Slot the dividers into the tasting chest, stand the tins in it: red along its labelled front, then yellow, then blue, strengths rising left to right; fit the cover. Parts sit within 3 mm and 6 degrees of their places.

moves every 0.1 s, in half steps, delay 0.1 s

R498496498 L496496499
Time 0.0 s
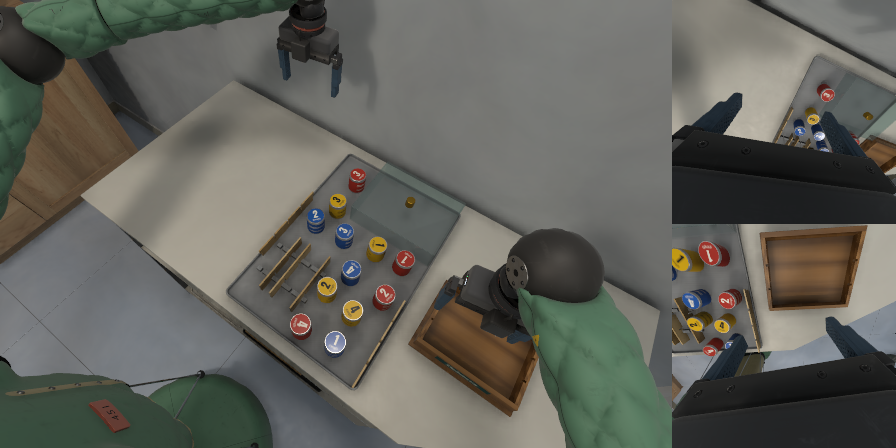C560 R557638289500600500590500457110e563595163 L486628416500600500590500457110e363591388

B497504500
L498498498 B491515500
R492494497 B483528500
B476539500
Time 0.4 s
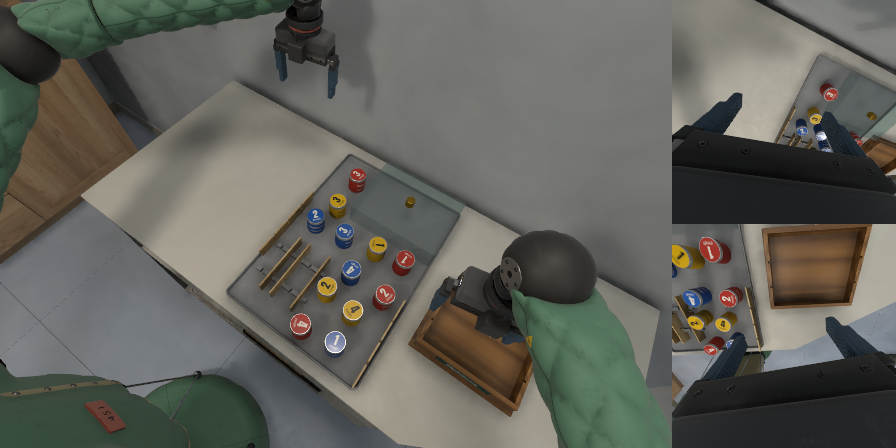C560 R554639288499600500590501457110e560595163 L482629415499600500590501457110e359591388

B472544500
B471545500
B475539500
B483528500
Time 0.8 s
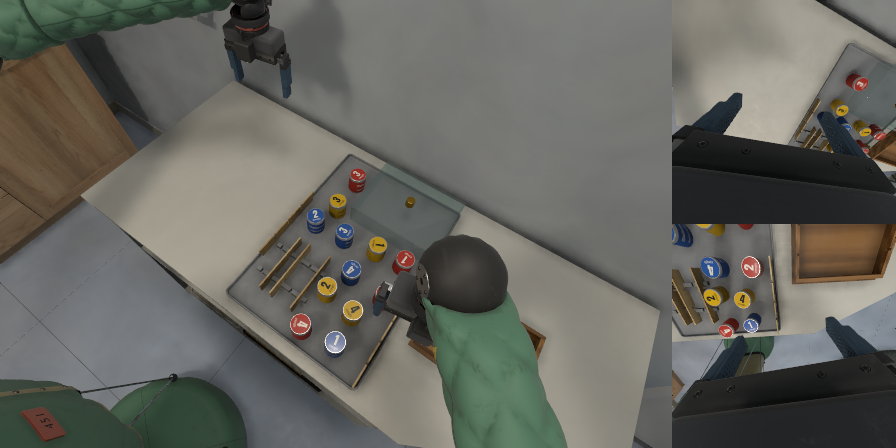C560 R529636285501600500590499457110e539595160 L457627412501600500590500457110e338591385

B491514500
hold
hold
hold
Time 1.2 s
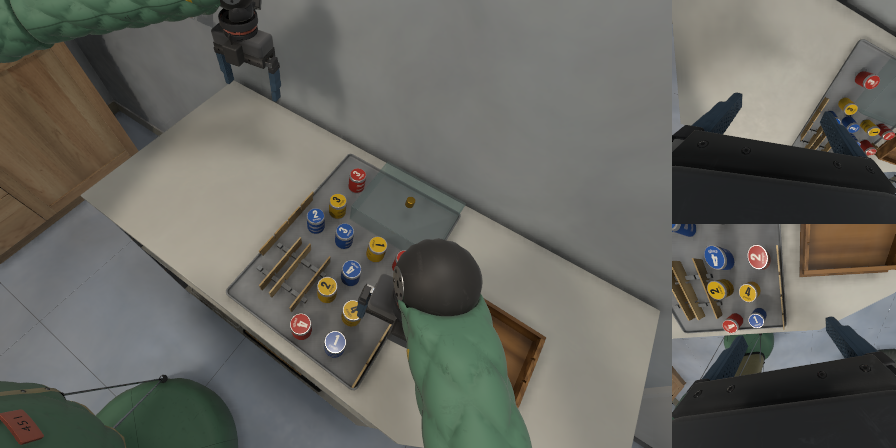C560 R526638285500600500590500457110e530596159 L454629412499600500590500457110e332592384

hold
hold
L496496499
hold
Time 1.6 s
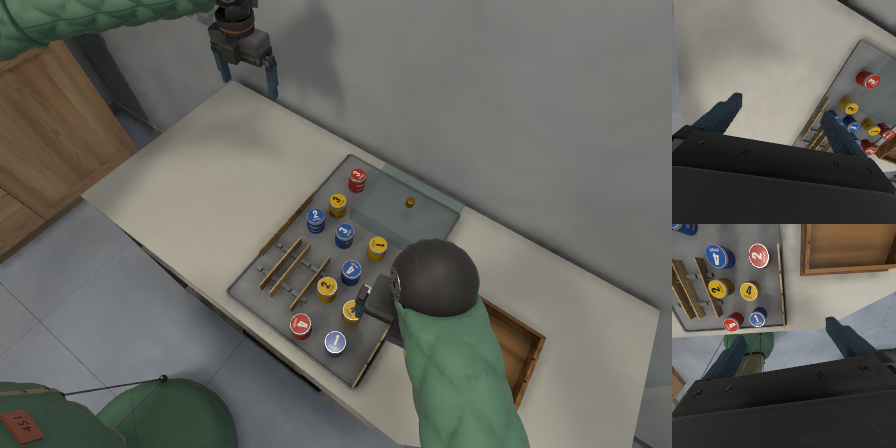C560 R524637285500600500590500457110e530595159 L453628412500600500590500457110e330591384

hold
hold
hold
R496526503500504500460 L468496488
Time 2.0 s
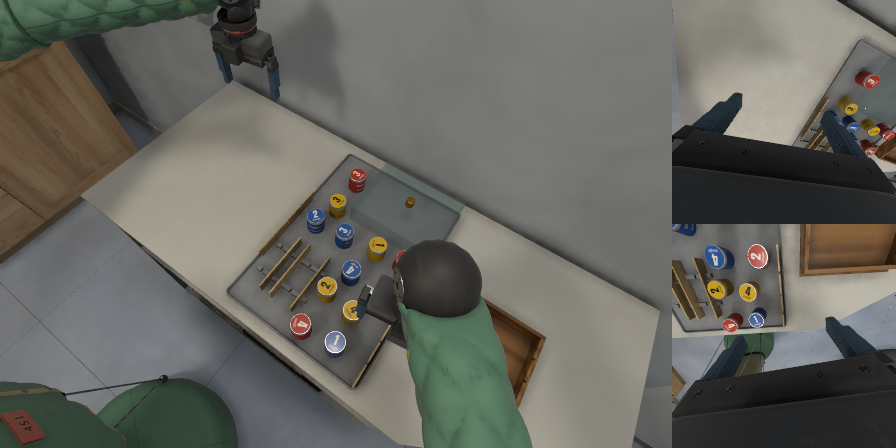C560 R525638285500600500590500457110e530595159 L453628412500600500590500457110e331591384

R499558506500508500460 L442498478
R499584508500510500460 L419498471
R501596510500512498460 L406498465
R502602512500512498460 L400496461
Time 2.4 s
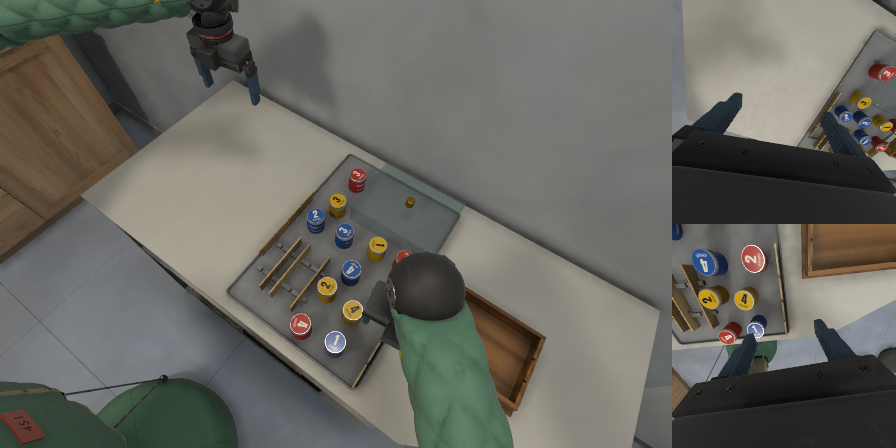C560 R525652287500600500588500452070e532599160 L441628407500600500590500457110e319591386

R502602512500512500460 L398496462e412502504
R501592508502510500474 L398496462e411498498
R501578504502508500500 L398496462
R498554502 L399498459
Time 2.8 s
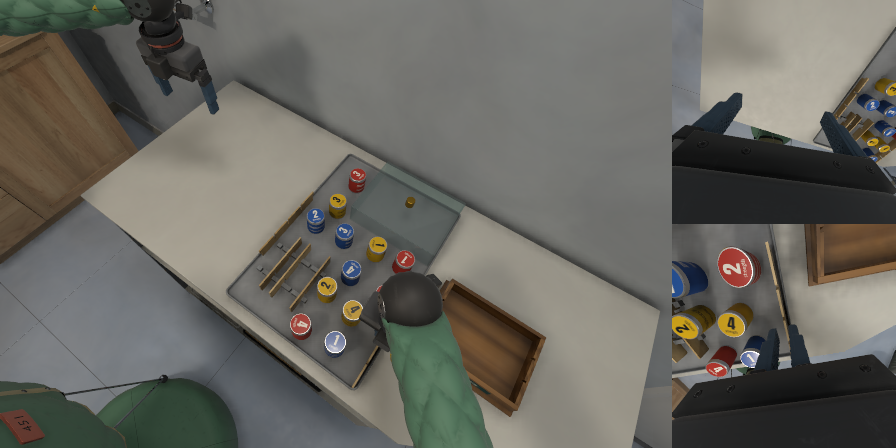C560 R526673289500600500584500445015e536606163 L420628399500600501590500457110e297591386

R498538500 L396496462
R498516498 L400496463
L400498461e415512486
L397498460e413512482
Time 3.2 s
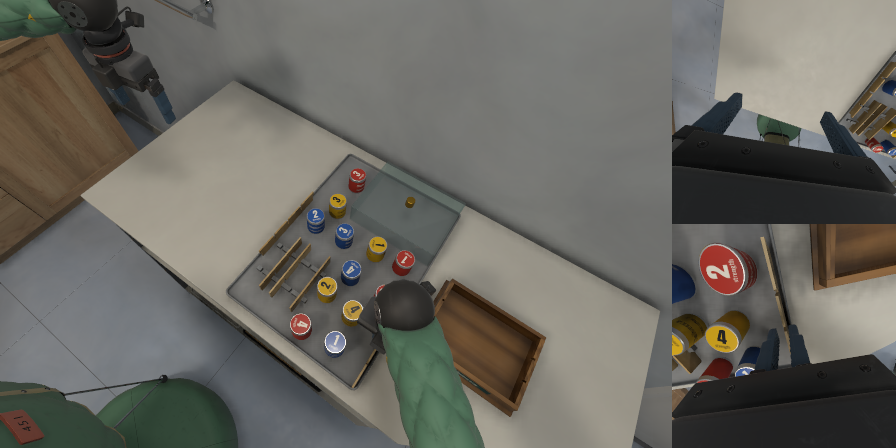C560 R526680289500600500583500444015e537609164 L399628391500600500590500457110e277593385

L404496463e419514481
L413498468e427516480
L425498472
L445498479
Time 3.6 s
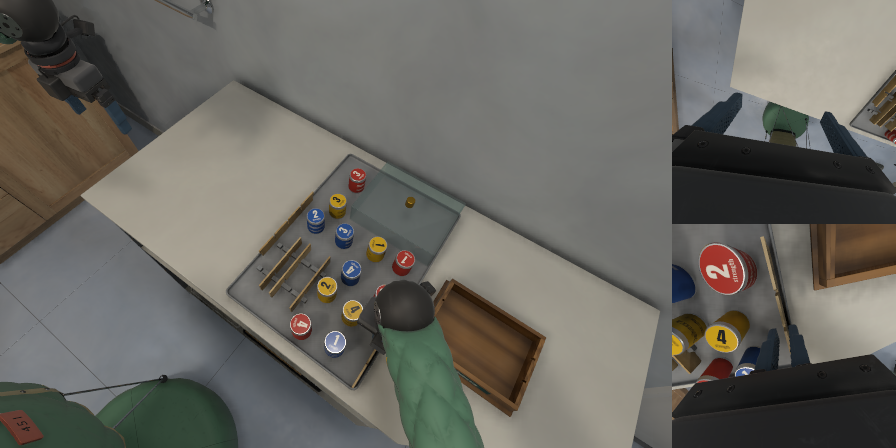C560 R526680289500600500583500444015e537609164 L380628384500600500590500457110e257595379

L462496485
L479498493500500500500
hold
hold
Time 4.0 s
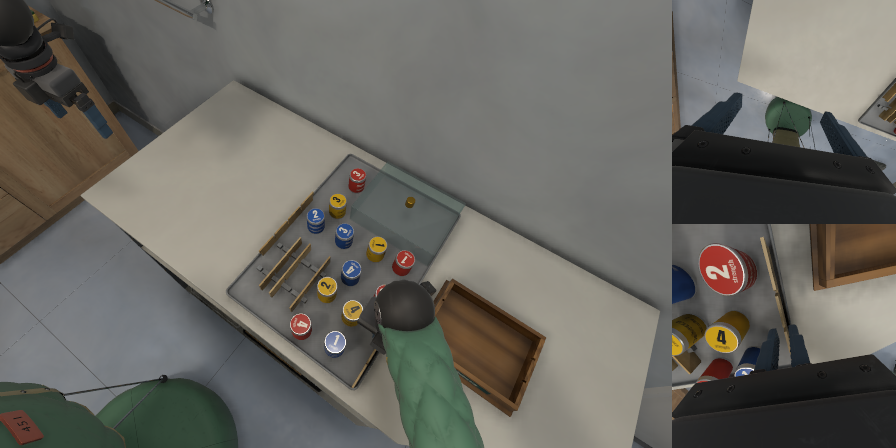C560 R526680289500600500583500444015e537609164 L373628381500600500590500457110e250597377

hold
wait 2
R495492497 L494496497
R495492495 L494494497
hold
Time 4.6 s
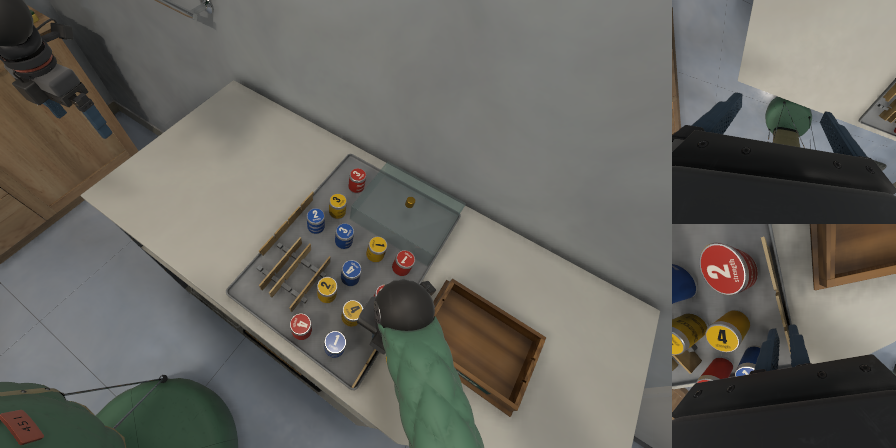C560 R526680289500600500583500444015e537609164 L373628381500600500590500457110e249597377

R497496496
hold
hold
R499510496500502500500
R499524494
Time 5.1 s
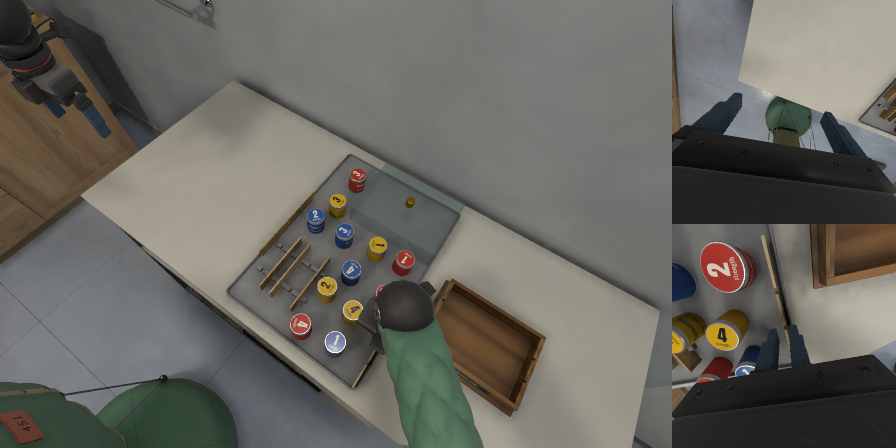C560 R526680289500600500583500444015e537609164 L373628381500600500590500457110e249597377

R499528496
R499524496
R497522496
R497518496
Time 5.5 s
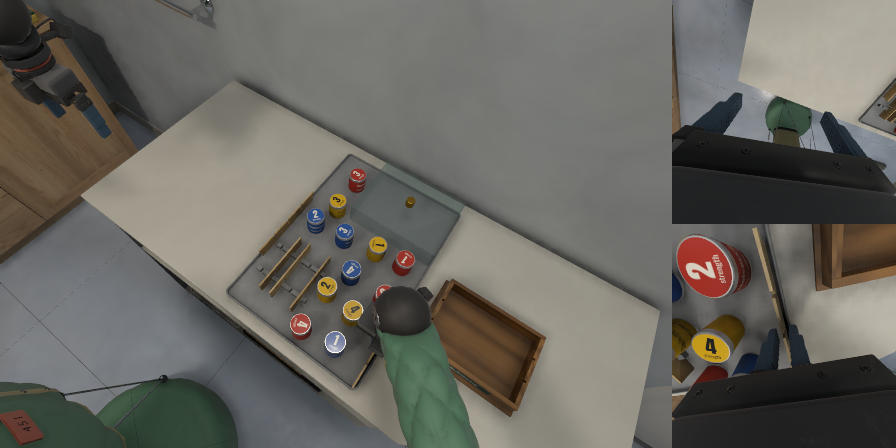C560 R526686289500600500583500444015e538612164 L373628381500600500590500457110e249597377

R500508498500500498500
hold
hold
R497496496500500500485
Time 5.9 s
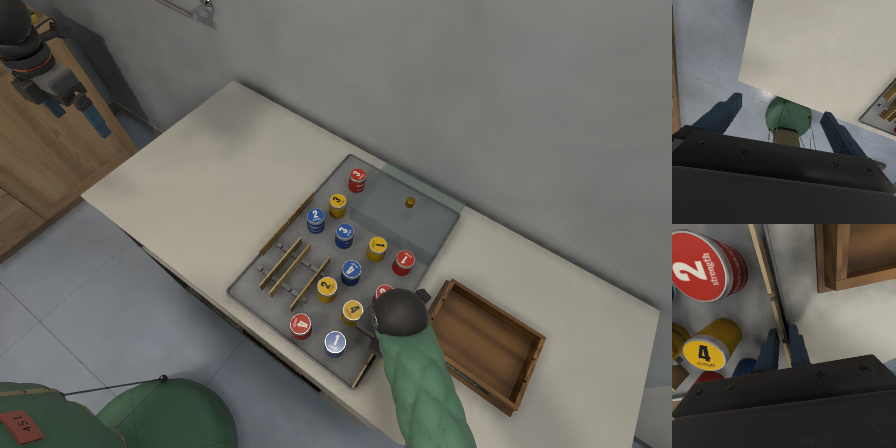C560 R526688289500600500583500444015e538612165 L373628381500600500590500457110e249597377

hold
hold
hold
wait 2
R498464498
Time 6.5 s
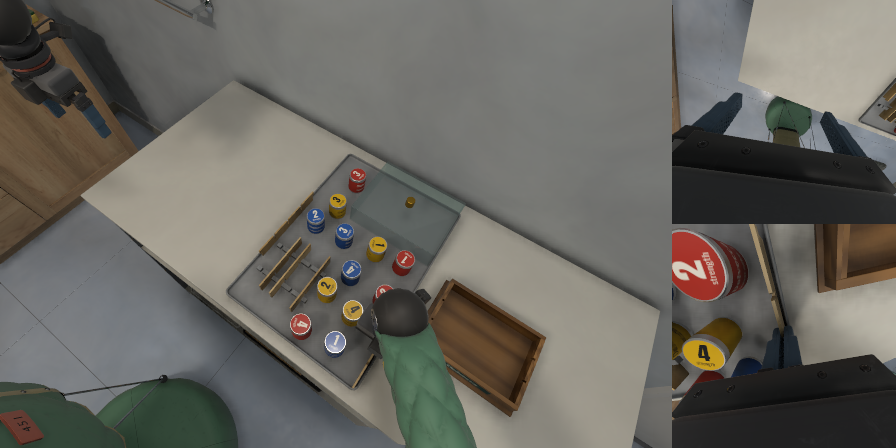C560 R526688289500600500583500444003e538612164 L373628381500600500590500457110e249597377

R498430498500502500500
R504404497500504500500
R510398499500510500500
R527420502500522500500
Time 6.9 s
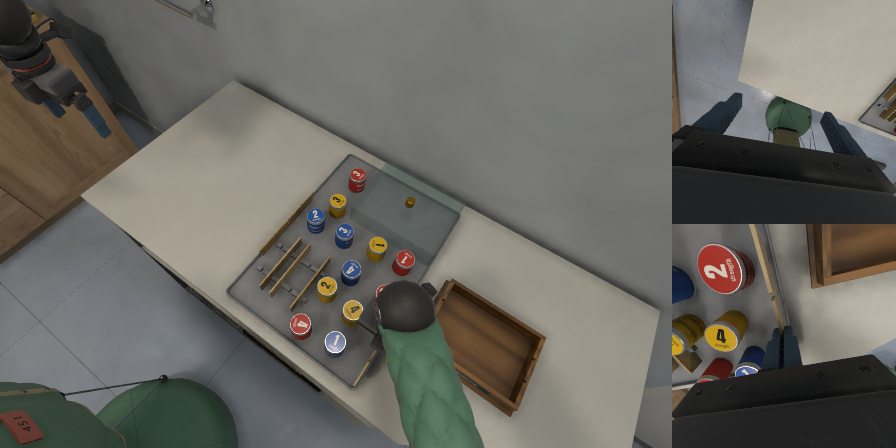C560 R527677289500600500582500443003e536608163 L373628381500600500590500457110e249597377

R539456505500532500500
R547484506500538500500
R549494505500538498500
R547498504500538498500
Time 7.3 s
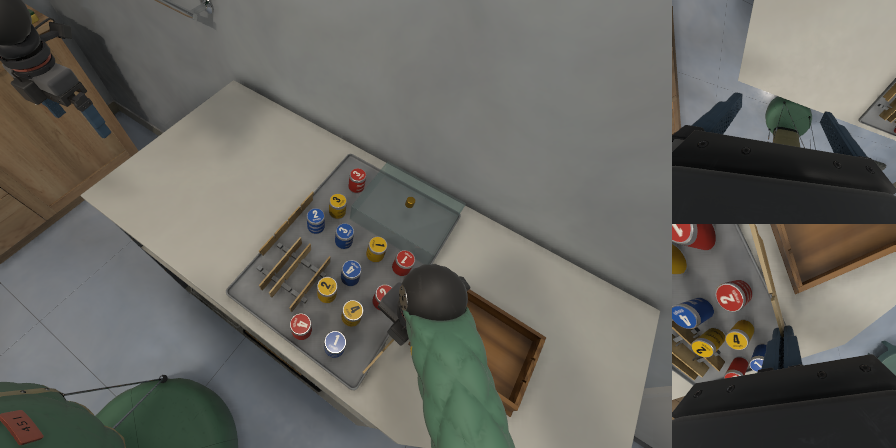C560 R534666290500600500568500426003e535602164 L373628381500600500590500457110e249597377

R545498504500538500500
R547498504500540500500
R547498506502540498500
R547498506502538498500
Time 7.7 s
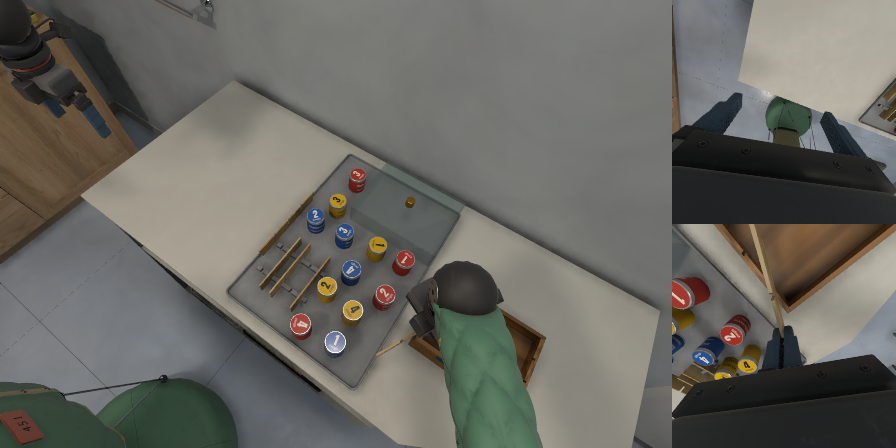C560 R545666291500600499544500410003e534599166 L373628381500600500590500457110e249597377

R547500506500538500500
R547498506500540500500
R547498506500540498500
R547498506500538498500
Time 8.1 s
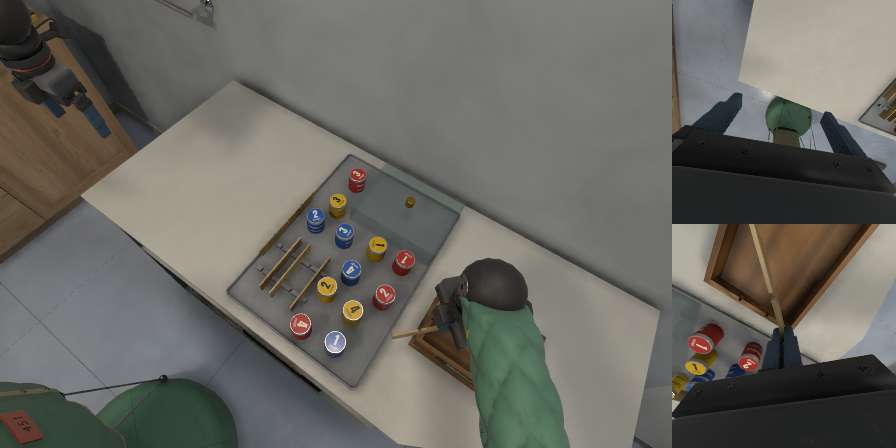C560 R555667293499600500517500401003e534595169 L373628381500600500590500457110e249597377

R547498506500538500500
R547498506502538500500
R547498504502538498500
R547498504500538498500
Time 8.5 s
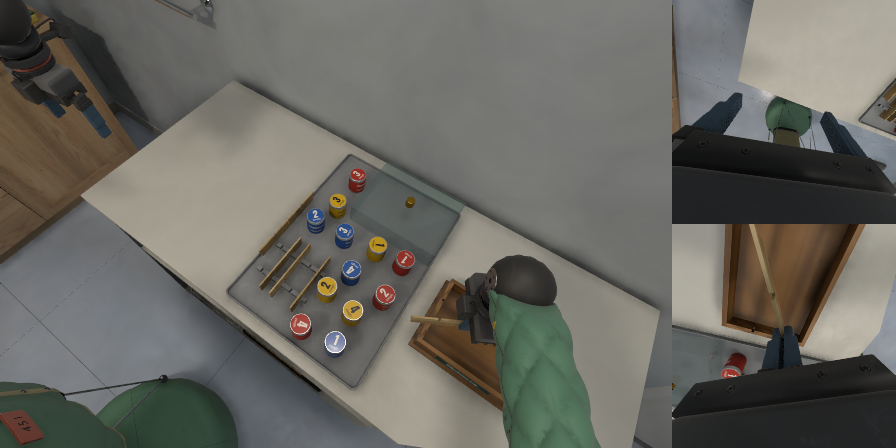C560 R566667294499600500488500401003e534592173 L373628381500600500590500457110e249597377

R545500506500538498500
R547502508500538498500
R545508506500536498500
R541516502500534498500
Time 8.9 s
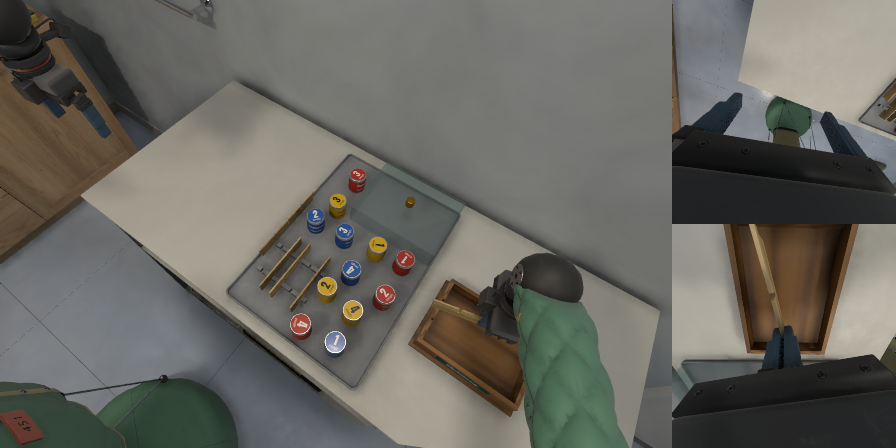C560 R577668296500600499461500408003e534589179 L373628381500600500590500457110e249597376

R533522502499528496500
R520528501499518496500
R510526501499510496500
R504516499
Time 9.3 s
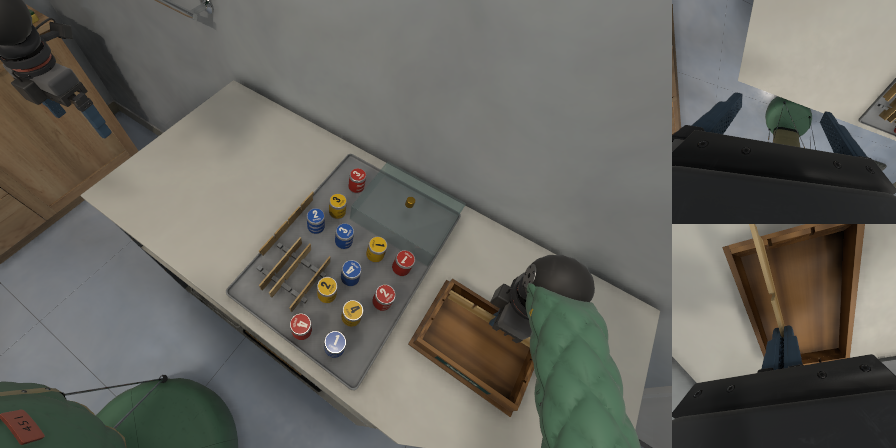C560 R584674297502600499443500418003e535588184 L373628381500600500590500457110e249597376

R500502498500502498500
hold
hold
hold
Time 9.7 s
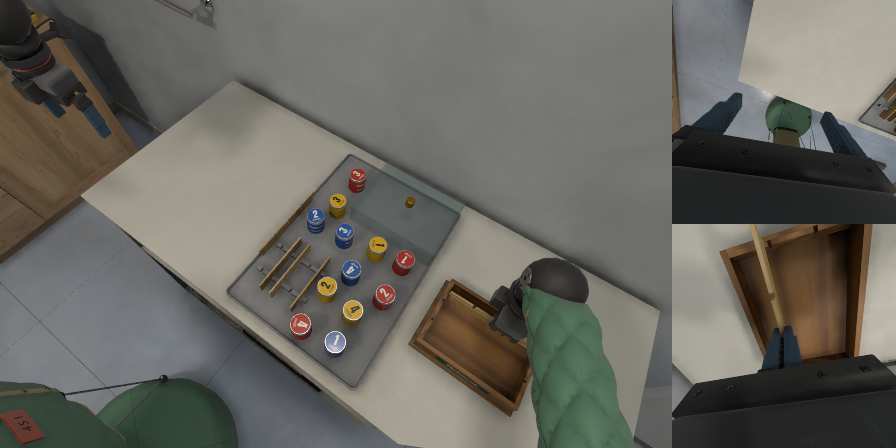C560 R585676297503600498441500419003e535588185 L373628381500600500590500457110e249597376

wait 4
R495506497
R495514495
R495510495
R494500499
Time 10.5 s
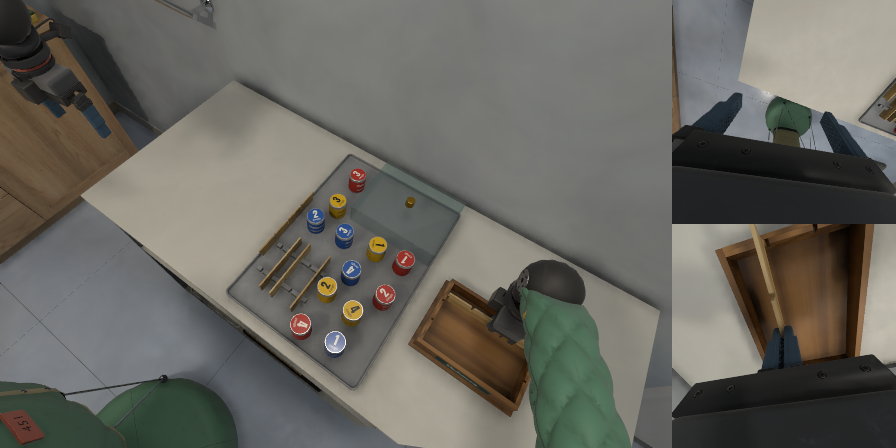C560 R585678297503600498441500419003e535588184 L373628381500600500590500457110e249597376

R492496501
R492496503
R494498501502498502500
R498500498
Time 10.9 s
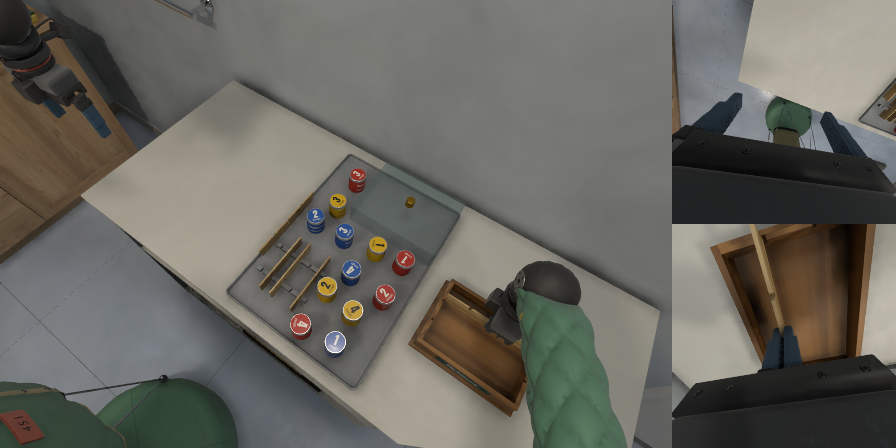C560 R584679297503600498441500419003e535588185 L373628381500600500590500457110e249597376

R498502498504500501500
R498502498506500501500
R498506498506500499500
R498510498508500497500
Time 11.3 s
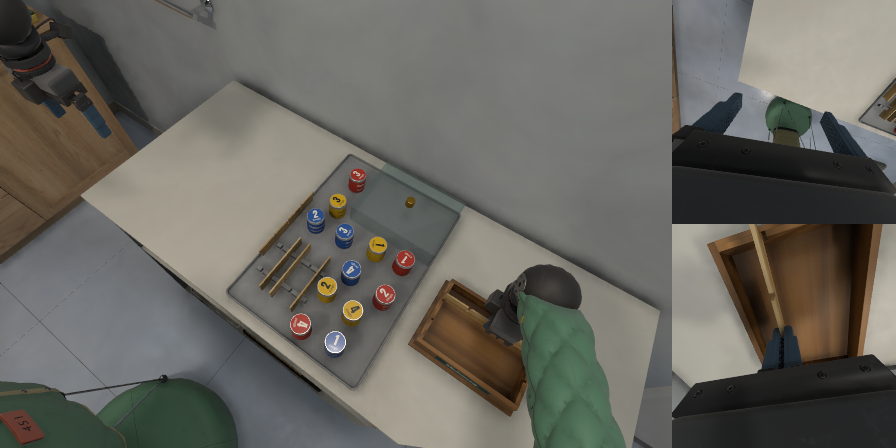C560 R584680297501600501442502419003e536591183 L373628381500600500590500457110e249597376

R498512498507500495500
R497512496507500495500e502504498
R497508496e503500506
R496504499502500498500
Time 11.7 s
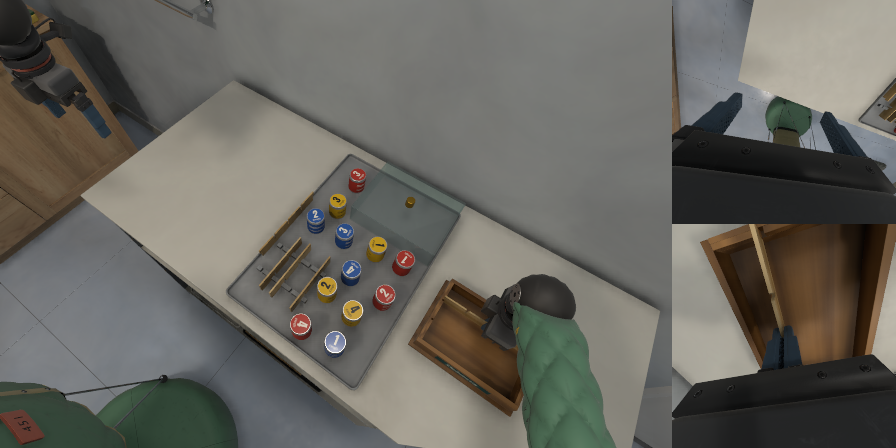C560 R584683297504600506442508419003e536593179 L373628381500600500590500457110e249597376

R496502499
R495500497
R495500495
R495500495
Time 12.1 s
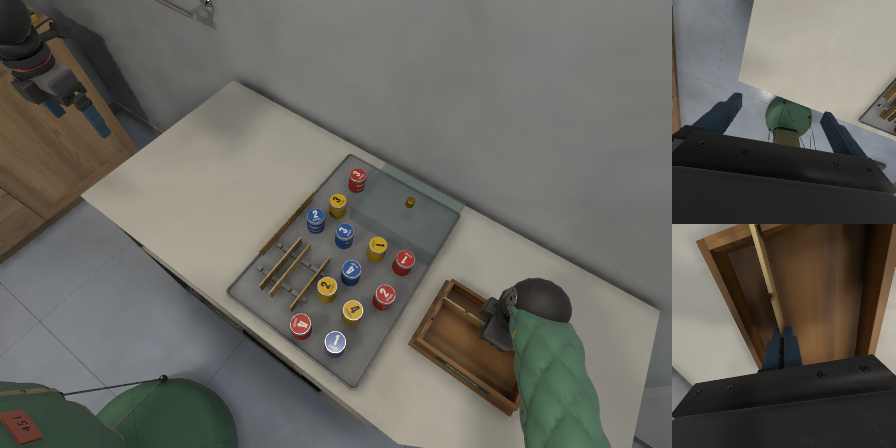C560 R584684297505600507442509419003e536594179 L373628381500600500590500457110e249597377

R495500493
R495502493
hold
R495500495
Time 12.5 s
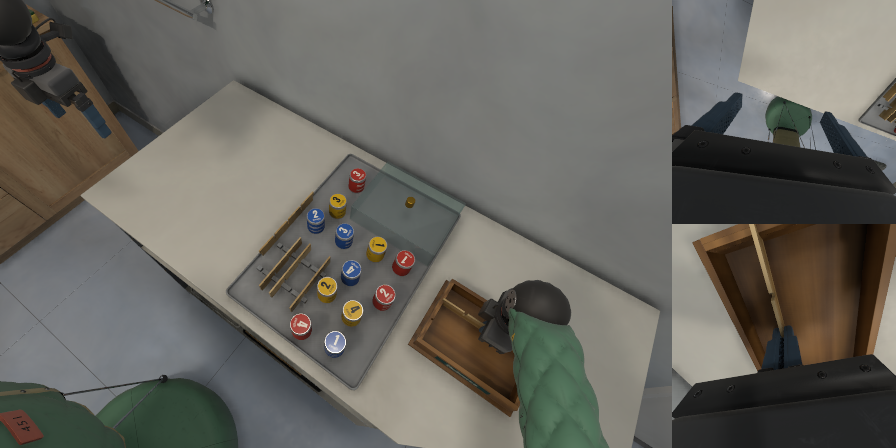C560 R583685296505600508442509419003e536594178 L373628381500600500590500457110e249597377

R495500495493500505500
R495502497487500510500
R498504498
R498504498496500503500
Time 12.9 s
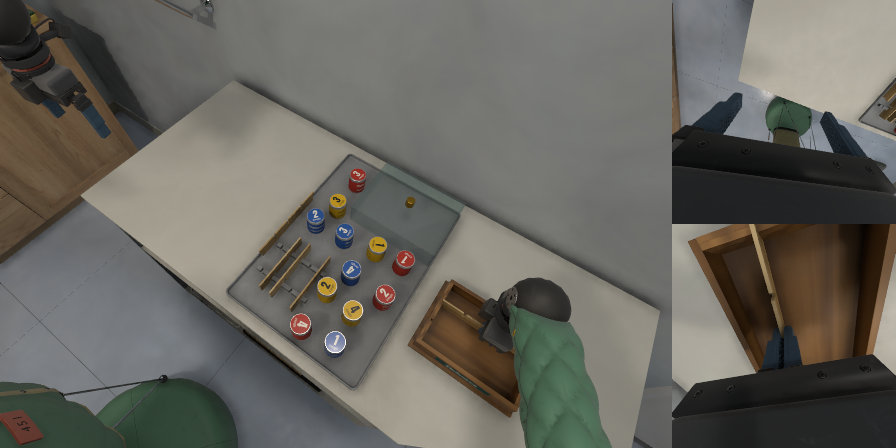C560 R583686296502600503442503419003e537593181 L373628381500600500590500457110e249597376

R498502498498500500500
R498502498498500500500
hold
hold
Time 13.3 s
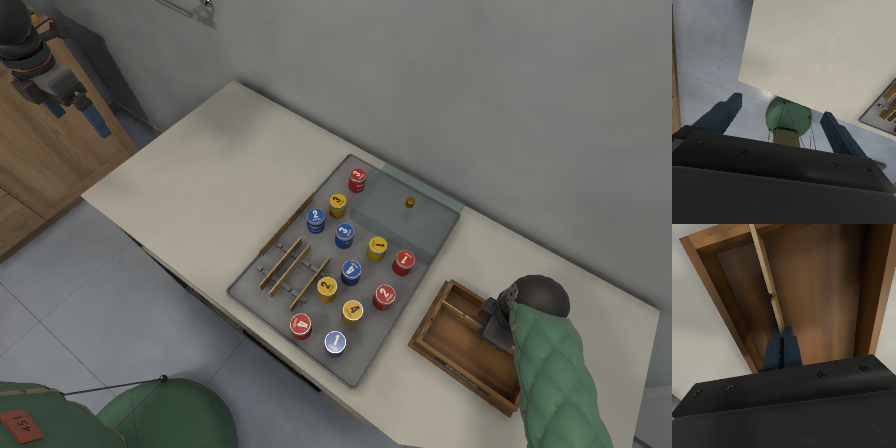C560 R583687296500600500442501419003e537593183 L373628381500600500590500457110e249597377

hold
R498498498500500500511
hold
hold
hold
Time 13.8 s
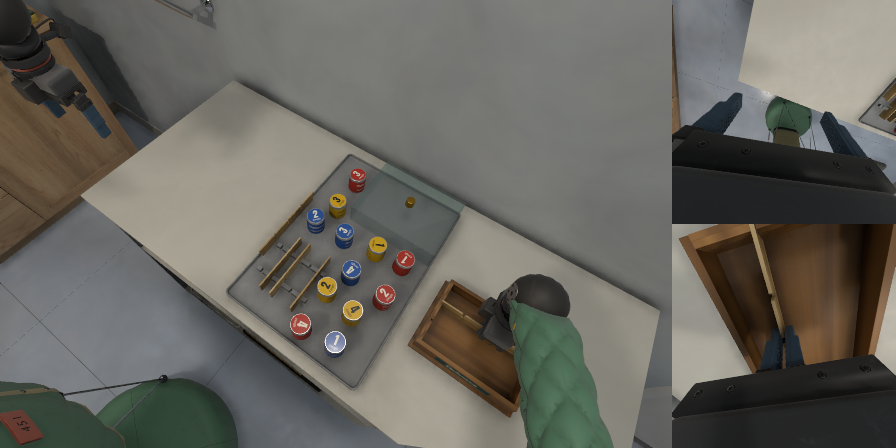C560 R583688296500600500442500419014e537593184 L373628381500600500590500457110e249597377

R496490499
R496464499
R490438503500498500500
R468428517500488500500
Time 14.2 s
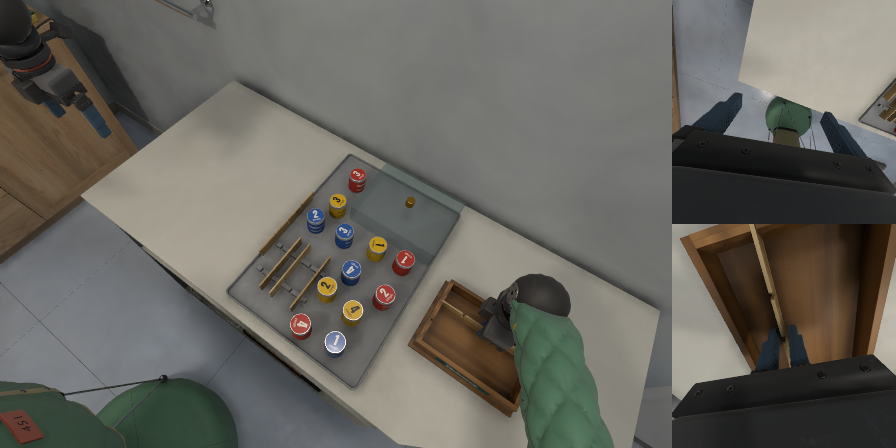C560 R583686296500600500442500419014e537592183 L373628381500600500590500457110e249597376

R440442531498476500500
R421462545500468500500
R410484551500464500500
R410498551500464500500
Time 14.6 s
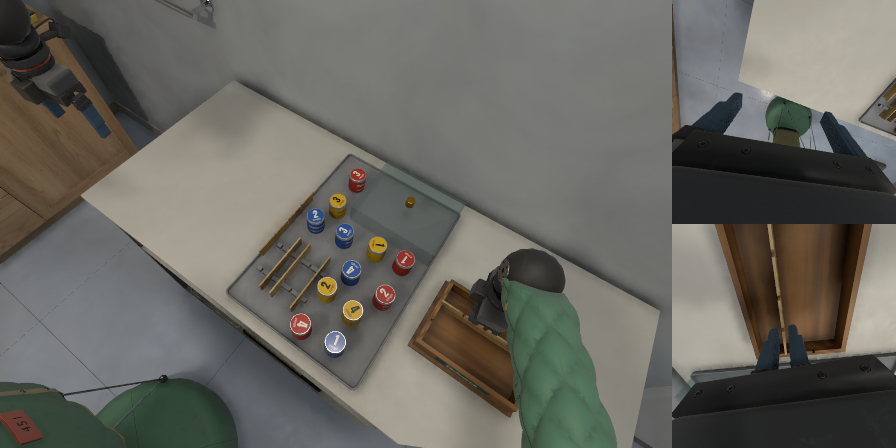C560 R572674302500600500455500411014e535586185 L373628381500600500590500457110e249597376

R410498551500464500500
R408496551500464500500
R408496551500464500500
R406496551500462502500
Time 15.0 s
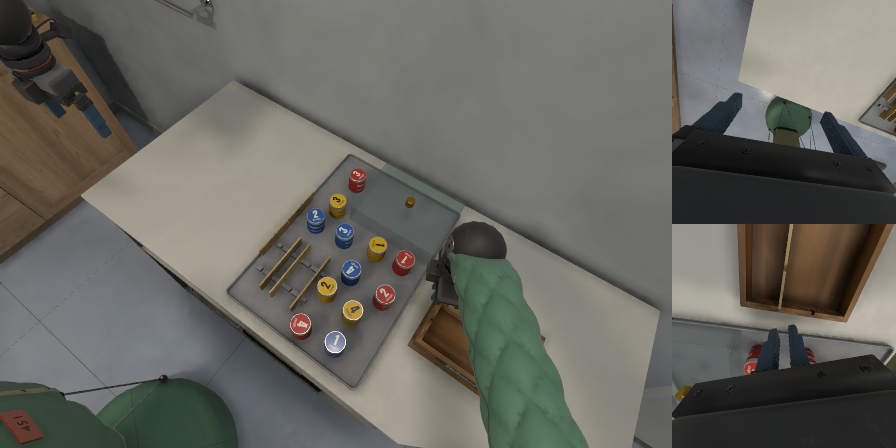C560 R553674313501600500481500402014e534581193 L373628381500600500590500457110e249597377

R408496551500464502500
R410496551502464502500
R406496553502462500500
R408496551500464500500
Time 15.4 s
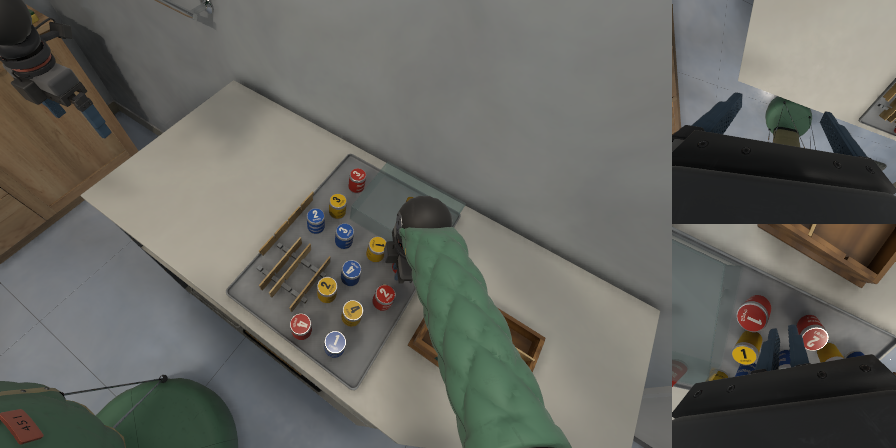C560 R534674325500600500508500400014e532576205 L373628381500600500590500457110e249597377

R408496551500464500500
R408498553500462502500
R408498551500462502500
R406496551500464502500
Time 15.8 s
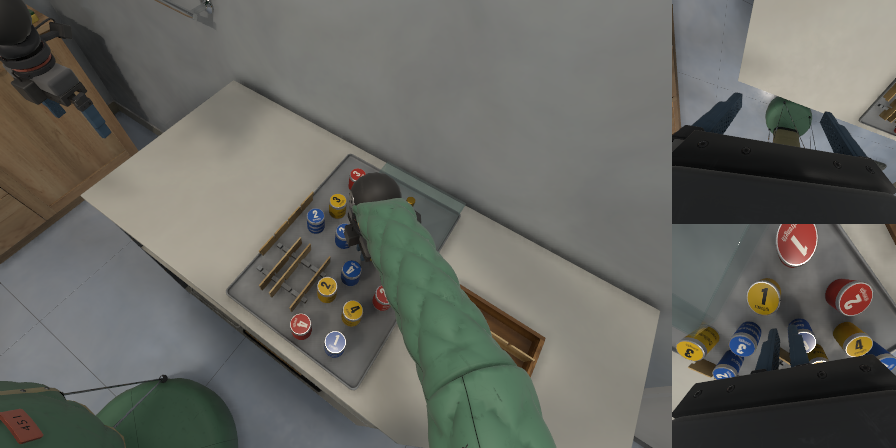C560 R515674336501600499535499406014e529572219 L373628381500600500590500457110e249597377

R410496551502464500500
R408496553502462500500e491514582
R408496553500462500500e501532581 L498498498
R412498551500464502500e492524584
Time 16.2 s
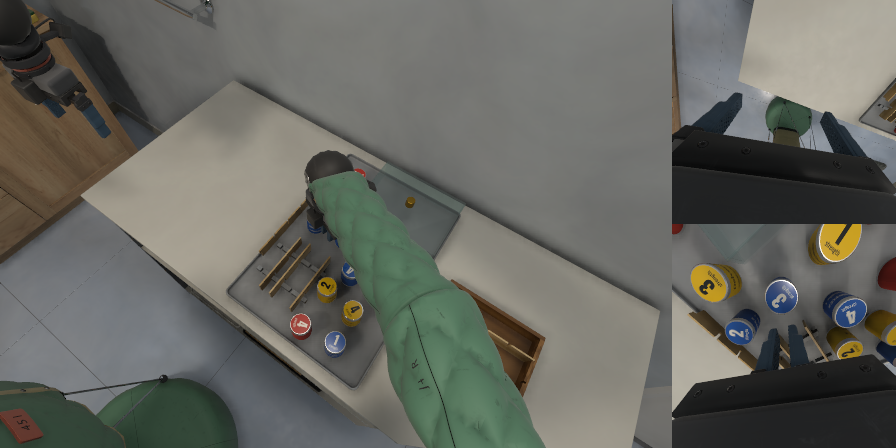C560 R495674348501600500559499419014e525570234 L373628381500600500590500457110e249597376

R412500551500464502500e478506588
R419508544502468502500e475504584
R434518535502474500500e480510573
R460526520500484500500
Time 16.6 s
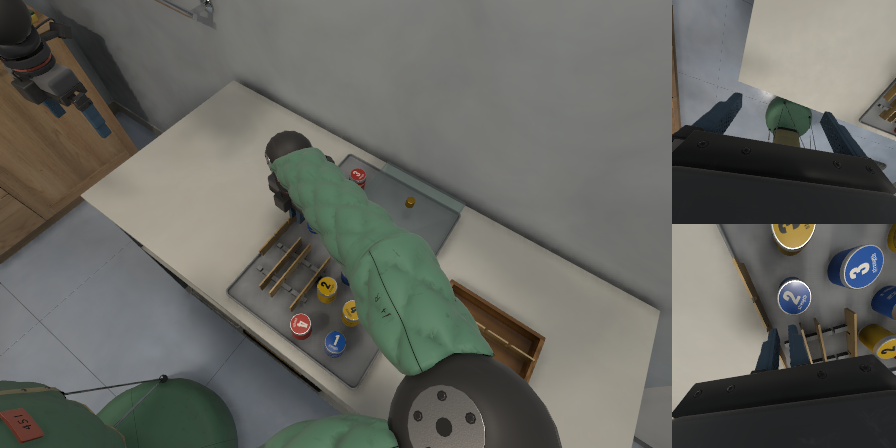C560 R477675358500600500578499437014e522571250 L373628381500600500590500457110e249597377

R481526509500492502500
R496516501
hold
hold
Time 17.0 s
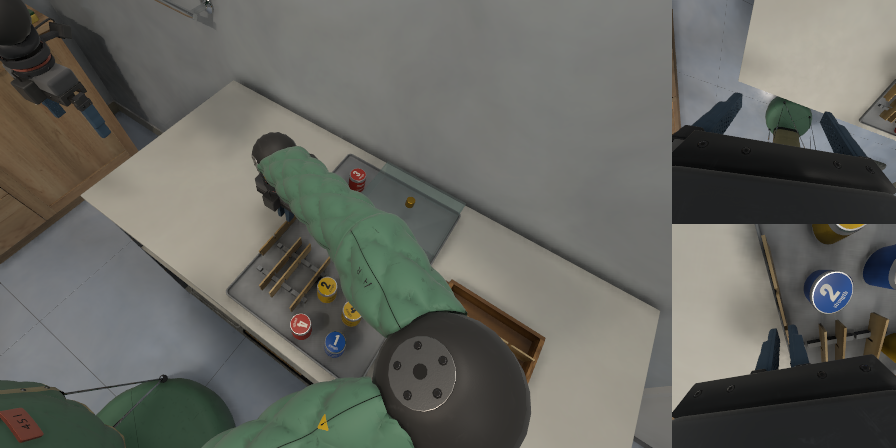C560 R471680362500600500583500444014e520573256 L373628381500600500590500457110e249597376

hold
hold
hold
hold
hold
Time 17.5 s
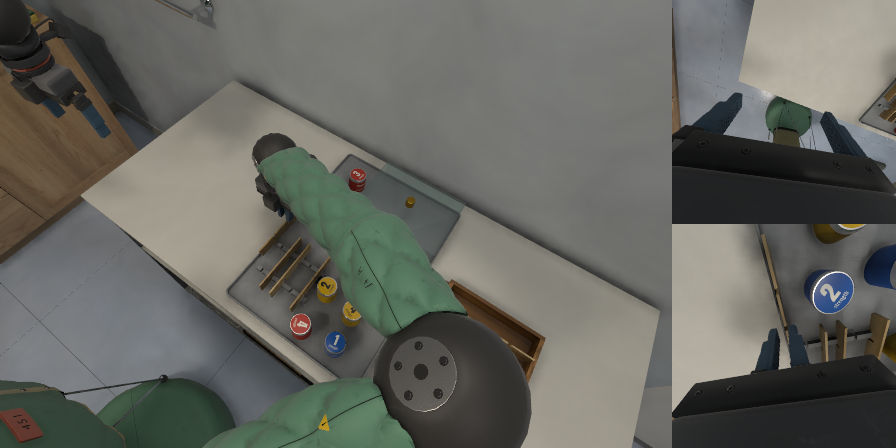C560 R471680362500600500583500444014e520573256 L373628381500600500590500457110e249597376

hold
R504498497
hold
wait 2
R502510498
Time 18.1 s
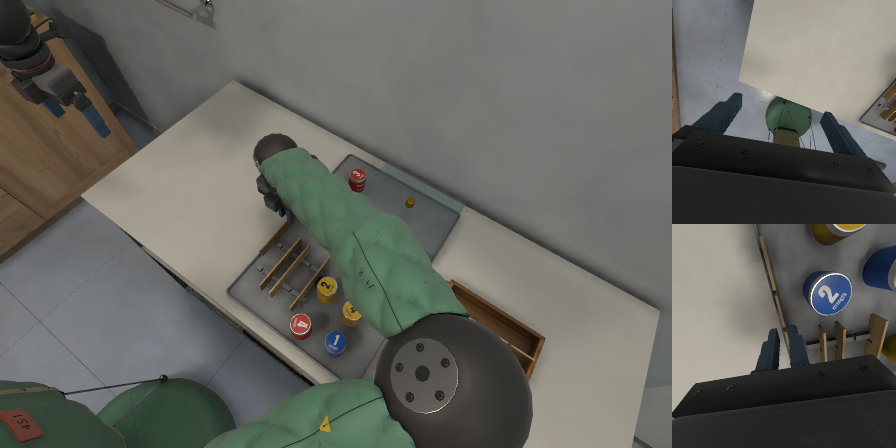C560 R472680361500600500583500444014e521573256 L373628381500600500590500457110e249597376

R503524495
R503528495
R501524496
R500520498
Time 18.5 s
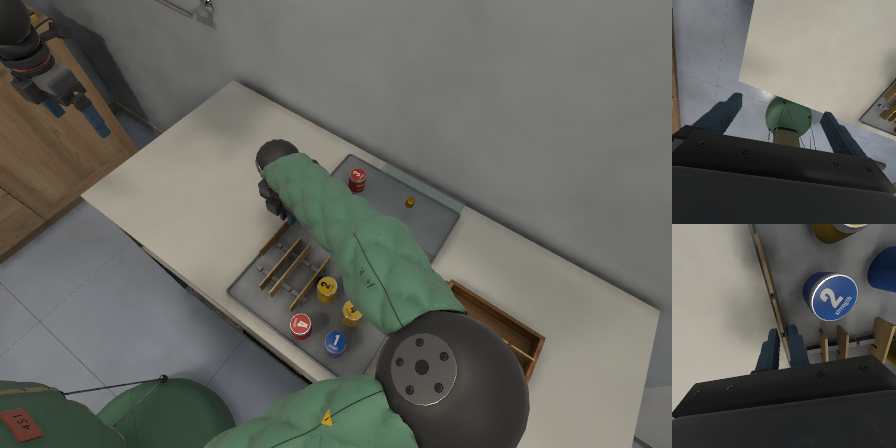C560 R473685361500600500583500444014e521575257 L373628381500600500590500457110e249597376

R500518498
R500510498
hold
hold
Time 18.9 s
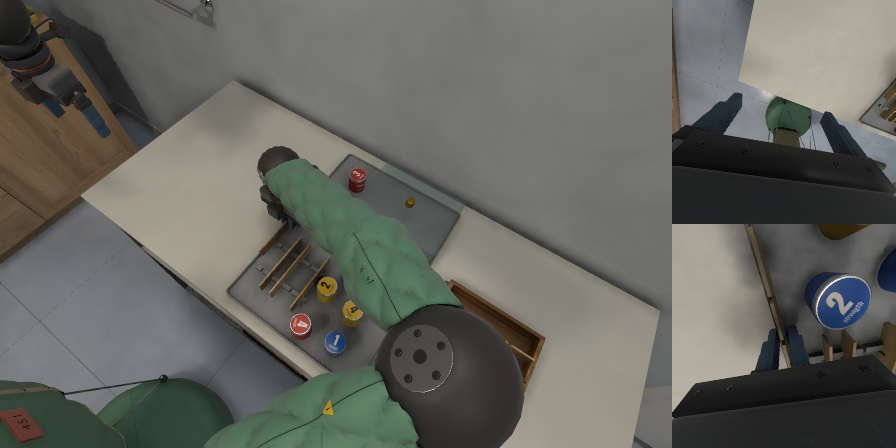C560 R473689361500600500583500444014e521576259 L373628381500600500590500457110e249597376

R502498498500500500486
hold
hold
hold
hold
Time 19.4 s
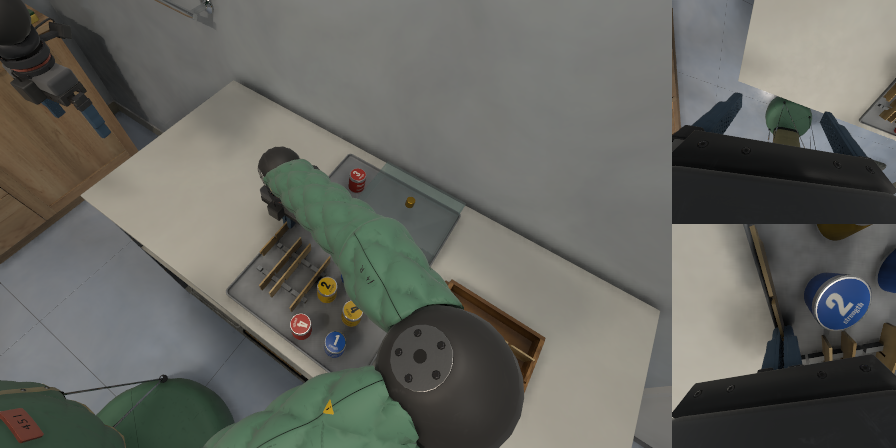C560 R473689361500600500583500444003e521576259 L373628381500600500590500457110e249597376

hold
R500466498
R500434498
R501408496502502498500e499482478
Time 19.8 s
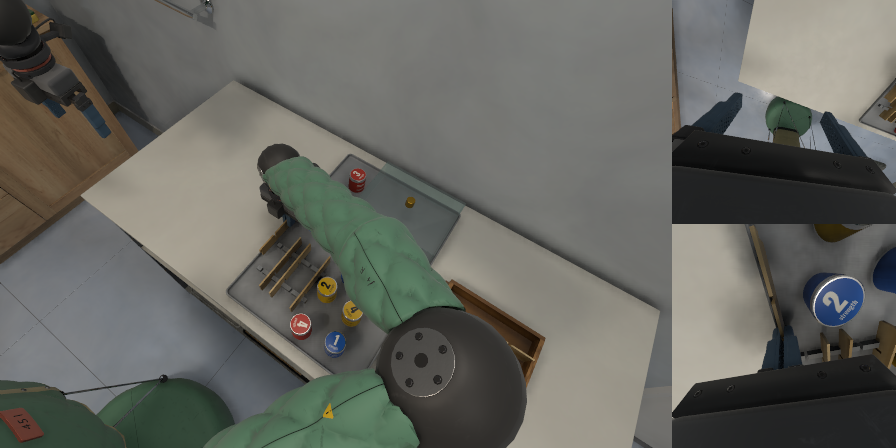C560 R473685361500600500583500444003e521575258 L373628381500600500590500457110e249597376

R509402489500506500500e518508467
R536420471500516500500e529518449
R566454452500526500500e532516437
R583476440500534500500e530514427
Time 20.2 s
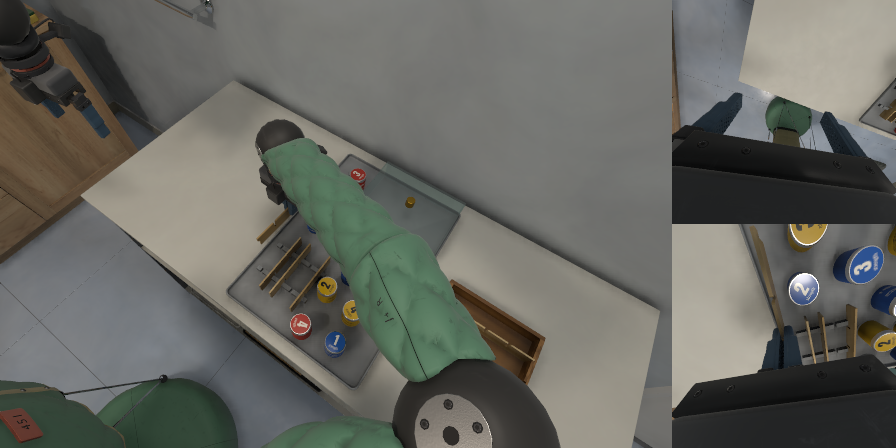C560 R478668357500600500578500437003e524574248 L373628381500600500590500457110e249597376

R584492436500538500500e528516427
R584498436500538500500e527522432
R586498438500538500500e525524430
R584500438498536500500e519520435
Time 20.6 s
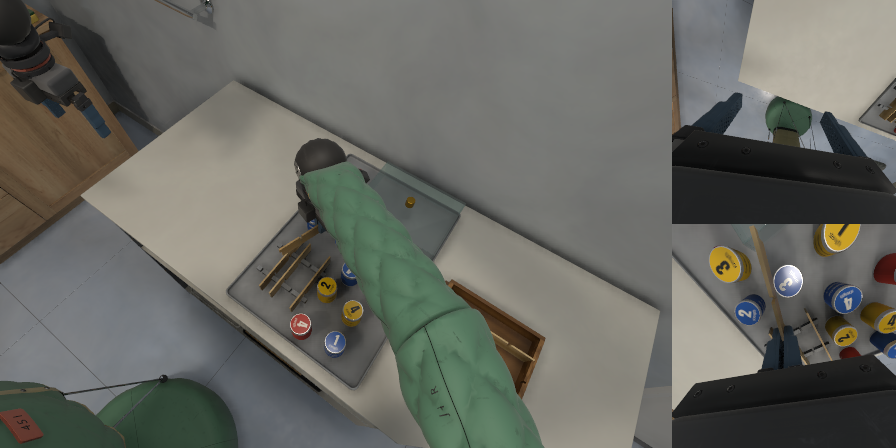C560 R496666344500600501558501418003e531577229 L373628381500600500590500457110e249597376

R582500438498536498500e510508438
R584498436500538498500
R584496436500538498500
R584498436500536500500
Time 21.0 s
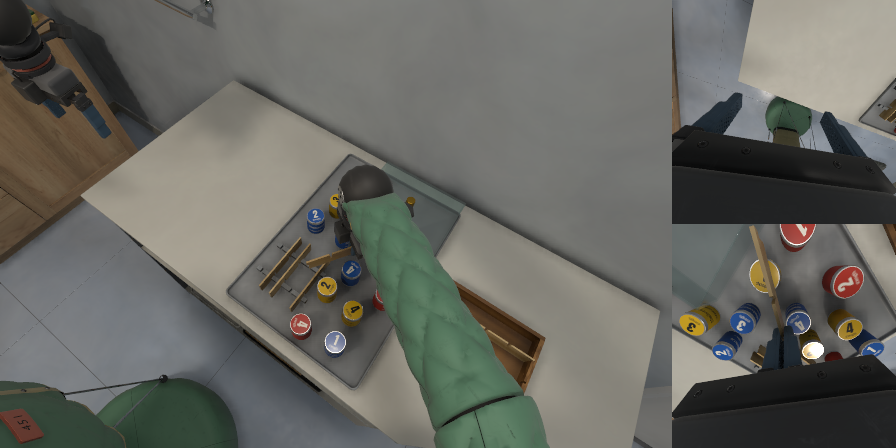C560 R514667331500600501534501406003e534580211 L373628381500600500590500457110e249597377

R584498438500536500500
R582498438498536498500
R584496438498538498500e511538446
R580498438500538498500e509540448
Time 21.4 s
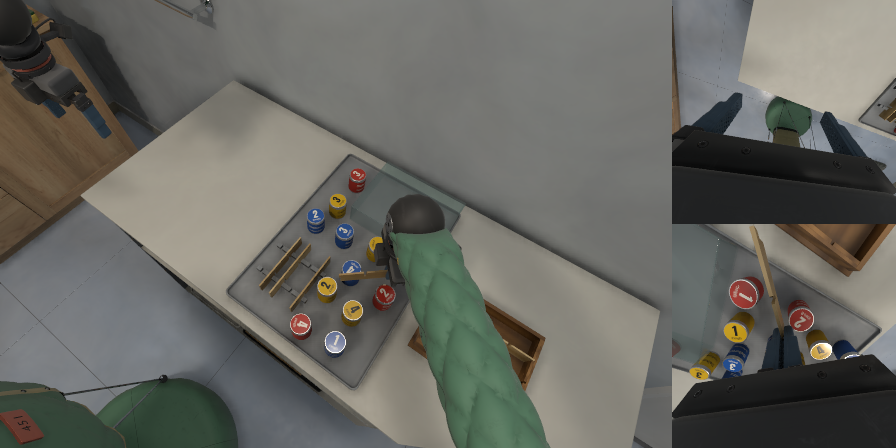C560 R532667318500600500507500400003e537588195 L373628381500600500590500457110e249597377

R584498438500538498500e509544448
R581496440500536498500
R582496438498536500500
R584498436498538500500
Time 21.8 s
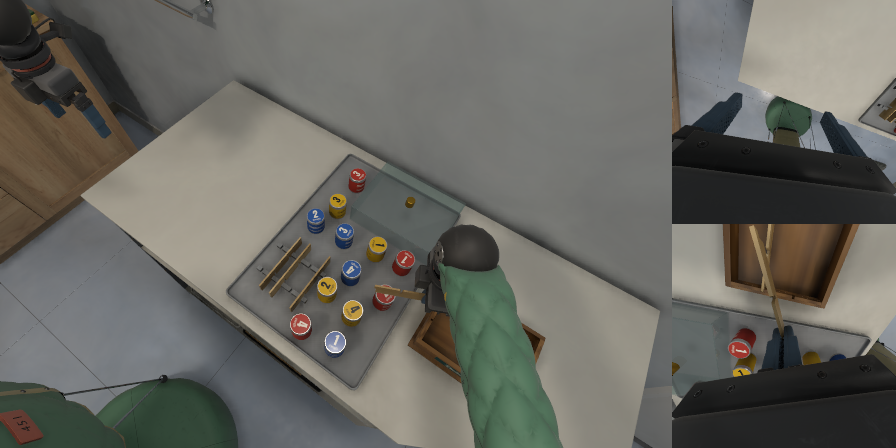C560 R550667305500600501480501402003e539599180 L373628381500600500590500457110e249597377

R582498438500536498500
R582500438500536498500e503550465
R580504438500536498500e505552475
R566520448497530496500
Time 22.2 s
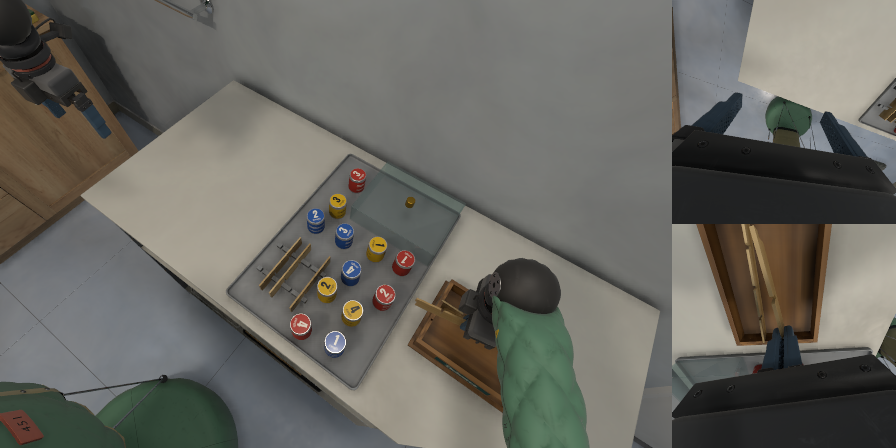C560 R568668292500600501454500411003e540611169 L373628381500600500590500457110e249597377

R549532461497522494500
R527534478497512494500
R509526491497506496500
R499514496
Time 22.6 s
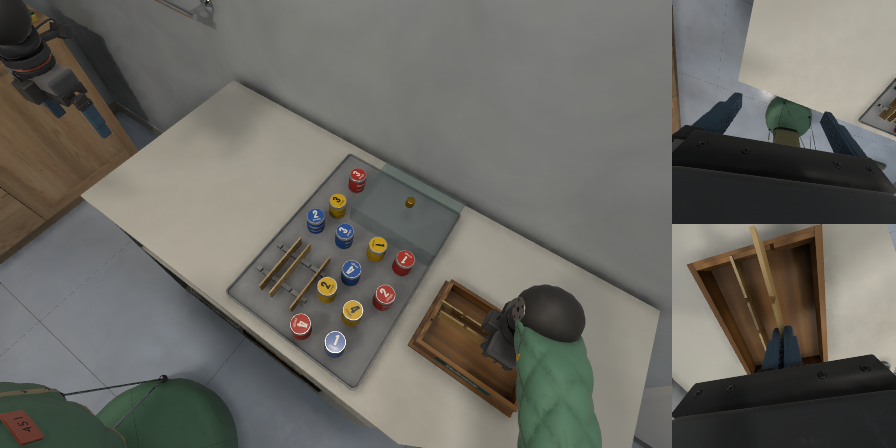C560 R578675286502600499442500418003e540622165 L373628381500600500590500457110e249597376

hold
R497496496
hold
hold
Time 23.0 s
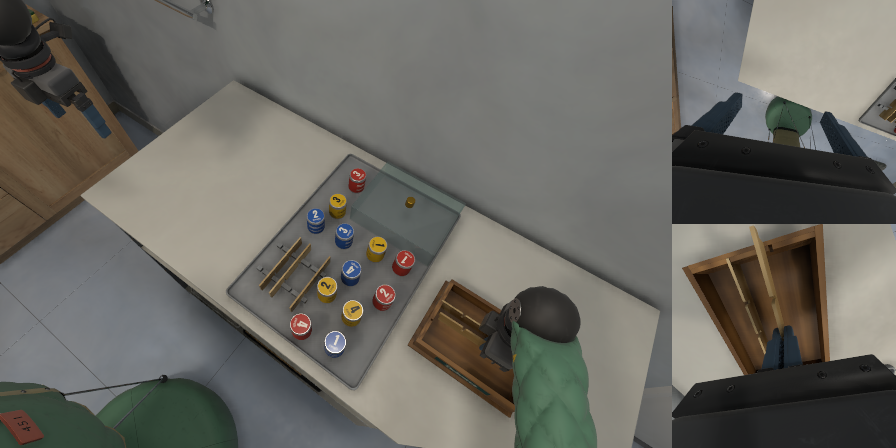C560 R578677285503600498442500419003e540622165 L373628381500600500590500457110e249597377

hold
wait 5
R496494499
R494494497
hold
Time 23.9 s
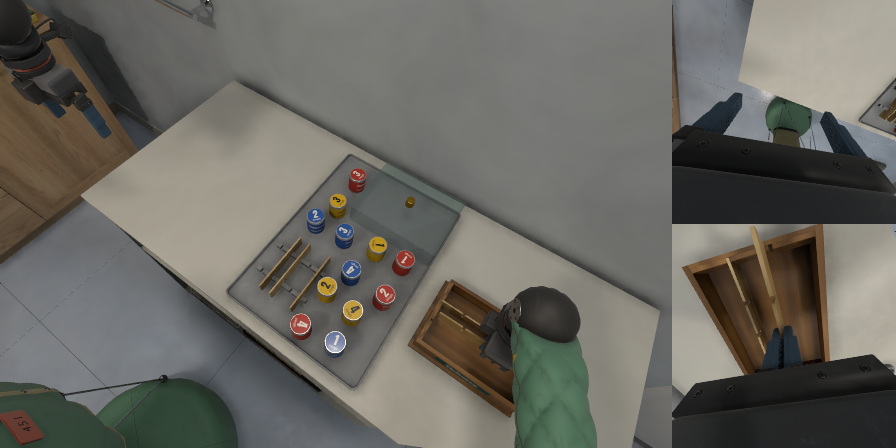C560 R578677286503600498442500419003e540622165 L373628381500600500590500457110e249597376

hold
R498496498
R498498498
R495506497
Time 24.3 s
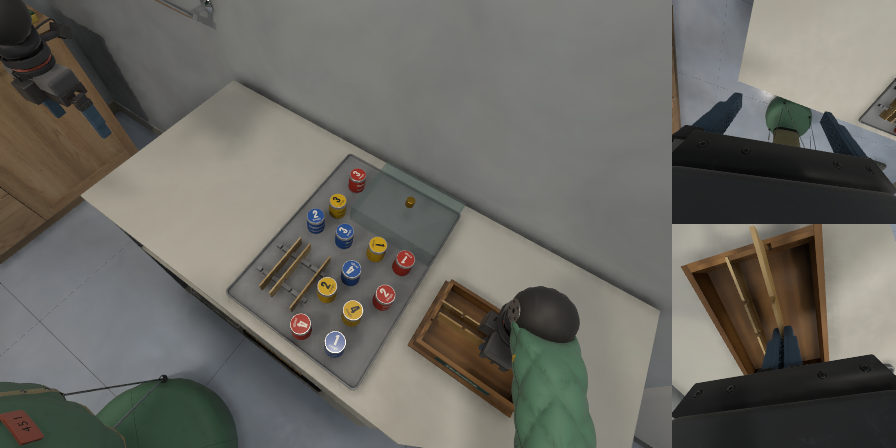C560 R578677286503600498442500419003e540622165 L373628381500600500590500457110e249597376

R491512493
R491508495
R494500499
R492498501
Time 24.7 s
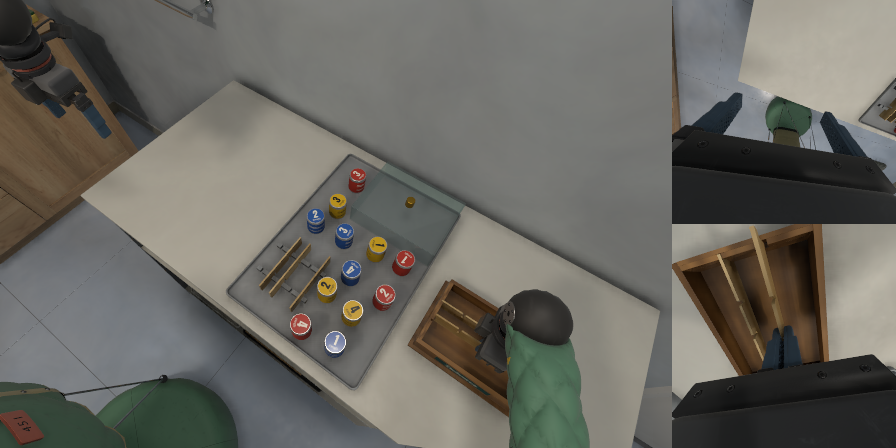C560 R577679285502600498442500419003e540624164 L373628381500600500590500457110e249597377

R492498501
R494498499502498502500
R496500499505498503500
R495502497505500503500
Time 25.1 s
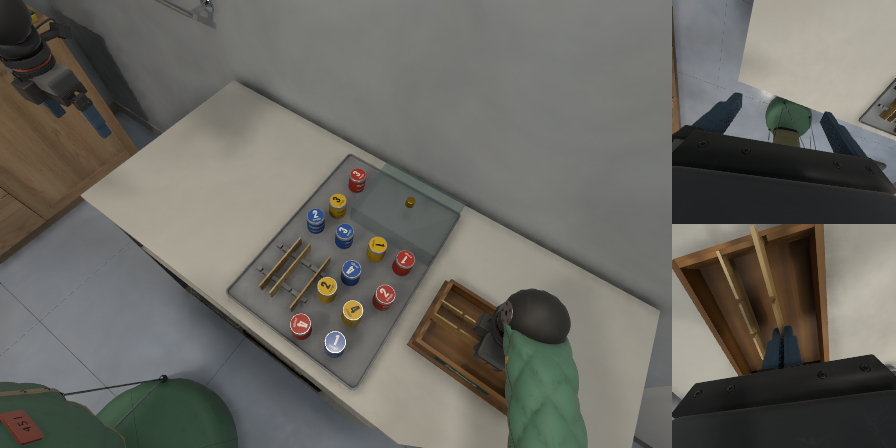C560 R576680286502600499442501418003e540624164 L373628381500600500590500457110e249597377

R497502496504500501500
R497506496506500499500
R497512496507500495500
R497514494507500495500
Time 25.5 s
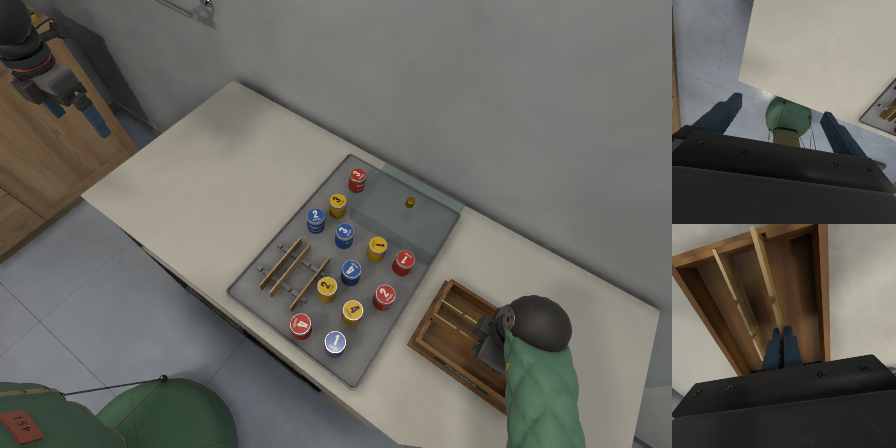C560 R576681286501600503442503418003e540629163 L373628381500600500590500457110e249597377

R495514495507500495500
R497510496
R497508496502500498500
R495500497
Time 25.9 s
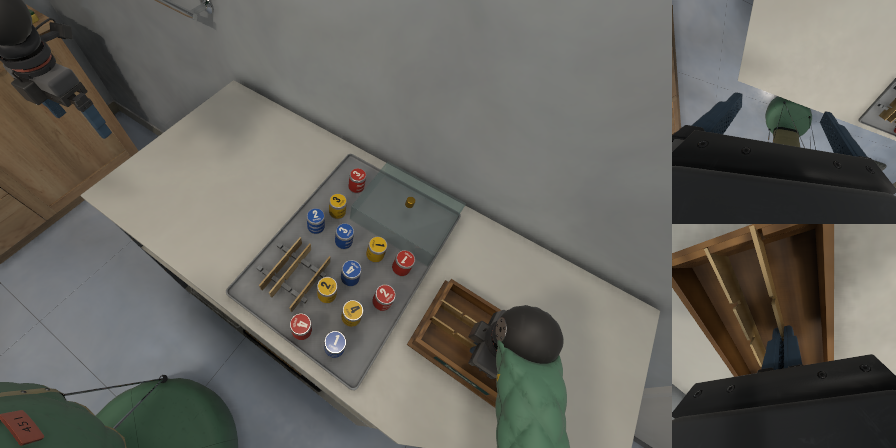C560 R576685286504600507442508419003e540642160 L373628381500600500590500457110e249597376

R493498495
R495498493
R495498493
R493500493
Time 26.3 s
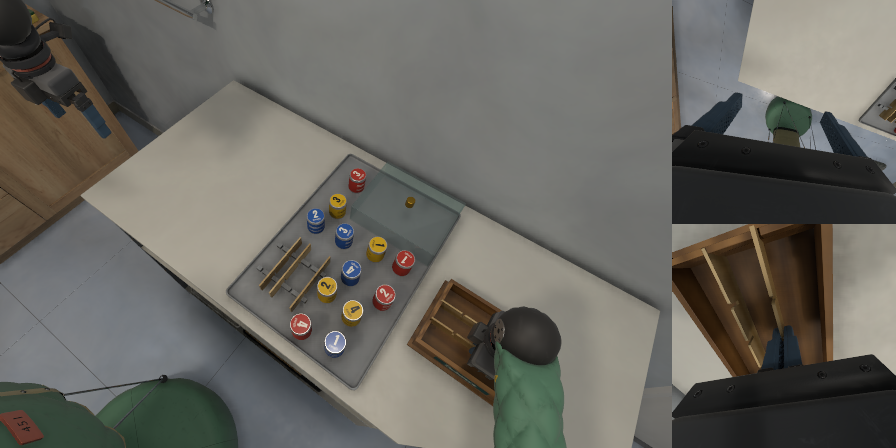C560 R576685285505600508442509419003e540645160 L373628381500600500590500457110e249597377

R493500493
R493498493
R493498491
R495502493493498505500
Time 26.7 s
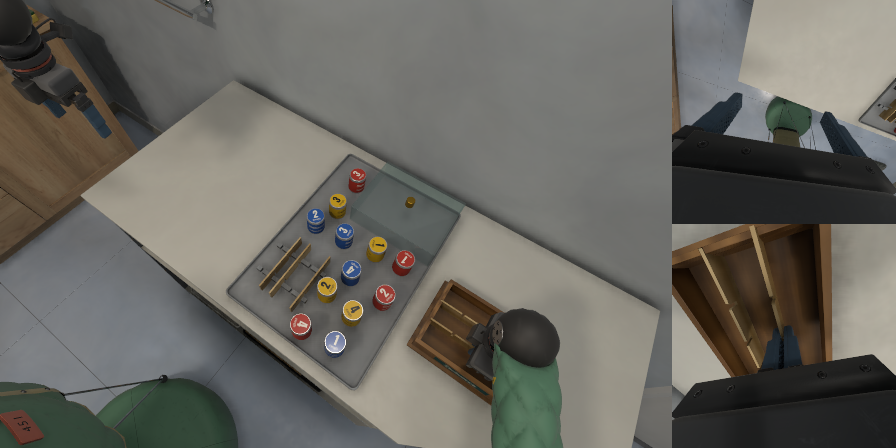C560 R575685285505600508442509419003e540648160 L373628381500600500590500457110e249597377

R497504496487500508500
R498498498491500505500
R498500498496500503500
R499506496
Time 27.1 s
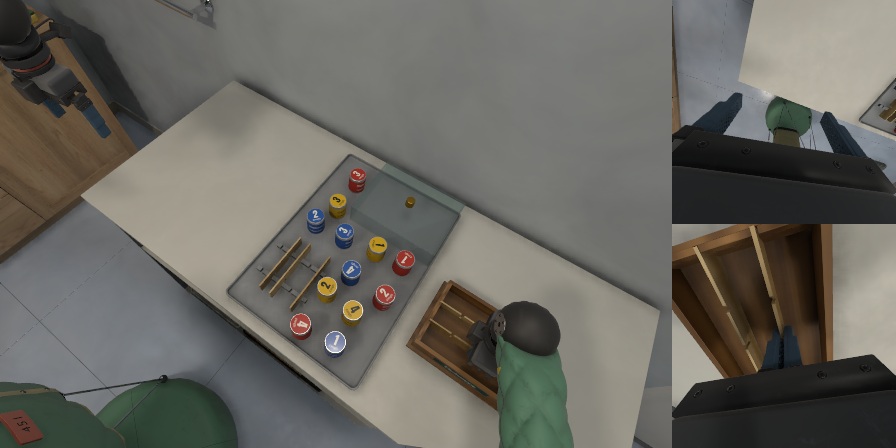C560 R575687285500600501442501418003e540632162 L373628381500600500590500457110e249597377

R499504496498500500500
R497502496
R497496496500500500500
hold
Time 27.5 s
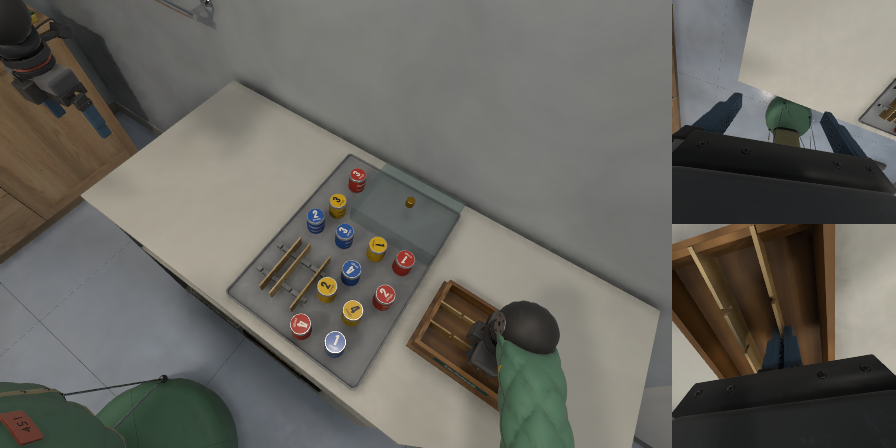C560 R575688285500600500442500418003e540630163 L373628381500600500590500457110e249597377

hold
R497496496500500500511
hold
hold
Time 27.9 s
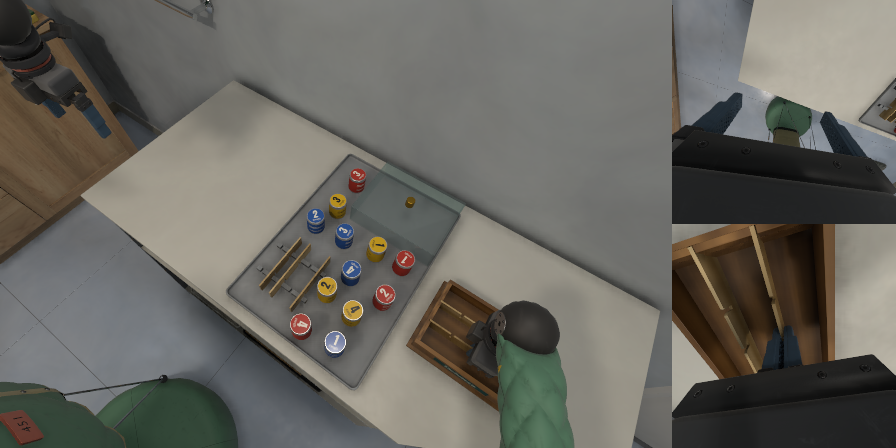C560 R575688285500600500442500418013e540630163 L373628381500600500590500457110e249597377

R495496497
R495490497
R495464497
R490436499500504500500
R465428511500514498500
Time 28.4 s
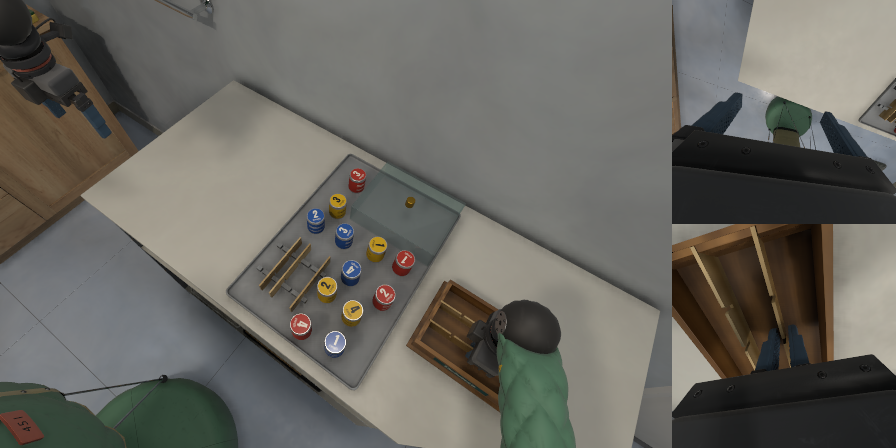C560 R575686285500600500442500418014e540629163 L373628381500600500590500457110e249597376

R439438525500526498500
R420462533500534500500
R414486536500538500500
R414498536500540500500e497434539
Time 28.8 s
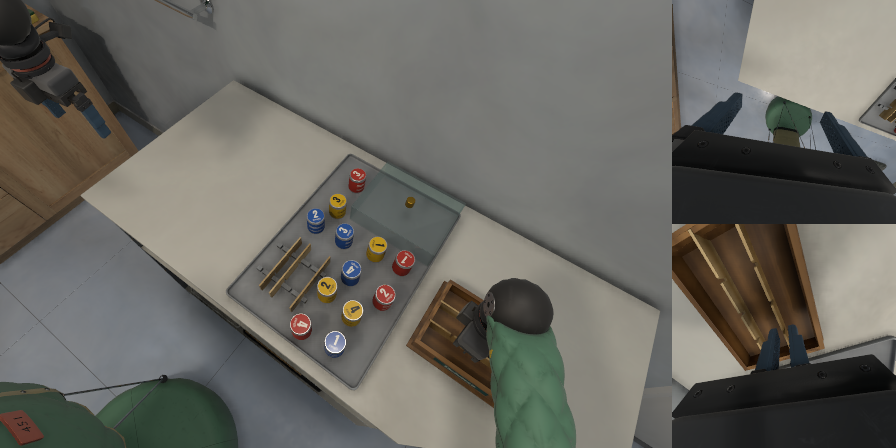C560 R564674290501600500429500429014e539617165 L373628381500600500590500457110e249597376

R410498537500540502500e498436545
R412498536500538502500e496436547
R410496539502538500500
R412496536502538500500
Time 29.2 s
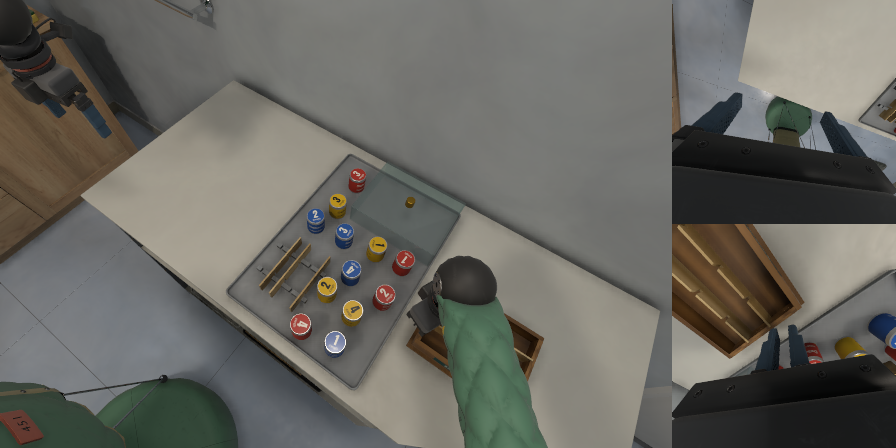C560 R546674298500600500412500453014e538604172 L373628381500600500590500457110e249597377

R412494536500538502500
R412498538500538502500
R412498538502538500500
R410496539502540500500
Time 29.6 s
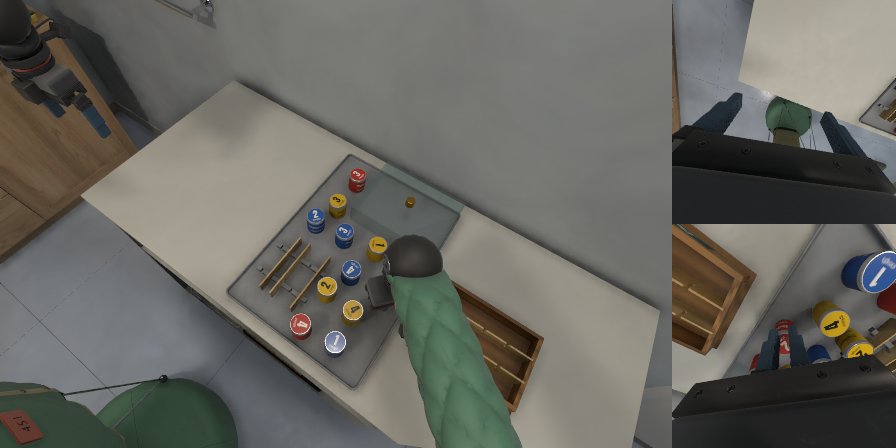C560 R527674306500600499402500479014e536590183 L373628381500600500590500457110e249597377

R412496538502540502500e484444577
R412496538500538502500e481446581
R412496538500538500500e477444584
R412496538502538500500e472444587
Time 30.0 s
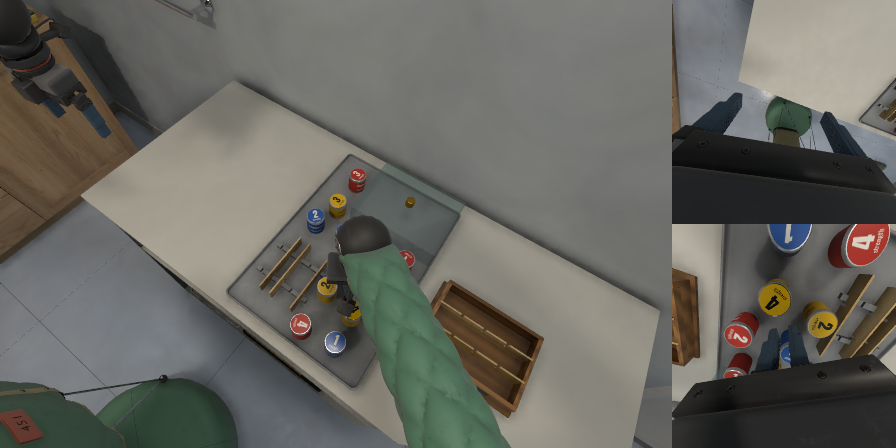C560 R509674315500600500400500508014e532577197 L373628381500600500590500457110e249597377

R412496538502538502500e468444587
R412496538500538502500e462446590
R414498536500538500500e474470586
R420506533500536500500e491496580
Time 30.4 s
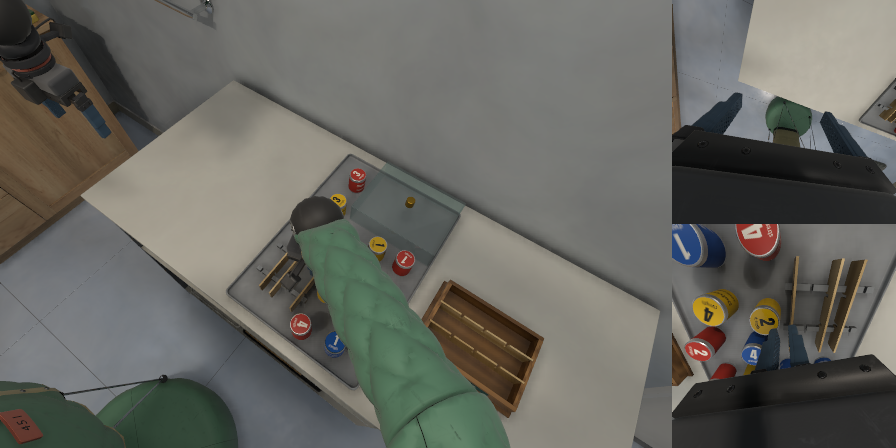C560 R491674323500600500407500536014e524564214 L373628381500600500590500457110e249597377

R435518527502530502500e506518570
R458526518502518502500e516532554
R481528507502508500500e515532538
R494516501
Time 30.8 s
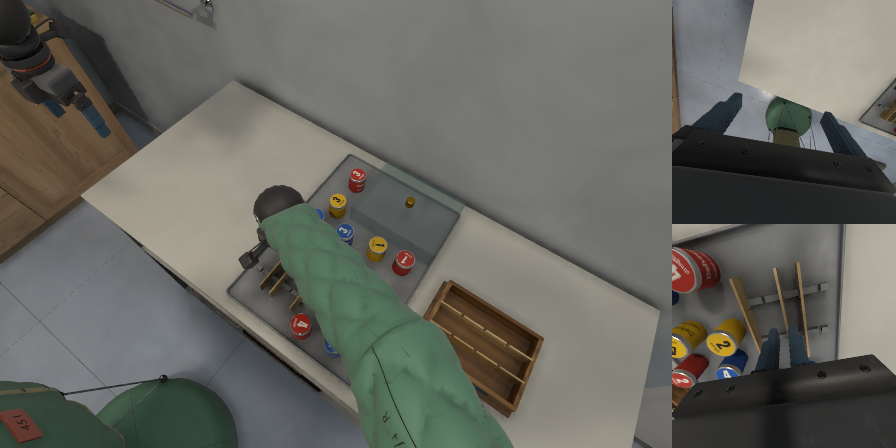C560 R476678329500600500416500555014e524565227 L373628381500600500590500457110e249597377

hold
R500496498500500502500
hold
hold
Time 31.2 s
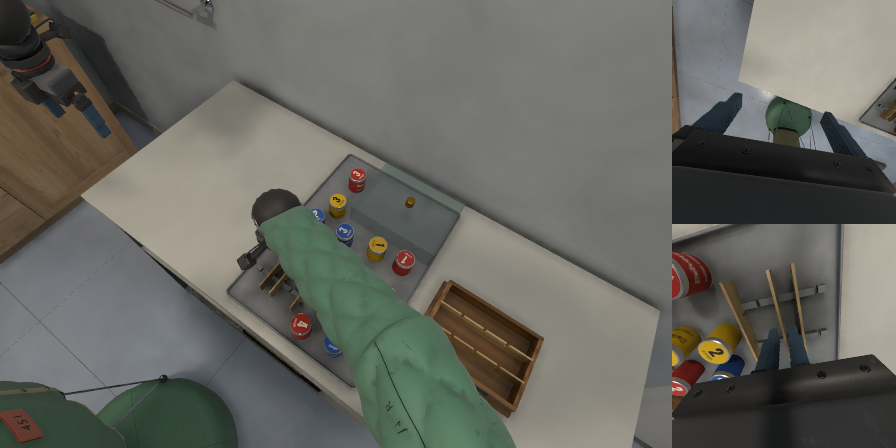C560 R476680330500600500417500556014e525567228 L373628381500600500590500457110e249597376

hold
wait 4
R500500498
hold
hold
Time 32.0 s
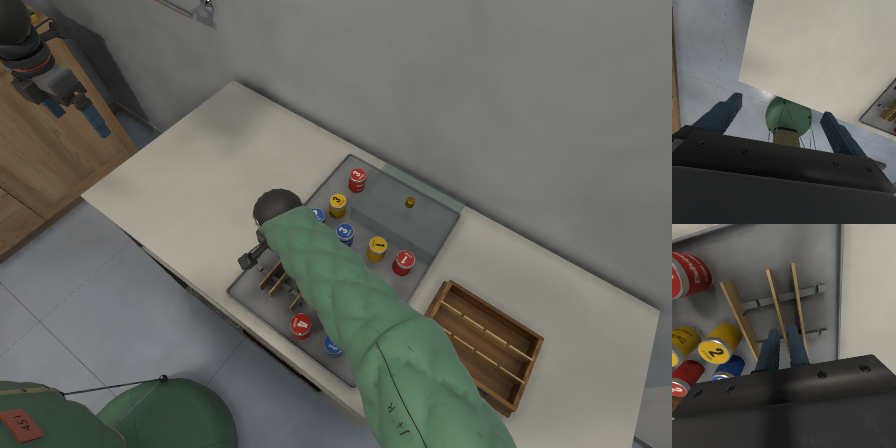C560 R476680330500600500417500556014e525567228 L373628381500600500590500457110e249597377

hold
R499508496
R499522494500502498500
R499526494
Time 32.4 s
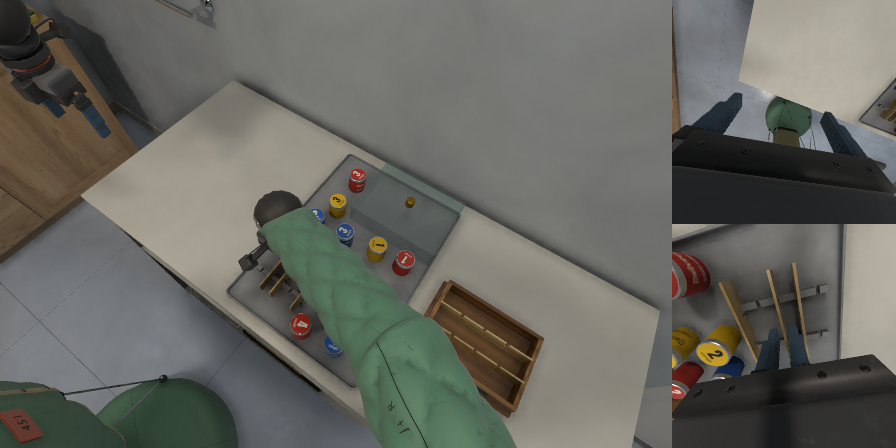C560 R476682329500600500417500556014e525568228 L373628381500600500590500457110e249597377

R499524496
R500522498
R500518498
R500508498
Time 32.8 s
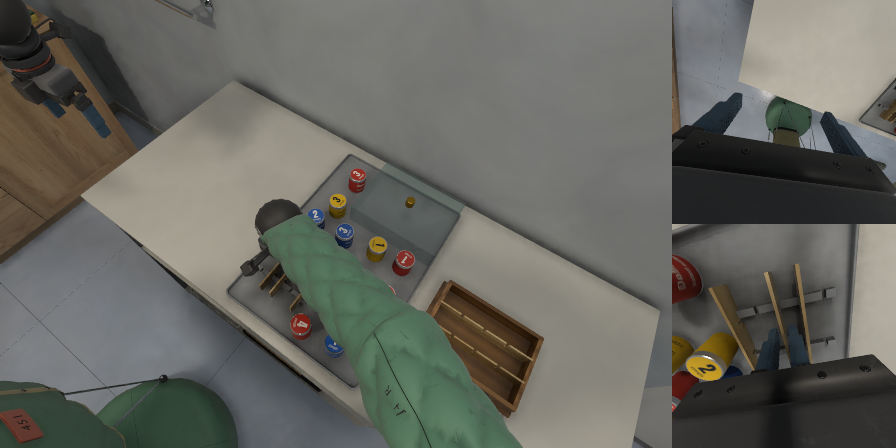C560 R476688329501600500418501557014e525568231 L373628381500600500590500457110e249597377

hold
hold
R498498498500500500486
hold
hold
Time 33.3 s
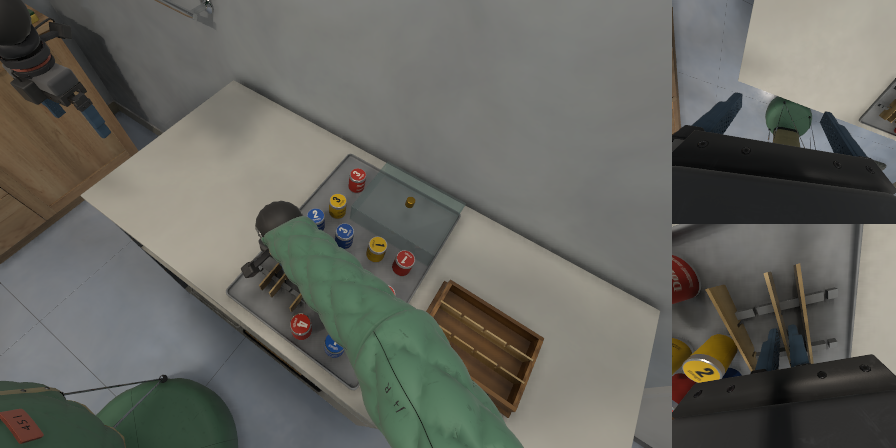C560 R476689329501600500418501557013e525569232 L373628381500600500590500457110e249597377

hold
hold
hold
R500468500
R500434498e499492480
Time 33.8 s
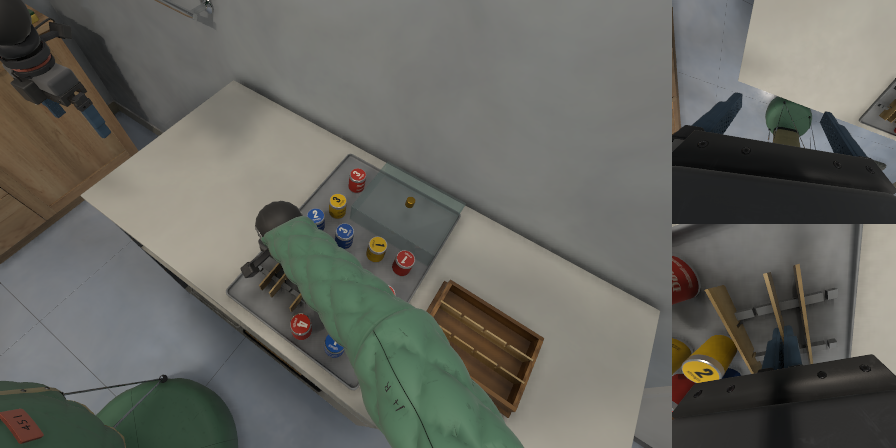C560 R476688329501600500418501557003e525569232 L373628381500600500590500457110e249597377

R503408495
R513402492
R540422482
R570452468
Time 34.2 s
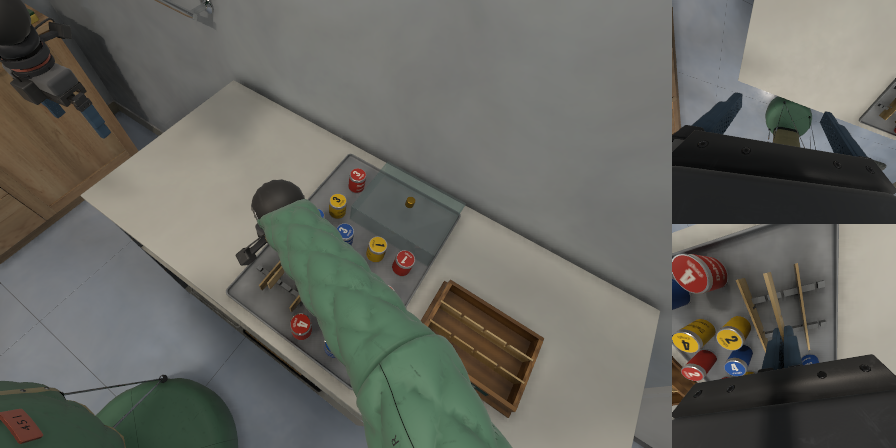C560 R478670328501600500418500557003e524565222 L373628381500600500590500457110e249597377

R591480459e532546429
R599494456
R603502455
R599500458
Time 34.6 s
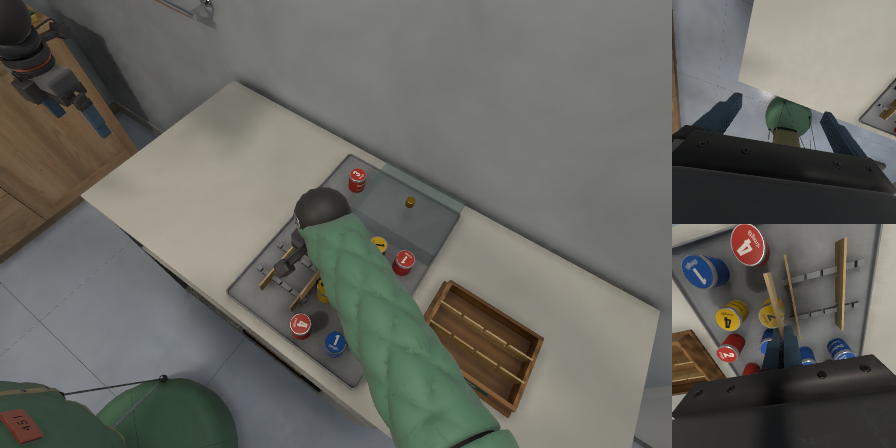C560 R498666320500600500418500557003e530573205 L373628381500600500590500457110e249597377

R597500456e522554442
R599500456e523558444
R601500456
R599500458500502498500
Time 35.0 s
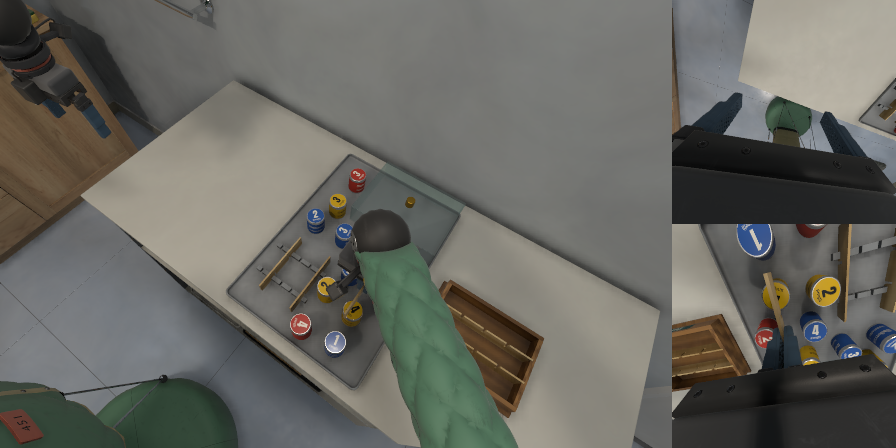C560 R519667311500600500418500557003e535586189 L373628381500600500590500457110e249597377

R597500458
R597498458e511550462
R597498458
R601500456
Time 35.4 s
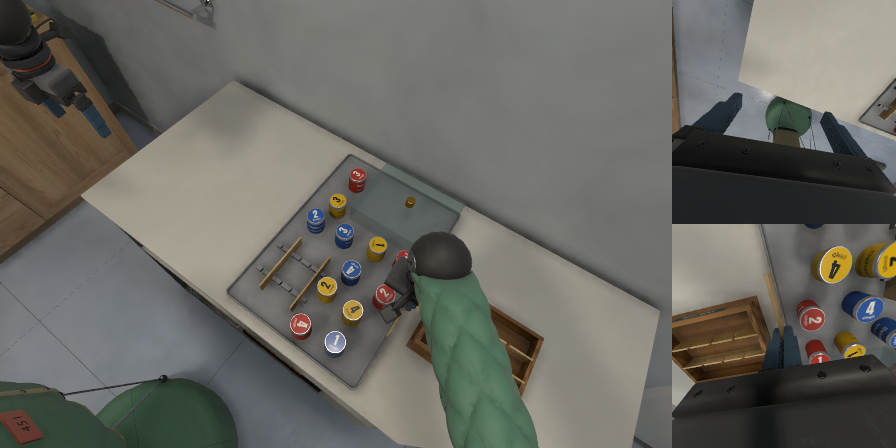C560 R540667302500600501418500557003e538598177 L373628381500600500590500457110e249597377

R601498456
R599500456
R597498456e504532487
R597498456e505530491
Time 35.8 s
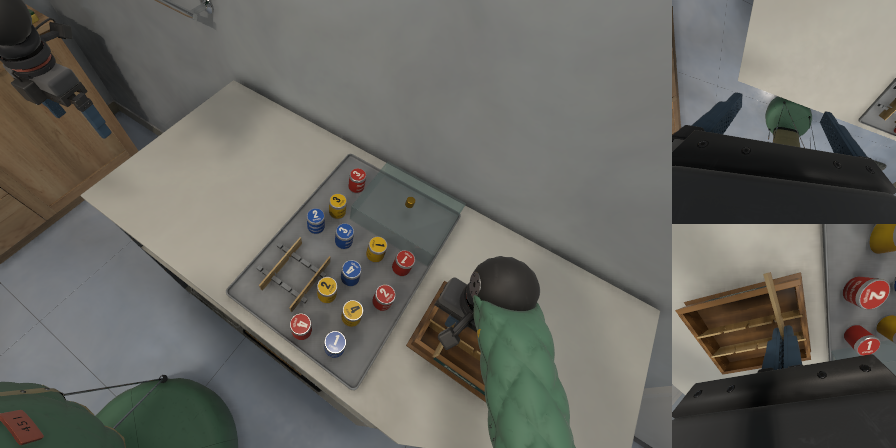C560 R562668293500600500418500557003e539609169 L373628381500600500590500457110e249597377

R599500456e504520497
R595504458498502500500e502508502
R582516462e503500510
R561526471496500501500e504492518
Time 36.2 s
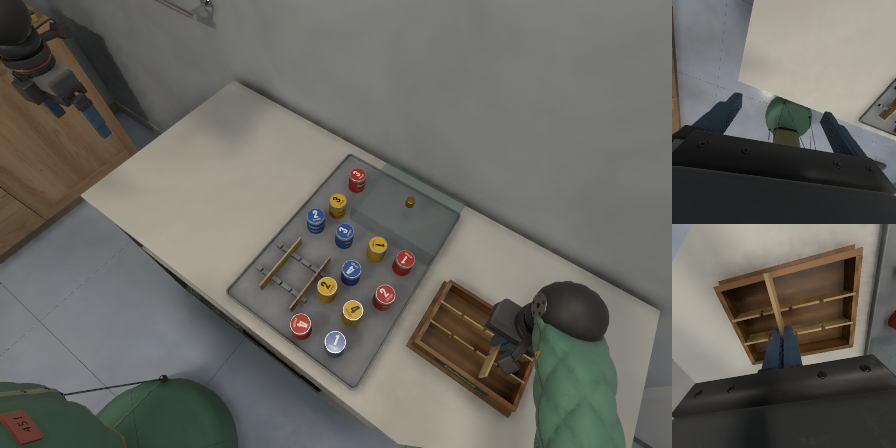C560 R582669285499600500418499558003e540617166 L373628381500600500590500457110e249597377

R536532481494500501500
R513528490
R501514496498500500500
hold
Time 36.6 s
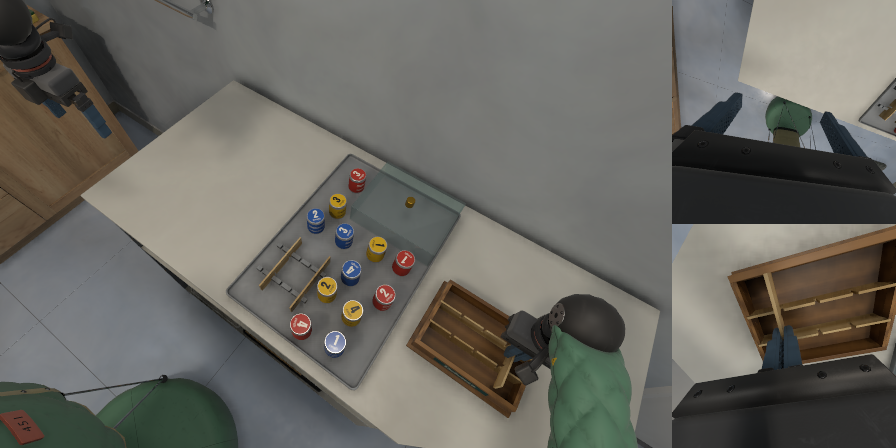C560 R589676282498600497418500558003e540618167 L373628381500600500590500457110e249597377

hold
hold
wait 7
R495494497
hold
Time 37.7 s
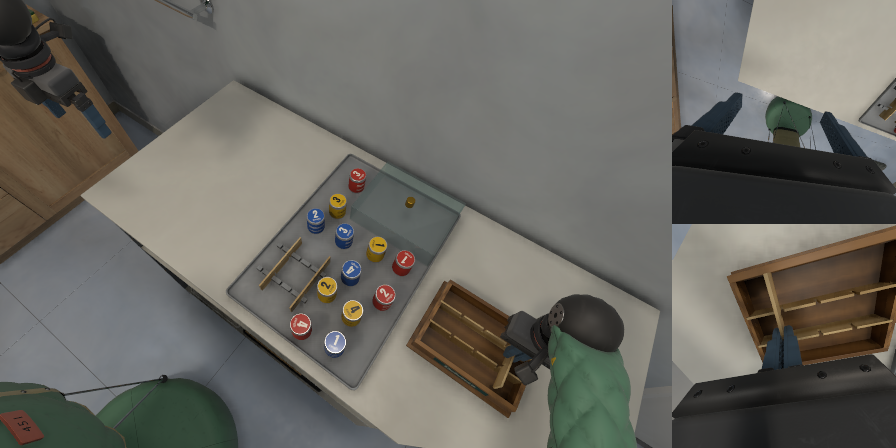C560 R589676282497600497418500558003e540617167 L373628381500600500590500457110e249597376

hold
hold
R494504497
R489512495
R492510497
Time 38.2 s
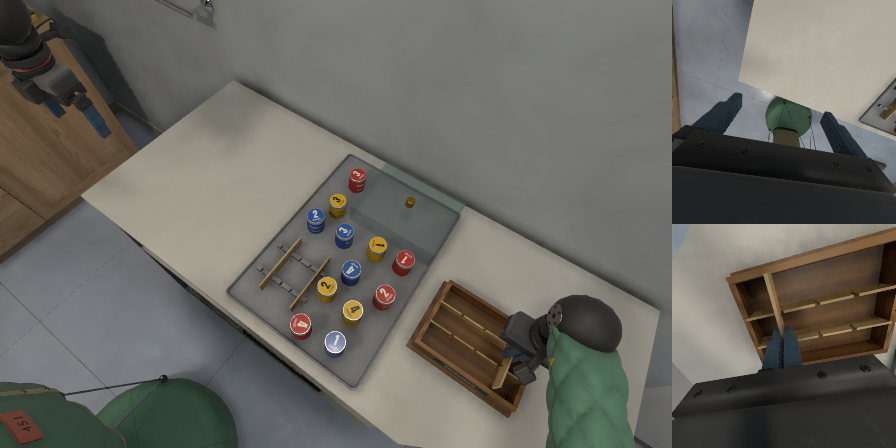C560 R589677282497600497418500558003e540618167 L373628381500600500590500457110e249597376

R498502500
R500496502
R500496502500500498500
R500498500502500498500
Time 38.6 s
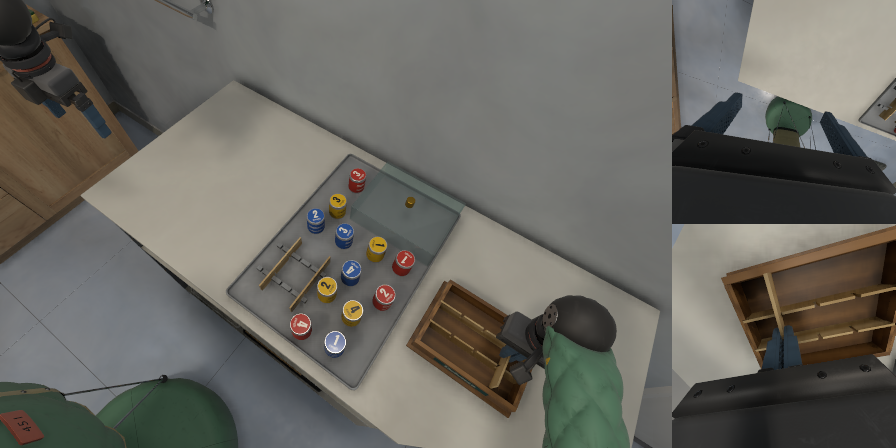C560 R589679282497600497418500558003e540618167 L373628381500600500590500457110e249597377

R498500498504500497500
R497502496506500497500
R497502496505500495500
R497508496
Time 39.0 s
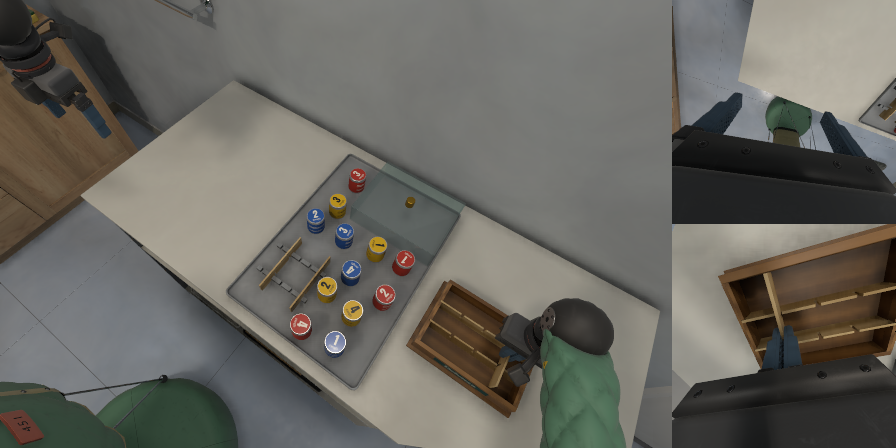C560 R589680282499600499418500558003e540620166 L373628381500600500590500457110e249597377

R495514497
R495516497
R497514496
R497512496
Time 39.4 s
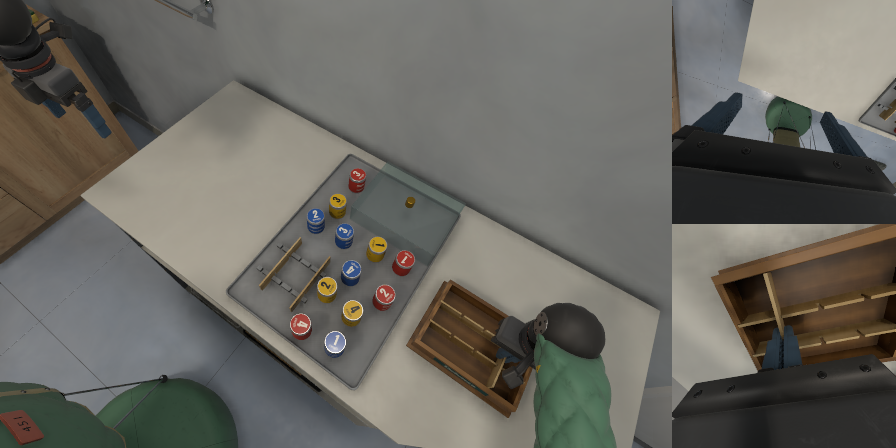C560 R589683282501600500418500558003e540623165 L373628381500600500590500457110e249597376

R497512496
R495512497
R495510497
R498504498
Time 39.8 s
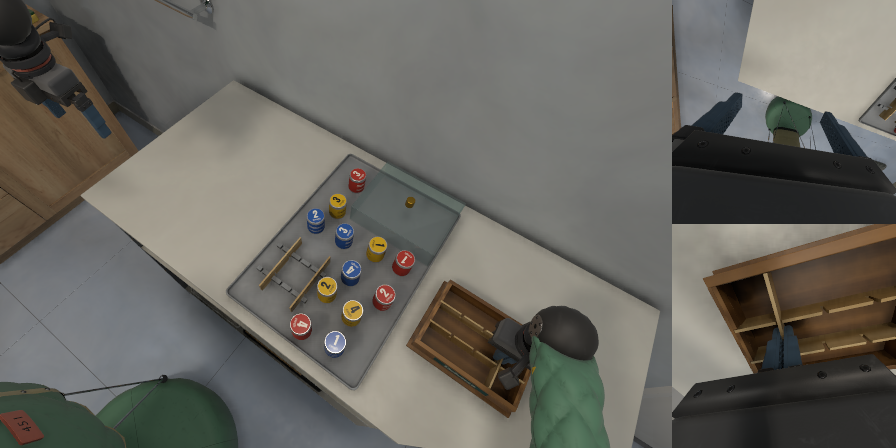C560 R589687282501600500418500558003e541625165 L373628381500600500590500457110e249597376

hold
R497496496
hold
R497496496500500500511
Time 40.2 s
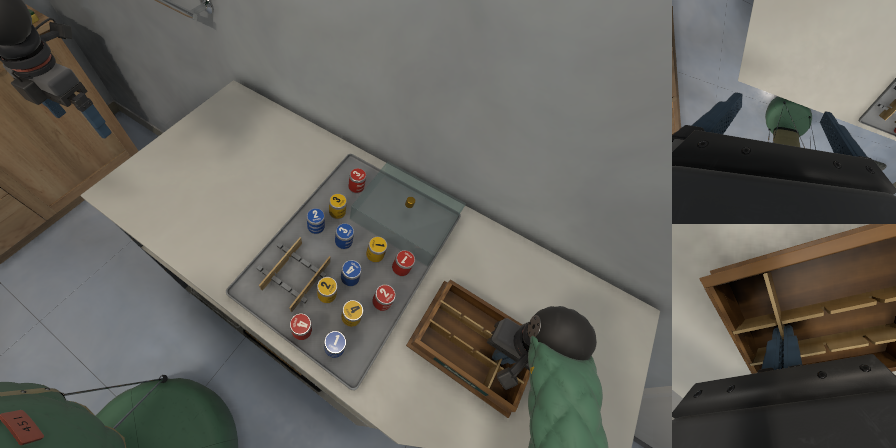C560 R589688282501600500418500558003e541624165 L373628381500600500590500457110e249597377

hold
hold
hold
R495490497
R495462497
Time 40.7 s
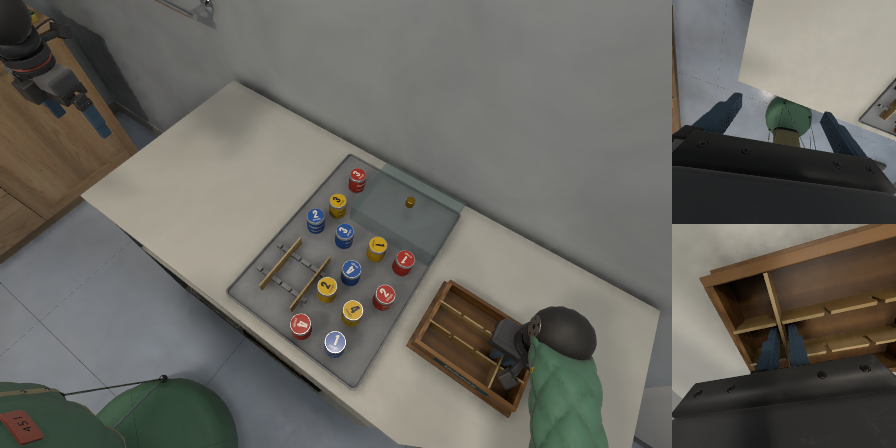C560 R589688282500600500418500558014e541624165 L373628381500600500590500457110e249597377

R488436500e500470512
R460428514e498460514
R429442526e499454520
R408464537
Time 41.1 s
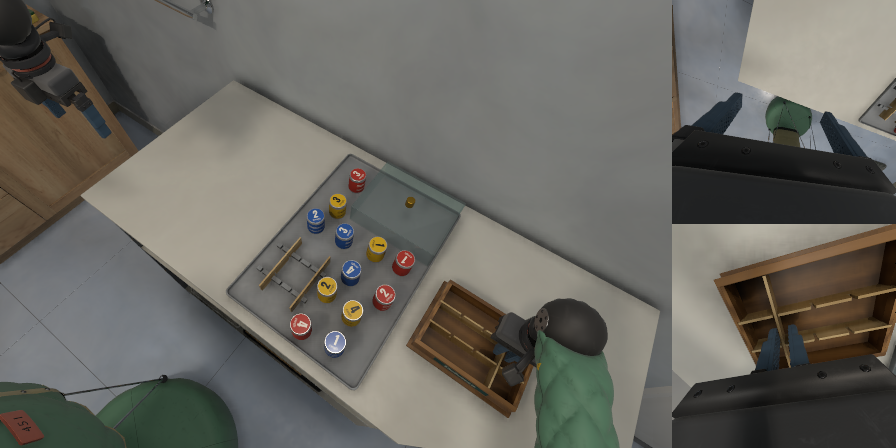C560 R585678284500600500418500558014e540622165 L373628381500600500590500457110e249597376

R399486540
R395498543
R393498543
R391498545e498442547
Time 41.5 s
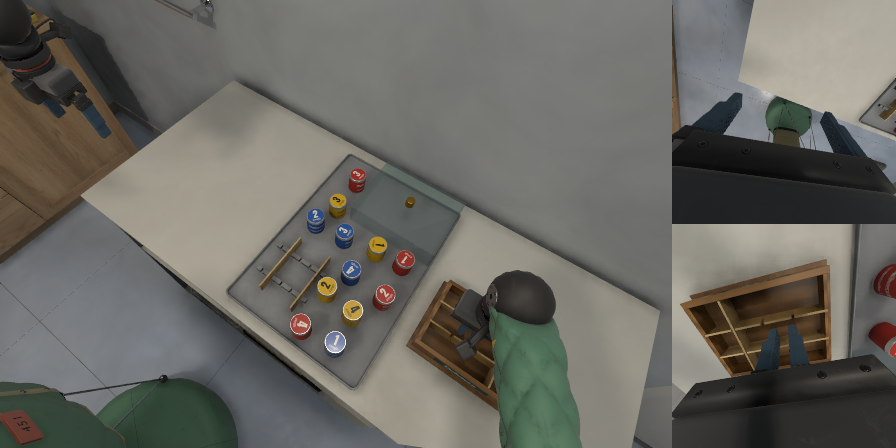C560 R565674292501600500418501558014e539613168 L373628381500600500590500457110e249597377

R393496545
R391496545
R393496543
R393498543500498502500
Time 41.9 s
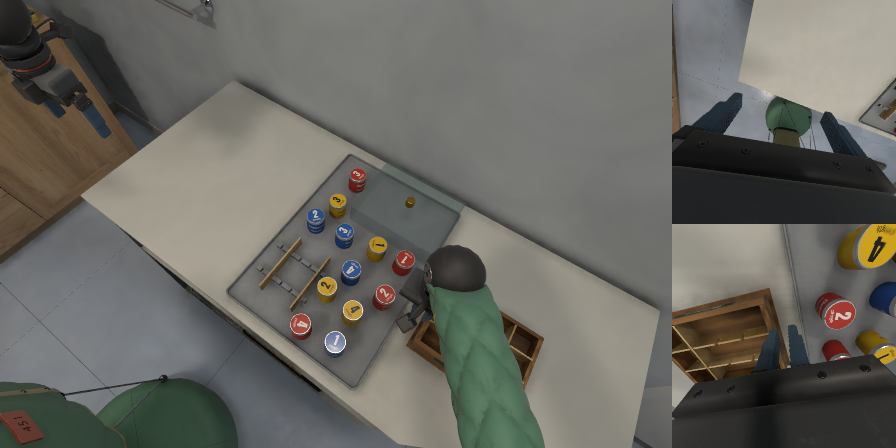C560 R543674302501600500418501558014e538600177 L373628381500600500590500457110e249597377

R393498545e492442576
R393496547e491444580
R391496545e488444585
R393496545
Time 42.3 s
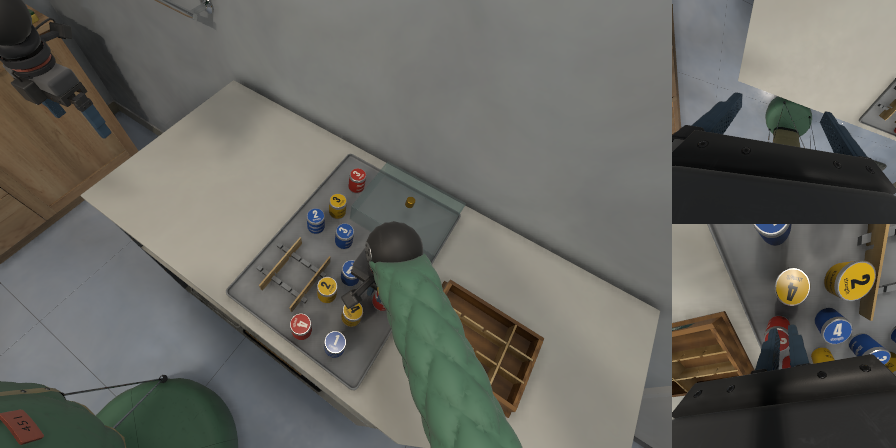C560 R520674312501600499418501557014e536588190 L373628381500600500590500457110e249597377

R391498545
R393498545
R393496545e473454599
R393496547e472460601
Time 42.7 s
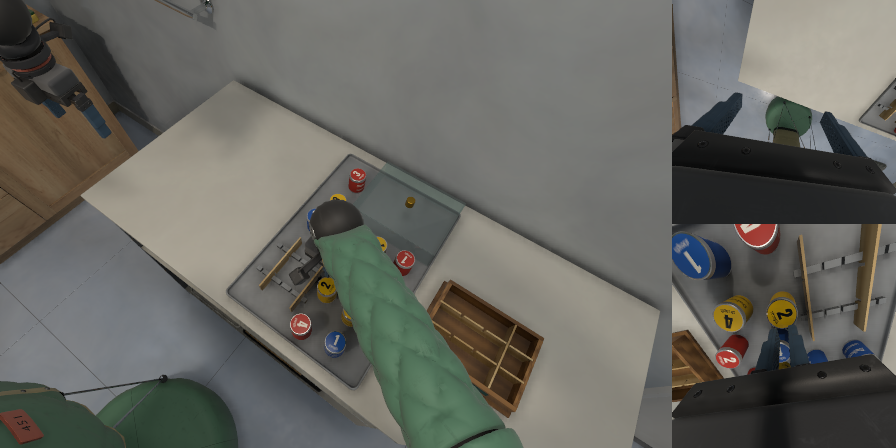C560 R498674321501600499418501557014e531575208 L373628381500600500590500457110e249597377

R397498545502498502500e468462601
R407506539e469470597
R420516533e486498587
R450526521e509530563
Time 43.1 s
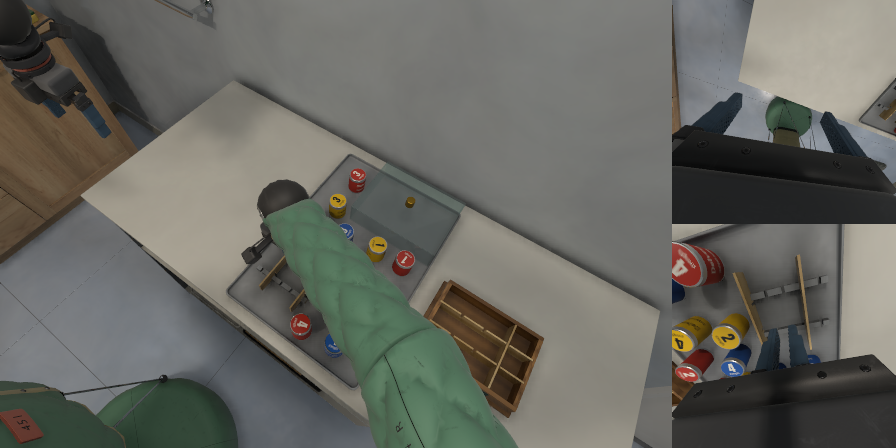C560 R477675331501600500417501556014e524566226 L373628381500600500590500457110e249597377

R477528509e514536542
R496518501e508522525
R500504498e502510516
Re502506512
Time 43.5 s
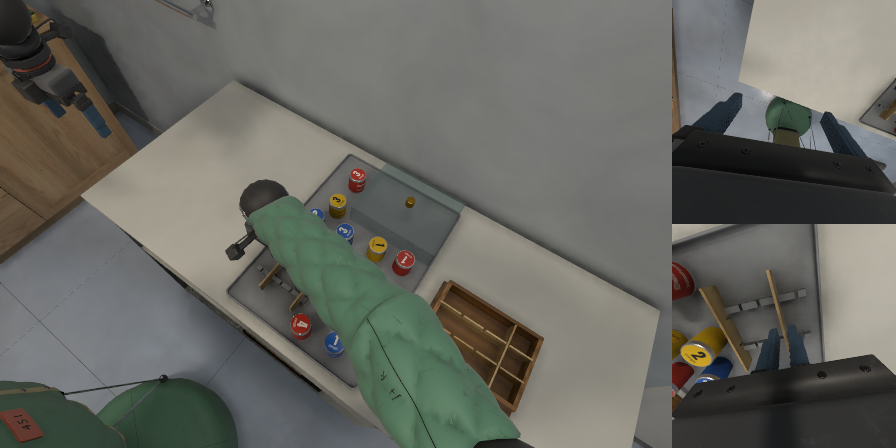C560 R470680334500600500417500556014e526570234 L373628381500600500590500457110e249597377

hold
hold
R500498500
hold
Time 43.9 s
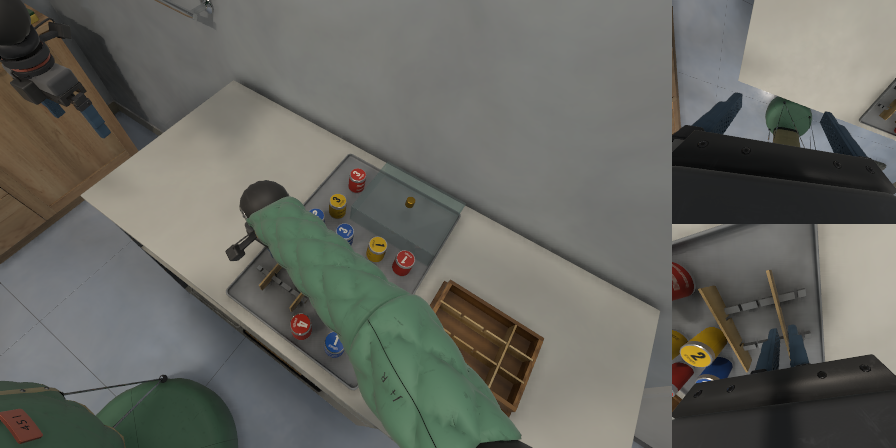C560 R470680334500600500417500556014e526570234 L373628381500600500590500457110e249597376

hold
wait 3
R502498498
hold
hold
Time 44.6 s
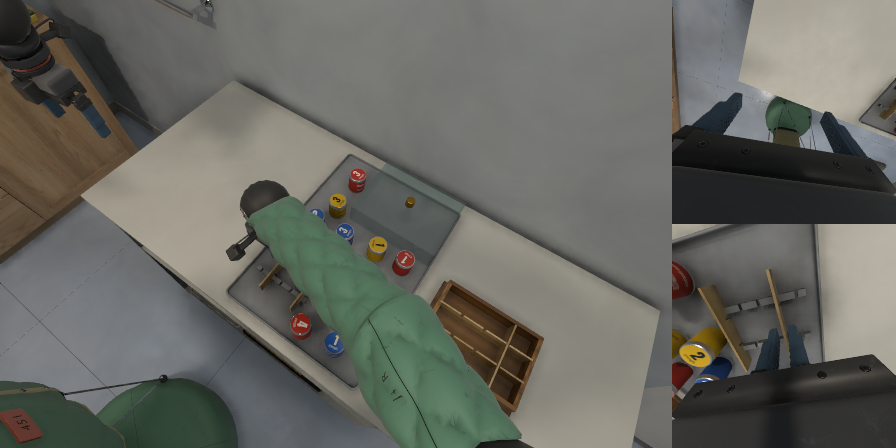C560 R470680334500600500417500556014e526570234 L373628381500600500590500457110e249597377

R500498500
hold
R500500498
R497510494
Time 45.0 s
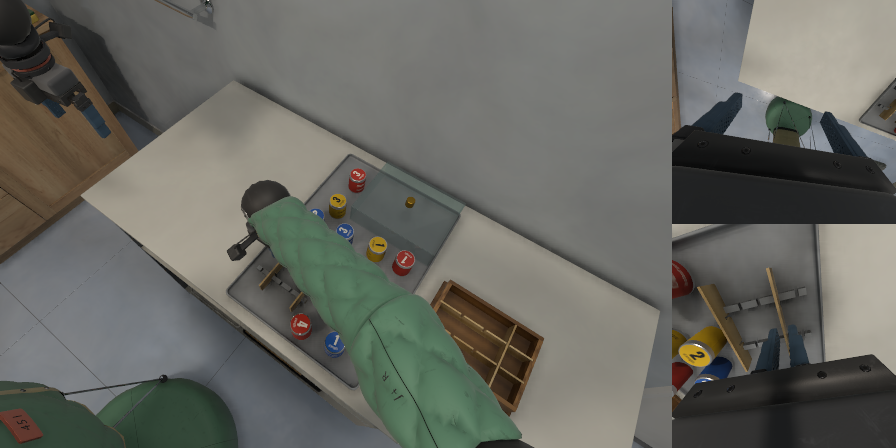C560 R470680334500600500417500556014e526570234 L373628381500600500590500457110e249597377

R497522492
R499526494
R500524498
R500522498
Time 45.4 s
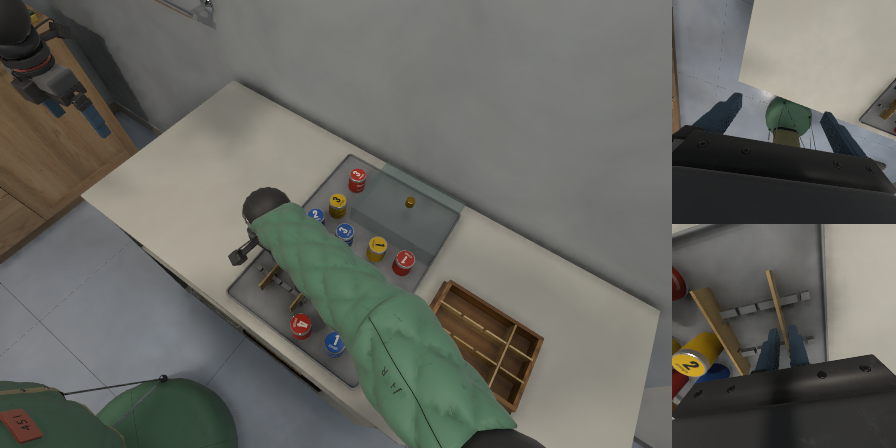C560 R470685333500600500417500556014e526571235 L373628381500600500590500457110e249597377

R500518498
R498510498
hold
hold
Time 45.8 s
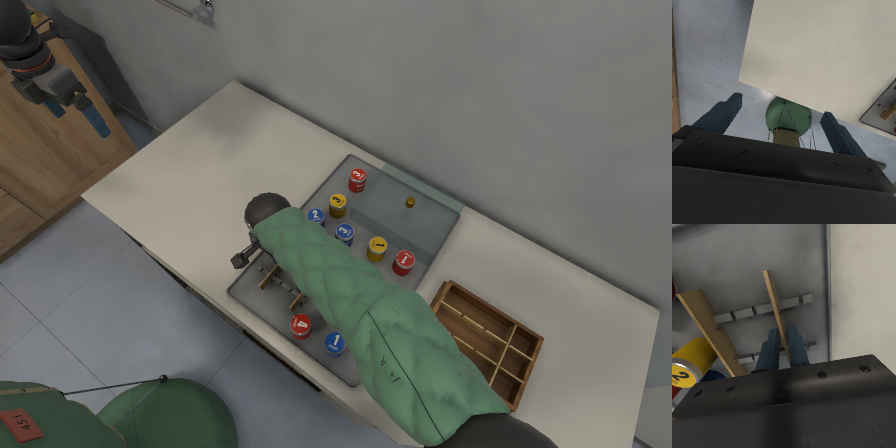C560 R470689333500600500417500556014e526572238 L373628381500600500590500457110e249597377

R500496498500500500486
hold
R500498498
hold
hold
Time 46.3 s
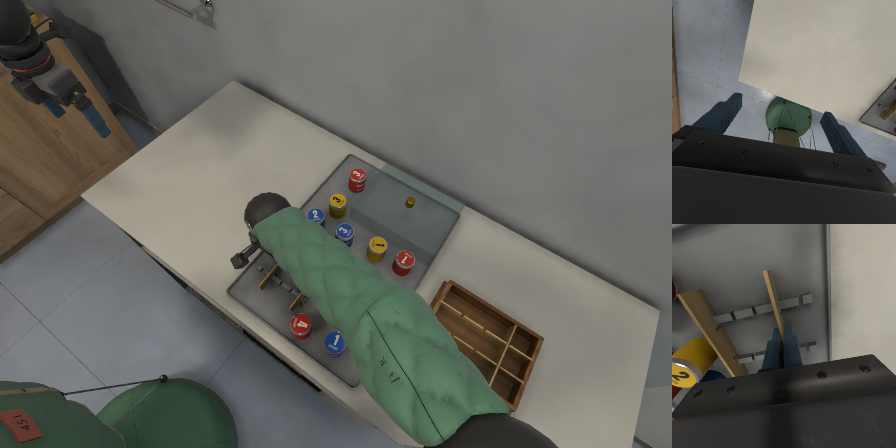C560 R470689333500600500417500556003e526572238 L373628381500600500590500457110e249597377

hold
R500468498e499500496
R502434498e497490480
R511410492e499486464
R526408486e503490451
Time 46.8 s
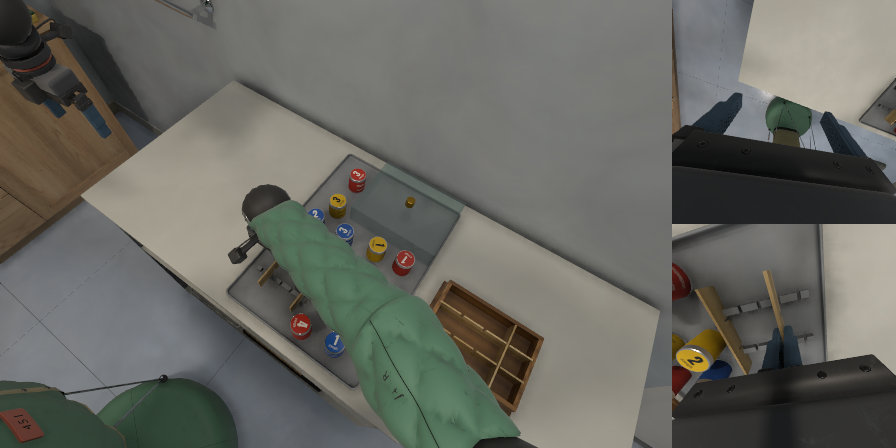C560 R471680333500600500417500556003e526571234 L373628381500600500590500457110e249597377

R557436474e516510439
R584468464e527532432
R601490458500502500500e532546427
R601498458e529548431
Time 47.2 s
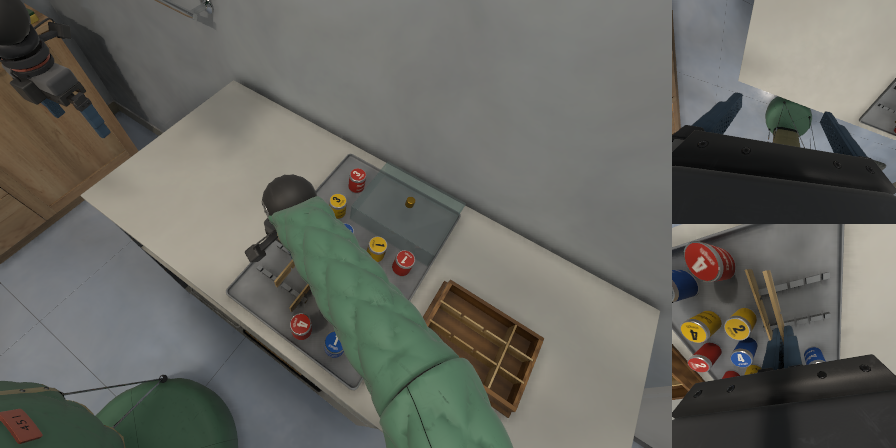C560 R484668328499600500417499556003e530573218 L373628381500600500590500457110e249597377

R603498457e527550432
R603496455e523550434
R601498456e520550441
R601496458e519554445
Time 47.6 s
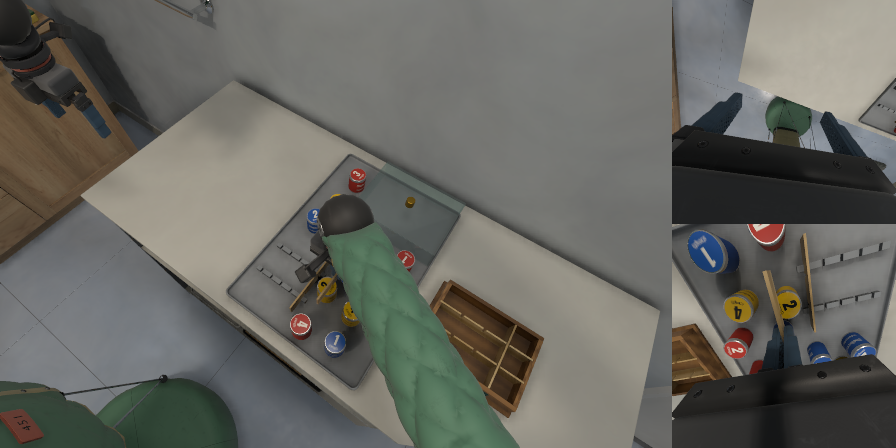C560 R506668319499600500418499557003e536584200 L373628381500600500590500457110e249597377

R601498458
R599498458
R599496458
R601496458e509548460
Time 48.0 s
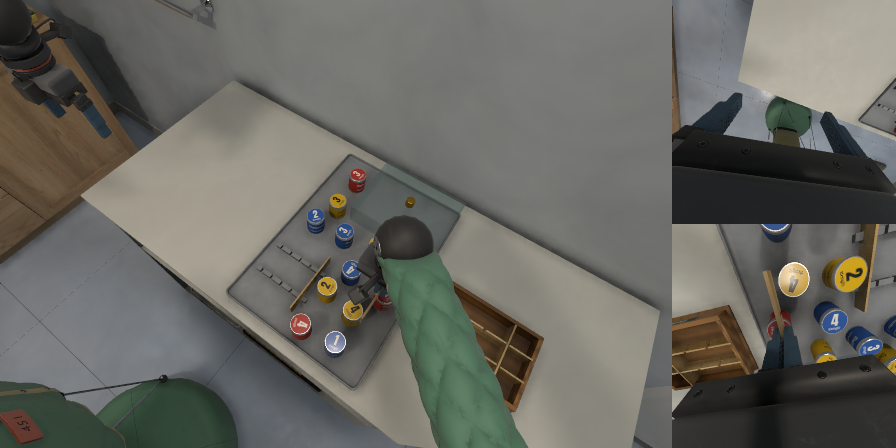C560 R528669310499600500418499557003e539596186 L373628381500600500590500457110e249597377

R601496458e507548467
R603496455500502498500e506544471
R601496458e505538477
R601496458
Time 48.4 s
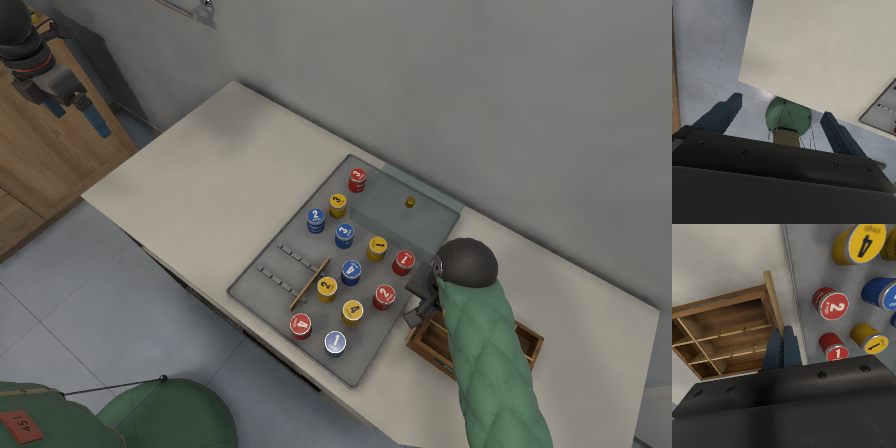C560 R550668301499600501418499557003e540608175 L373628381500600500590500457110e249597377

R601498456
R595500458
R582512464496500499500
R565526471494500501500
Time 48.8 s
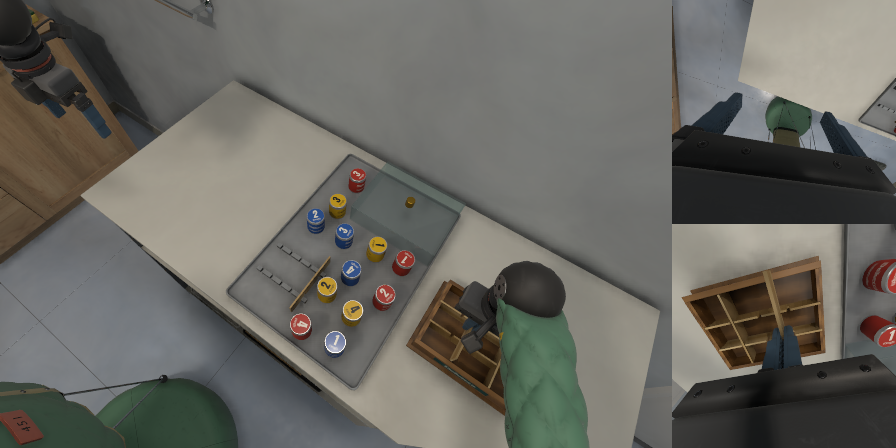C560 R571669292499600500418499557003e541617169 L373628381500600500590500457110e249597377

R538532483494500501500e504496518
R515528490496500501500
R501514496
hold
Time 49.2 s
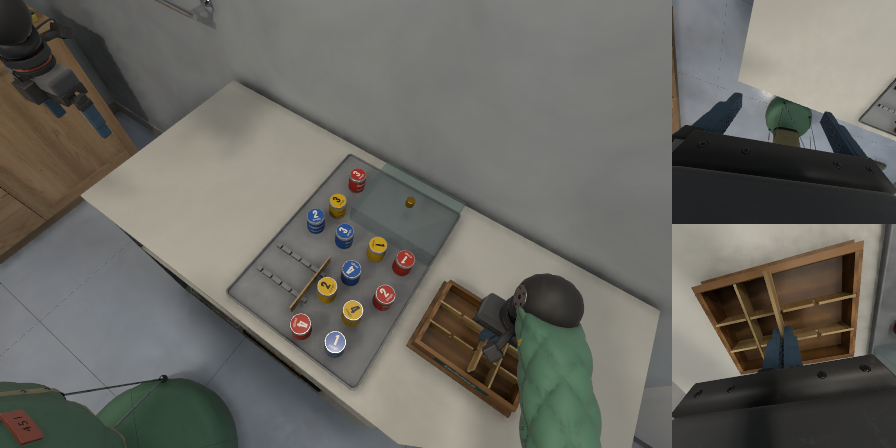C560 R578676289498600496418500557003e541619170 L373628381500600500590500457110e249597377

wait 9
R496496499
hold
hold
hold
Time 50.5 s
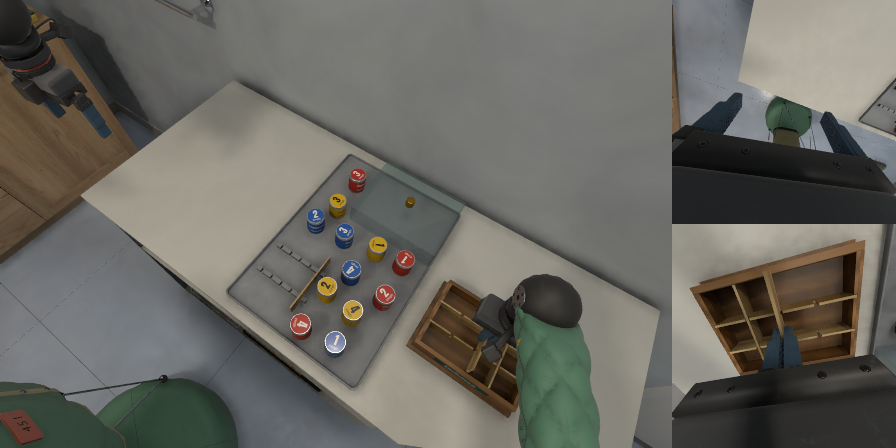C560 R578677289498600497418500557003e541619170 L373628381500600500590500457110e249597377

R498504498
R498512498500502500500
R498510500
R500500502500500500500
R501496504
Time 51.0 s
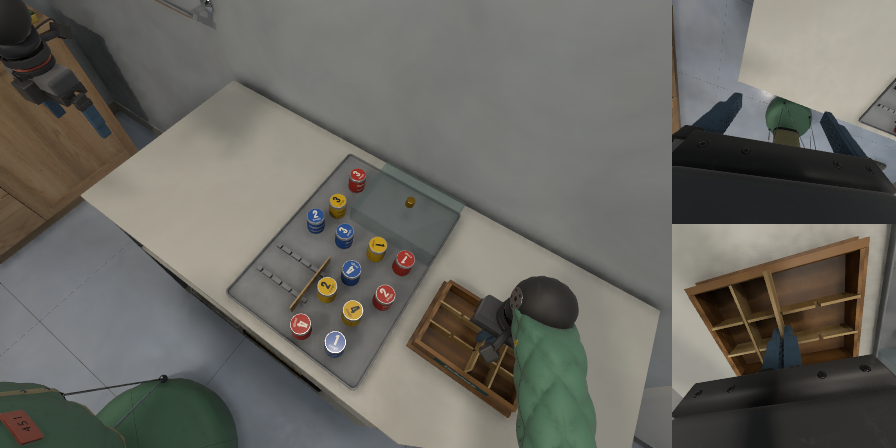C560 R578679290498600497419500558003e542619170 L373628381500600500590500457110e249597377

R501496504
R500498500502500498500
R498500498504500497500
R498502498506500497500
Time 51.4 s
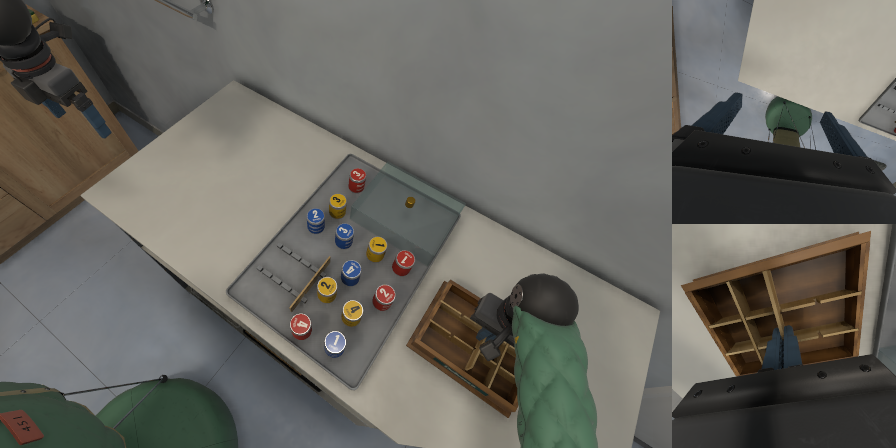C560 R578679290498600497418500558003e542618171 L373628381500600500590500457110e249597377

R498502498506500497500
R498508498
R498516498
R498520498
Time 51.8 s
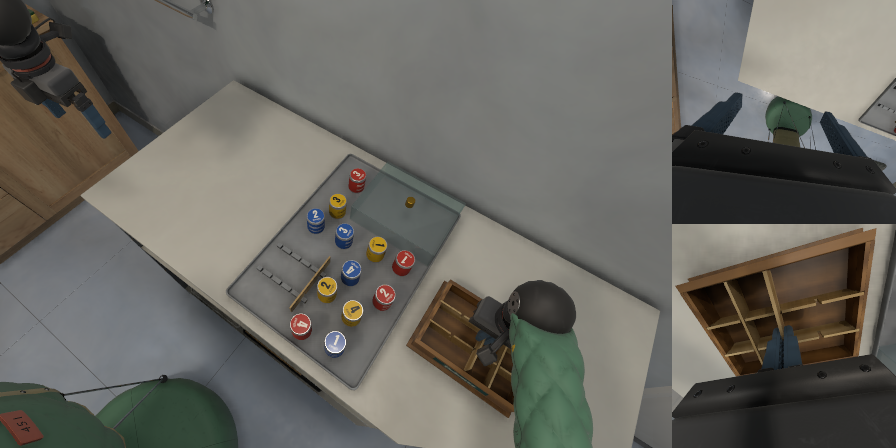C560 R578680290500600501418500558003e541622169 L373628381500600500590500457110e249597377

R498520498
R498516498
R498512498
R497514496
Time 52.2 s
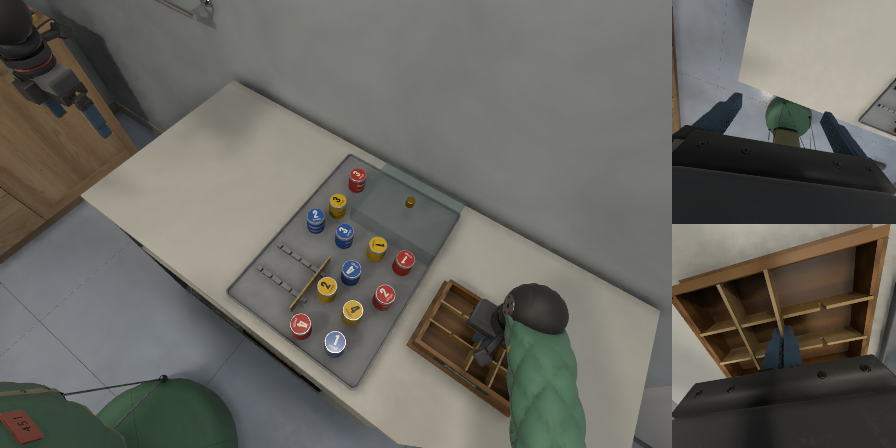C560 R578685290500600500418500558003e542622169 L373628381500600500590500457110e249597377

R497516496
R497514496
hold
hold
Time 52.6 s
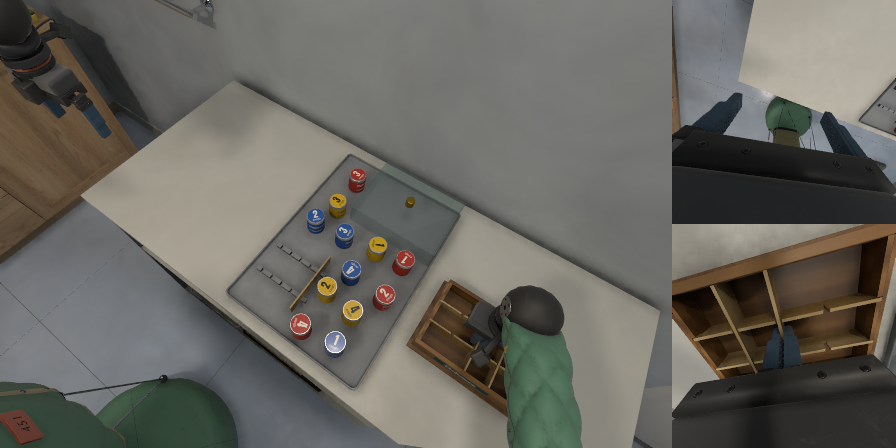C560 R579687290499600500418500558003e542623169 L373628381500600500590500457110e249597377

R496498499
R496498499500500498511
hold
hold
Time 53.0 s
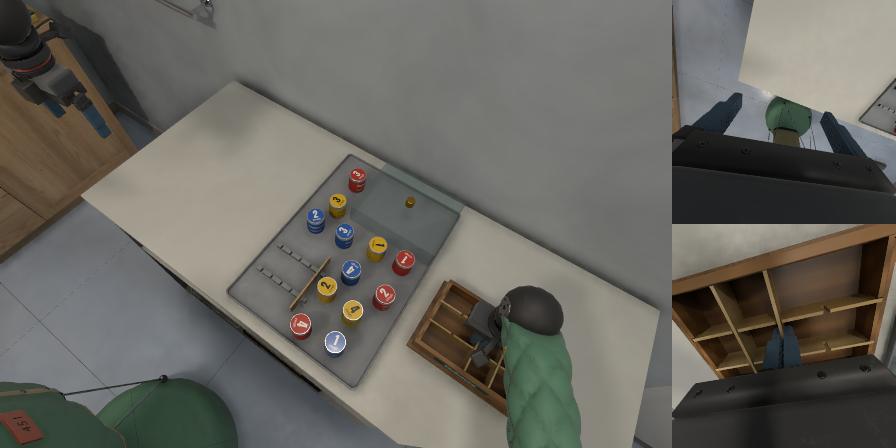C560 R578687290500600500418500558003e542622169 L373628381500600500590500457110e249597377

hold
R498490498
R498466498
R490438499
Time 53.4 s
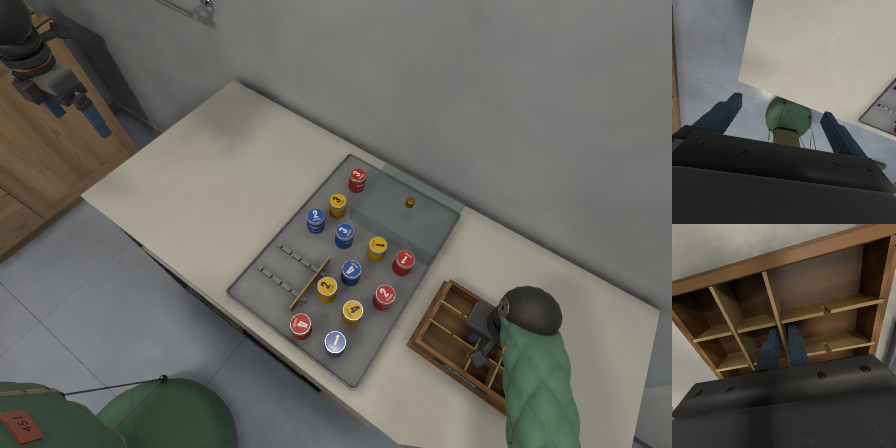C560 R578687290500600500418500558014e542623169 L373628381500600500590500457110e249597377

R464426505
R435434513e499478510
R410458519e500478512
R396482521
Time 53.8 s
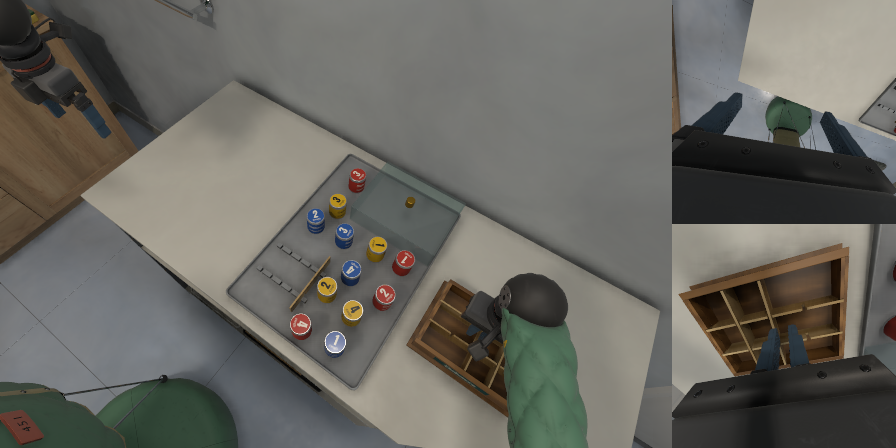C560 R572675292501600500418501558014e541620169 L373628381500600500590500457110e249597376

R394490523
R392492523500498502500
R390492523
R394492523e499454535
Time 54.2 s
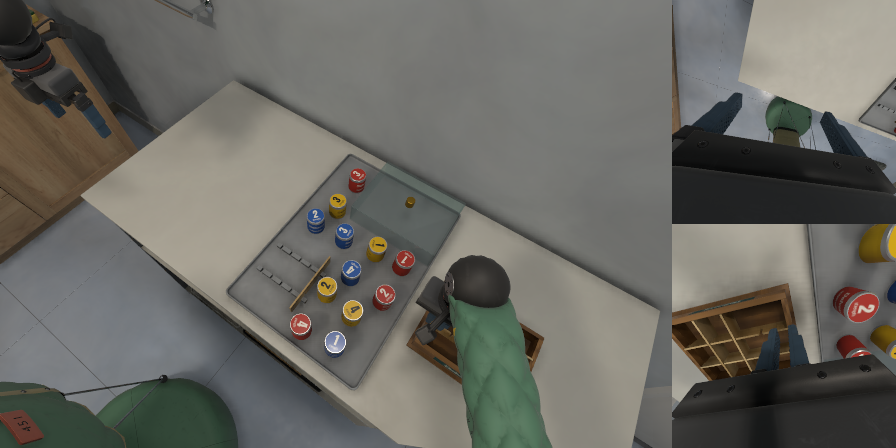C560 R550672297501600500418501557014e541615171 L373628381500600500590500457110e249597377

R392490523e498448541
R390490523e496444545
R390490523e495440551
R390492523
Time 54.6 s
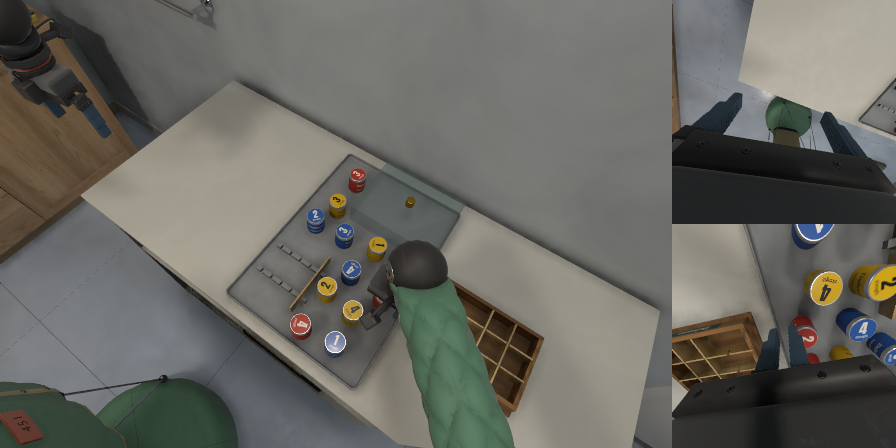C560 R527671302500600500418501557014e540605177 L373628381500600500590500457110e249597377

R390492523
R390492523
R392490525500498500500
R394492523e484440577
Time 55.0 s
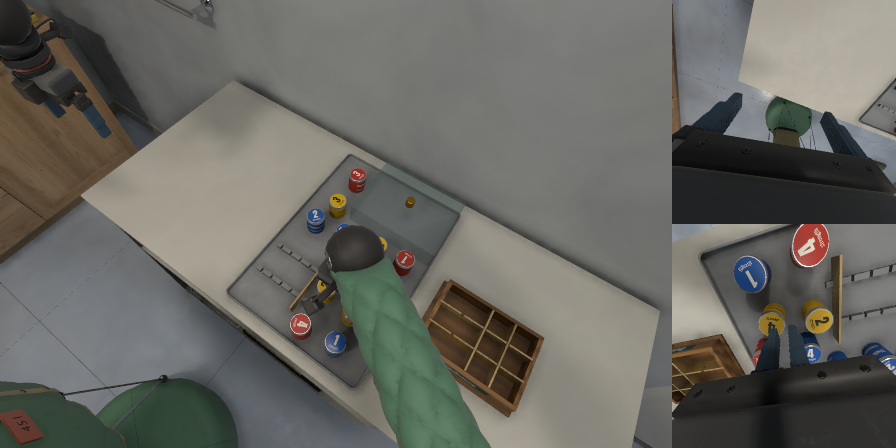C560 R505670307500600500418501557014e538592187 L373628381500600500590500457110e249597377

R406500521
R424512517
R449520511
R475522506
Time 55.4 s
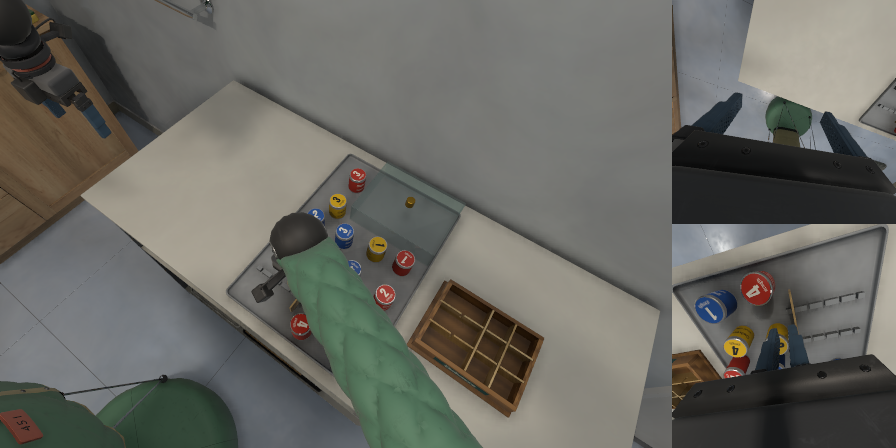C560 R485670312501600499418501557014e534580201 L373628381500600500590500457110e249597377

R492514501502500502500
hold
hold
hold
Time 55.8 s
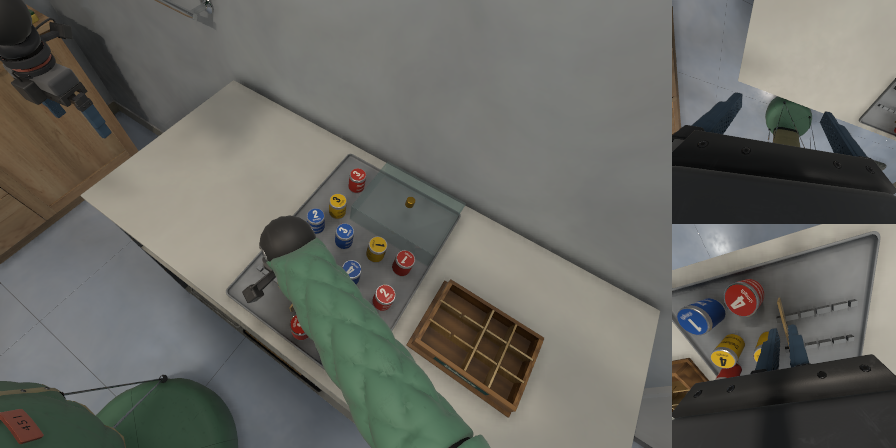C560 R482674313500600500418500557014e534580204 L373628381500600500590500457110e249597377

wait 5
R498498498
hold
hold
hold
R497518494
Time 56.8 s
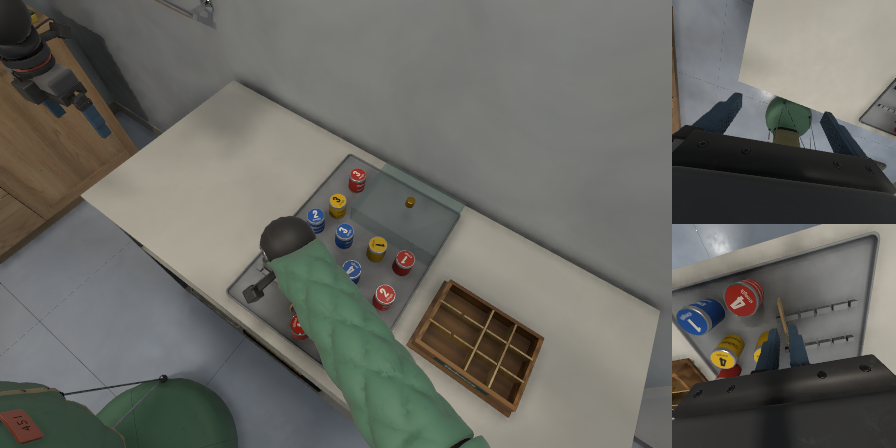C560 R482674313500600500417500557014e534580204 L373628381500600500590500457110e249597377

R497536490
R497542492
R498534498
R498530498e507512523
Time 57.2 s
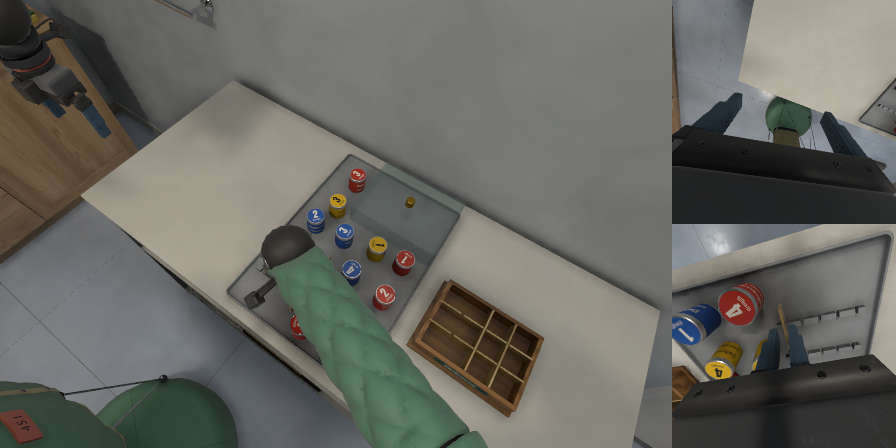C560 R482681312500600500417500556014e535581205 L373628381500600500590500457110e249597377

R498524498
R498522498
R500518498
R500510498
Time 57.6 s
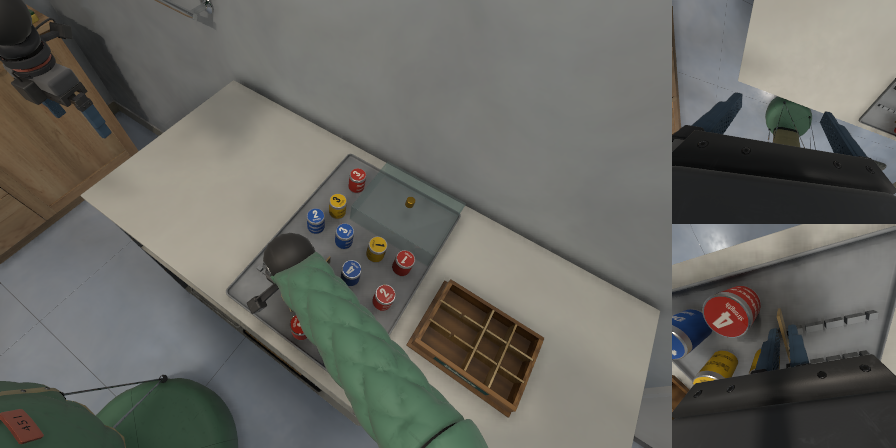C560 R482687312500600500417500557014e536583208 L373628381500600500590500457110e249597377

hold
hold
R498496500500500500486
hold
hold
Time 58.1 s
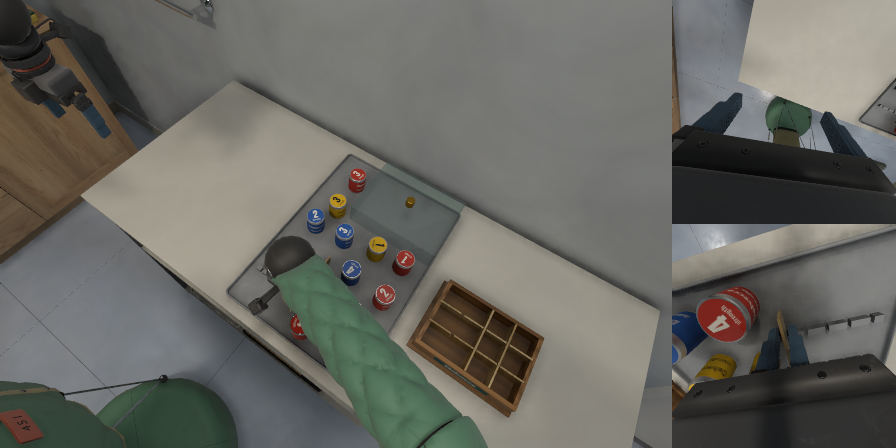C560 R482689312500600500417500556014e536584209 L373628381500600500590500457110e249597377

hold
hold
hold
R498464498
R500430498
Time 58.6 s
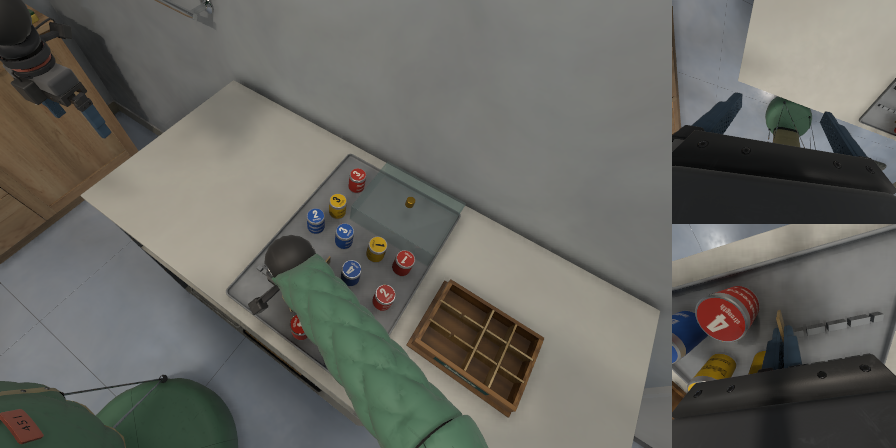C560 R482688312500600500417500556003e536584209 L373628381500600500590500457110e249597377

R505404495e490484471
R517398492e493492465
R550422485e503514449
R585458474e514542438
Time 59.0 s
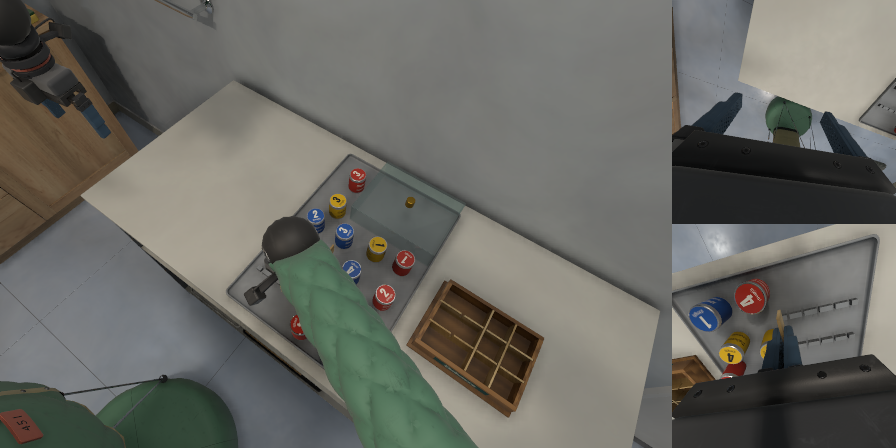C560 R485669311500600500417500556003e534581200 L373628381500600500590500457110e249597377

R606488467e519562435
R610498466e518566441
R608502467500502498500e515564447
R612504466e513568450
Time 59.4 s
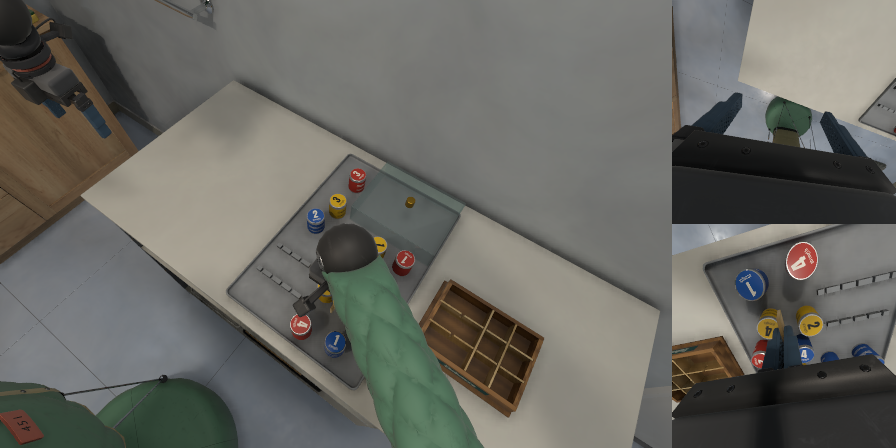C560 R507666304499600500418499557003e538593184 L373628381500600500590500457110e249597377

R610502466e510562458
R610504466e507558465
R610504466e506556469
R610504466e505552475
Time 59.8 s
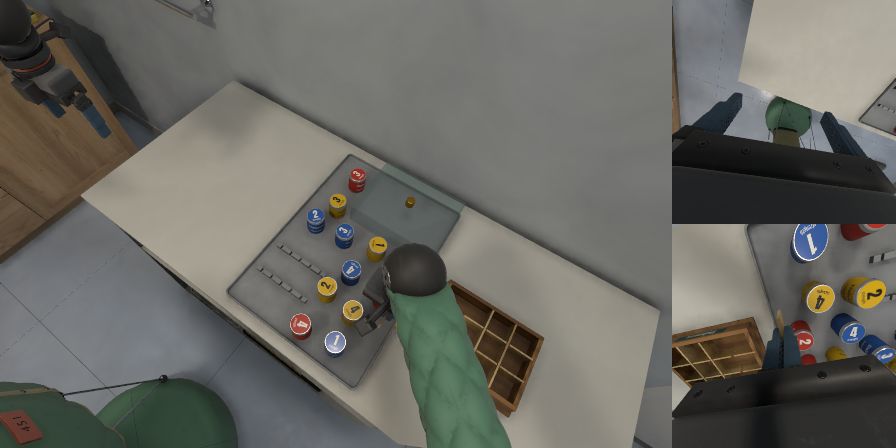C560 R530667298499600501418499557003e540609172 L373628381500600500590500457110e249597377

R610504466e503544481
R608506467e502538486
R591518471501502496500
R570532478503502495500
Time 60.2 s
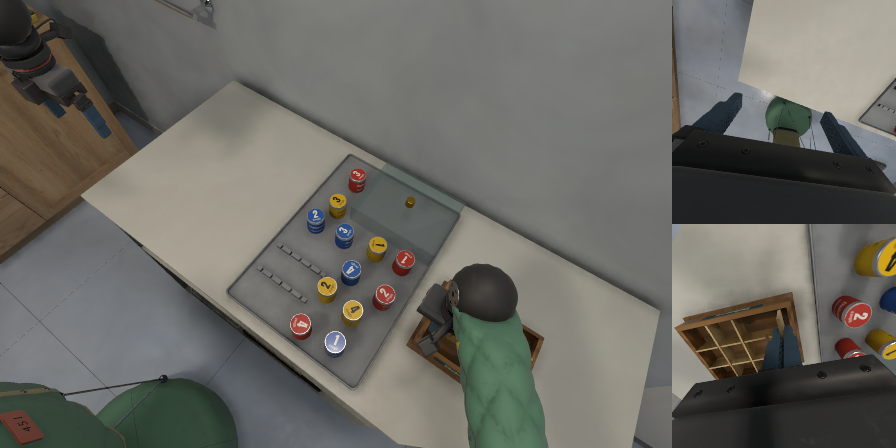C560 R554669291499600501418499557003e541623166 L373628381500600500590500457110e249597377

R543538488503500494500
R518534496503500495500
R504518497
hold
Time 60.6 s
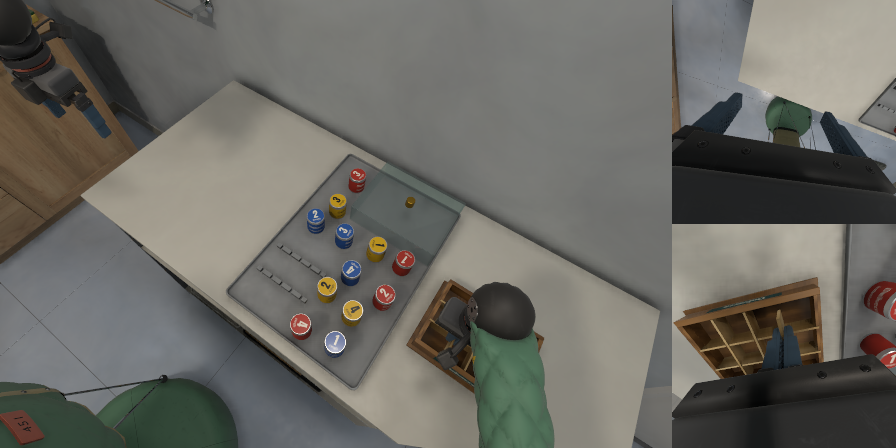C560 R562677289502600503418500558003e541632163 L373628381500600500590500457110e249597376

R498496498500500498500
hold
hold
hold
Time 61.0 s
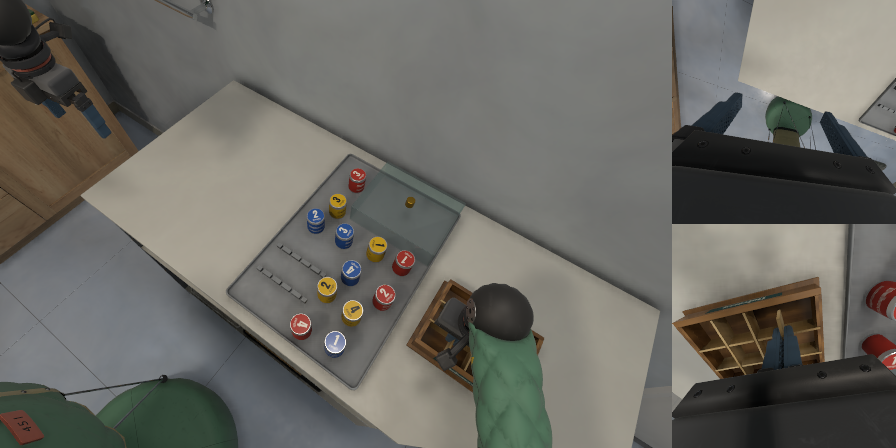C560 R562677289503600503418500558003e541632163 L373628381500600500590500457110e249597377

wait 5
R495496497
hold
hold
hold
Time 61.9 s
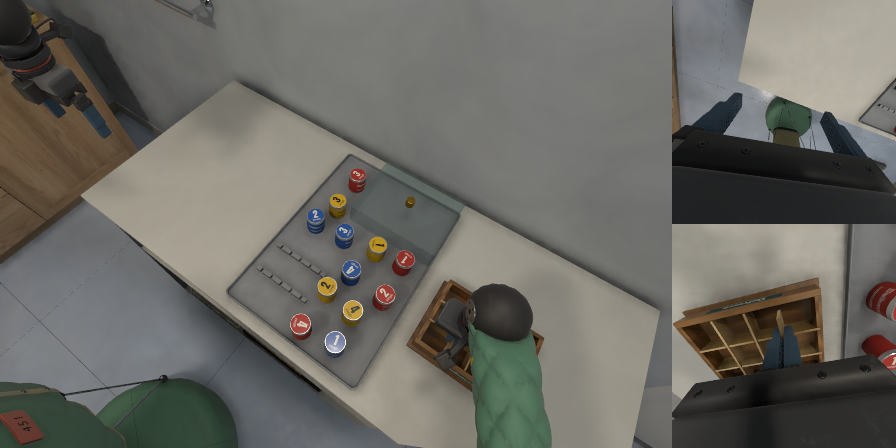C560 R562677289503600503418500558003e541633163 L373628381500600500590500457110e249597376

R498504498
R498512498502500500500
R497510496
R495502495
R493496493
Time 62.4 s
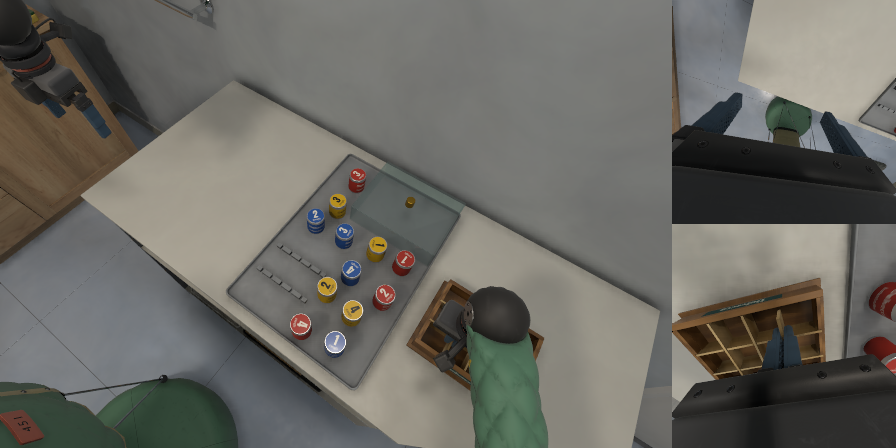C560 R562679289503600504418500558003e541635162 L373628381500600500590500457110e249597377

R493496493
R495498495498500500500
R497500496494500503500
hold
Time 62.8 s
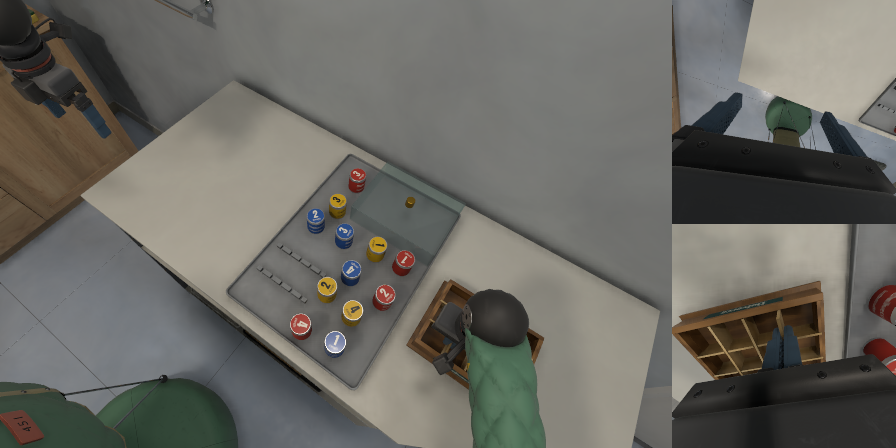C560 R561679288503600504418500558003e541637162 L373628381500600500590500457110e249597376

R498502498494500503500
R498508498
R498516498
R497518496
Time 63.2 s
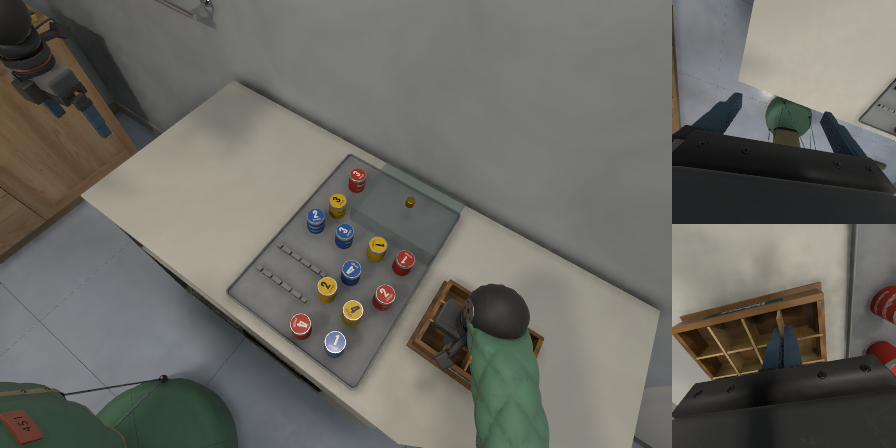C560 R561680288501600500418500558003e541631163 L373628381500600500590500457110e249597377

R497516496
R498514498
R498512498
R498512498
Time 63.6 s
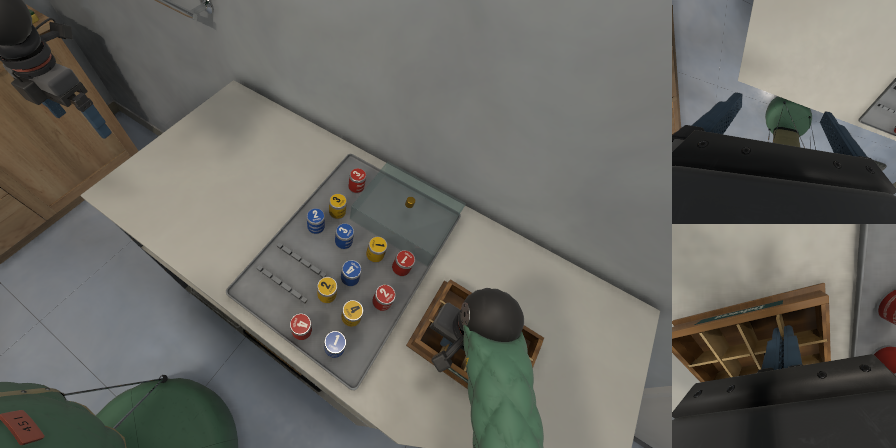C560 R561685288500600500418500558003e541633163 L373628381500600500590500457110e249597377

R497510496
R497504496
R498498498
hold
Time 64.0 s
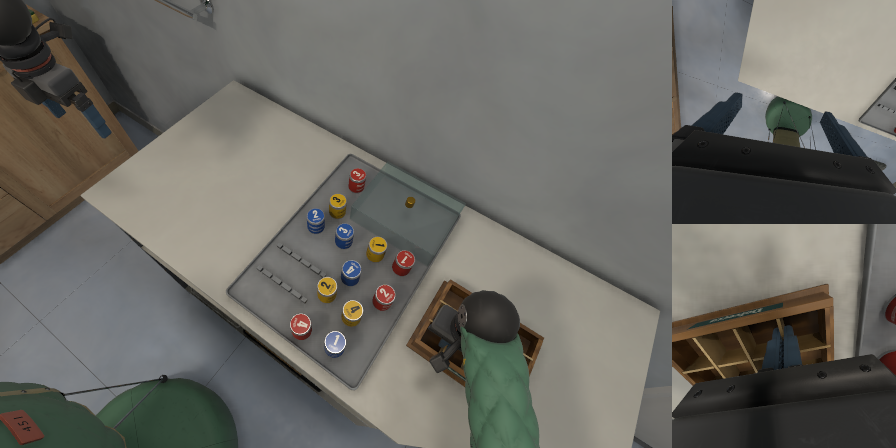C560 R561688288500600500418500558003e541633163 L373628381500600500590500457110e249597376

hold
R498496498500500500511
hold
hold
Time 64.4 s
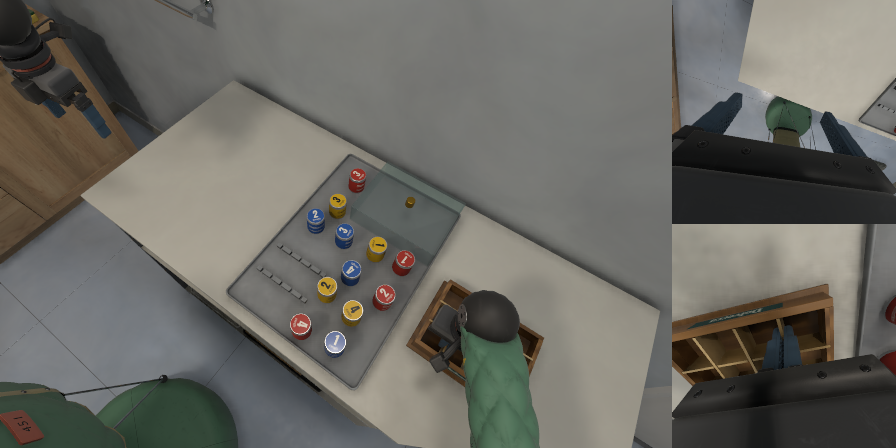C560 R561688288500600500418500558008e541633163 L373628381500600500590500457110e249597377

hold
R497482496
R497456496
R493432509500496500500e503450520
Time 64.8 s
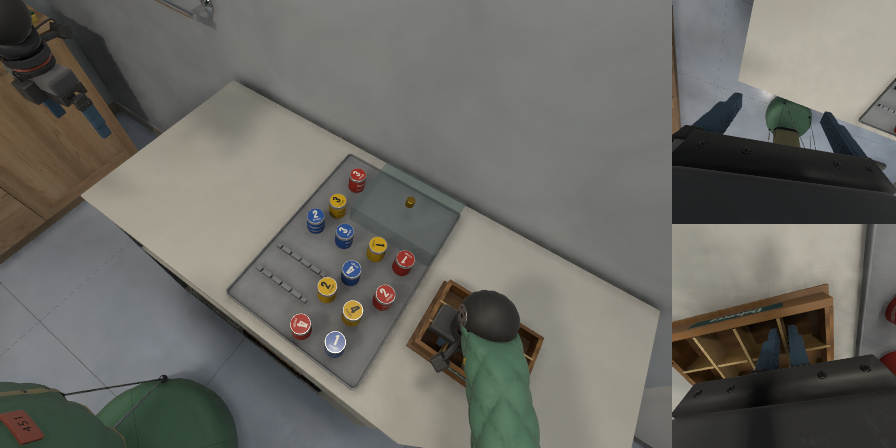C560 R561687288500600500418500558014e541633163 L373628381500600500590500457110e249597377

R484422530500486500500e501406536
R475434552500476500540e500378559
R469458567500470500540e498380575
R466478575500468500540e500398587
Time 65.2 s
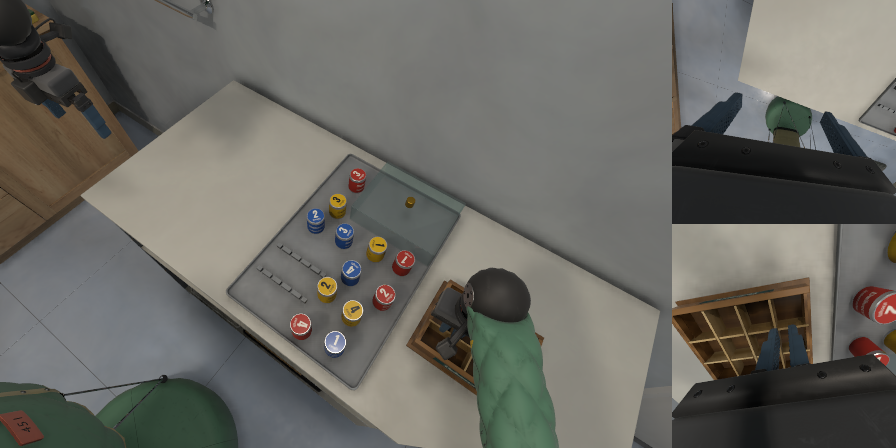C560 R559673294500600500413500550014e541618169 L373628381500600500590500457110e249597377

R466488577500466500539
R468488577502466500500
R466488577502464500500
R464488578500464500500
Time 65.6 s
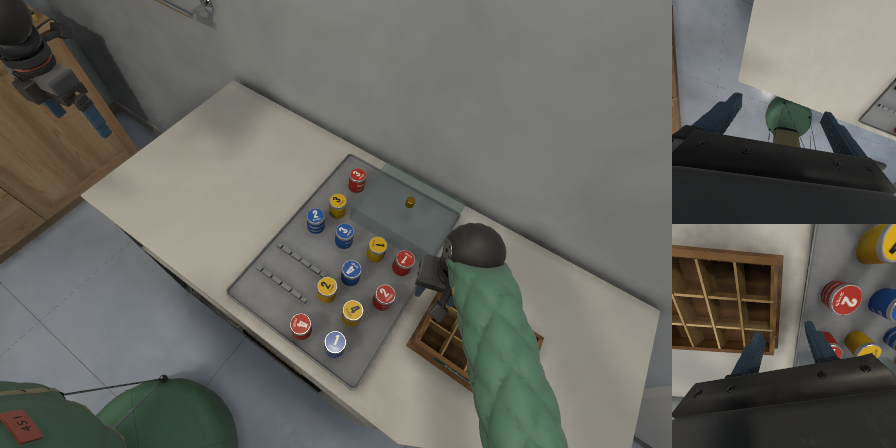C560 R552670311500600500404500527056e540600185 L373628381500600500590500457110e249597377

R464486578500466500500
R468492573502468500500e494470588
R474502560502474500500e498488575
R481514541502480502500e500498561
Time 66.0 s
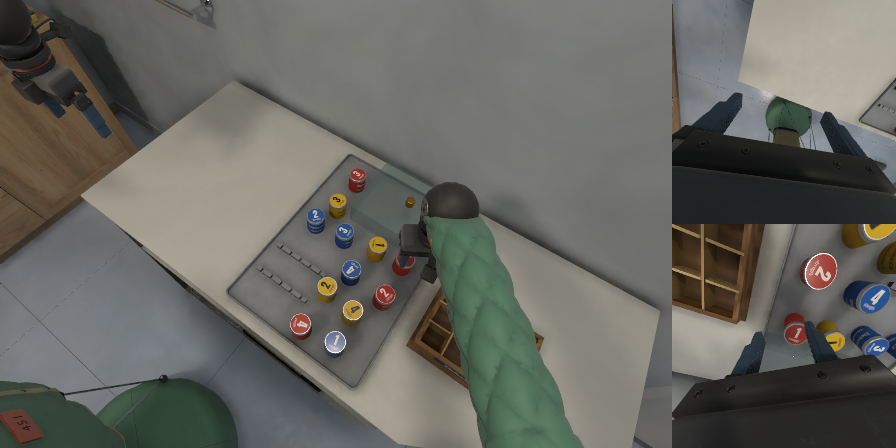C560 R545668328501600499400501502056e539590203 L373628381500600500590500457110e249597377

R487520524502488502500
R493518509
hold
R498498498500500498500
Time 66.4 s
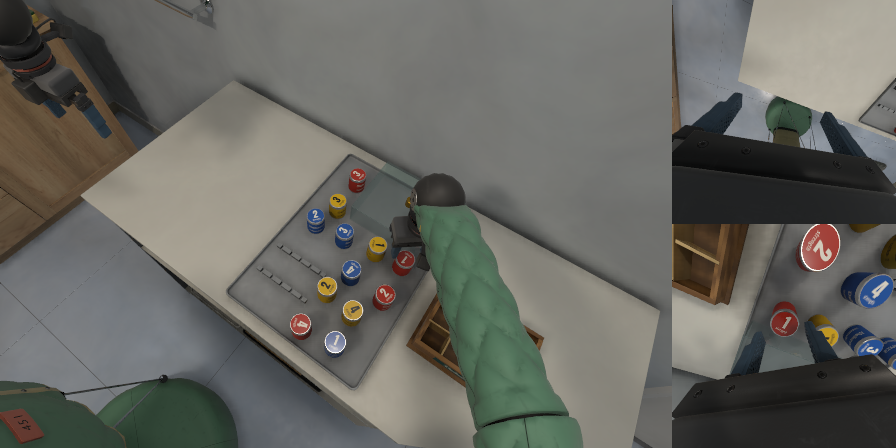C560 R543673334500600500400500492056e539590210 L373628381500600500590500457110e249597377

hold
hold
hold
R498518500
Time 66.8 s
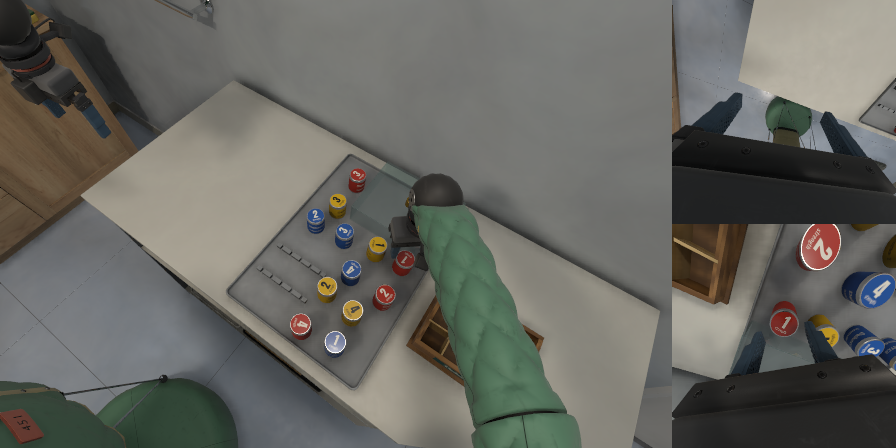C560 R542673334500600500400500492056e539589210 L373628381500600500590500457110e249597376

R498538500
R498544500
R498534500
R498518498
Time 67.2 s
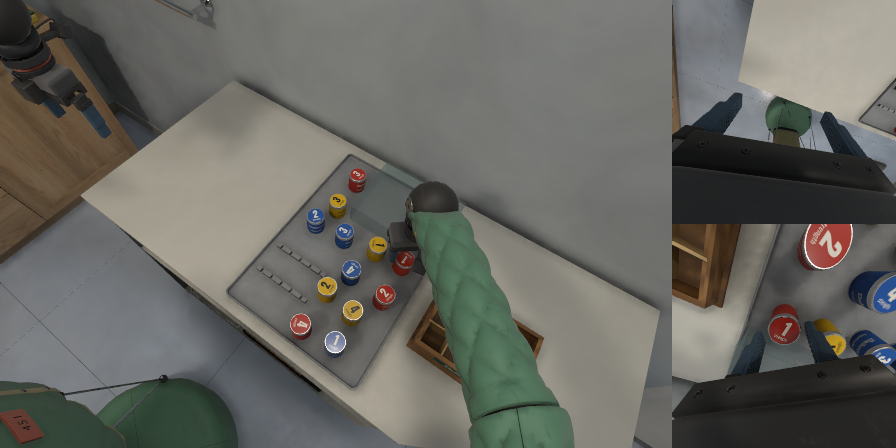C560 R543680335500600500400500492056e539591212 L373628381500600500590500457110e249597377

hold
hold
R498494498500500500460
R498496498500500500460
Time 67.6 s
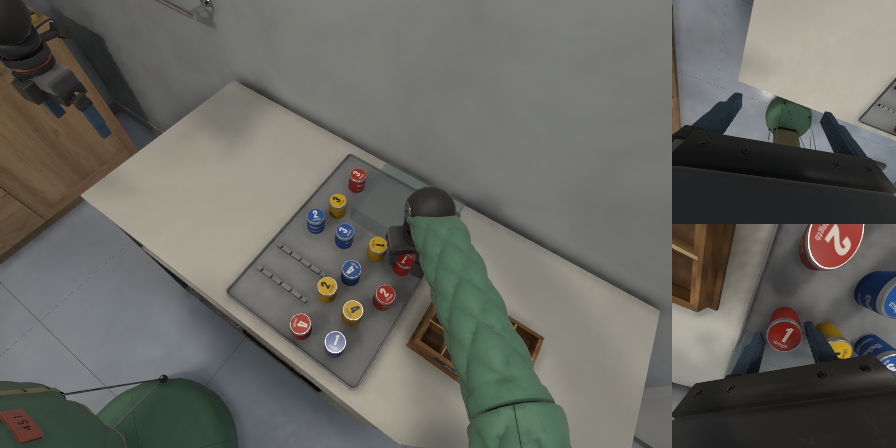C560 R543682335500600500400500492056e539591212 L373628381500600500590500457110e249597376

R498496500500500500460
R498496498500500500460
R498496498500500500490
R498496498500500500490
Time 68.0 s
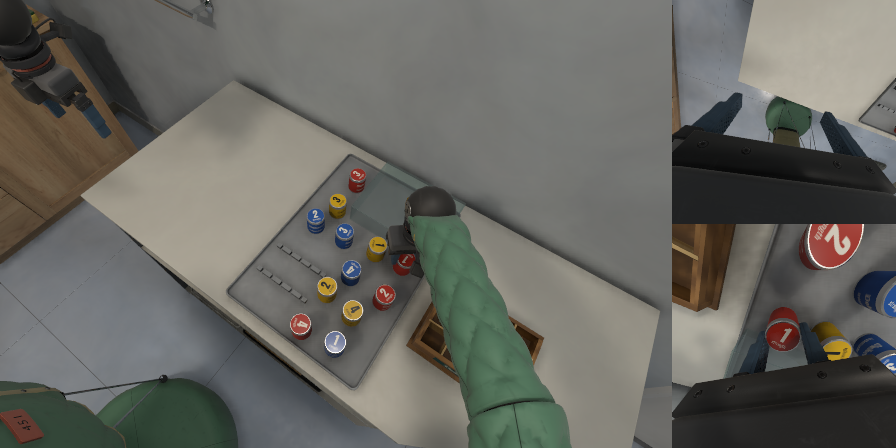C560 R543682335500600500400500492042e539591212 L373628381500600500590500457110e249597377

R498496498500500500490
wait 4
R498464500e499498508
R498430498
R497404494
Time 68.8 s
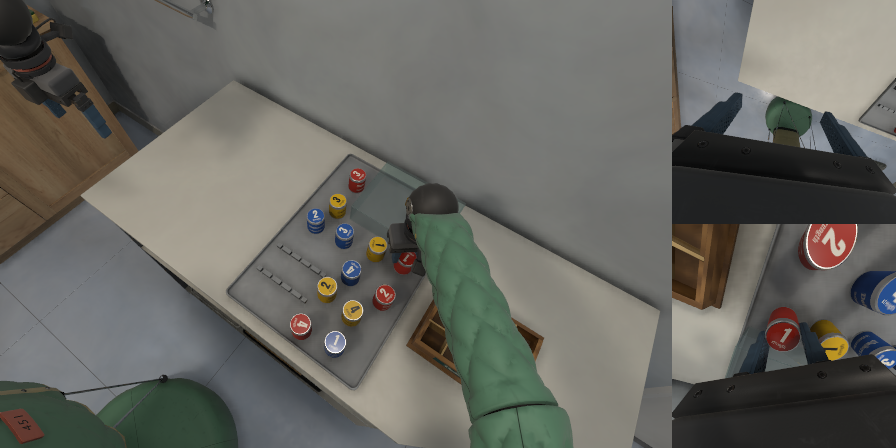C560 R543678335500600500400500492042e539591212 L373628381500600500590500457110e249597376

R500396486
R510414454500498500500
R519448421500494500500e508528428
R526478397500494500500
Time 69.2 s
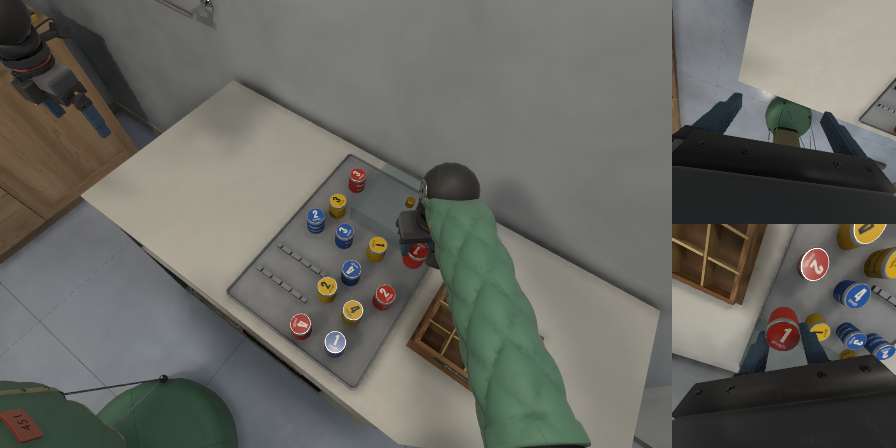C560 R544660328500600500400500491042e537587204 L373628381500600500590500457110e249597377

R529494391500494500500
R529502391498494500500
R527504391498494500500
R524508400498494500500
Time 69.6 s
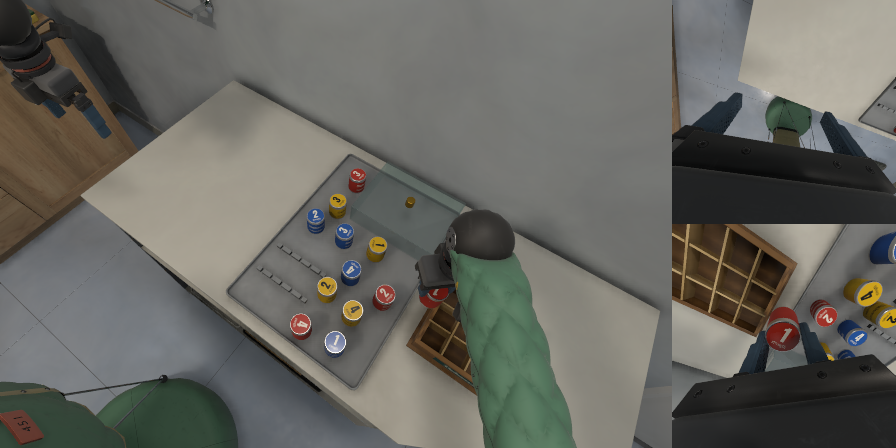C560 R551659306500600501401500486042e540602181 L373628381500600500590500457110e249597376

R521516416
R513526446498498500500
R505526475498498498500
R499516490
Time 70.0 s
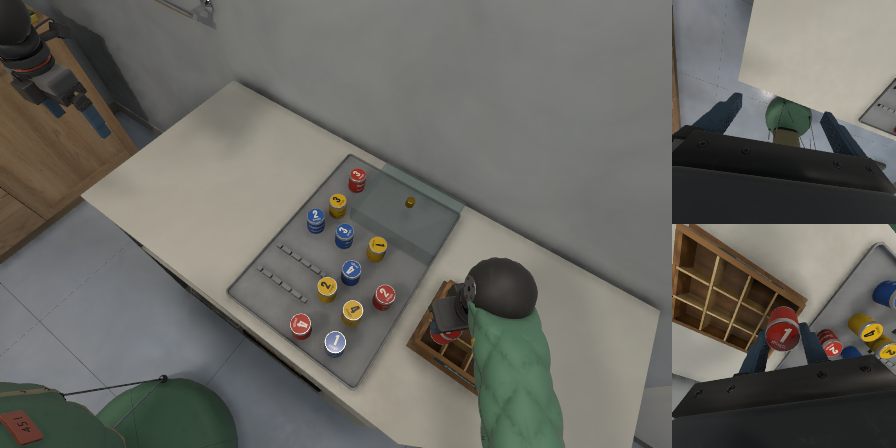C560 R555663291499600501401500483042e541622167 L373628381500600500590500457110e249597376

hold
R498496498
hold
hold
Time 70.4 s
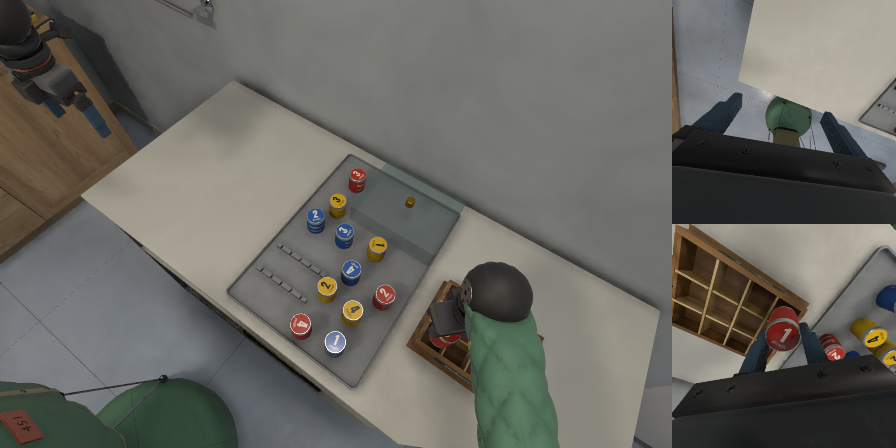C560 R555665291500600500401500483042e541624166 L373628381500600500590500457110e249597377

hold
hold
R496496503e501488510
R497496506502500500500
hold
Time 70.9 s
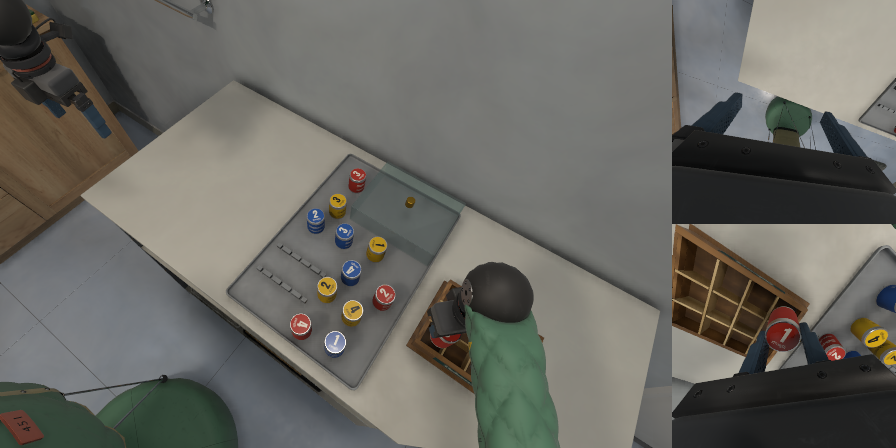C560 R555665291500600500401500483042e541624166 L373628381500600500590500457110e249597377

R498496500
hold
hold
hold
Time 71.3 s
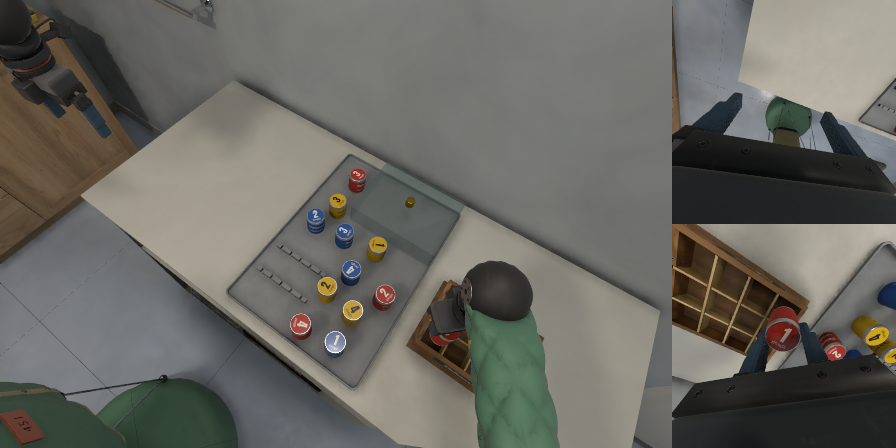C560 R555665292500600501401500483042e541624166 L373628381500600500590500457110e249598376

R498514498
R498532498
R498544498
R498542498
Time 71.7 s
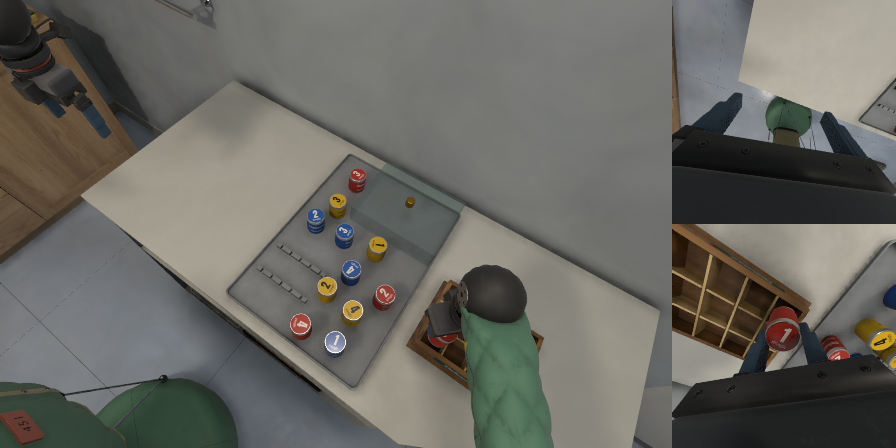C560 R555670292500600500401500483042e541625166 L373628381500600500590500457110e249598376

R496538499
R498534498
R498528498
R498518498
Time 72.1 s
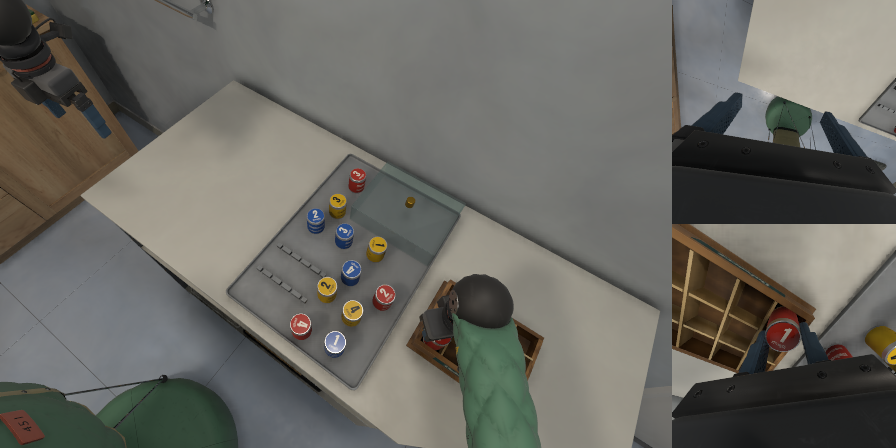C560 R555679292500600501401500483042e541628166 L373628381500600500590500457110e249598376

R498508498
R498502498500500500513
hold
hold
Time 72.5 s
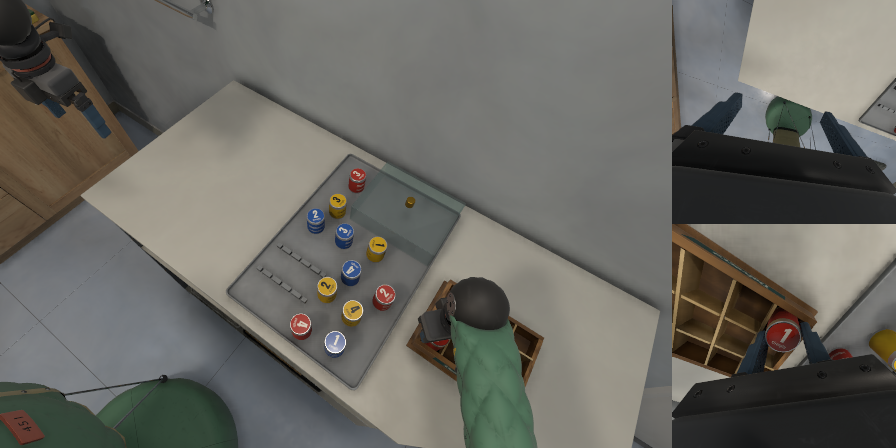C560 R555682292500600500401500483055e541628166 L373628381500600500590500457110e249598376

hold
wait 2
R494464501500498500500
R485436508500496500500
R460432530500488500500e501426538
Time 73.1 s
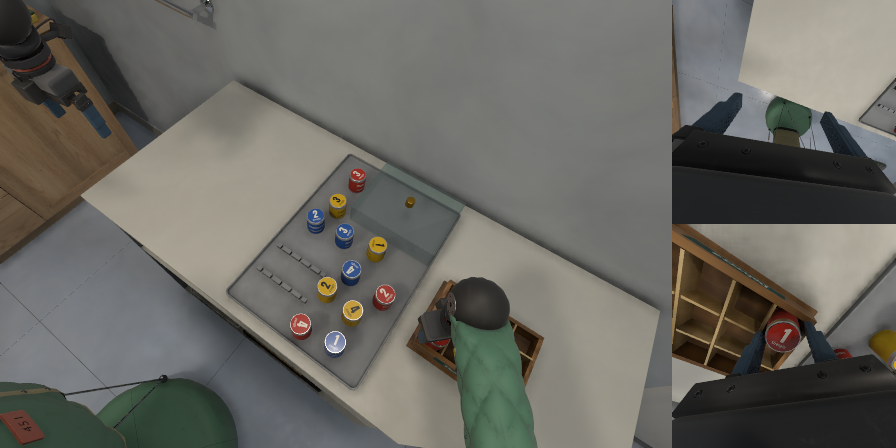C560 R555680292500600500402500483055e541628166 L373628381500600500590500457110e249598376

R436454549498478500500e502408558
R422472563498474500500
R417486568500472500500
R422500563502474500500
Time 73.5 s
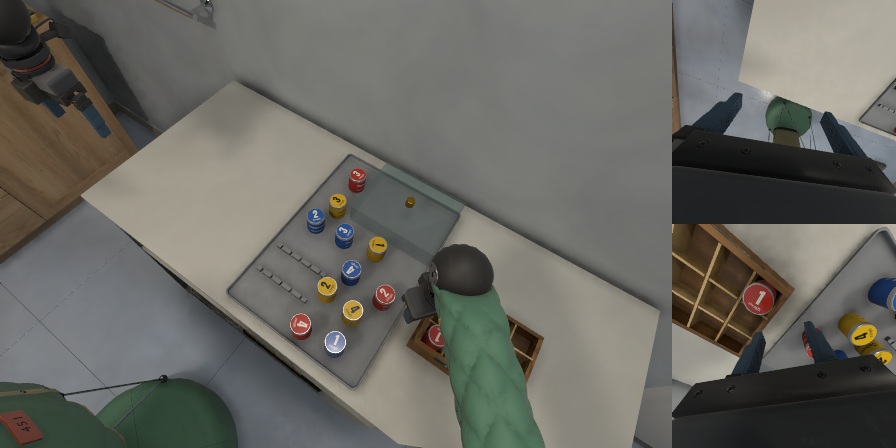C560 R543669301500600499405500470055e541611175 L373628381500600500590500457110e249597377

R433510552502478500500
R458520530502486502500
R480524515500494502500e505494534
R492516503e505502522
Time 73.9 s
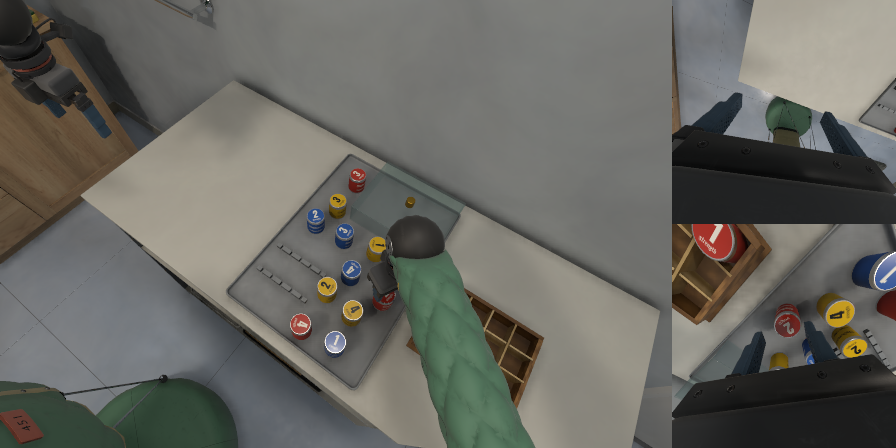C560 R530672313500600500411500455055e540599187 L373628381500600500590500457110e249597377

hold
R498496498
hold
hold
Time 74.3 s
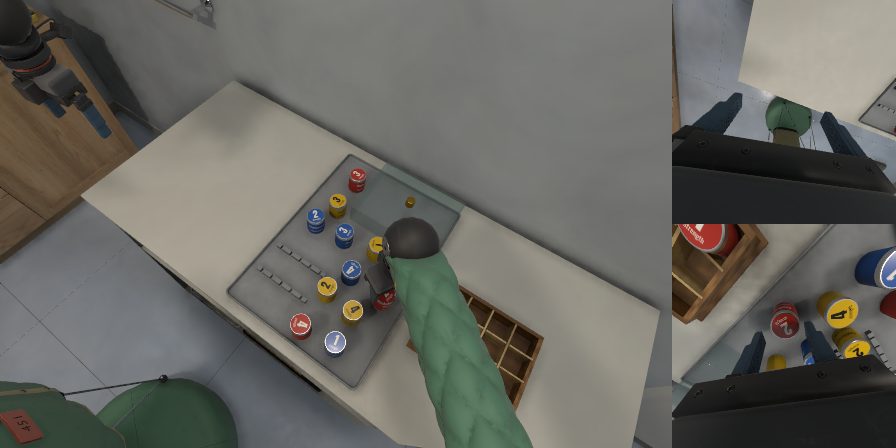C560 R530674313500600500411500455055e541600188 L373628381500600500590500457110e249597377

hold
hold
R495516495
R495532493
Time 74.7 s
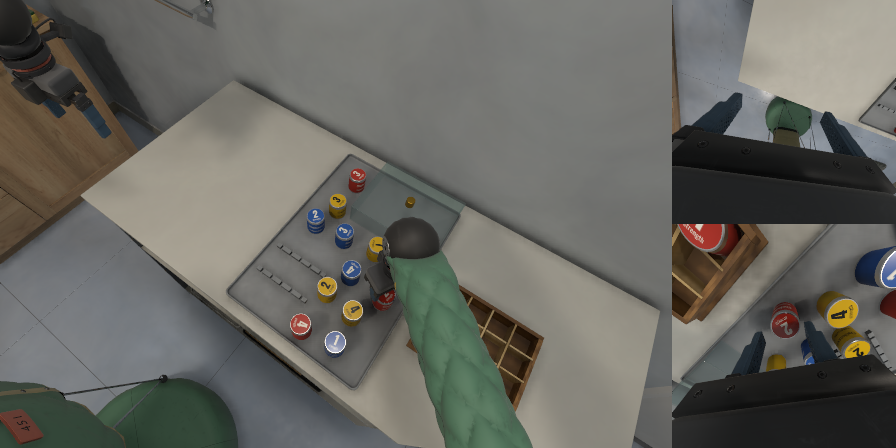C560 R530674313500600500411500455055e541600188 L373628381500600500590500457110e249597377

R497536494502498500500
R497530496
R498516498
hold
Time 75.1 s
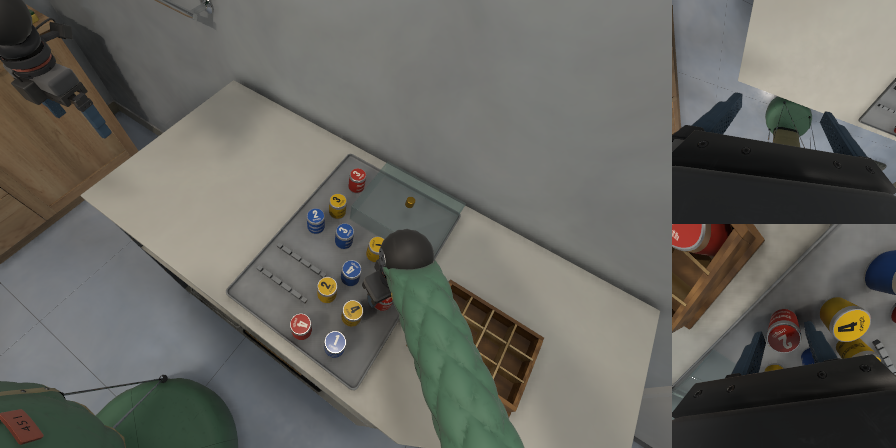C560 R529682312500600500411500454055e542602188 L373628381500600500590500457110e249597377

hold
R498496498500500498460
R498496498500500498460
R498496498500500500460
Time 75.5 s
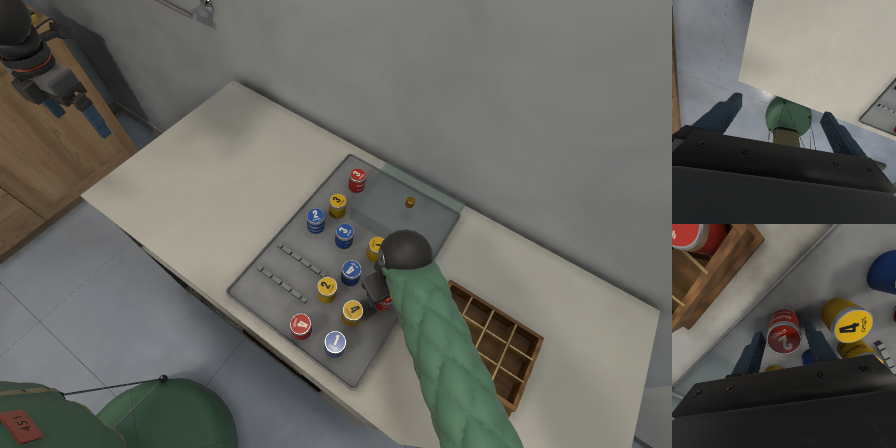C560 R529682312500600500411500454055e542602188 L373628381500600500590500457110e249597377

R498496498500500500460
R498496498500500500490
R498496498500500500490
R498496498500500500490
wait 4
R498466498
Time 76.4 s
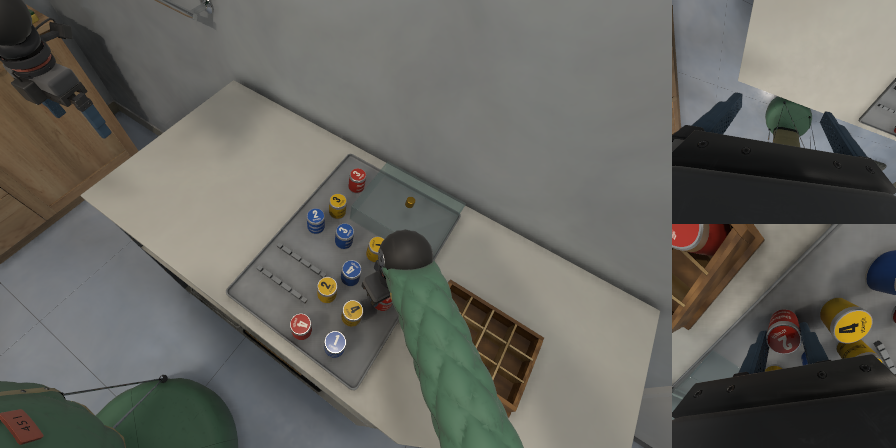C560 R529682312500600500411500454043e542602188 L373628381500600500590500457110e249597377

R500434498
R505406493500502500500e492480497
R514402484500506500500e492486489
R539426464500512500500e498512468
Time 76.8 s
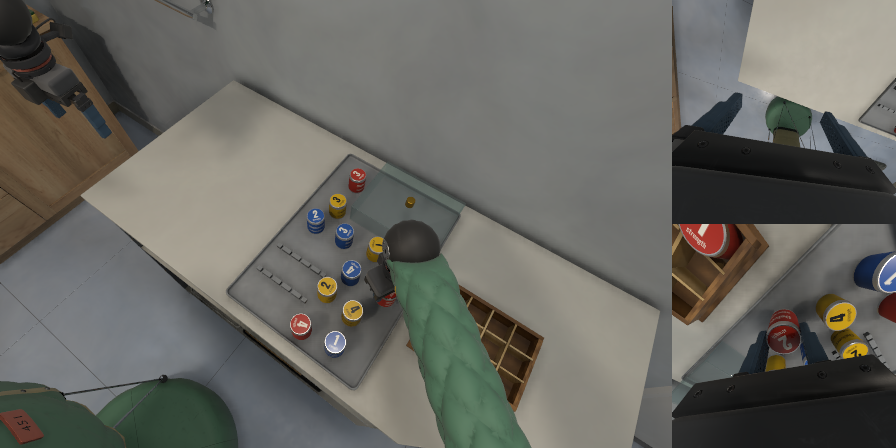C560 R530671312500600501411500454043e540600186 L373628381500600500590500457110e249597377

R567458444500516500500
R583482432498518500500
R585490430498520498500
R583494430498522498500
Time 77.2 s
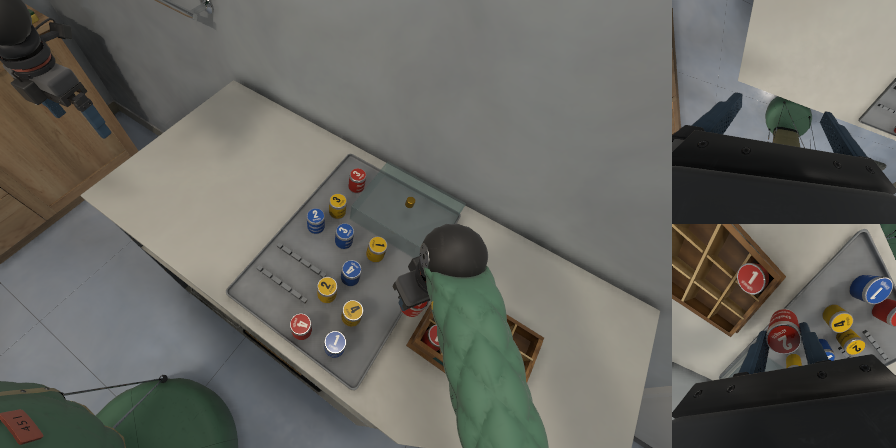C560 R543661302499600501407500464043e540609174 L373628381500600500590500457110e249597377

R581494432500520498500e503576461
R574502439500518498500
R561512447498516500500
R538520466498510500500
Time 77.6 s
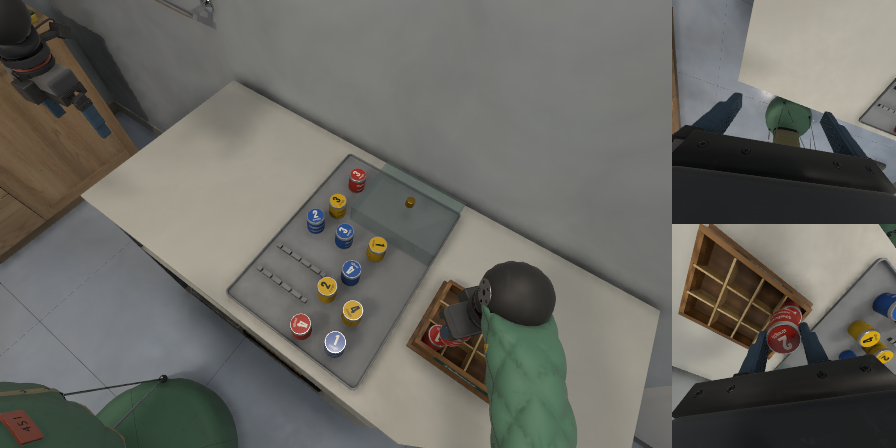C560 R560660288500600501402500478043e541627164 L373628381500600500590500457110e249597376

R518524481
R503516494500502498500
hold
hold
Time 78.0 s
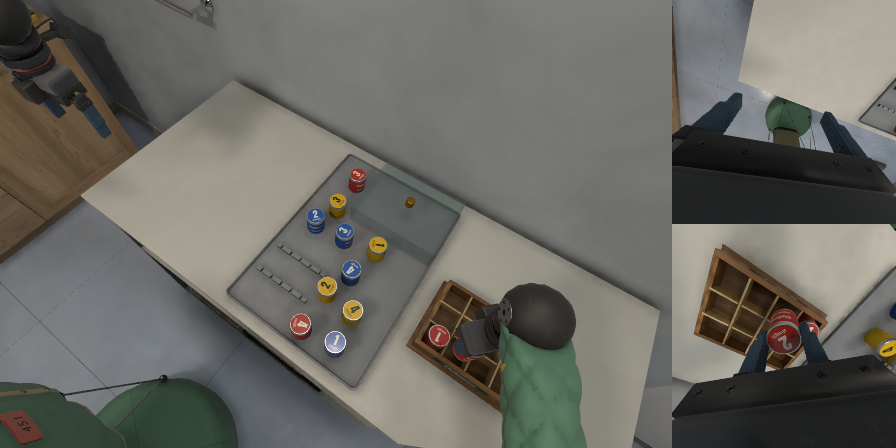C560 R566665283499600501402500483043e540635162 L373628381500600500590500457110e249597377

hold
hold
R498514498
R498532498
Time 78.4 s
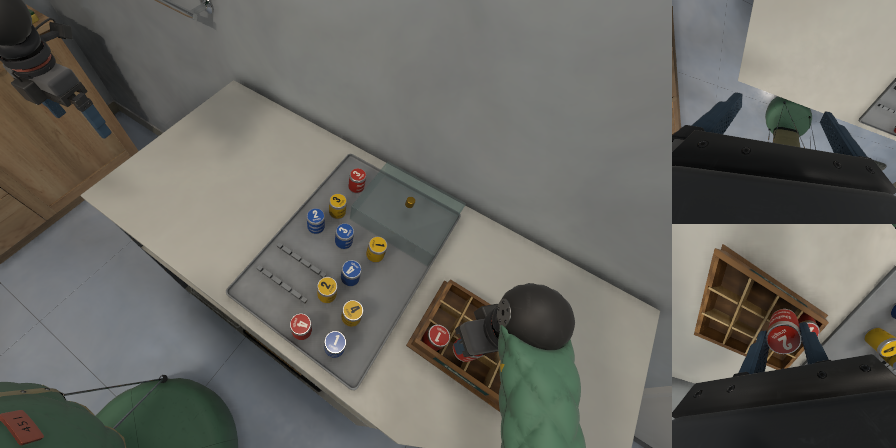C560 R566665283500600501401500483043e540635162 L373628381500600500590500457110e249597377

R498544498
R498544498
R498540498
R497534496
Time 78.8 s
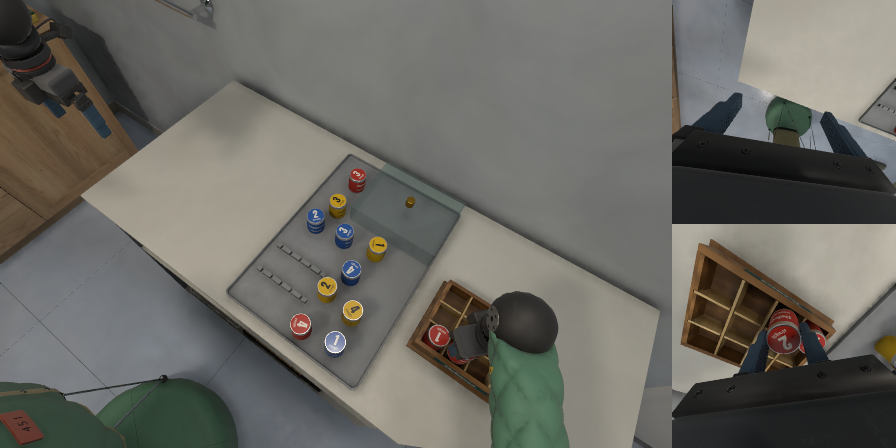C560 R566675284500600500401500483043e540638161 L373628381500600500590500457110e249597377

R498526498
R498518498
R498510498
R496504499500500498512
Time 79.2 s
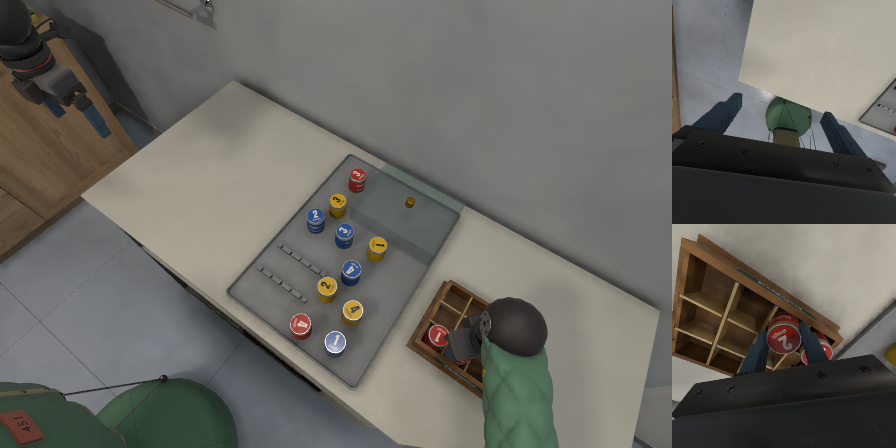C560 R566681284500600501401500483043e540641160 L373628381500600500590500457110e249597377

hold
hold
hold
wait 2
R498466498
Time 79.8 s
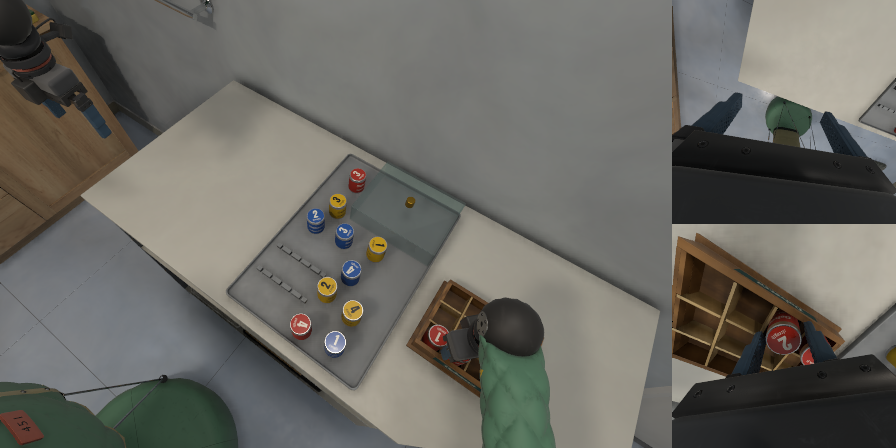C560 R566682284500600500401500483055e540641160 L373628381500600500590500457110e249597377

R494436503
R484426529500496500500
R472436556500492500500e505366552
R460458578500492500500e505360578
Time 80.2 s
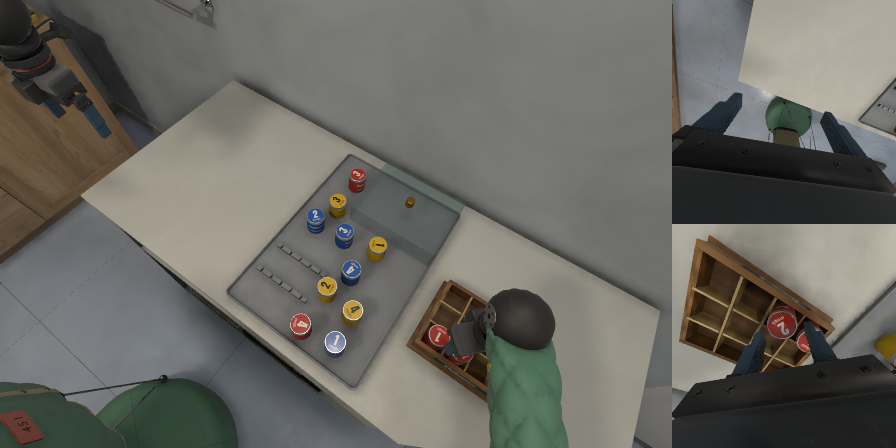C560 R565672286500600501402500482055e541633163 L373628381500600500590500457110e249597376

R454484593500490500500e503372592
R453496599500488500500
R455498595500488500500
R455496595502490500500
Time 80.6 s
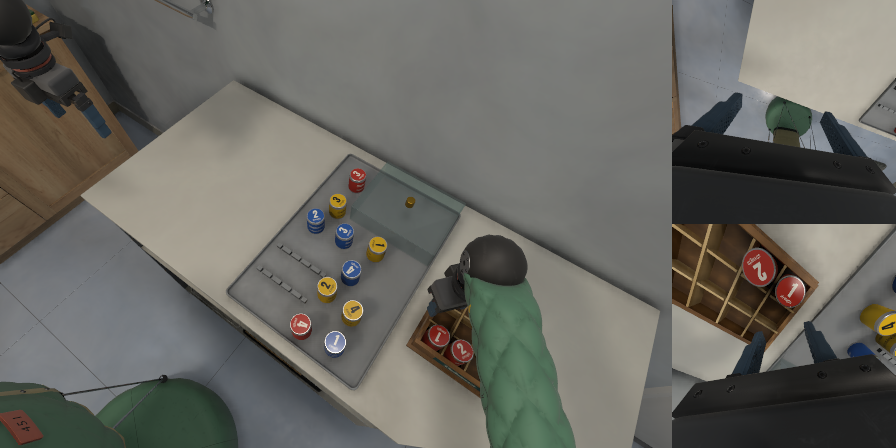C560 R556667305500600499403500475055e541606179 L373628381500600500590500457110e249597377

R453496597502490502500
R453496597502488502500
R453496597502488500500e490460615
R453496597502488500500
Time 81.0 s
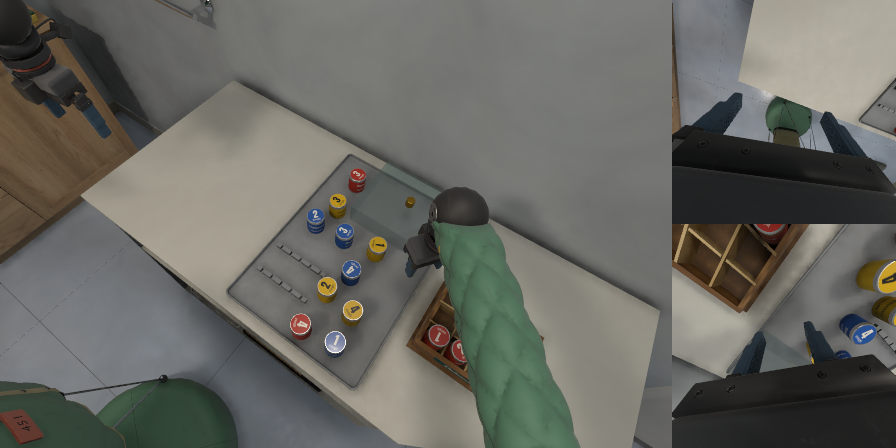C560 R547667326500600499406500467055e539591201 L373628381500600500590500457110e249597377

R455496597502488500500
R453496599502488500500
R453496599502490500500
R453496597502490500500e476492616
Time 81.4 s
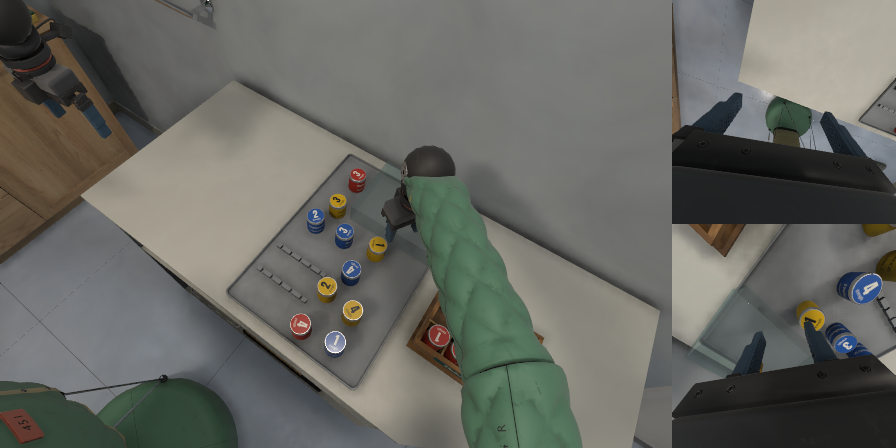C560 R537667347500600500409500459055e535583223 L373628381500600500590500457110e249597376

R453496597502488500500e476500614
R455496597502488500500e471502613
R455496597500488500500e466504616
R453496595500490500500e463510614
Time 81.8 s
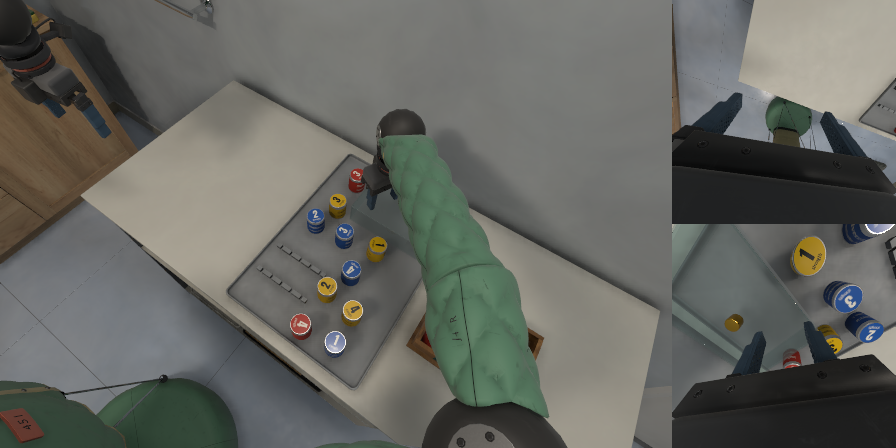C560 R528667368500600500413500451055e529581244 L373628381500600500590500457110e249597376

R456498593502490500500
R461506582502490500500
R467516567502492500500
R480522543
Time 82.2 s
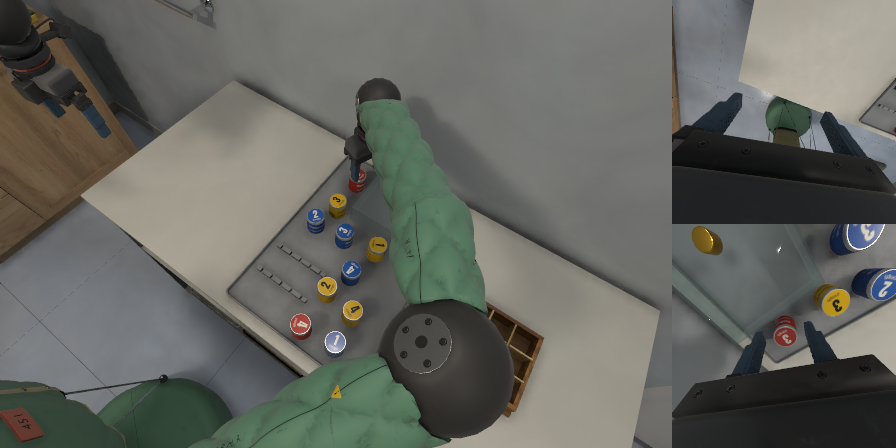C560 R519668388500600500417500445055e522582264 L373628381500600500590500457110e249597376

R493522519502498500500e495530539
R498514502
hold
hold
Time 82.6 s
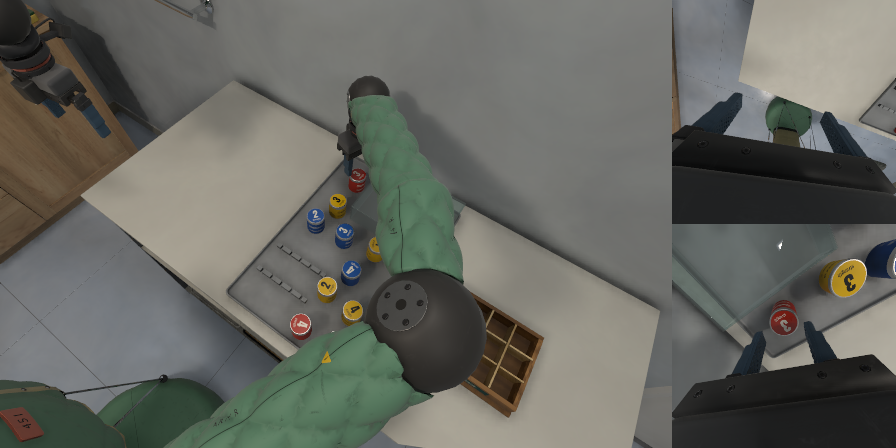C560 R516673394500600500418500443055e520585271 L373628381500600500590500457110e249597376

hold
R500498498
hold
hold
hold
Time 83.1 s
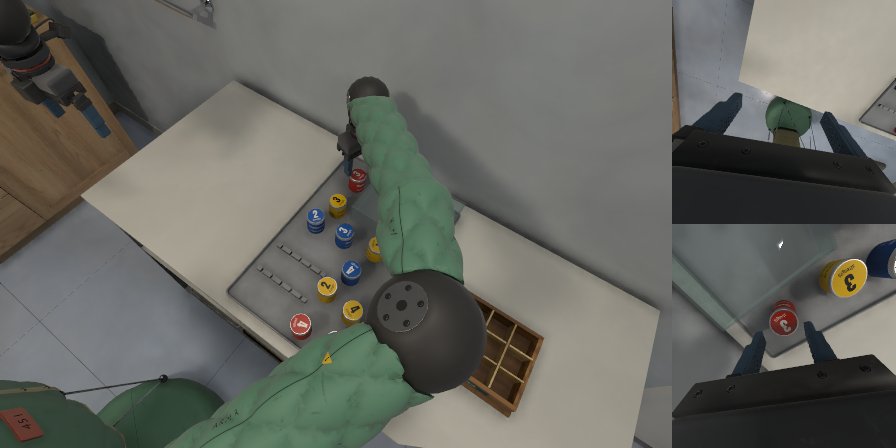C560 R516673394500600500418500443055e520585271 L373628381500600500590500457110e249597376

hold
hold
R502498498
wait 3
R500518498
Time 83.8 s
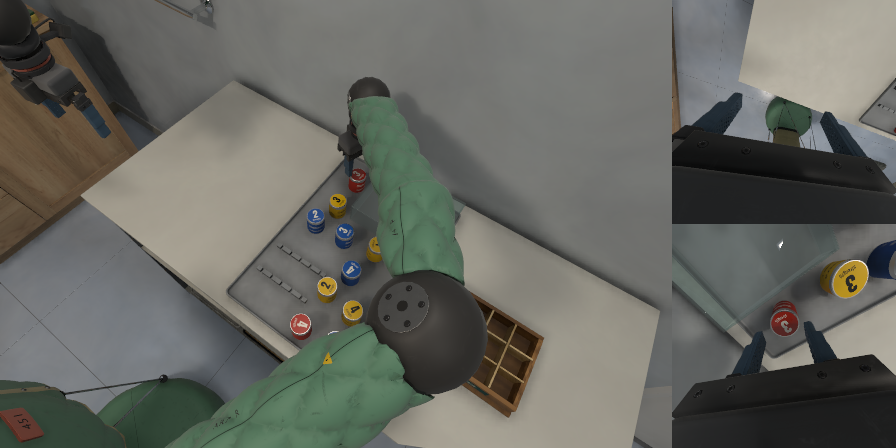C560 R516673394500600500418500443055e520585270 L373628381500600500590500457110e249597376

R500540498
R500546498
R498534498
R498516498
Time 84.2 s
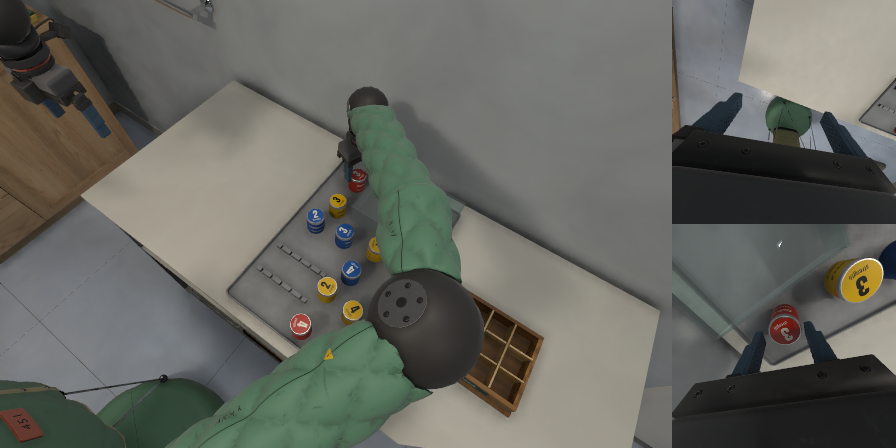C560 R516680394500600500418500443055e521587272 L373628381500600500590500457110e249597376

R500502498
hold
R500498498500500500460
R500498498500500500460
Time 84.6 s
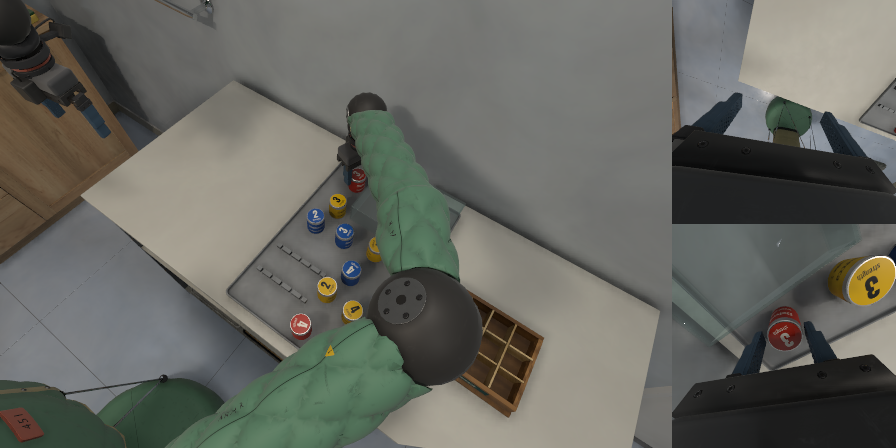C560 R516682394500600500418500443055e521588272 L373628381500600500590500457110e249597376

R500498498500500500460
R500496498500500500460
R500496498500500500490
R500496498500500500490
R500496498500500500490
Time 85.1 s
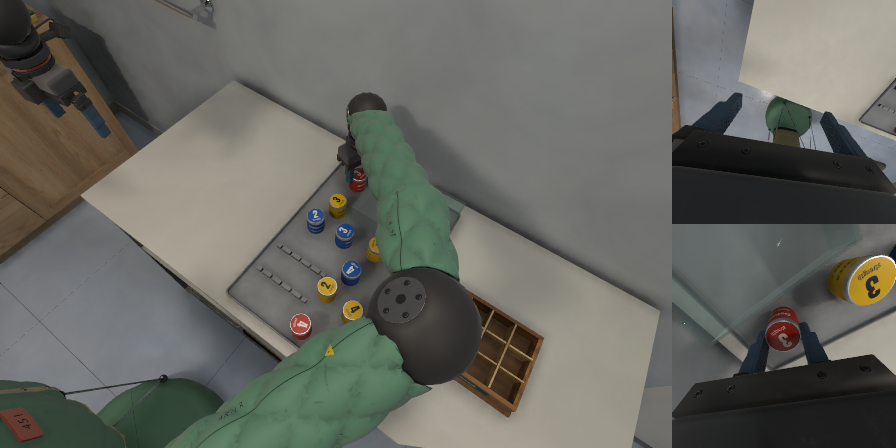C560 R516682395500600500418500443043e521588273 L373628381500600500590500457110e249597376

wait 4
R497466496e495504511
R497432496e492490503
R500404498e490482501
R503394492500498500500e490478497
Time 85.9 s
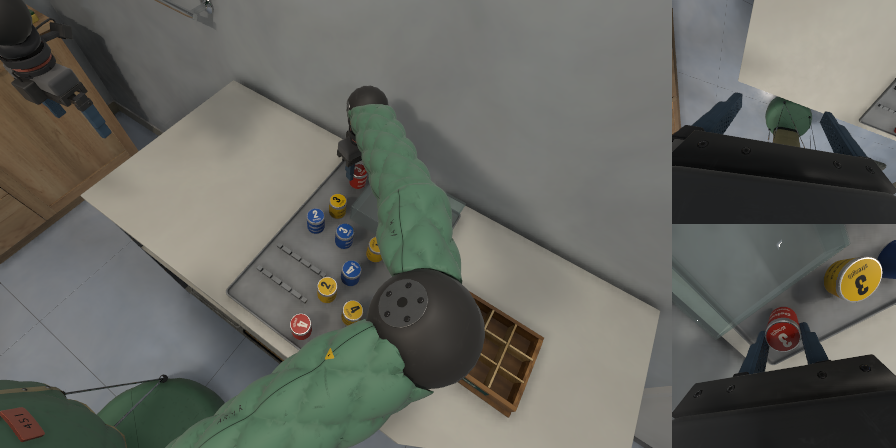C560 R516676394500600500418500443043e521586271 L373628381500600500590500457110e249597376

R514406470500492498500e501482478
R528428444500486500500
R541458420500478500500
R549482404500474500500
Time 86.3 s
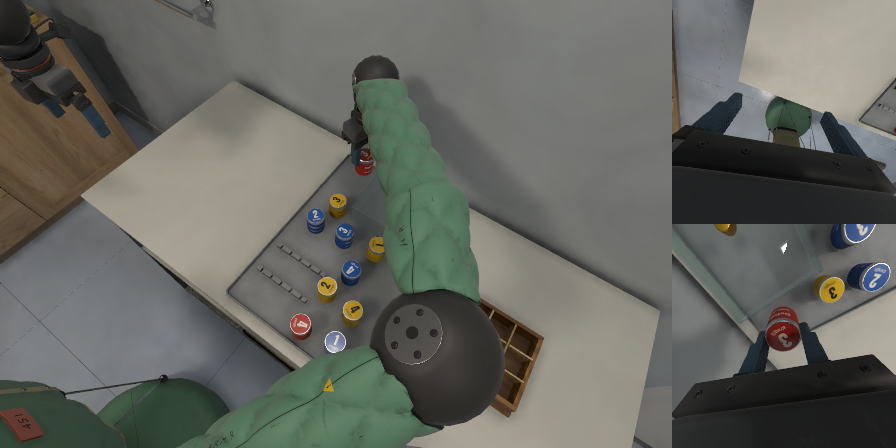C560 R519657389500600500421501439043e522580262 L373628381500600500590500457110e249597376

R550496398498474500500
R550498398498474500500e541528420
R549498400498472500500
R550498398500472500500
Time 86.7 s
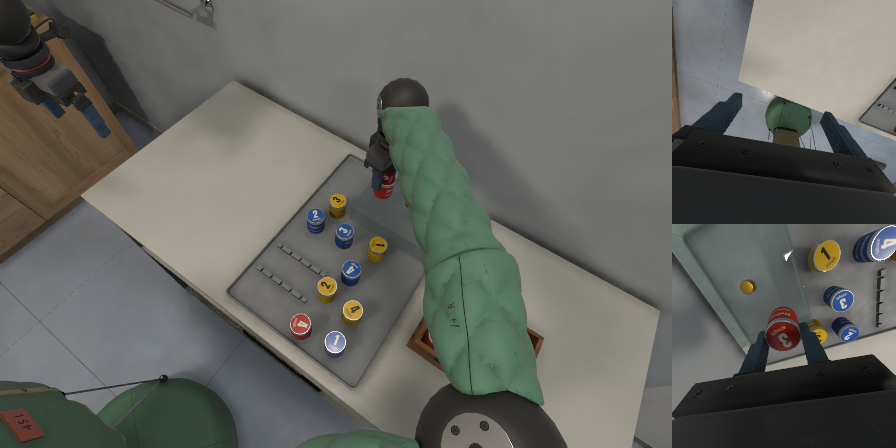C560 R529655368500600500434501425043e530581242 L373628381500600500590500457110e249597376

R548498398500472500500
R548496398498472500500e529538417
R547496401498474500500e525542422
R548498398498474500500e521544418
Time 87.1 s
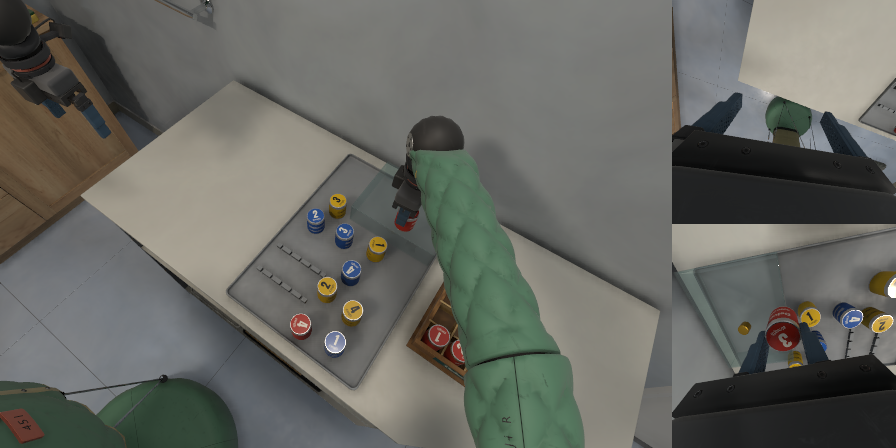C560 R540655347500600501452501413043e538588220 L373628381500600500590500457110e249597376

R547496401500474500500e515542421
R549496400500472500500e513548421
R547494403498474498500e512552426
R547496401498474498500
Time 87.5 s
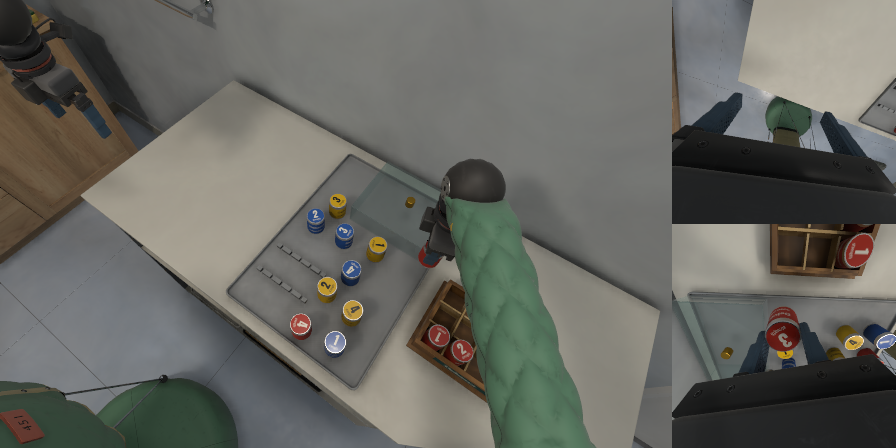C560 R551655326500600501470501405043e542599198 L373628381500600500590500457110e249597376

R549496400498472500500
R549496400500472500500
R549496400500474500500
R547496401498474498500
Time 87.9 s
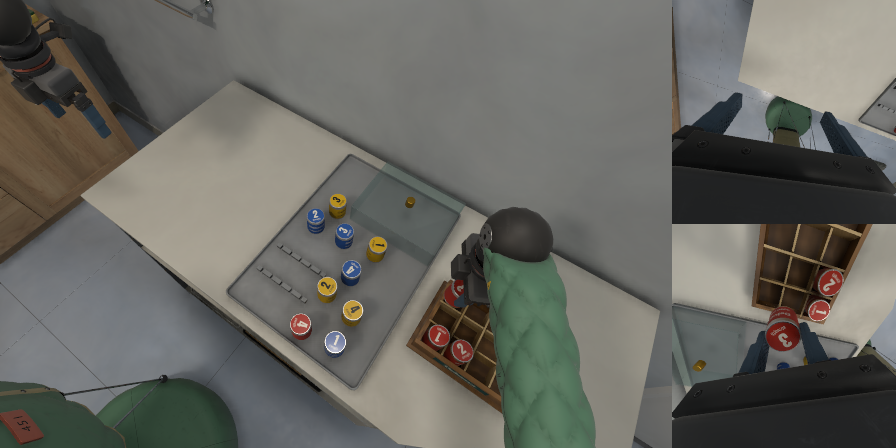C560 R562656305500600501490501401043e543613179 L373628381500600500590500457110e249597377

R547498401498474498500
R546504407498474500500
R538520422498478500500
R528534442498484498500
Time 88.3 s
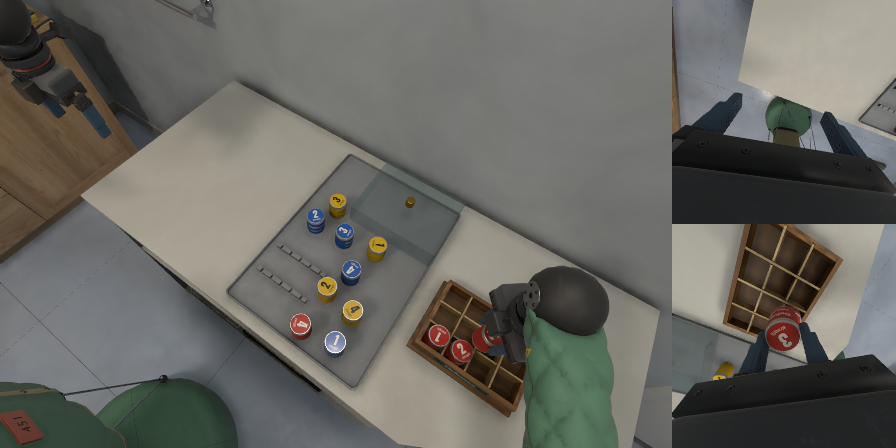C560 R572656284500600501510501400043e541631165 L373628381500600500590500457110e249597376

R515536466500492498500
R504530485
R499514496
R498502498
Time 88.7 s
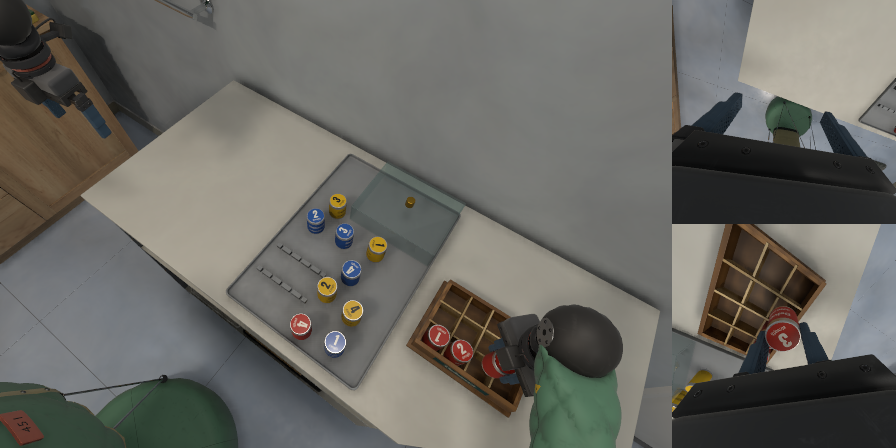C560 R577664276500600500517500401043e540642159 L373628381500600500590500457110e249597376

hold
hold
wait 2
R496496501
hold
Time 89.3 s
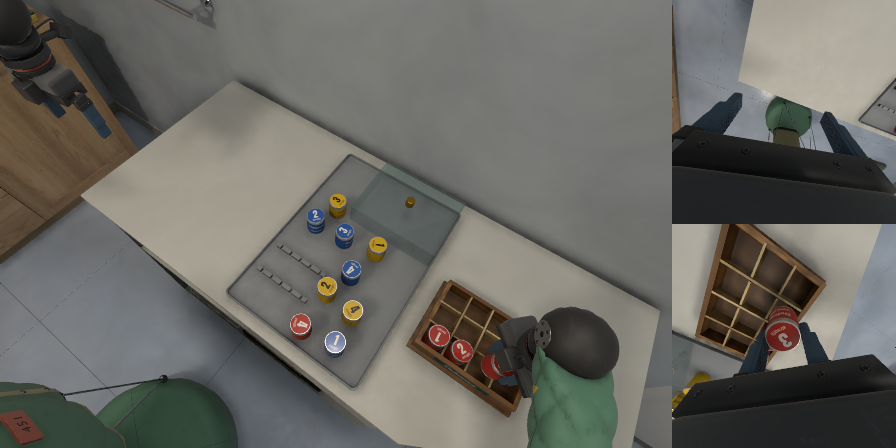C560 R577665276500600500517500401043e540643159 L373628381500600500590500457110e249597377

R496496501
R496496501
hold
hold
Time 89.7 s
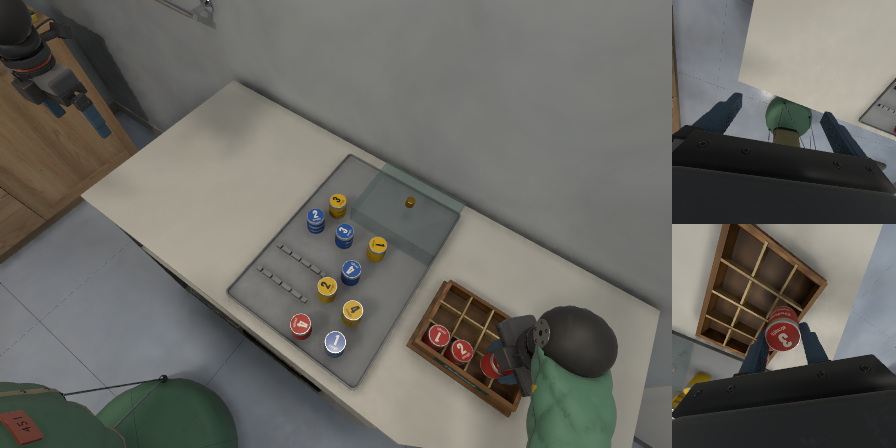C560 R577665276500600500517500401043e540642159 L373628381500600500590500457110e249597377

R492500499
R488508498498498502500
R490518499
R496526499
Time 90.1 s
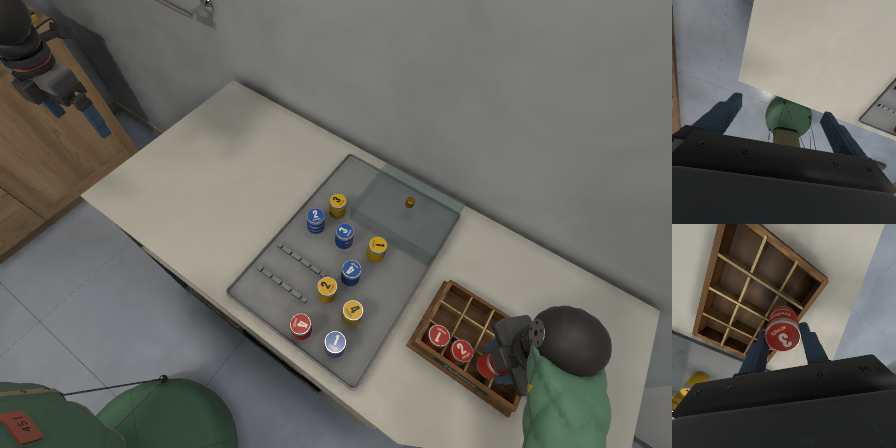C560 R575667276499600500518500402043e540643159 L373628381500600500590500457110e249597377

R498534498
R498538498
R498538498
R498534498
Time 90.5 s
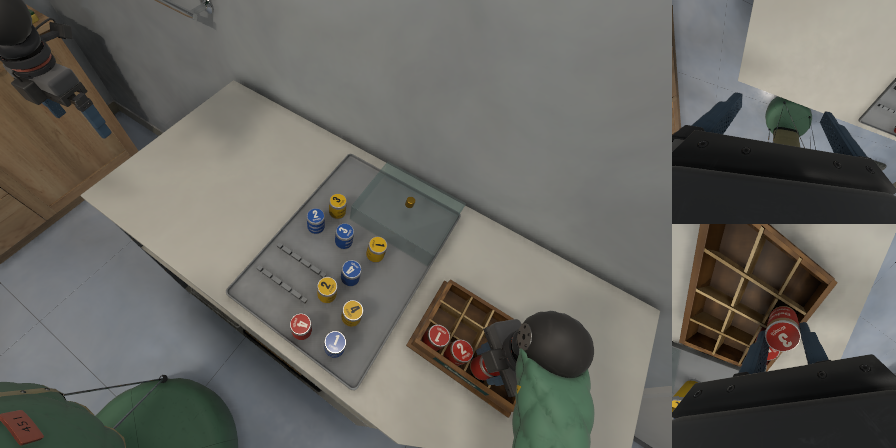C560 R575675276499600499518500402043e539645158 L373628381500600500590500457110e249597377

R498526498
R498518498
R496508499
R496502499502500500512
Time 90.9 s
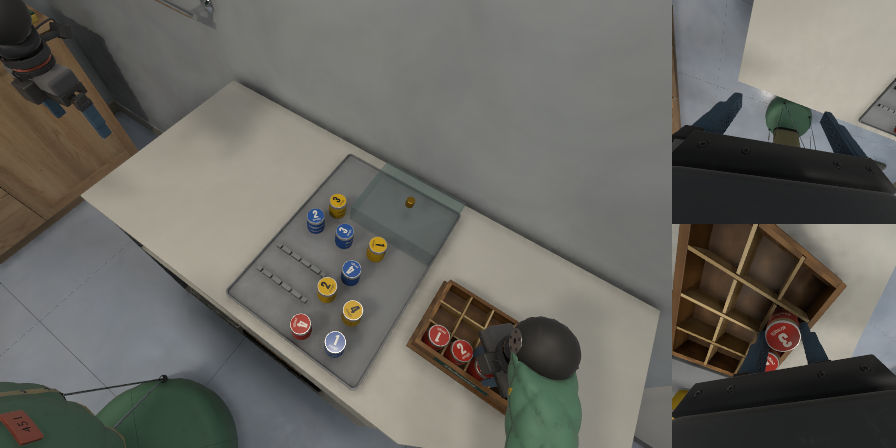C560 R575681276499600500518500402043e539647157 L373628381500600500590500457110e249597377

hold
R498498498
hold
hold
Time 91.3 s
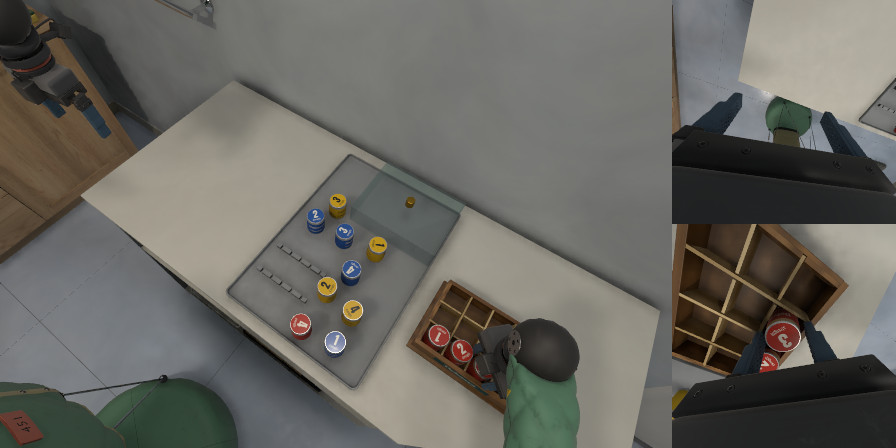C560 R575682276499600500518501402055e539648157 L373628381500600500590500457110e249597377

hold
R494464501
R482436502500500498500
R451434509
R417452516
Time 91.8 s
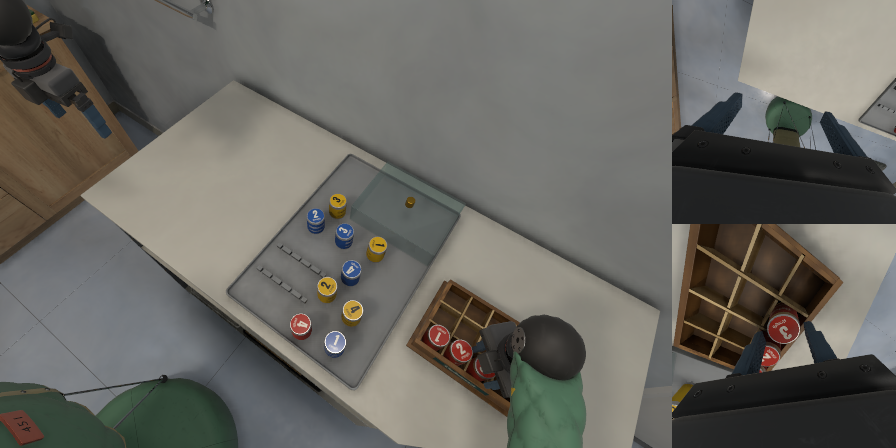C560 R574676276500600500518500402055e539647157 L373628381500600500590500457110e249597377

R398472522
R390488523500498500500
R390496521
R388496522
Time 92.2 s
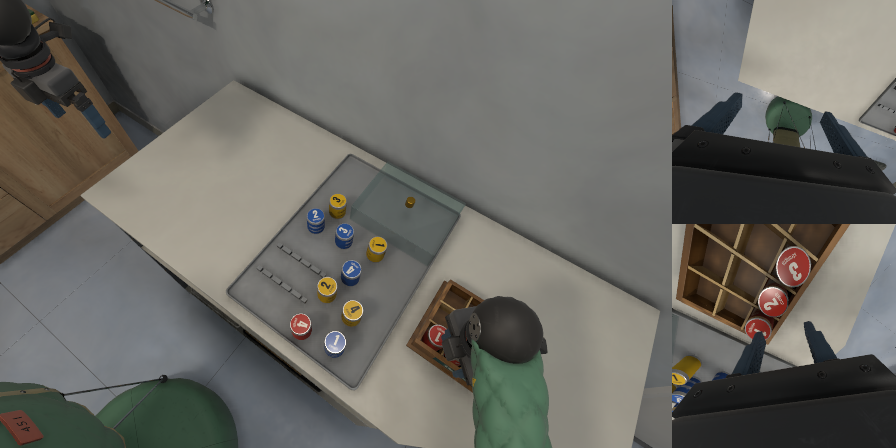C560 R555669281501600500518500402055e540644159 L373628381500600500590500457110e249597377

R388496522500498502500
R384496522e510452527
R384496524500498502500
R382496524
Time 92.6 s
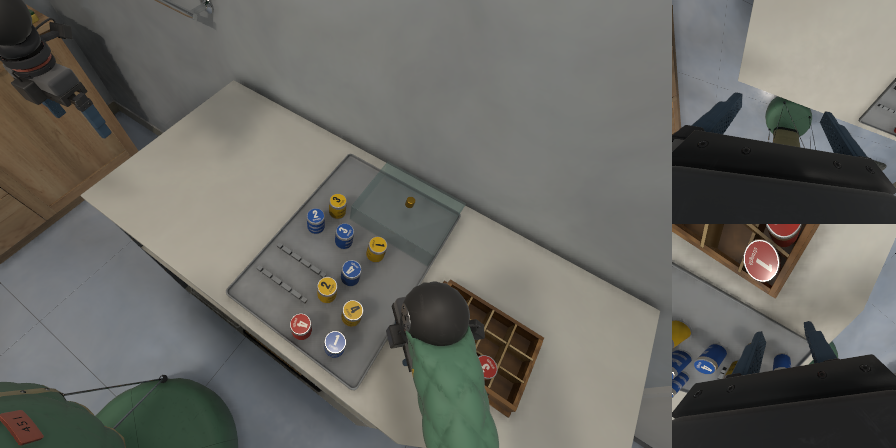C560 R532669285501600500519500402055e541637161 L373628381500600500590500457110e249597377

R386494524
R388496524500498502500
R388496524e506422560
R390496521e503424566
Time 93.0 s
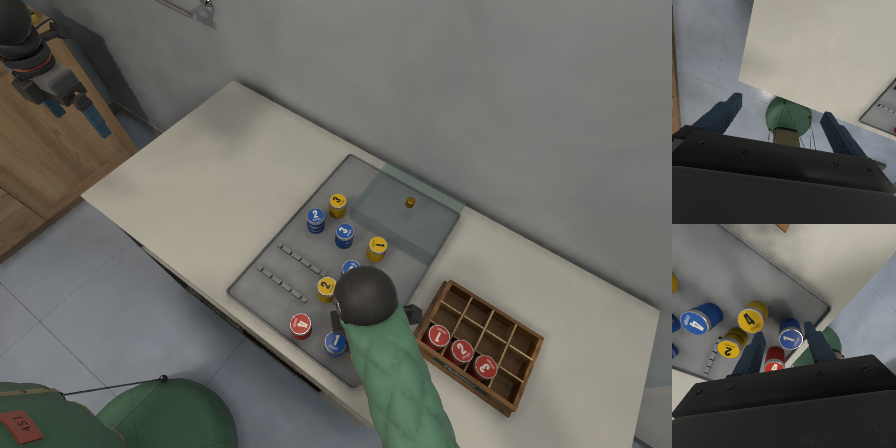C560 R508669291501600500520500402055e542623170 L373628381500600500590500457110e249597377

R402504520
R416512518502498502500
R445520512
R472524504
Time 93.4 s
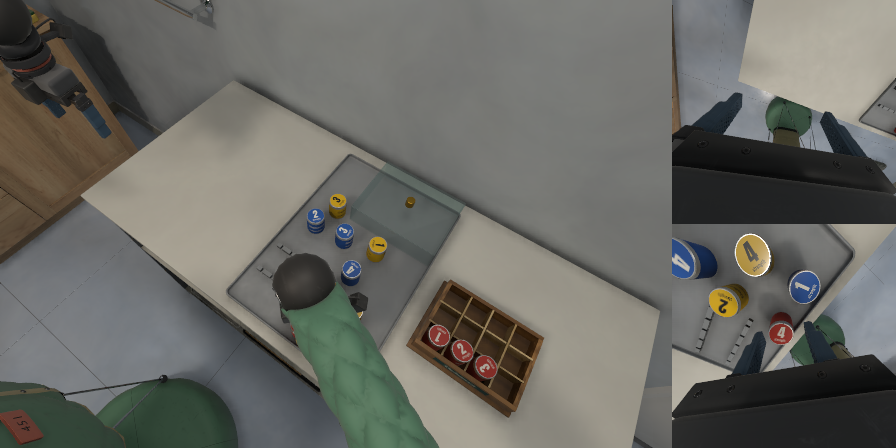C560 R487670295500600500521500402055e542609182 L373628381500600500590500457110e249597377

R490518499
R496504501500500500500
hold
R498496500
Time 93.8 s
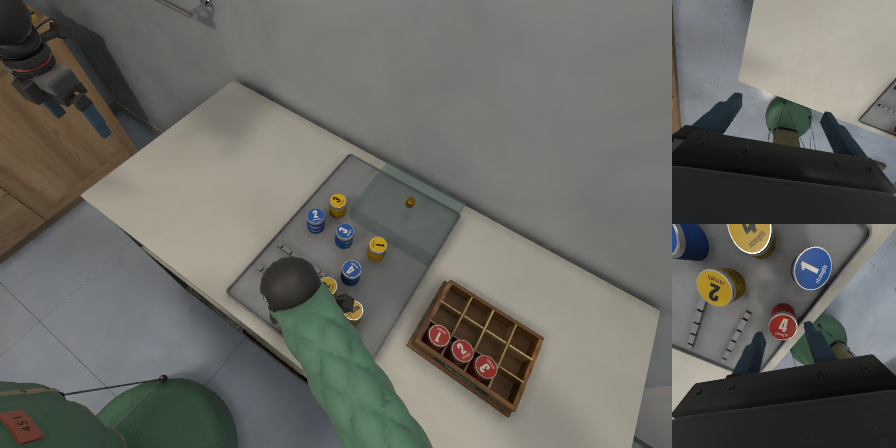C560 R484674295500600500521500402055e542607184 L373628381500600500590500457110e249597377

hold
hold
hold
hold
R500516500
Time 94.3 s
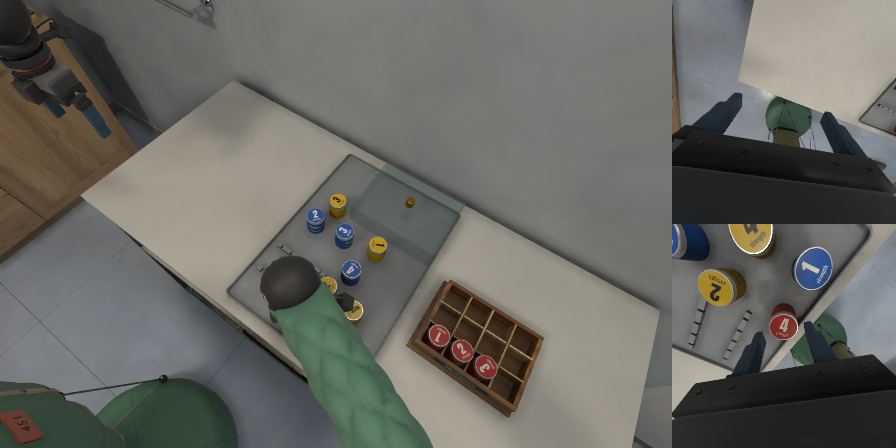C560 R484674296500600500521500402055e542607184 L373628381500600500590500457110e249597377

R500534500
R500538498
R500530498e506508511
R498514498e504506514
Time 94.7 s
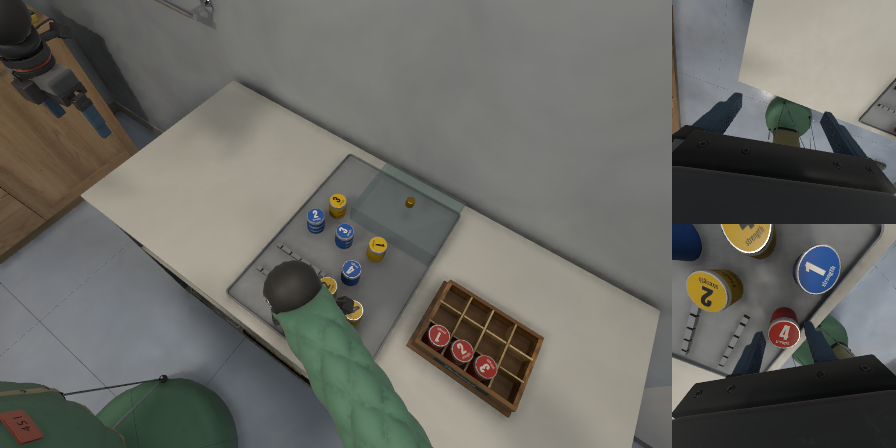C560 R484680296500600500521500402055e543609185 L373628381500600500590500457110e249597377

hold
hold
R498498500500500500460
R498498500500500500460
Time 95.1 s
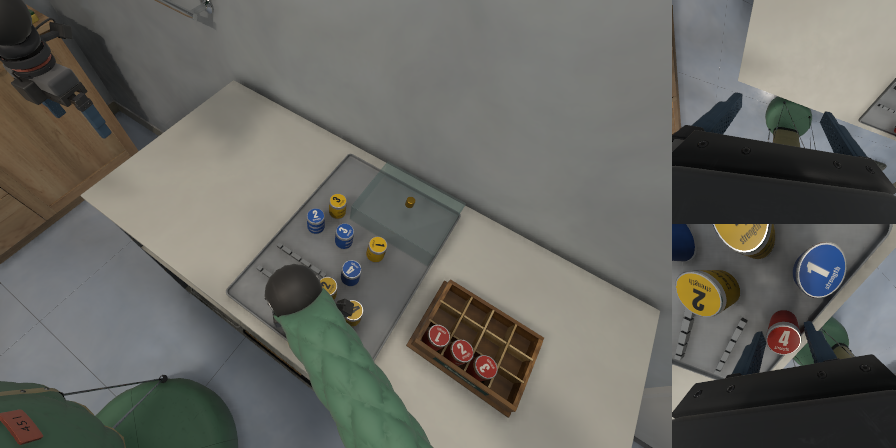C560 R484682296500600500521500402055e543610185 L373628381500600500590500457110e249597377

R498496498500500500460
R498496498500500500490
R498496498500500500490
R498496498500500500490
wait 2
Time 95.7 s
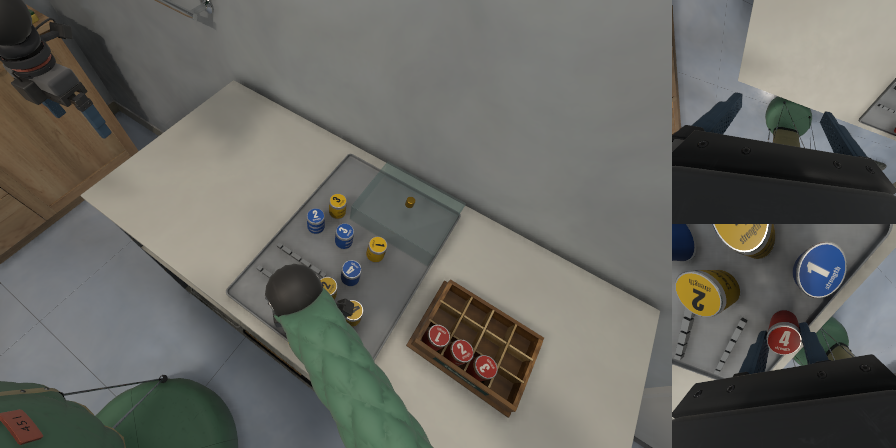C560 R484682296500600500521500402042e543610185 L373628381500600500590500457110e249597377

R498498500
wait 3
R498466498
R500432498
R508408497
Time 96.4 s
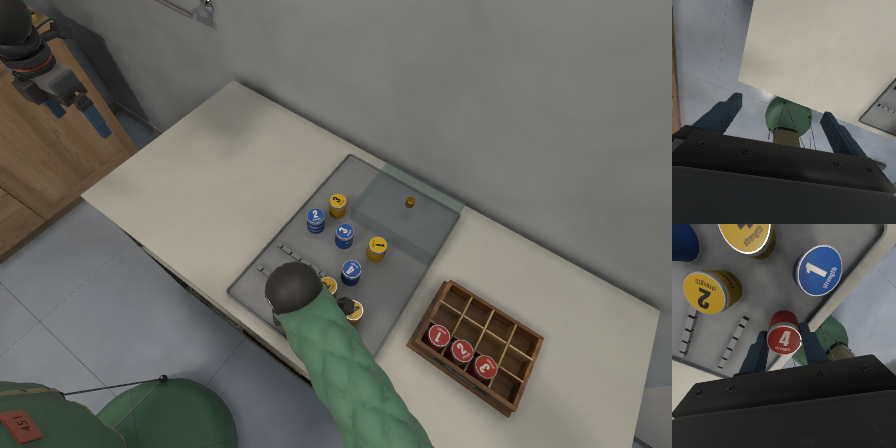C560 R485678296500600500521500402042e543609185 L373628381500600500590500457110e249597377

R521402493
R552430483e499524464
R584460476500502498500e504558453
R603486472
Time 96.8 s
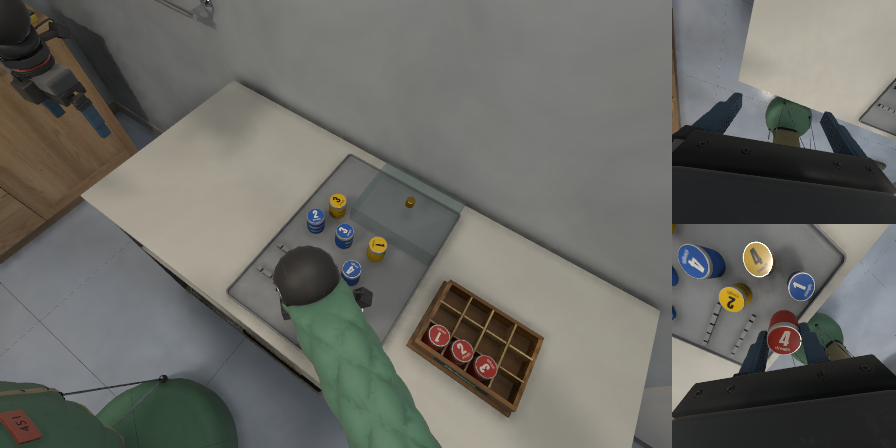C560 R492662293499600500521500402042e542609179 L373628381500600500590500457110e249597377

R607494469
R607496469
R605496471500502498500
R605496471
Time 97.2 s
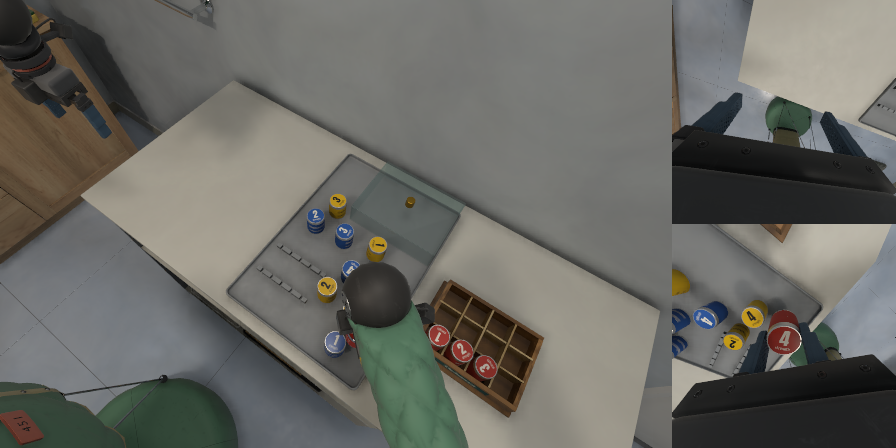C560 R515660288499600501521501402042e542626167 L373628381500600500590500457110e249597377

R605496471
R605498471500502498500
R609498471
R607496469
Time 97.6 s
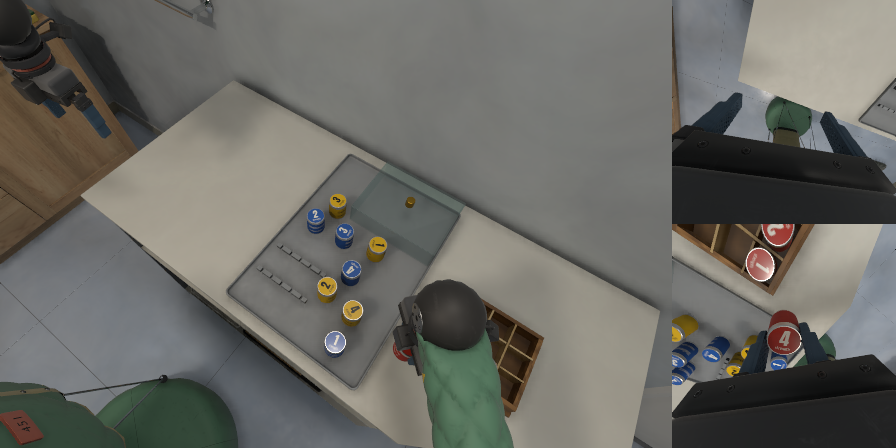C560 R538660282499600501519501402042e540639160 L373628381500600500590500457110e249597377

R607496469498502498500
R605496471
R607496471
R607496469500502498500
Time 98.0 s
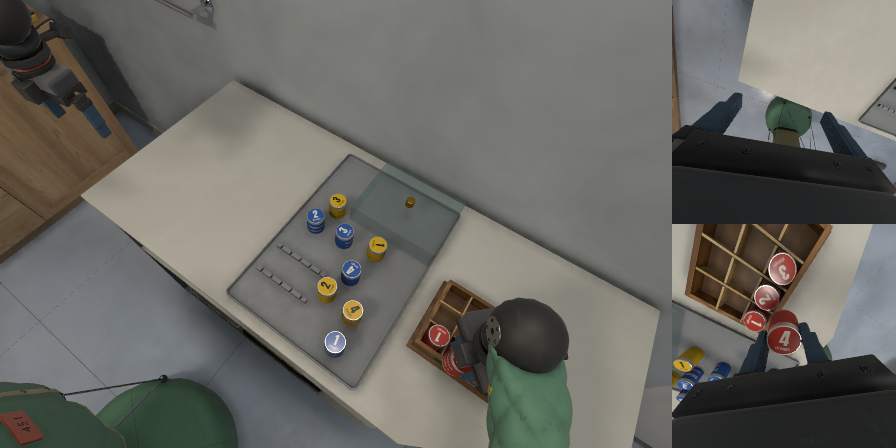C560 R561660276499600500518500402042e539645158 L373628381500600500590500457110e249597377

R605498469
R593504473
R576512479
R548520485
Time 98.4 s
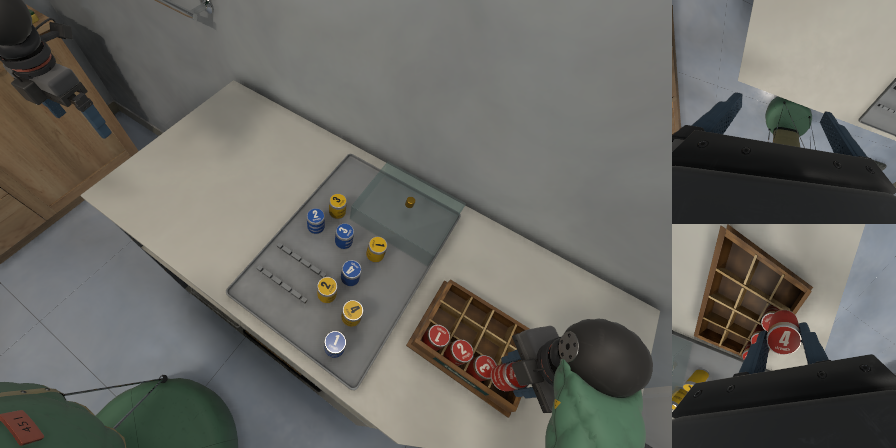C560 R582661270499600500518500402042e539645158 L373628381500600500590500457110e249597377

R523524493
R506516497
R500502498500500500500
hold
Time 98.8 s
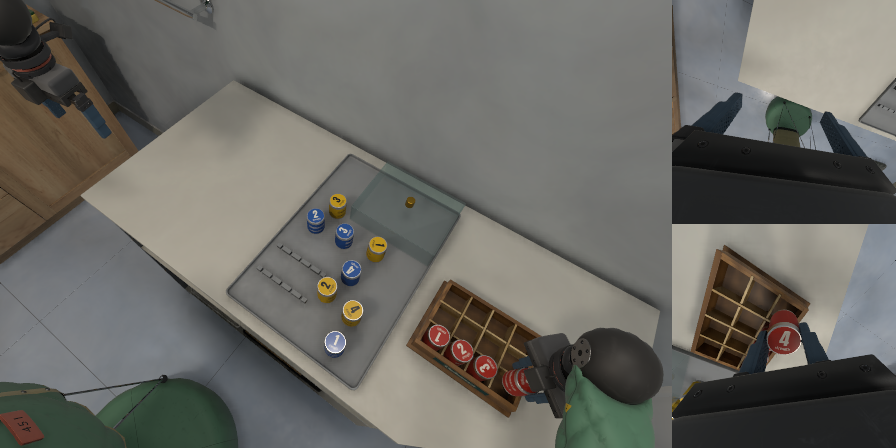C560 R587665269500600500518500402042e539647158 L373628381500600500590500457110e249597376

hold
hold
R496514499
R496534499e500496498 Le507502505
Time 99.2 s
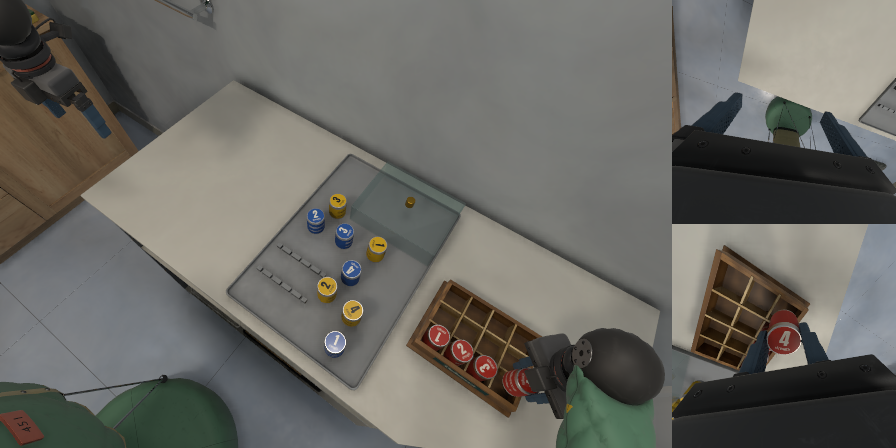C560 R587665269500600500517500402042e539647158 L373628381500600500590500457110e249597377

R498544498
R498544498
R498538498
R498534498
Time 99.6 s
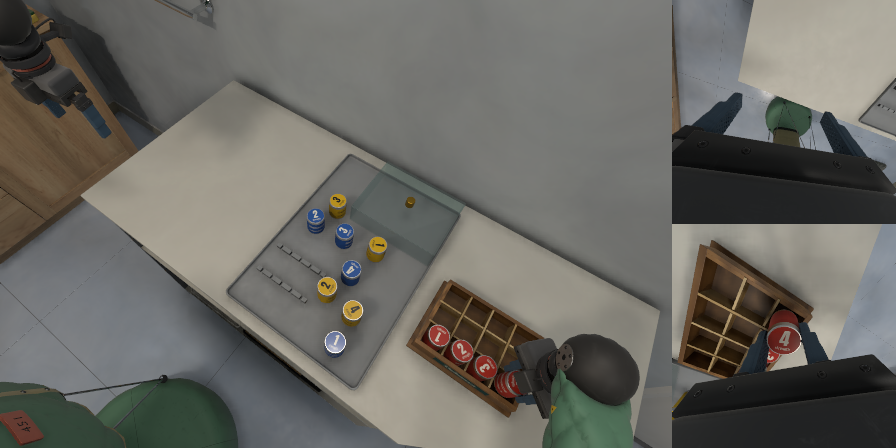C560 R587675269499600500517500402042e538649156 L373628381500600500590500457110e249597377

R496526499
R496518499
R498508498
R498502498500502500513
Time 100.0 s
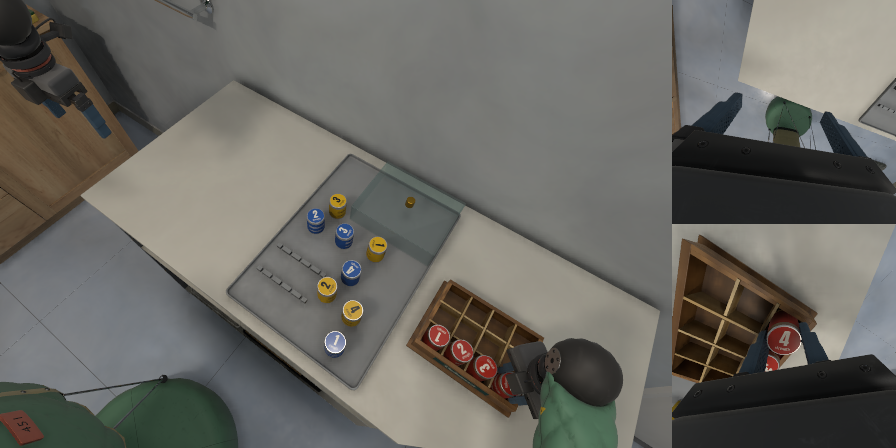C560 R587681268499600500518500402042e538651155 L373628381500600500590500457110e249597377

R498498500
R498498500500500500500
hold
hold
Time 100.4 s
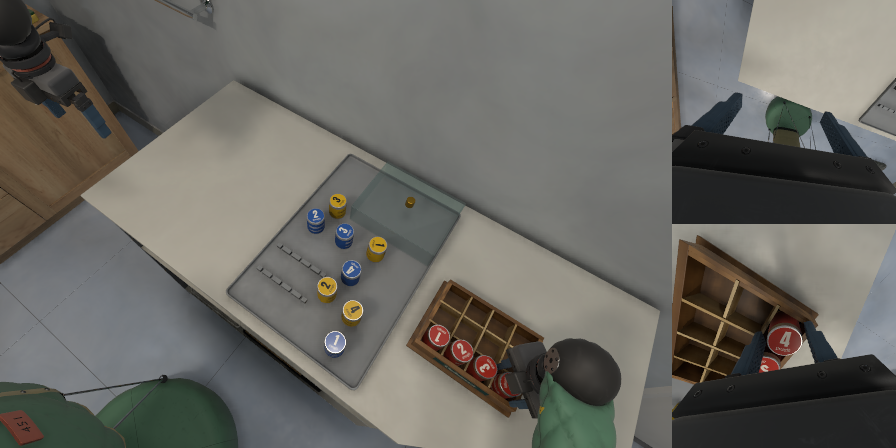C560 R587682269499600500517500401055e538651155 L373628381500600500590500457110e249597377

hold
R494464501
R487434510
R465432537
R442454565500498498500
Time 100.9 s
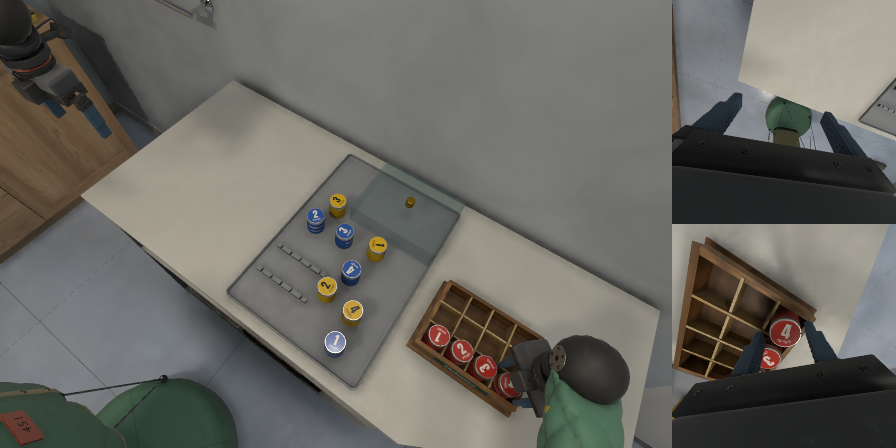C560 R586675270499600500517500401055e538649156 L373628381500600500590500457110e249597377

R431474582
R427488585
R425496587e515416563
R423496587502498502500e511416567
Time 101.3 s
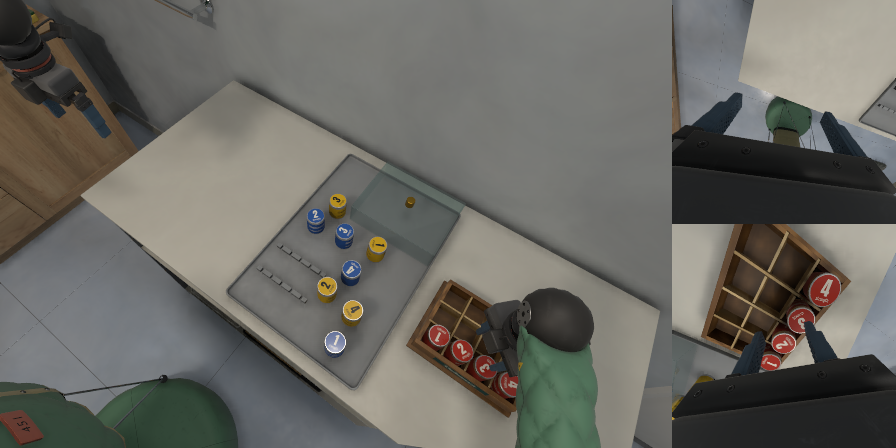C560 R574669285501600499518499402055e541633164 L373628381500600500590500457110e249597377

R425496585e509414576
R423494587502498500500e507418582
R424496589
R425496587
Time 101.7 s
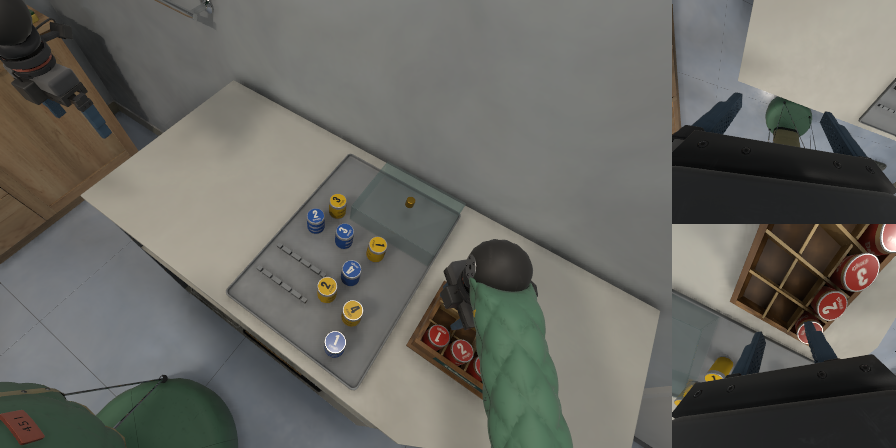C560 R558669304500600500519500402055e543616178 L373628381500600500590500457110e249597377

R425494587
R425494587500498500500e494436602
R425496587e493446606
R425496587502498502500e489452609
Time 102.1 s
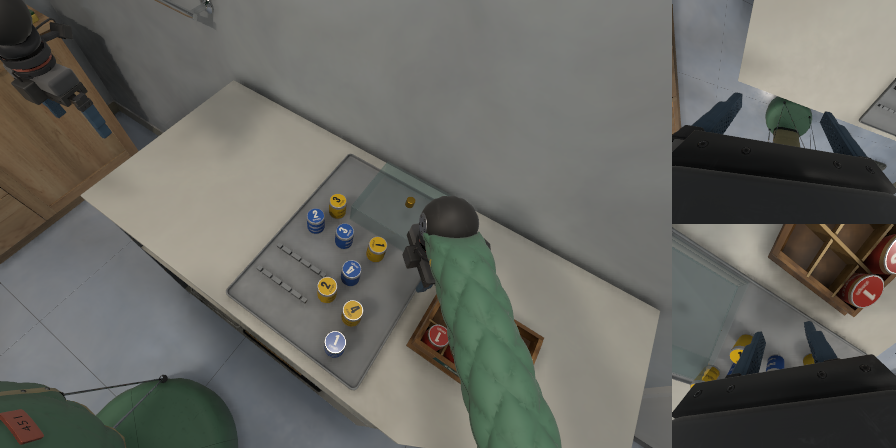C560 R543669323501600499520499402055e542602196 L373628381500600500590500457110e249597377

R436502576e489466596
R446510564502498500500
R465522539
R480524519
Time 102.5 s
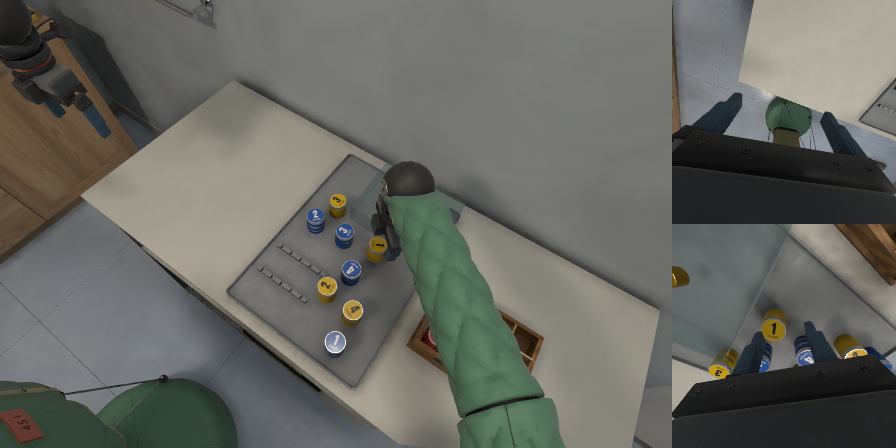C560 R529670339500600500521500402055e540593215 L373628381500600500590500457110e249597377

R492514503
hold
hold
hold
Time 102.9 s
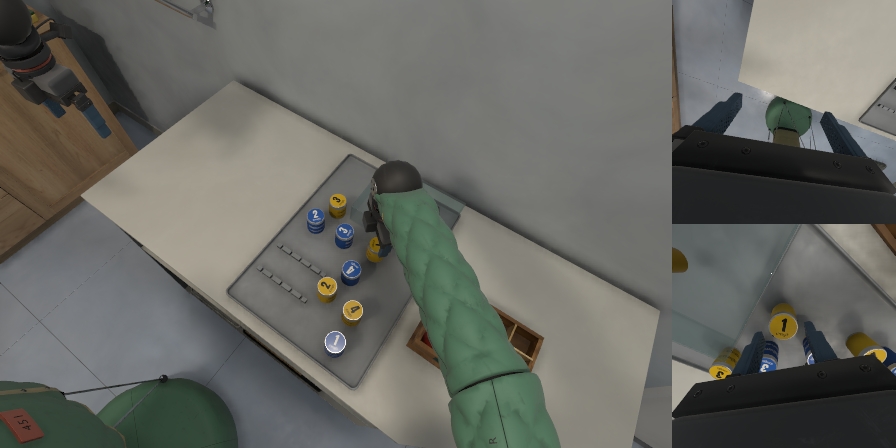C560 R527674342500600500521500402055e540593218 L373628381500600500590500457110e249597377

hold
R500516500
R500534502
R500540500
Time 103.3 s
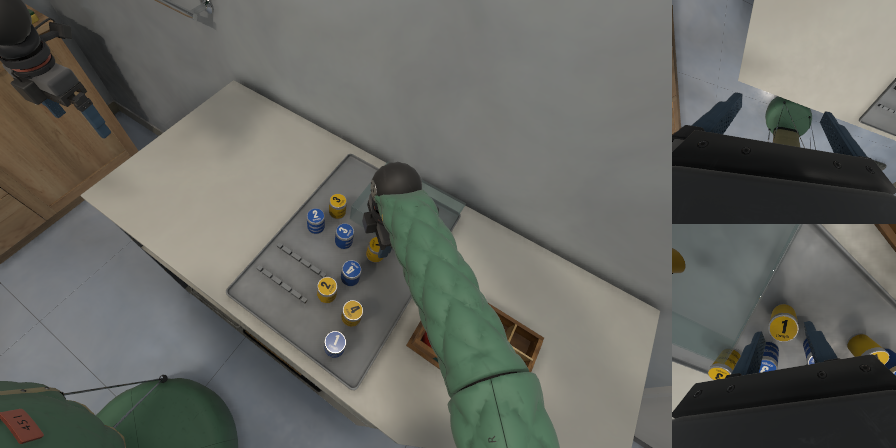C560 R527677342500600500521500402055e540593218 L373628381500600500590500457110e249597377

R498530500
R498514498
hold
hold
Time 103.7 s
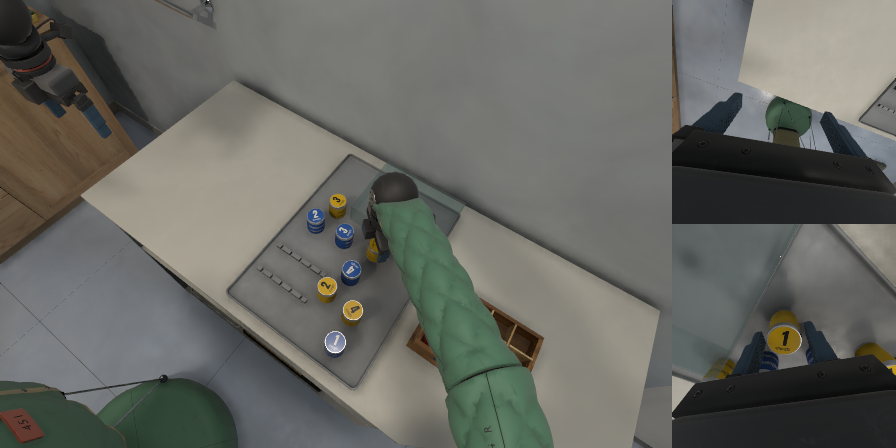C560 R527683342500600500521500402055e540595220 L373628381500600500590500457110e249597377

R496496499500500500460
R498496500500500500460
R498496500500500500460
R498496498500500500460
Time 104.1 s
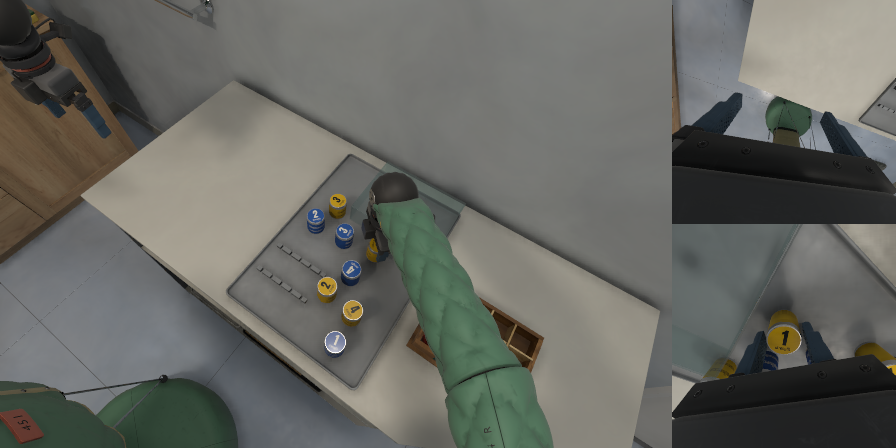C560 R527682342500600500521500402043e540595220 L373628381500600500590500457110e249597377

R498496498500500500490
R498496498500500500490
R498496498500500500490
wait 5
R498468500e499498508
R498436498e494488503
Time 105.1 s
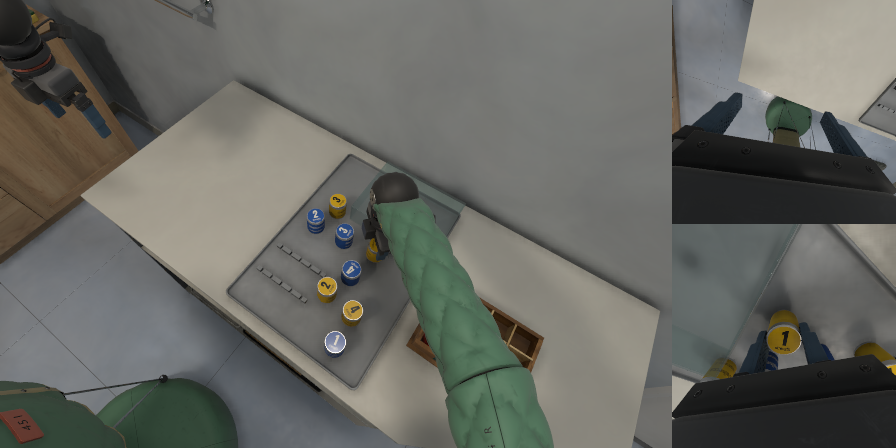C560 R527682342500600500521500402043e540595220 L373628381500600500590500457110e249597377

R501410494e493482495
R510406484
R531424461500502500500
R552456438
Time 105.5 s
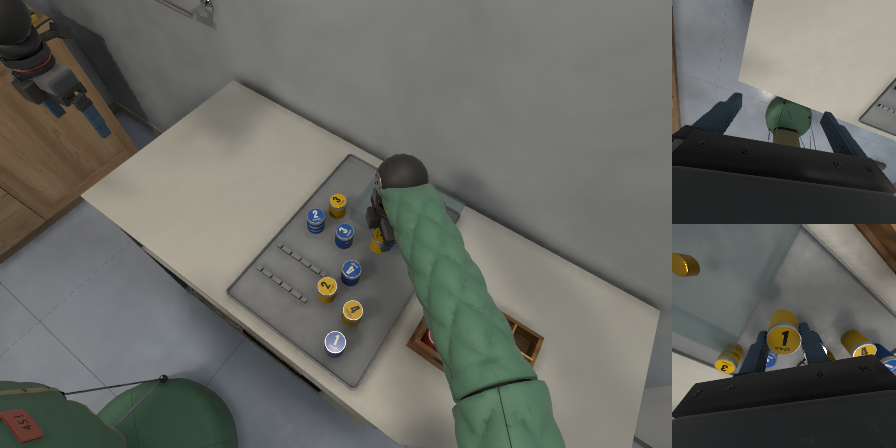C560 R528666341500600500521500402043e539592215 L373628381500600500590500457110e249597377

R564478424500502500500
R566488422e511540436
R567494418498504498500e511546434
R568494420e508544440
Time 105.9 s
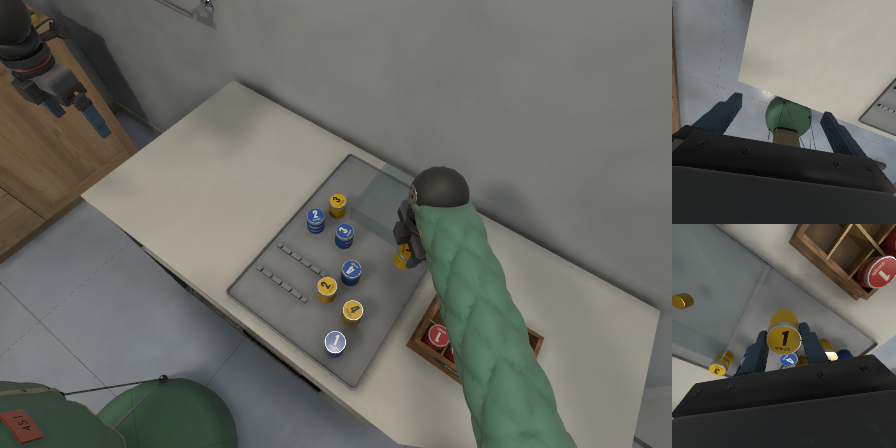C560 R541661326500600501520501402043e541598199 L373628381500600500590500457110e249597377

R566492422500502500500e506546441
R564494422500502500500e504548443
R557504429e502544453
R547512443498502498500e502538467
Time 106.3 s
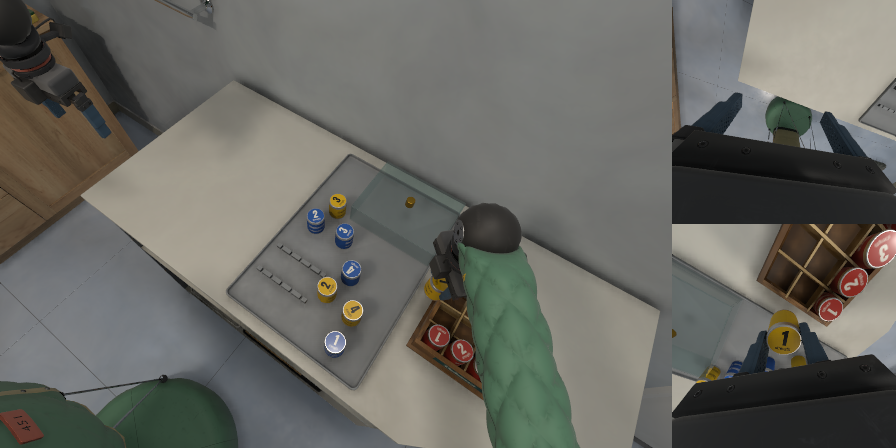C560 R555660310499600501518501402043e543610183 L373628381500600500590500457110e249597377

R528518466
R512520484
R501512494
hold
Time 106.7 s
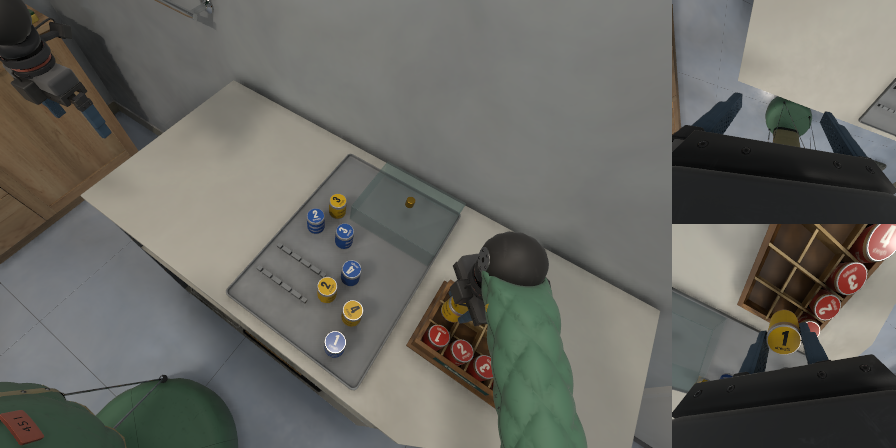C560 R563664302500600500517500402043e543617177 L373628381500600500590500457110e249597377

hold
hold
hold
hold
R498516500
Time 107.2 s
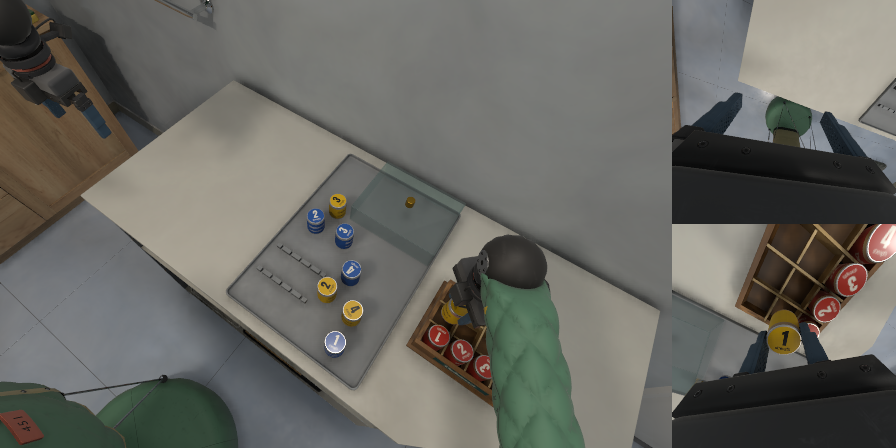C560 R563665301500600500517500401043e543617176 L373628381500600500590500457110e249597377

R498534500502500500500
R498544498
R498540498
R498538498
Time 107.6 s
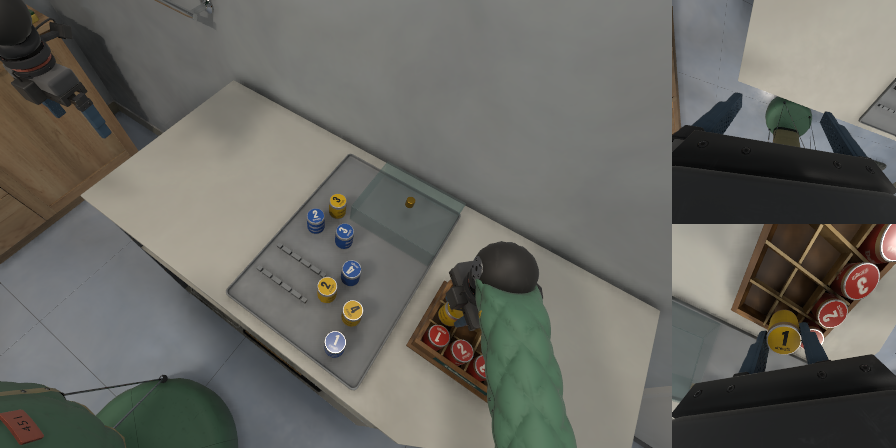C560 R563672302500600500517500401043e543619176 L373628381500600500590500457110e249597377

R496536499
R496526499
R498516498
R498508498
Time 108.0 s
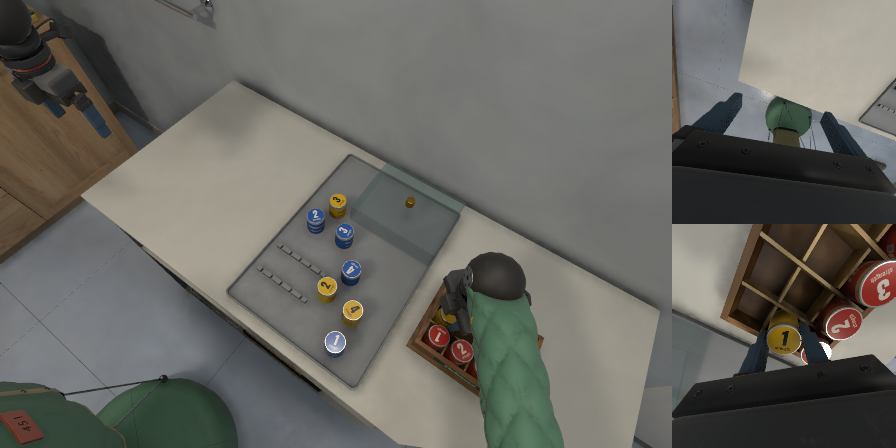C560 R563680302500600500517500401043e543621176 L373628381500600500590500457110e249597377

R498502498500500500513
hold
hold
R498498500
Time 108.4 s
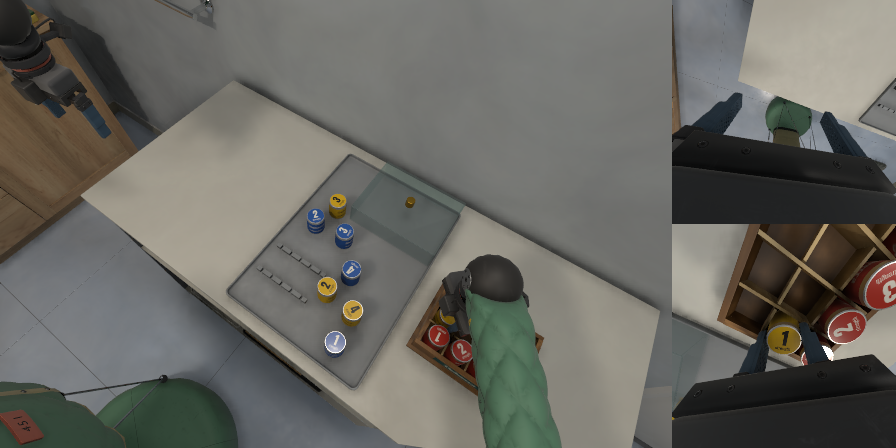C560 R563681301500600500517500401046e543621176 L373628381500600500590500457110e249597377

hold
hold
hold
R494466499
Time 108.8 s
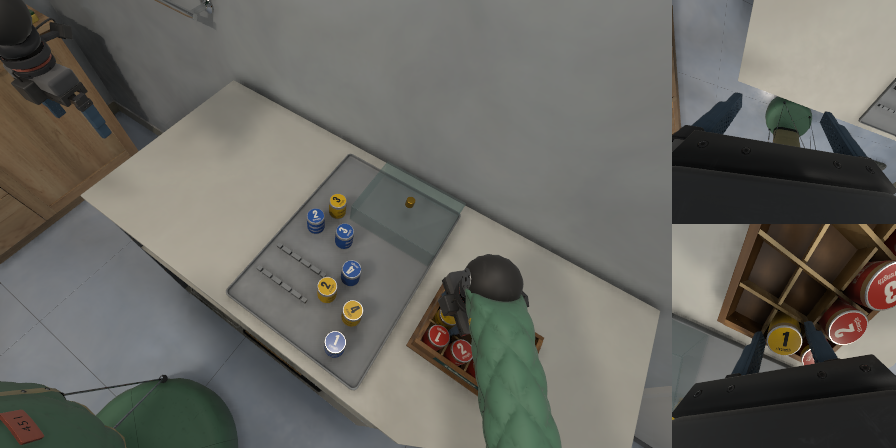C560 R563682302500600500517500401056e543621176 L373628381500600500590500457110e249597377

R484438500e500482512
R453434509e500478516
R420452517
R400470522500498500500
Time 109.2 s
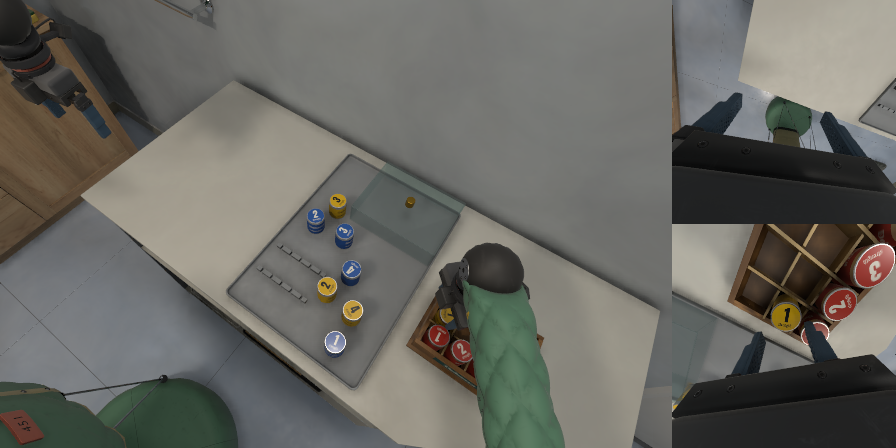C560 R556672303500600501517501402056e543619176 L373628381500600500590500457110e249597377

R394486523
R394494521498498500500
R392496521e500462542
R390496523500498502500e500464546
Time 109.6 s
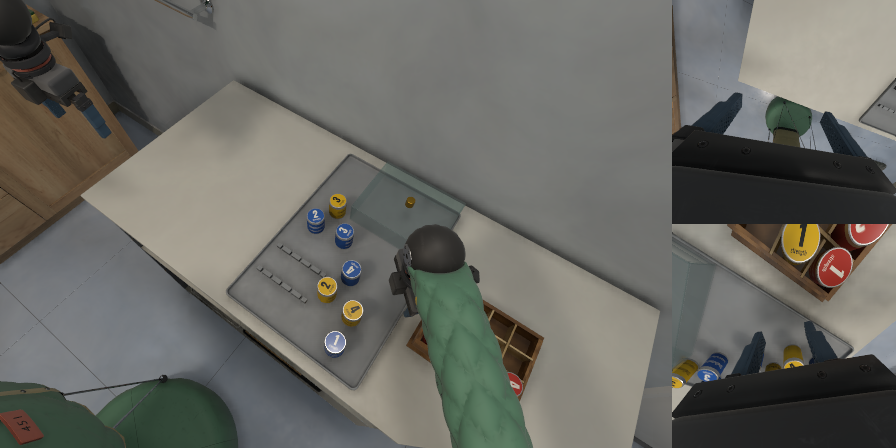C560 R534669308501600500519500402056e543612181 L373628381500600500590500457110e249597377

R392496523
R392494523502498502500
R394496523500498500500
R404502519500498500500e494458561
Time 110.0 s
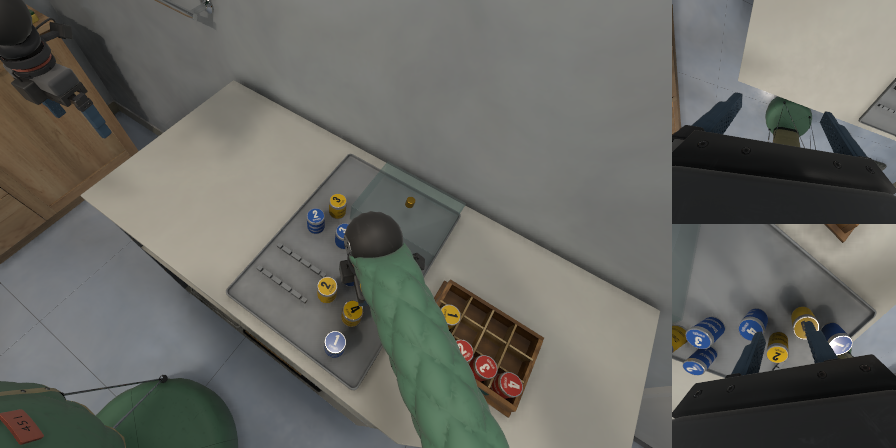C560 R512669313500600500520500402056e542604189 L373628381500600500590500457110e249597377

R422512517
R449522509
R474524504
R490516499
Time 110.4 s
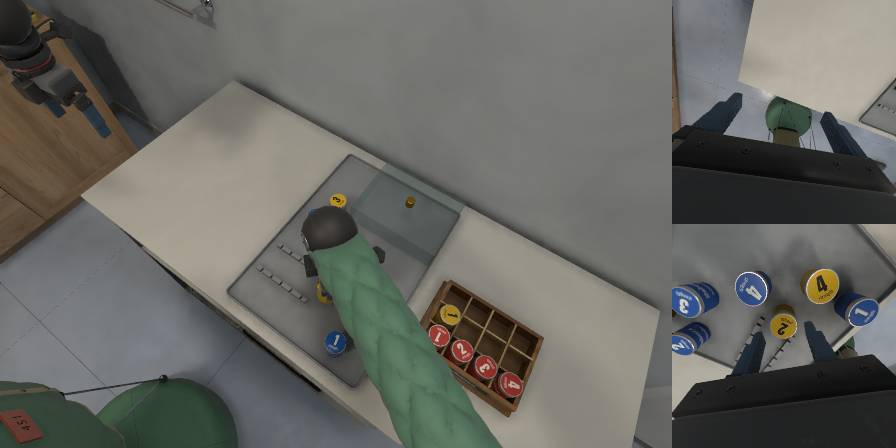C560 R498673316501600500521500402056e541597199 L373628381500600500590500457110e249597377

hold
hold
hold
R498496500
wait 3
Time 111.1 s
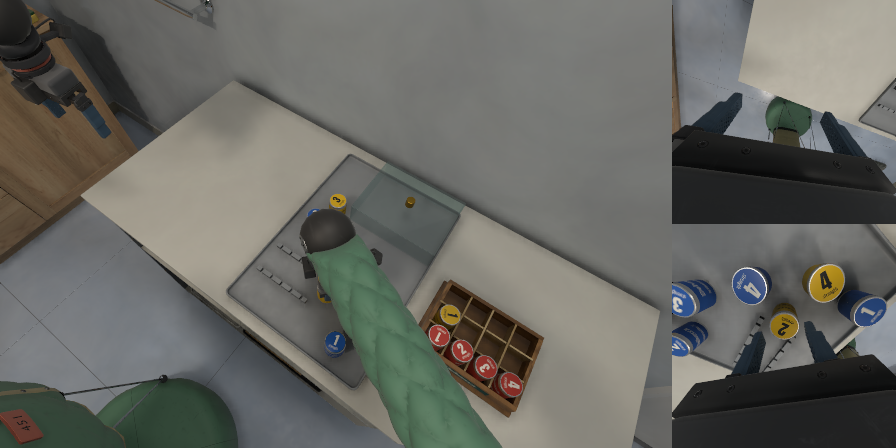C560 R497674316500600500521500402056e541597200 L373628381500600500590500457110e249597377

R500516500500498500500
R502534500
R500538500
R498530500
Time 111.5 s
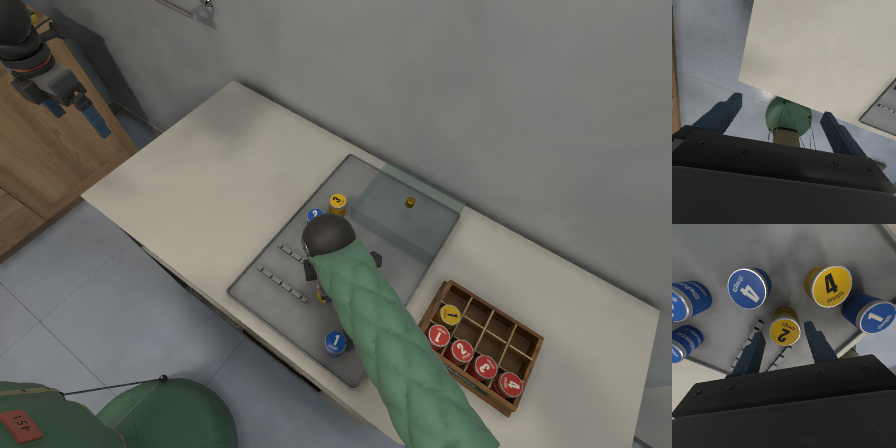C560 R498679317500600500521500402056e541598200 L373628381500600500590500457110e249597377

R498516498
R498502498
hold
R498496498500500500460
R498496500500500500460
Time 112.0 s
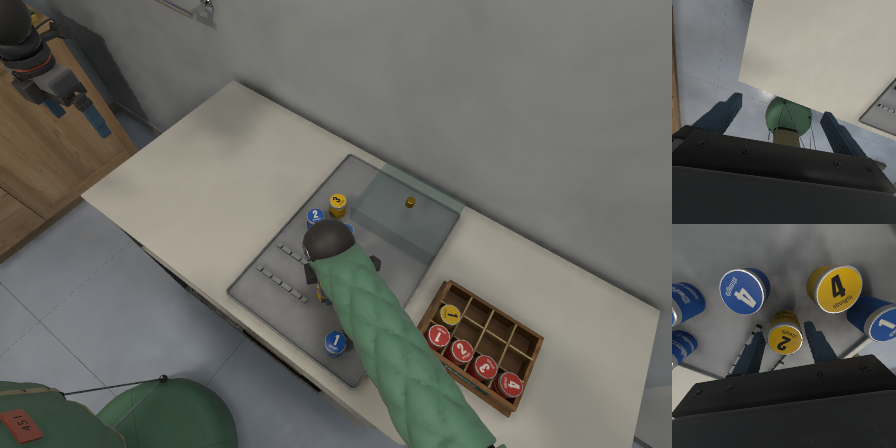C560 R498682317500600500521500402056e542599201 L373628381500600500590500457110e249597377

R498496500500500500460
R498496498500500500460
R498496498500500500490
R498496498500500500490
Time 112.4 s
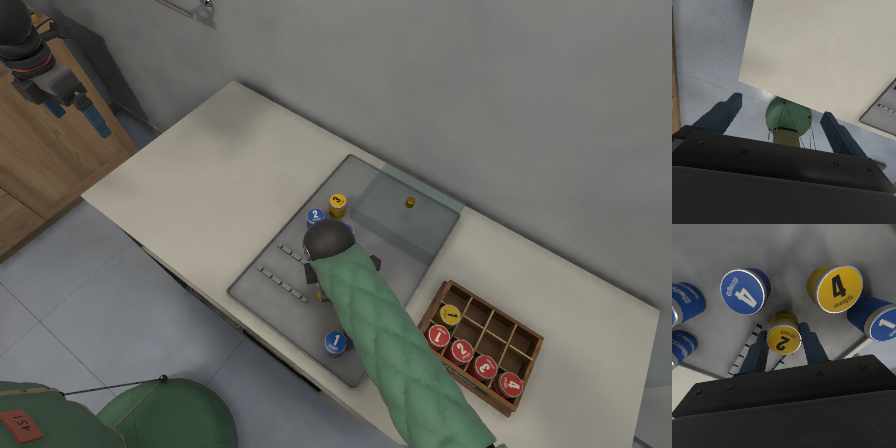C560 R498682317500600500521500402043e542599201 L373628381500600500590500457110e249597377

R498496498500500500490
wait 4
R498466500e499494506
R498434500e496486499
R502408498e491478493
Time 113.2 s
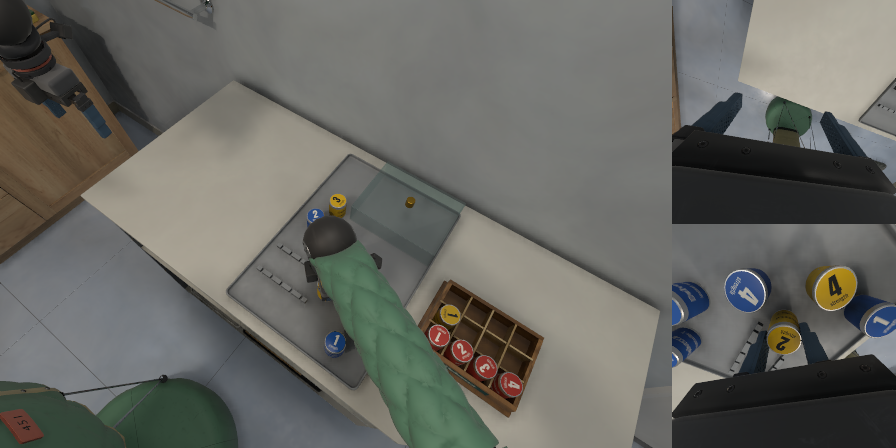C560 R498678317499600500521500402043e542598201 L373628381500600500590500457110e249597377

R511402494e492478485
R542418484e496498474
R575448475500502498500e503520461
R597478470e508538456
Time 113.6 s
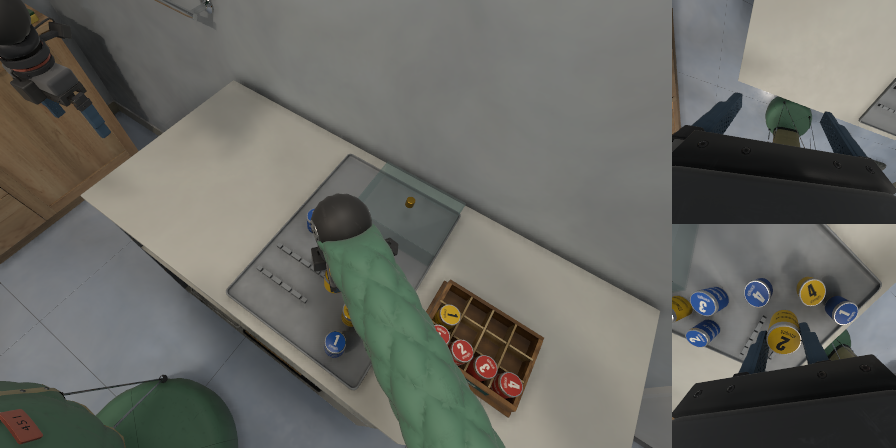C560 R504661315500600500521500402043e540596195 L373628381500600500590500457110e249597377

R601492468500502500500e507542463
R603498468e507544463
R604498467500502498500e505542467
R603496468e504538471
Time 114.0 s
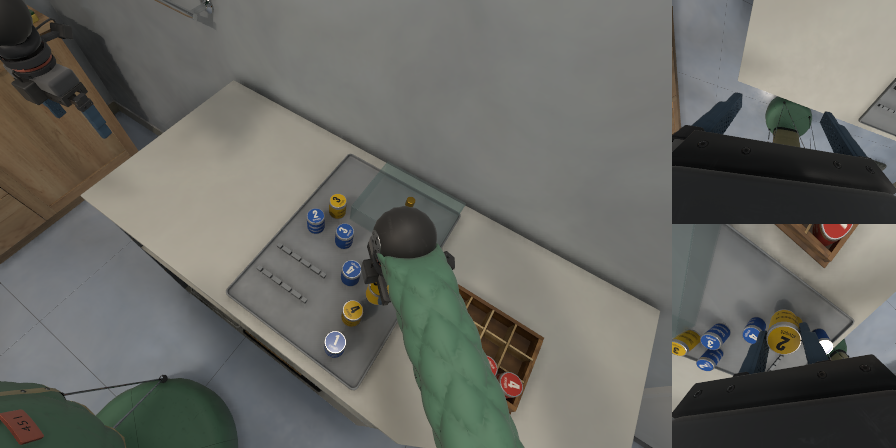C560 R526659308499600501520501402043e542607183 L373628381500600500590500457110e249597377

R601498468500502498500
R603498468
R604498467500502498500
R603498468500502498500
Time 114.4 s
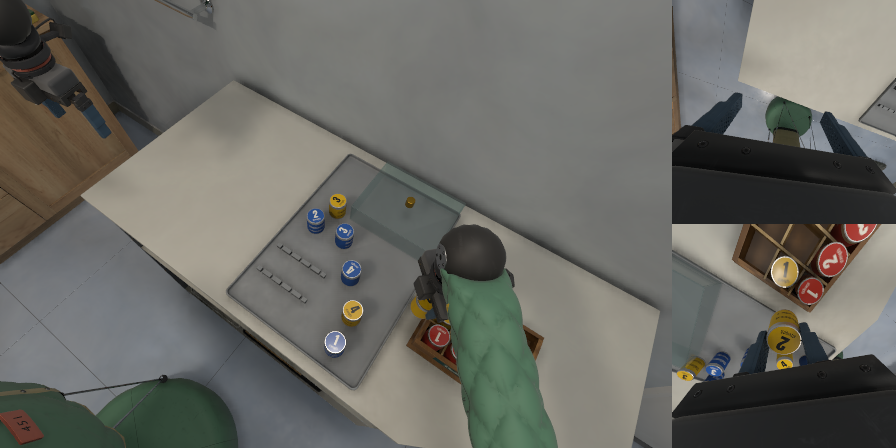C560 R548659302499600501519501402043e542615176 L373628381500600500590500457110e249597377

R603498468
R591504471498502498500e502510502
R572514478
R544522486
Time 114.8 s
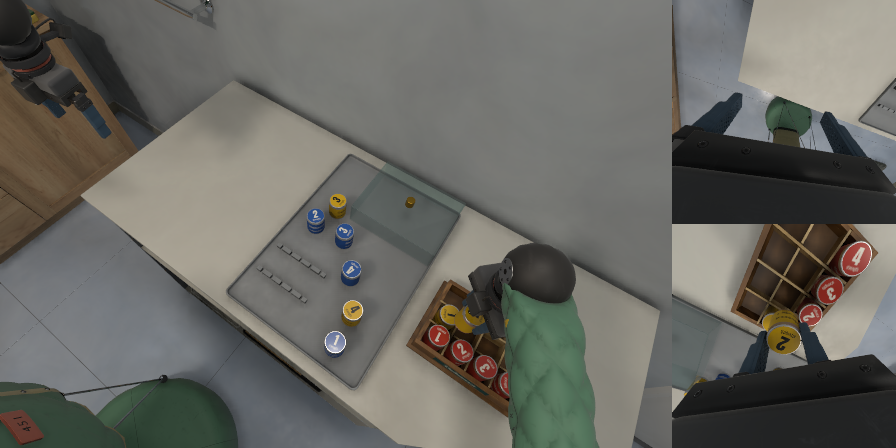C560 R569661295499600500517500402043e542620172 L373628381500600500590500457110e249597377

R519522491500500500500
R505514495
hold
hold
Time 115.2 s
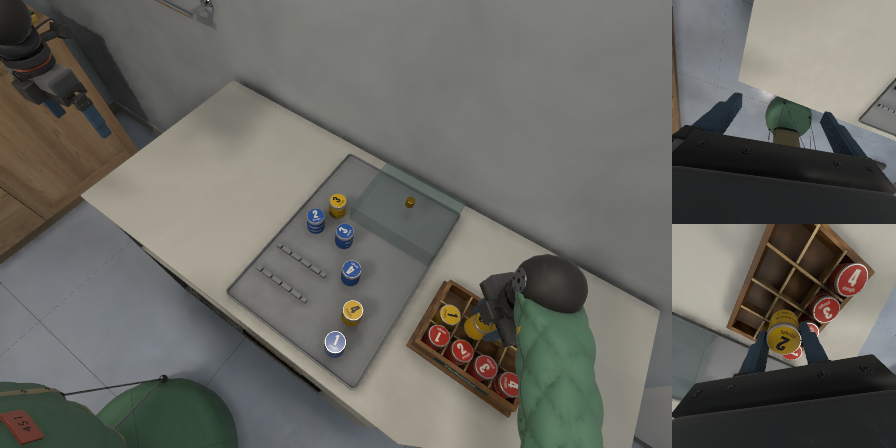C560 R574665294499600500517500402043e542622172 L373628381500600500590500457110e249597377

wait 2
R498514500
R498532500
R498542498
R498542498502500498500
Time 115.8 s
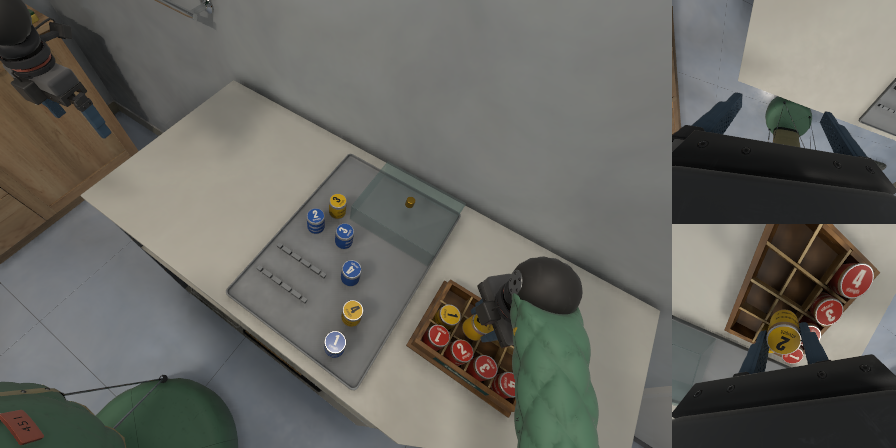C560 R574669294499600500517500402043e543623172 L373628381500600500590500457110e249597377

R498540498
R496536499
R496526499
R498518498
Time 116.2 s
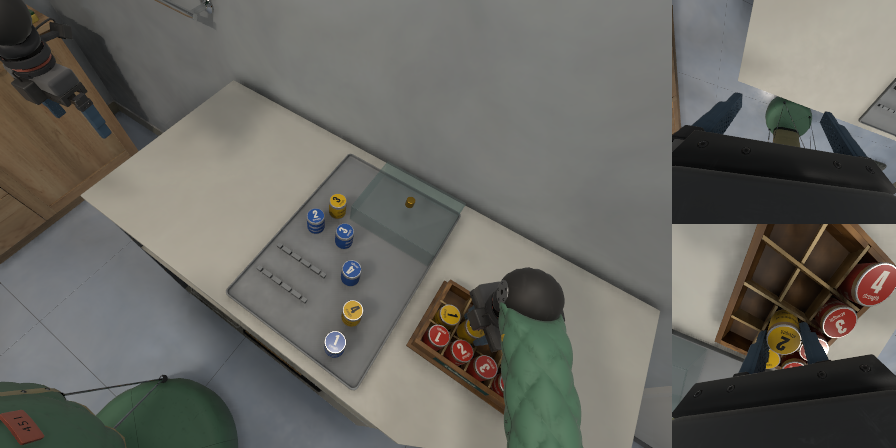C560 R574678294500600500517500402043e543626171 L373628381500600500590500457110e249597377

R498508498
R498502498500500500513
hold
hold
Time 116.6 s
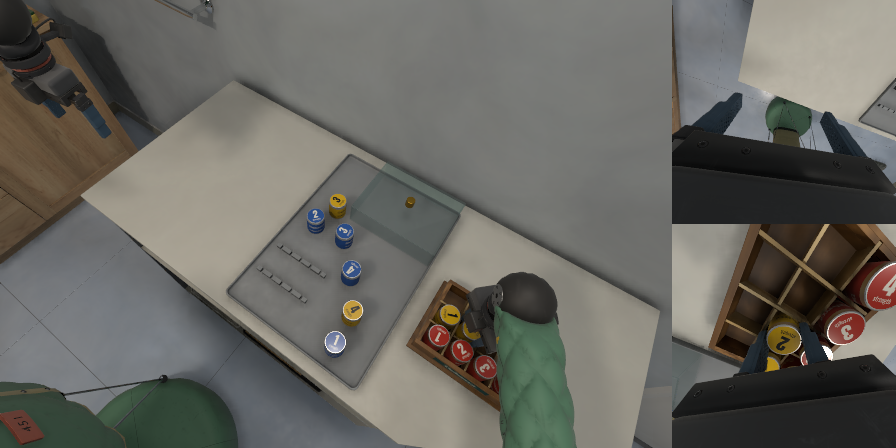C560 R574681294500600500517500402043e543626171 L373628381500600500590500457110e249597377

hold
hold
hold
R492464503
R485436510e503474524
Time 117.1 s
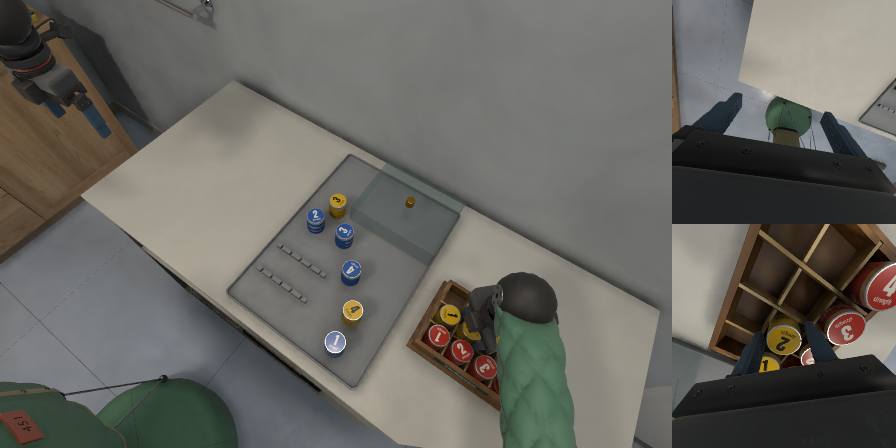C560 R574681294500600500517500402056e543626171 L373628381500600500590500457110e249597377

R465436535
R444456560
R430472576
R424486581500498500500
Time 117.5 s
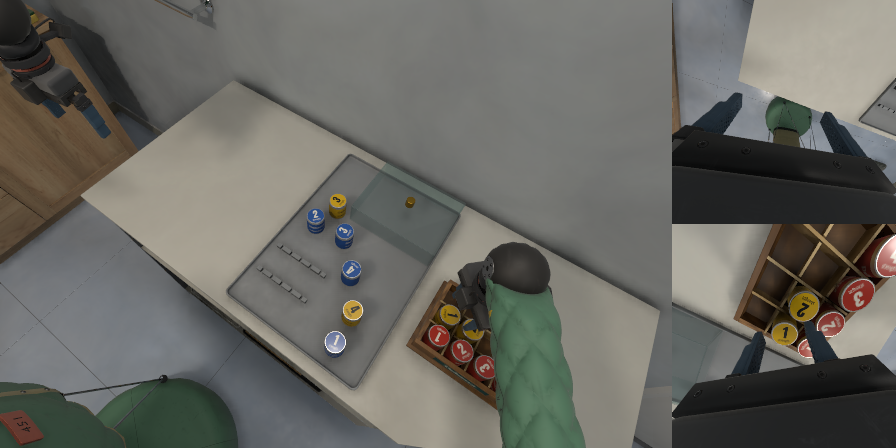C560 R565670304500600500517500402056e543618177 L373628381500600500590500457110e249597376

R424494581e500438587
R424494581e499444591
R423494581e495446596
R424492581502498500500e491448596
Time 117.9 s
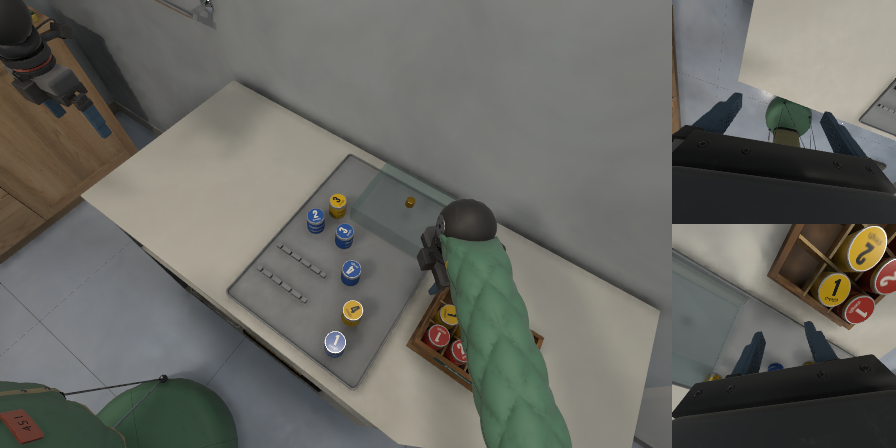C560 R549669321500600500518500402056e543605193 L373628381500600500590500457110e249597377

R423492583e488452603
R425492583e486456603
R423494583e483460607
R423494581500498500500e478466606
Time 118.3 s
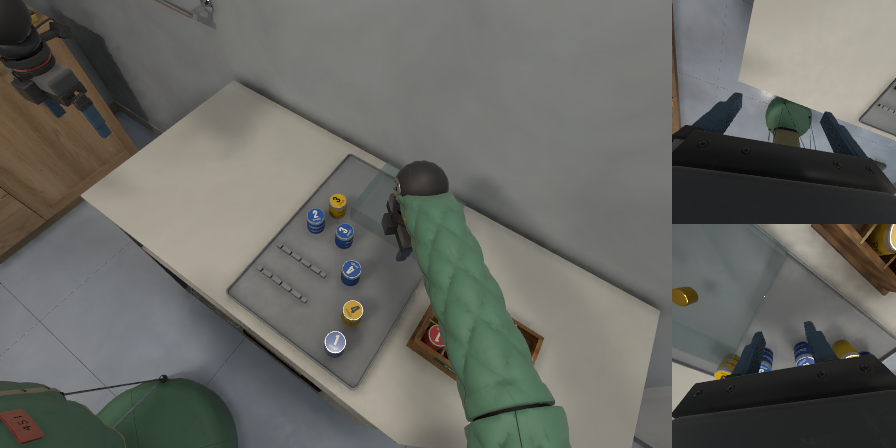C560 R533668339500600500519500402056e540594212 L373628381500600500590500457110e249597377

R423494583
R424492581
R424492581502498500500
R424494579e470486603
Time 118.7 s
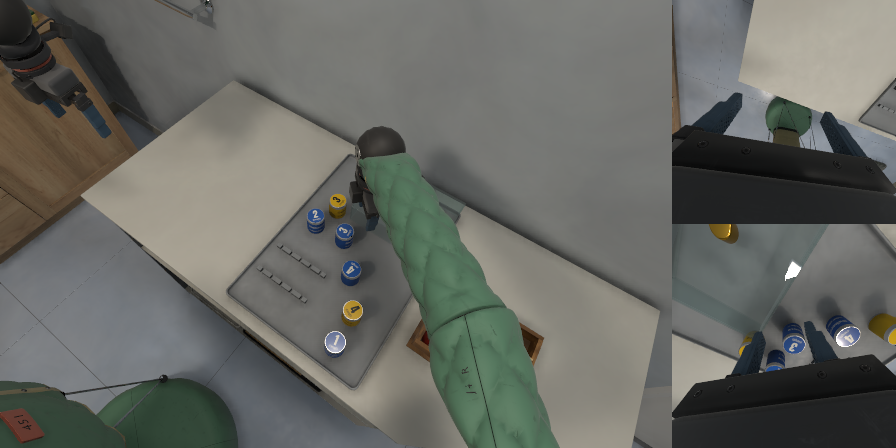C560 R517668357500600499520499402056e535586232 L373628381500600500590500457110e249597377

R432502574
R442512561
R463520537
R482522519
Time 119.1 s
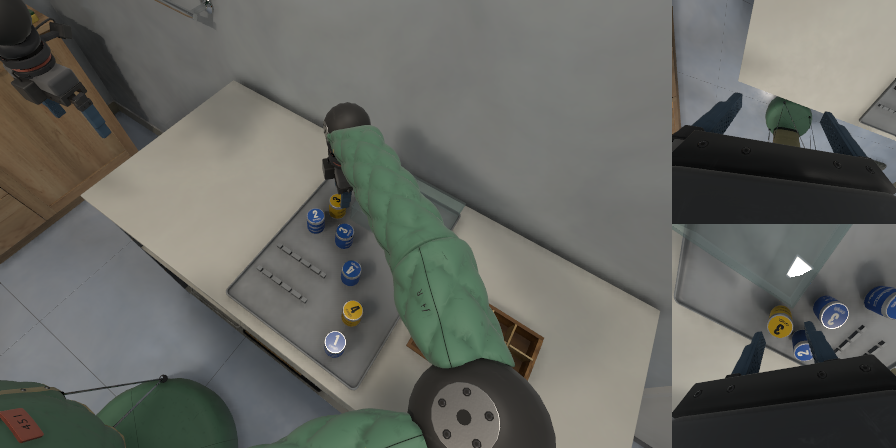C560 R504670372501600500521500402056e529583250 L373628381500600500590500457110e249597377

R496514503
R500504498
hold
hold
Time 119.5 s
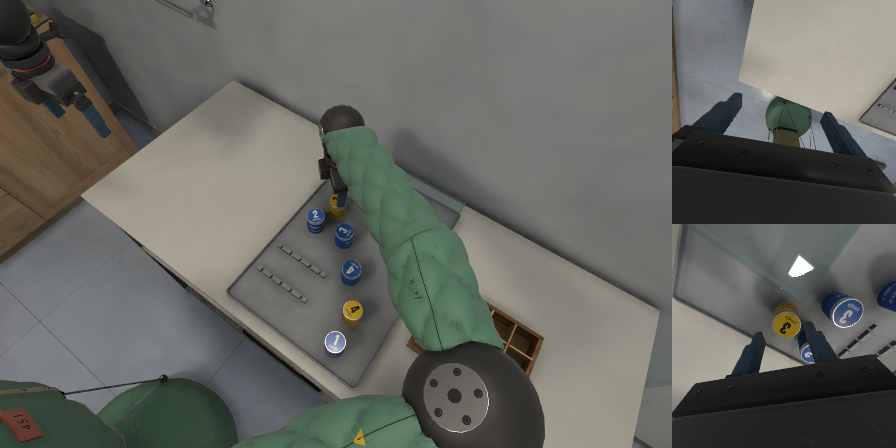C560 R503673373500600500521500402056e528583253 L373628381500600500590500457110e249597376

hold
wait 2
R501496496
hold
hold
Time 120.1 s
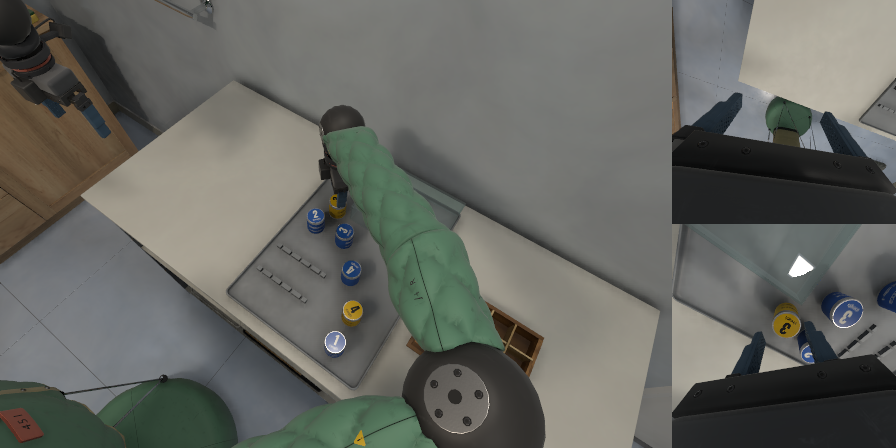C560 R503673373500600500521500402056e528583253 L373628381500600500590500457110e249597376

R500498498
hold
R500500498
R499512494
R501524492
R501530494
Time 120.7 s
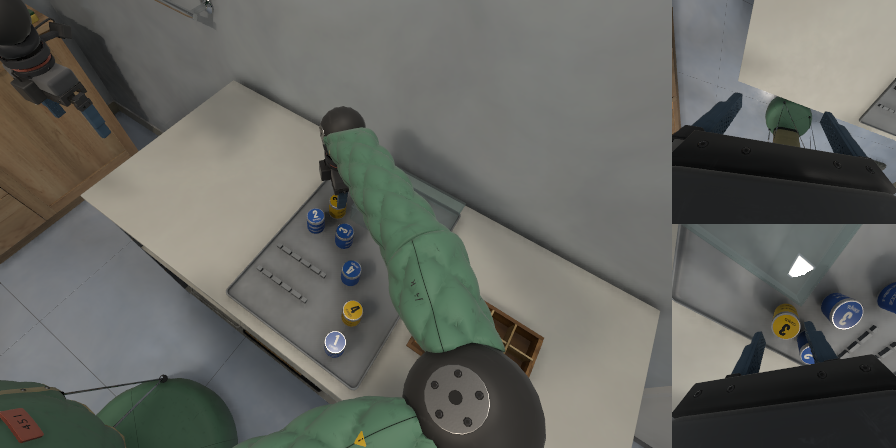C560 R503674373500600500521500402056e528584253 L373628381500600500590500457110e249597376

R499530496e505526520
R500526498
R500520498
R498508500
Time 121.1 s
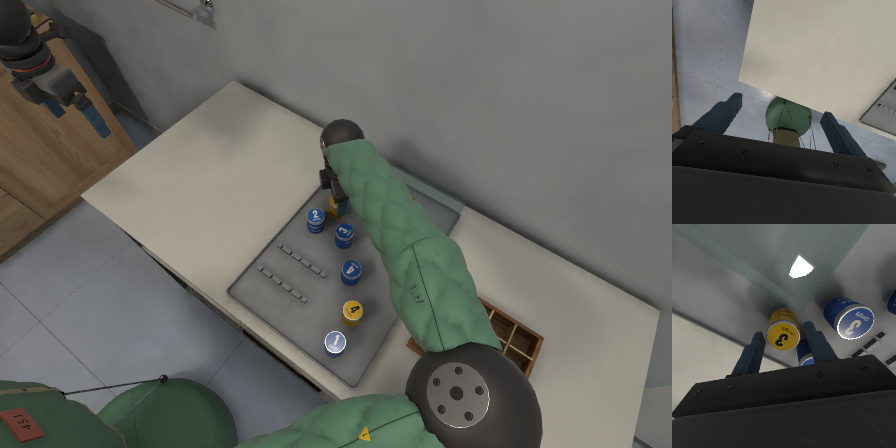C560 R504681372500600500521500402056e529587253 L373628381500600500590500457110e249597376

R498500498
hold
R500496498500500500460
R500496498500500500460
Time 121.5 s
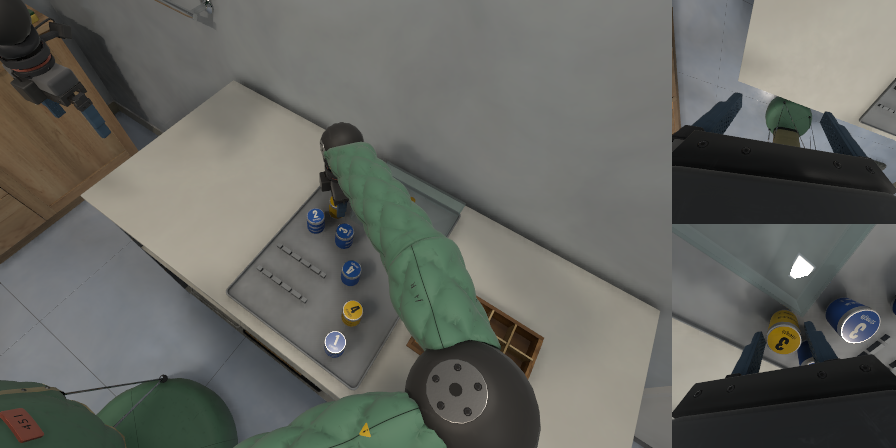C560 R503682372500600500521500402056e529587254 L373628381500600500590500457110e249597376

R500498498500500500460
R500498498500500500490
R500496498500500500490
R500496498500500500490
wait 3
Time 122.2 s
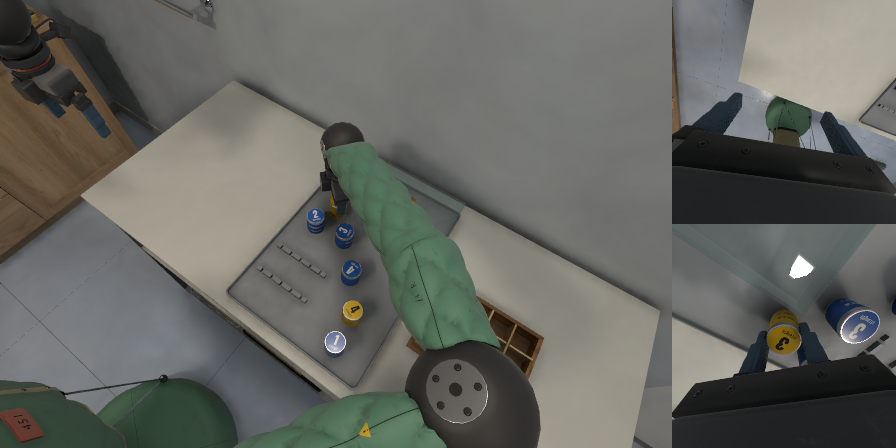C560 R504682372500600500521500402042e529587254 L373628381500600500590500457110e249597376

hold
R498466498
R500432498
R501402496
R506396487e494478487
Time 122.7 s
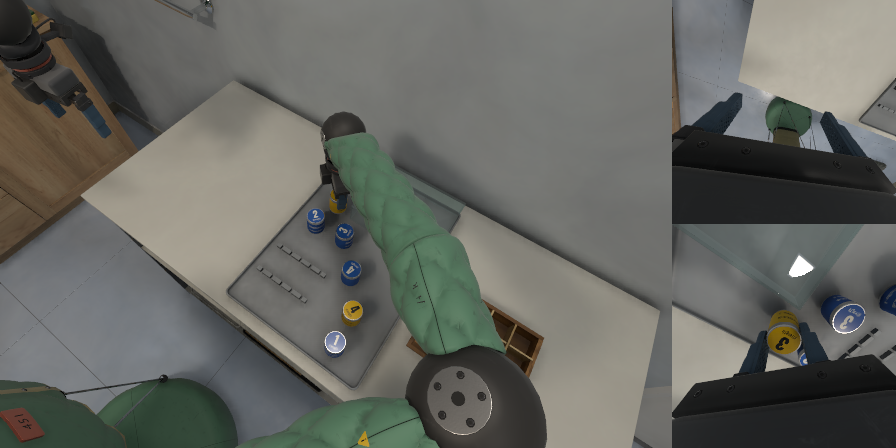C560 R504674372500600500521500402042e529585252 L373628381500600500590500457110e249597376

R530414466
R556448440
R572478421
R577492415e532530423
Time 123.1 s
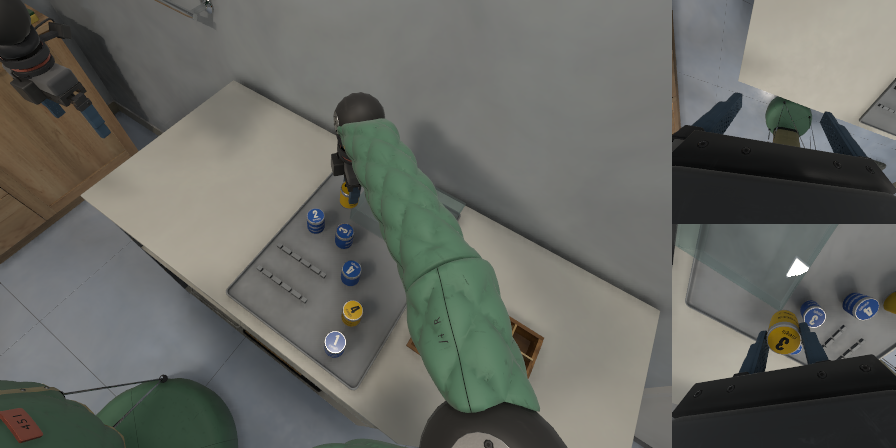C560 R512658363500600500521500402042e530581242 L373628381500600500590500457110e249597377

R577498417500502500500
R577500417
R574496419
R575498417e522540428
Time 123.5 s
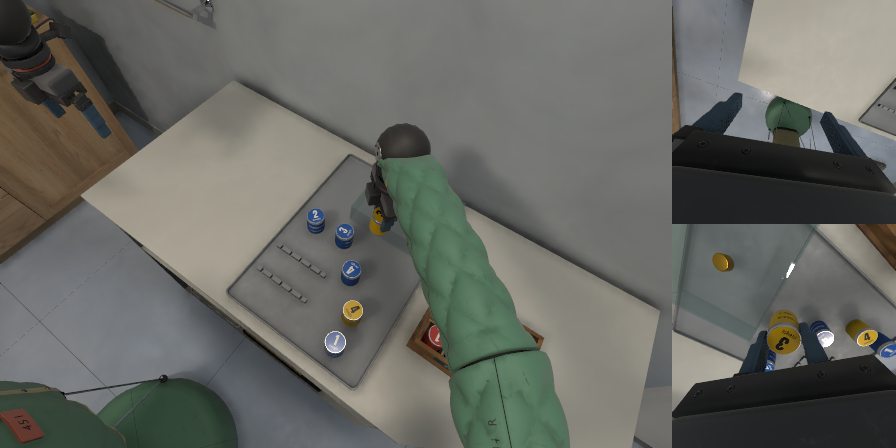C560 R528659346500600501520501402042e537587222 L373628381500600500590500457110e249597376

R577498415498502500500e520544429
R577498415e517544431
R574498419
R572498419
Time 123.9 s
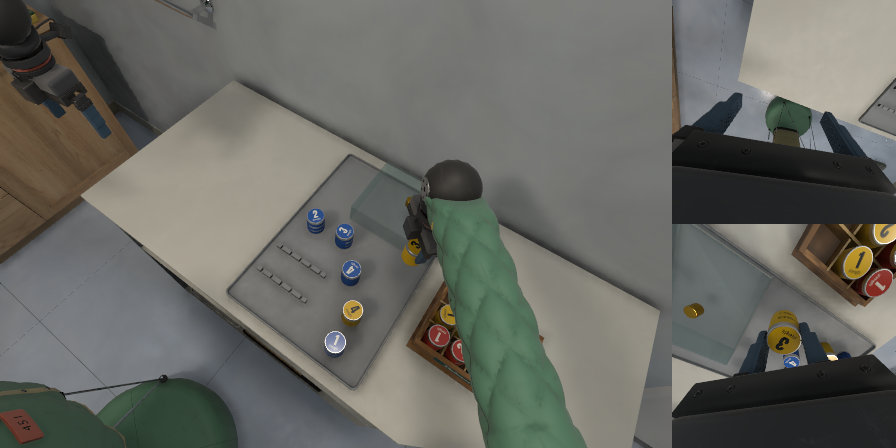C560 R545659328499600500519501402042e541596203 L373628381500600500590500457110e249597377

R573496417500502498500
R575496417e506548441
R575498417e504552443
R577498417e503552449
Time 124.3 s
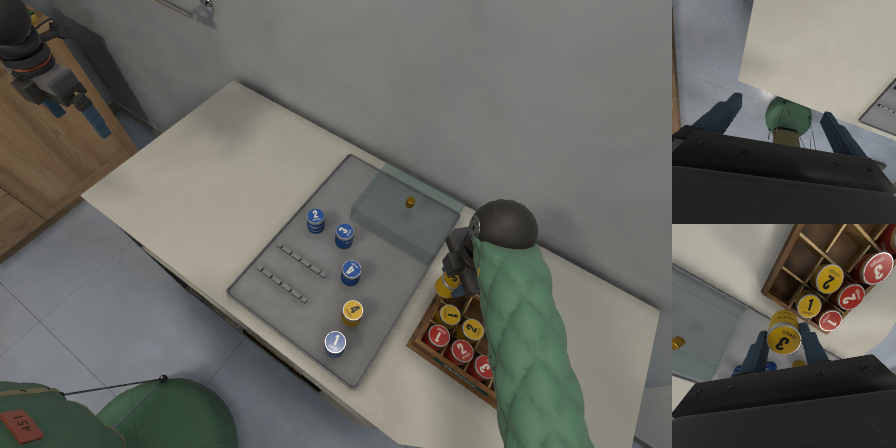C560 R561659311500600501519501402042e542606187 L373628381500600500590500457110e249597377

R575498417e502550457
R572498419498502498500
R565504428
R554512440
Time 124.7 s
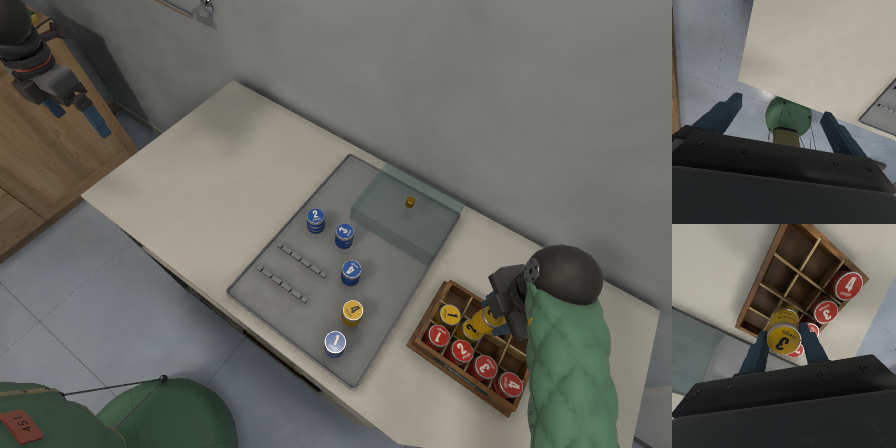C560 R578660294500600500518500402042e543619174 L373628381500600500590500457110e249597377

R533520461
R515522480
R503512494
hold
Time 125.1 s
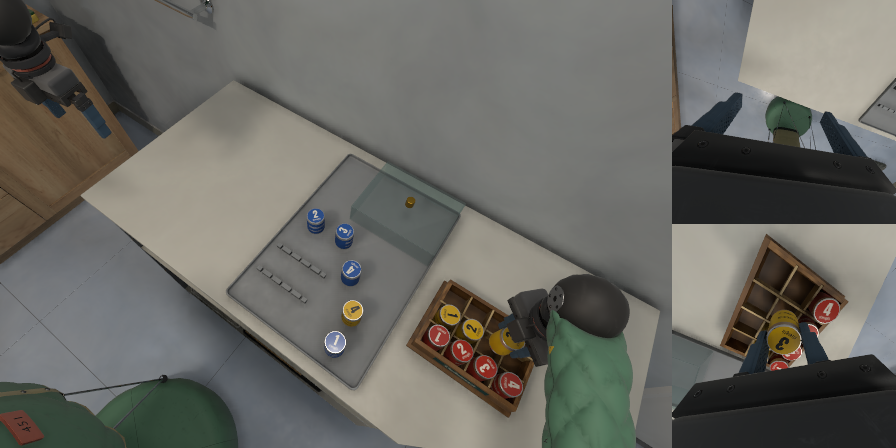C560 R585665286500600500518500402042e542627168 L373628381500600500590500457110e249597377

hold
hold
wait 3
R494496501
hold
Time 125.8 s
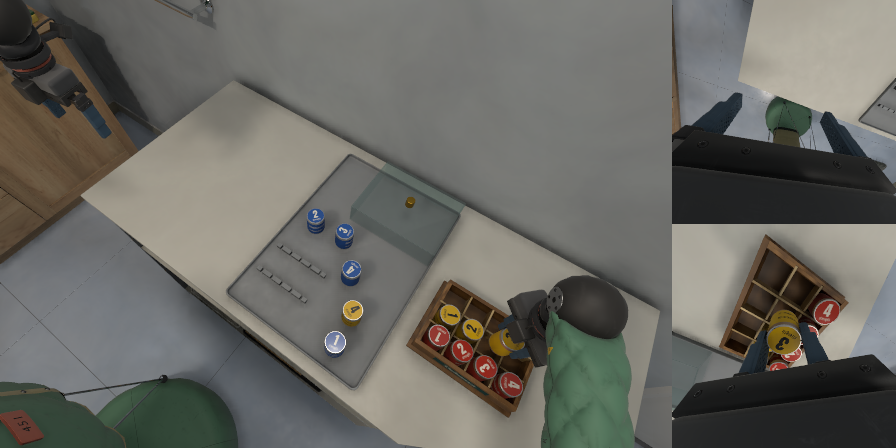C560 R585665286500600500518500402042e542627168 L373628381500600500590500457110e249597377

hold
hold
R496514499502502500500
R496532499
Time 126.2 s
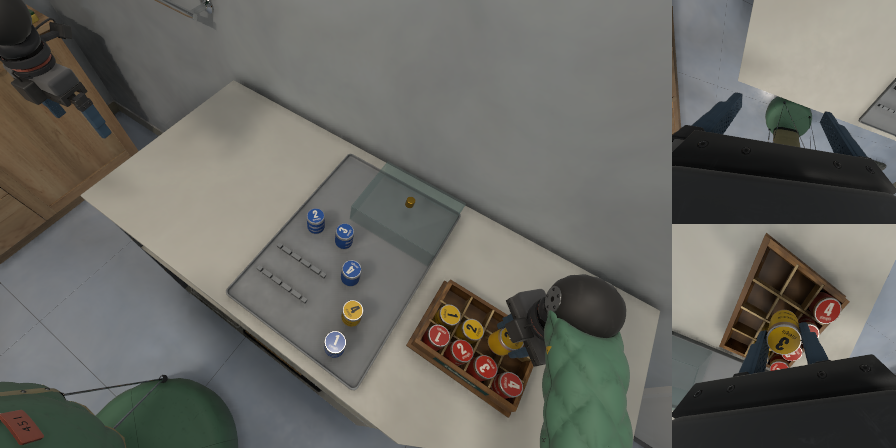C560 R584665287500600500518500402042e542627168 L373628381500600500590500457110e249597377

R496542499
R498540500
R496540501
R496534499
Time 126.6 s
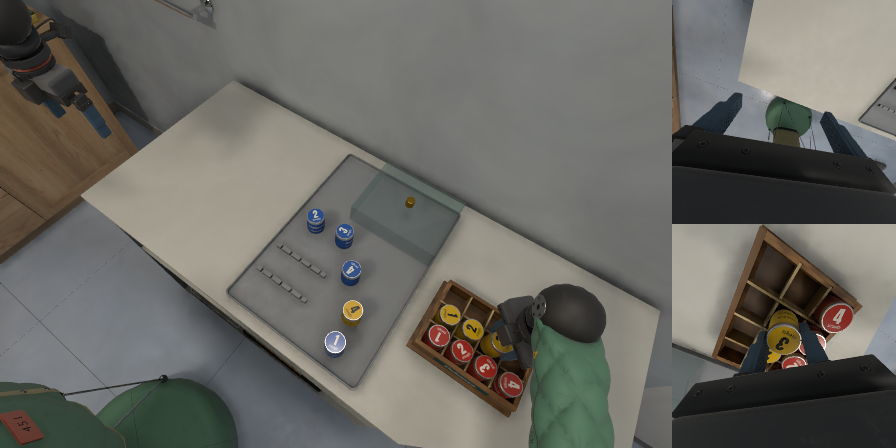C560 R584675287500600500517500401042e542629167 L373628381500600500590500457110e249597377

R496526499
R498518498
R498508498
R498502498500500500513
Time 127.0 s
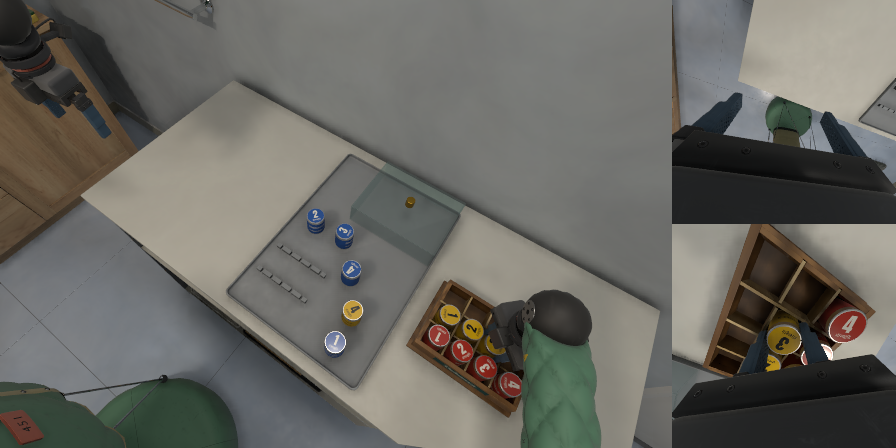C560 R584681287500600500517500401042e542631167 L373628381500600500590500457110e249597377

hold
hold
hold
hold
hold
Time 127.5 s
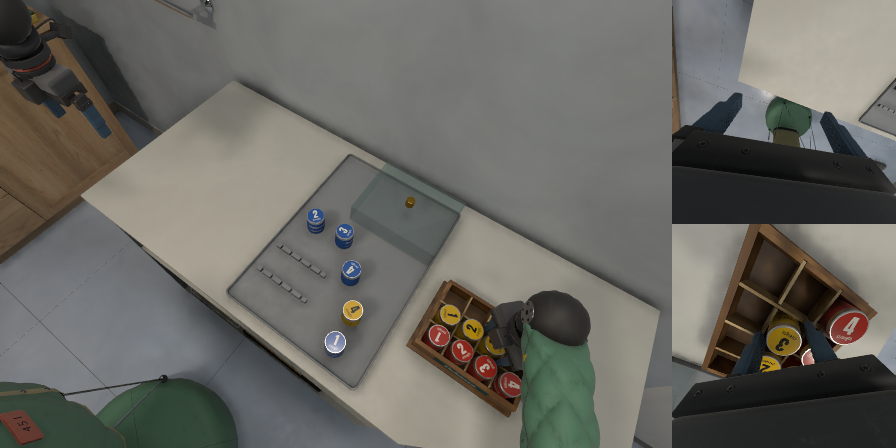C560 R584682287500600500517500401055e542631167 L373628381500600500590500457110e249597377

R494466499
R486440500e501482510
R457436508500498500500e501482510
R425452514e501482510
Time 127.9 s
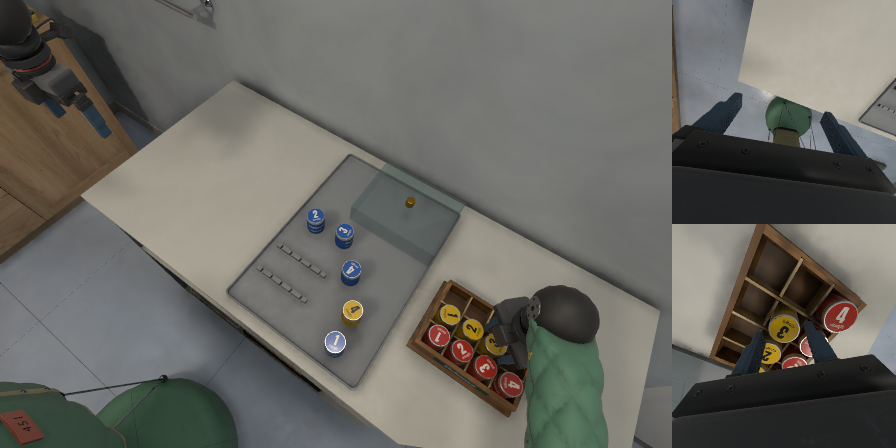C560 R582674287500600501517501401055e542630167 L373628381500600500590500457110e249597377

R406470521e502480512
R398486522500498500500e501482510
R396494523e502480512
R396494523e502474518
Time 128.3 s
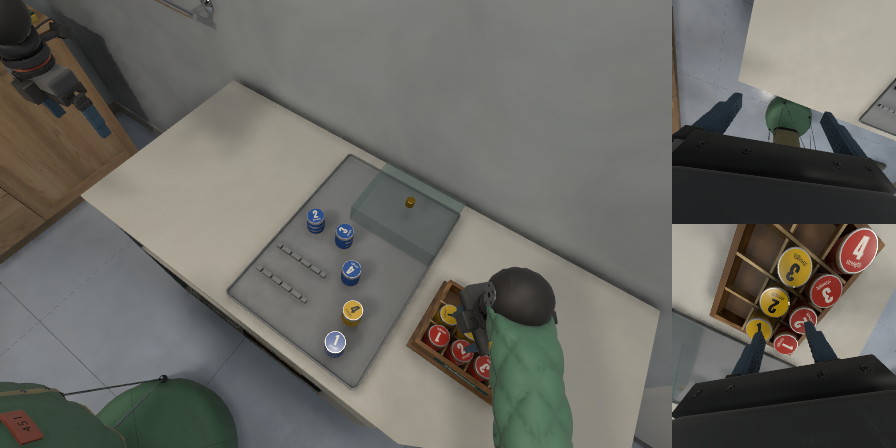C560 R562669292501600500518500402055e542629167 L373628381500600500590500457110e249597377

R396494523500498502500e503470524
R394496521e504466526
R396496521500498502500e504464528
R394494523e503454536
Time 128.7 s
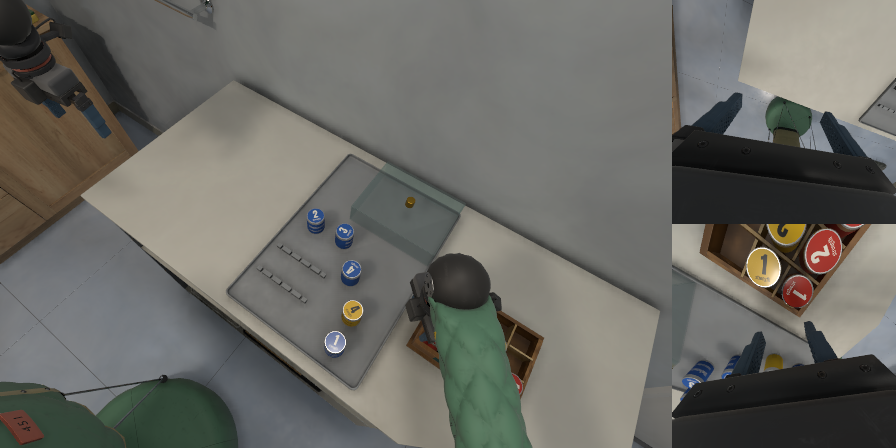C560 R541669296500600500519500402055e542625170 L373628381500600500590500457110e249597377

R394496523500498500500e503452538
R398496522
R412504518500498502500
R428512516
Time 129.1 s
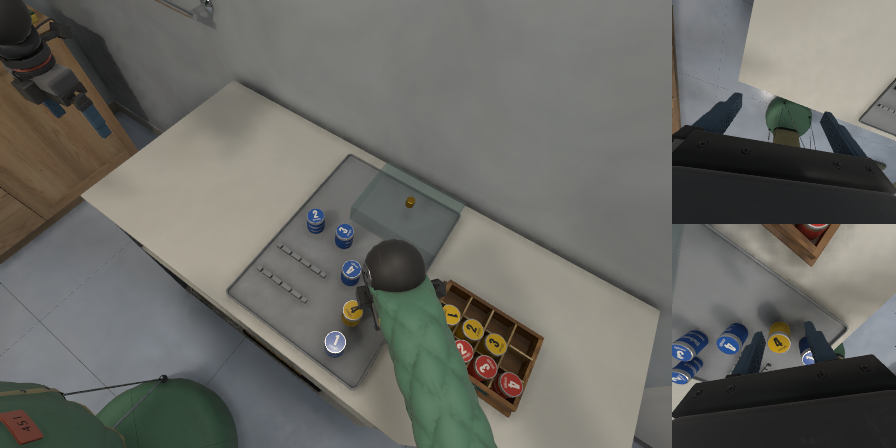C560 R519669301501600500520500402055e543616176 L373628381500600500590500457110e249597377

R453522509
R476524503
R492514501
hold
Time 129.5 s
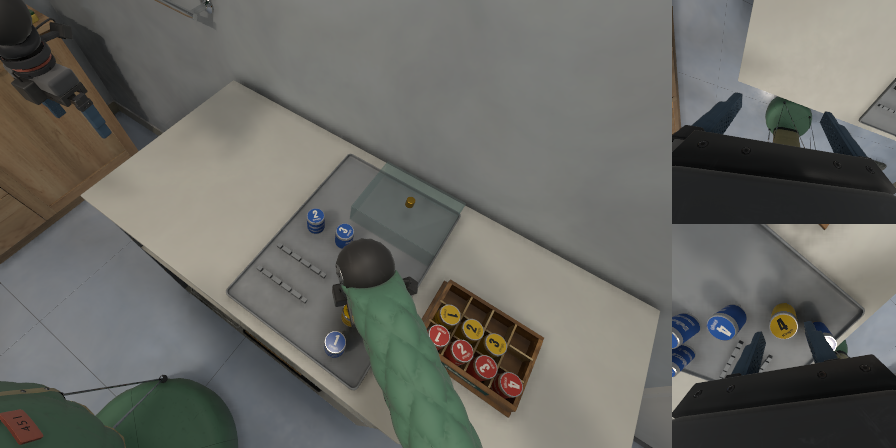C560 R511674303500600500521500402055e543612181 L373628381500600500590500457110e249597377

R498496498
hold
hold
hold
R500516500
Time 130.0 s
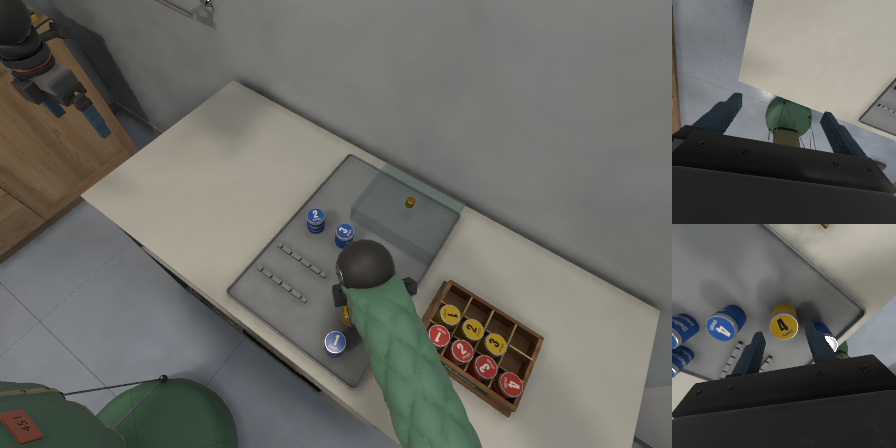C560 R511674303500600500521500402055e543612181 L373628381500600500590500457110e249597377

R500534500
R498536500e504506516
R498528498
R498516498
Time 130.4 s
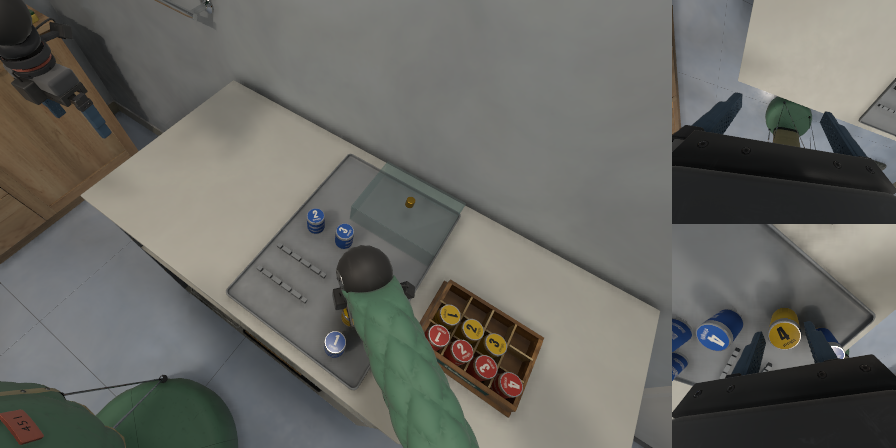C560 R511681303500600500521500402055e543613181 L373628381500600500590500457110e249597377

hold
hold
R498496498500500498460
R498496498500500498460
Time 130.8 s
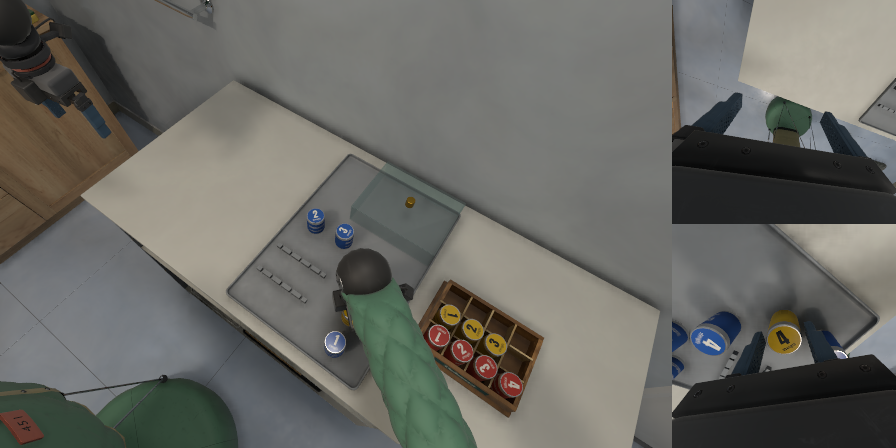C560 R511682303500600500521500402055e543614181 L373628381500600500590500457110e249597377

R498496498500500500460
R498498498500500500460
R498498498500500500490
R498498500500500500490
R498498500500500500490
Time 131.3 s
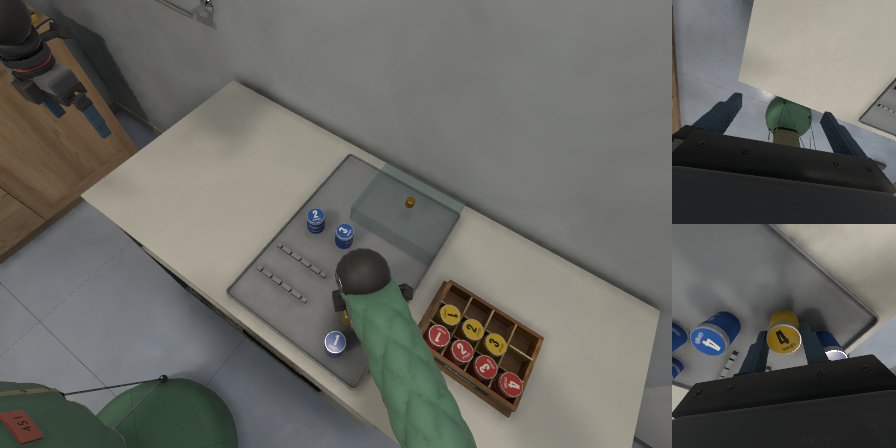C560 R511682303500600500521500402043e543614182 L373628381500600500590500457110e249597377

hold
hold
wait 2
R498464498
R500430498
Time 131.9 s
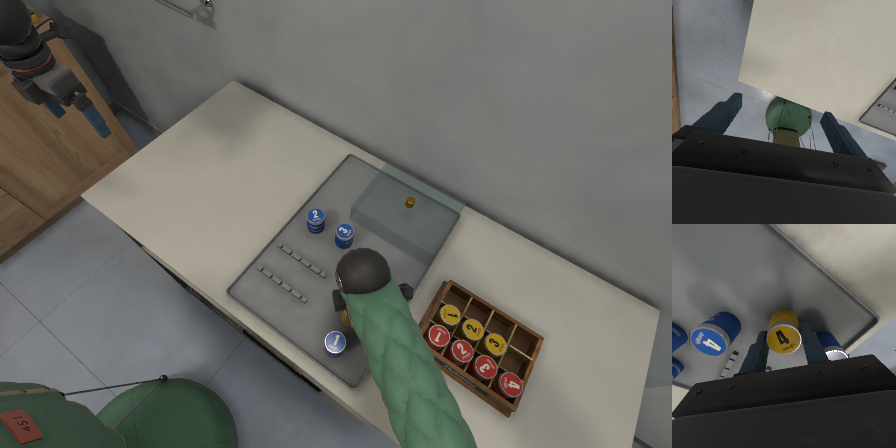C560 R512682303500600500521500402043e543614182 L373628381500600500590500457110e249597377

R507404495
R523402491e497488490
R558426482
R589464471
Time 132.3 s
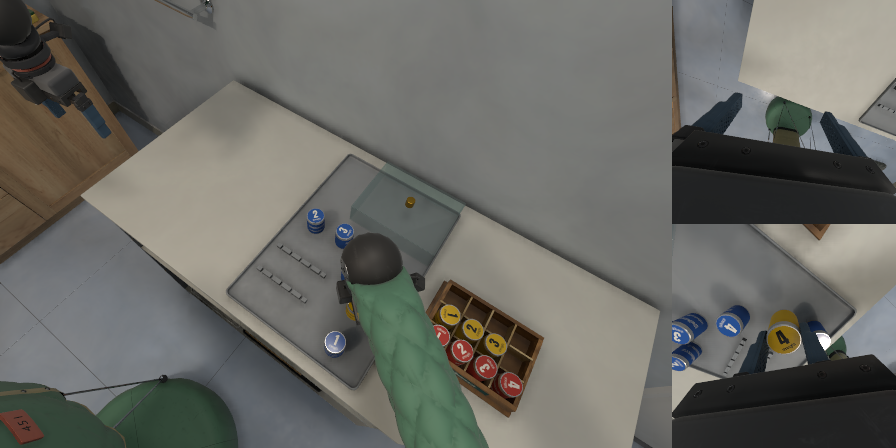C560 R514665303500600501521501402043e542611179 L373628381500600500590500457110e249597377

R608486467500502500500
R610492466
R608494467500502498500
R608494467
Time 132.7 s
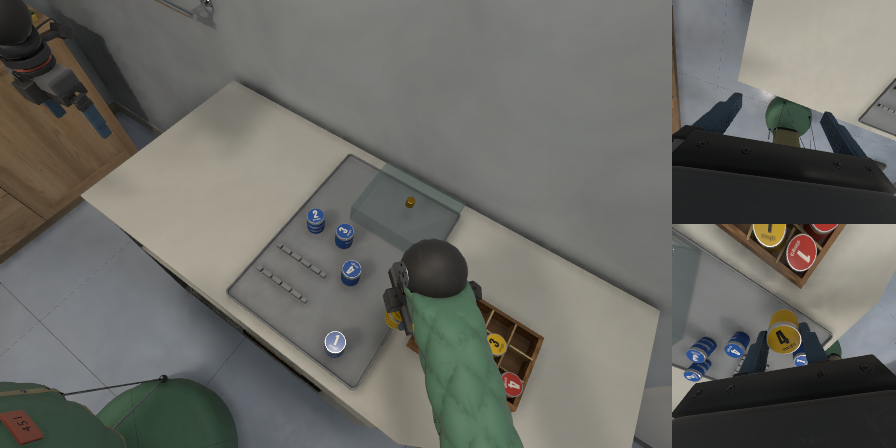C560 R535661297499600501520501402043e542621171 L373628381500600500590500457110e249597377

R608496465498502498500e500528488
R608496467
R608496467500502498500
R610494466
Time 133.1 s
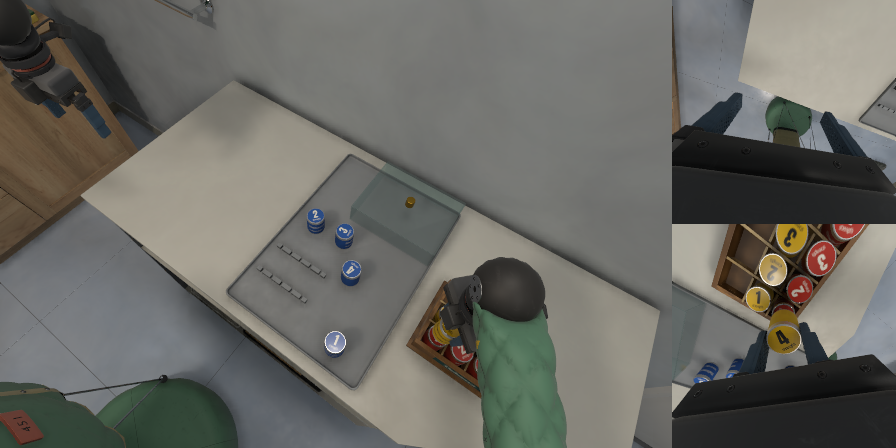C560 R558660290499600500519500402043e542628166 L373628381500600500590500457110e249597377

R608494465500502498500
R608496467
R599502470500502498500
R579510475
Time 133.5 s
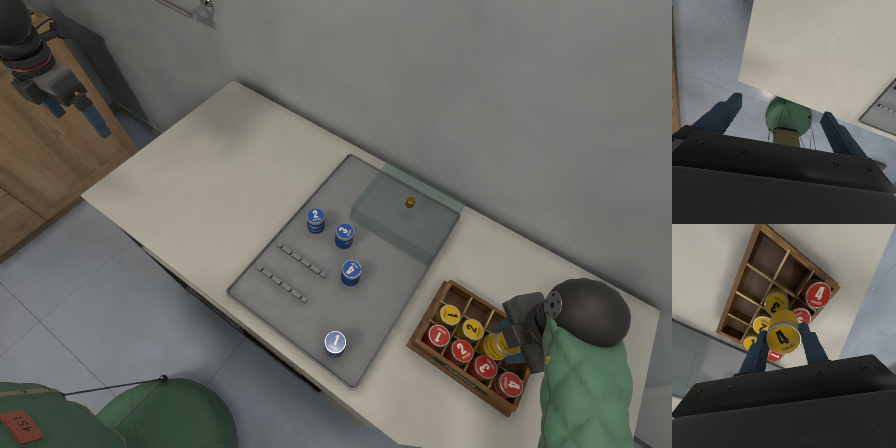C560 R582660283499600501518501402043e541630165 L373628381500600500590500457110e249597377

R550520483
R525524490
R508516497
hold
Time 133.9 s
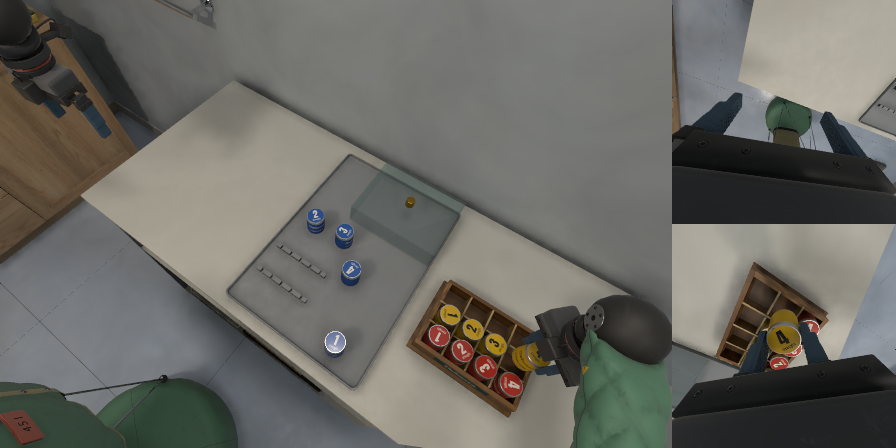C560 R594664279500600500518500402043e541630166 L373628381500600500590500457110e249597377

hold
hold
hold
R498514498
R497534496
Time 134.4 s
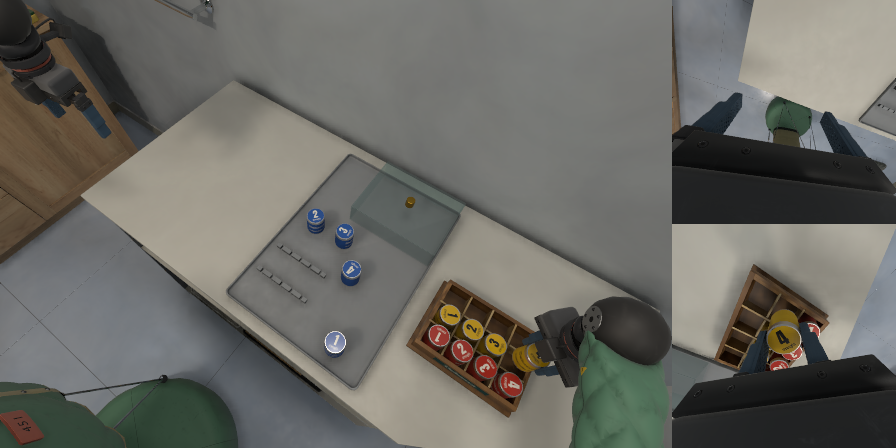C560 R594665279500600500518500402043e541630166 L373628381500600500590500457110e249597377

R497544496e503512504
R498542498
R498540500
R498534500
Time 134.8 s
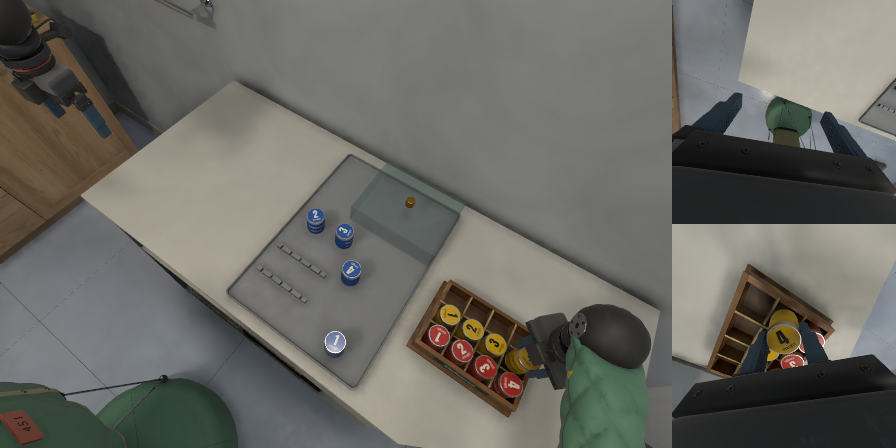C560 R595674279500600500518500402043e542634165 L373628381500600500590500457110e249597377

R498524498
R497516496
R498508498
R498504498500502498512
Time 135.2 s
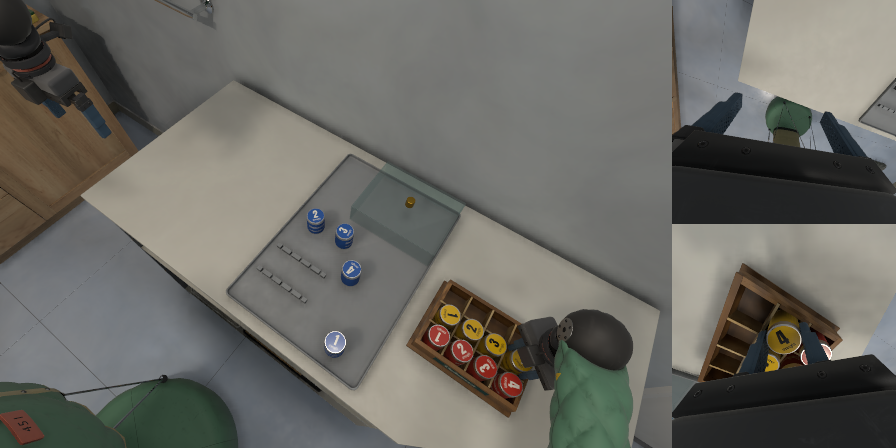C560 R595680279500600500518500402043e541635164 L373628381500600500590500457110e249597377

hold
R498498498500500500500
hold
hold
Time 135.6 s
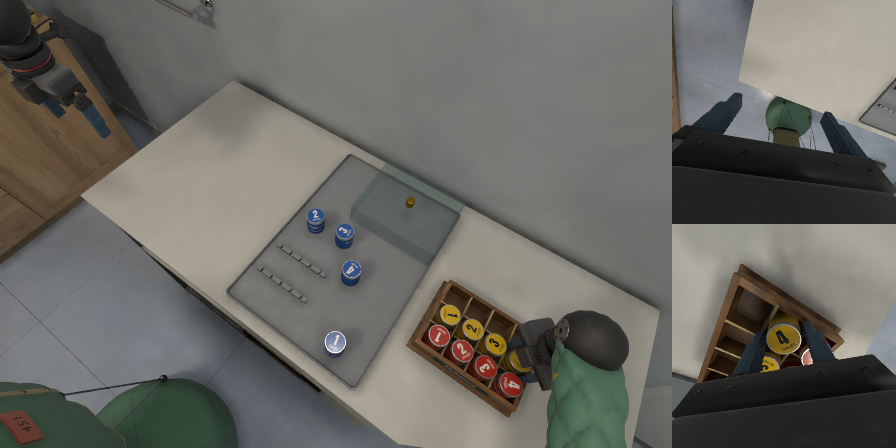C560 R595681279500600500517500401055e541635164 L373628381500600500590500457110e249597377

hold
R492464499
R482436501
R448434503
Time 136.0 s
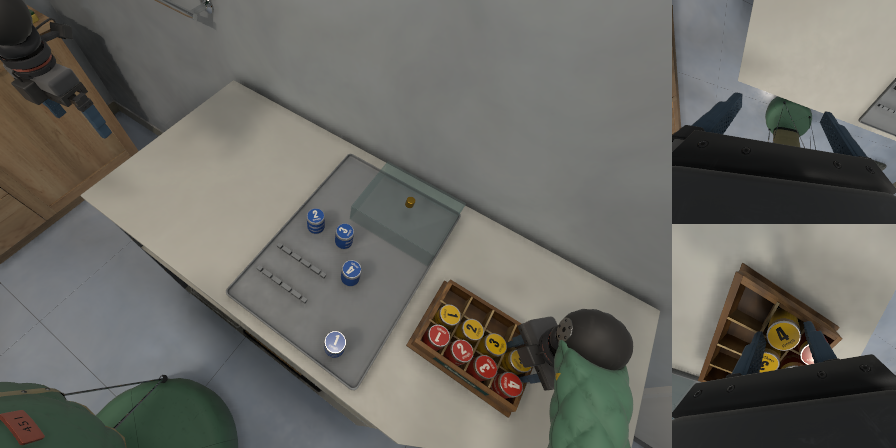C560 R594677279500600500517500401055e541635164 L373628381500600500590500457110e249597377

R414452506
R396476506500498500500
R390488507
R386496508
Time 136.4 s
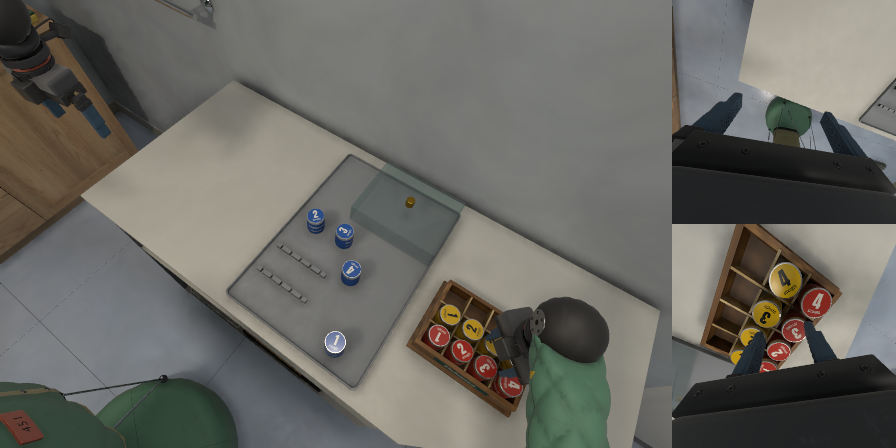C560 R576670281501600501518500402055e541638162 L373628381500600500590500457110e249597377

R386496510500498502500
R384496510
R384496508
R384496508498498502500
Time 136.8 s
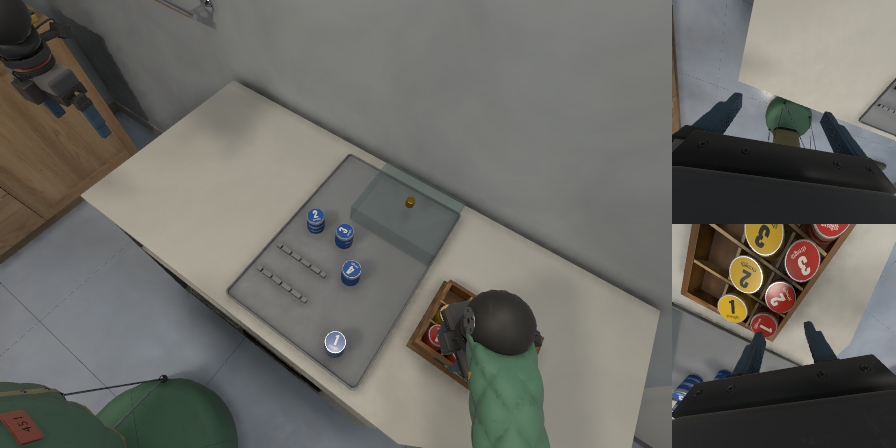C560 R553669283501600501519501402055e540641160 L373628381500600500590500457110e249597377

R386496508
R384496508500498500500
R384496508
R386496510500498502500e508456525
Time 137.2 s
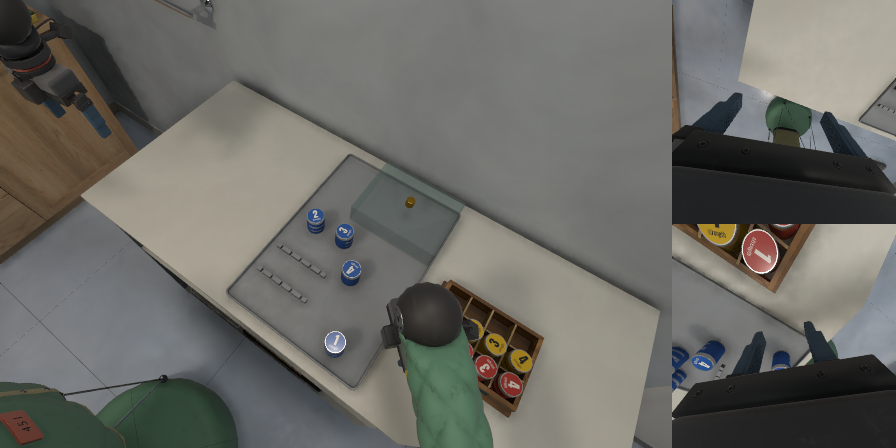C560 R529669285501600500520500402055e540639161 L373628381500600500590500457110e249597377

R386498510
R396506508
R412512506
R444522504500498502500
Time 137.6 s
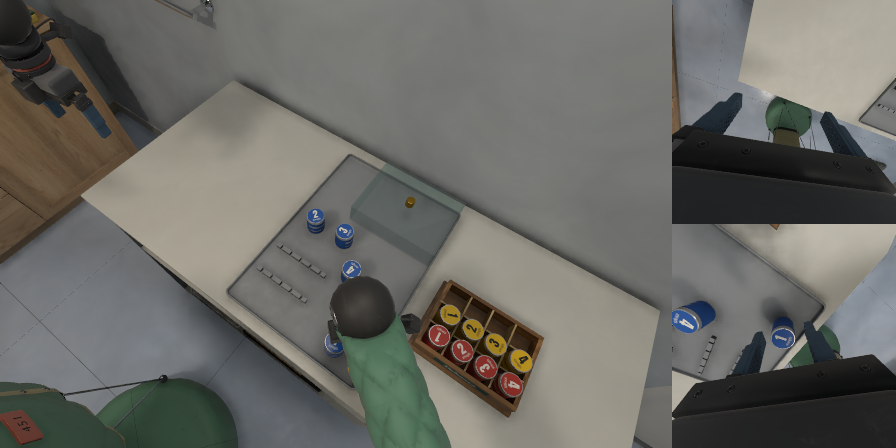C560 R508670287501600500520500402055e541630165 L373628381500600500590500457110e249597377

R472524502
R490516499
hold
hold
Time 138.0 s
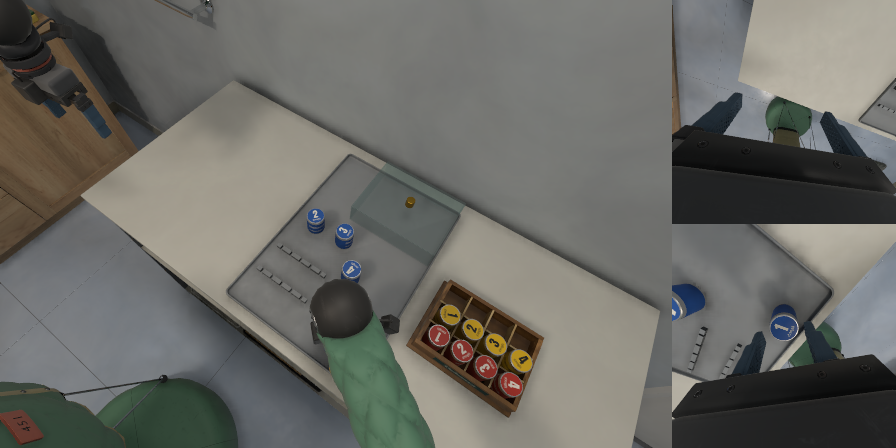C560 R502674287500600500521500402055e542627167 L373628381500600500590500457110e249597377

hold
hold
hold
hold
R498516498
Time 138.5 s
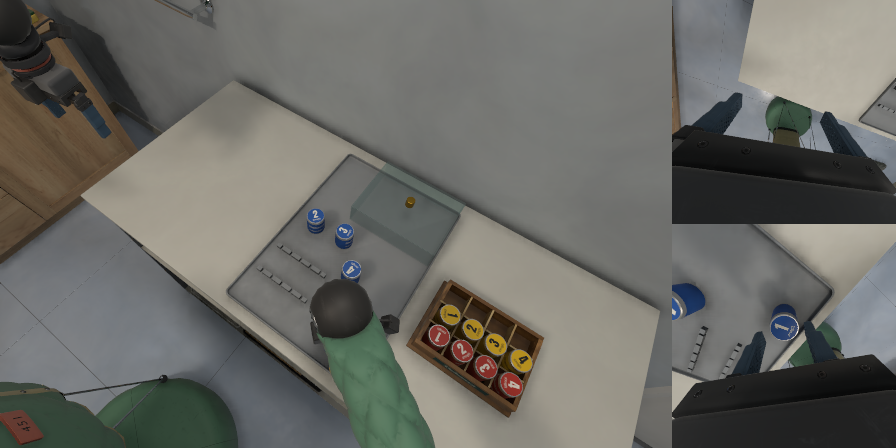C560 R502674287500600500521500402055e542627167 L373628381500600500590500457110e249597377

R498534500
R498538500
R498528498
R496514499
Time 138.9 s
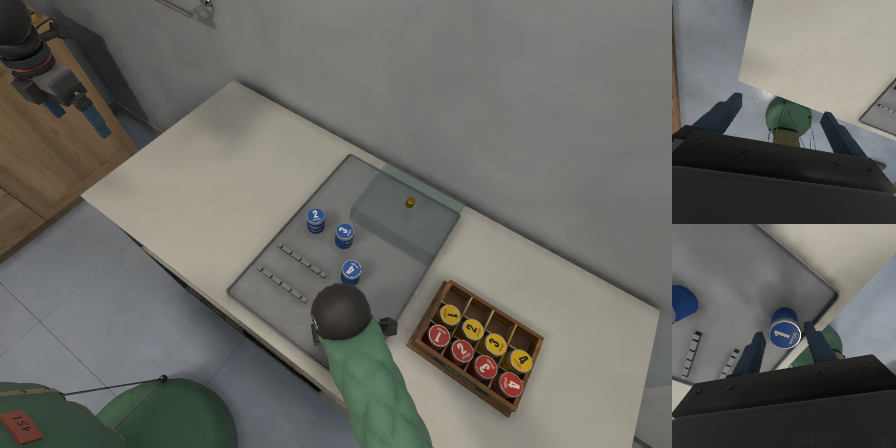C560 R502680287500600500521500402055e542629168 L373628381500600500590500457110e249597377

R496502499
hold
R498496498500500500460
R498496498500500500460
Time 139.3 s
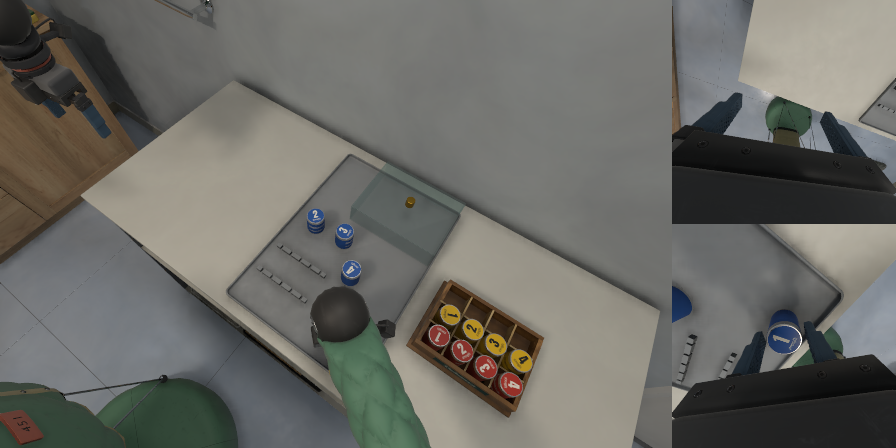C560 R502682287500600500521500402055e542629167 L373628381500600500590500457110e249597377

R498498500500500500460
R498498500500500498460
R498496498500500498490
R498498498500500500490
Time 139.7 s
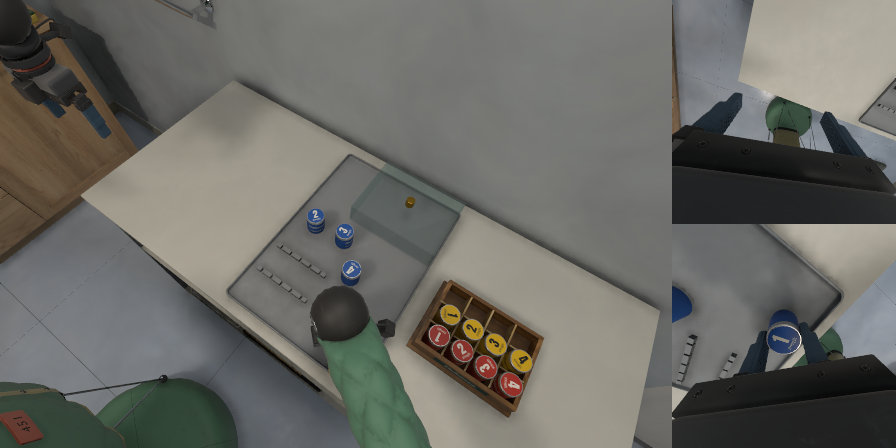C560 R502682287500600500521500402043e542629168 L373628381500600500590500457110e249597377

R498498498500500500490
hold
hold
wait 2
R498466498
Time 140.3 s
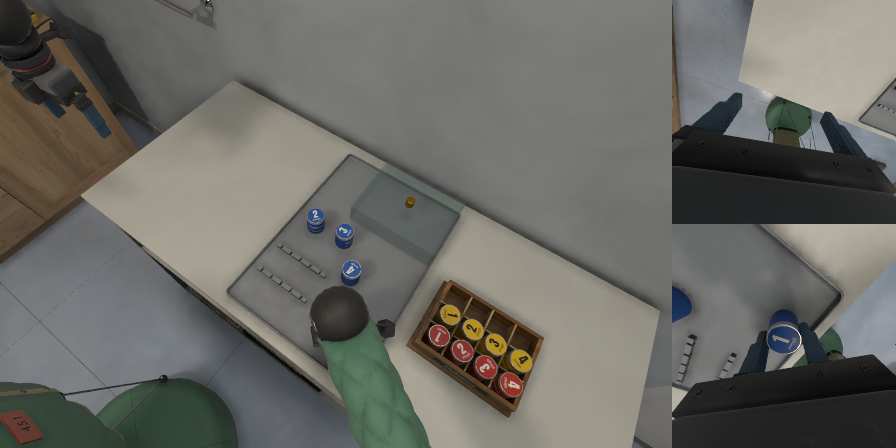C560 R502682287500600500521500402043e542629168 L373628381500600500590500457110e249597377

R500432500
R508406503
R523402507e500466512
R553430519500502500500
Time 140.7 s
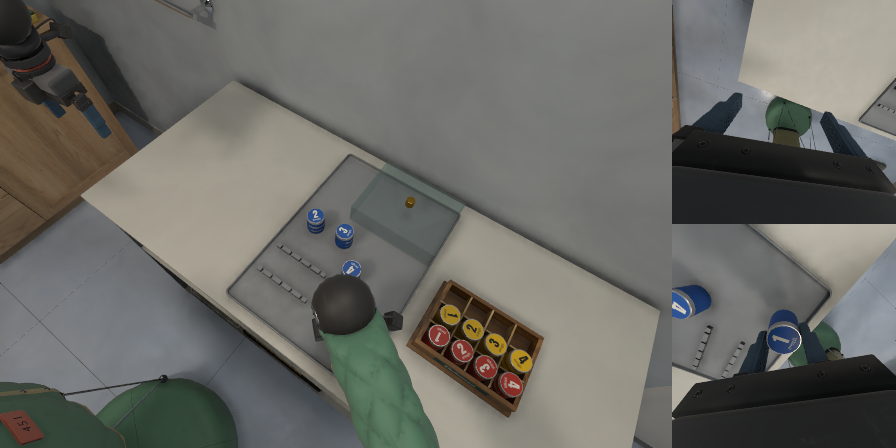C560 R504668288500600500521500402043e542625168 L373628381500600500590500457110e249597377

R583464531
R602482536500502500500
R604490538
R604494538502502498500
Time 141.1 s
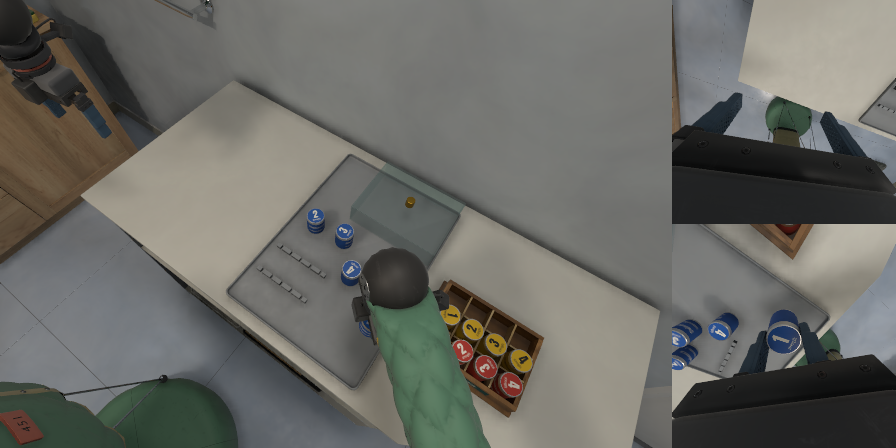C560 R522661294499600500520500402043e542621170 L373628381500600500590500457110e249597377

R604494538e505472534
R602494536500502498500
R602494536500502498500
R602494538
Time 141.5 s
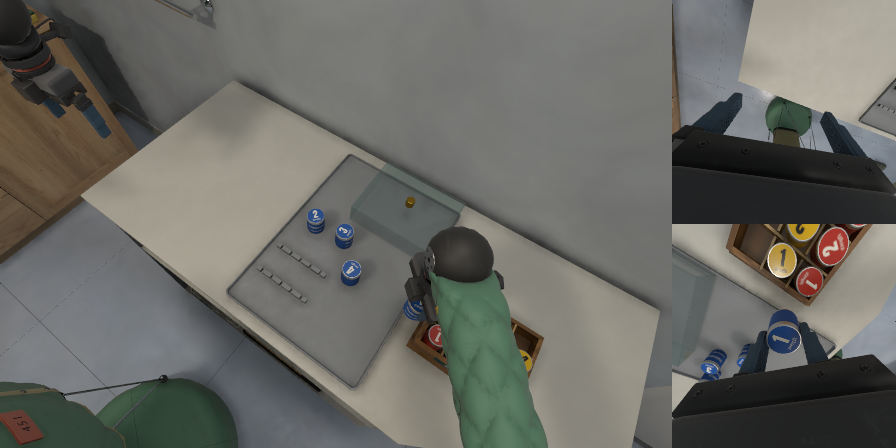C560 R544660303499600500519500402043e542616176 L373628381500600500590500457110e249597377

R602496536502502498500
R589502532
R576512526500502498500e505482552
R549520517e506494540
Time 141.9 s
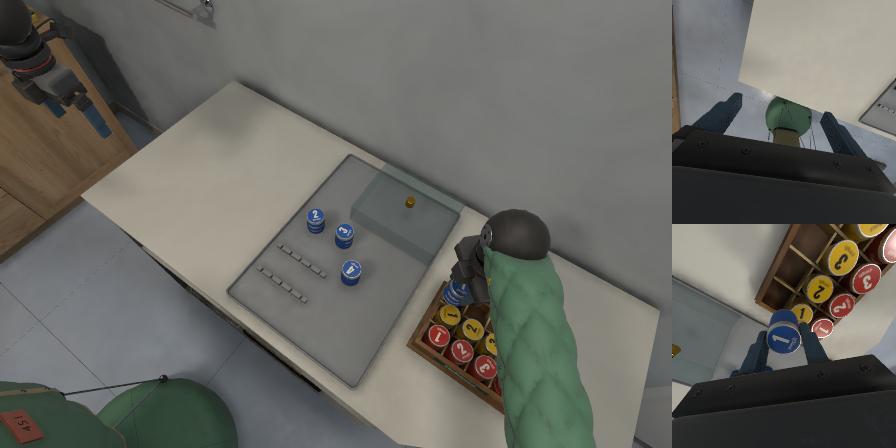C560 R565661310499600500518500402043e543608184 L373628381500600500590500457110e249597377

R521526507e504498526
R504514501
hold
R498496498
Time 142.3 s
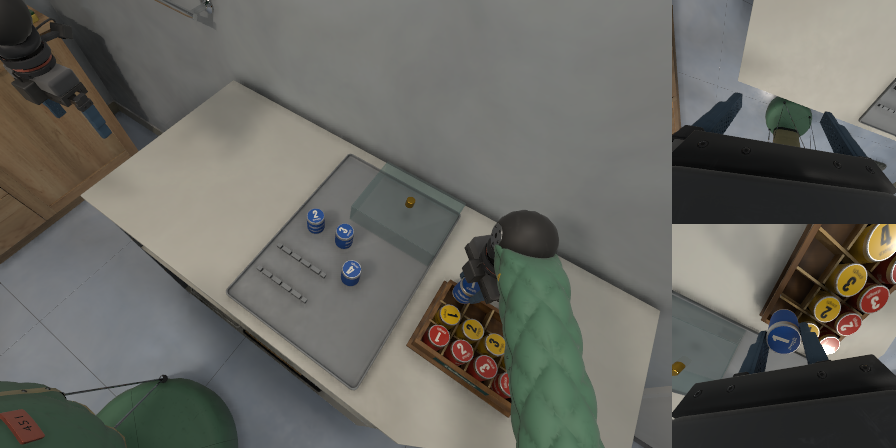C560 R570665312500600500517500402043e543608188 L373628381500600500590500457110e249597377

hold
hold
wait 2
R496514499
R496532499500500502500
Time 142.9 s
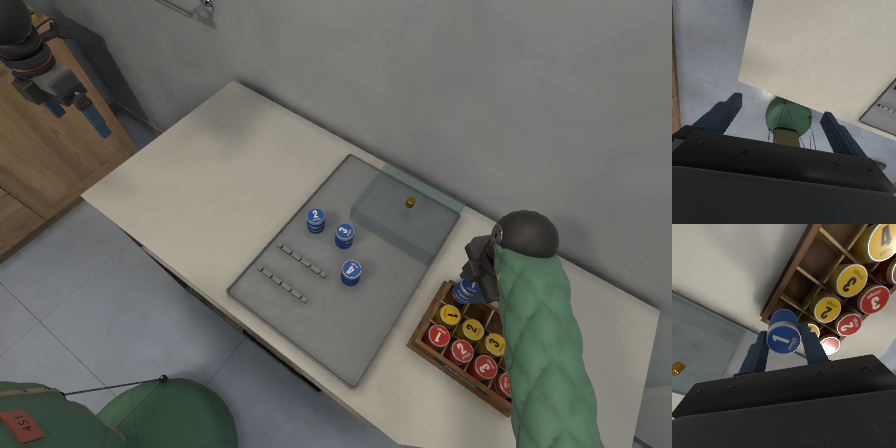C560 R570665312500600500517500402043e543608188 L373628381500600500590500457110e249597377

R498544498
R500542500
R498538498
R498534498
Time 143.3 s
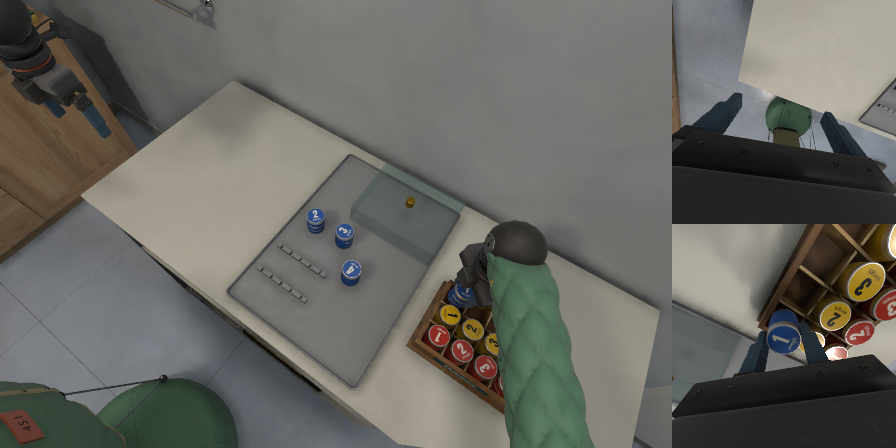C560 R570674312499600500517500402043e544610188 L373628381500600500590500457110e249597377

R498526498
R498518498
R498508498
R498502498500500500512
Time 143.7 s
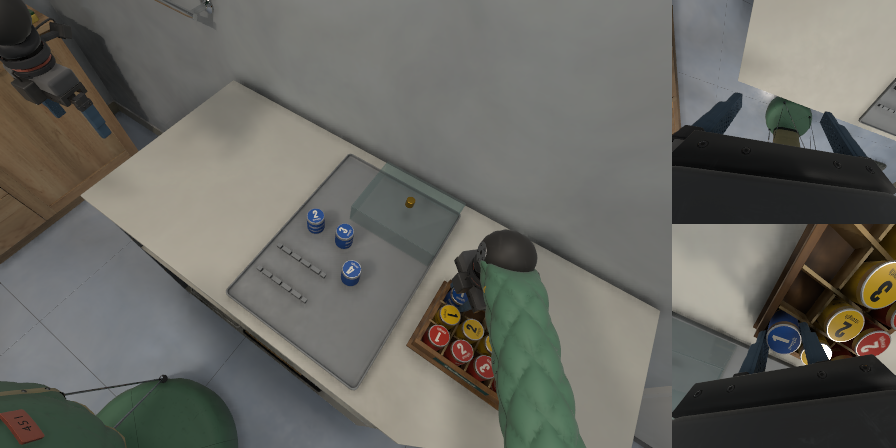C560 R570681312499600500517500402043e544612189 L373628381500600500590500457110e249597376

hold
hold
hold
hold
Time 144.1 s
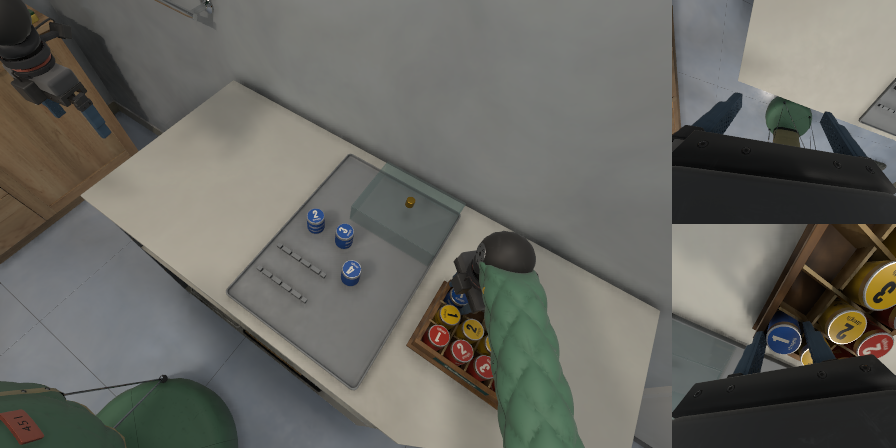C560 R570682312499600500517500402055e544612189 L373628381500600500590500457110e249597377

hold
R492464501502500498500e500490512
R485436506e498482514
R457436524e496468531
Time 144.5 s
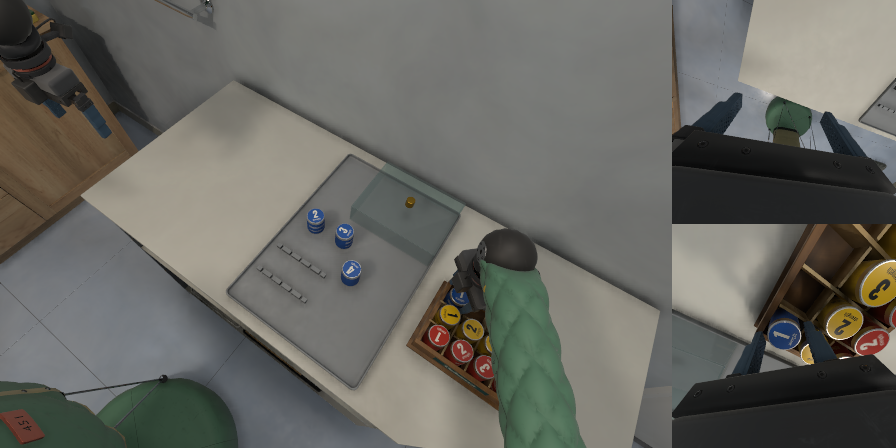C560 R570677313500600501517501402055e544612188 L373628381500600500590500457110e249597376

R427454542e496460547
R409472555e496458559
R403488558500498500500e495458565
R403496556e494460570
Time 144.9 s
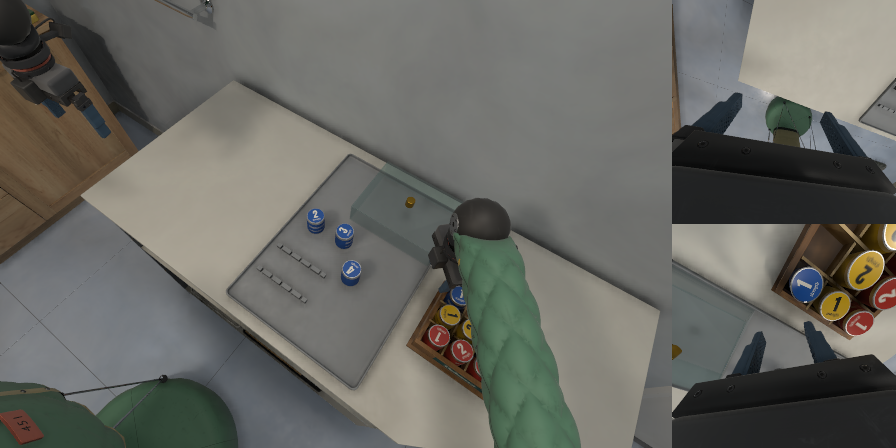C560 R555670322500600500517500402055e543605194 L373628381500600500590500457110e249597376

R399494557500498500500e492460572
R401494556e489460578
R401496558e487462583
R401494558500498500500e484462585
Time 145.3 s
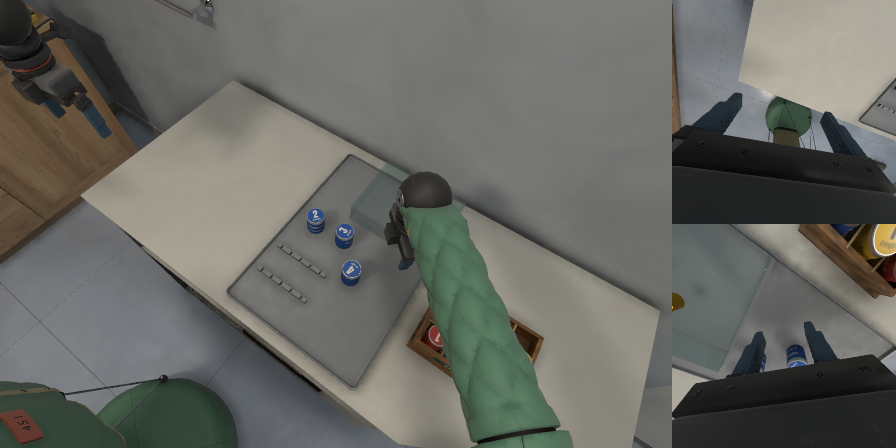C560 R534669334501600500518500402055e541596207 L373628381500600500590500457110e249597377

R401494558e482464587
R403494556
R401494556502498502500
R401496556
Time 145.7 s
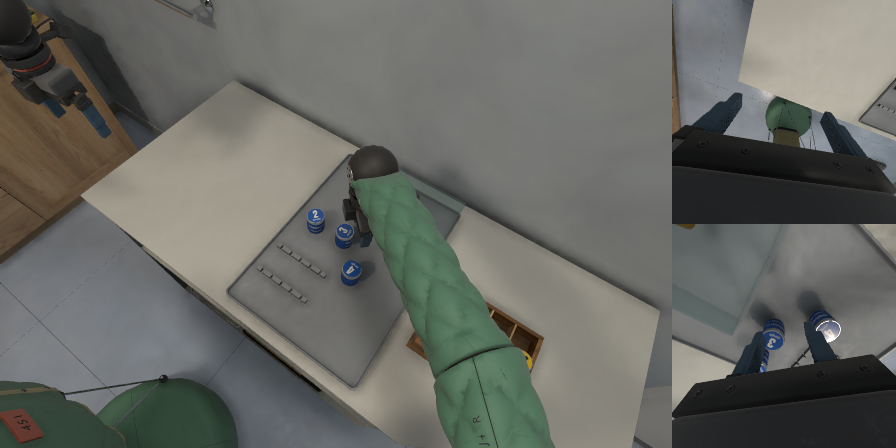C560 R513669347501600500519500402055e537588223 L373628381500600500590500457110e249597377

R403496558e471476593
R414502550500498500500e474488588
R427512542
R453520527
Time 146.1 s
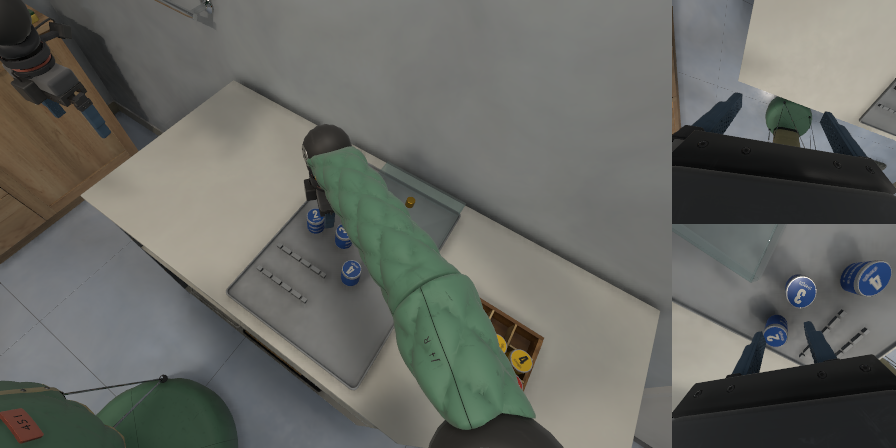C560 R494670358501600500521500402055e531582239 L373628381500600500590500457110e249597377

R477524511
R494516501
hold
R500498498
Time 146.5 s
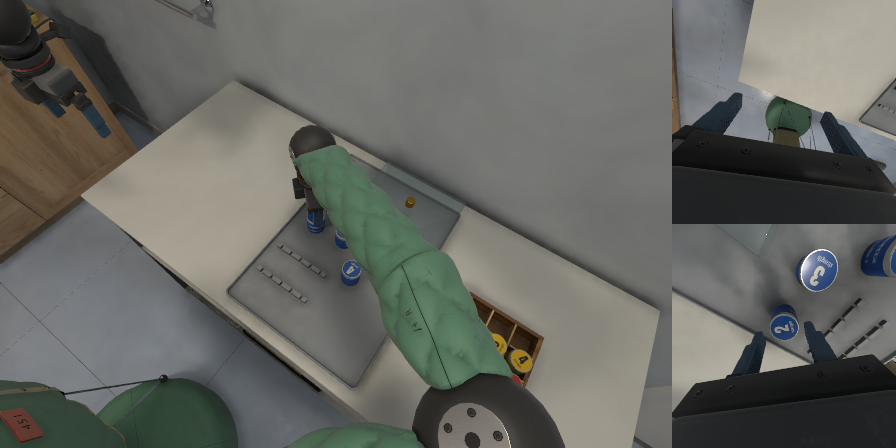C560 R490674361500600500521500402055e529581246 L373628381500600500590500457110e249597377

hold
hold
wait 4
R501498496
hold
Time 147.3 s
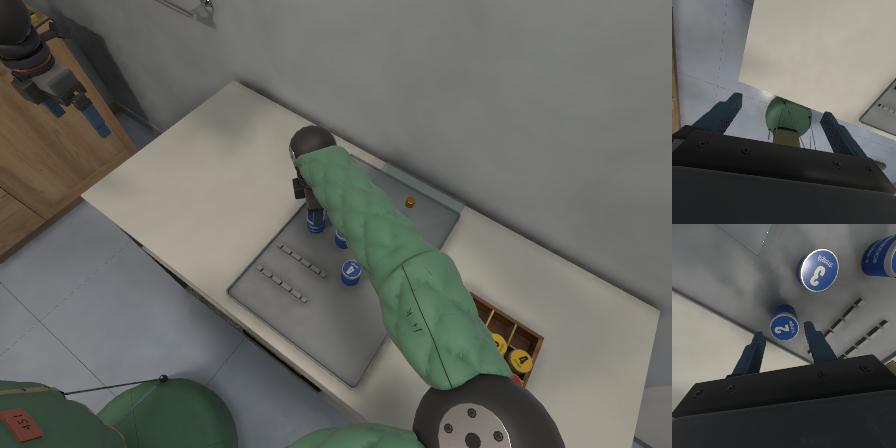C560 R490674361500600500521500402055e529581246 L373628381500600500590500457110e249597376

hold
hold
R500516498
R500534498
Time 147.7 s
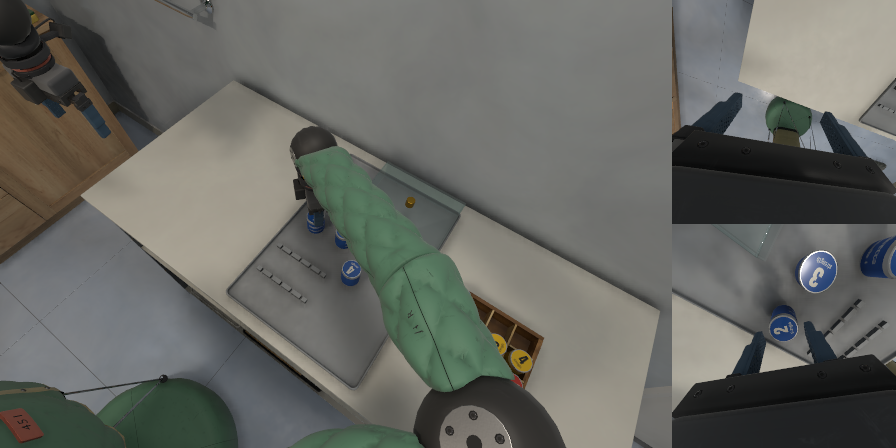C560 R490674361500600500521500402055e529582246 L373628381500600500590500457110e249597377

R500538498
R500528498
R499514496
hold
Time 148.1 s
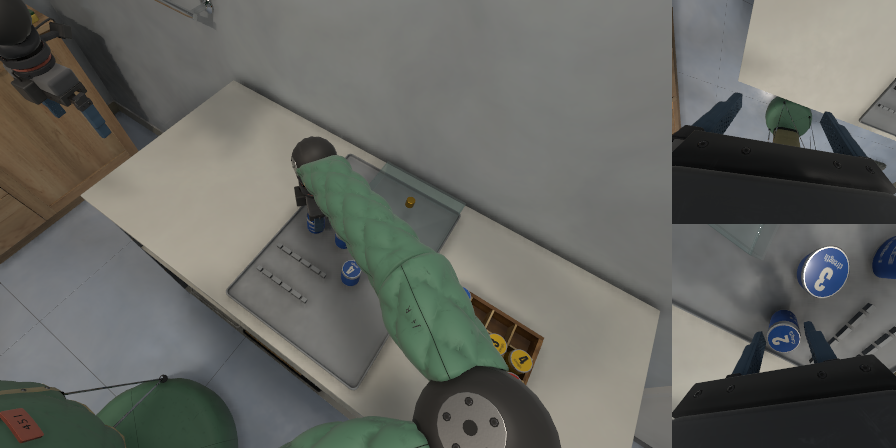C560 R490682361500600500521500402055e530584248 L373628381500600500590500457110e249597377

hold
R500498498500500500460
R500498500500500500460
R498498500500500500460
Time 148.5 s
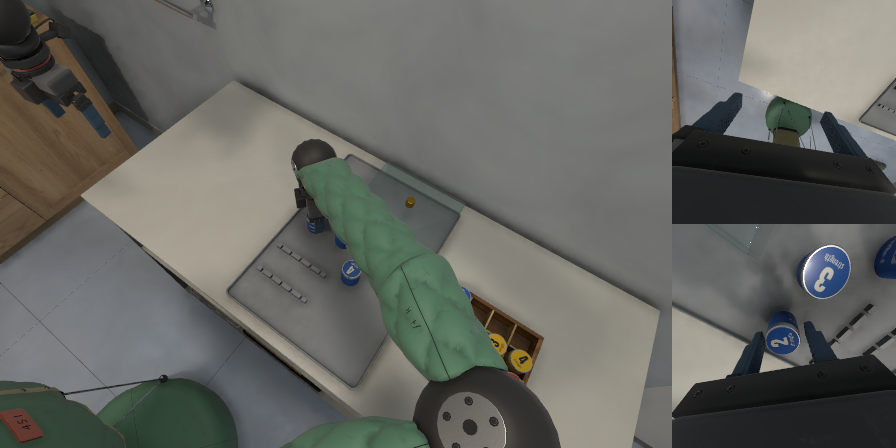C560 R490682361500600500521500402055e530584248 L373628381500600500590500457110e249597376

R498498498500500500490
R499498496500500500490
R500498498500500500490
R500498498
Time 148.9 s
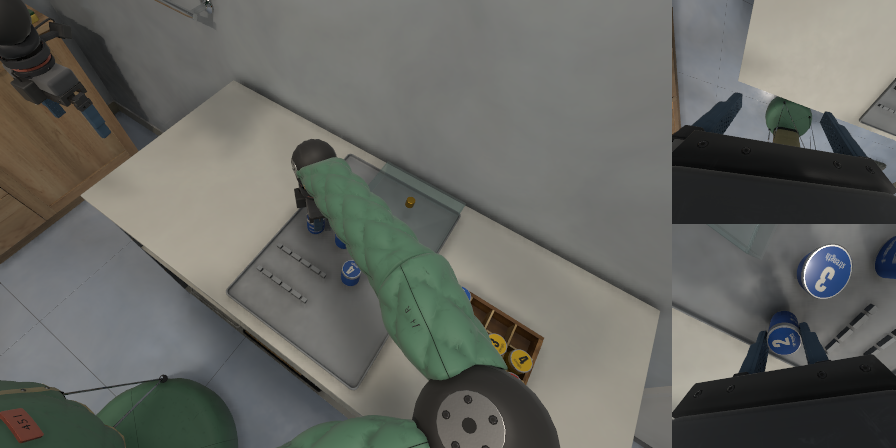C560 R490682361500600500521500402043e530584248 L373628381500600500590500457110e249597377

hold
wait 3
R500466498e500502502
R502432498
R507408493
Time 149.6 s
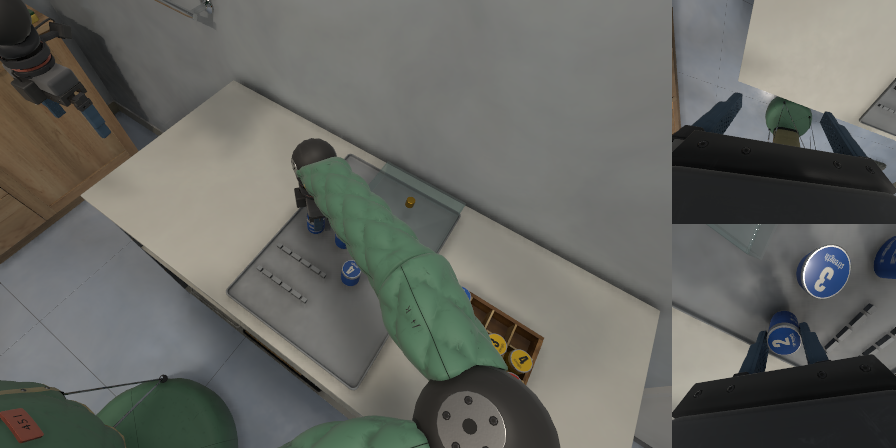C560 R490680361500600500521500402043e530584247 L373628381500600500590500457110e249597377

R518402485
R548426467e512498454
R578462451e526522440
R595488440500502500500e529532433
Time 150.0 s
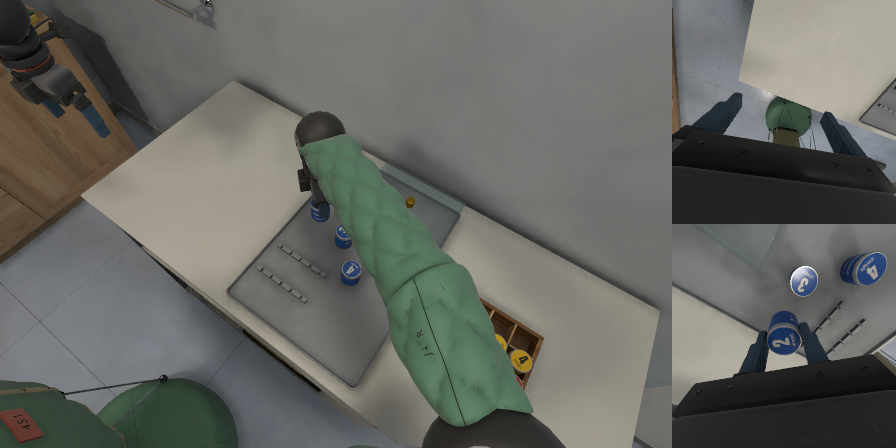C560 R495662357500600500521500402043e530579238 L372628381500600500590500457110e249597376

R595494440e526530438
R594496438e526534438
R591494441500502500500e522534442
R593494441e518536443
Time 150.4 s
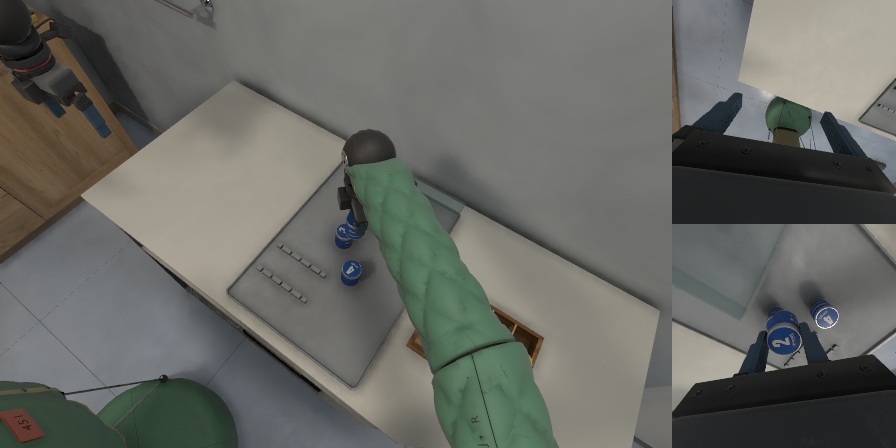C560 R515661345500600501520501402043e537586221 L373628381500600500590500457110e249597377

R593494441e515534447
R591494441e513536452
R593494441500502498500e512534456
R593496441e510534458
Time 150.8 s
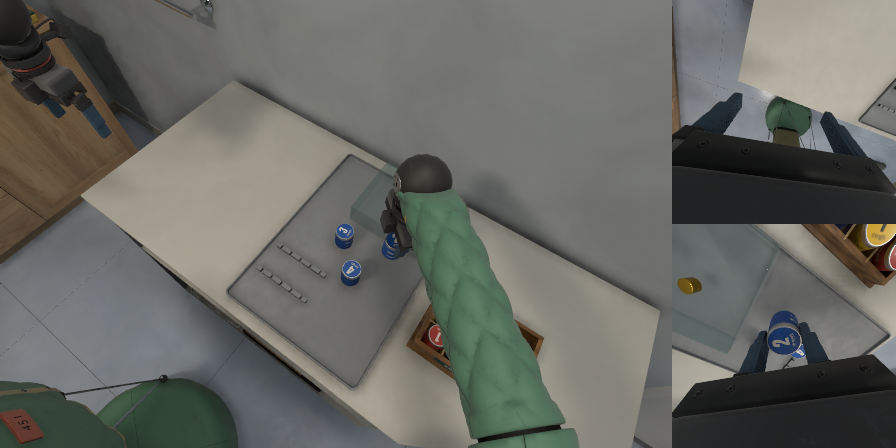C560 R536660333499600501520501402043e540594206 L373628381500600500590500457110e249597377

R591494441e509532460
R593494441e507532465
R593492441498502500500e506530469
R593494441e504530473
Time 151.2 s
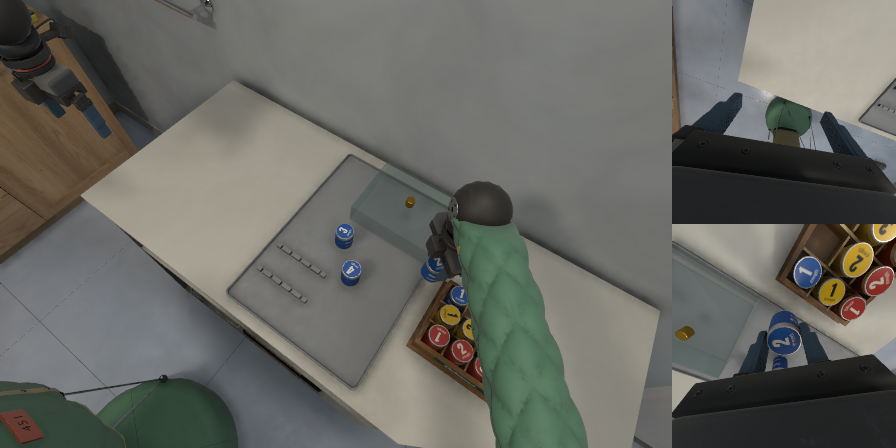C560 R556660320500600501519501402043e542602193 L373628381500600500590500457110e249597377

R589496443500502498500
R581502446
R565508457
R541520472
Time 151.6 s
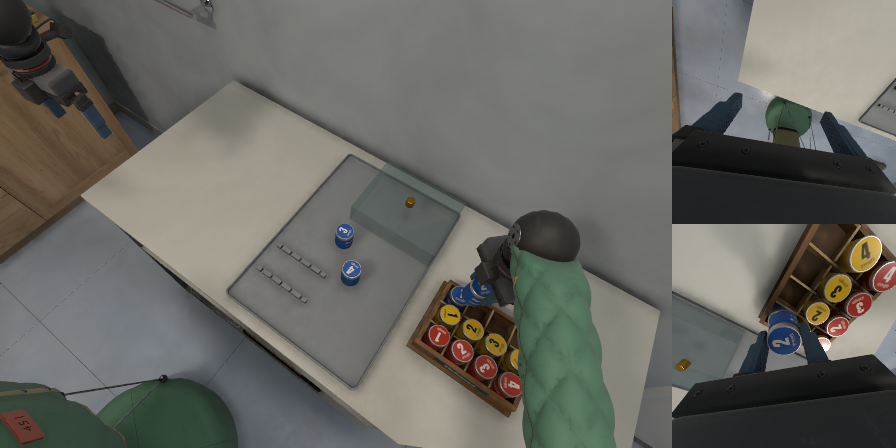C560 R575660308500600501517501402043e543609185 L373628381500600500590500457110e249597376

R518522487
R505514495
hold
hold
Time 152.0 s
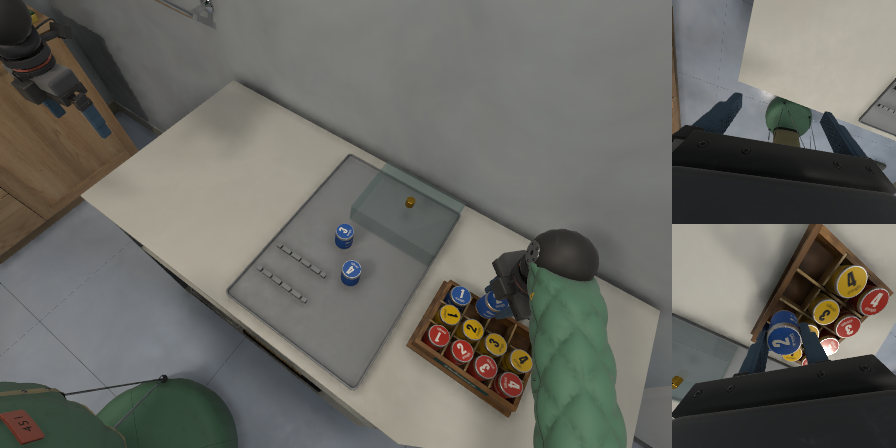C560 R582665305500600500517500402043e543612183 L373628381500600500590500457110e249597376

hold
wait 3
R496494501
R494494501
hold
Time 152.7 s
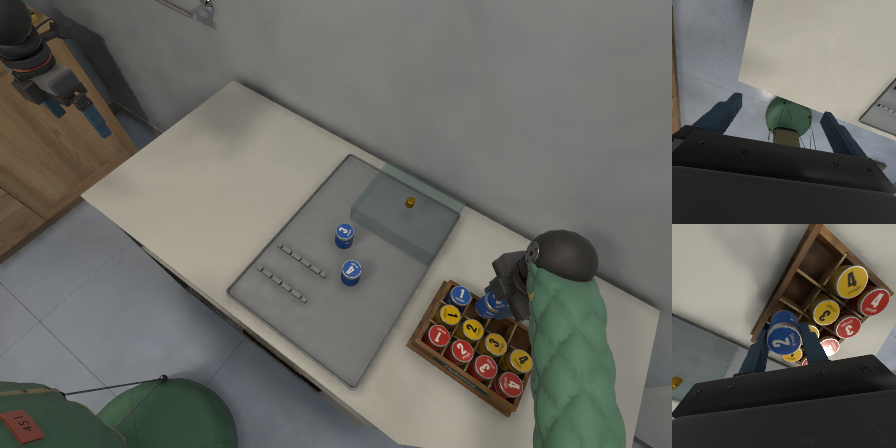C560 R582665305500600500517500402043e543612183 L373628381500600500590500457110e249597376

hold
hold
R496514499
R494532501
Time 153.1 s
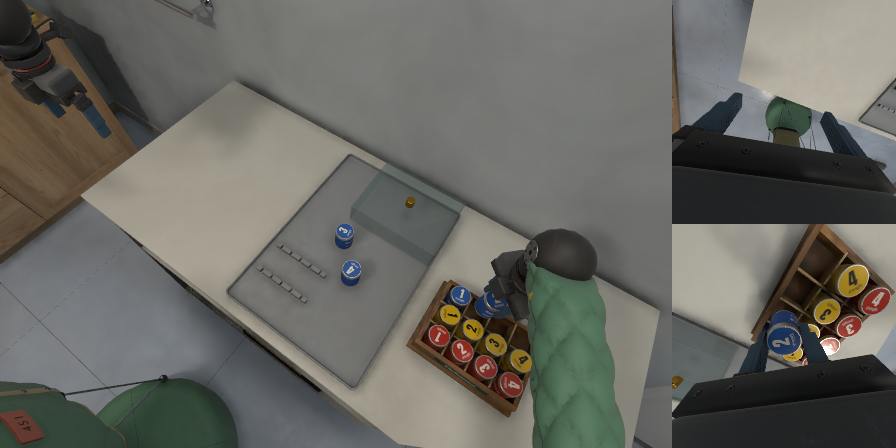C560 R581665305500600501517501402043e543612183 L373628381500600500590500457110e249597376

R496542499e506510515
R498542498e506510515
R498540498e504506514
R496534499e504504516
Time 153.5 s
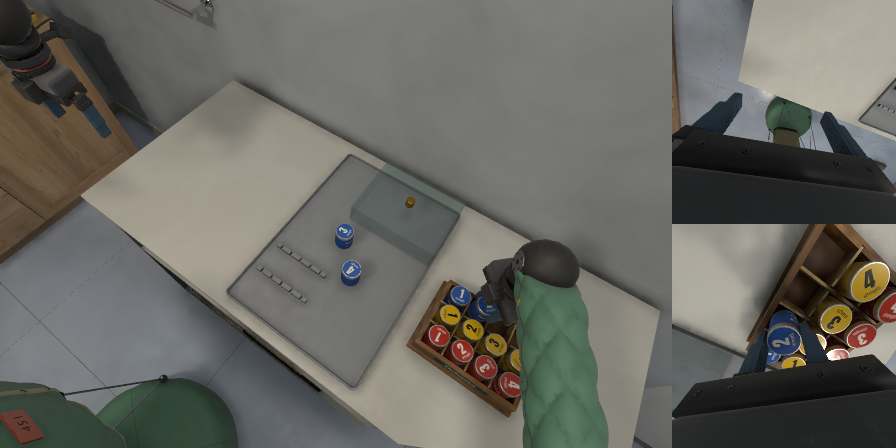C560 R581675305500600500517500402043e544615183 L373628381500600500590500457110e249597377

R496524499e504504516
R498516498
R498508498
R498502500500500500512
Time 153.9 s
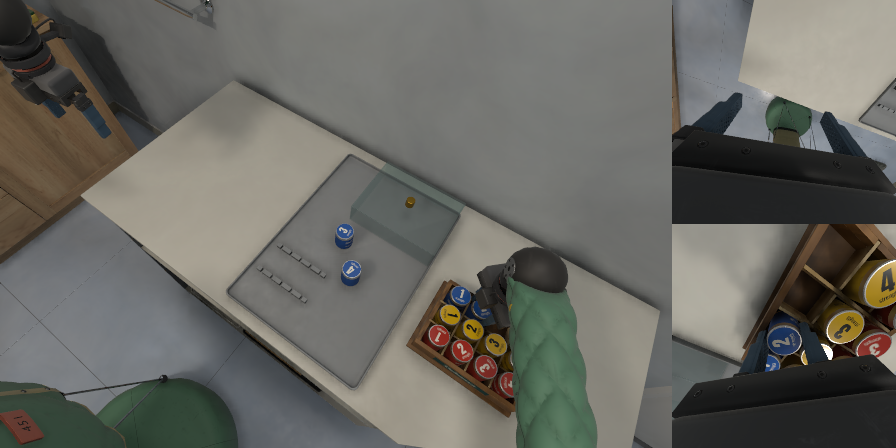C560 R581681305500600500517500402043e544617183 L373628381500600500590500457110e249597377

hold
R498498498
hold
hold
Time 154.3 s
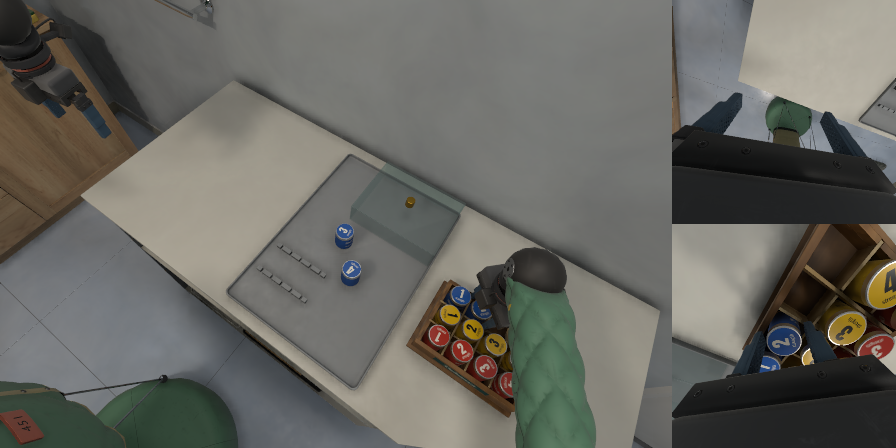C560 R581682305500600500517500402055e544617183 L373628381500600500590500457110e249597377

hold
R494466501
R487440506
R461434522
R435450537
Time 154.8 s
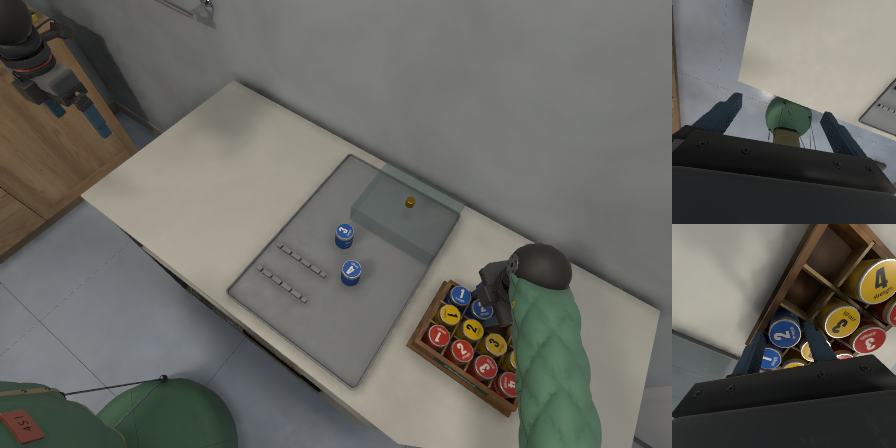C560 R580676306500600500517500402055e544615183 L373628381500600500590500457110e249597377

R418470550e498462547
R411488555500498500500e500466555
R410496553e500468557
R408494553e496462561
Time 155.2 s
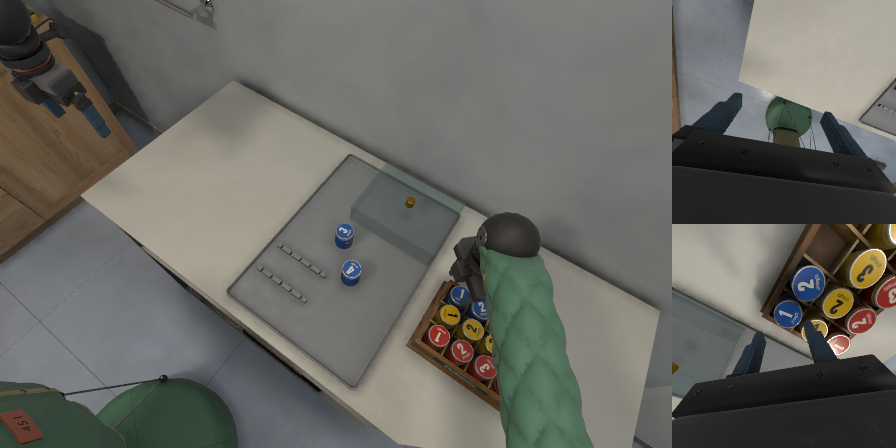C560 R564670315500600500518500402055e543608190 L373628381500600500590500457110e249597377

R407496555500498500500e495460565
R409494555e494462570
R409492555e492462570
R408496553500498502500e490464574
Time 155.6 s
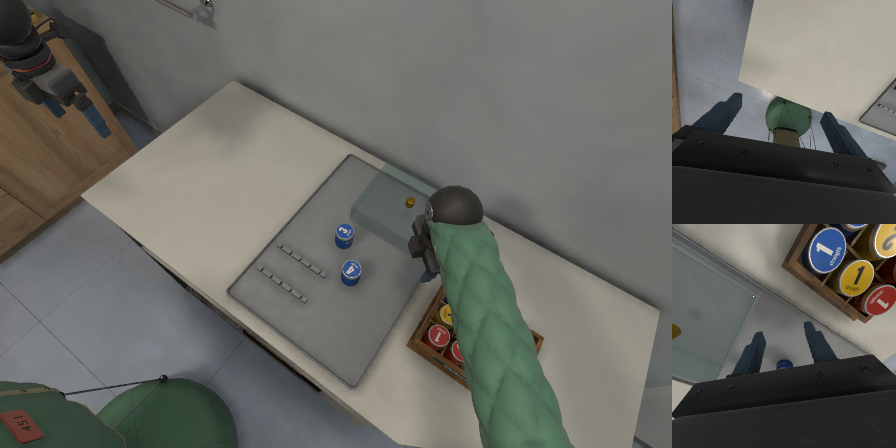C560 R545669327501600500519500402055e542600201 L373628381500600500590500457110e249597377

R410494553e488466576
R407494555e485466581
R409496555502498500500e483468579
R411496555e479468584
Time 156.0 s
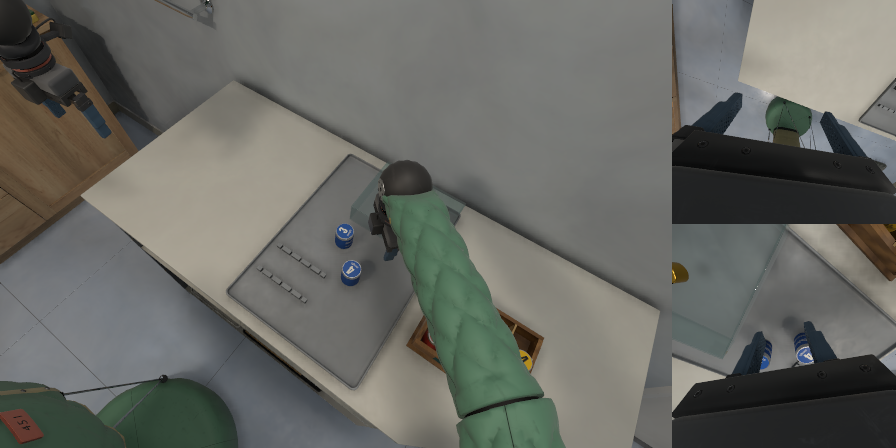C560 R526669339500600500520500402055e540592214 L373628381500600500590500457110e249597377

R421502545e481476579
R438514535e485488569
R461520522e493500549
R481522511
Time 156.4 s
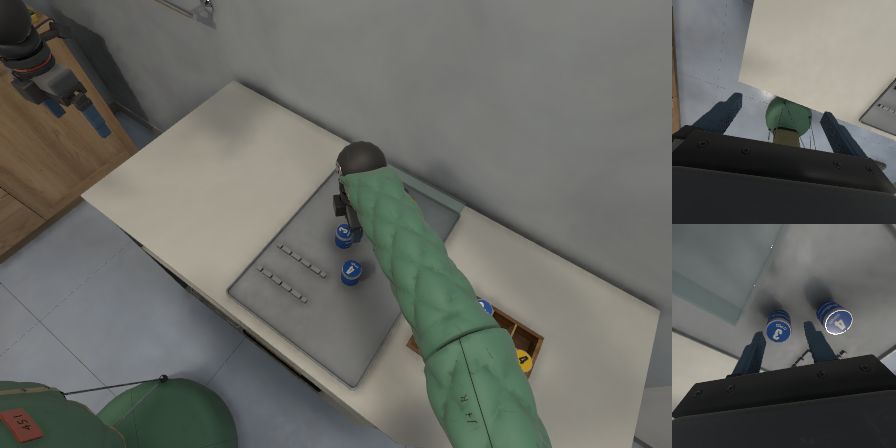C560 R510671349501600500521500402055e536586228 L373628381500600500590500457110e249597377

R494514503
R498502498
hold
hold
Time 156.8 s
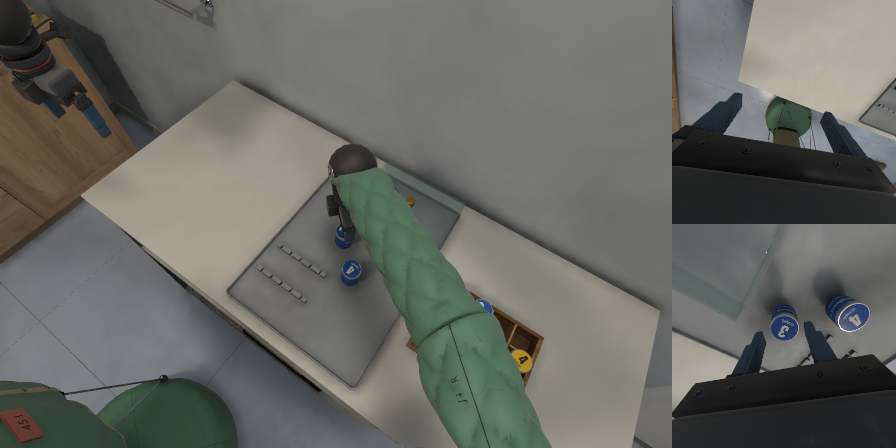C560 R508674351500600500521500402055e536587231 L373628381500600500590500457110e249597377

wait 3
R500496498
hold
R500498498
R500498498
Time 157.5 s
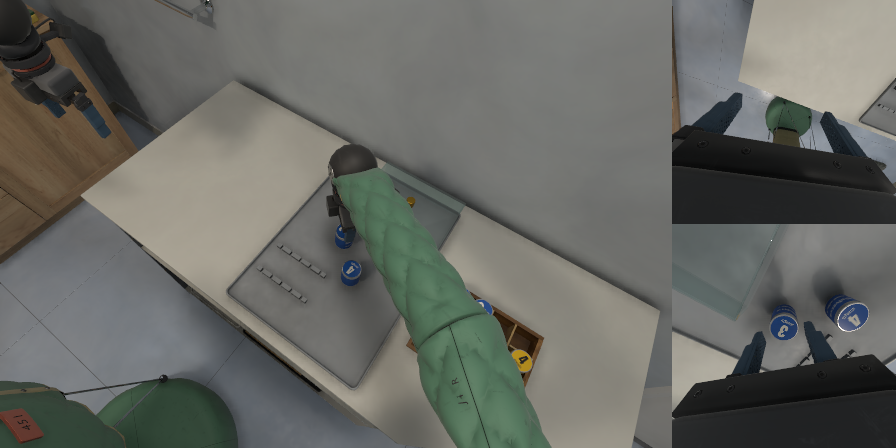C560 R508674351500600500521500402055e536587230 L373628381500600500590500457110e249597377

hold
hold
R498516498
R498534498500498500500
R498538498
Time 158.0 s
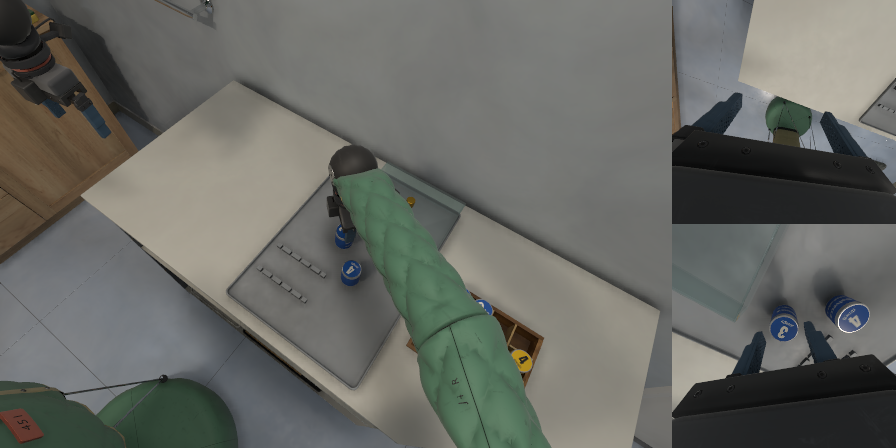C560 R508676351500600501521501402055e536588231 L373628381500600500590500457110e249597377

R498528498
R498514498
R498502498
hold
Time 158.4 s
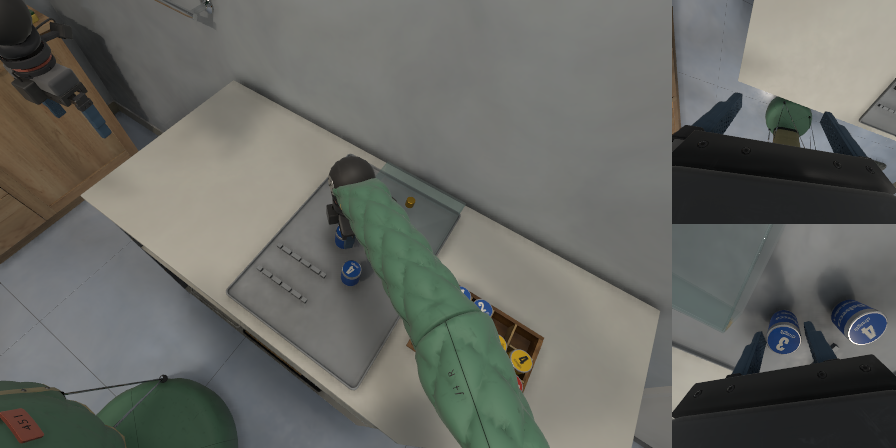C560 R508682351500600500521500402055e536589232 L373628381500600500590500457110e249597377

R498496498500500500460
R498496498500500500460
R500498500500500500460
R500498498500500500460
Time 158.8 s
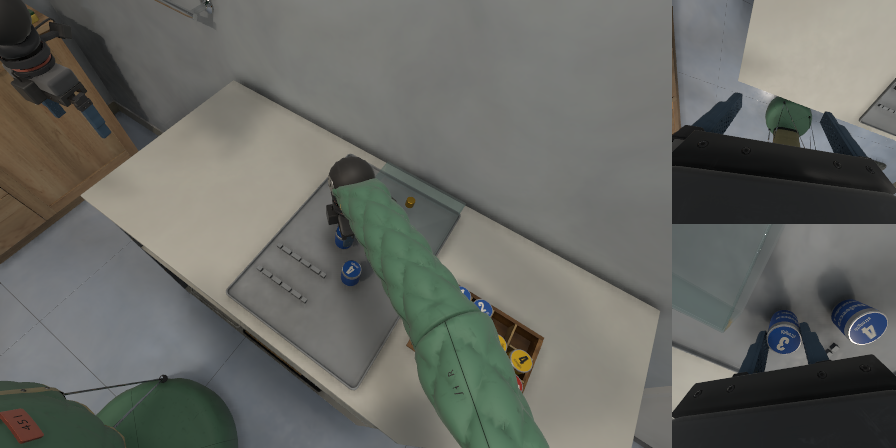C560 R508682351500600500522500402043e536589232 L373628381500600500590500457110e249597377

R498498498500500500490
R498498498500500500490
R498498498500500500490
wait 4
R498464498
R500430498e494486499
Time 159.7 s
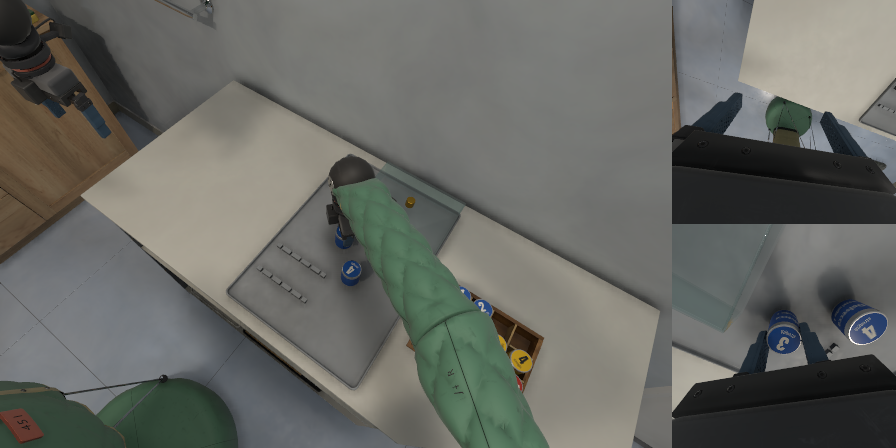C560 R508682351500600500522500402043e536589233 L373628381500600500590500457110e249597377

R509402493e494482487
R524402483e497484476
R552428465500502500500e505498461
R579464447e515520445
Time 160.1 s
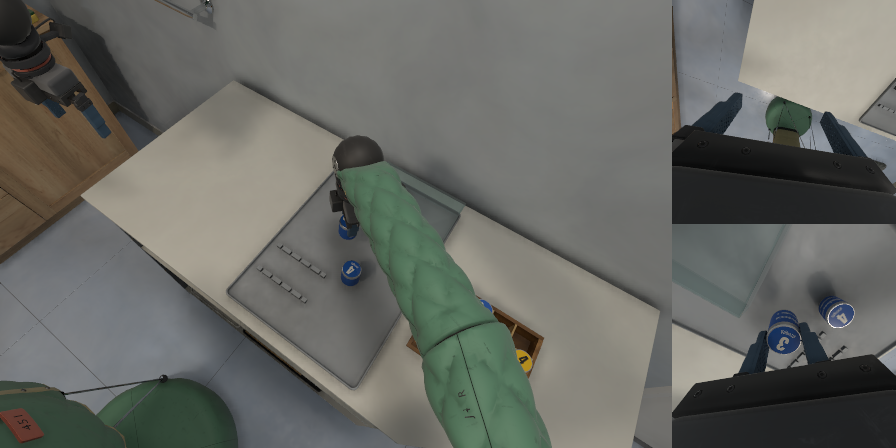C560 R510665349500600500522500402043e536585226 L373628381500600500590500457110e249597377

R594488438e520536441
R596494438
R596496436500502498500
R592494437
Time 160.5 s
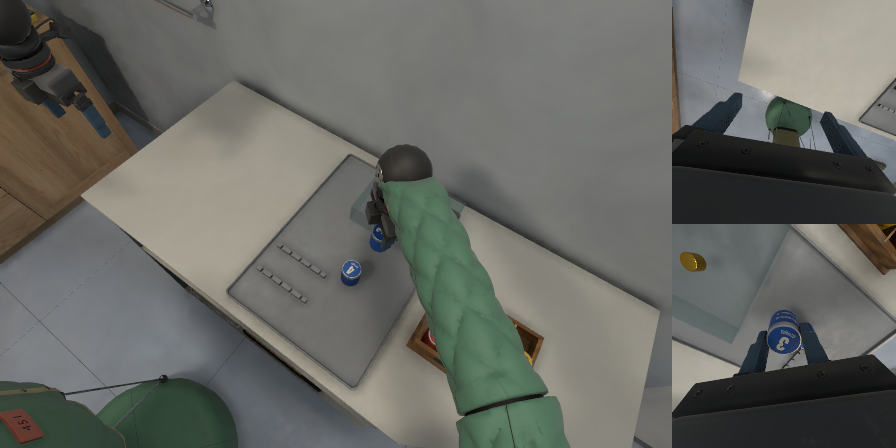C560 R529661337499600500521501402043e539592211 L373628381500600500590500457110e249597377

R594494436498502498500e511538452
R596494438e510538458
R594494438500502498500e509536460
R592492439e507534461
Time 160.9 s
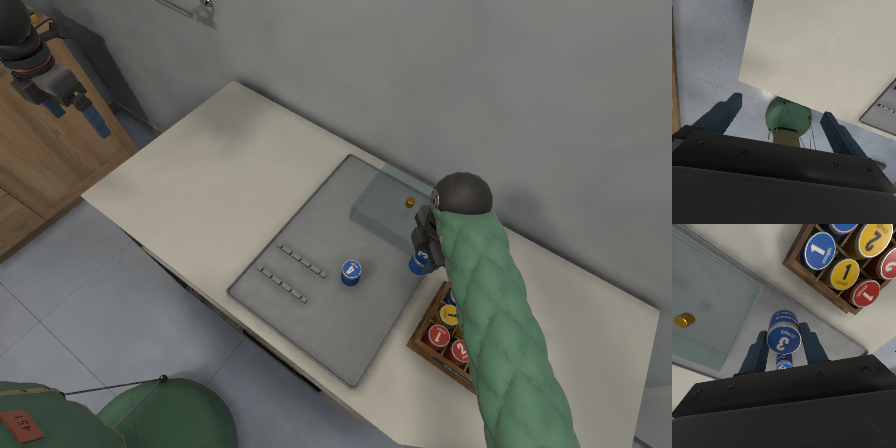C560 R550661324500600500520500402043e542600197 L373628381500600500590500457110e249597376

R592494439500502500500
R594494436
R594494436
R594494438500502498500
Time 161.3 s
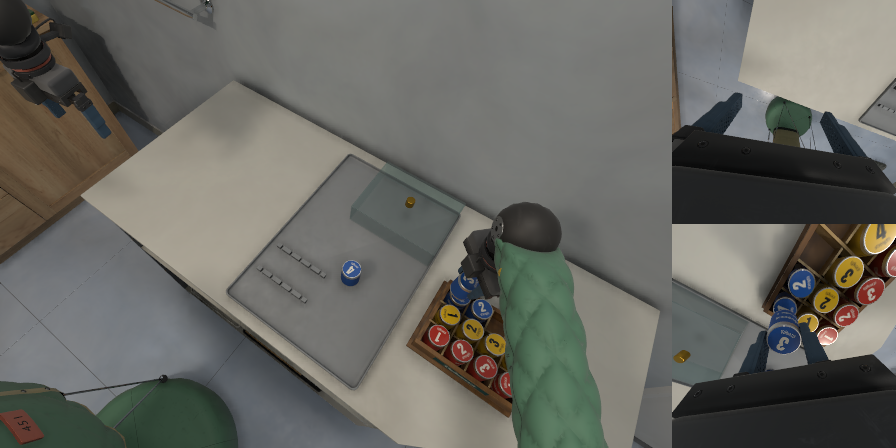C560 R570660311499600501518501402043e543608187 L373628381500600500590500457110e249597376

R583502444e502520488
R570508452e503520492
R544520470e504516501
R520522485
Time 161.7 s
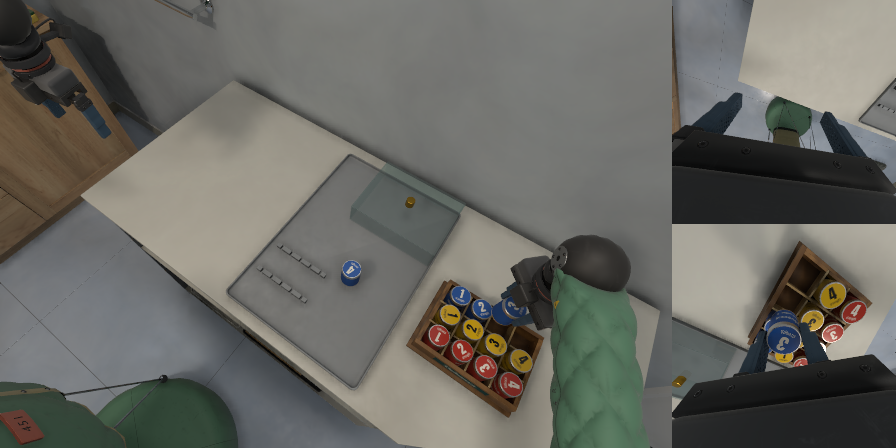C560 R589661299499600501517501402043e543614180 L373628381500600500590500457110e249597376

R503514495
R498502498
hold
hold
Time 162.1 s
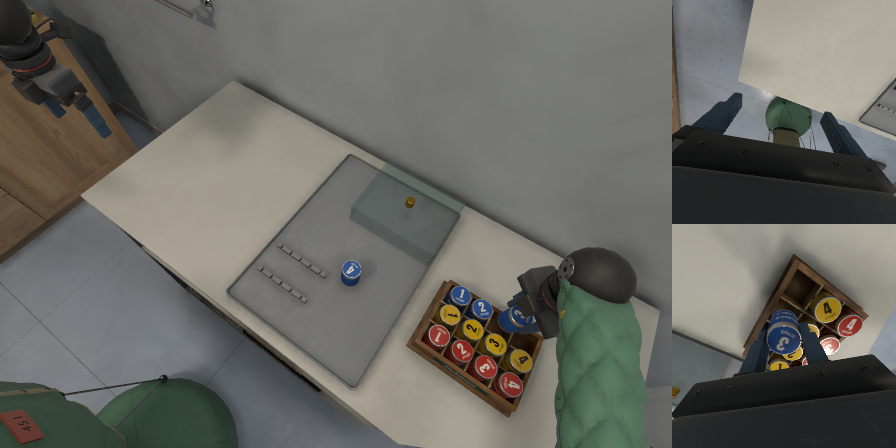C560 R592665297500600500517500402043e543616180 L373628381500600500590500457110e249597377

hold
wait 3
R494494501
hold
hold
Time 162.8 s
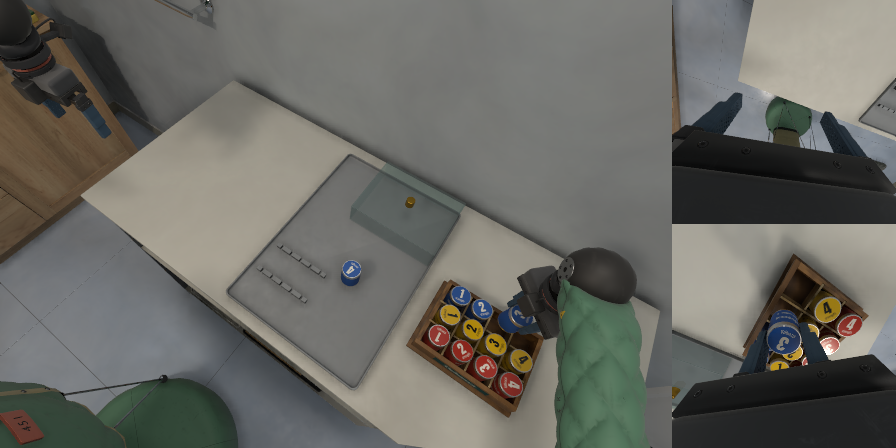C560 R591665297500600500517500402043e543616180 L373628381500600500590500457110e249597377

hold
R498514498
R498534498
R497544496
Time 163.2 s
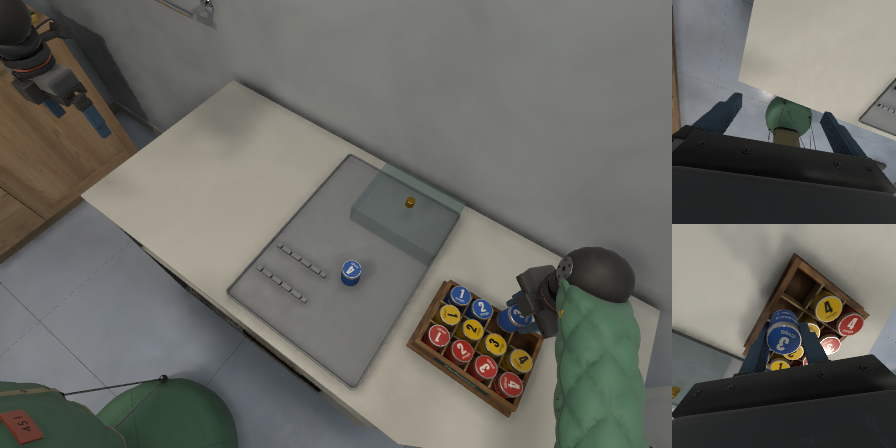C560 R591666298500600500517500402043e543616180 L373628381500600500590500457110e249597377

R498542498
R496538499
R496534499
R498526498
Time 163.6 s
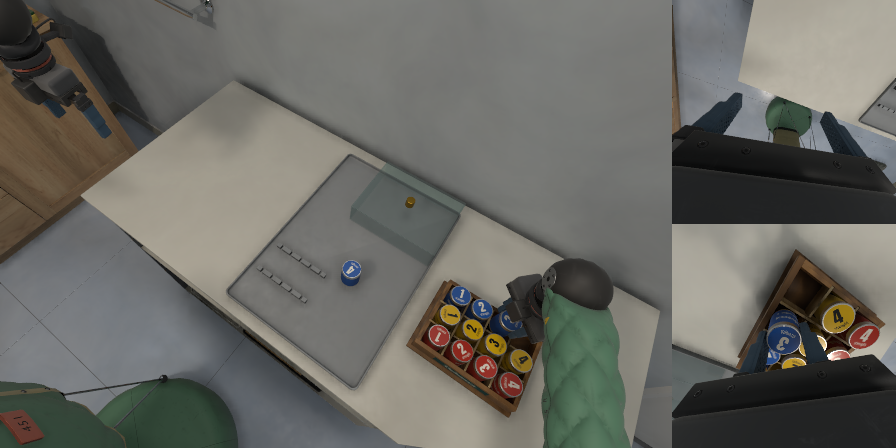C560 R591676297500600500517500402043e544618179 L373628381500600500590500457110e249597377

R498518498
R498508498
R496502499498500500513
hold
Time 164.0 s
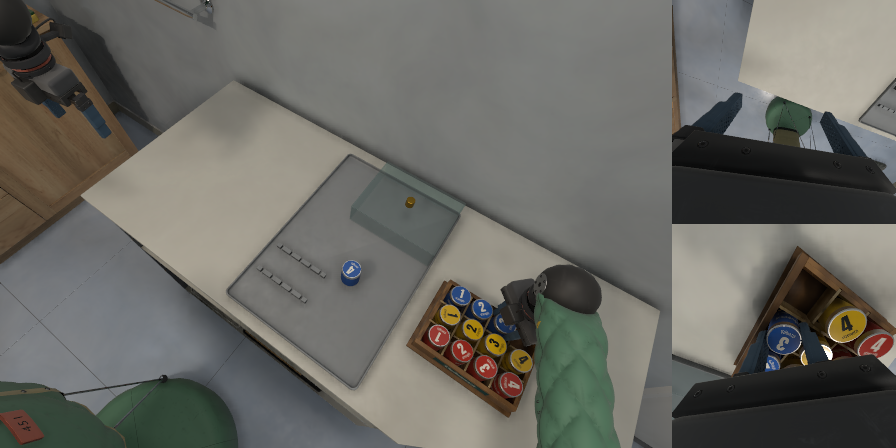C560 R591681297500600500517500402043e544619179 L373628381500600500590500457110e249597377

R498496498500500500500
R498496498
hold
hold
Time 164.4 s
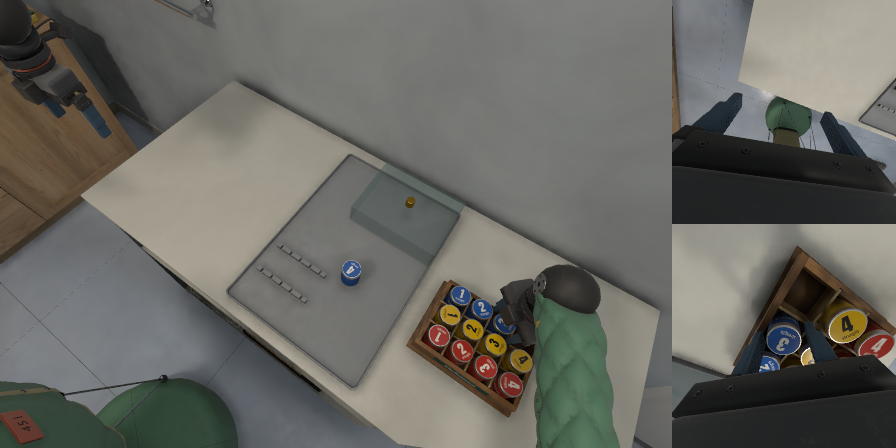C560 R591681297500600500517500402056e544619180 L373628381500600500590500457110e249597377

hold
R494468501e502492514
R486442504
R460436514
R431450524
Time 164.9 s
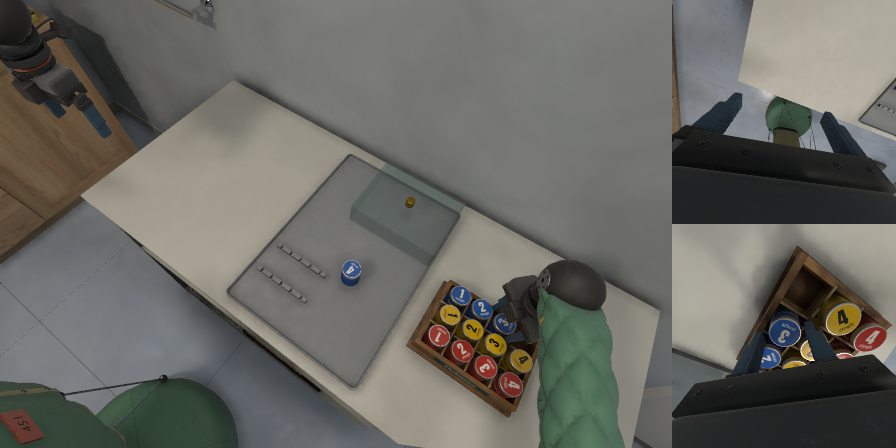C560 R590676298500600500517500402056e544618180 L373628381500600500590500457110e249597377

R411470531
R404488534500498500500e501484520
R400496534
R400496534500498500500
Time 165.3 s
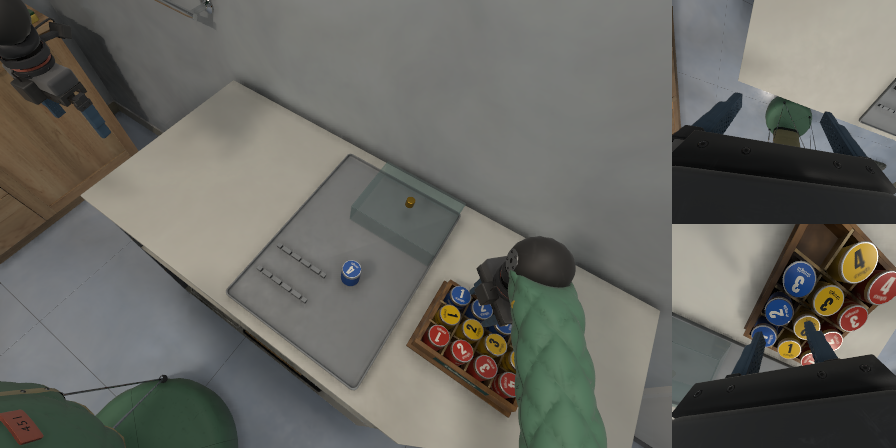C560 R573669304500600500518500402056e543615181 L373628381500600500590500457110e249597377

R400494534
R398494534e499468538
R400494534e500470542
R400496534500498502500e498466547
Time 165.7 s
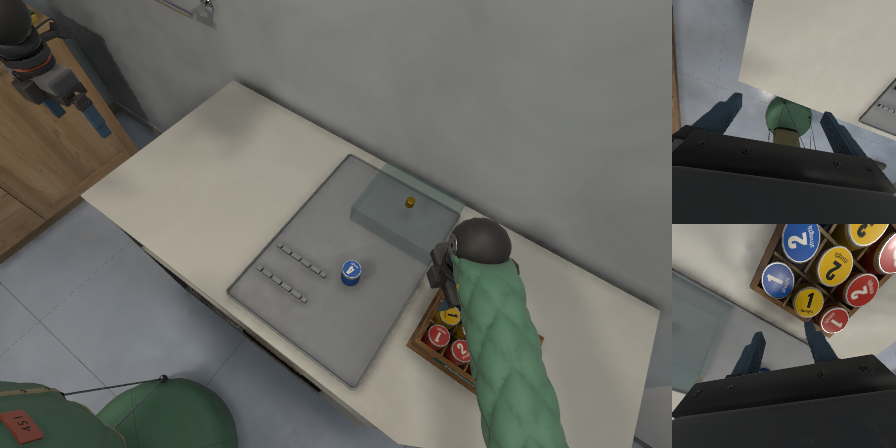C560 R552669312501600500519500402056e543610185 L373628381500600500590500457110e249597377

R400496536e497462551
R402494534500498500500e496462555
R398494536
R402496534
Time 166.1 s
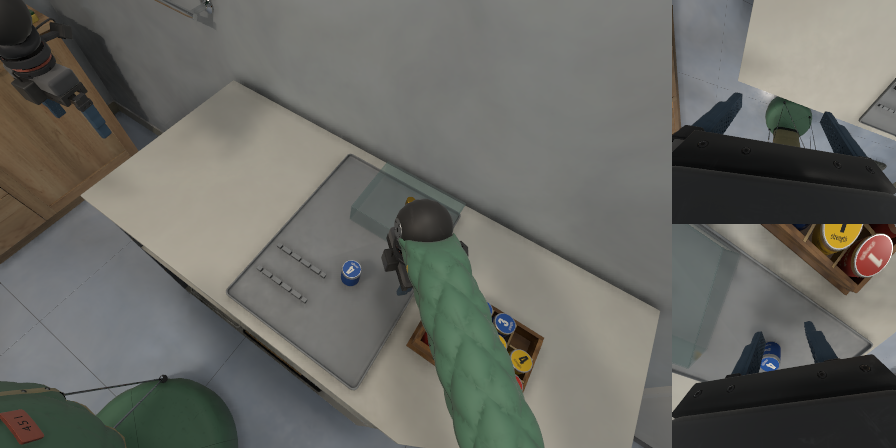C560 R532669319501600500520499402056e542603194 L373628381500600500590500457110e249597377

R415504530502498502500
R433514524
R457520512
R477522505e502504530
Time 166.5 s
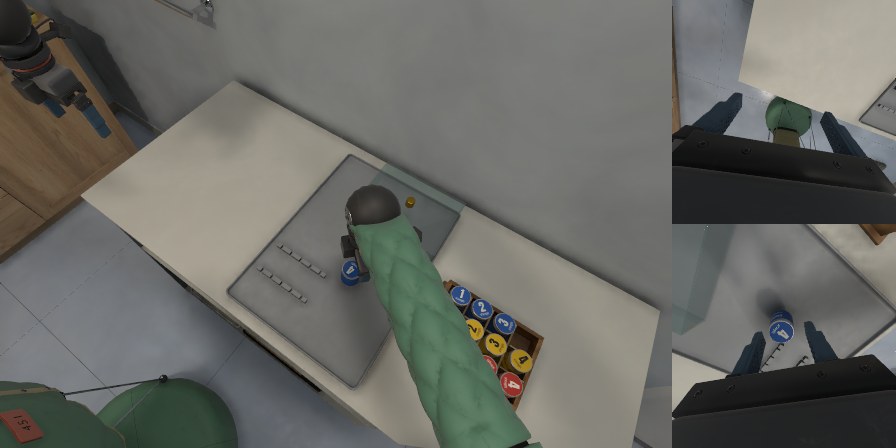C560 R514670326501600500521500402056e541595204 L373628381500600500590500457110e249597377

R492514501
hold
hold
hold
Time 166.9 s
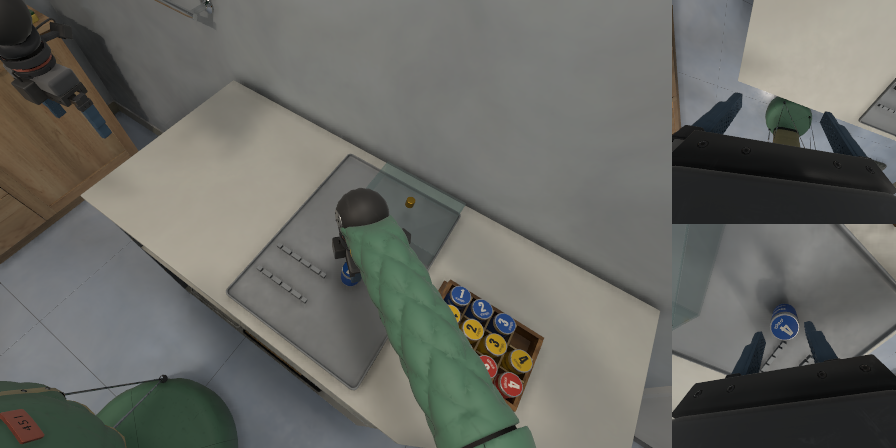C560 R511674327500600500521500402056e541596206 L373628381500600500590500457110e249597377

hold
R500516498
R500534498
R498538498
R498528498
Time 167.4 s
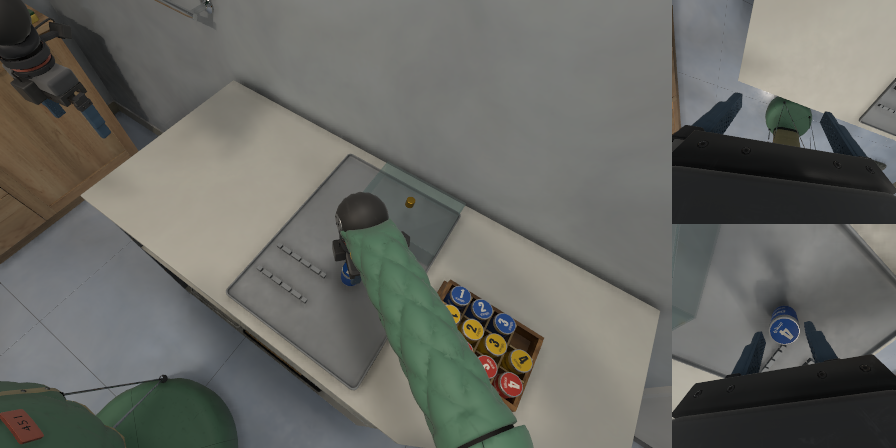C560 R511678327500600500521500402056e541597206 L373628381500600500590500457110e249597377

R498514498
hold
hold
R498496498500500500460
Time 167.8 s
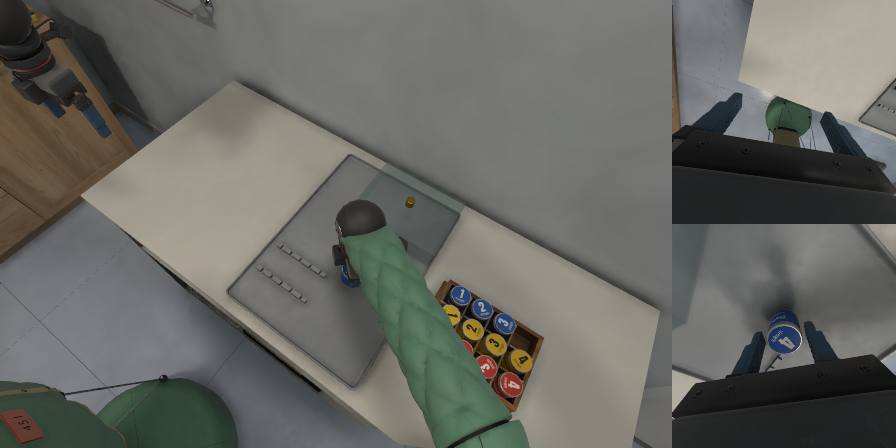C560 R511682327500600500521500402056e542598207 L373628381500600500590500457110e249597377

R498498498500500500460
R498498498500500500460
R498496498500500500490
R498496498500500500490
R498496500500500500490
hold
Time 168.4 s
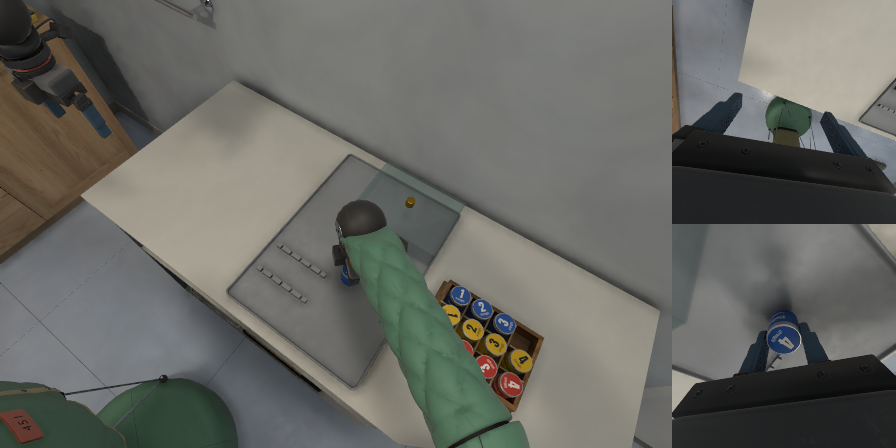C560 R511682327500600500521500402043e542598207 L373628381500600500590500457110e249597377

hold
hold
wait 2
R498464498
R500430498e494484501
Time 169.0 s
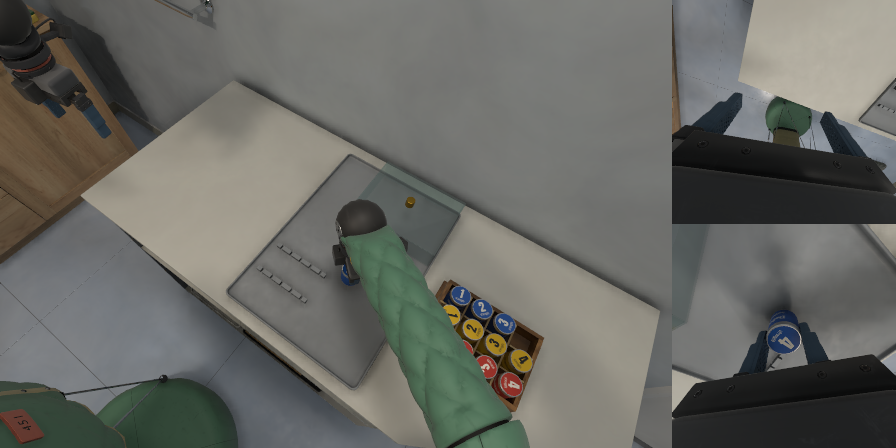C560 R511682327500600500521500402043e542598207 L373628381500600500590500457110e249597377

R507404495e493480493
R522404487e494486487
R555428476e498500472
R586462464e505524461
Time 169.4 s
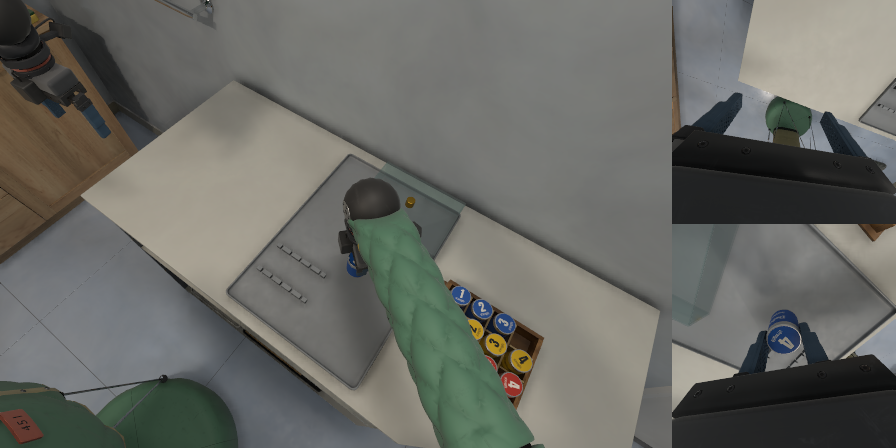C560 R515663325500600501521501402043e540595202 L373628381500600500590500457110e249597377

R601484456498502498500e509536460
R603492455e509538462
R605494455500502498500
R605496455
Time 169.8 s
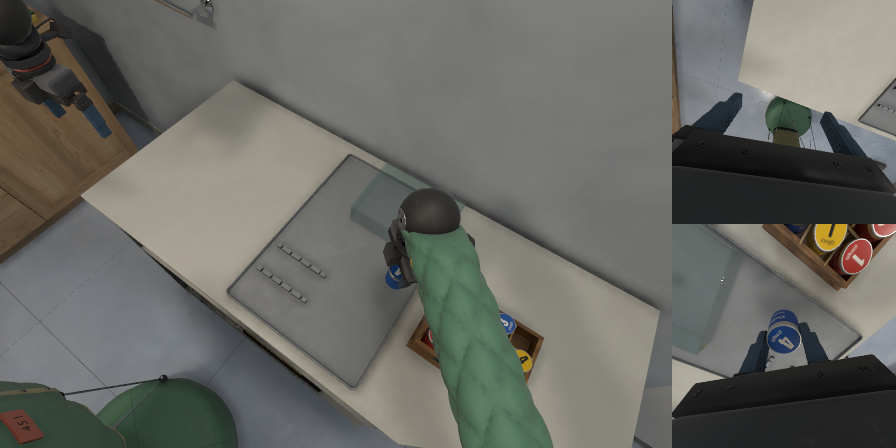C560 R536660317500600500520500402043e542602191 L373628381500600500590500457110e249597377

R603494455
R603494455500502498500
R605494457e504528485
R605494457
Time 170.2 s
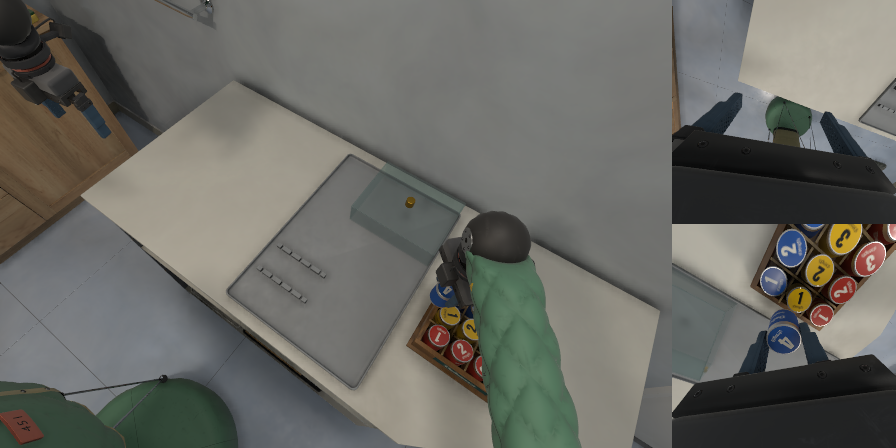C560 R559660307500600500519500402043e543610182 L373628381500600500590500457110e249597377

R605496455
R603494455500502498500
R603494455
R601494458500502498500e504502512
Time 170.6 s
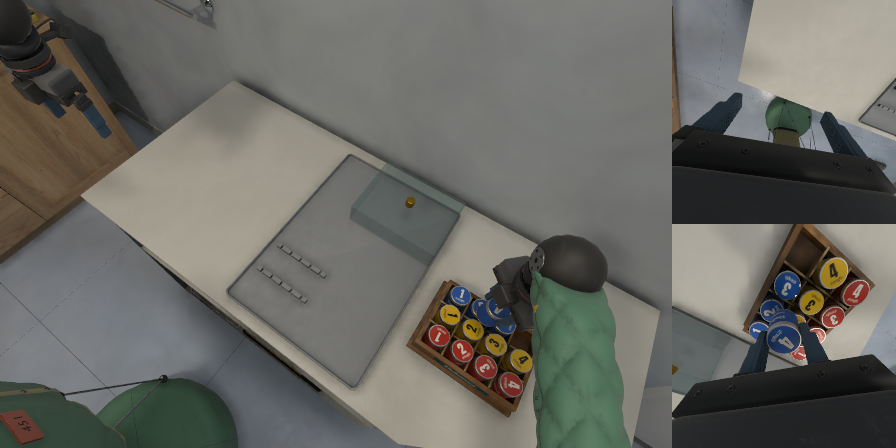C560 R582660298499600500518500402043e543615178 L373628381500600500590500457110e249597377

R590500461e504502514
R578510467e504500516
R548518479
R521522489
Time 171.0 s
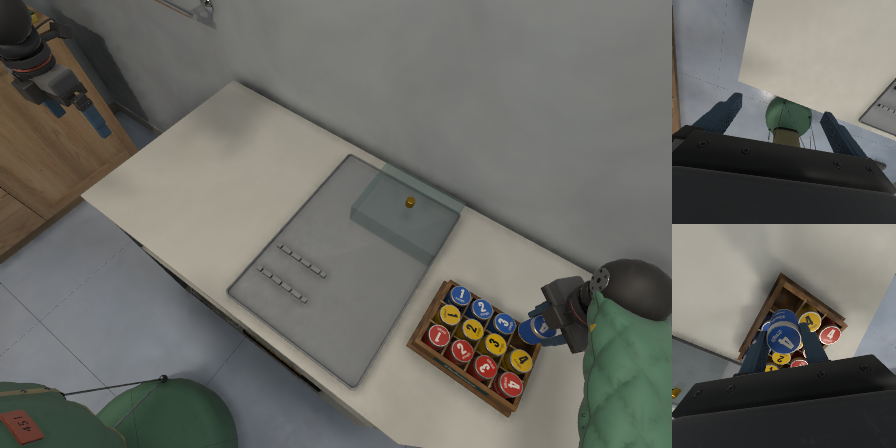C560 R600662291500600500518500402043e543617177 L373628381500600500590500457110e249597377

R505516495
R500502498500502500500
hold
R496494499500500500500
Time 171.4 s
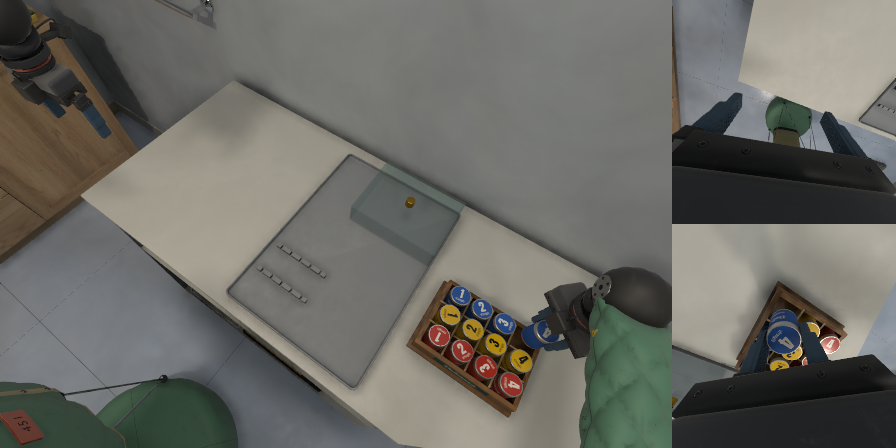C560 R602665290500600500517500401043e543618177 L373628381500600500590500457110e249597377

hold
R498496498
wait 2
R498514498
R500532498
R499544496
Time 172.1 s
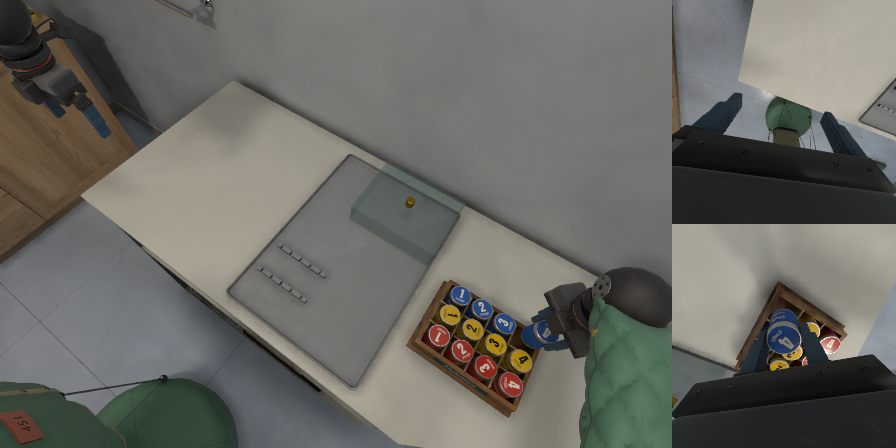C560 R602666290500600500517500401043e543618177 L373628381500600500590500457110e249597377

R498542498500500500500
R496540499
R496534499
R498524498
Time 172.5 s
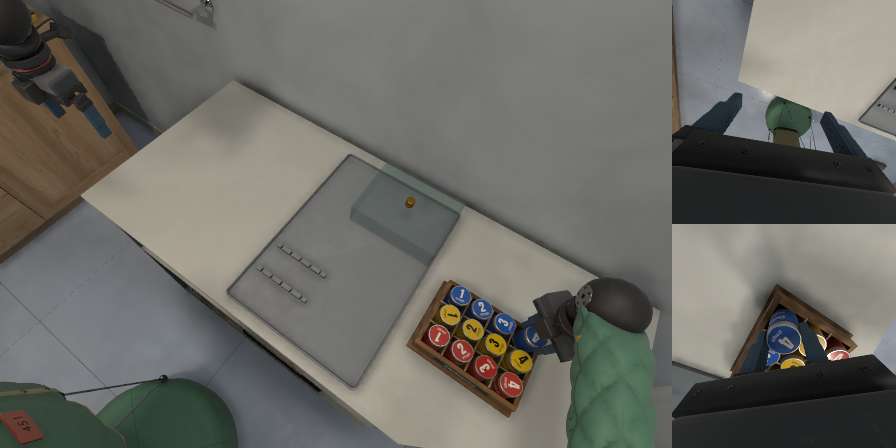C560 R602676290500600500517500401043e544620177 L373628381500600500590500457110e249597377

R498516498
R498508498
R498504498500500500513
hold
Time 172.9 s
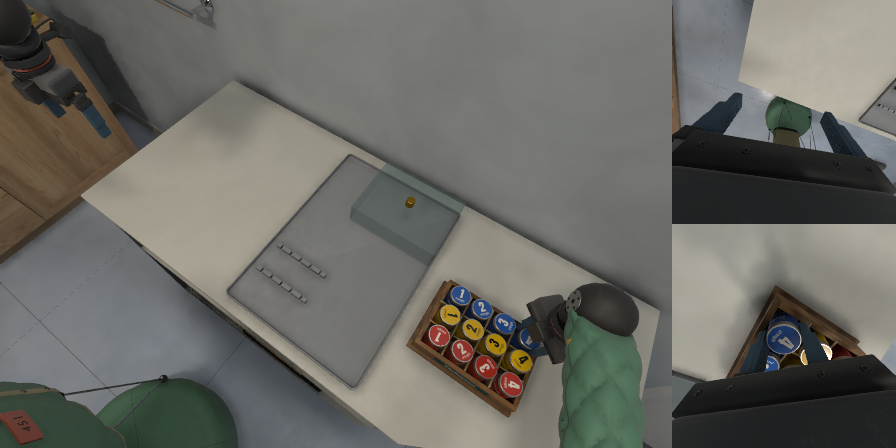C560 R602681290500600500517500401043e544622177 L373628381500600500590500457110e249597377

hold
hold
hold
hold
R496466499e502492514
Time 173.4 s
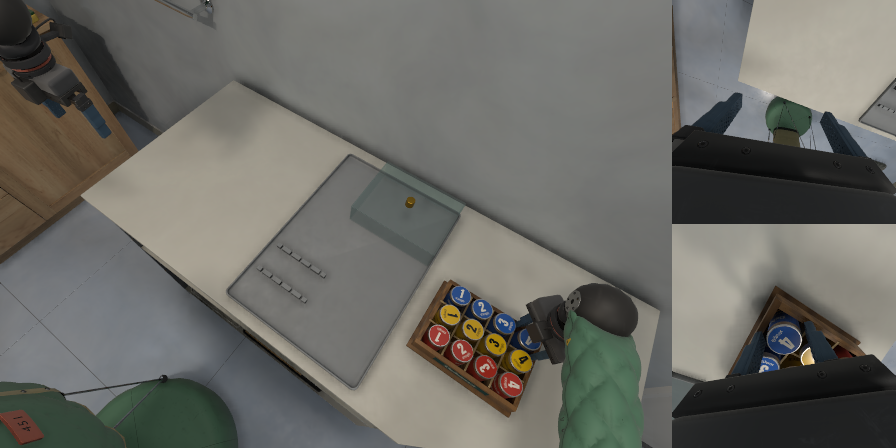C560 R602681290500600500517500401056e544621177 L373628381500600500590500457110e249597377

R492436503500502500500
R479424525500508498500
R462430550500514498485
R449454572500518500500
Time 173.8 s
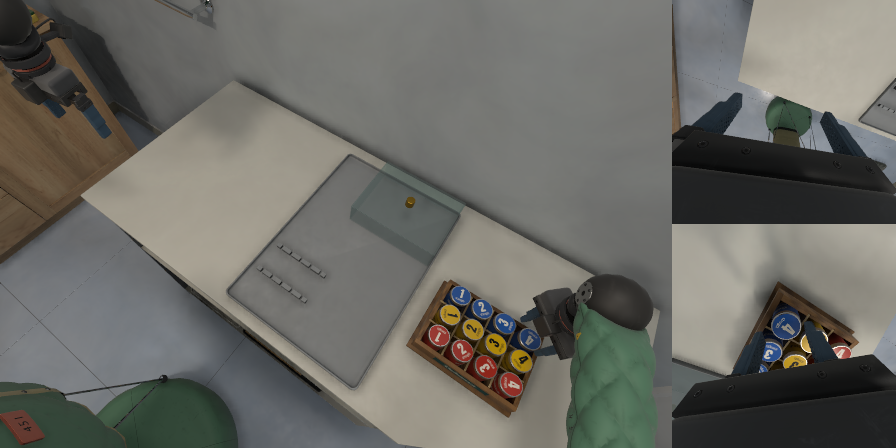C560 R601672292500600500515500401056e544619178 L373628381500600500590500457110e249597376

R441478585500522500500e502450572
R438490589500524500500
R437492585500524500500
R435488588502524500500
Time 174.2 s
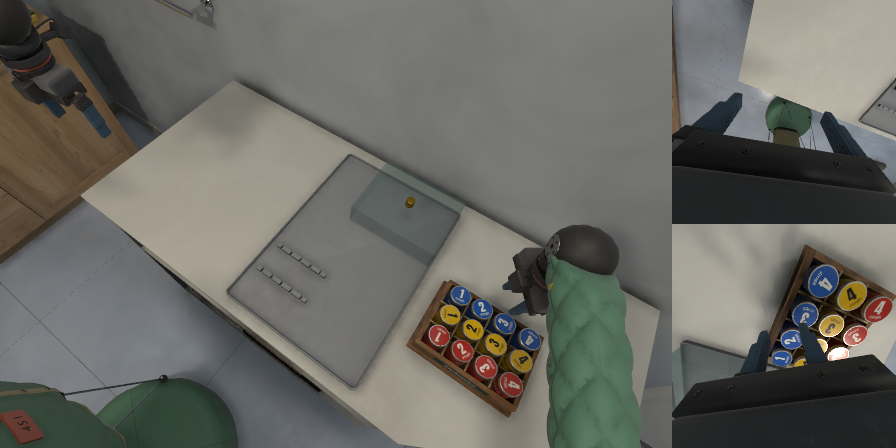C560 R589666309500600499499499400041e544608190 L373628381500600500590500457110e249597377

R437488585502524500500
R437490585502524500500e494466588
R437490587502524500500e492470590
R438492589500526500500e487468597
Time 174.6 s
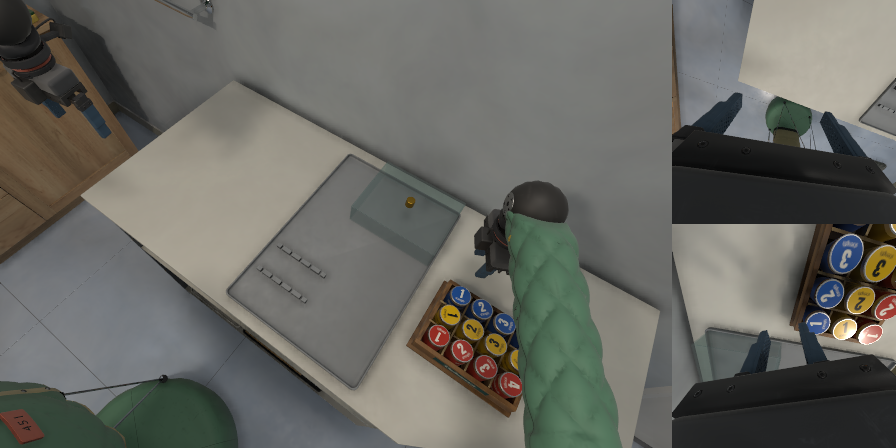C560 R576664328500600500481500402041e542599205 L373628381500600500590500457110e249597376

R439490585500524500500
R437490585502524500500
R437488587502524500500
R437490587500524500500
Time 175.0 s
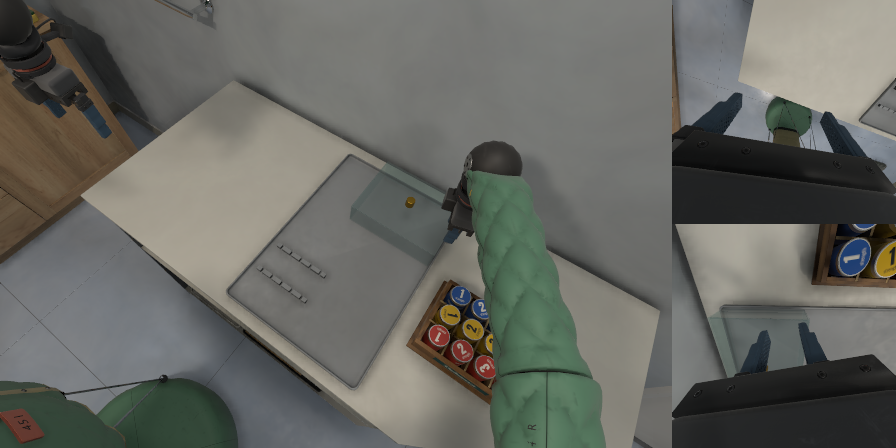C560 R563663347500600500464500407041e539591223 L373628381500600500590500457110e249597377

R439492585500524500500e474486601
R446500576502522500500e478498590
R454508563502516500500
R471516538502510500500
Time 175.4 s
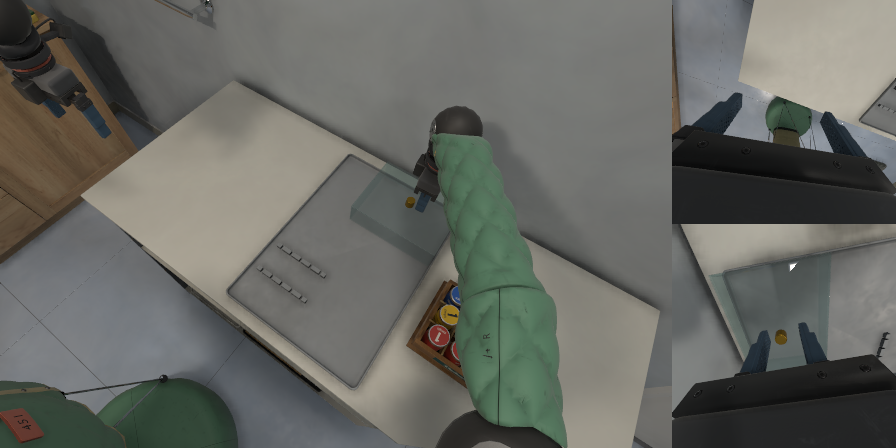C560 R551663365500600499448500415041e533587240 L373628381500600500590500457110e249597377

R484520516
R494514503500502500500
R498504498
hold
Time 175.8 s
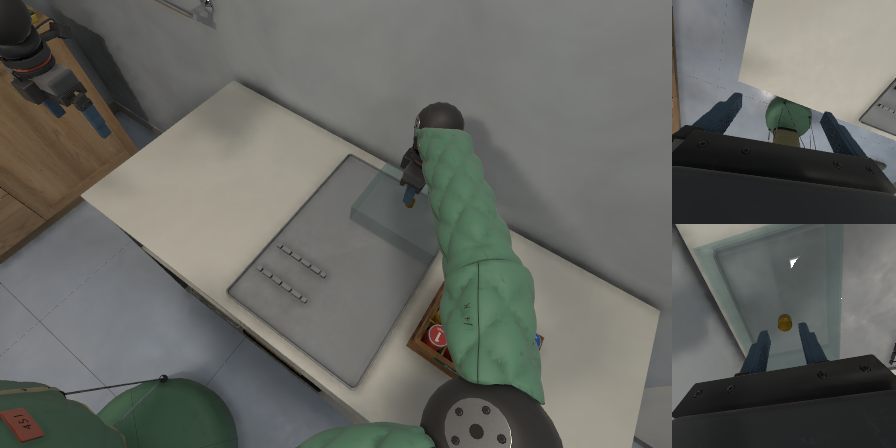C560 R547667370500600500444500417041e532587246 L373628381500600500590500457110e249597376

hold
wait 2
R500496498
R501496496
hold
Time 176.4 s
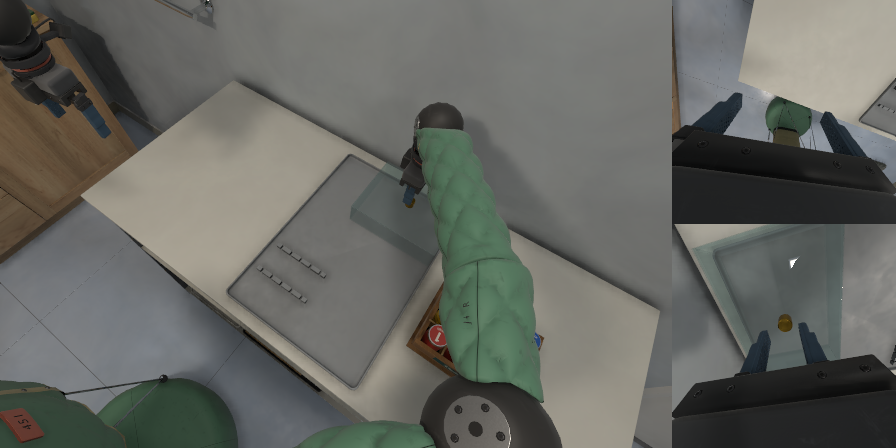C560 R547667371500600500444500417041e532587246 L373628381500600500590500457110e249597376

hold
hold
R499514494
R501532490
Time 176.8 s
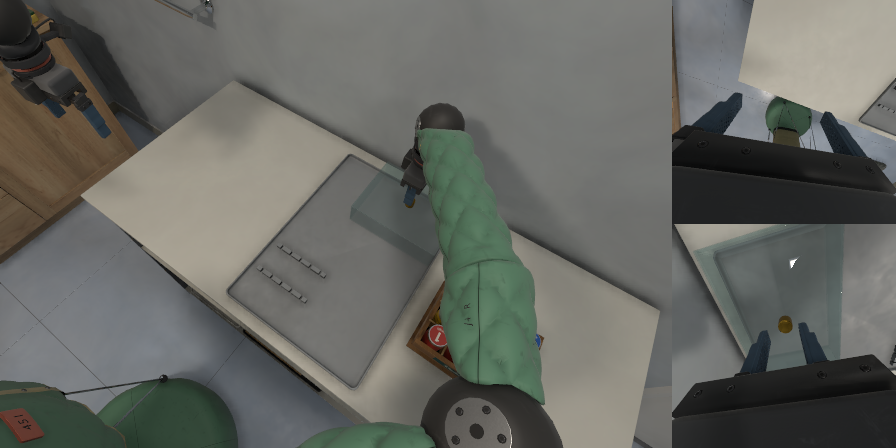C560 R548667370500600500444500417041e532587246 L373628381500600500590500457110e249597376

R503538492
R501530496502500500500
R498514498
hold
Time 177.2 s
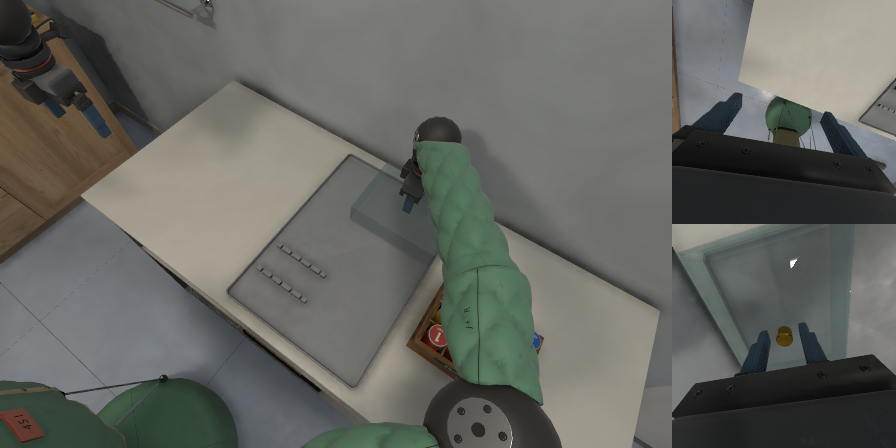C560 R548675369500600500444500417041e533589246 L373628381500600500590500457110e249597376

hold
R498496498500500500460
hold
hold
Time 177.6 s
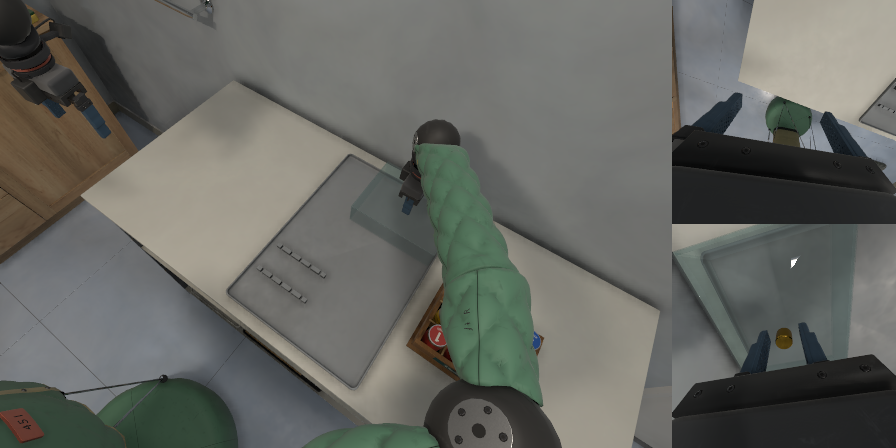C560 R548675369500600500444500417041e533589245 L373628381500600500590500457110e249597376

hold
hold
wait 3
R498464498
R497430496e493490507
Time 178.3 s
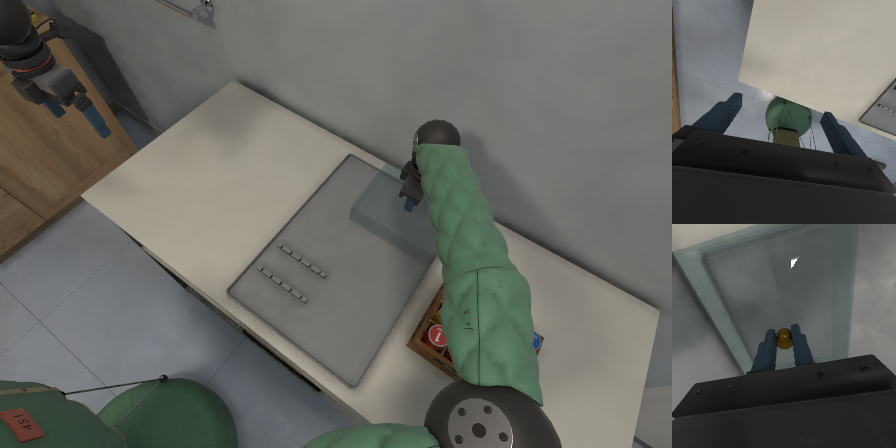C560 R548676369500600500444500417021e533589246 L373628381500600500590500457110e249597376

R500402488
R506396473
R518420443
R530456411
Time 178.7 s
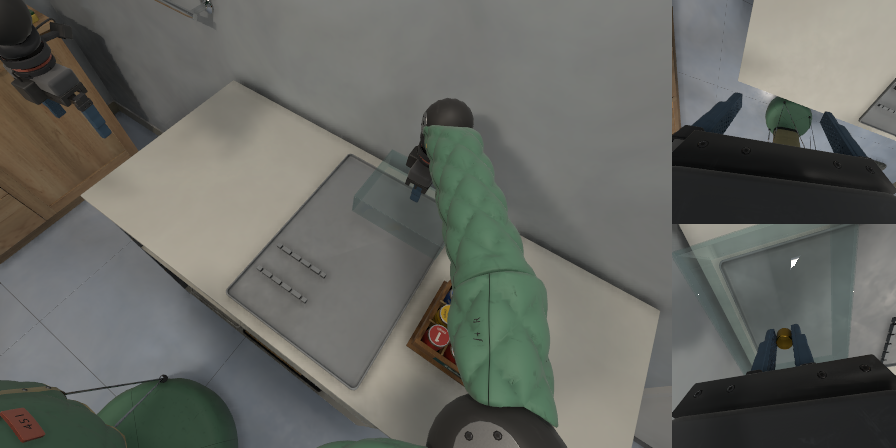C560 R549659366500600500444500417021e532584241 L373628381500600500590500457110e249597376

R538484394e527522418
R539490392
R540494394
R538492394500502500500
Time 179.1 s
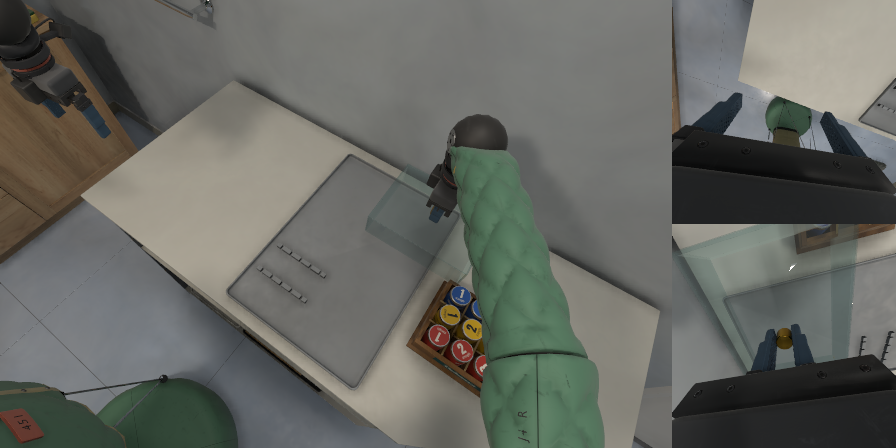C560 R557654346500600501444501417021e537586220 L373628381500600500590500457110e249597376

R536490394
R536490394e513542417
R537490392e513552419
R537492392
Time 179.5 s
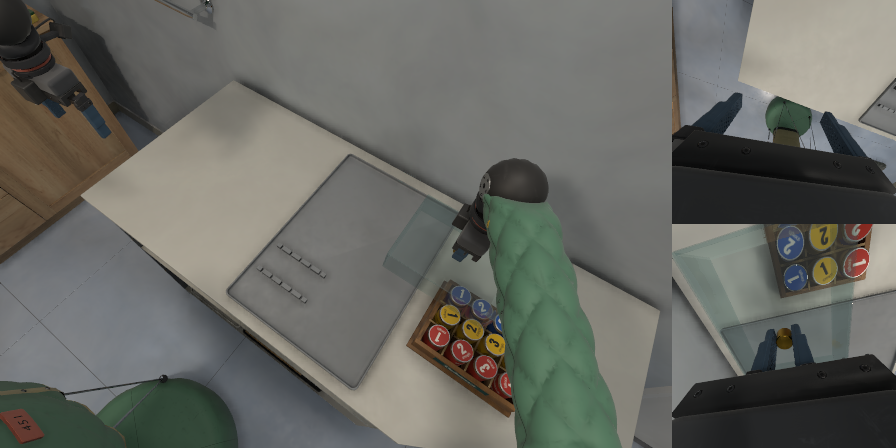C560 R565653324501600501443501418021e540594198 L373628381500600500590500457110e249597376

R537492392
R536492396
R531498405
R527508419500502498500
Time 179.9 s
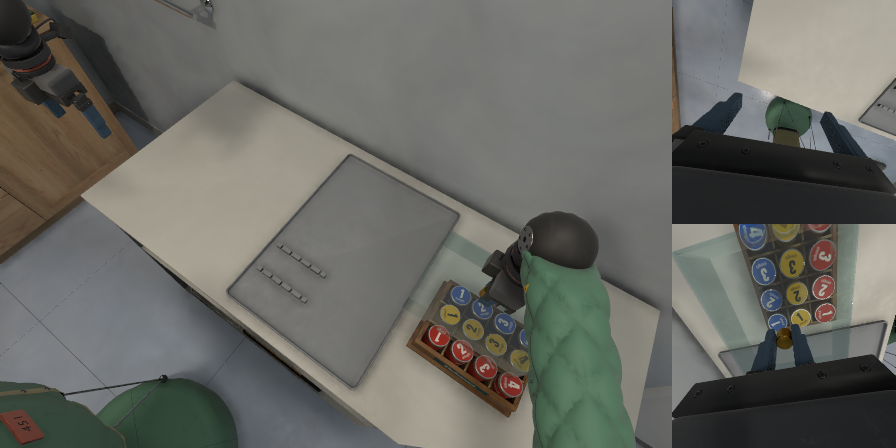C560 R573652302500600501443501418021e541608178 L373628381500600500590500457110e249597377

R517518447499502496500
R509522475499500494500
R501512492
R498500498
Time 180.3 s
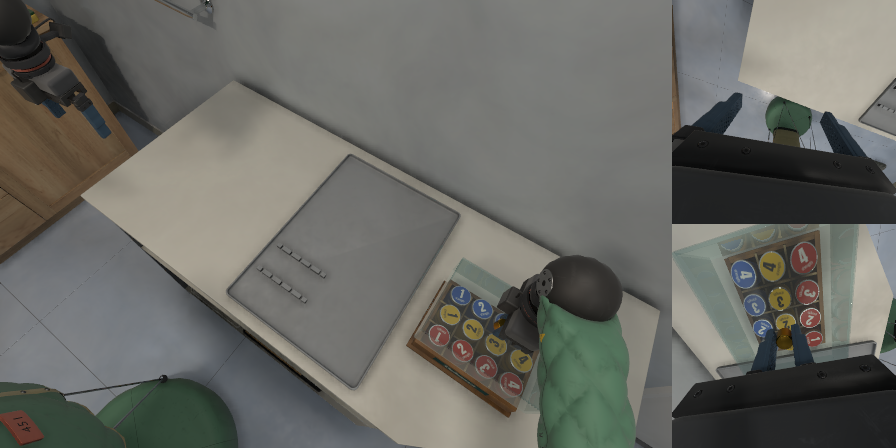C560 R578656290503600501443502418021e541620169 L373628381500600500590500457110e249597376

hold
hold
hold
hold
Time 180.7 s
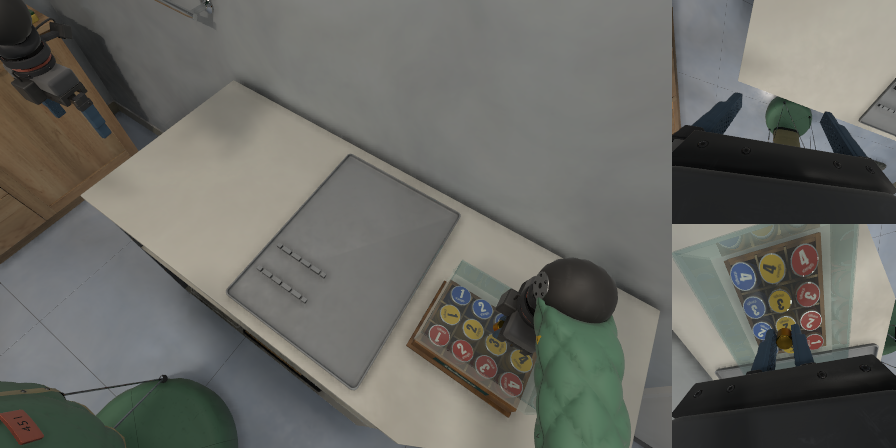C560 R578657290503600501443503418021e541620169 L373628381500600500590500457110e249597377

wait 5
R496494499
hold
hold
hold
R496510499
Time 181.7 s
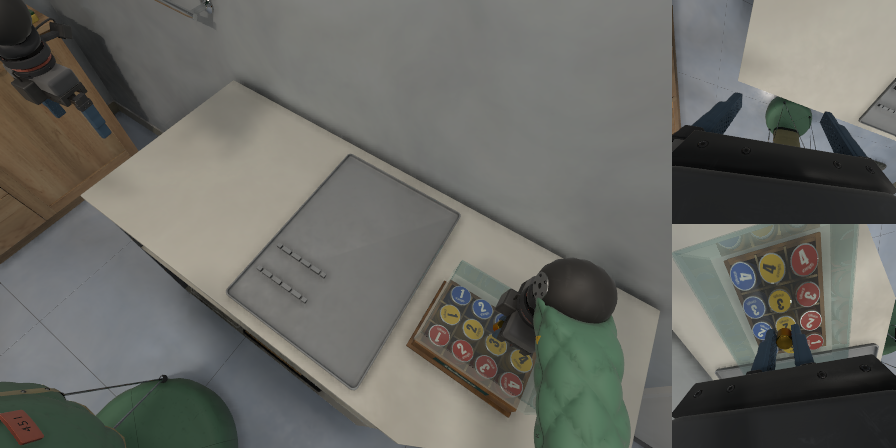C560 R578657290503600501443503418021e541620169 L373628381500600500590500457110e249597377

R496524499
R495532497e503510504
R498528498e503510504
R498520498
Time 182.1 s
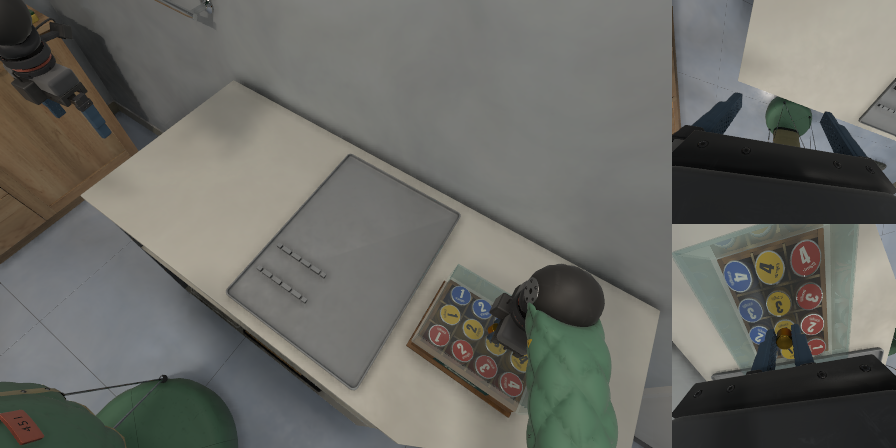C560 R578663289503600501443503418021e541623168 L373628381500600500590500457110e249597377

hold
R498496500
R502494500
R504496499
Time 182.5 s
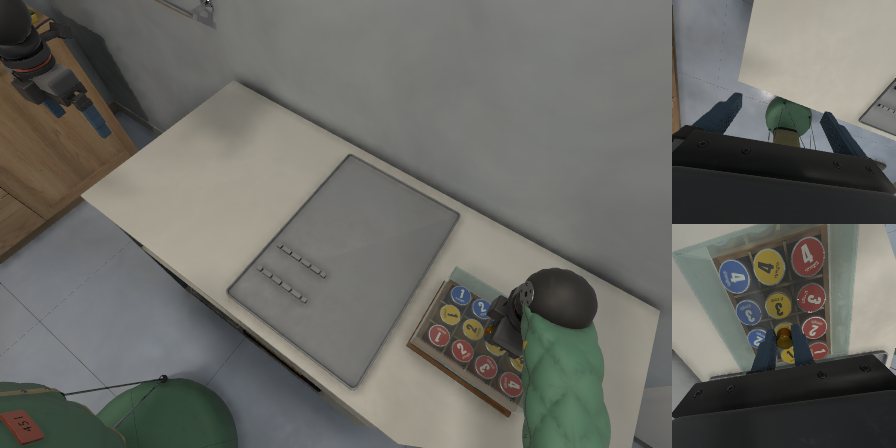C560 R578666290503600501443503418021e542625168 L373628381500600500590500457110e249597376

R504496499
R502498498
R500500498500500502500
R500502500501500504500
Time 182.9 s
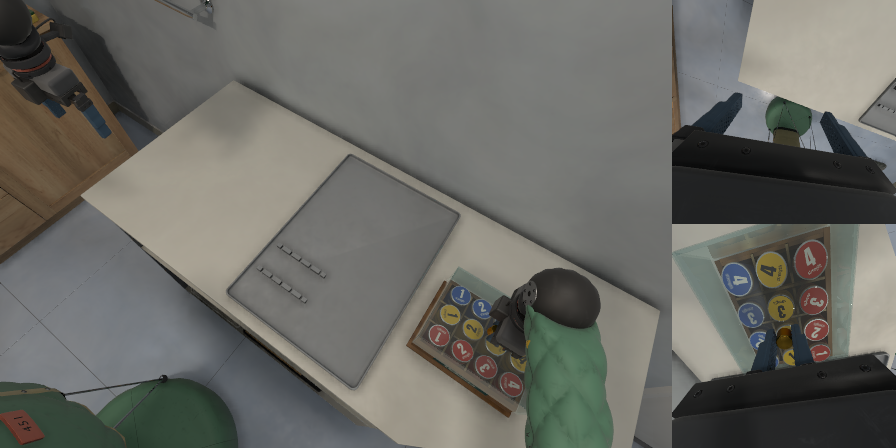C560 R579666290503600501443502418021e542624168 L373628381500600500590500457110e249597377

R500502500499500504500
hold
R498498498
hold
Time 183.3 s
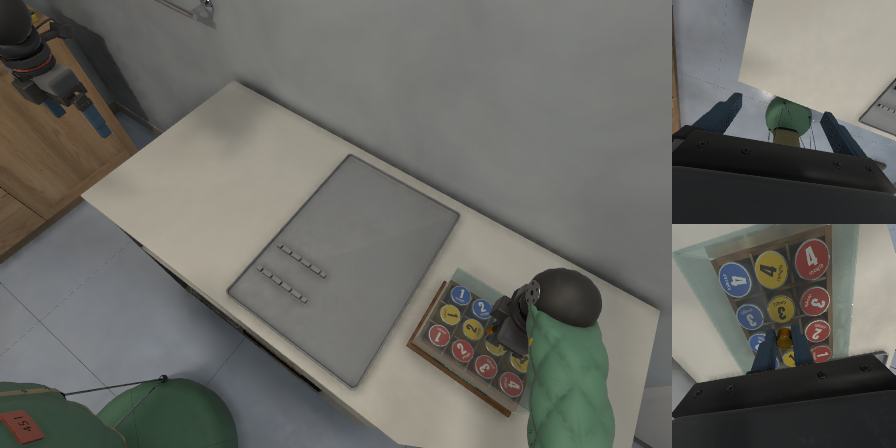C560 R580668290500600500443500418021e542623169 L373628381500600500590500457110e249597377

R498494498
R498494498
R496502499
R496512499
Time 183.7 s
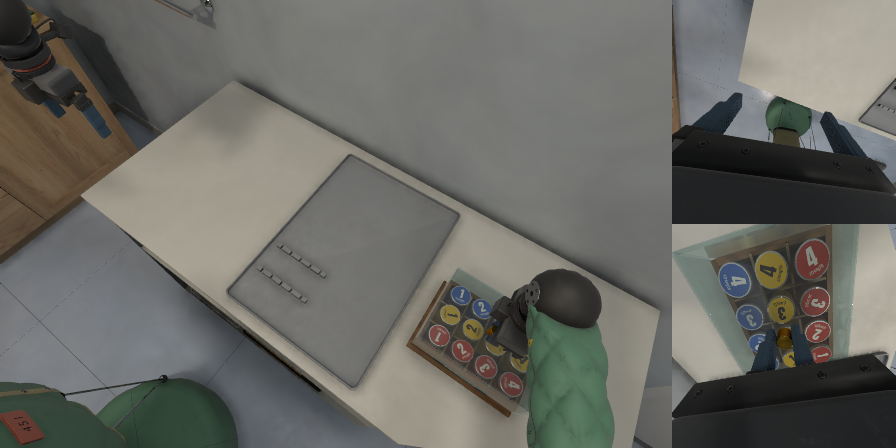C560 R580668290501600500443500418021e542623169 L373628381500600500590500457110e249597377

R496518499
R496518499
R496514499
R496510499
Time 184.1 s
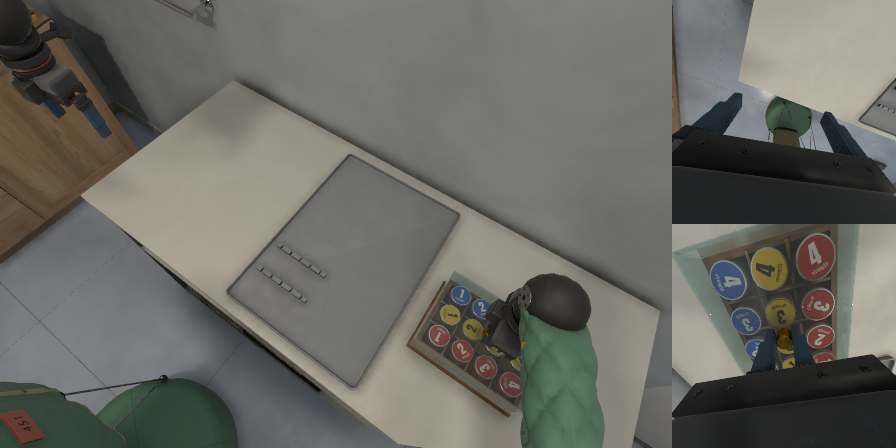C560 R579673290501600500443500418021e542625169 L373628381500600500590500457110e249597376

R496504499
hold
hold
R496500499500500500517
hold
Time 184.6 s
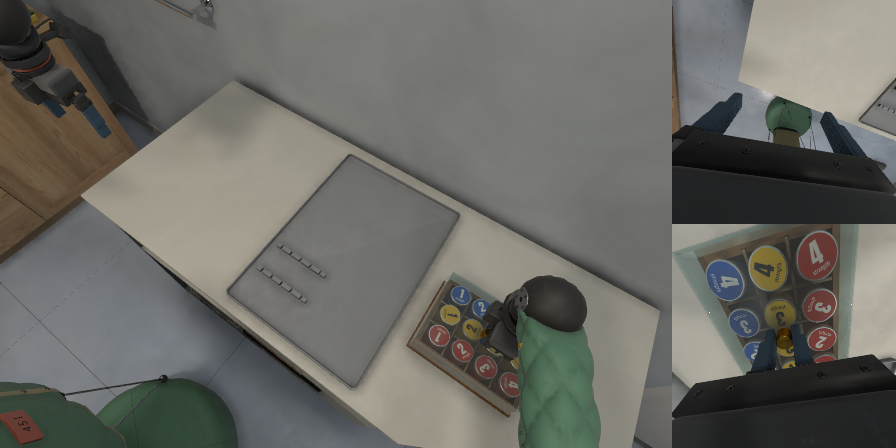C560 R579675290501600500443500418021e542625169 L373628381500600500590500457110e249597377

hold
hold
R497482496
R497452496
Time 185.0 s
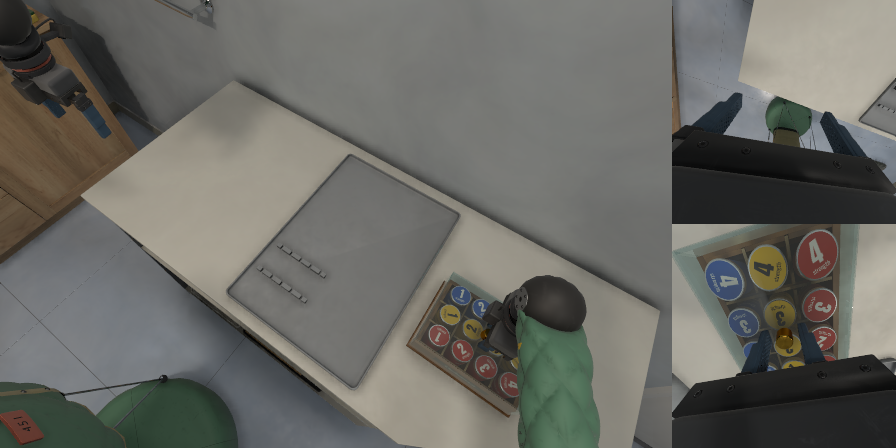C560 R579675290501600500443500418038e542625169 L373628381500600500590500457110e249597377

R498418498
R496394499500500500500
R496392499e499456520
R498402498
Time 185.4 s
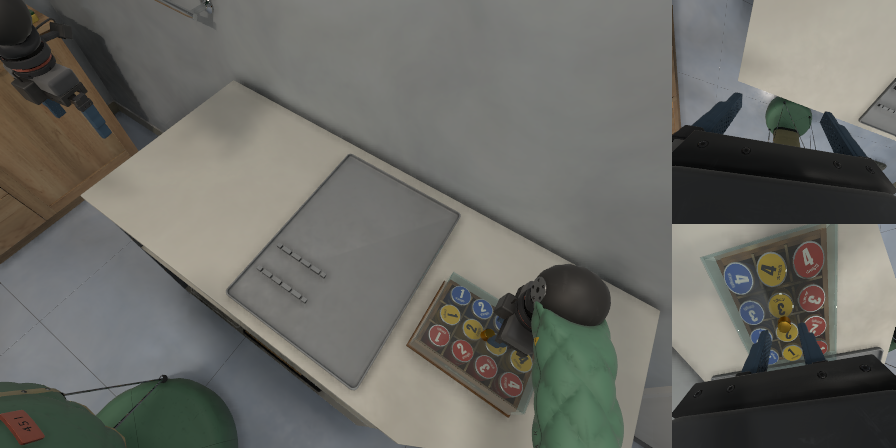C560 R579660290500600500443500418038e541620169 L373628381500600500590500457110e249597376

R498426498
R498444498
R498464498
hold
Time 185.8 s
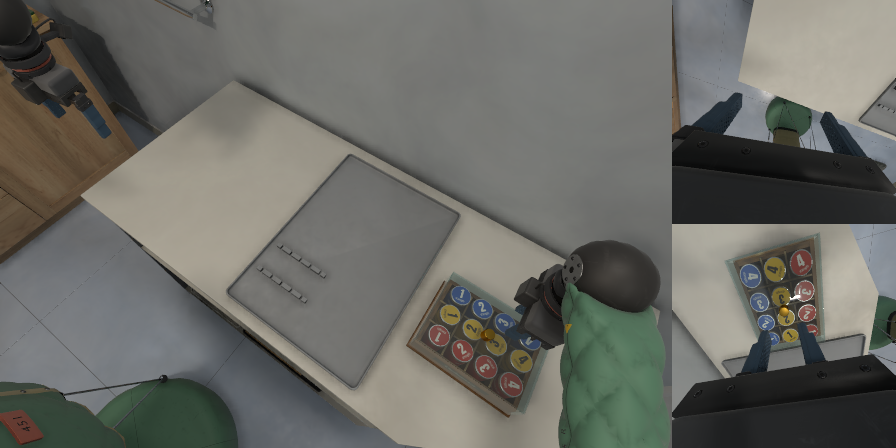C560 R579644290500600500443500418038e541614171 L373628381500600500590500457110e249597377

hold
hold
hold
hold
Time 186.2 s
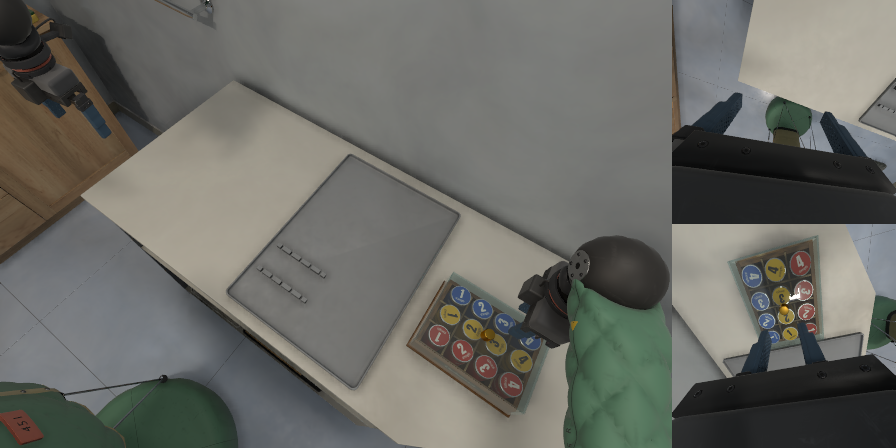C560 R579643290500600500443500418038e541613171 L373628381500600500590500457110e249597377

hold
hold
hold
hold
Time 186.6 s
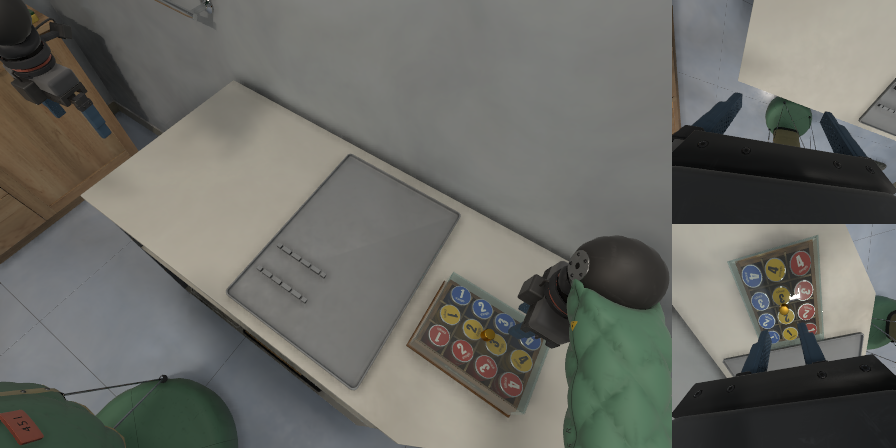C560 R579643290500600500443500418038e541613171 L373628381500600500590500457110e249597377

hold
hold
hold
hold
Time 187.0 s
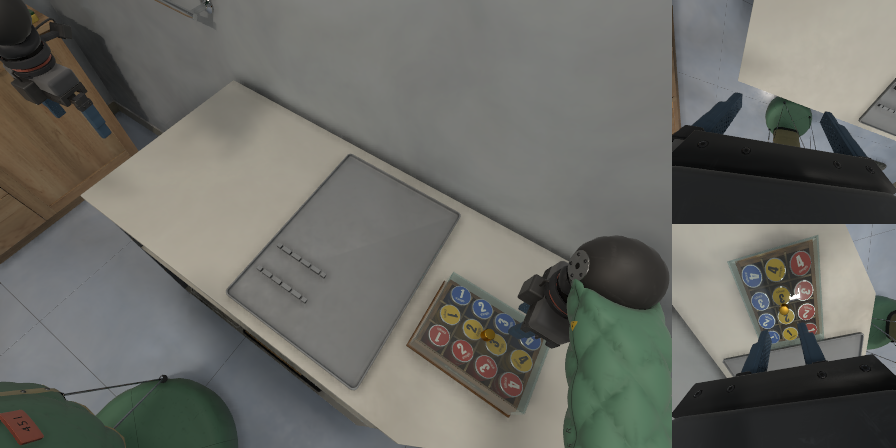C560 R579643290500600500443500418038e541613171 L373628381500600500590500457110e249597377

done
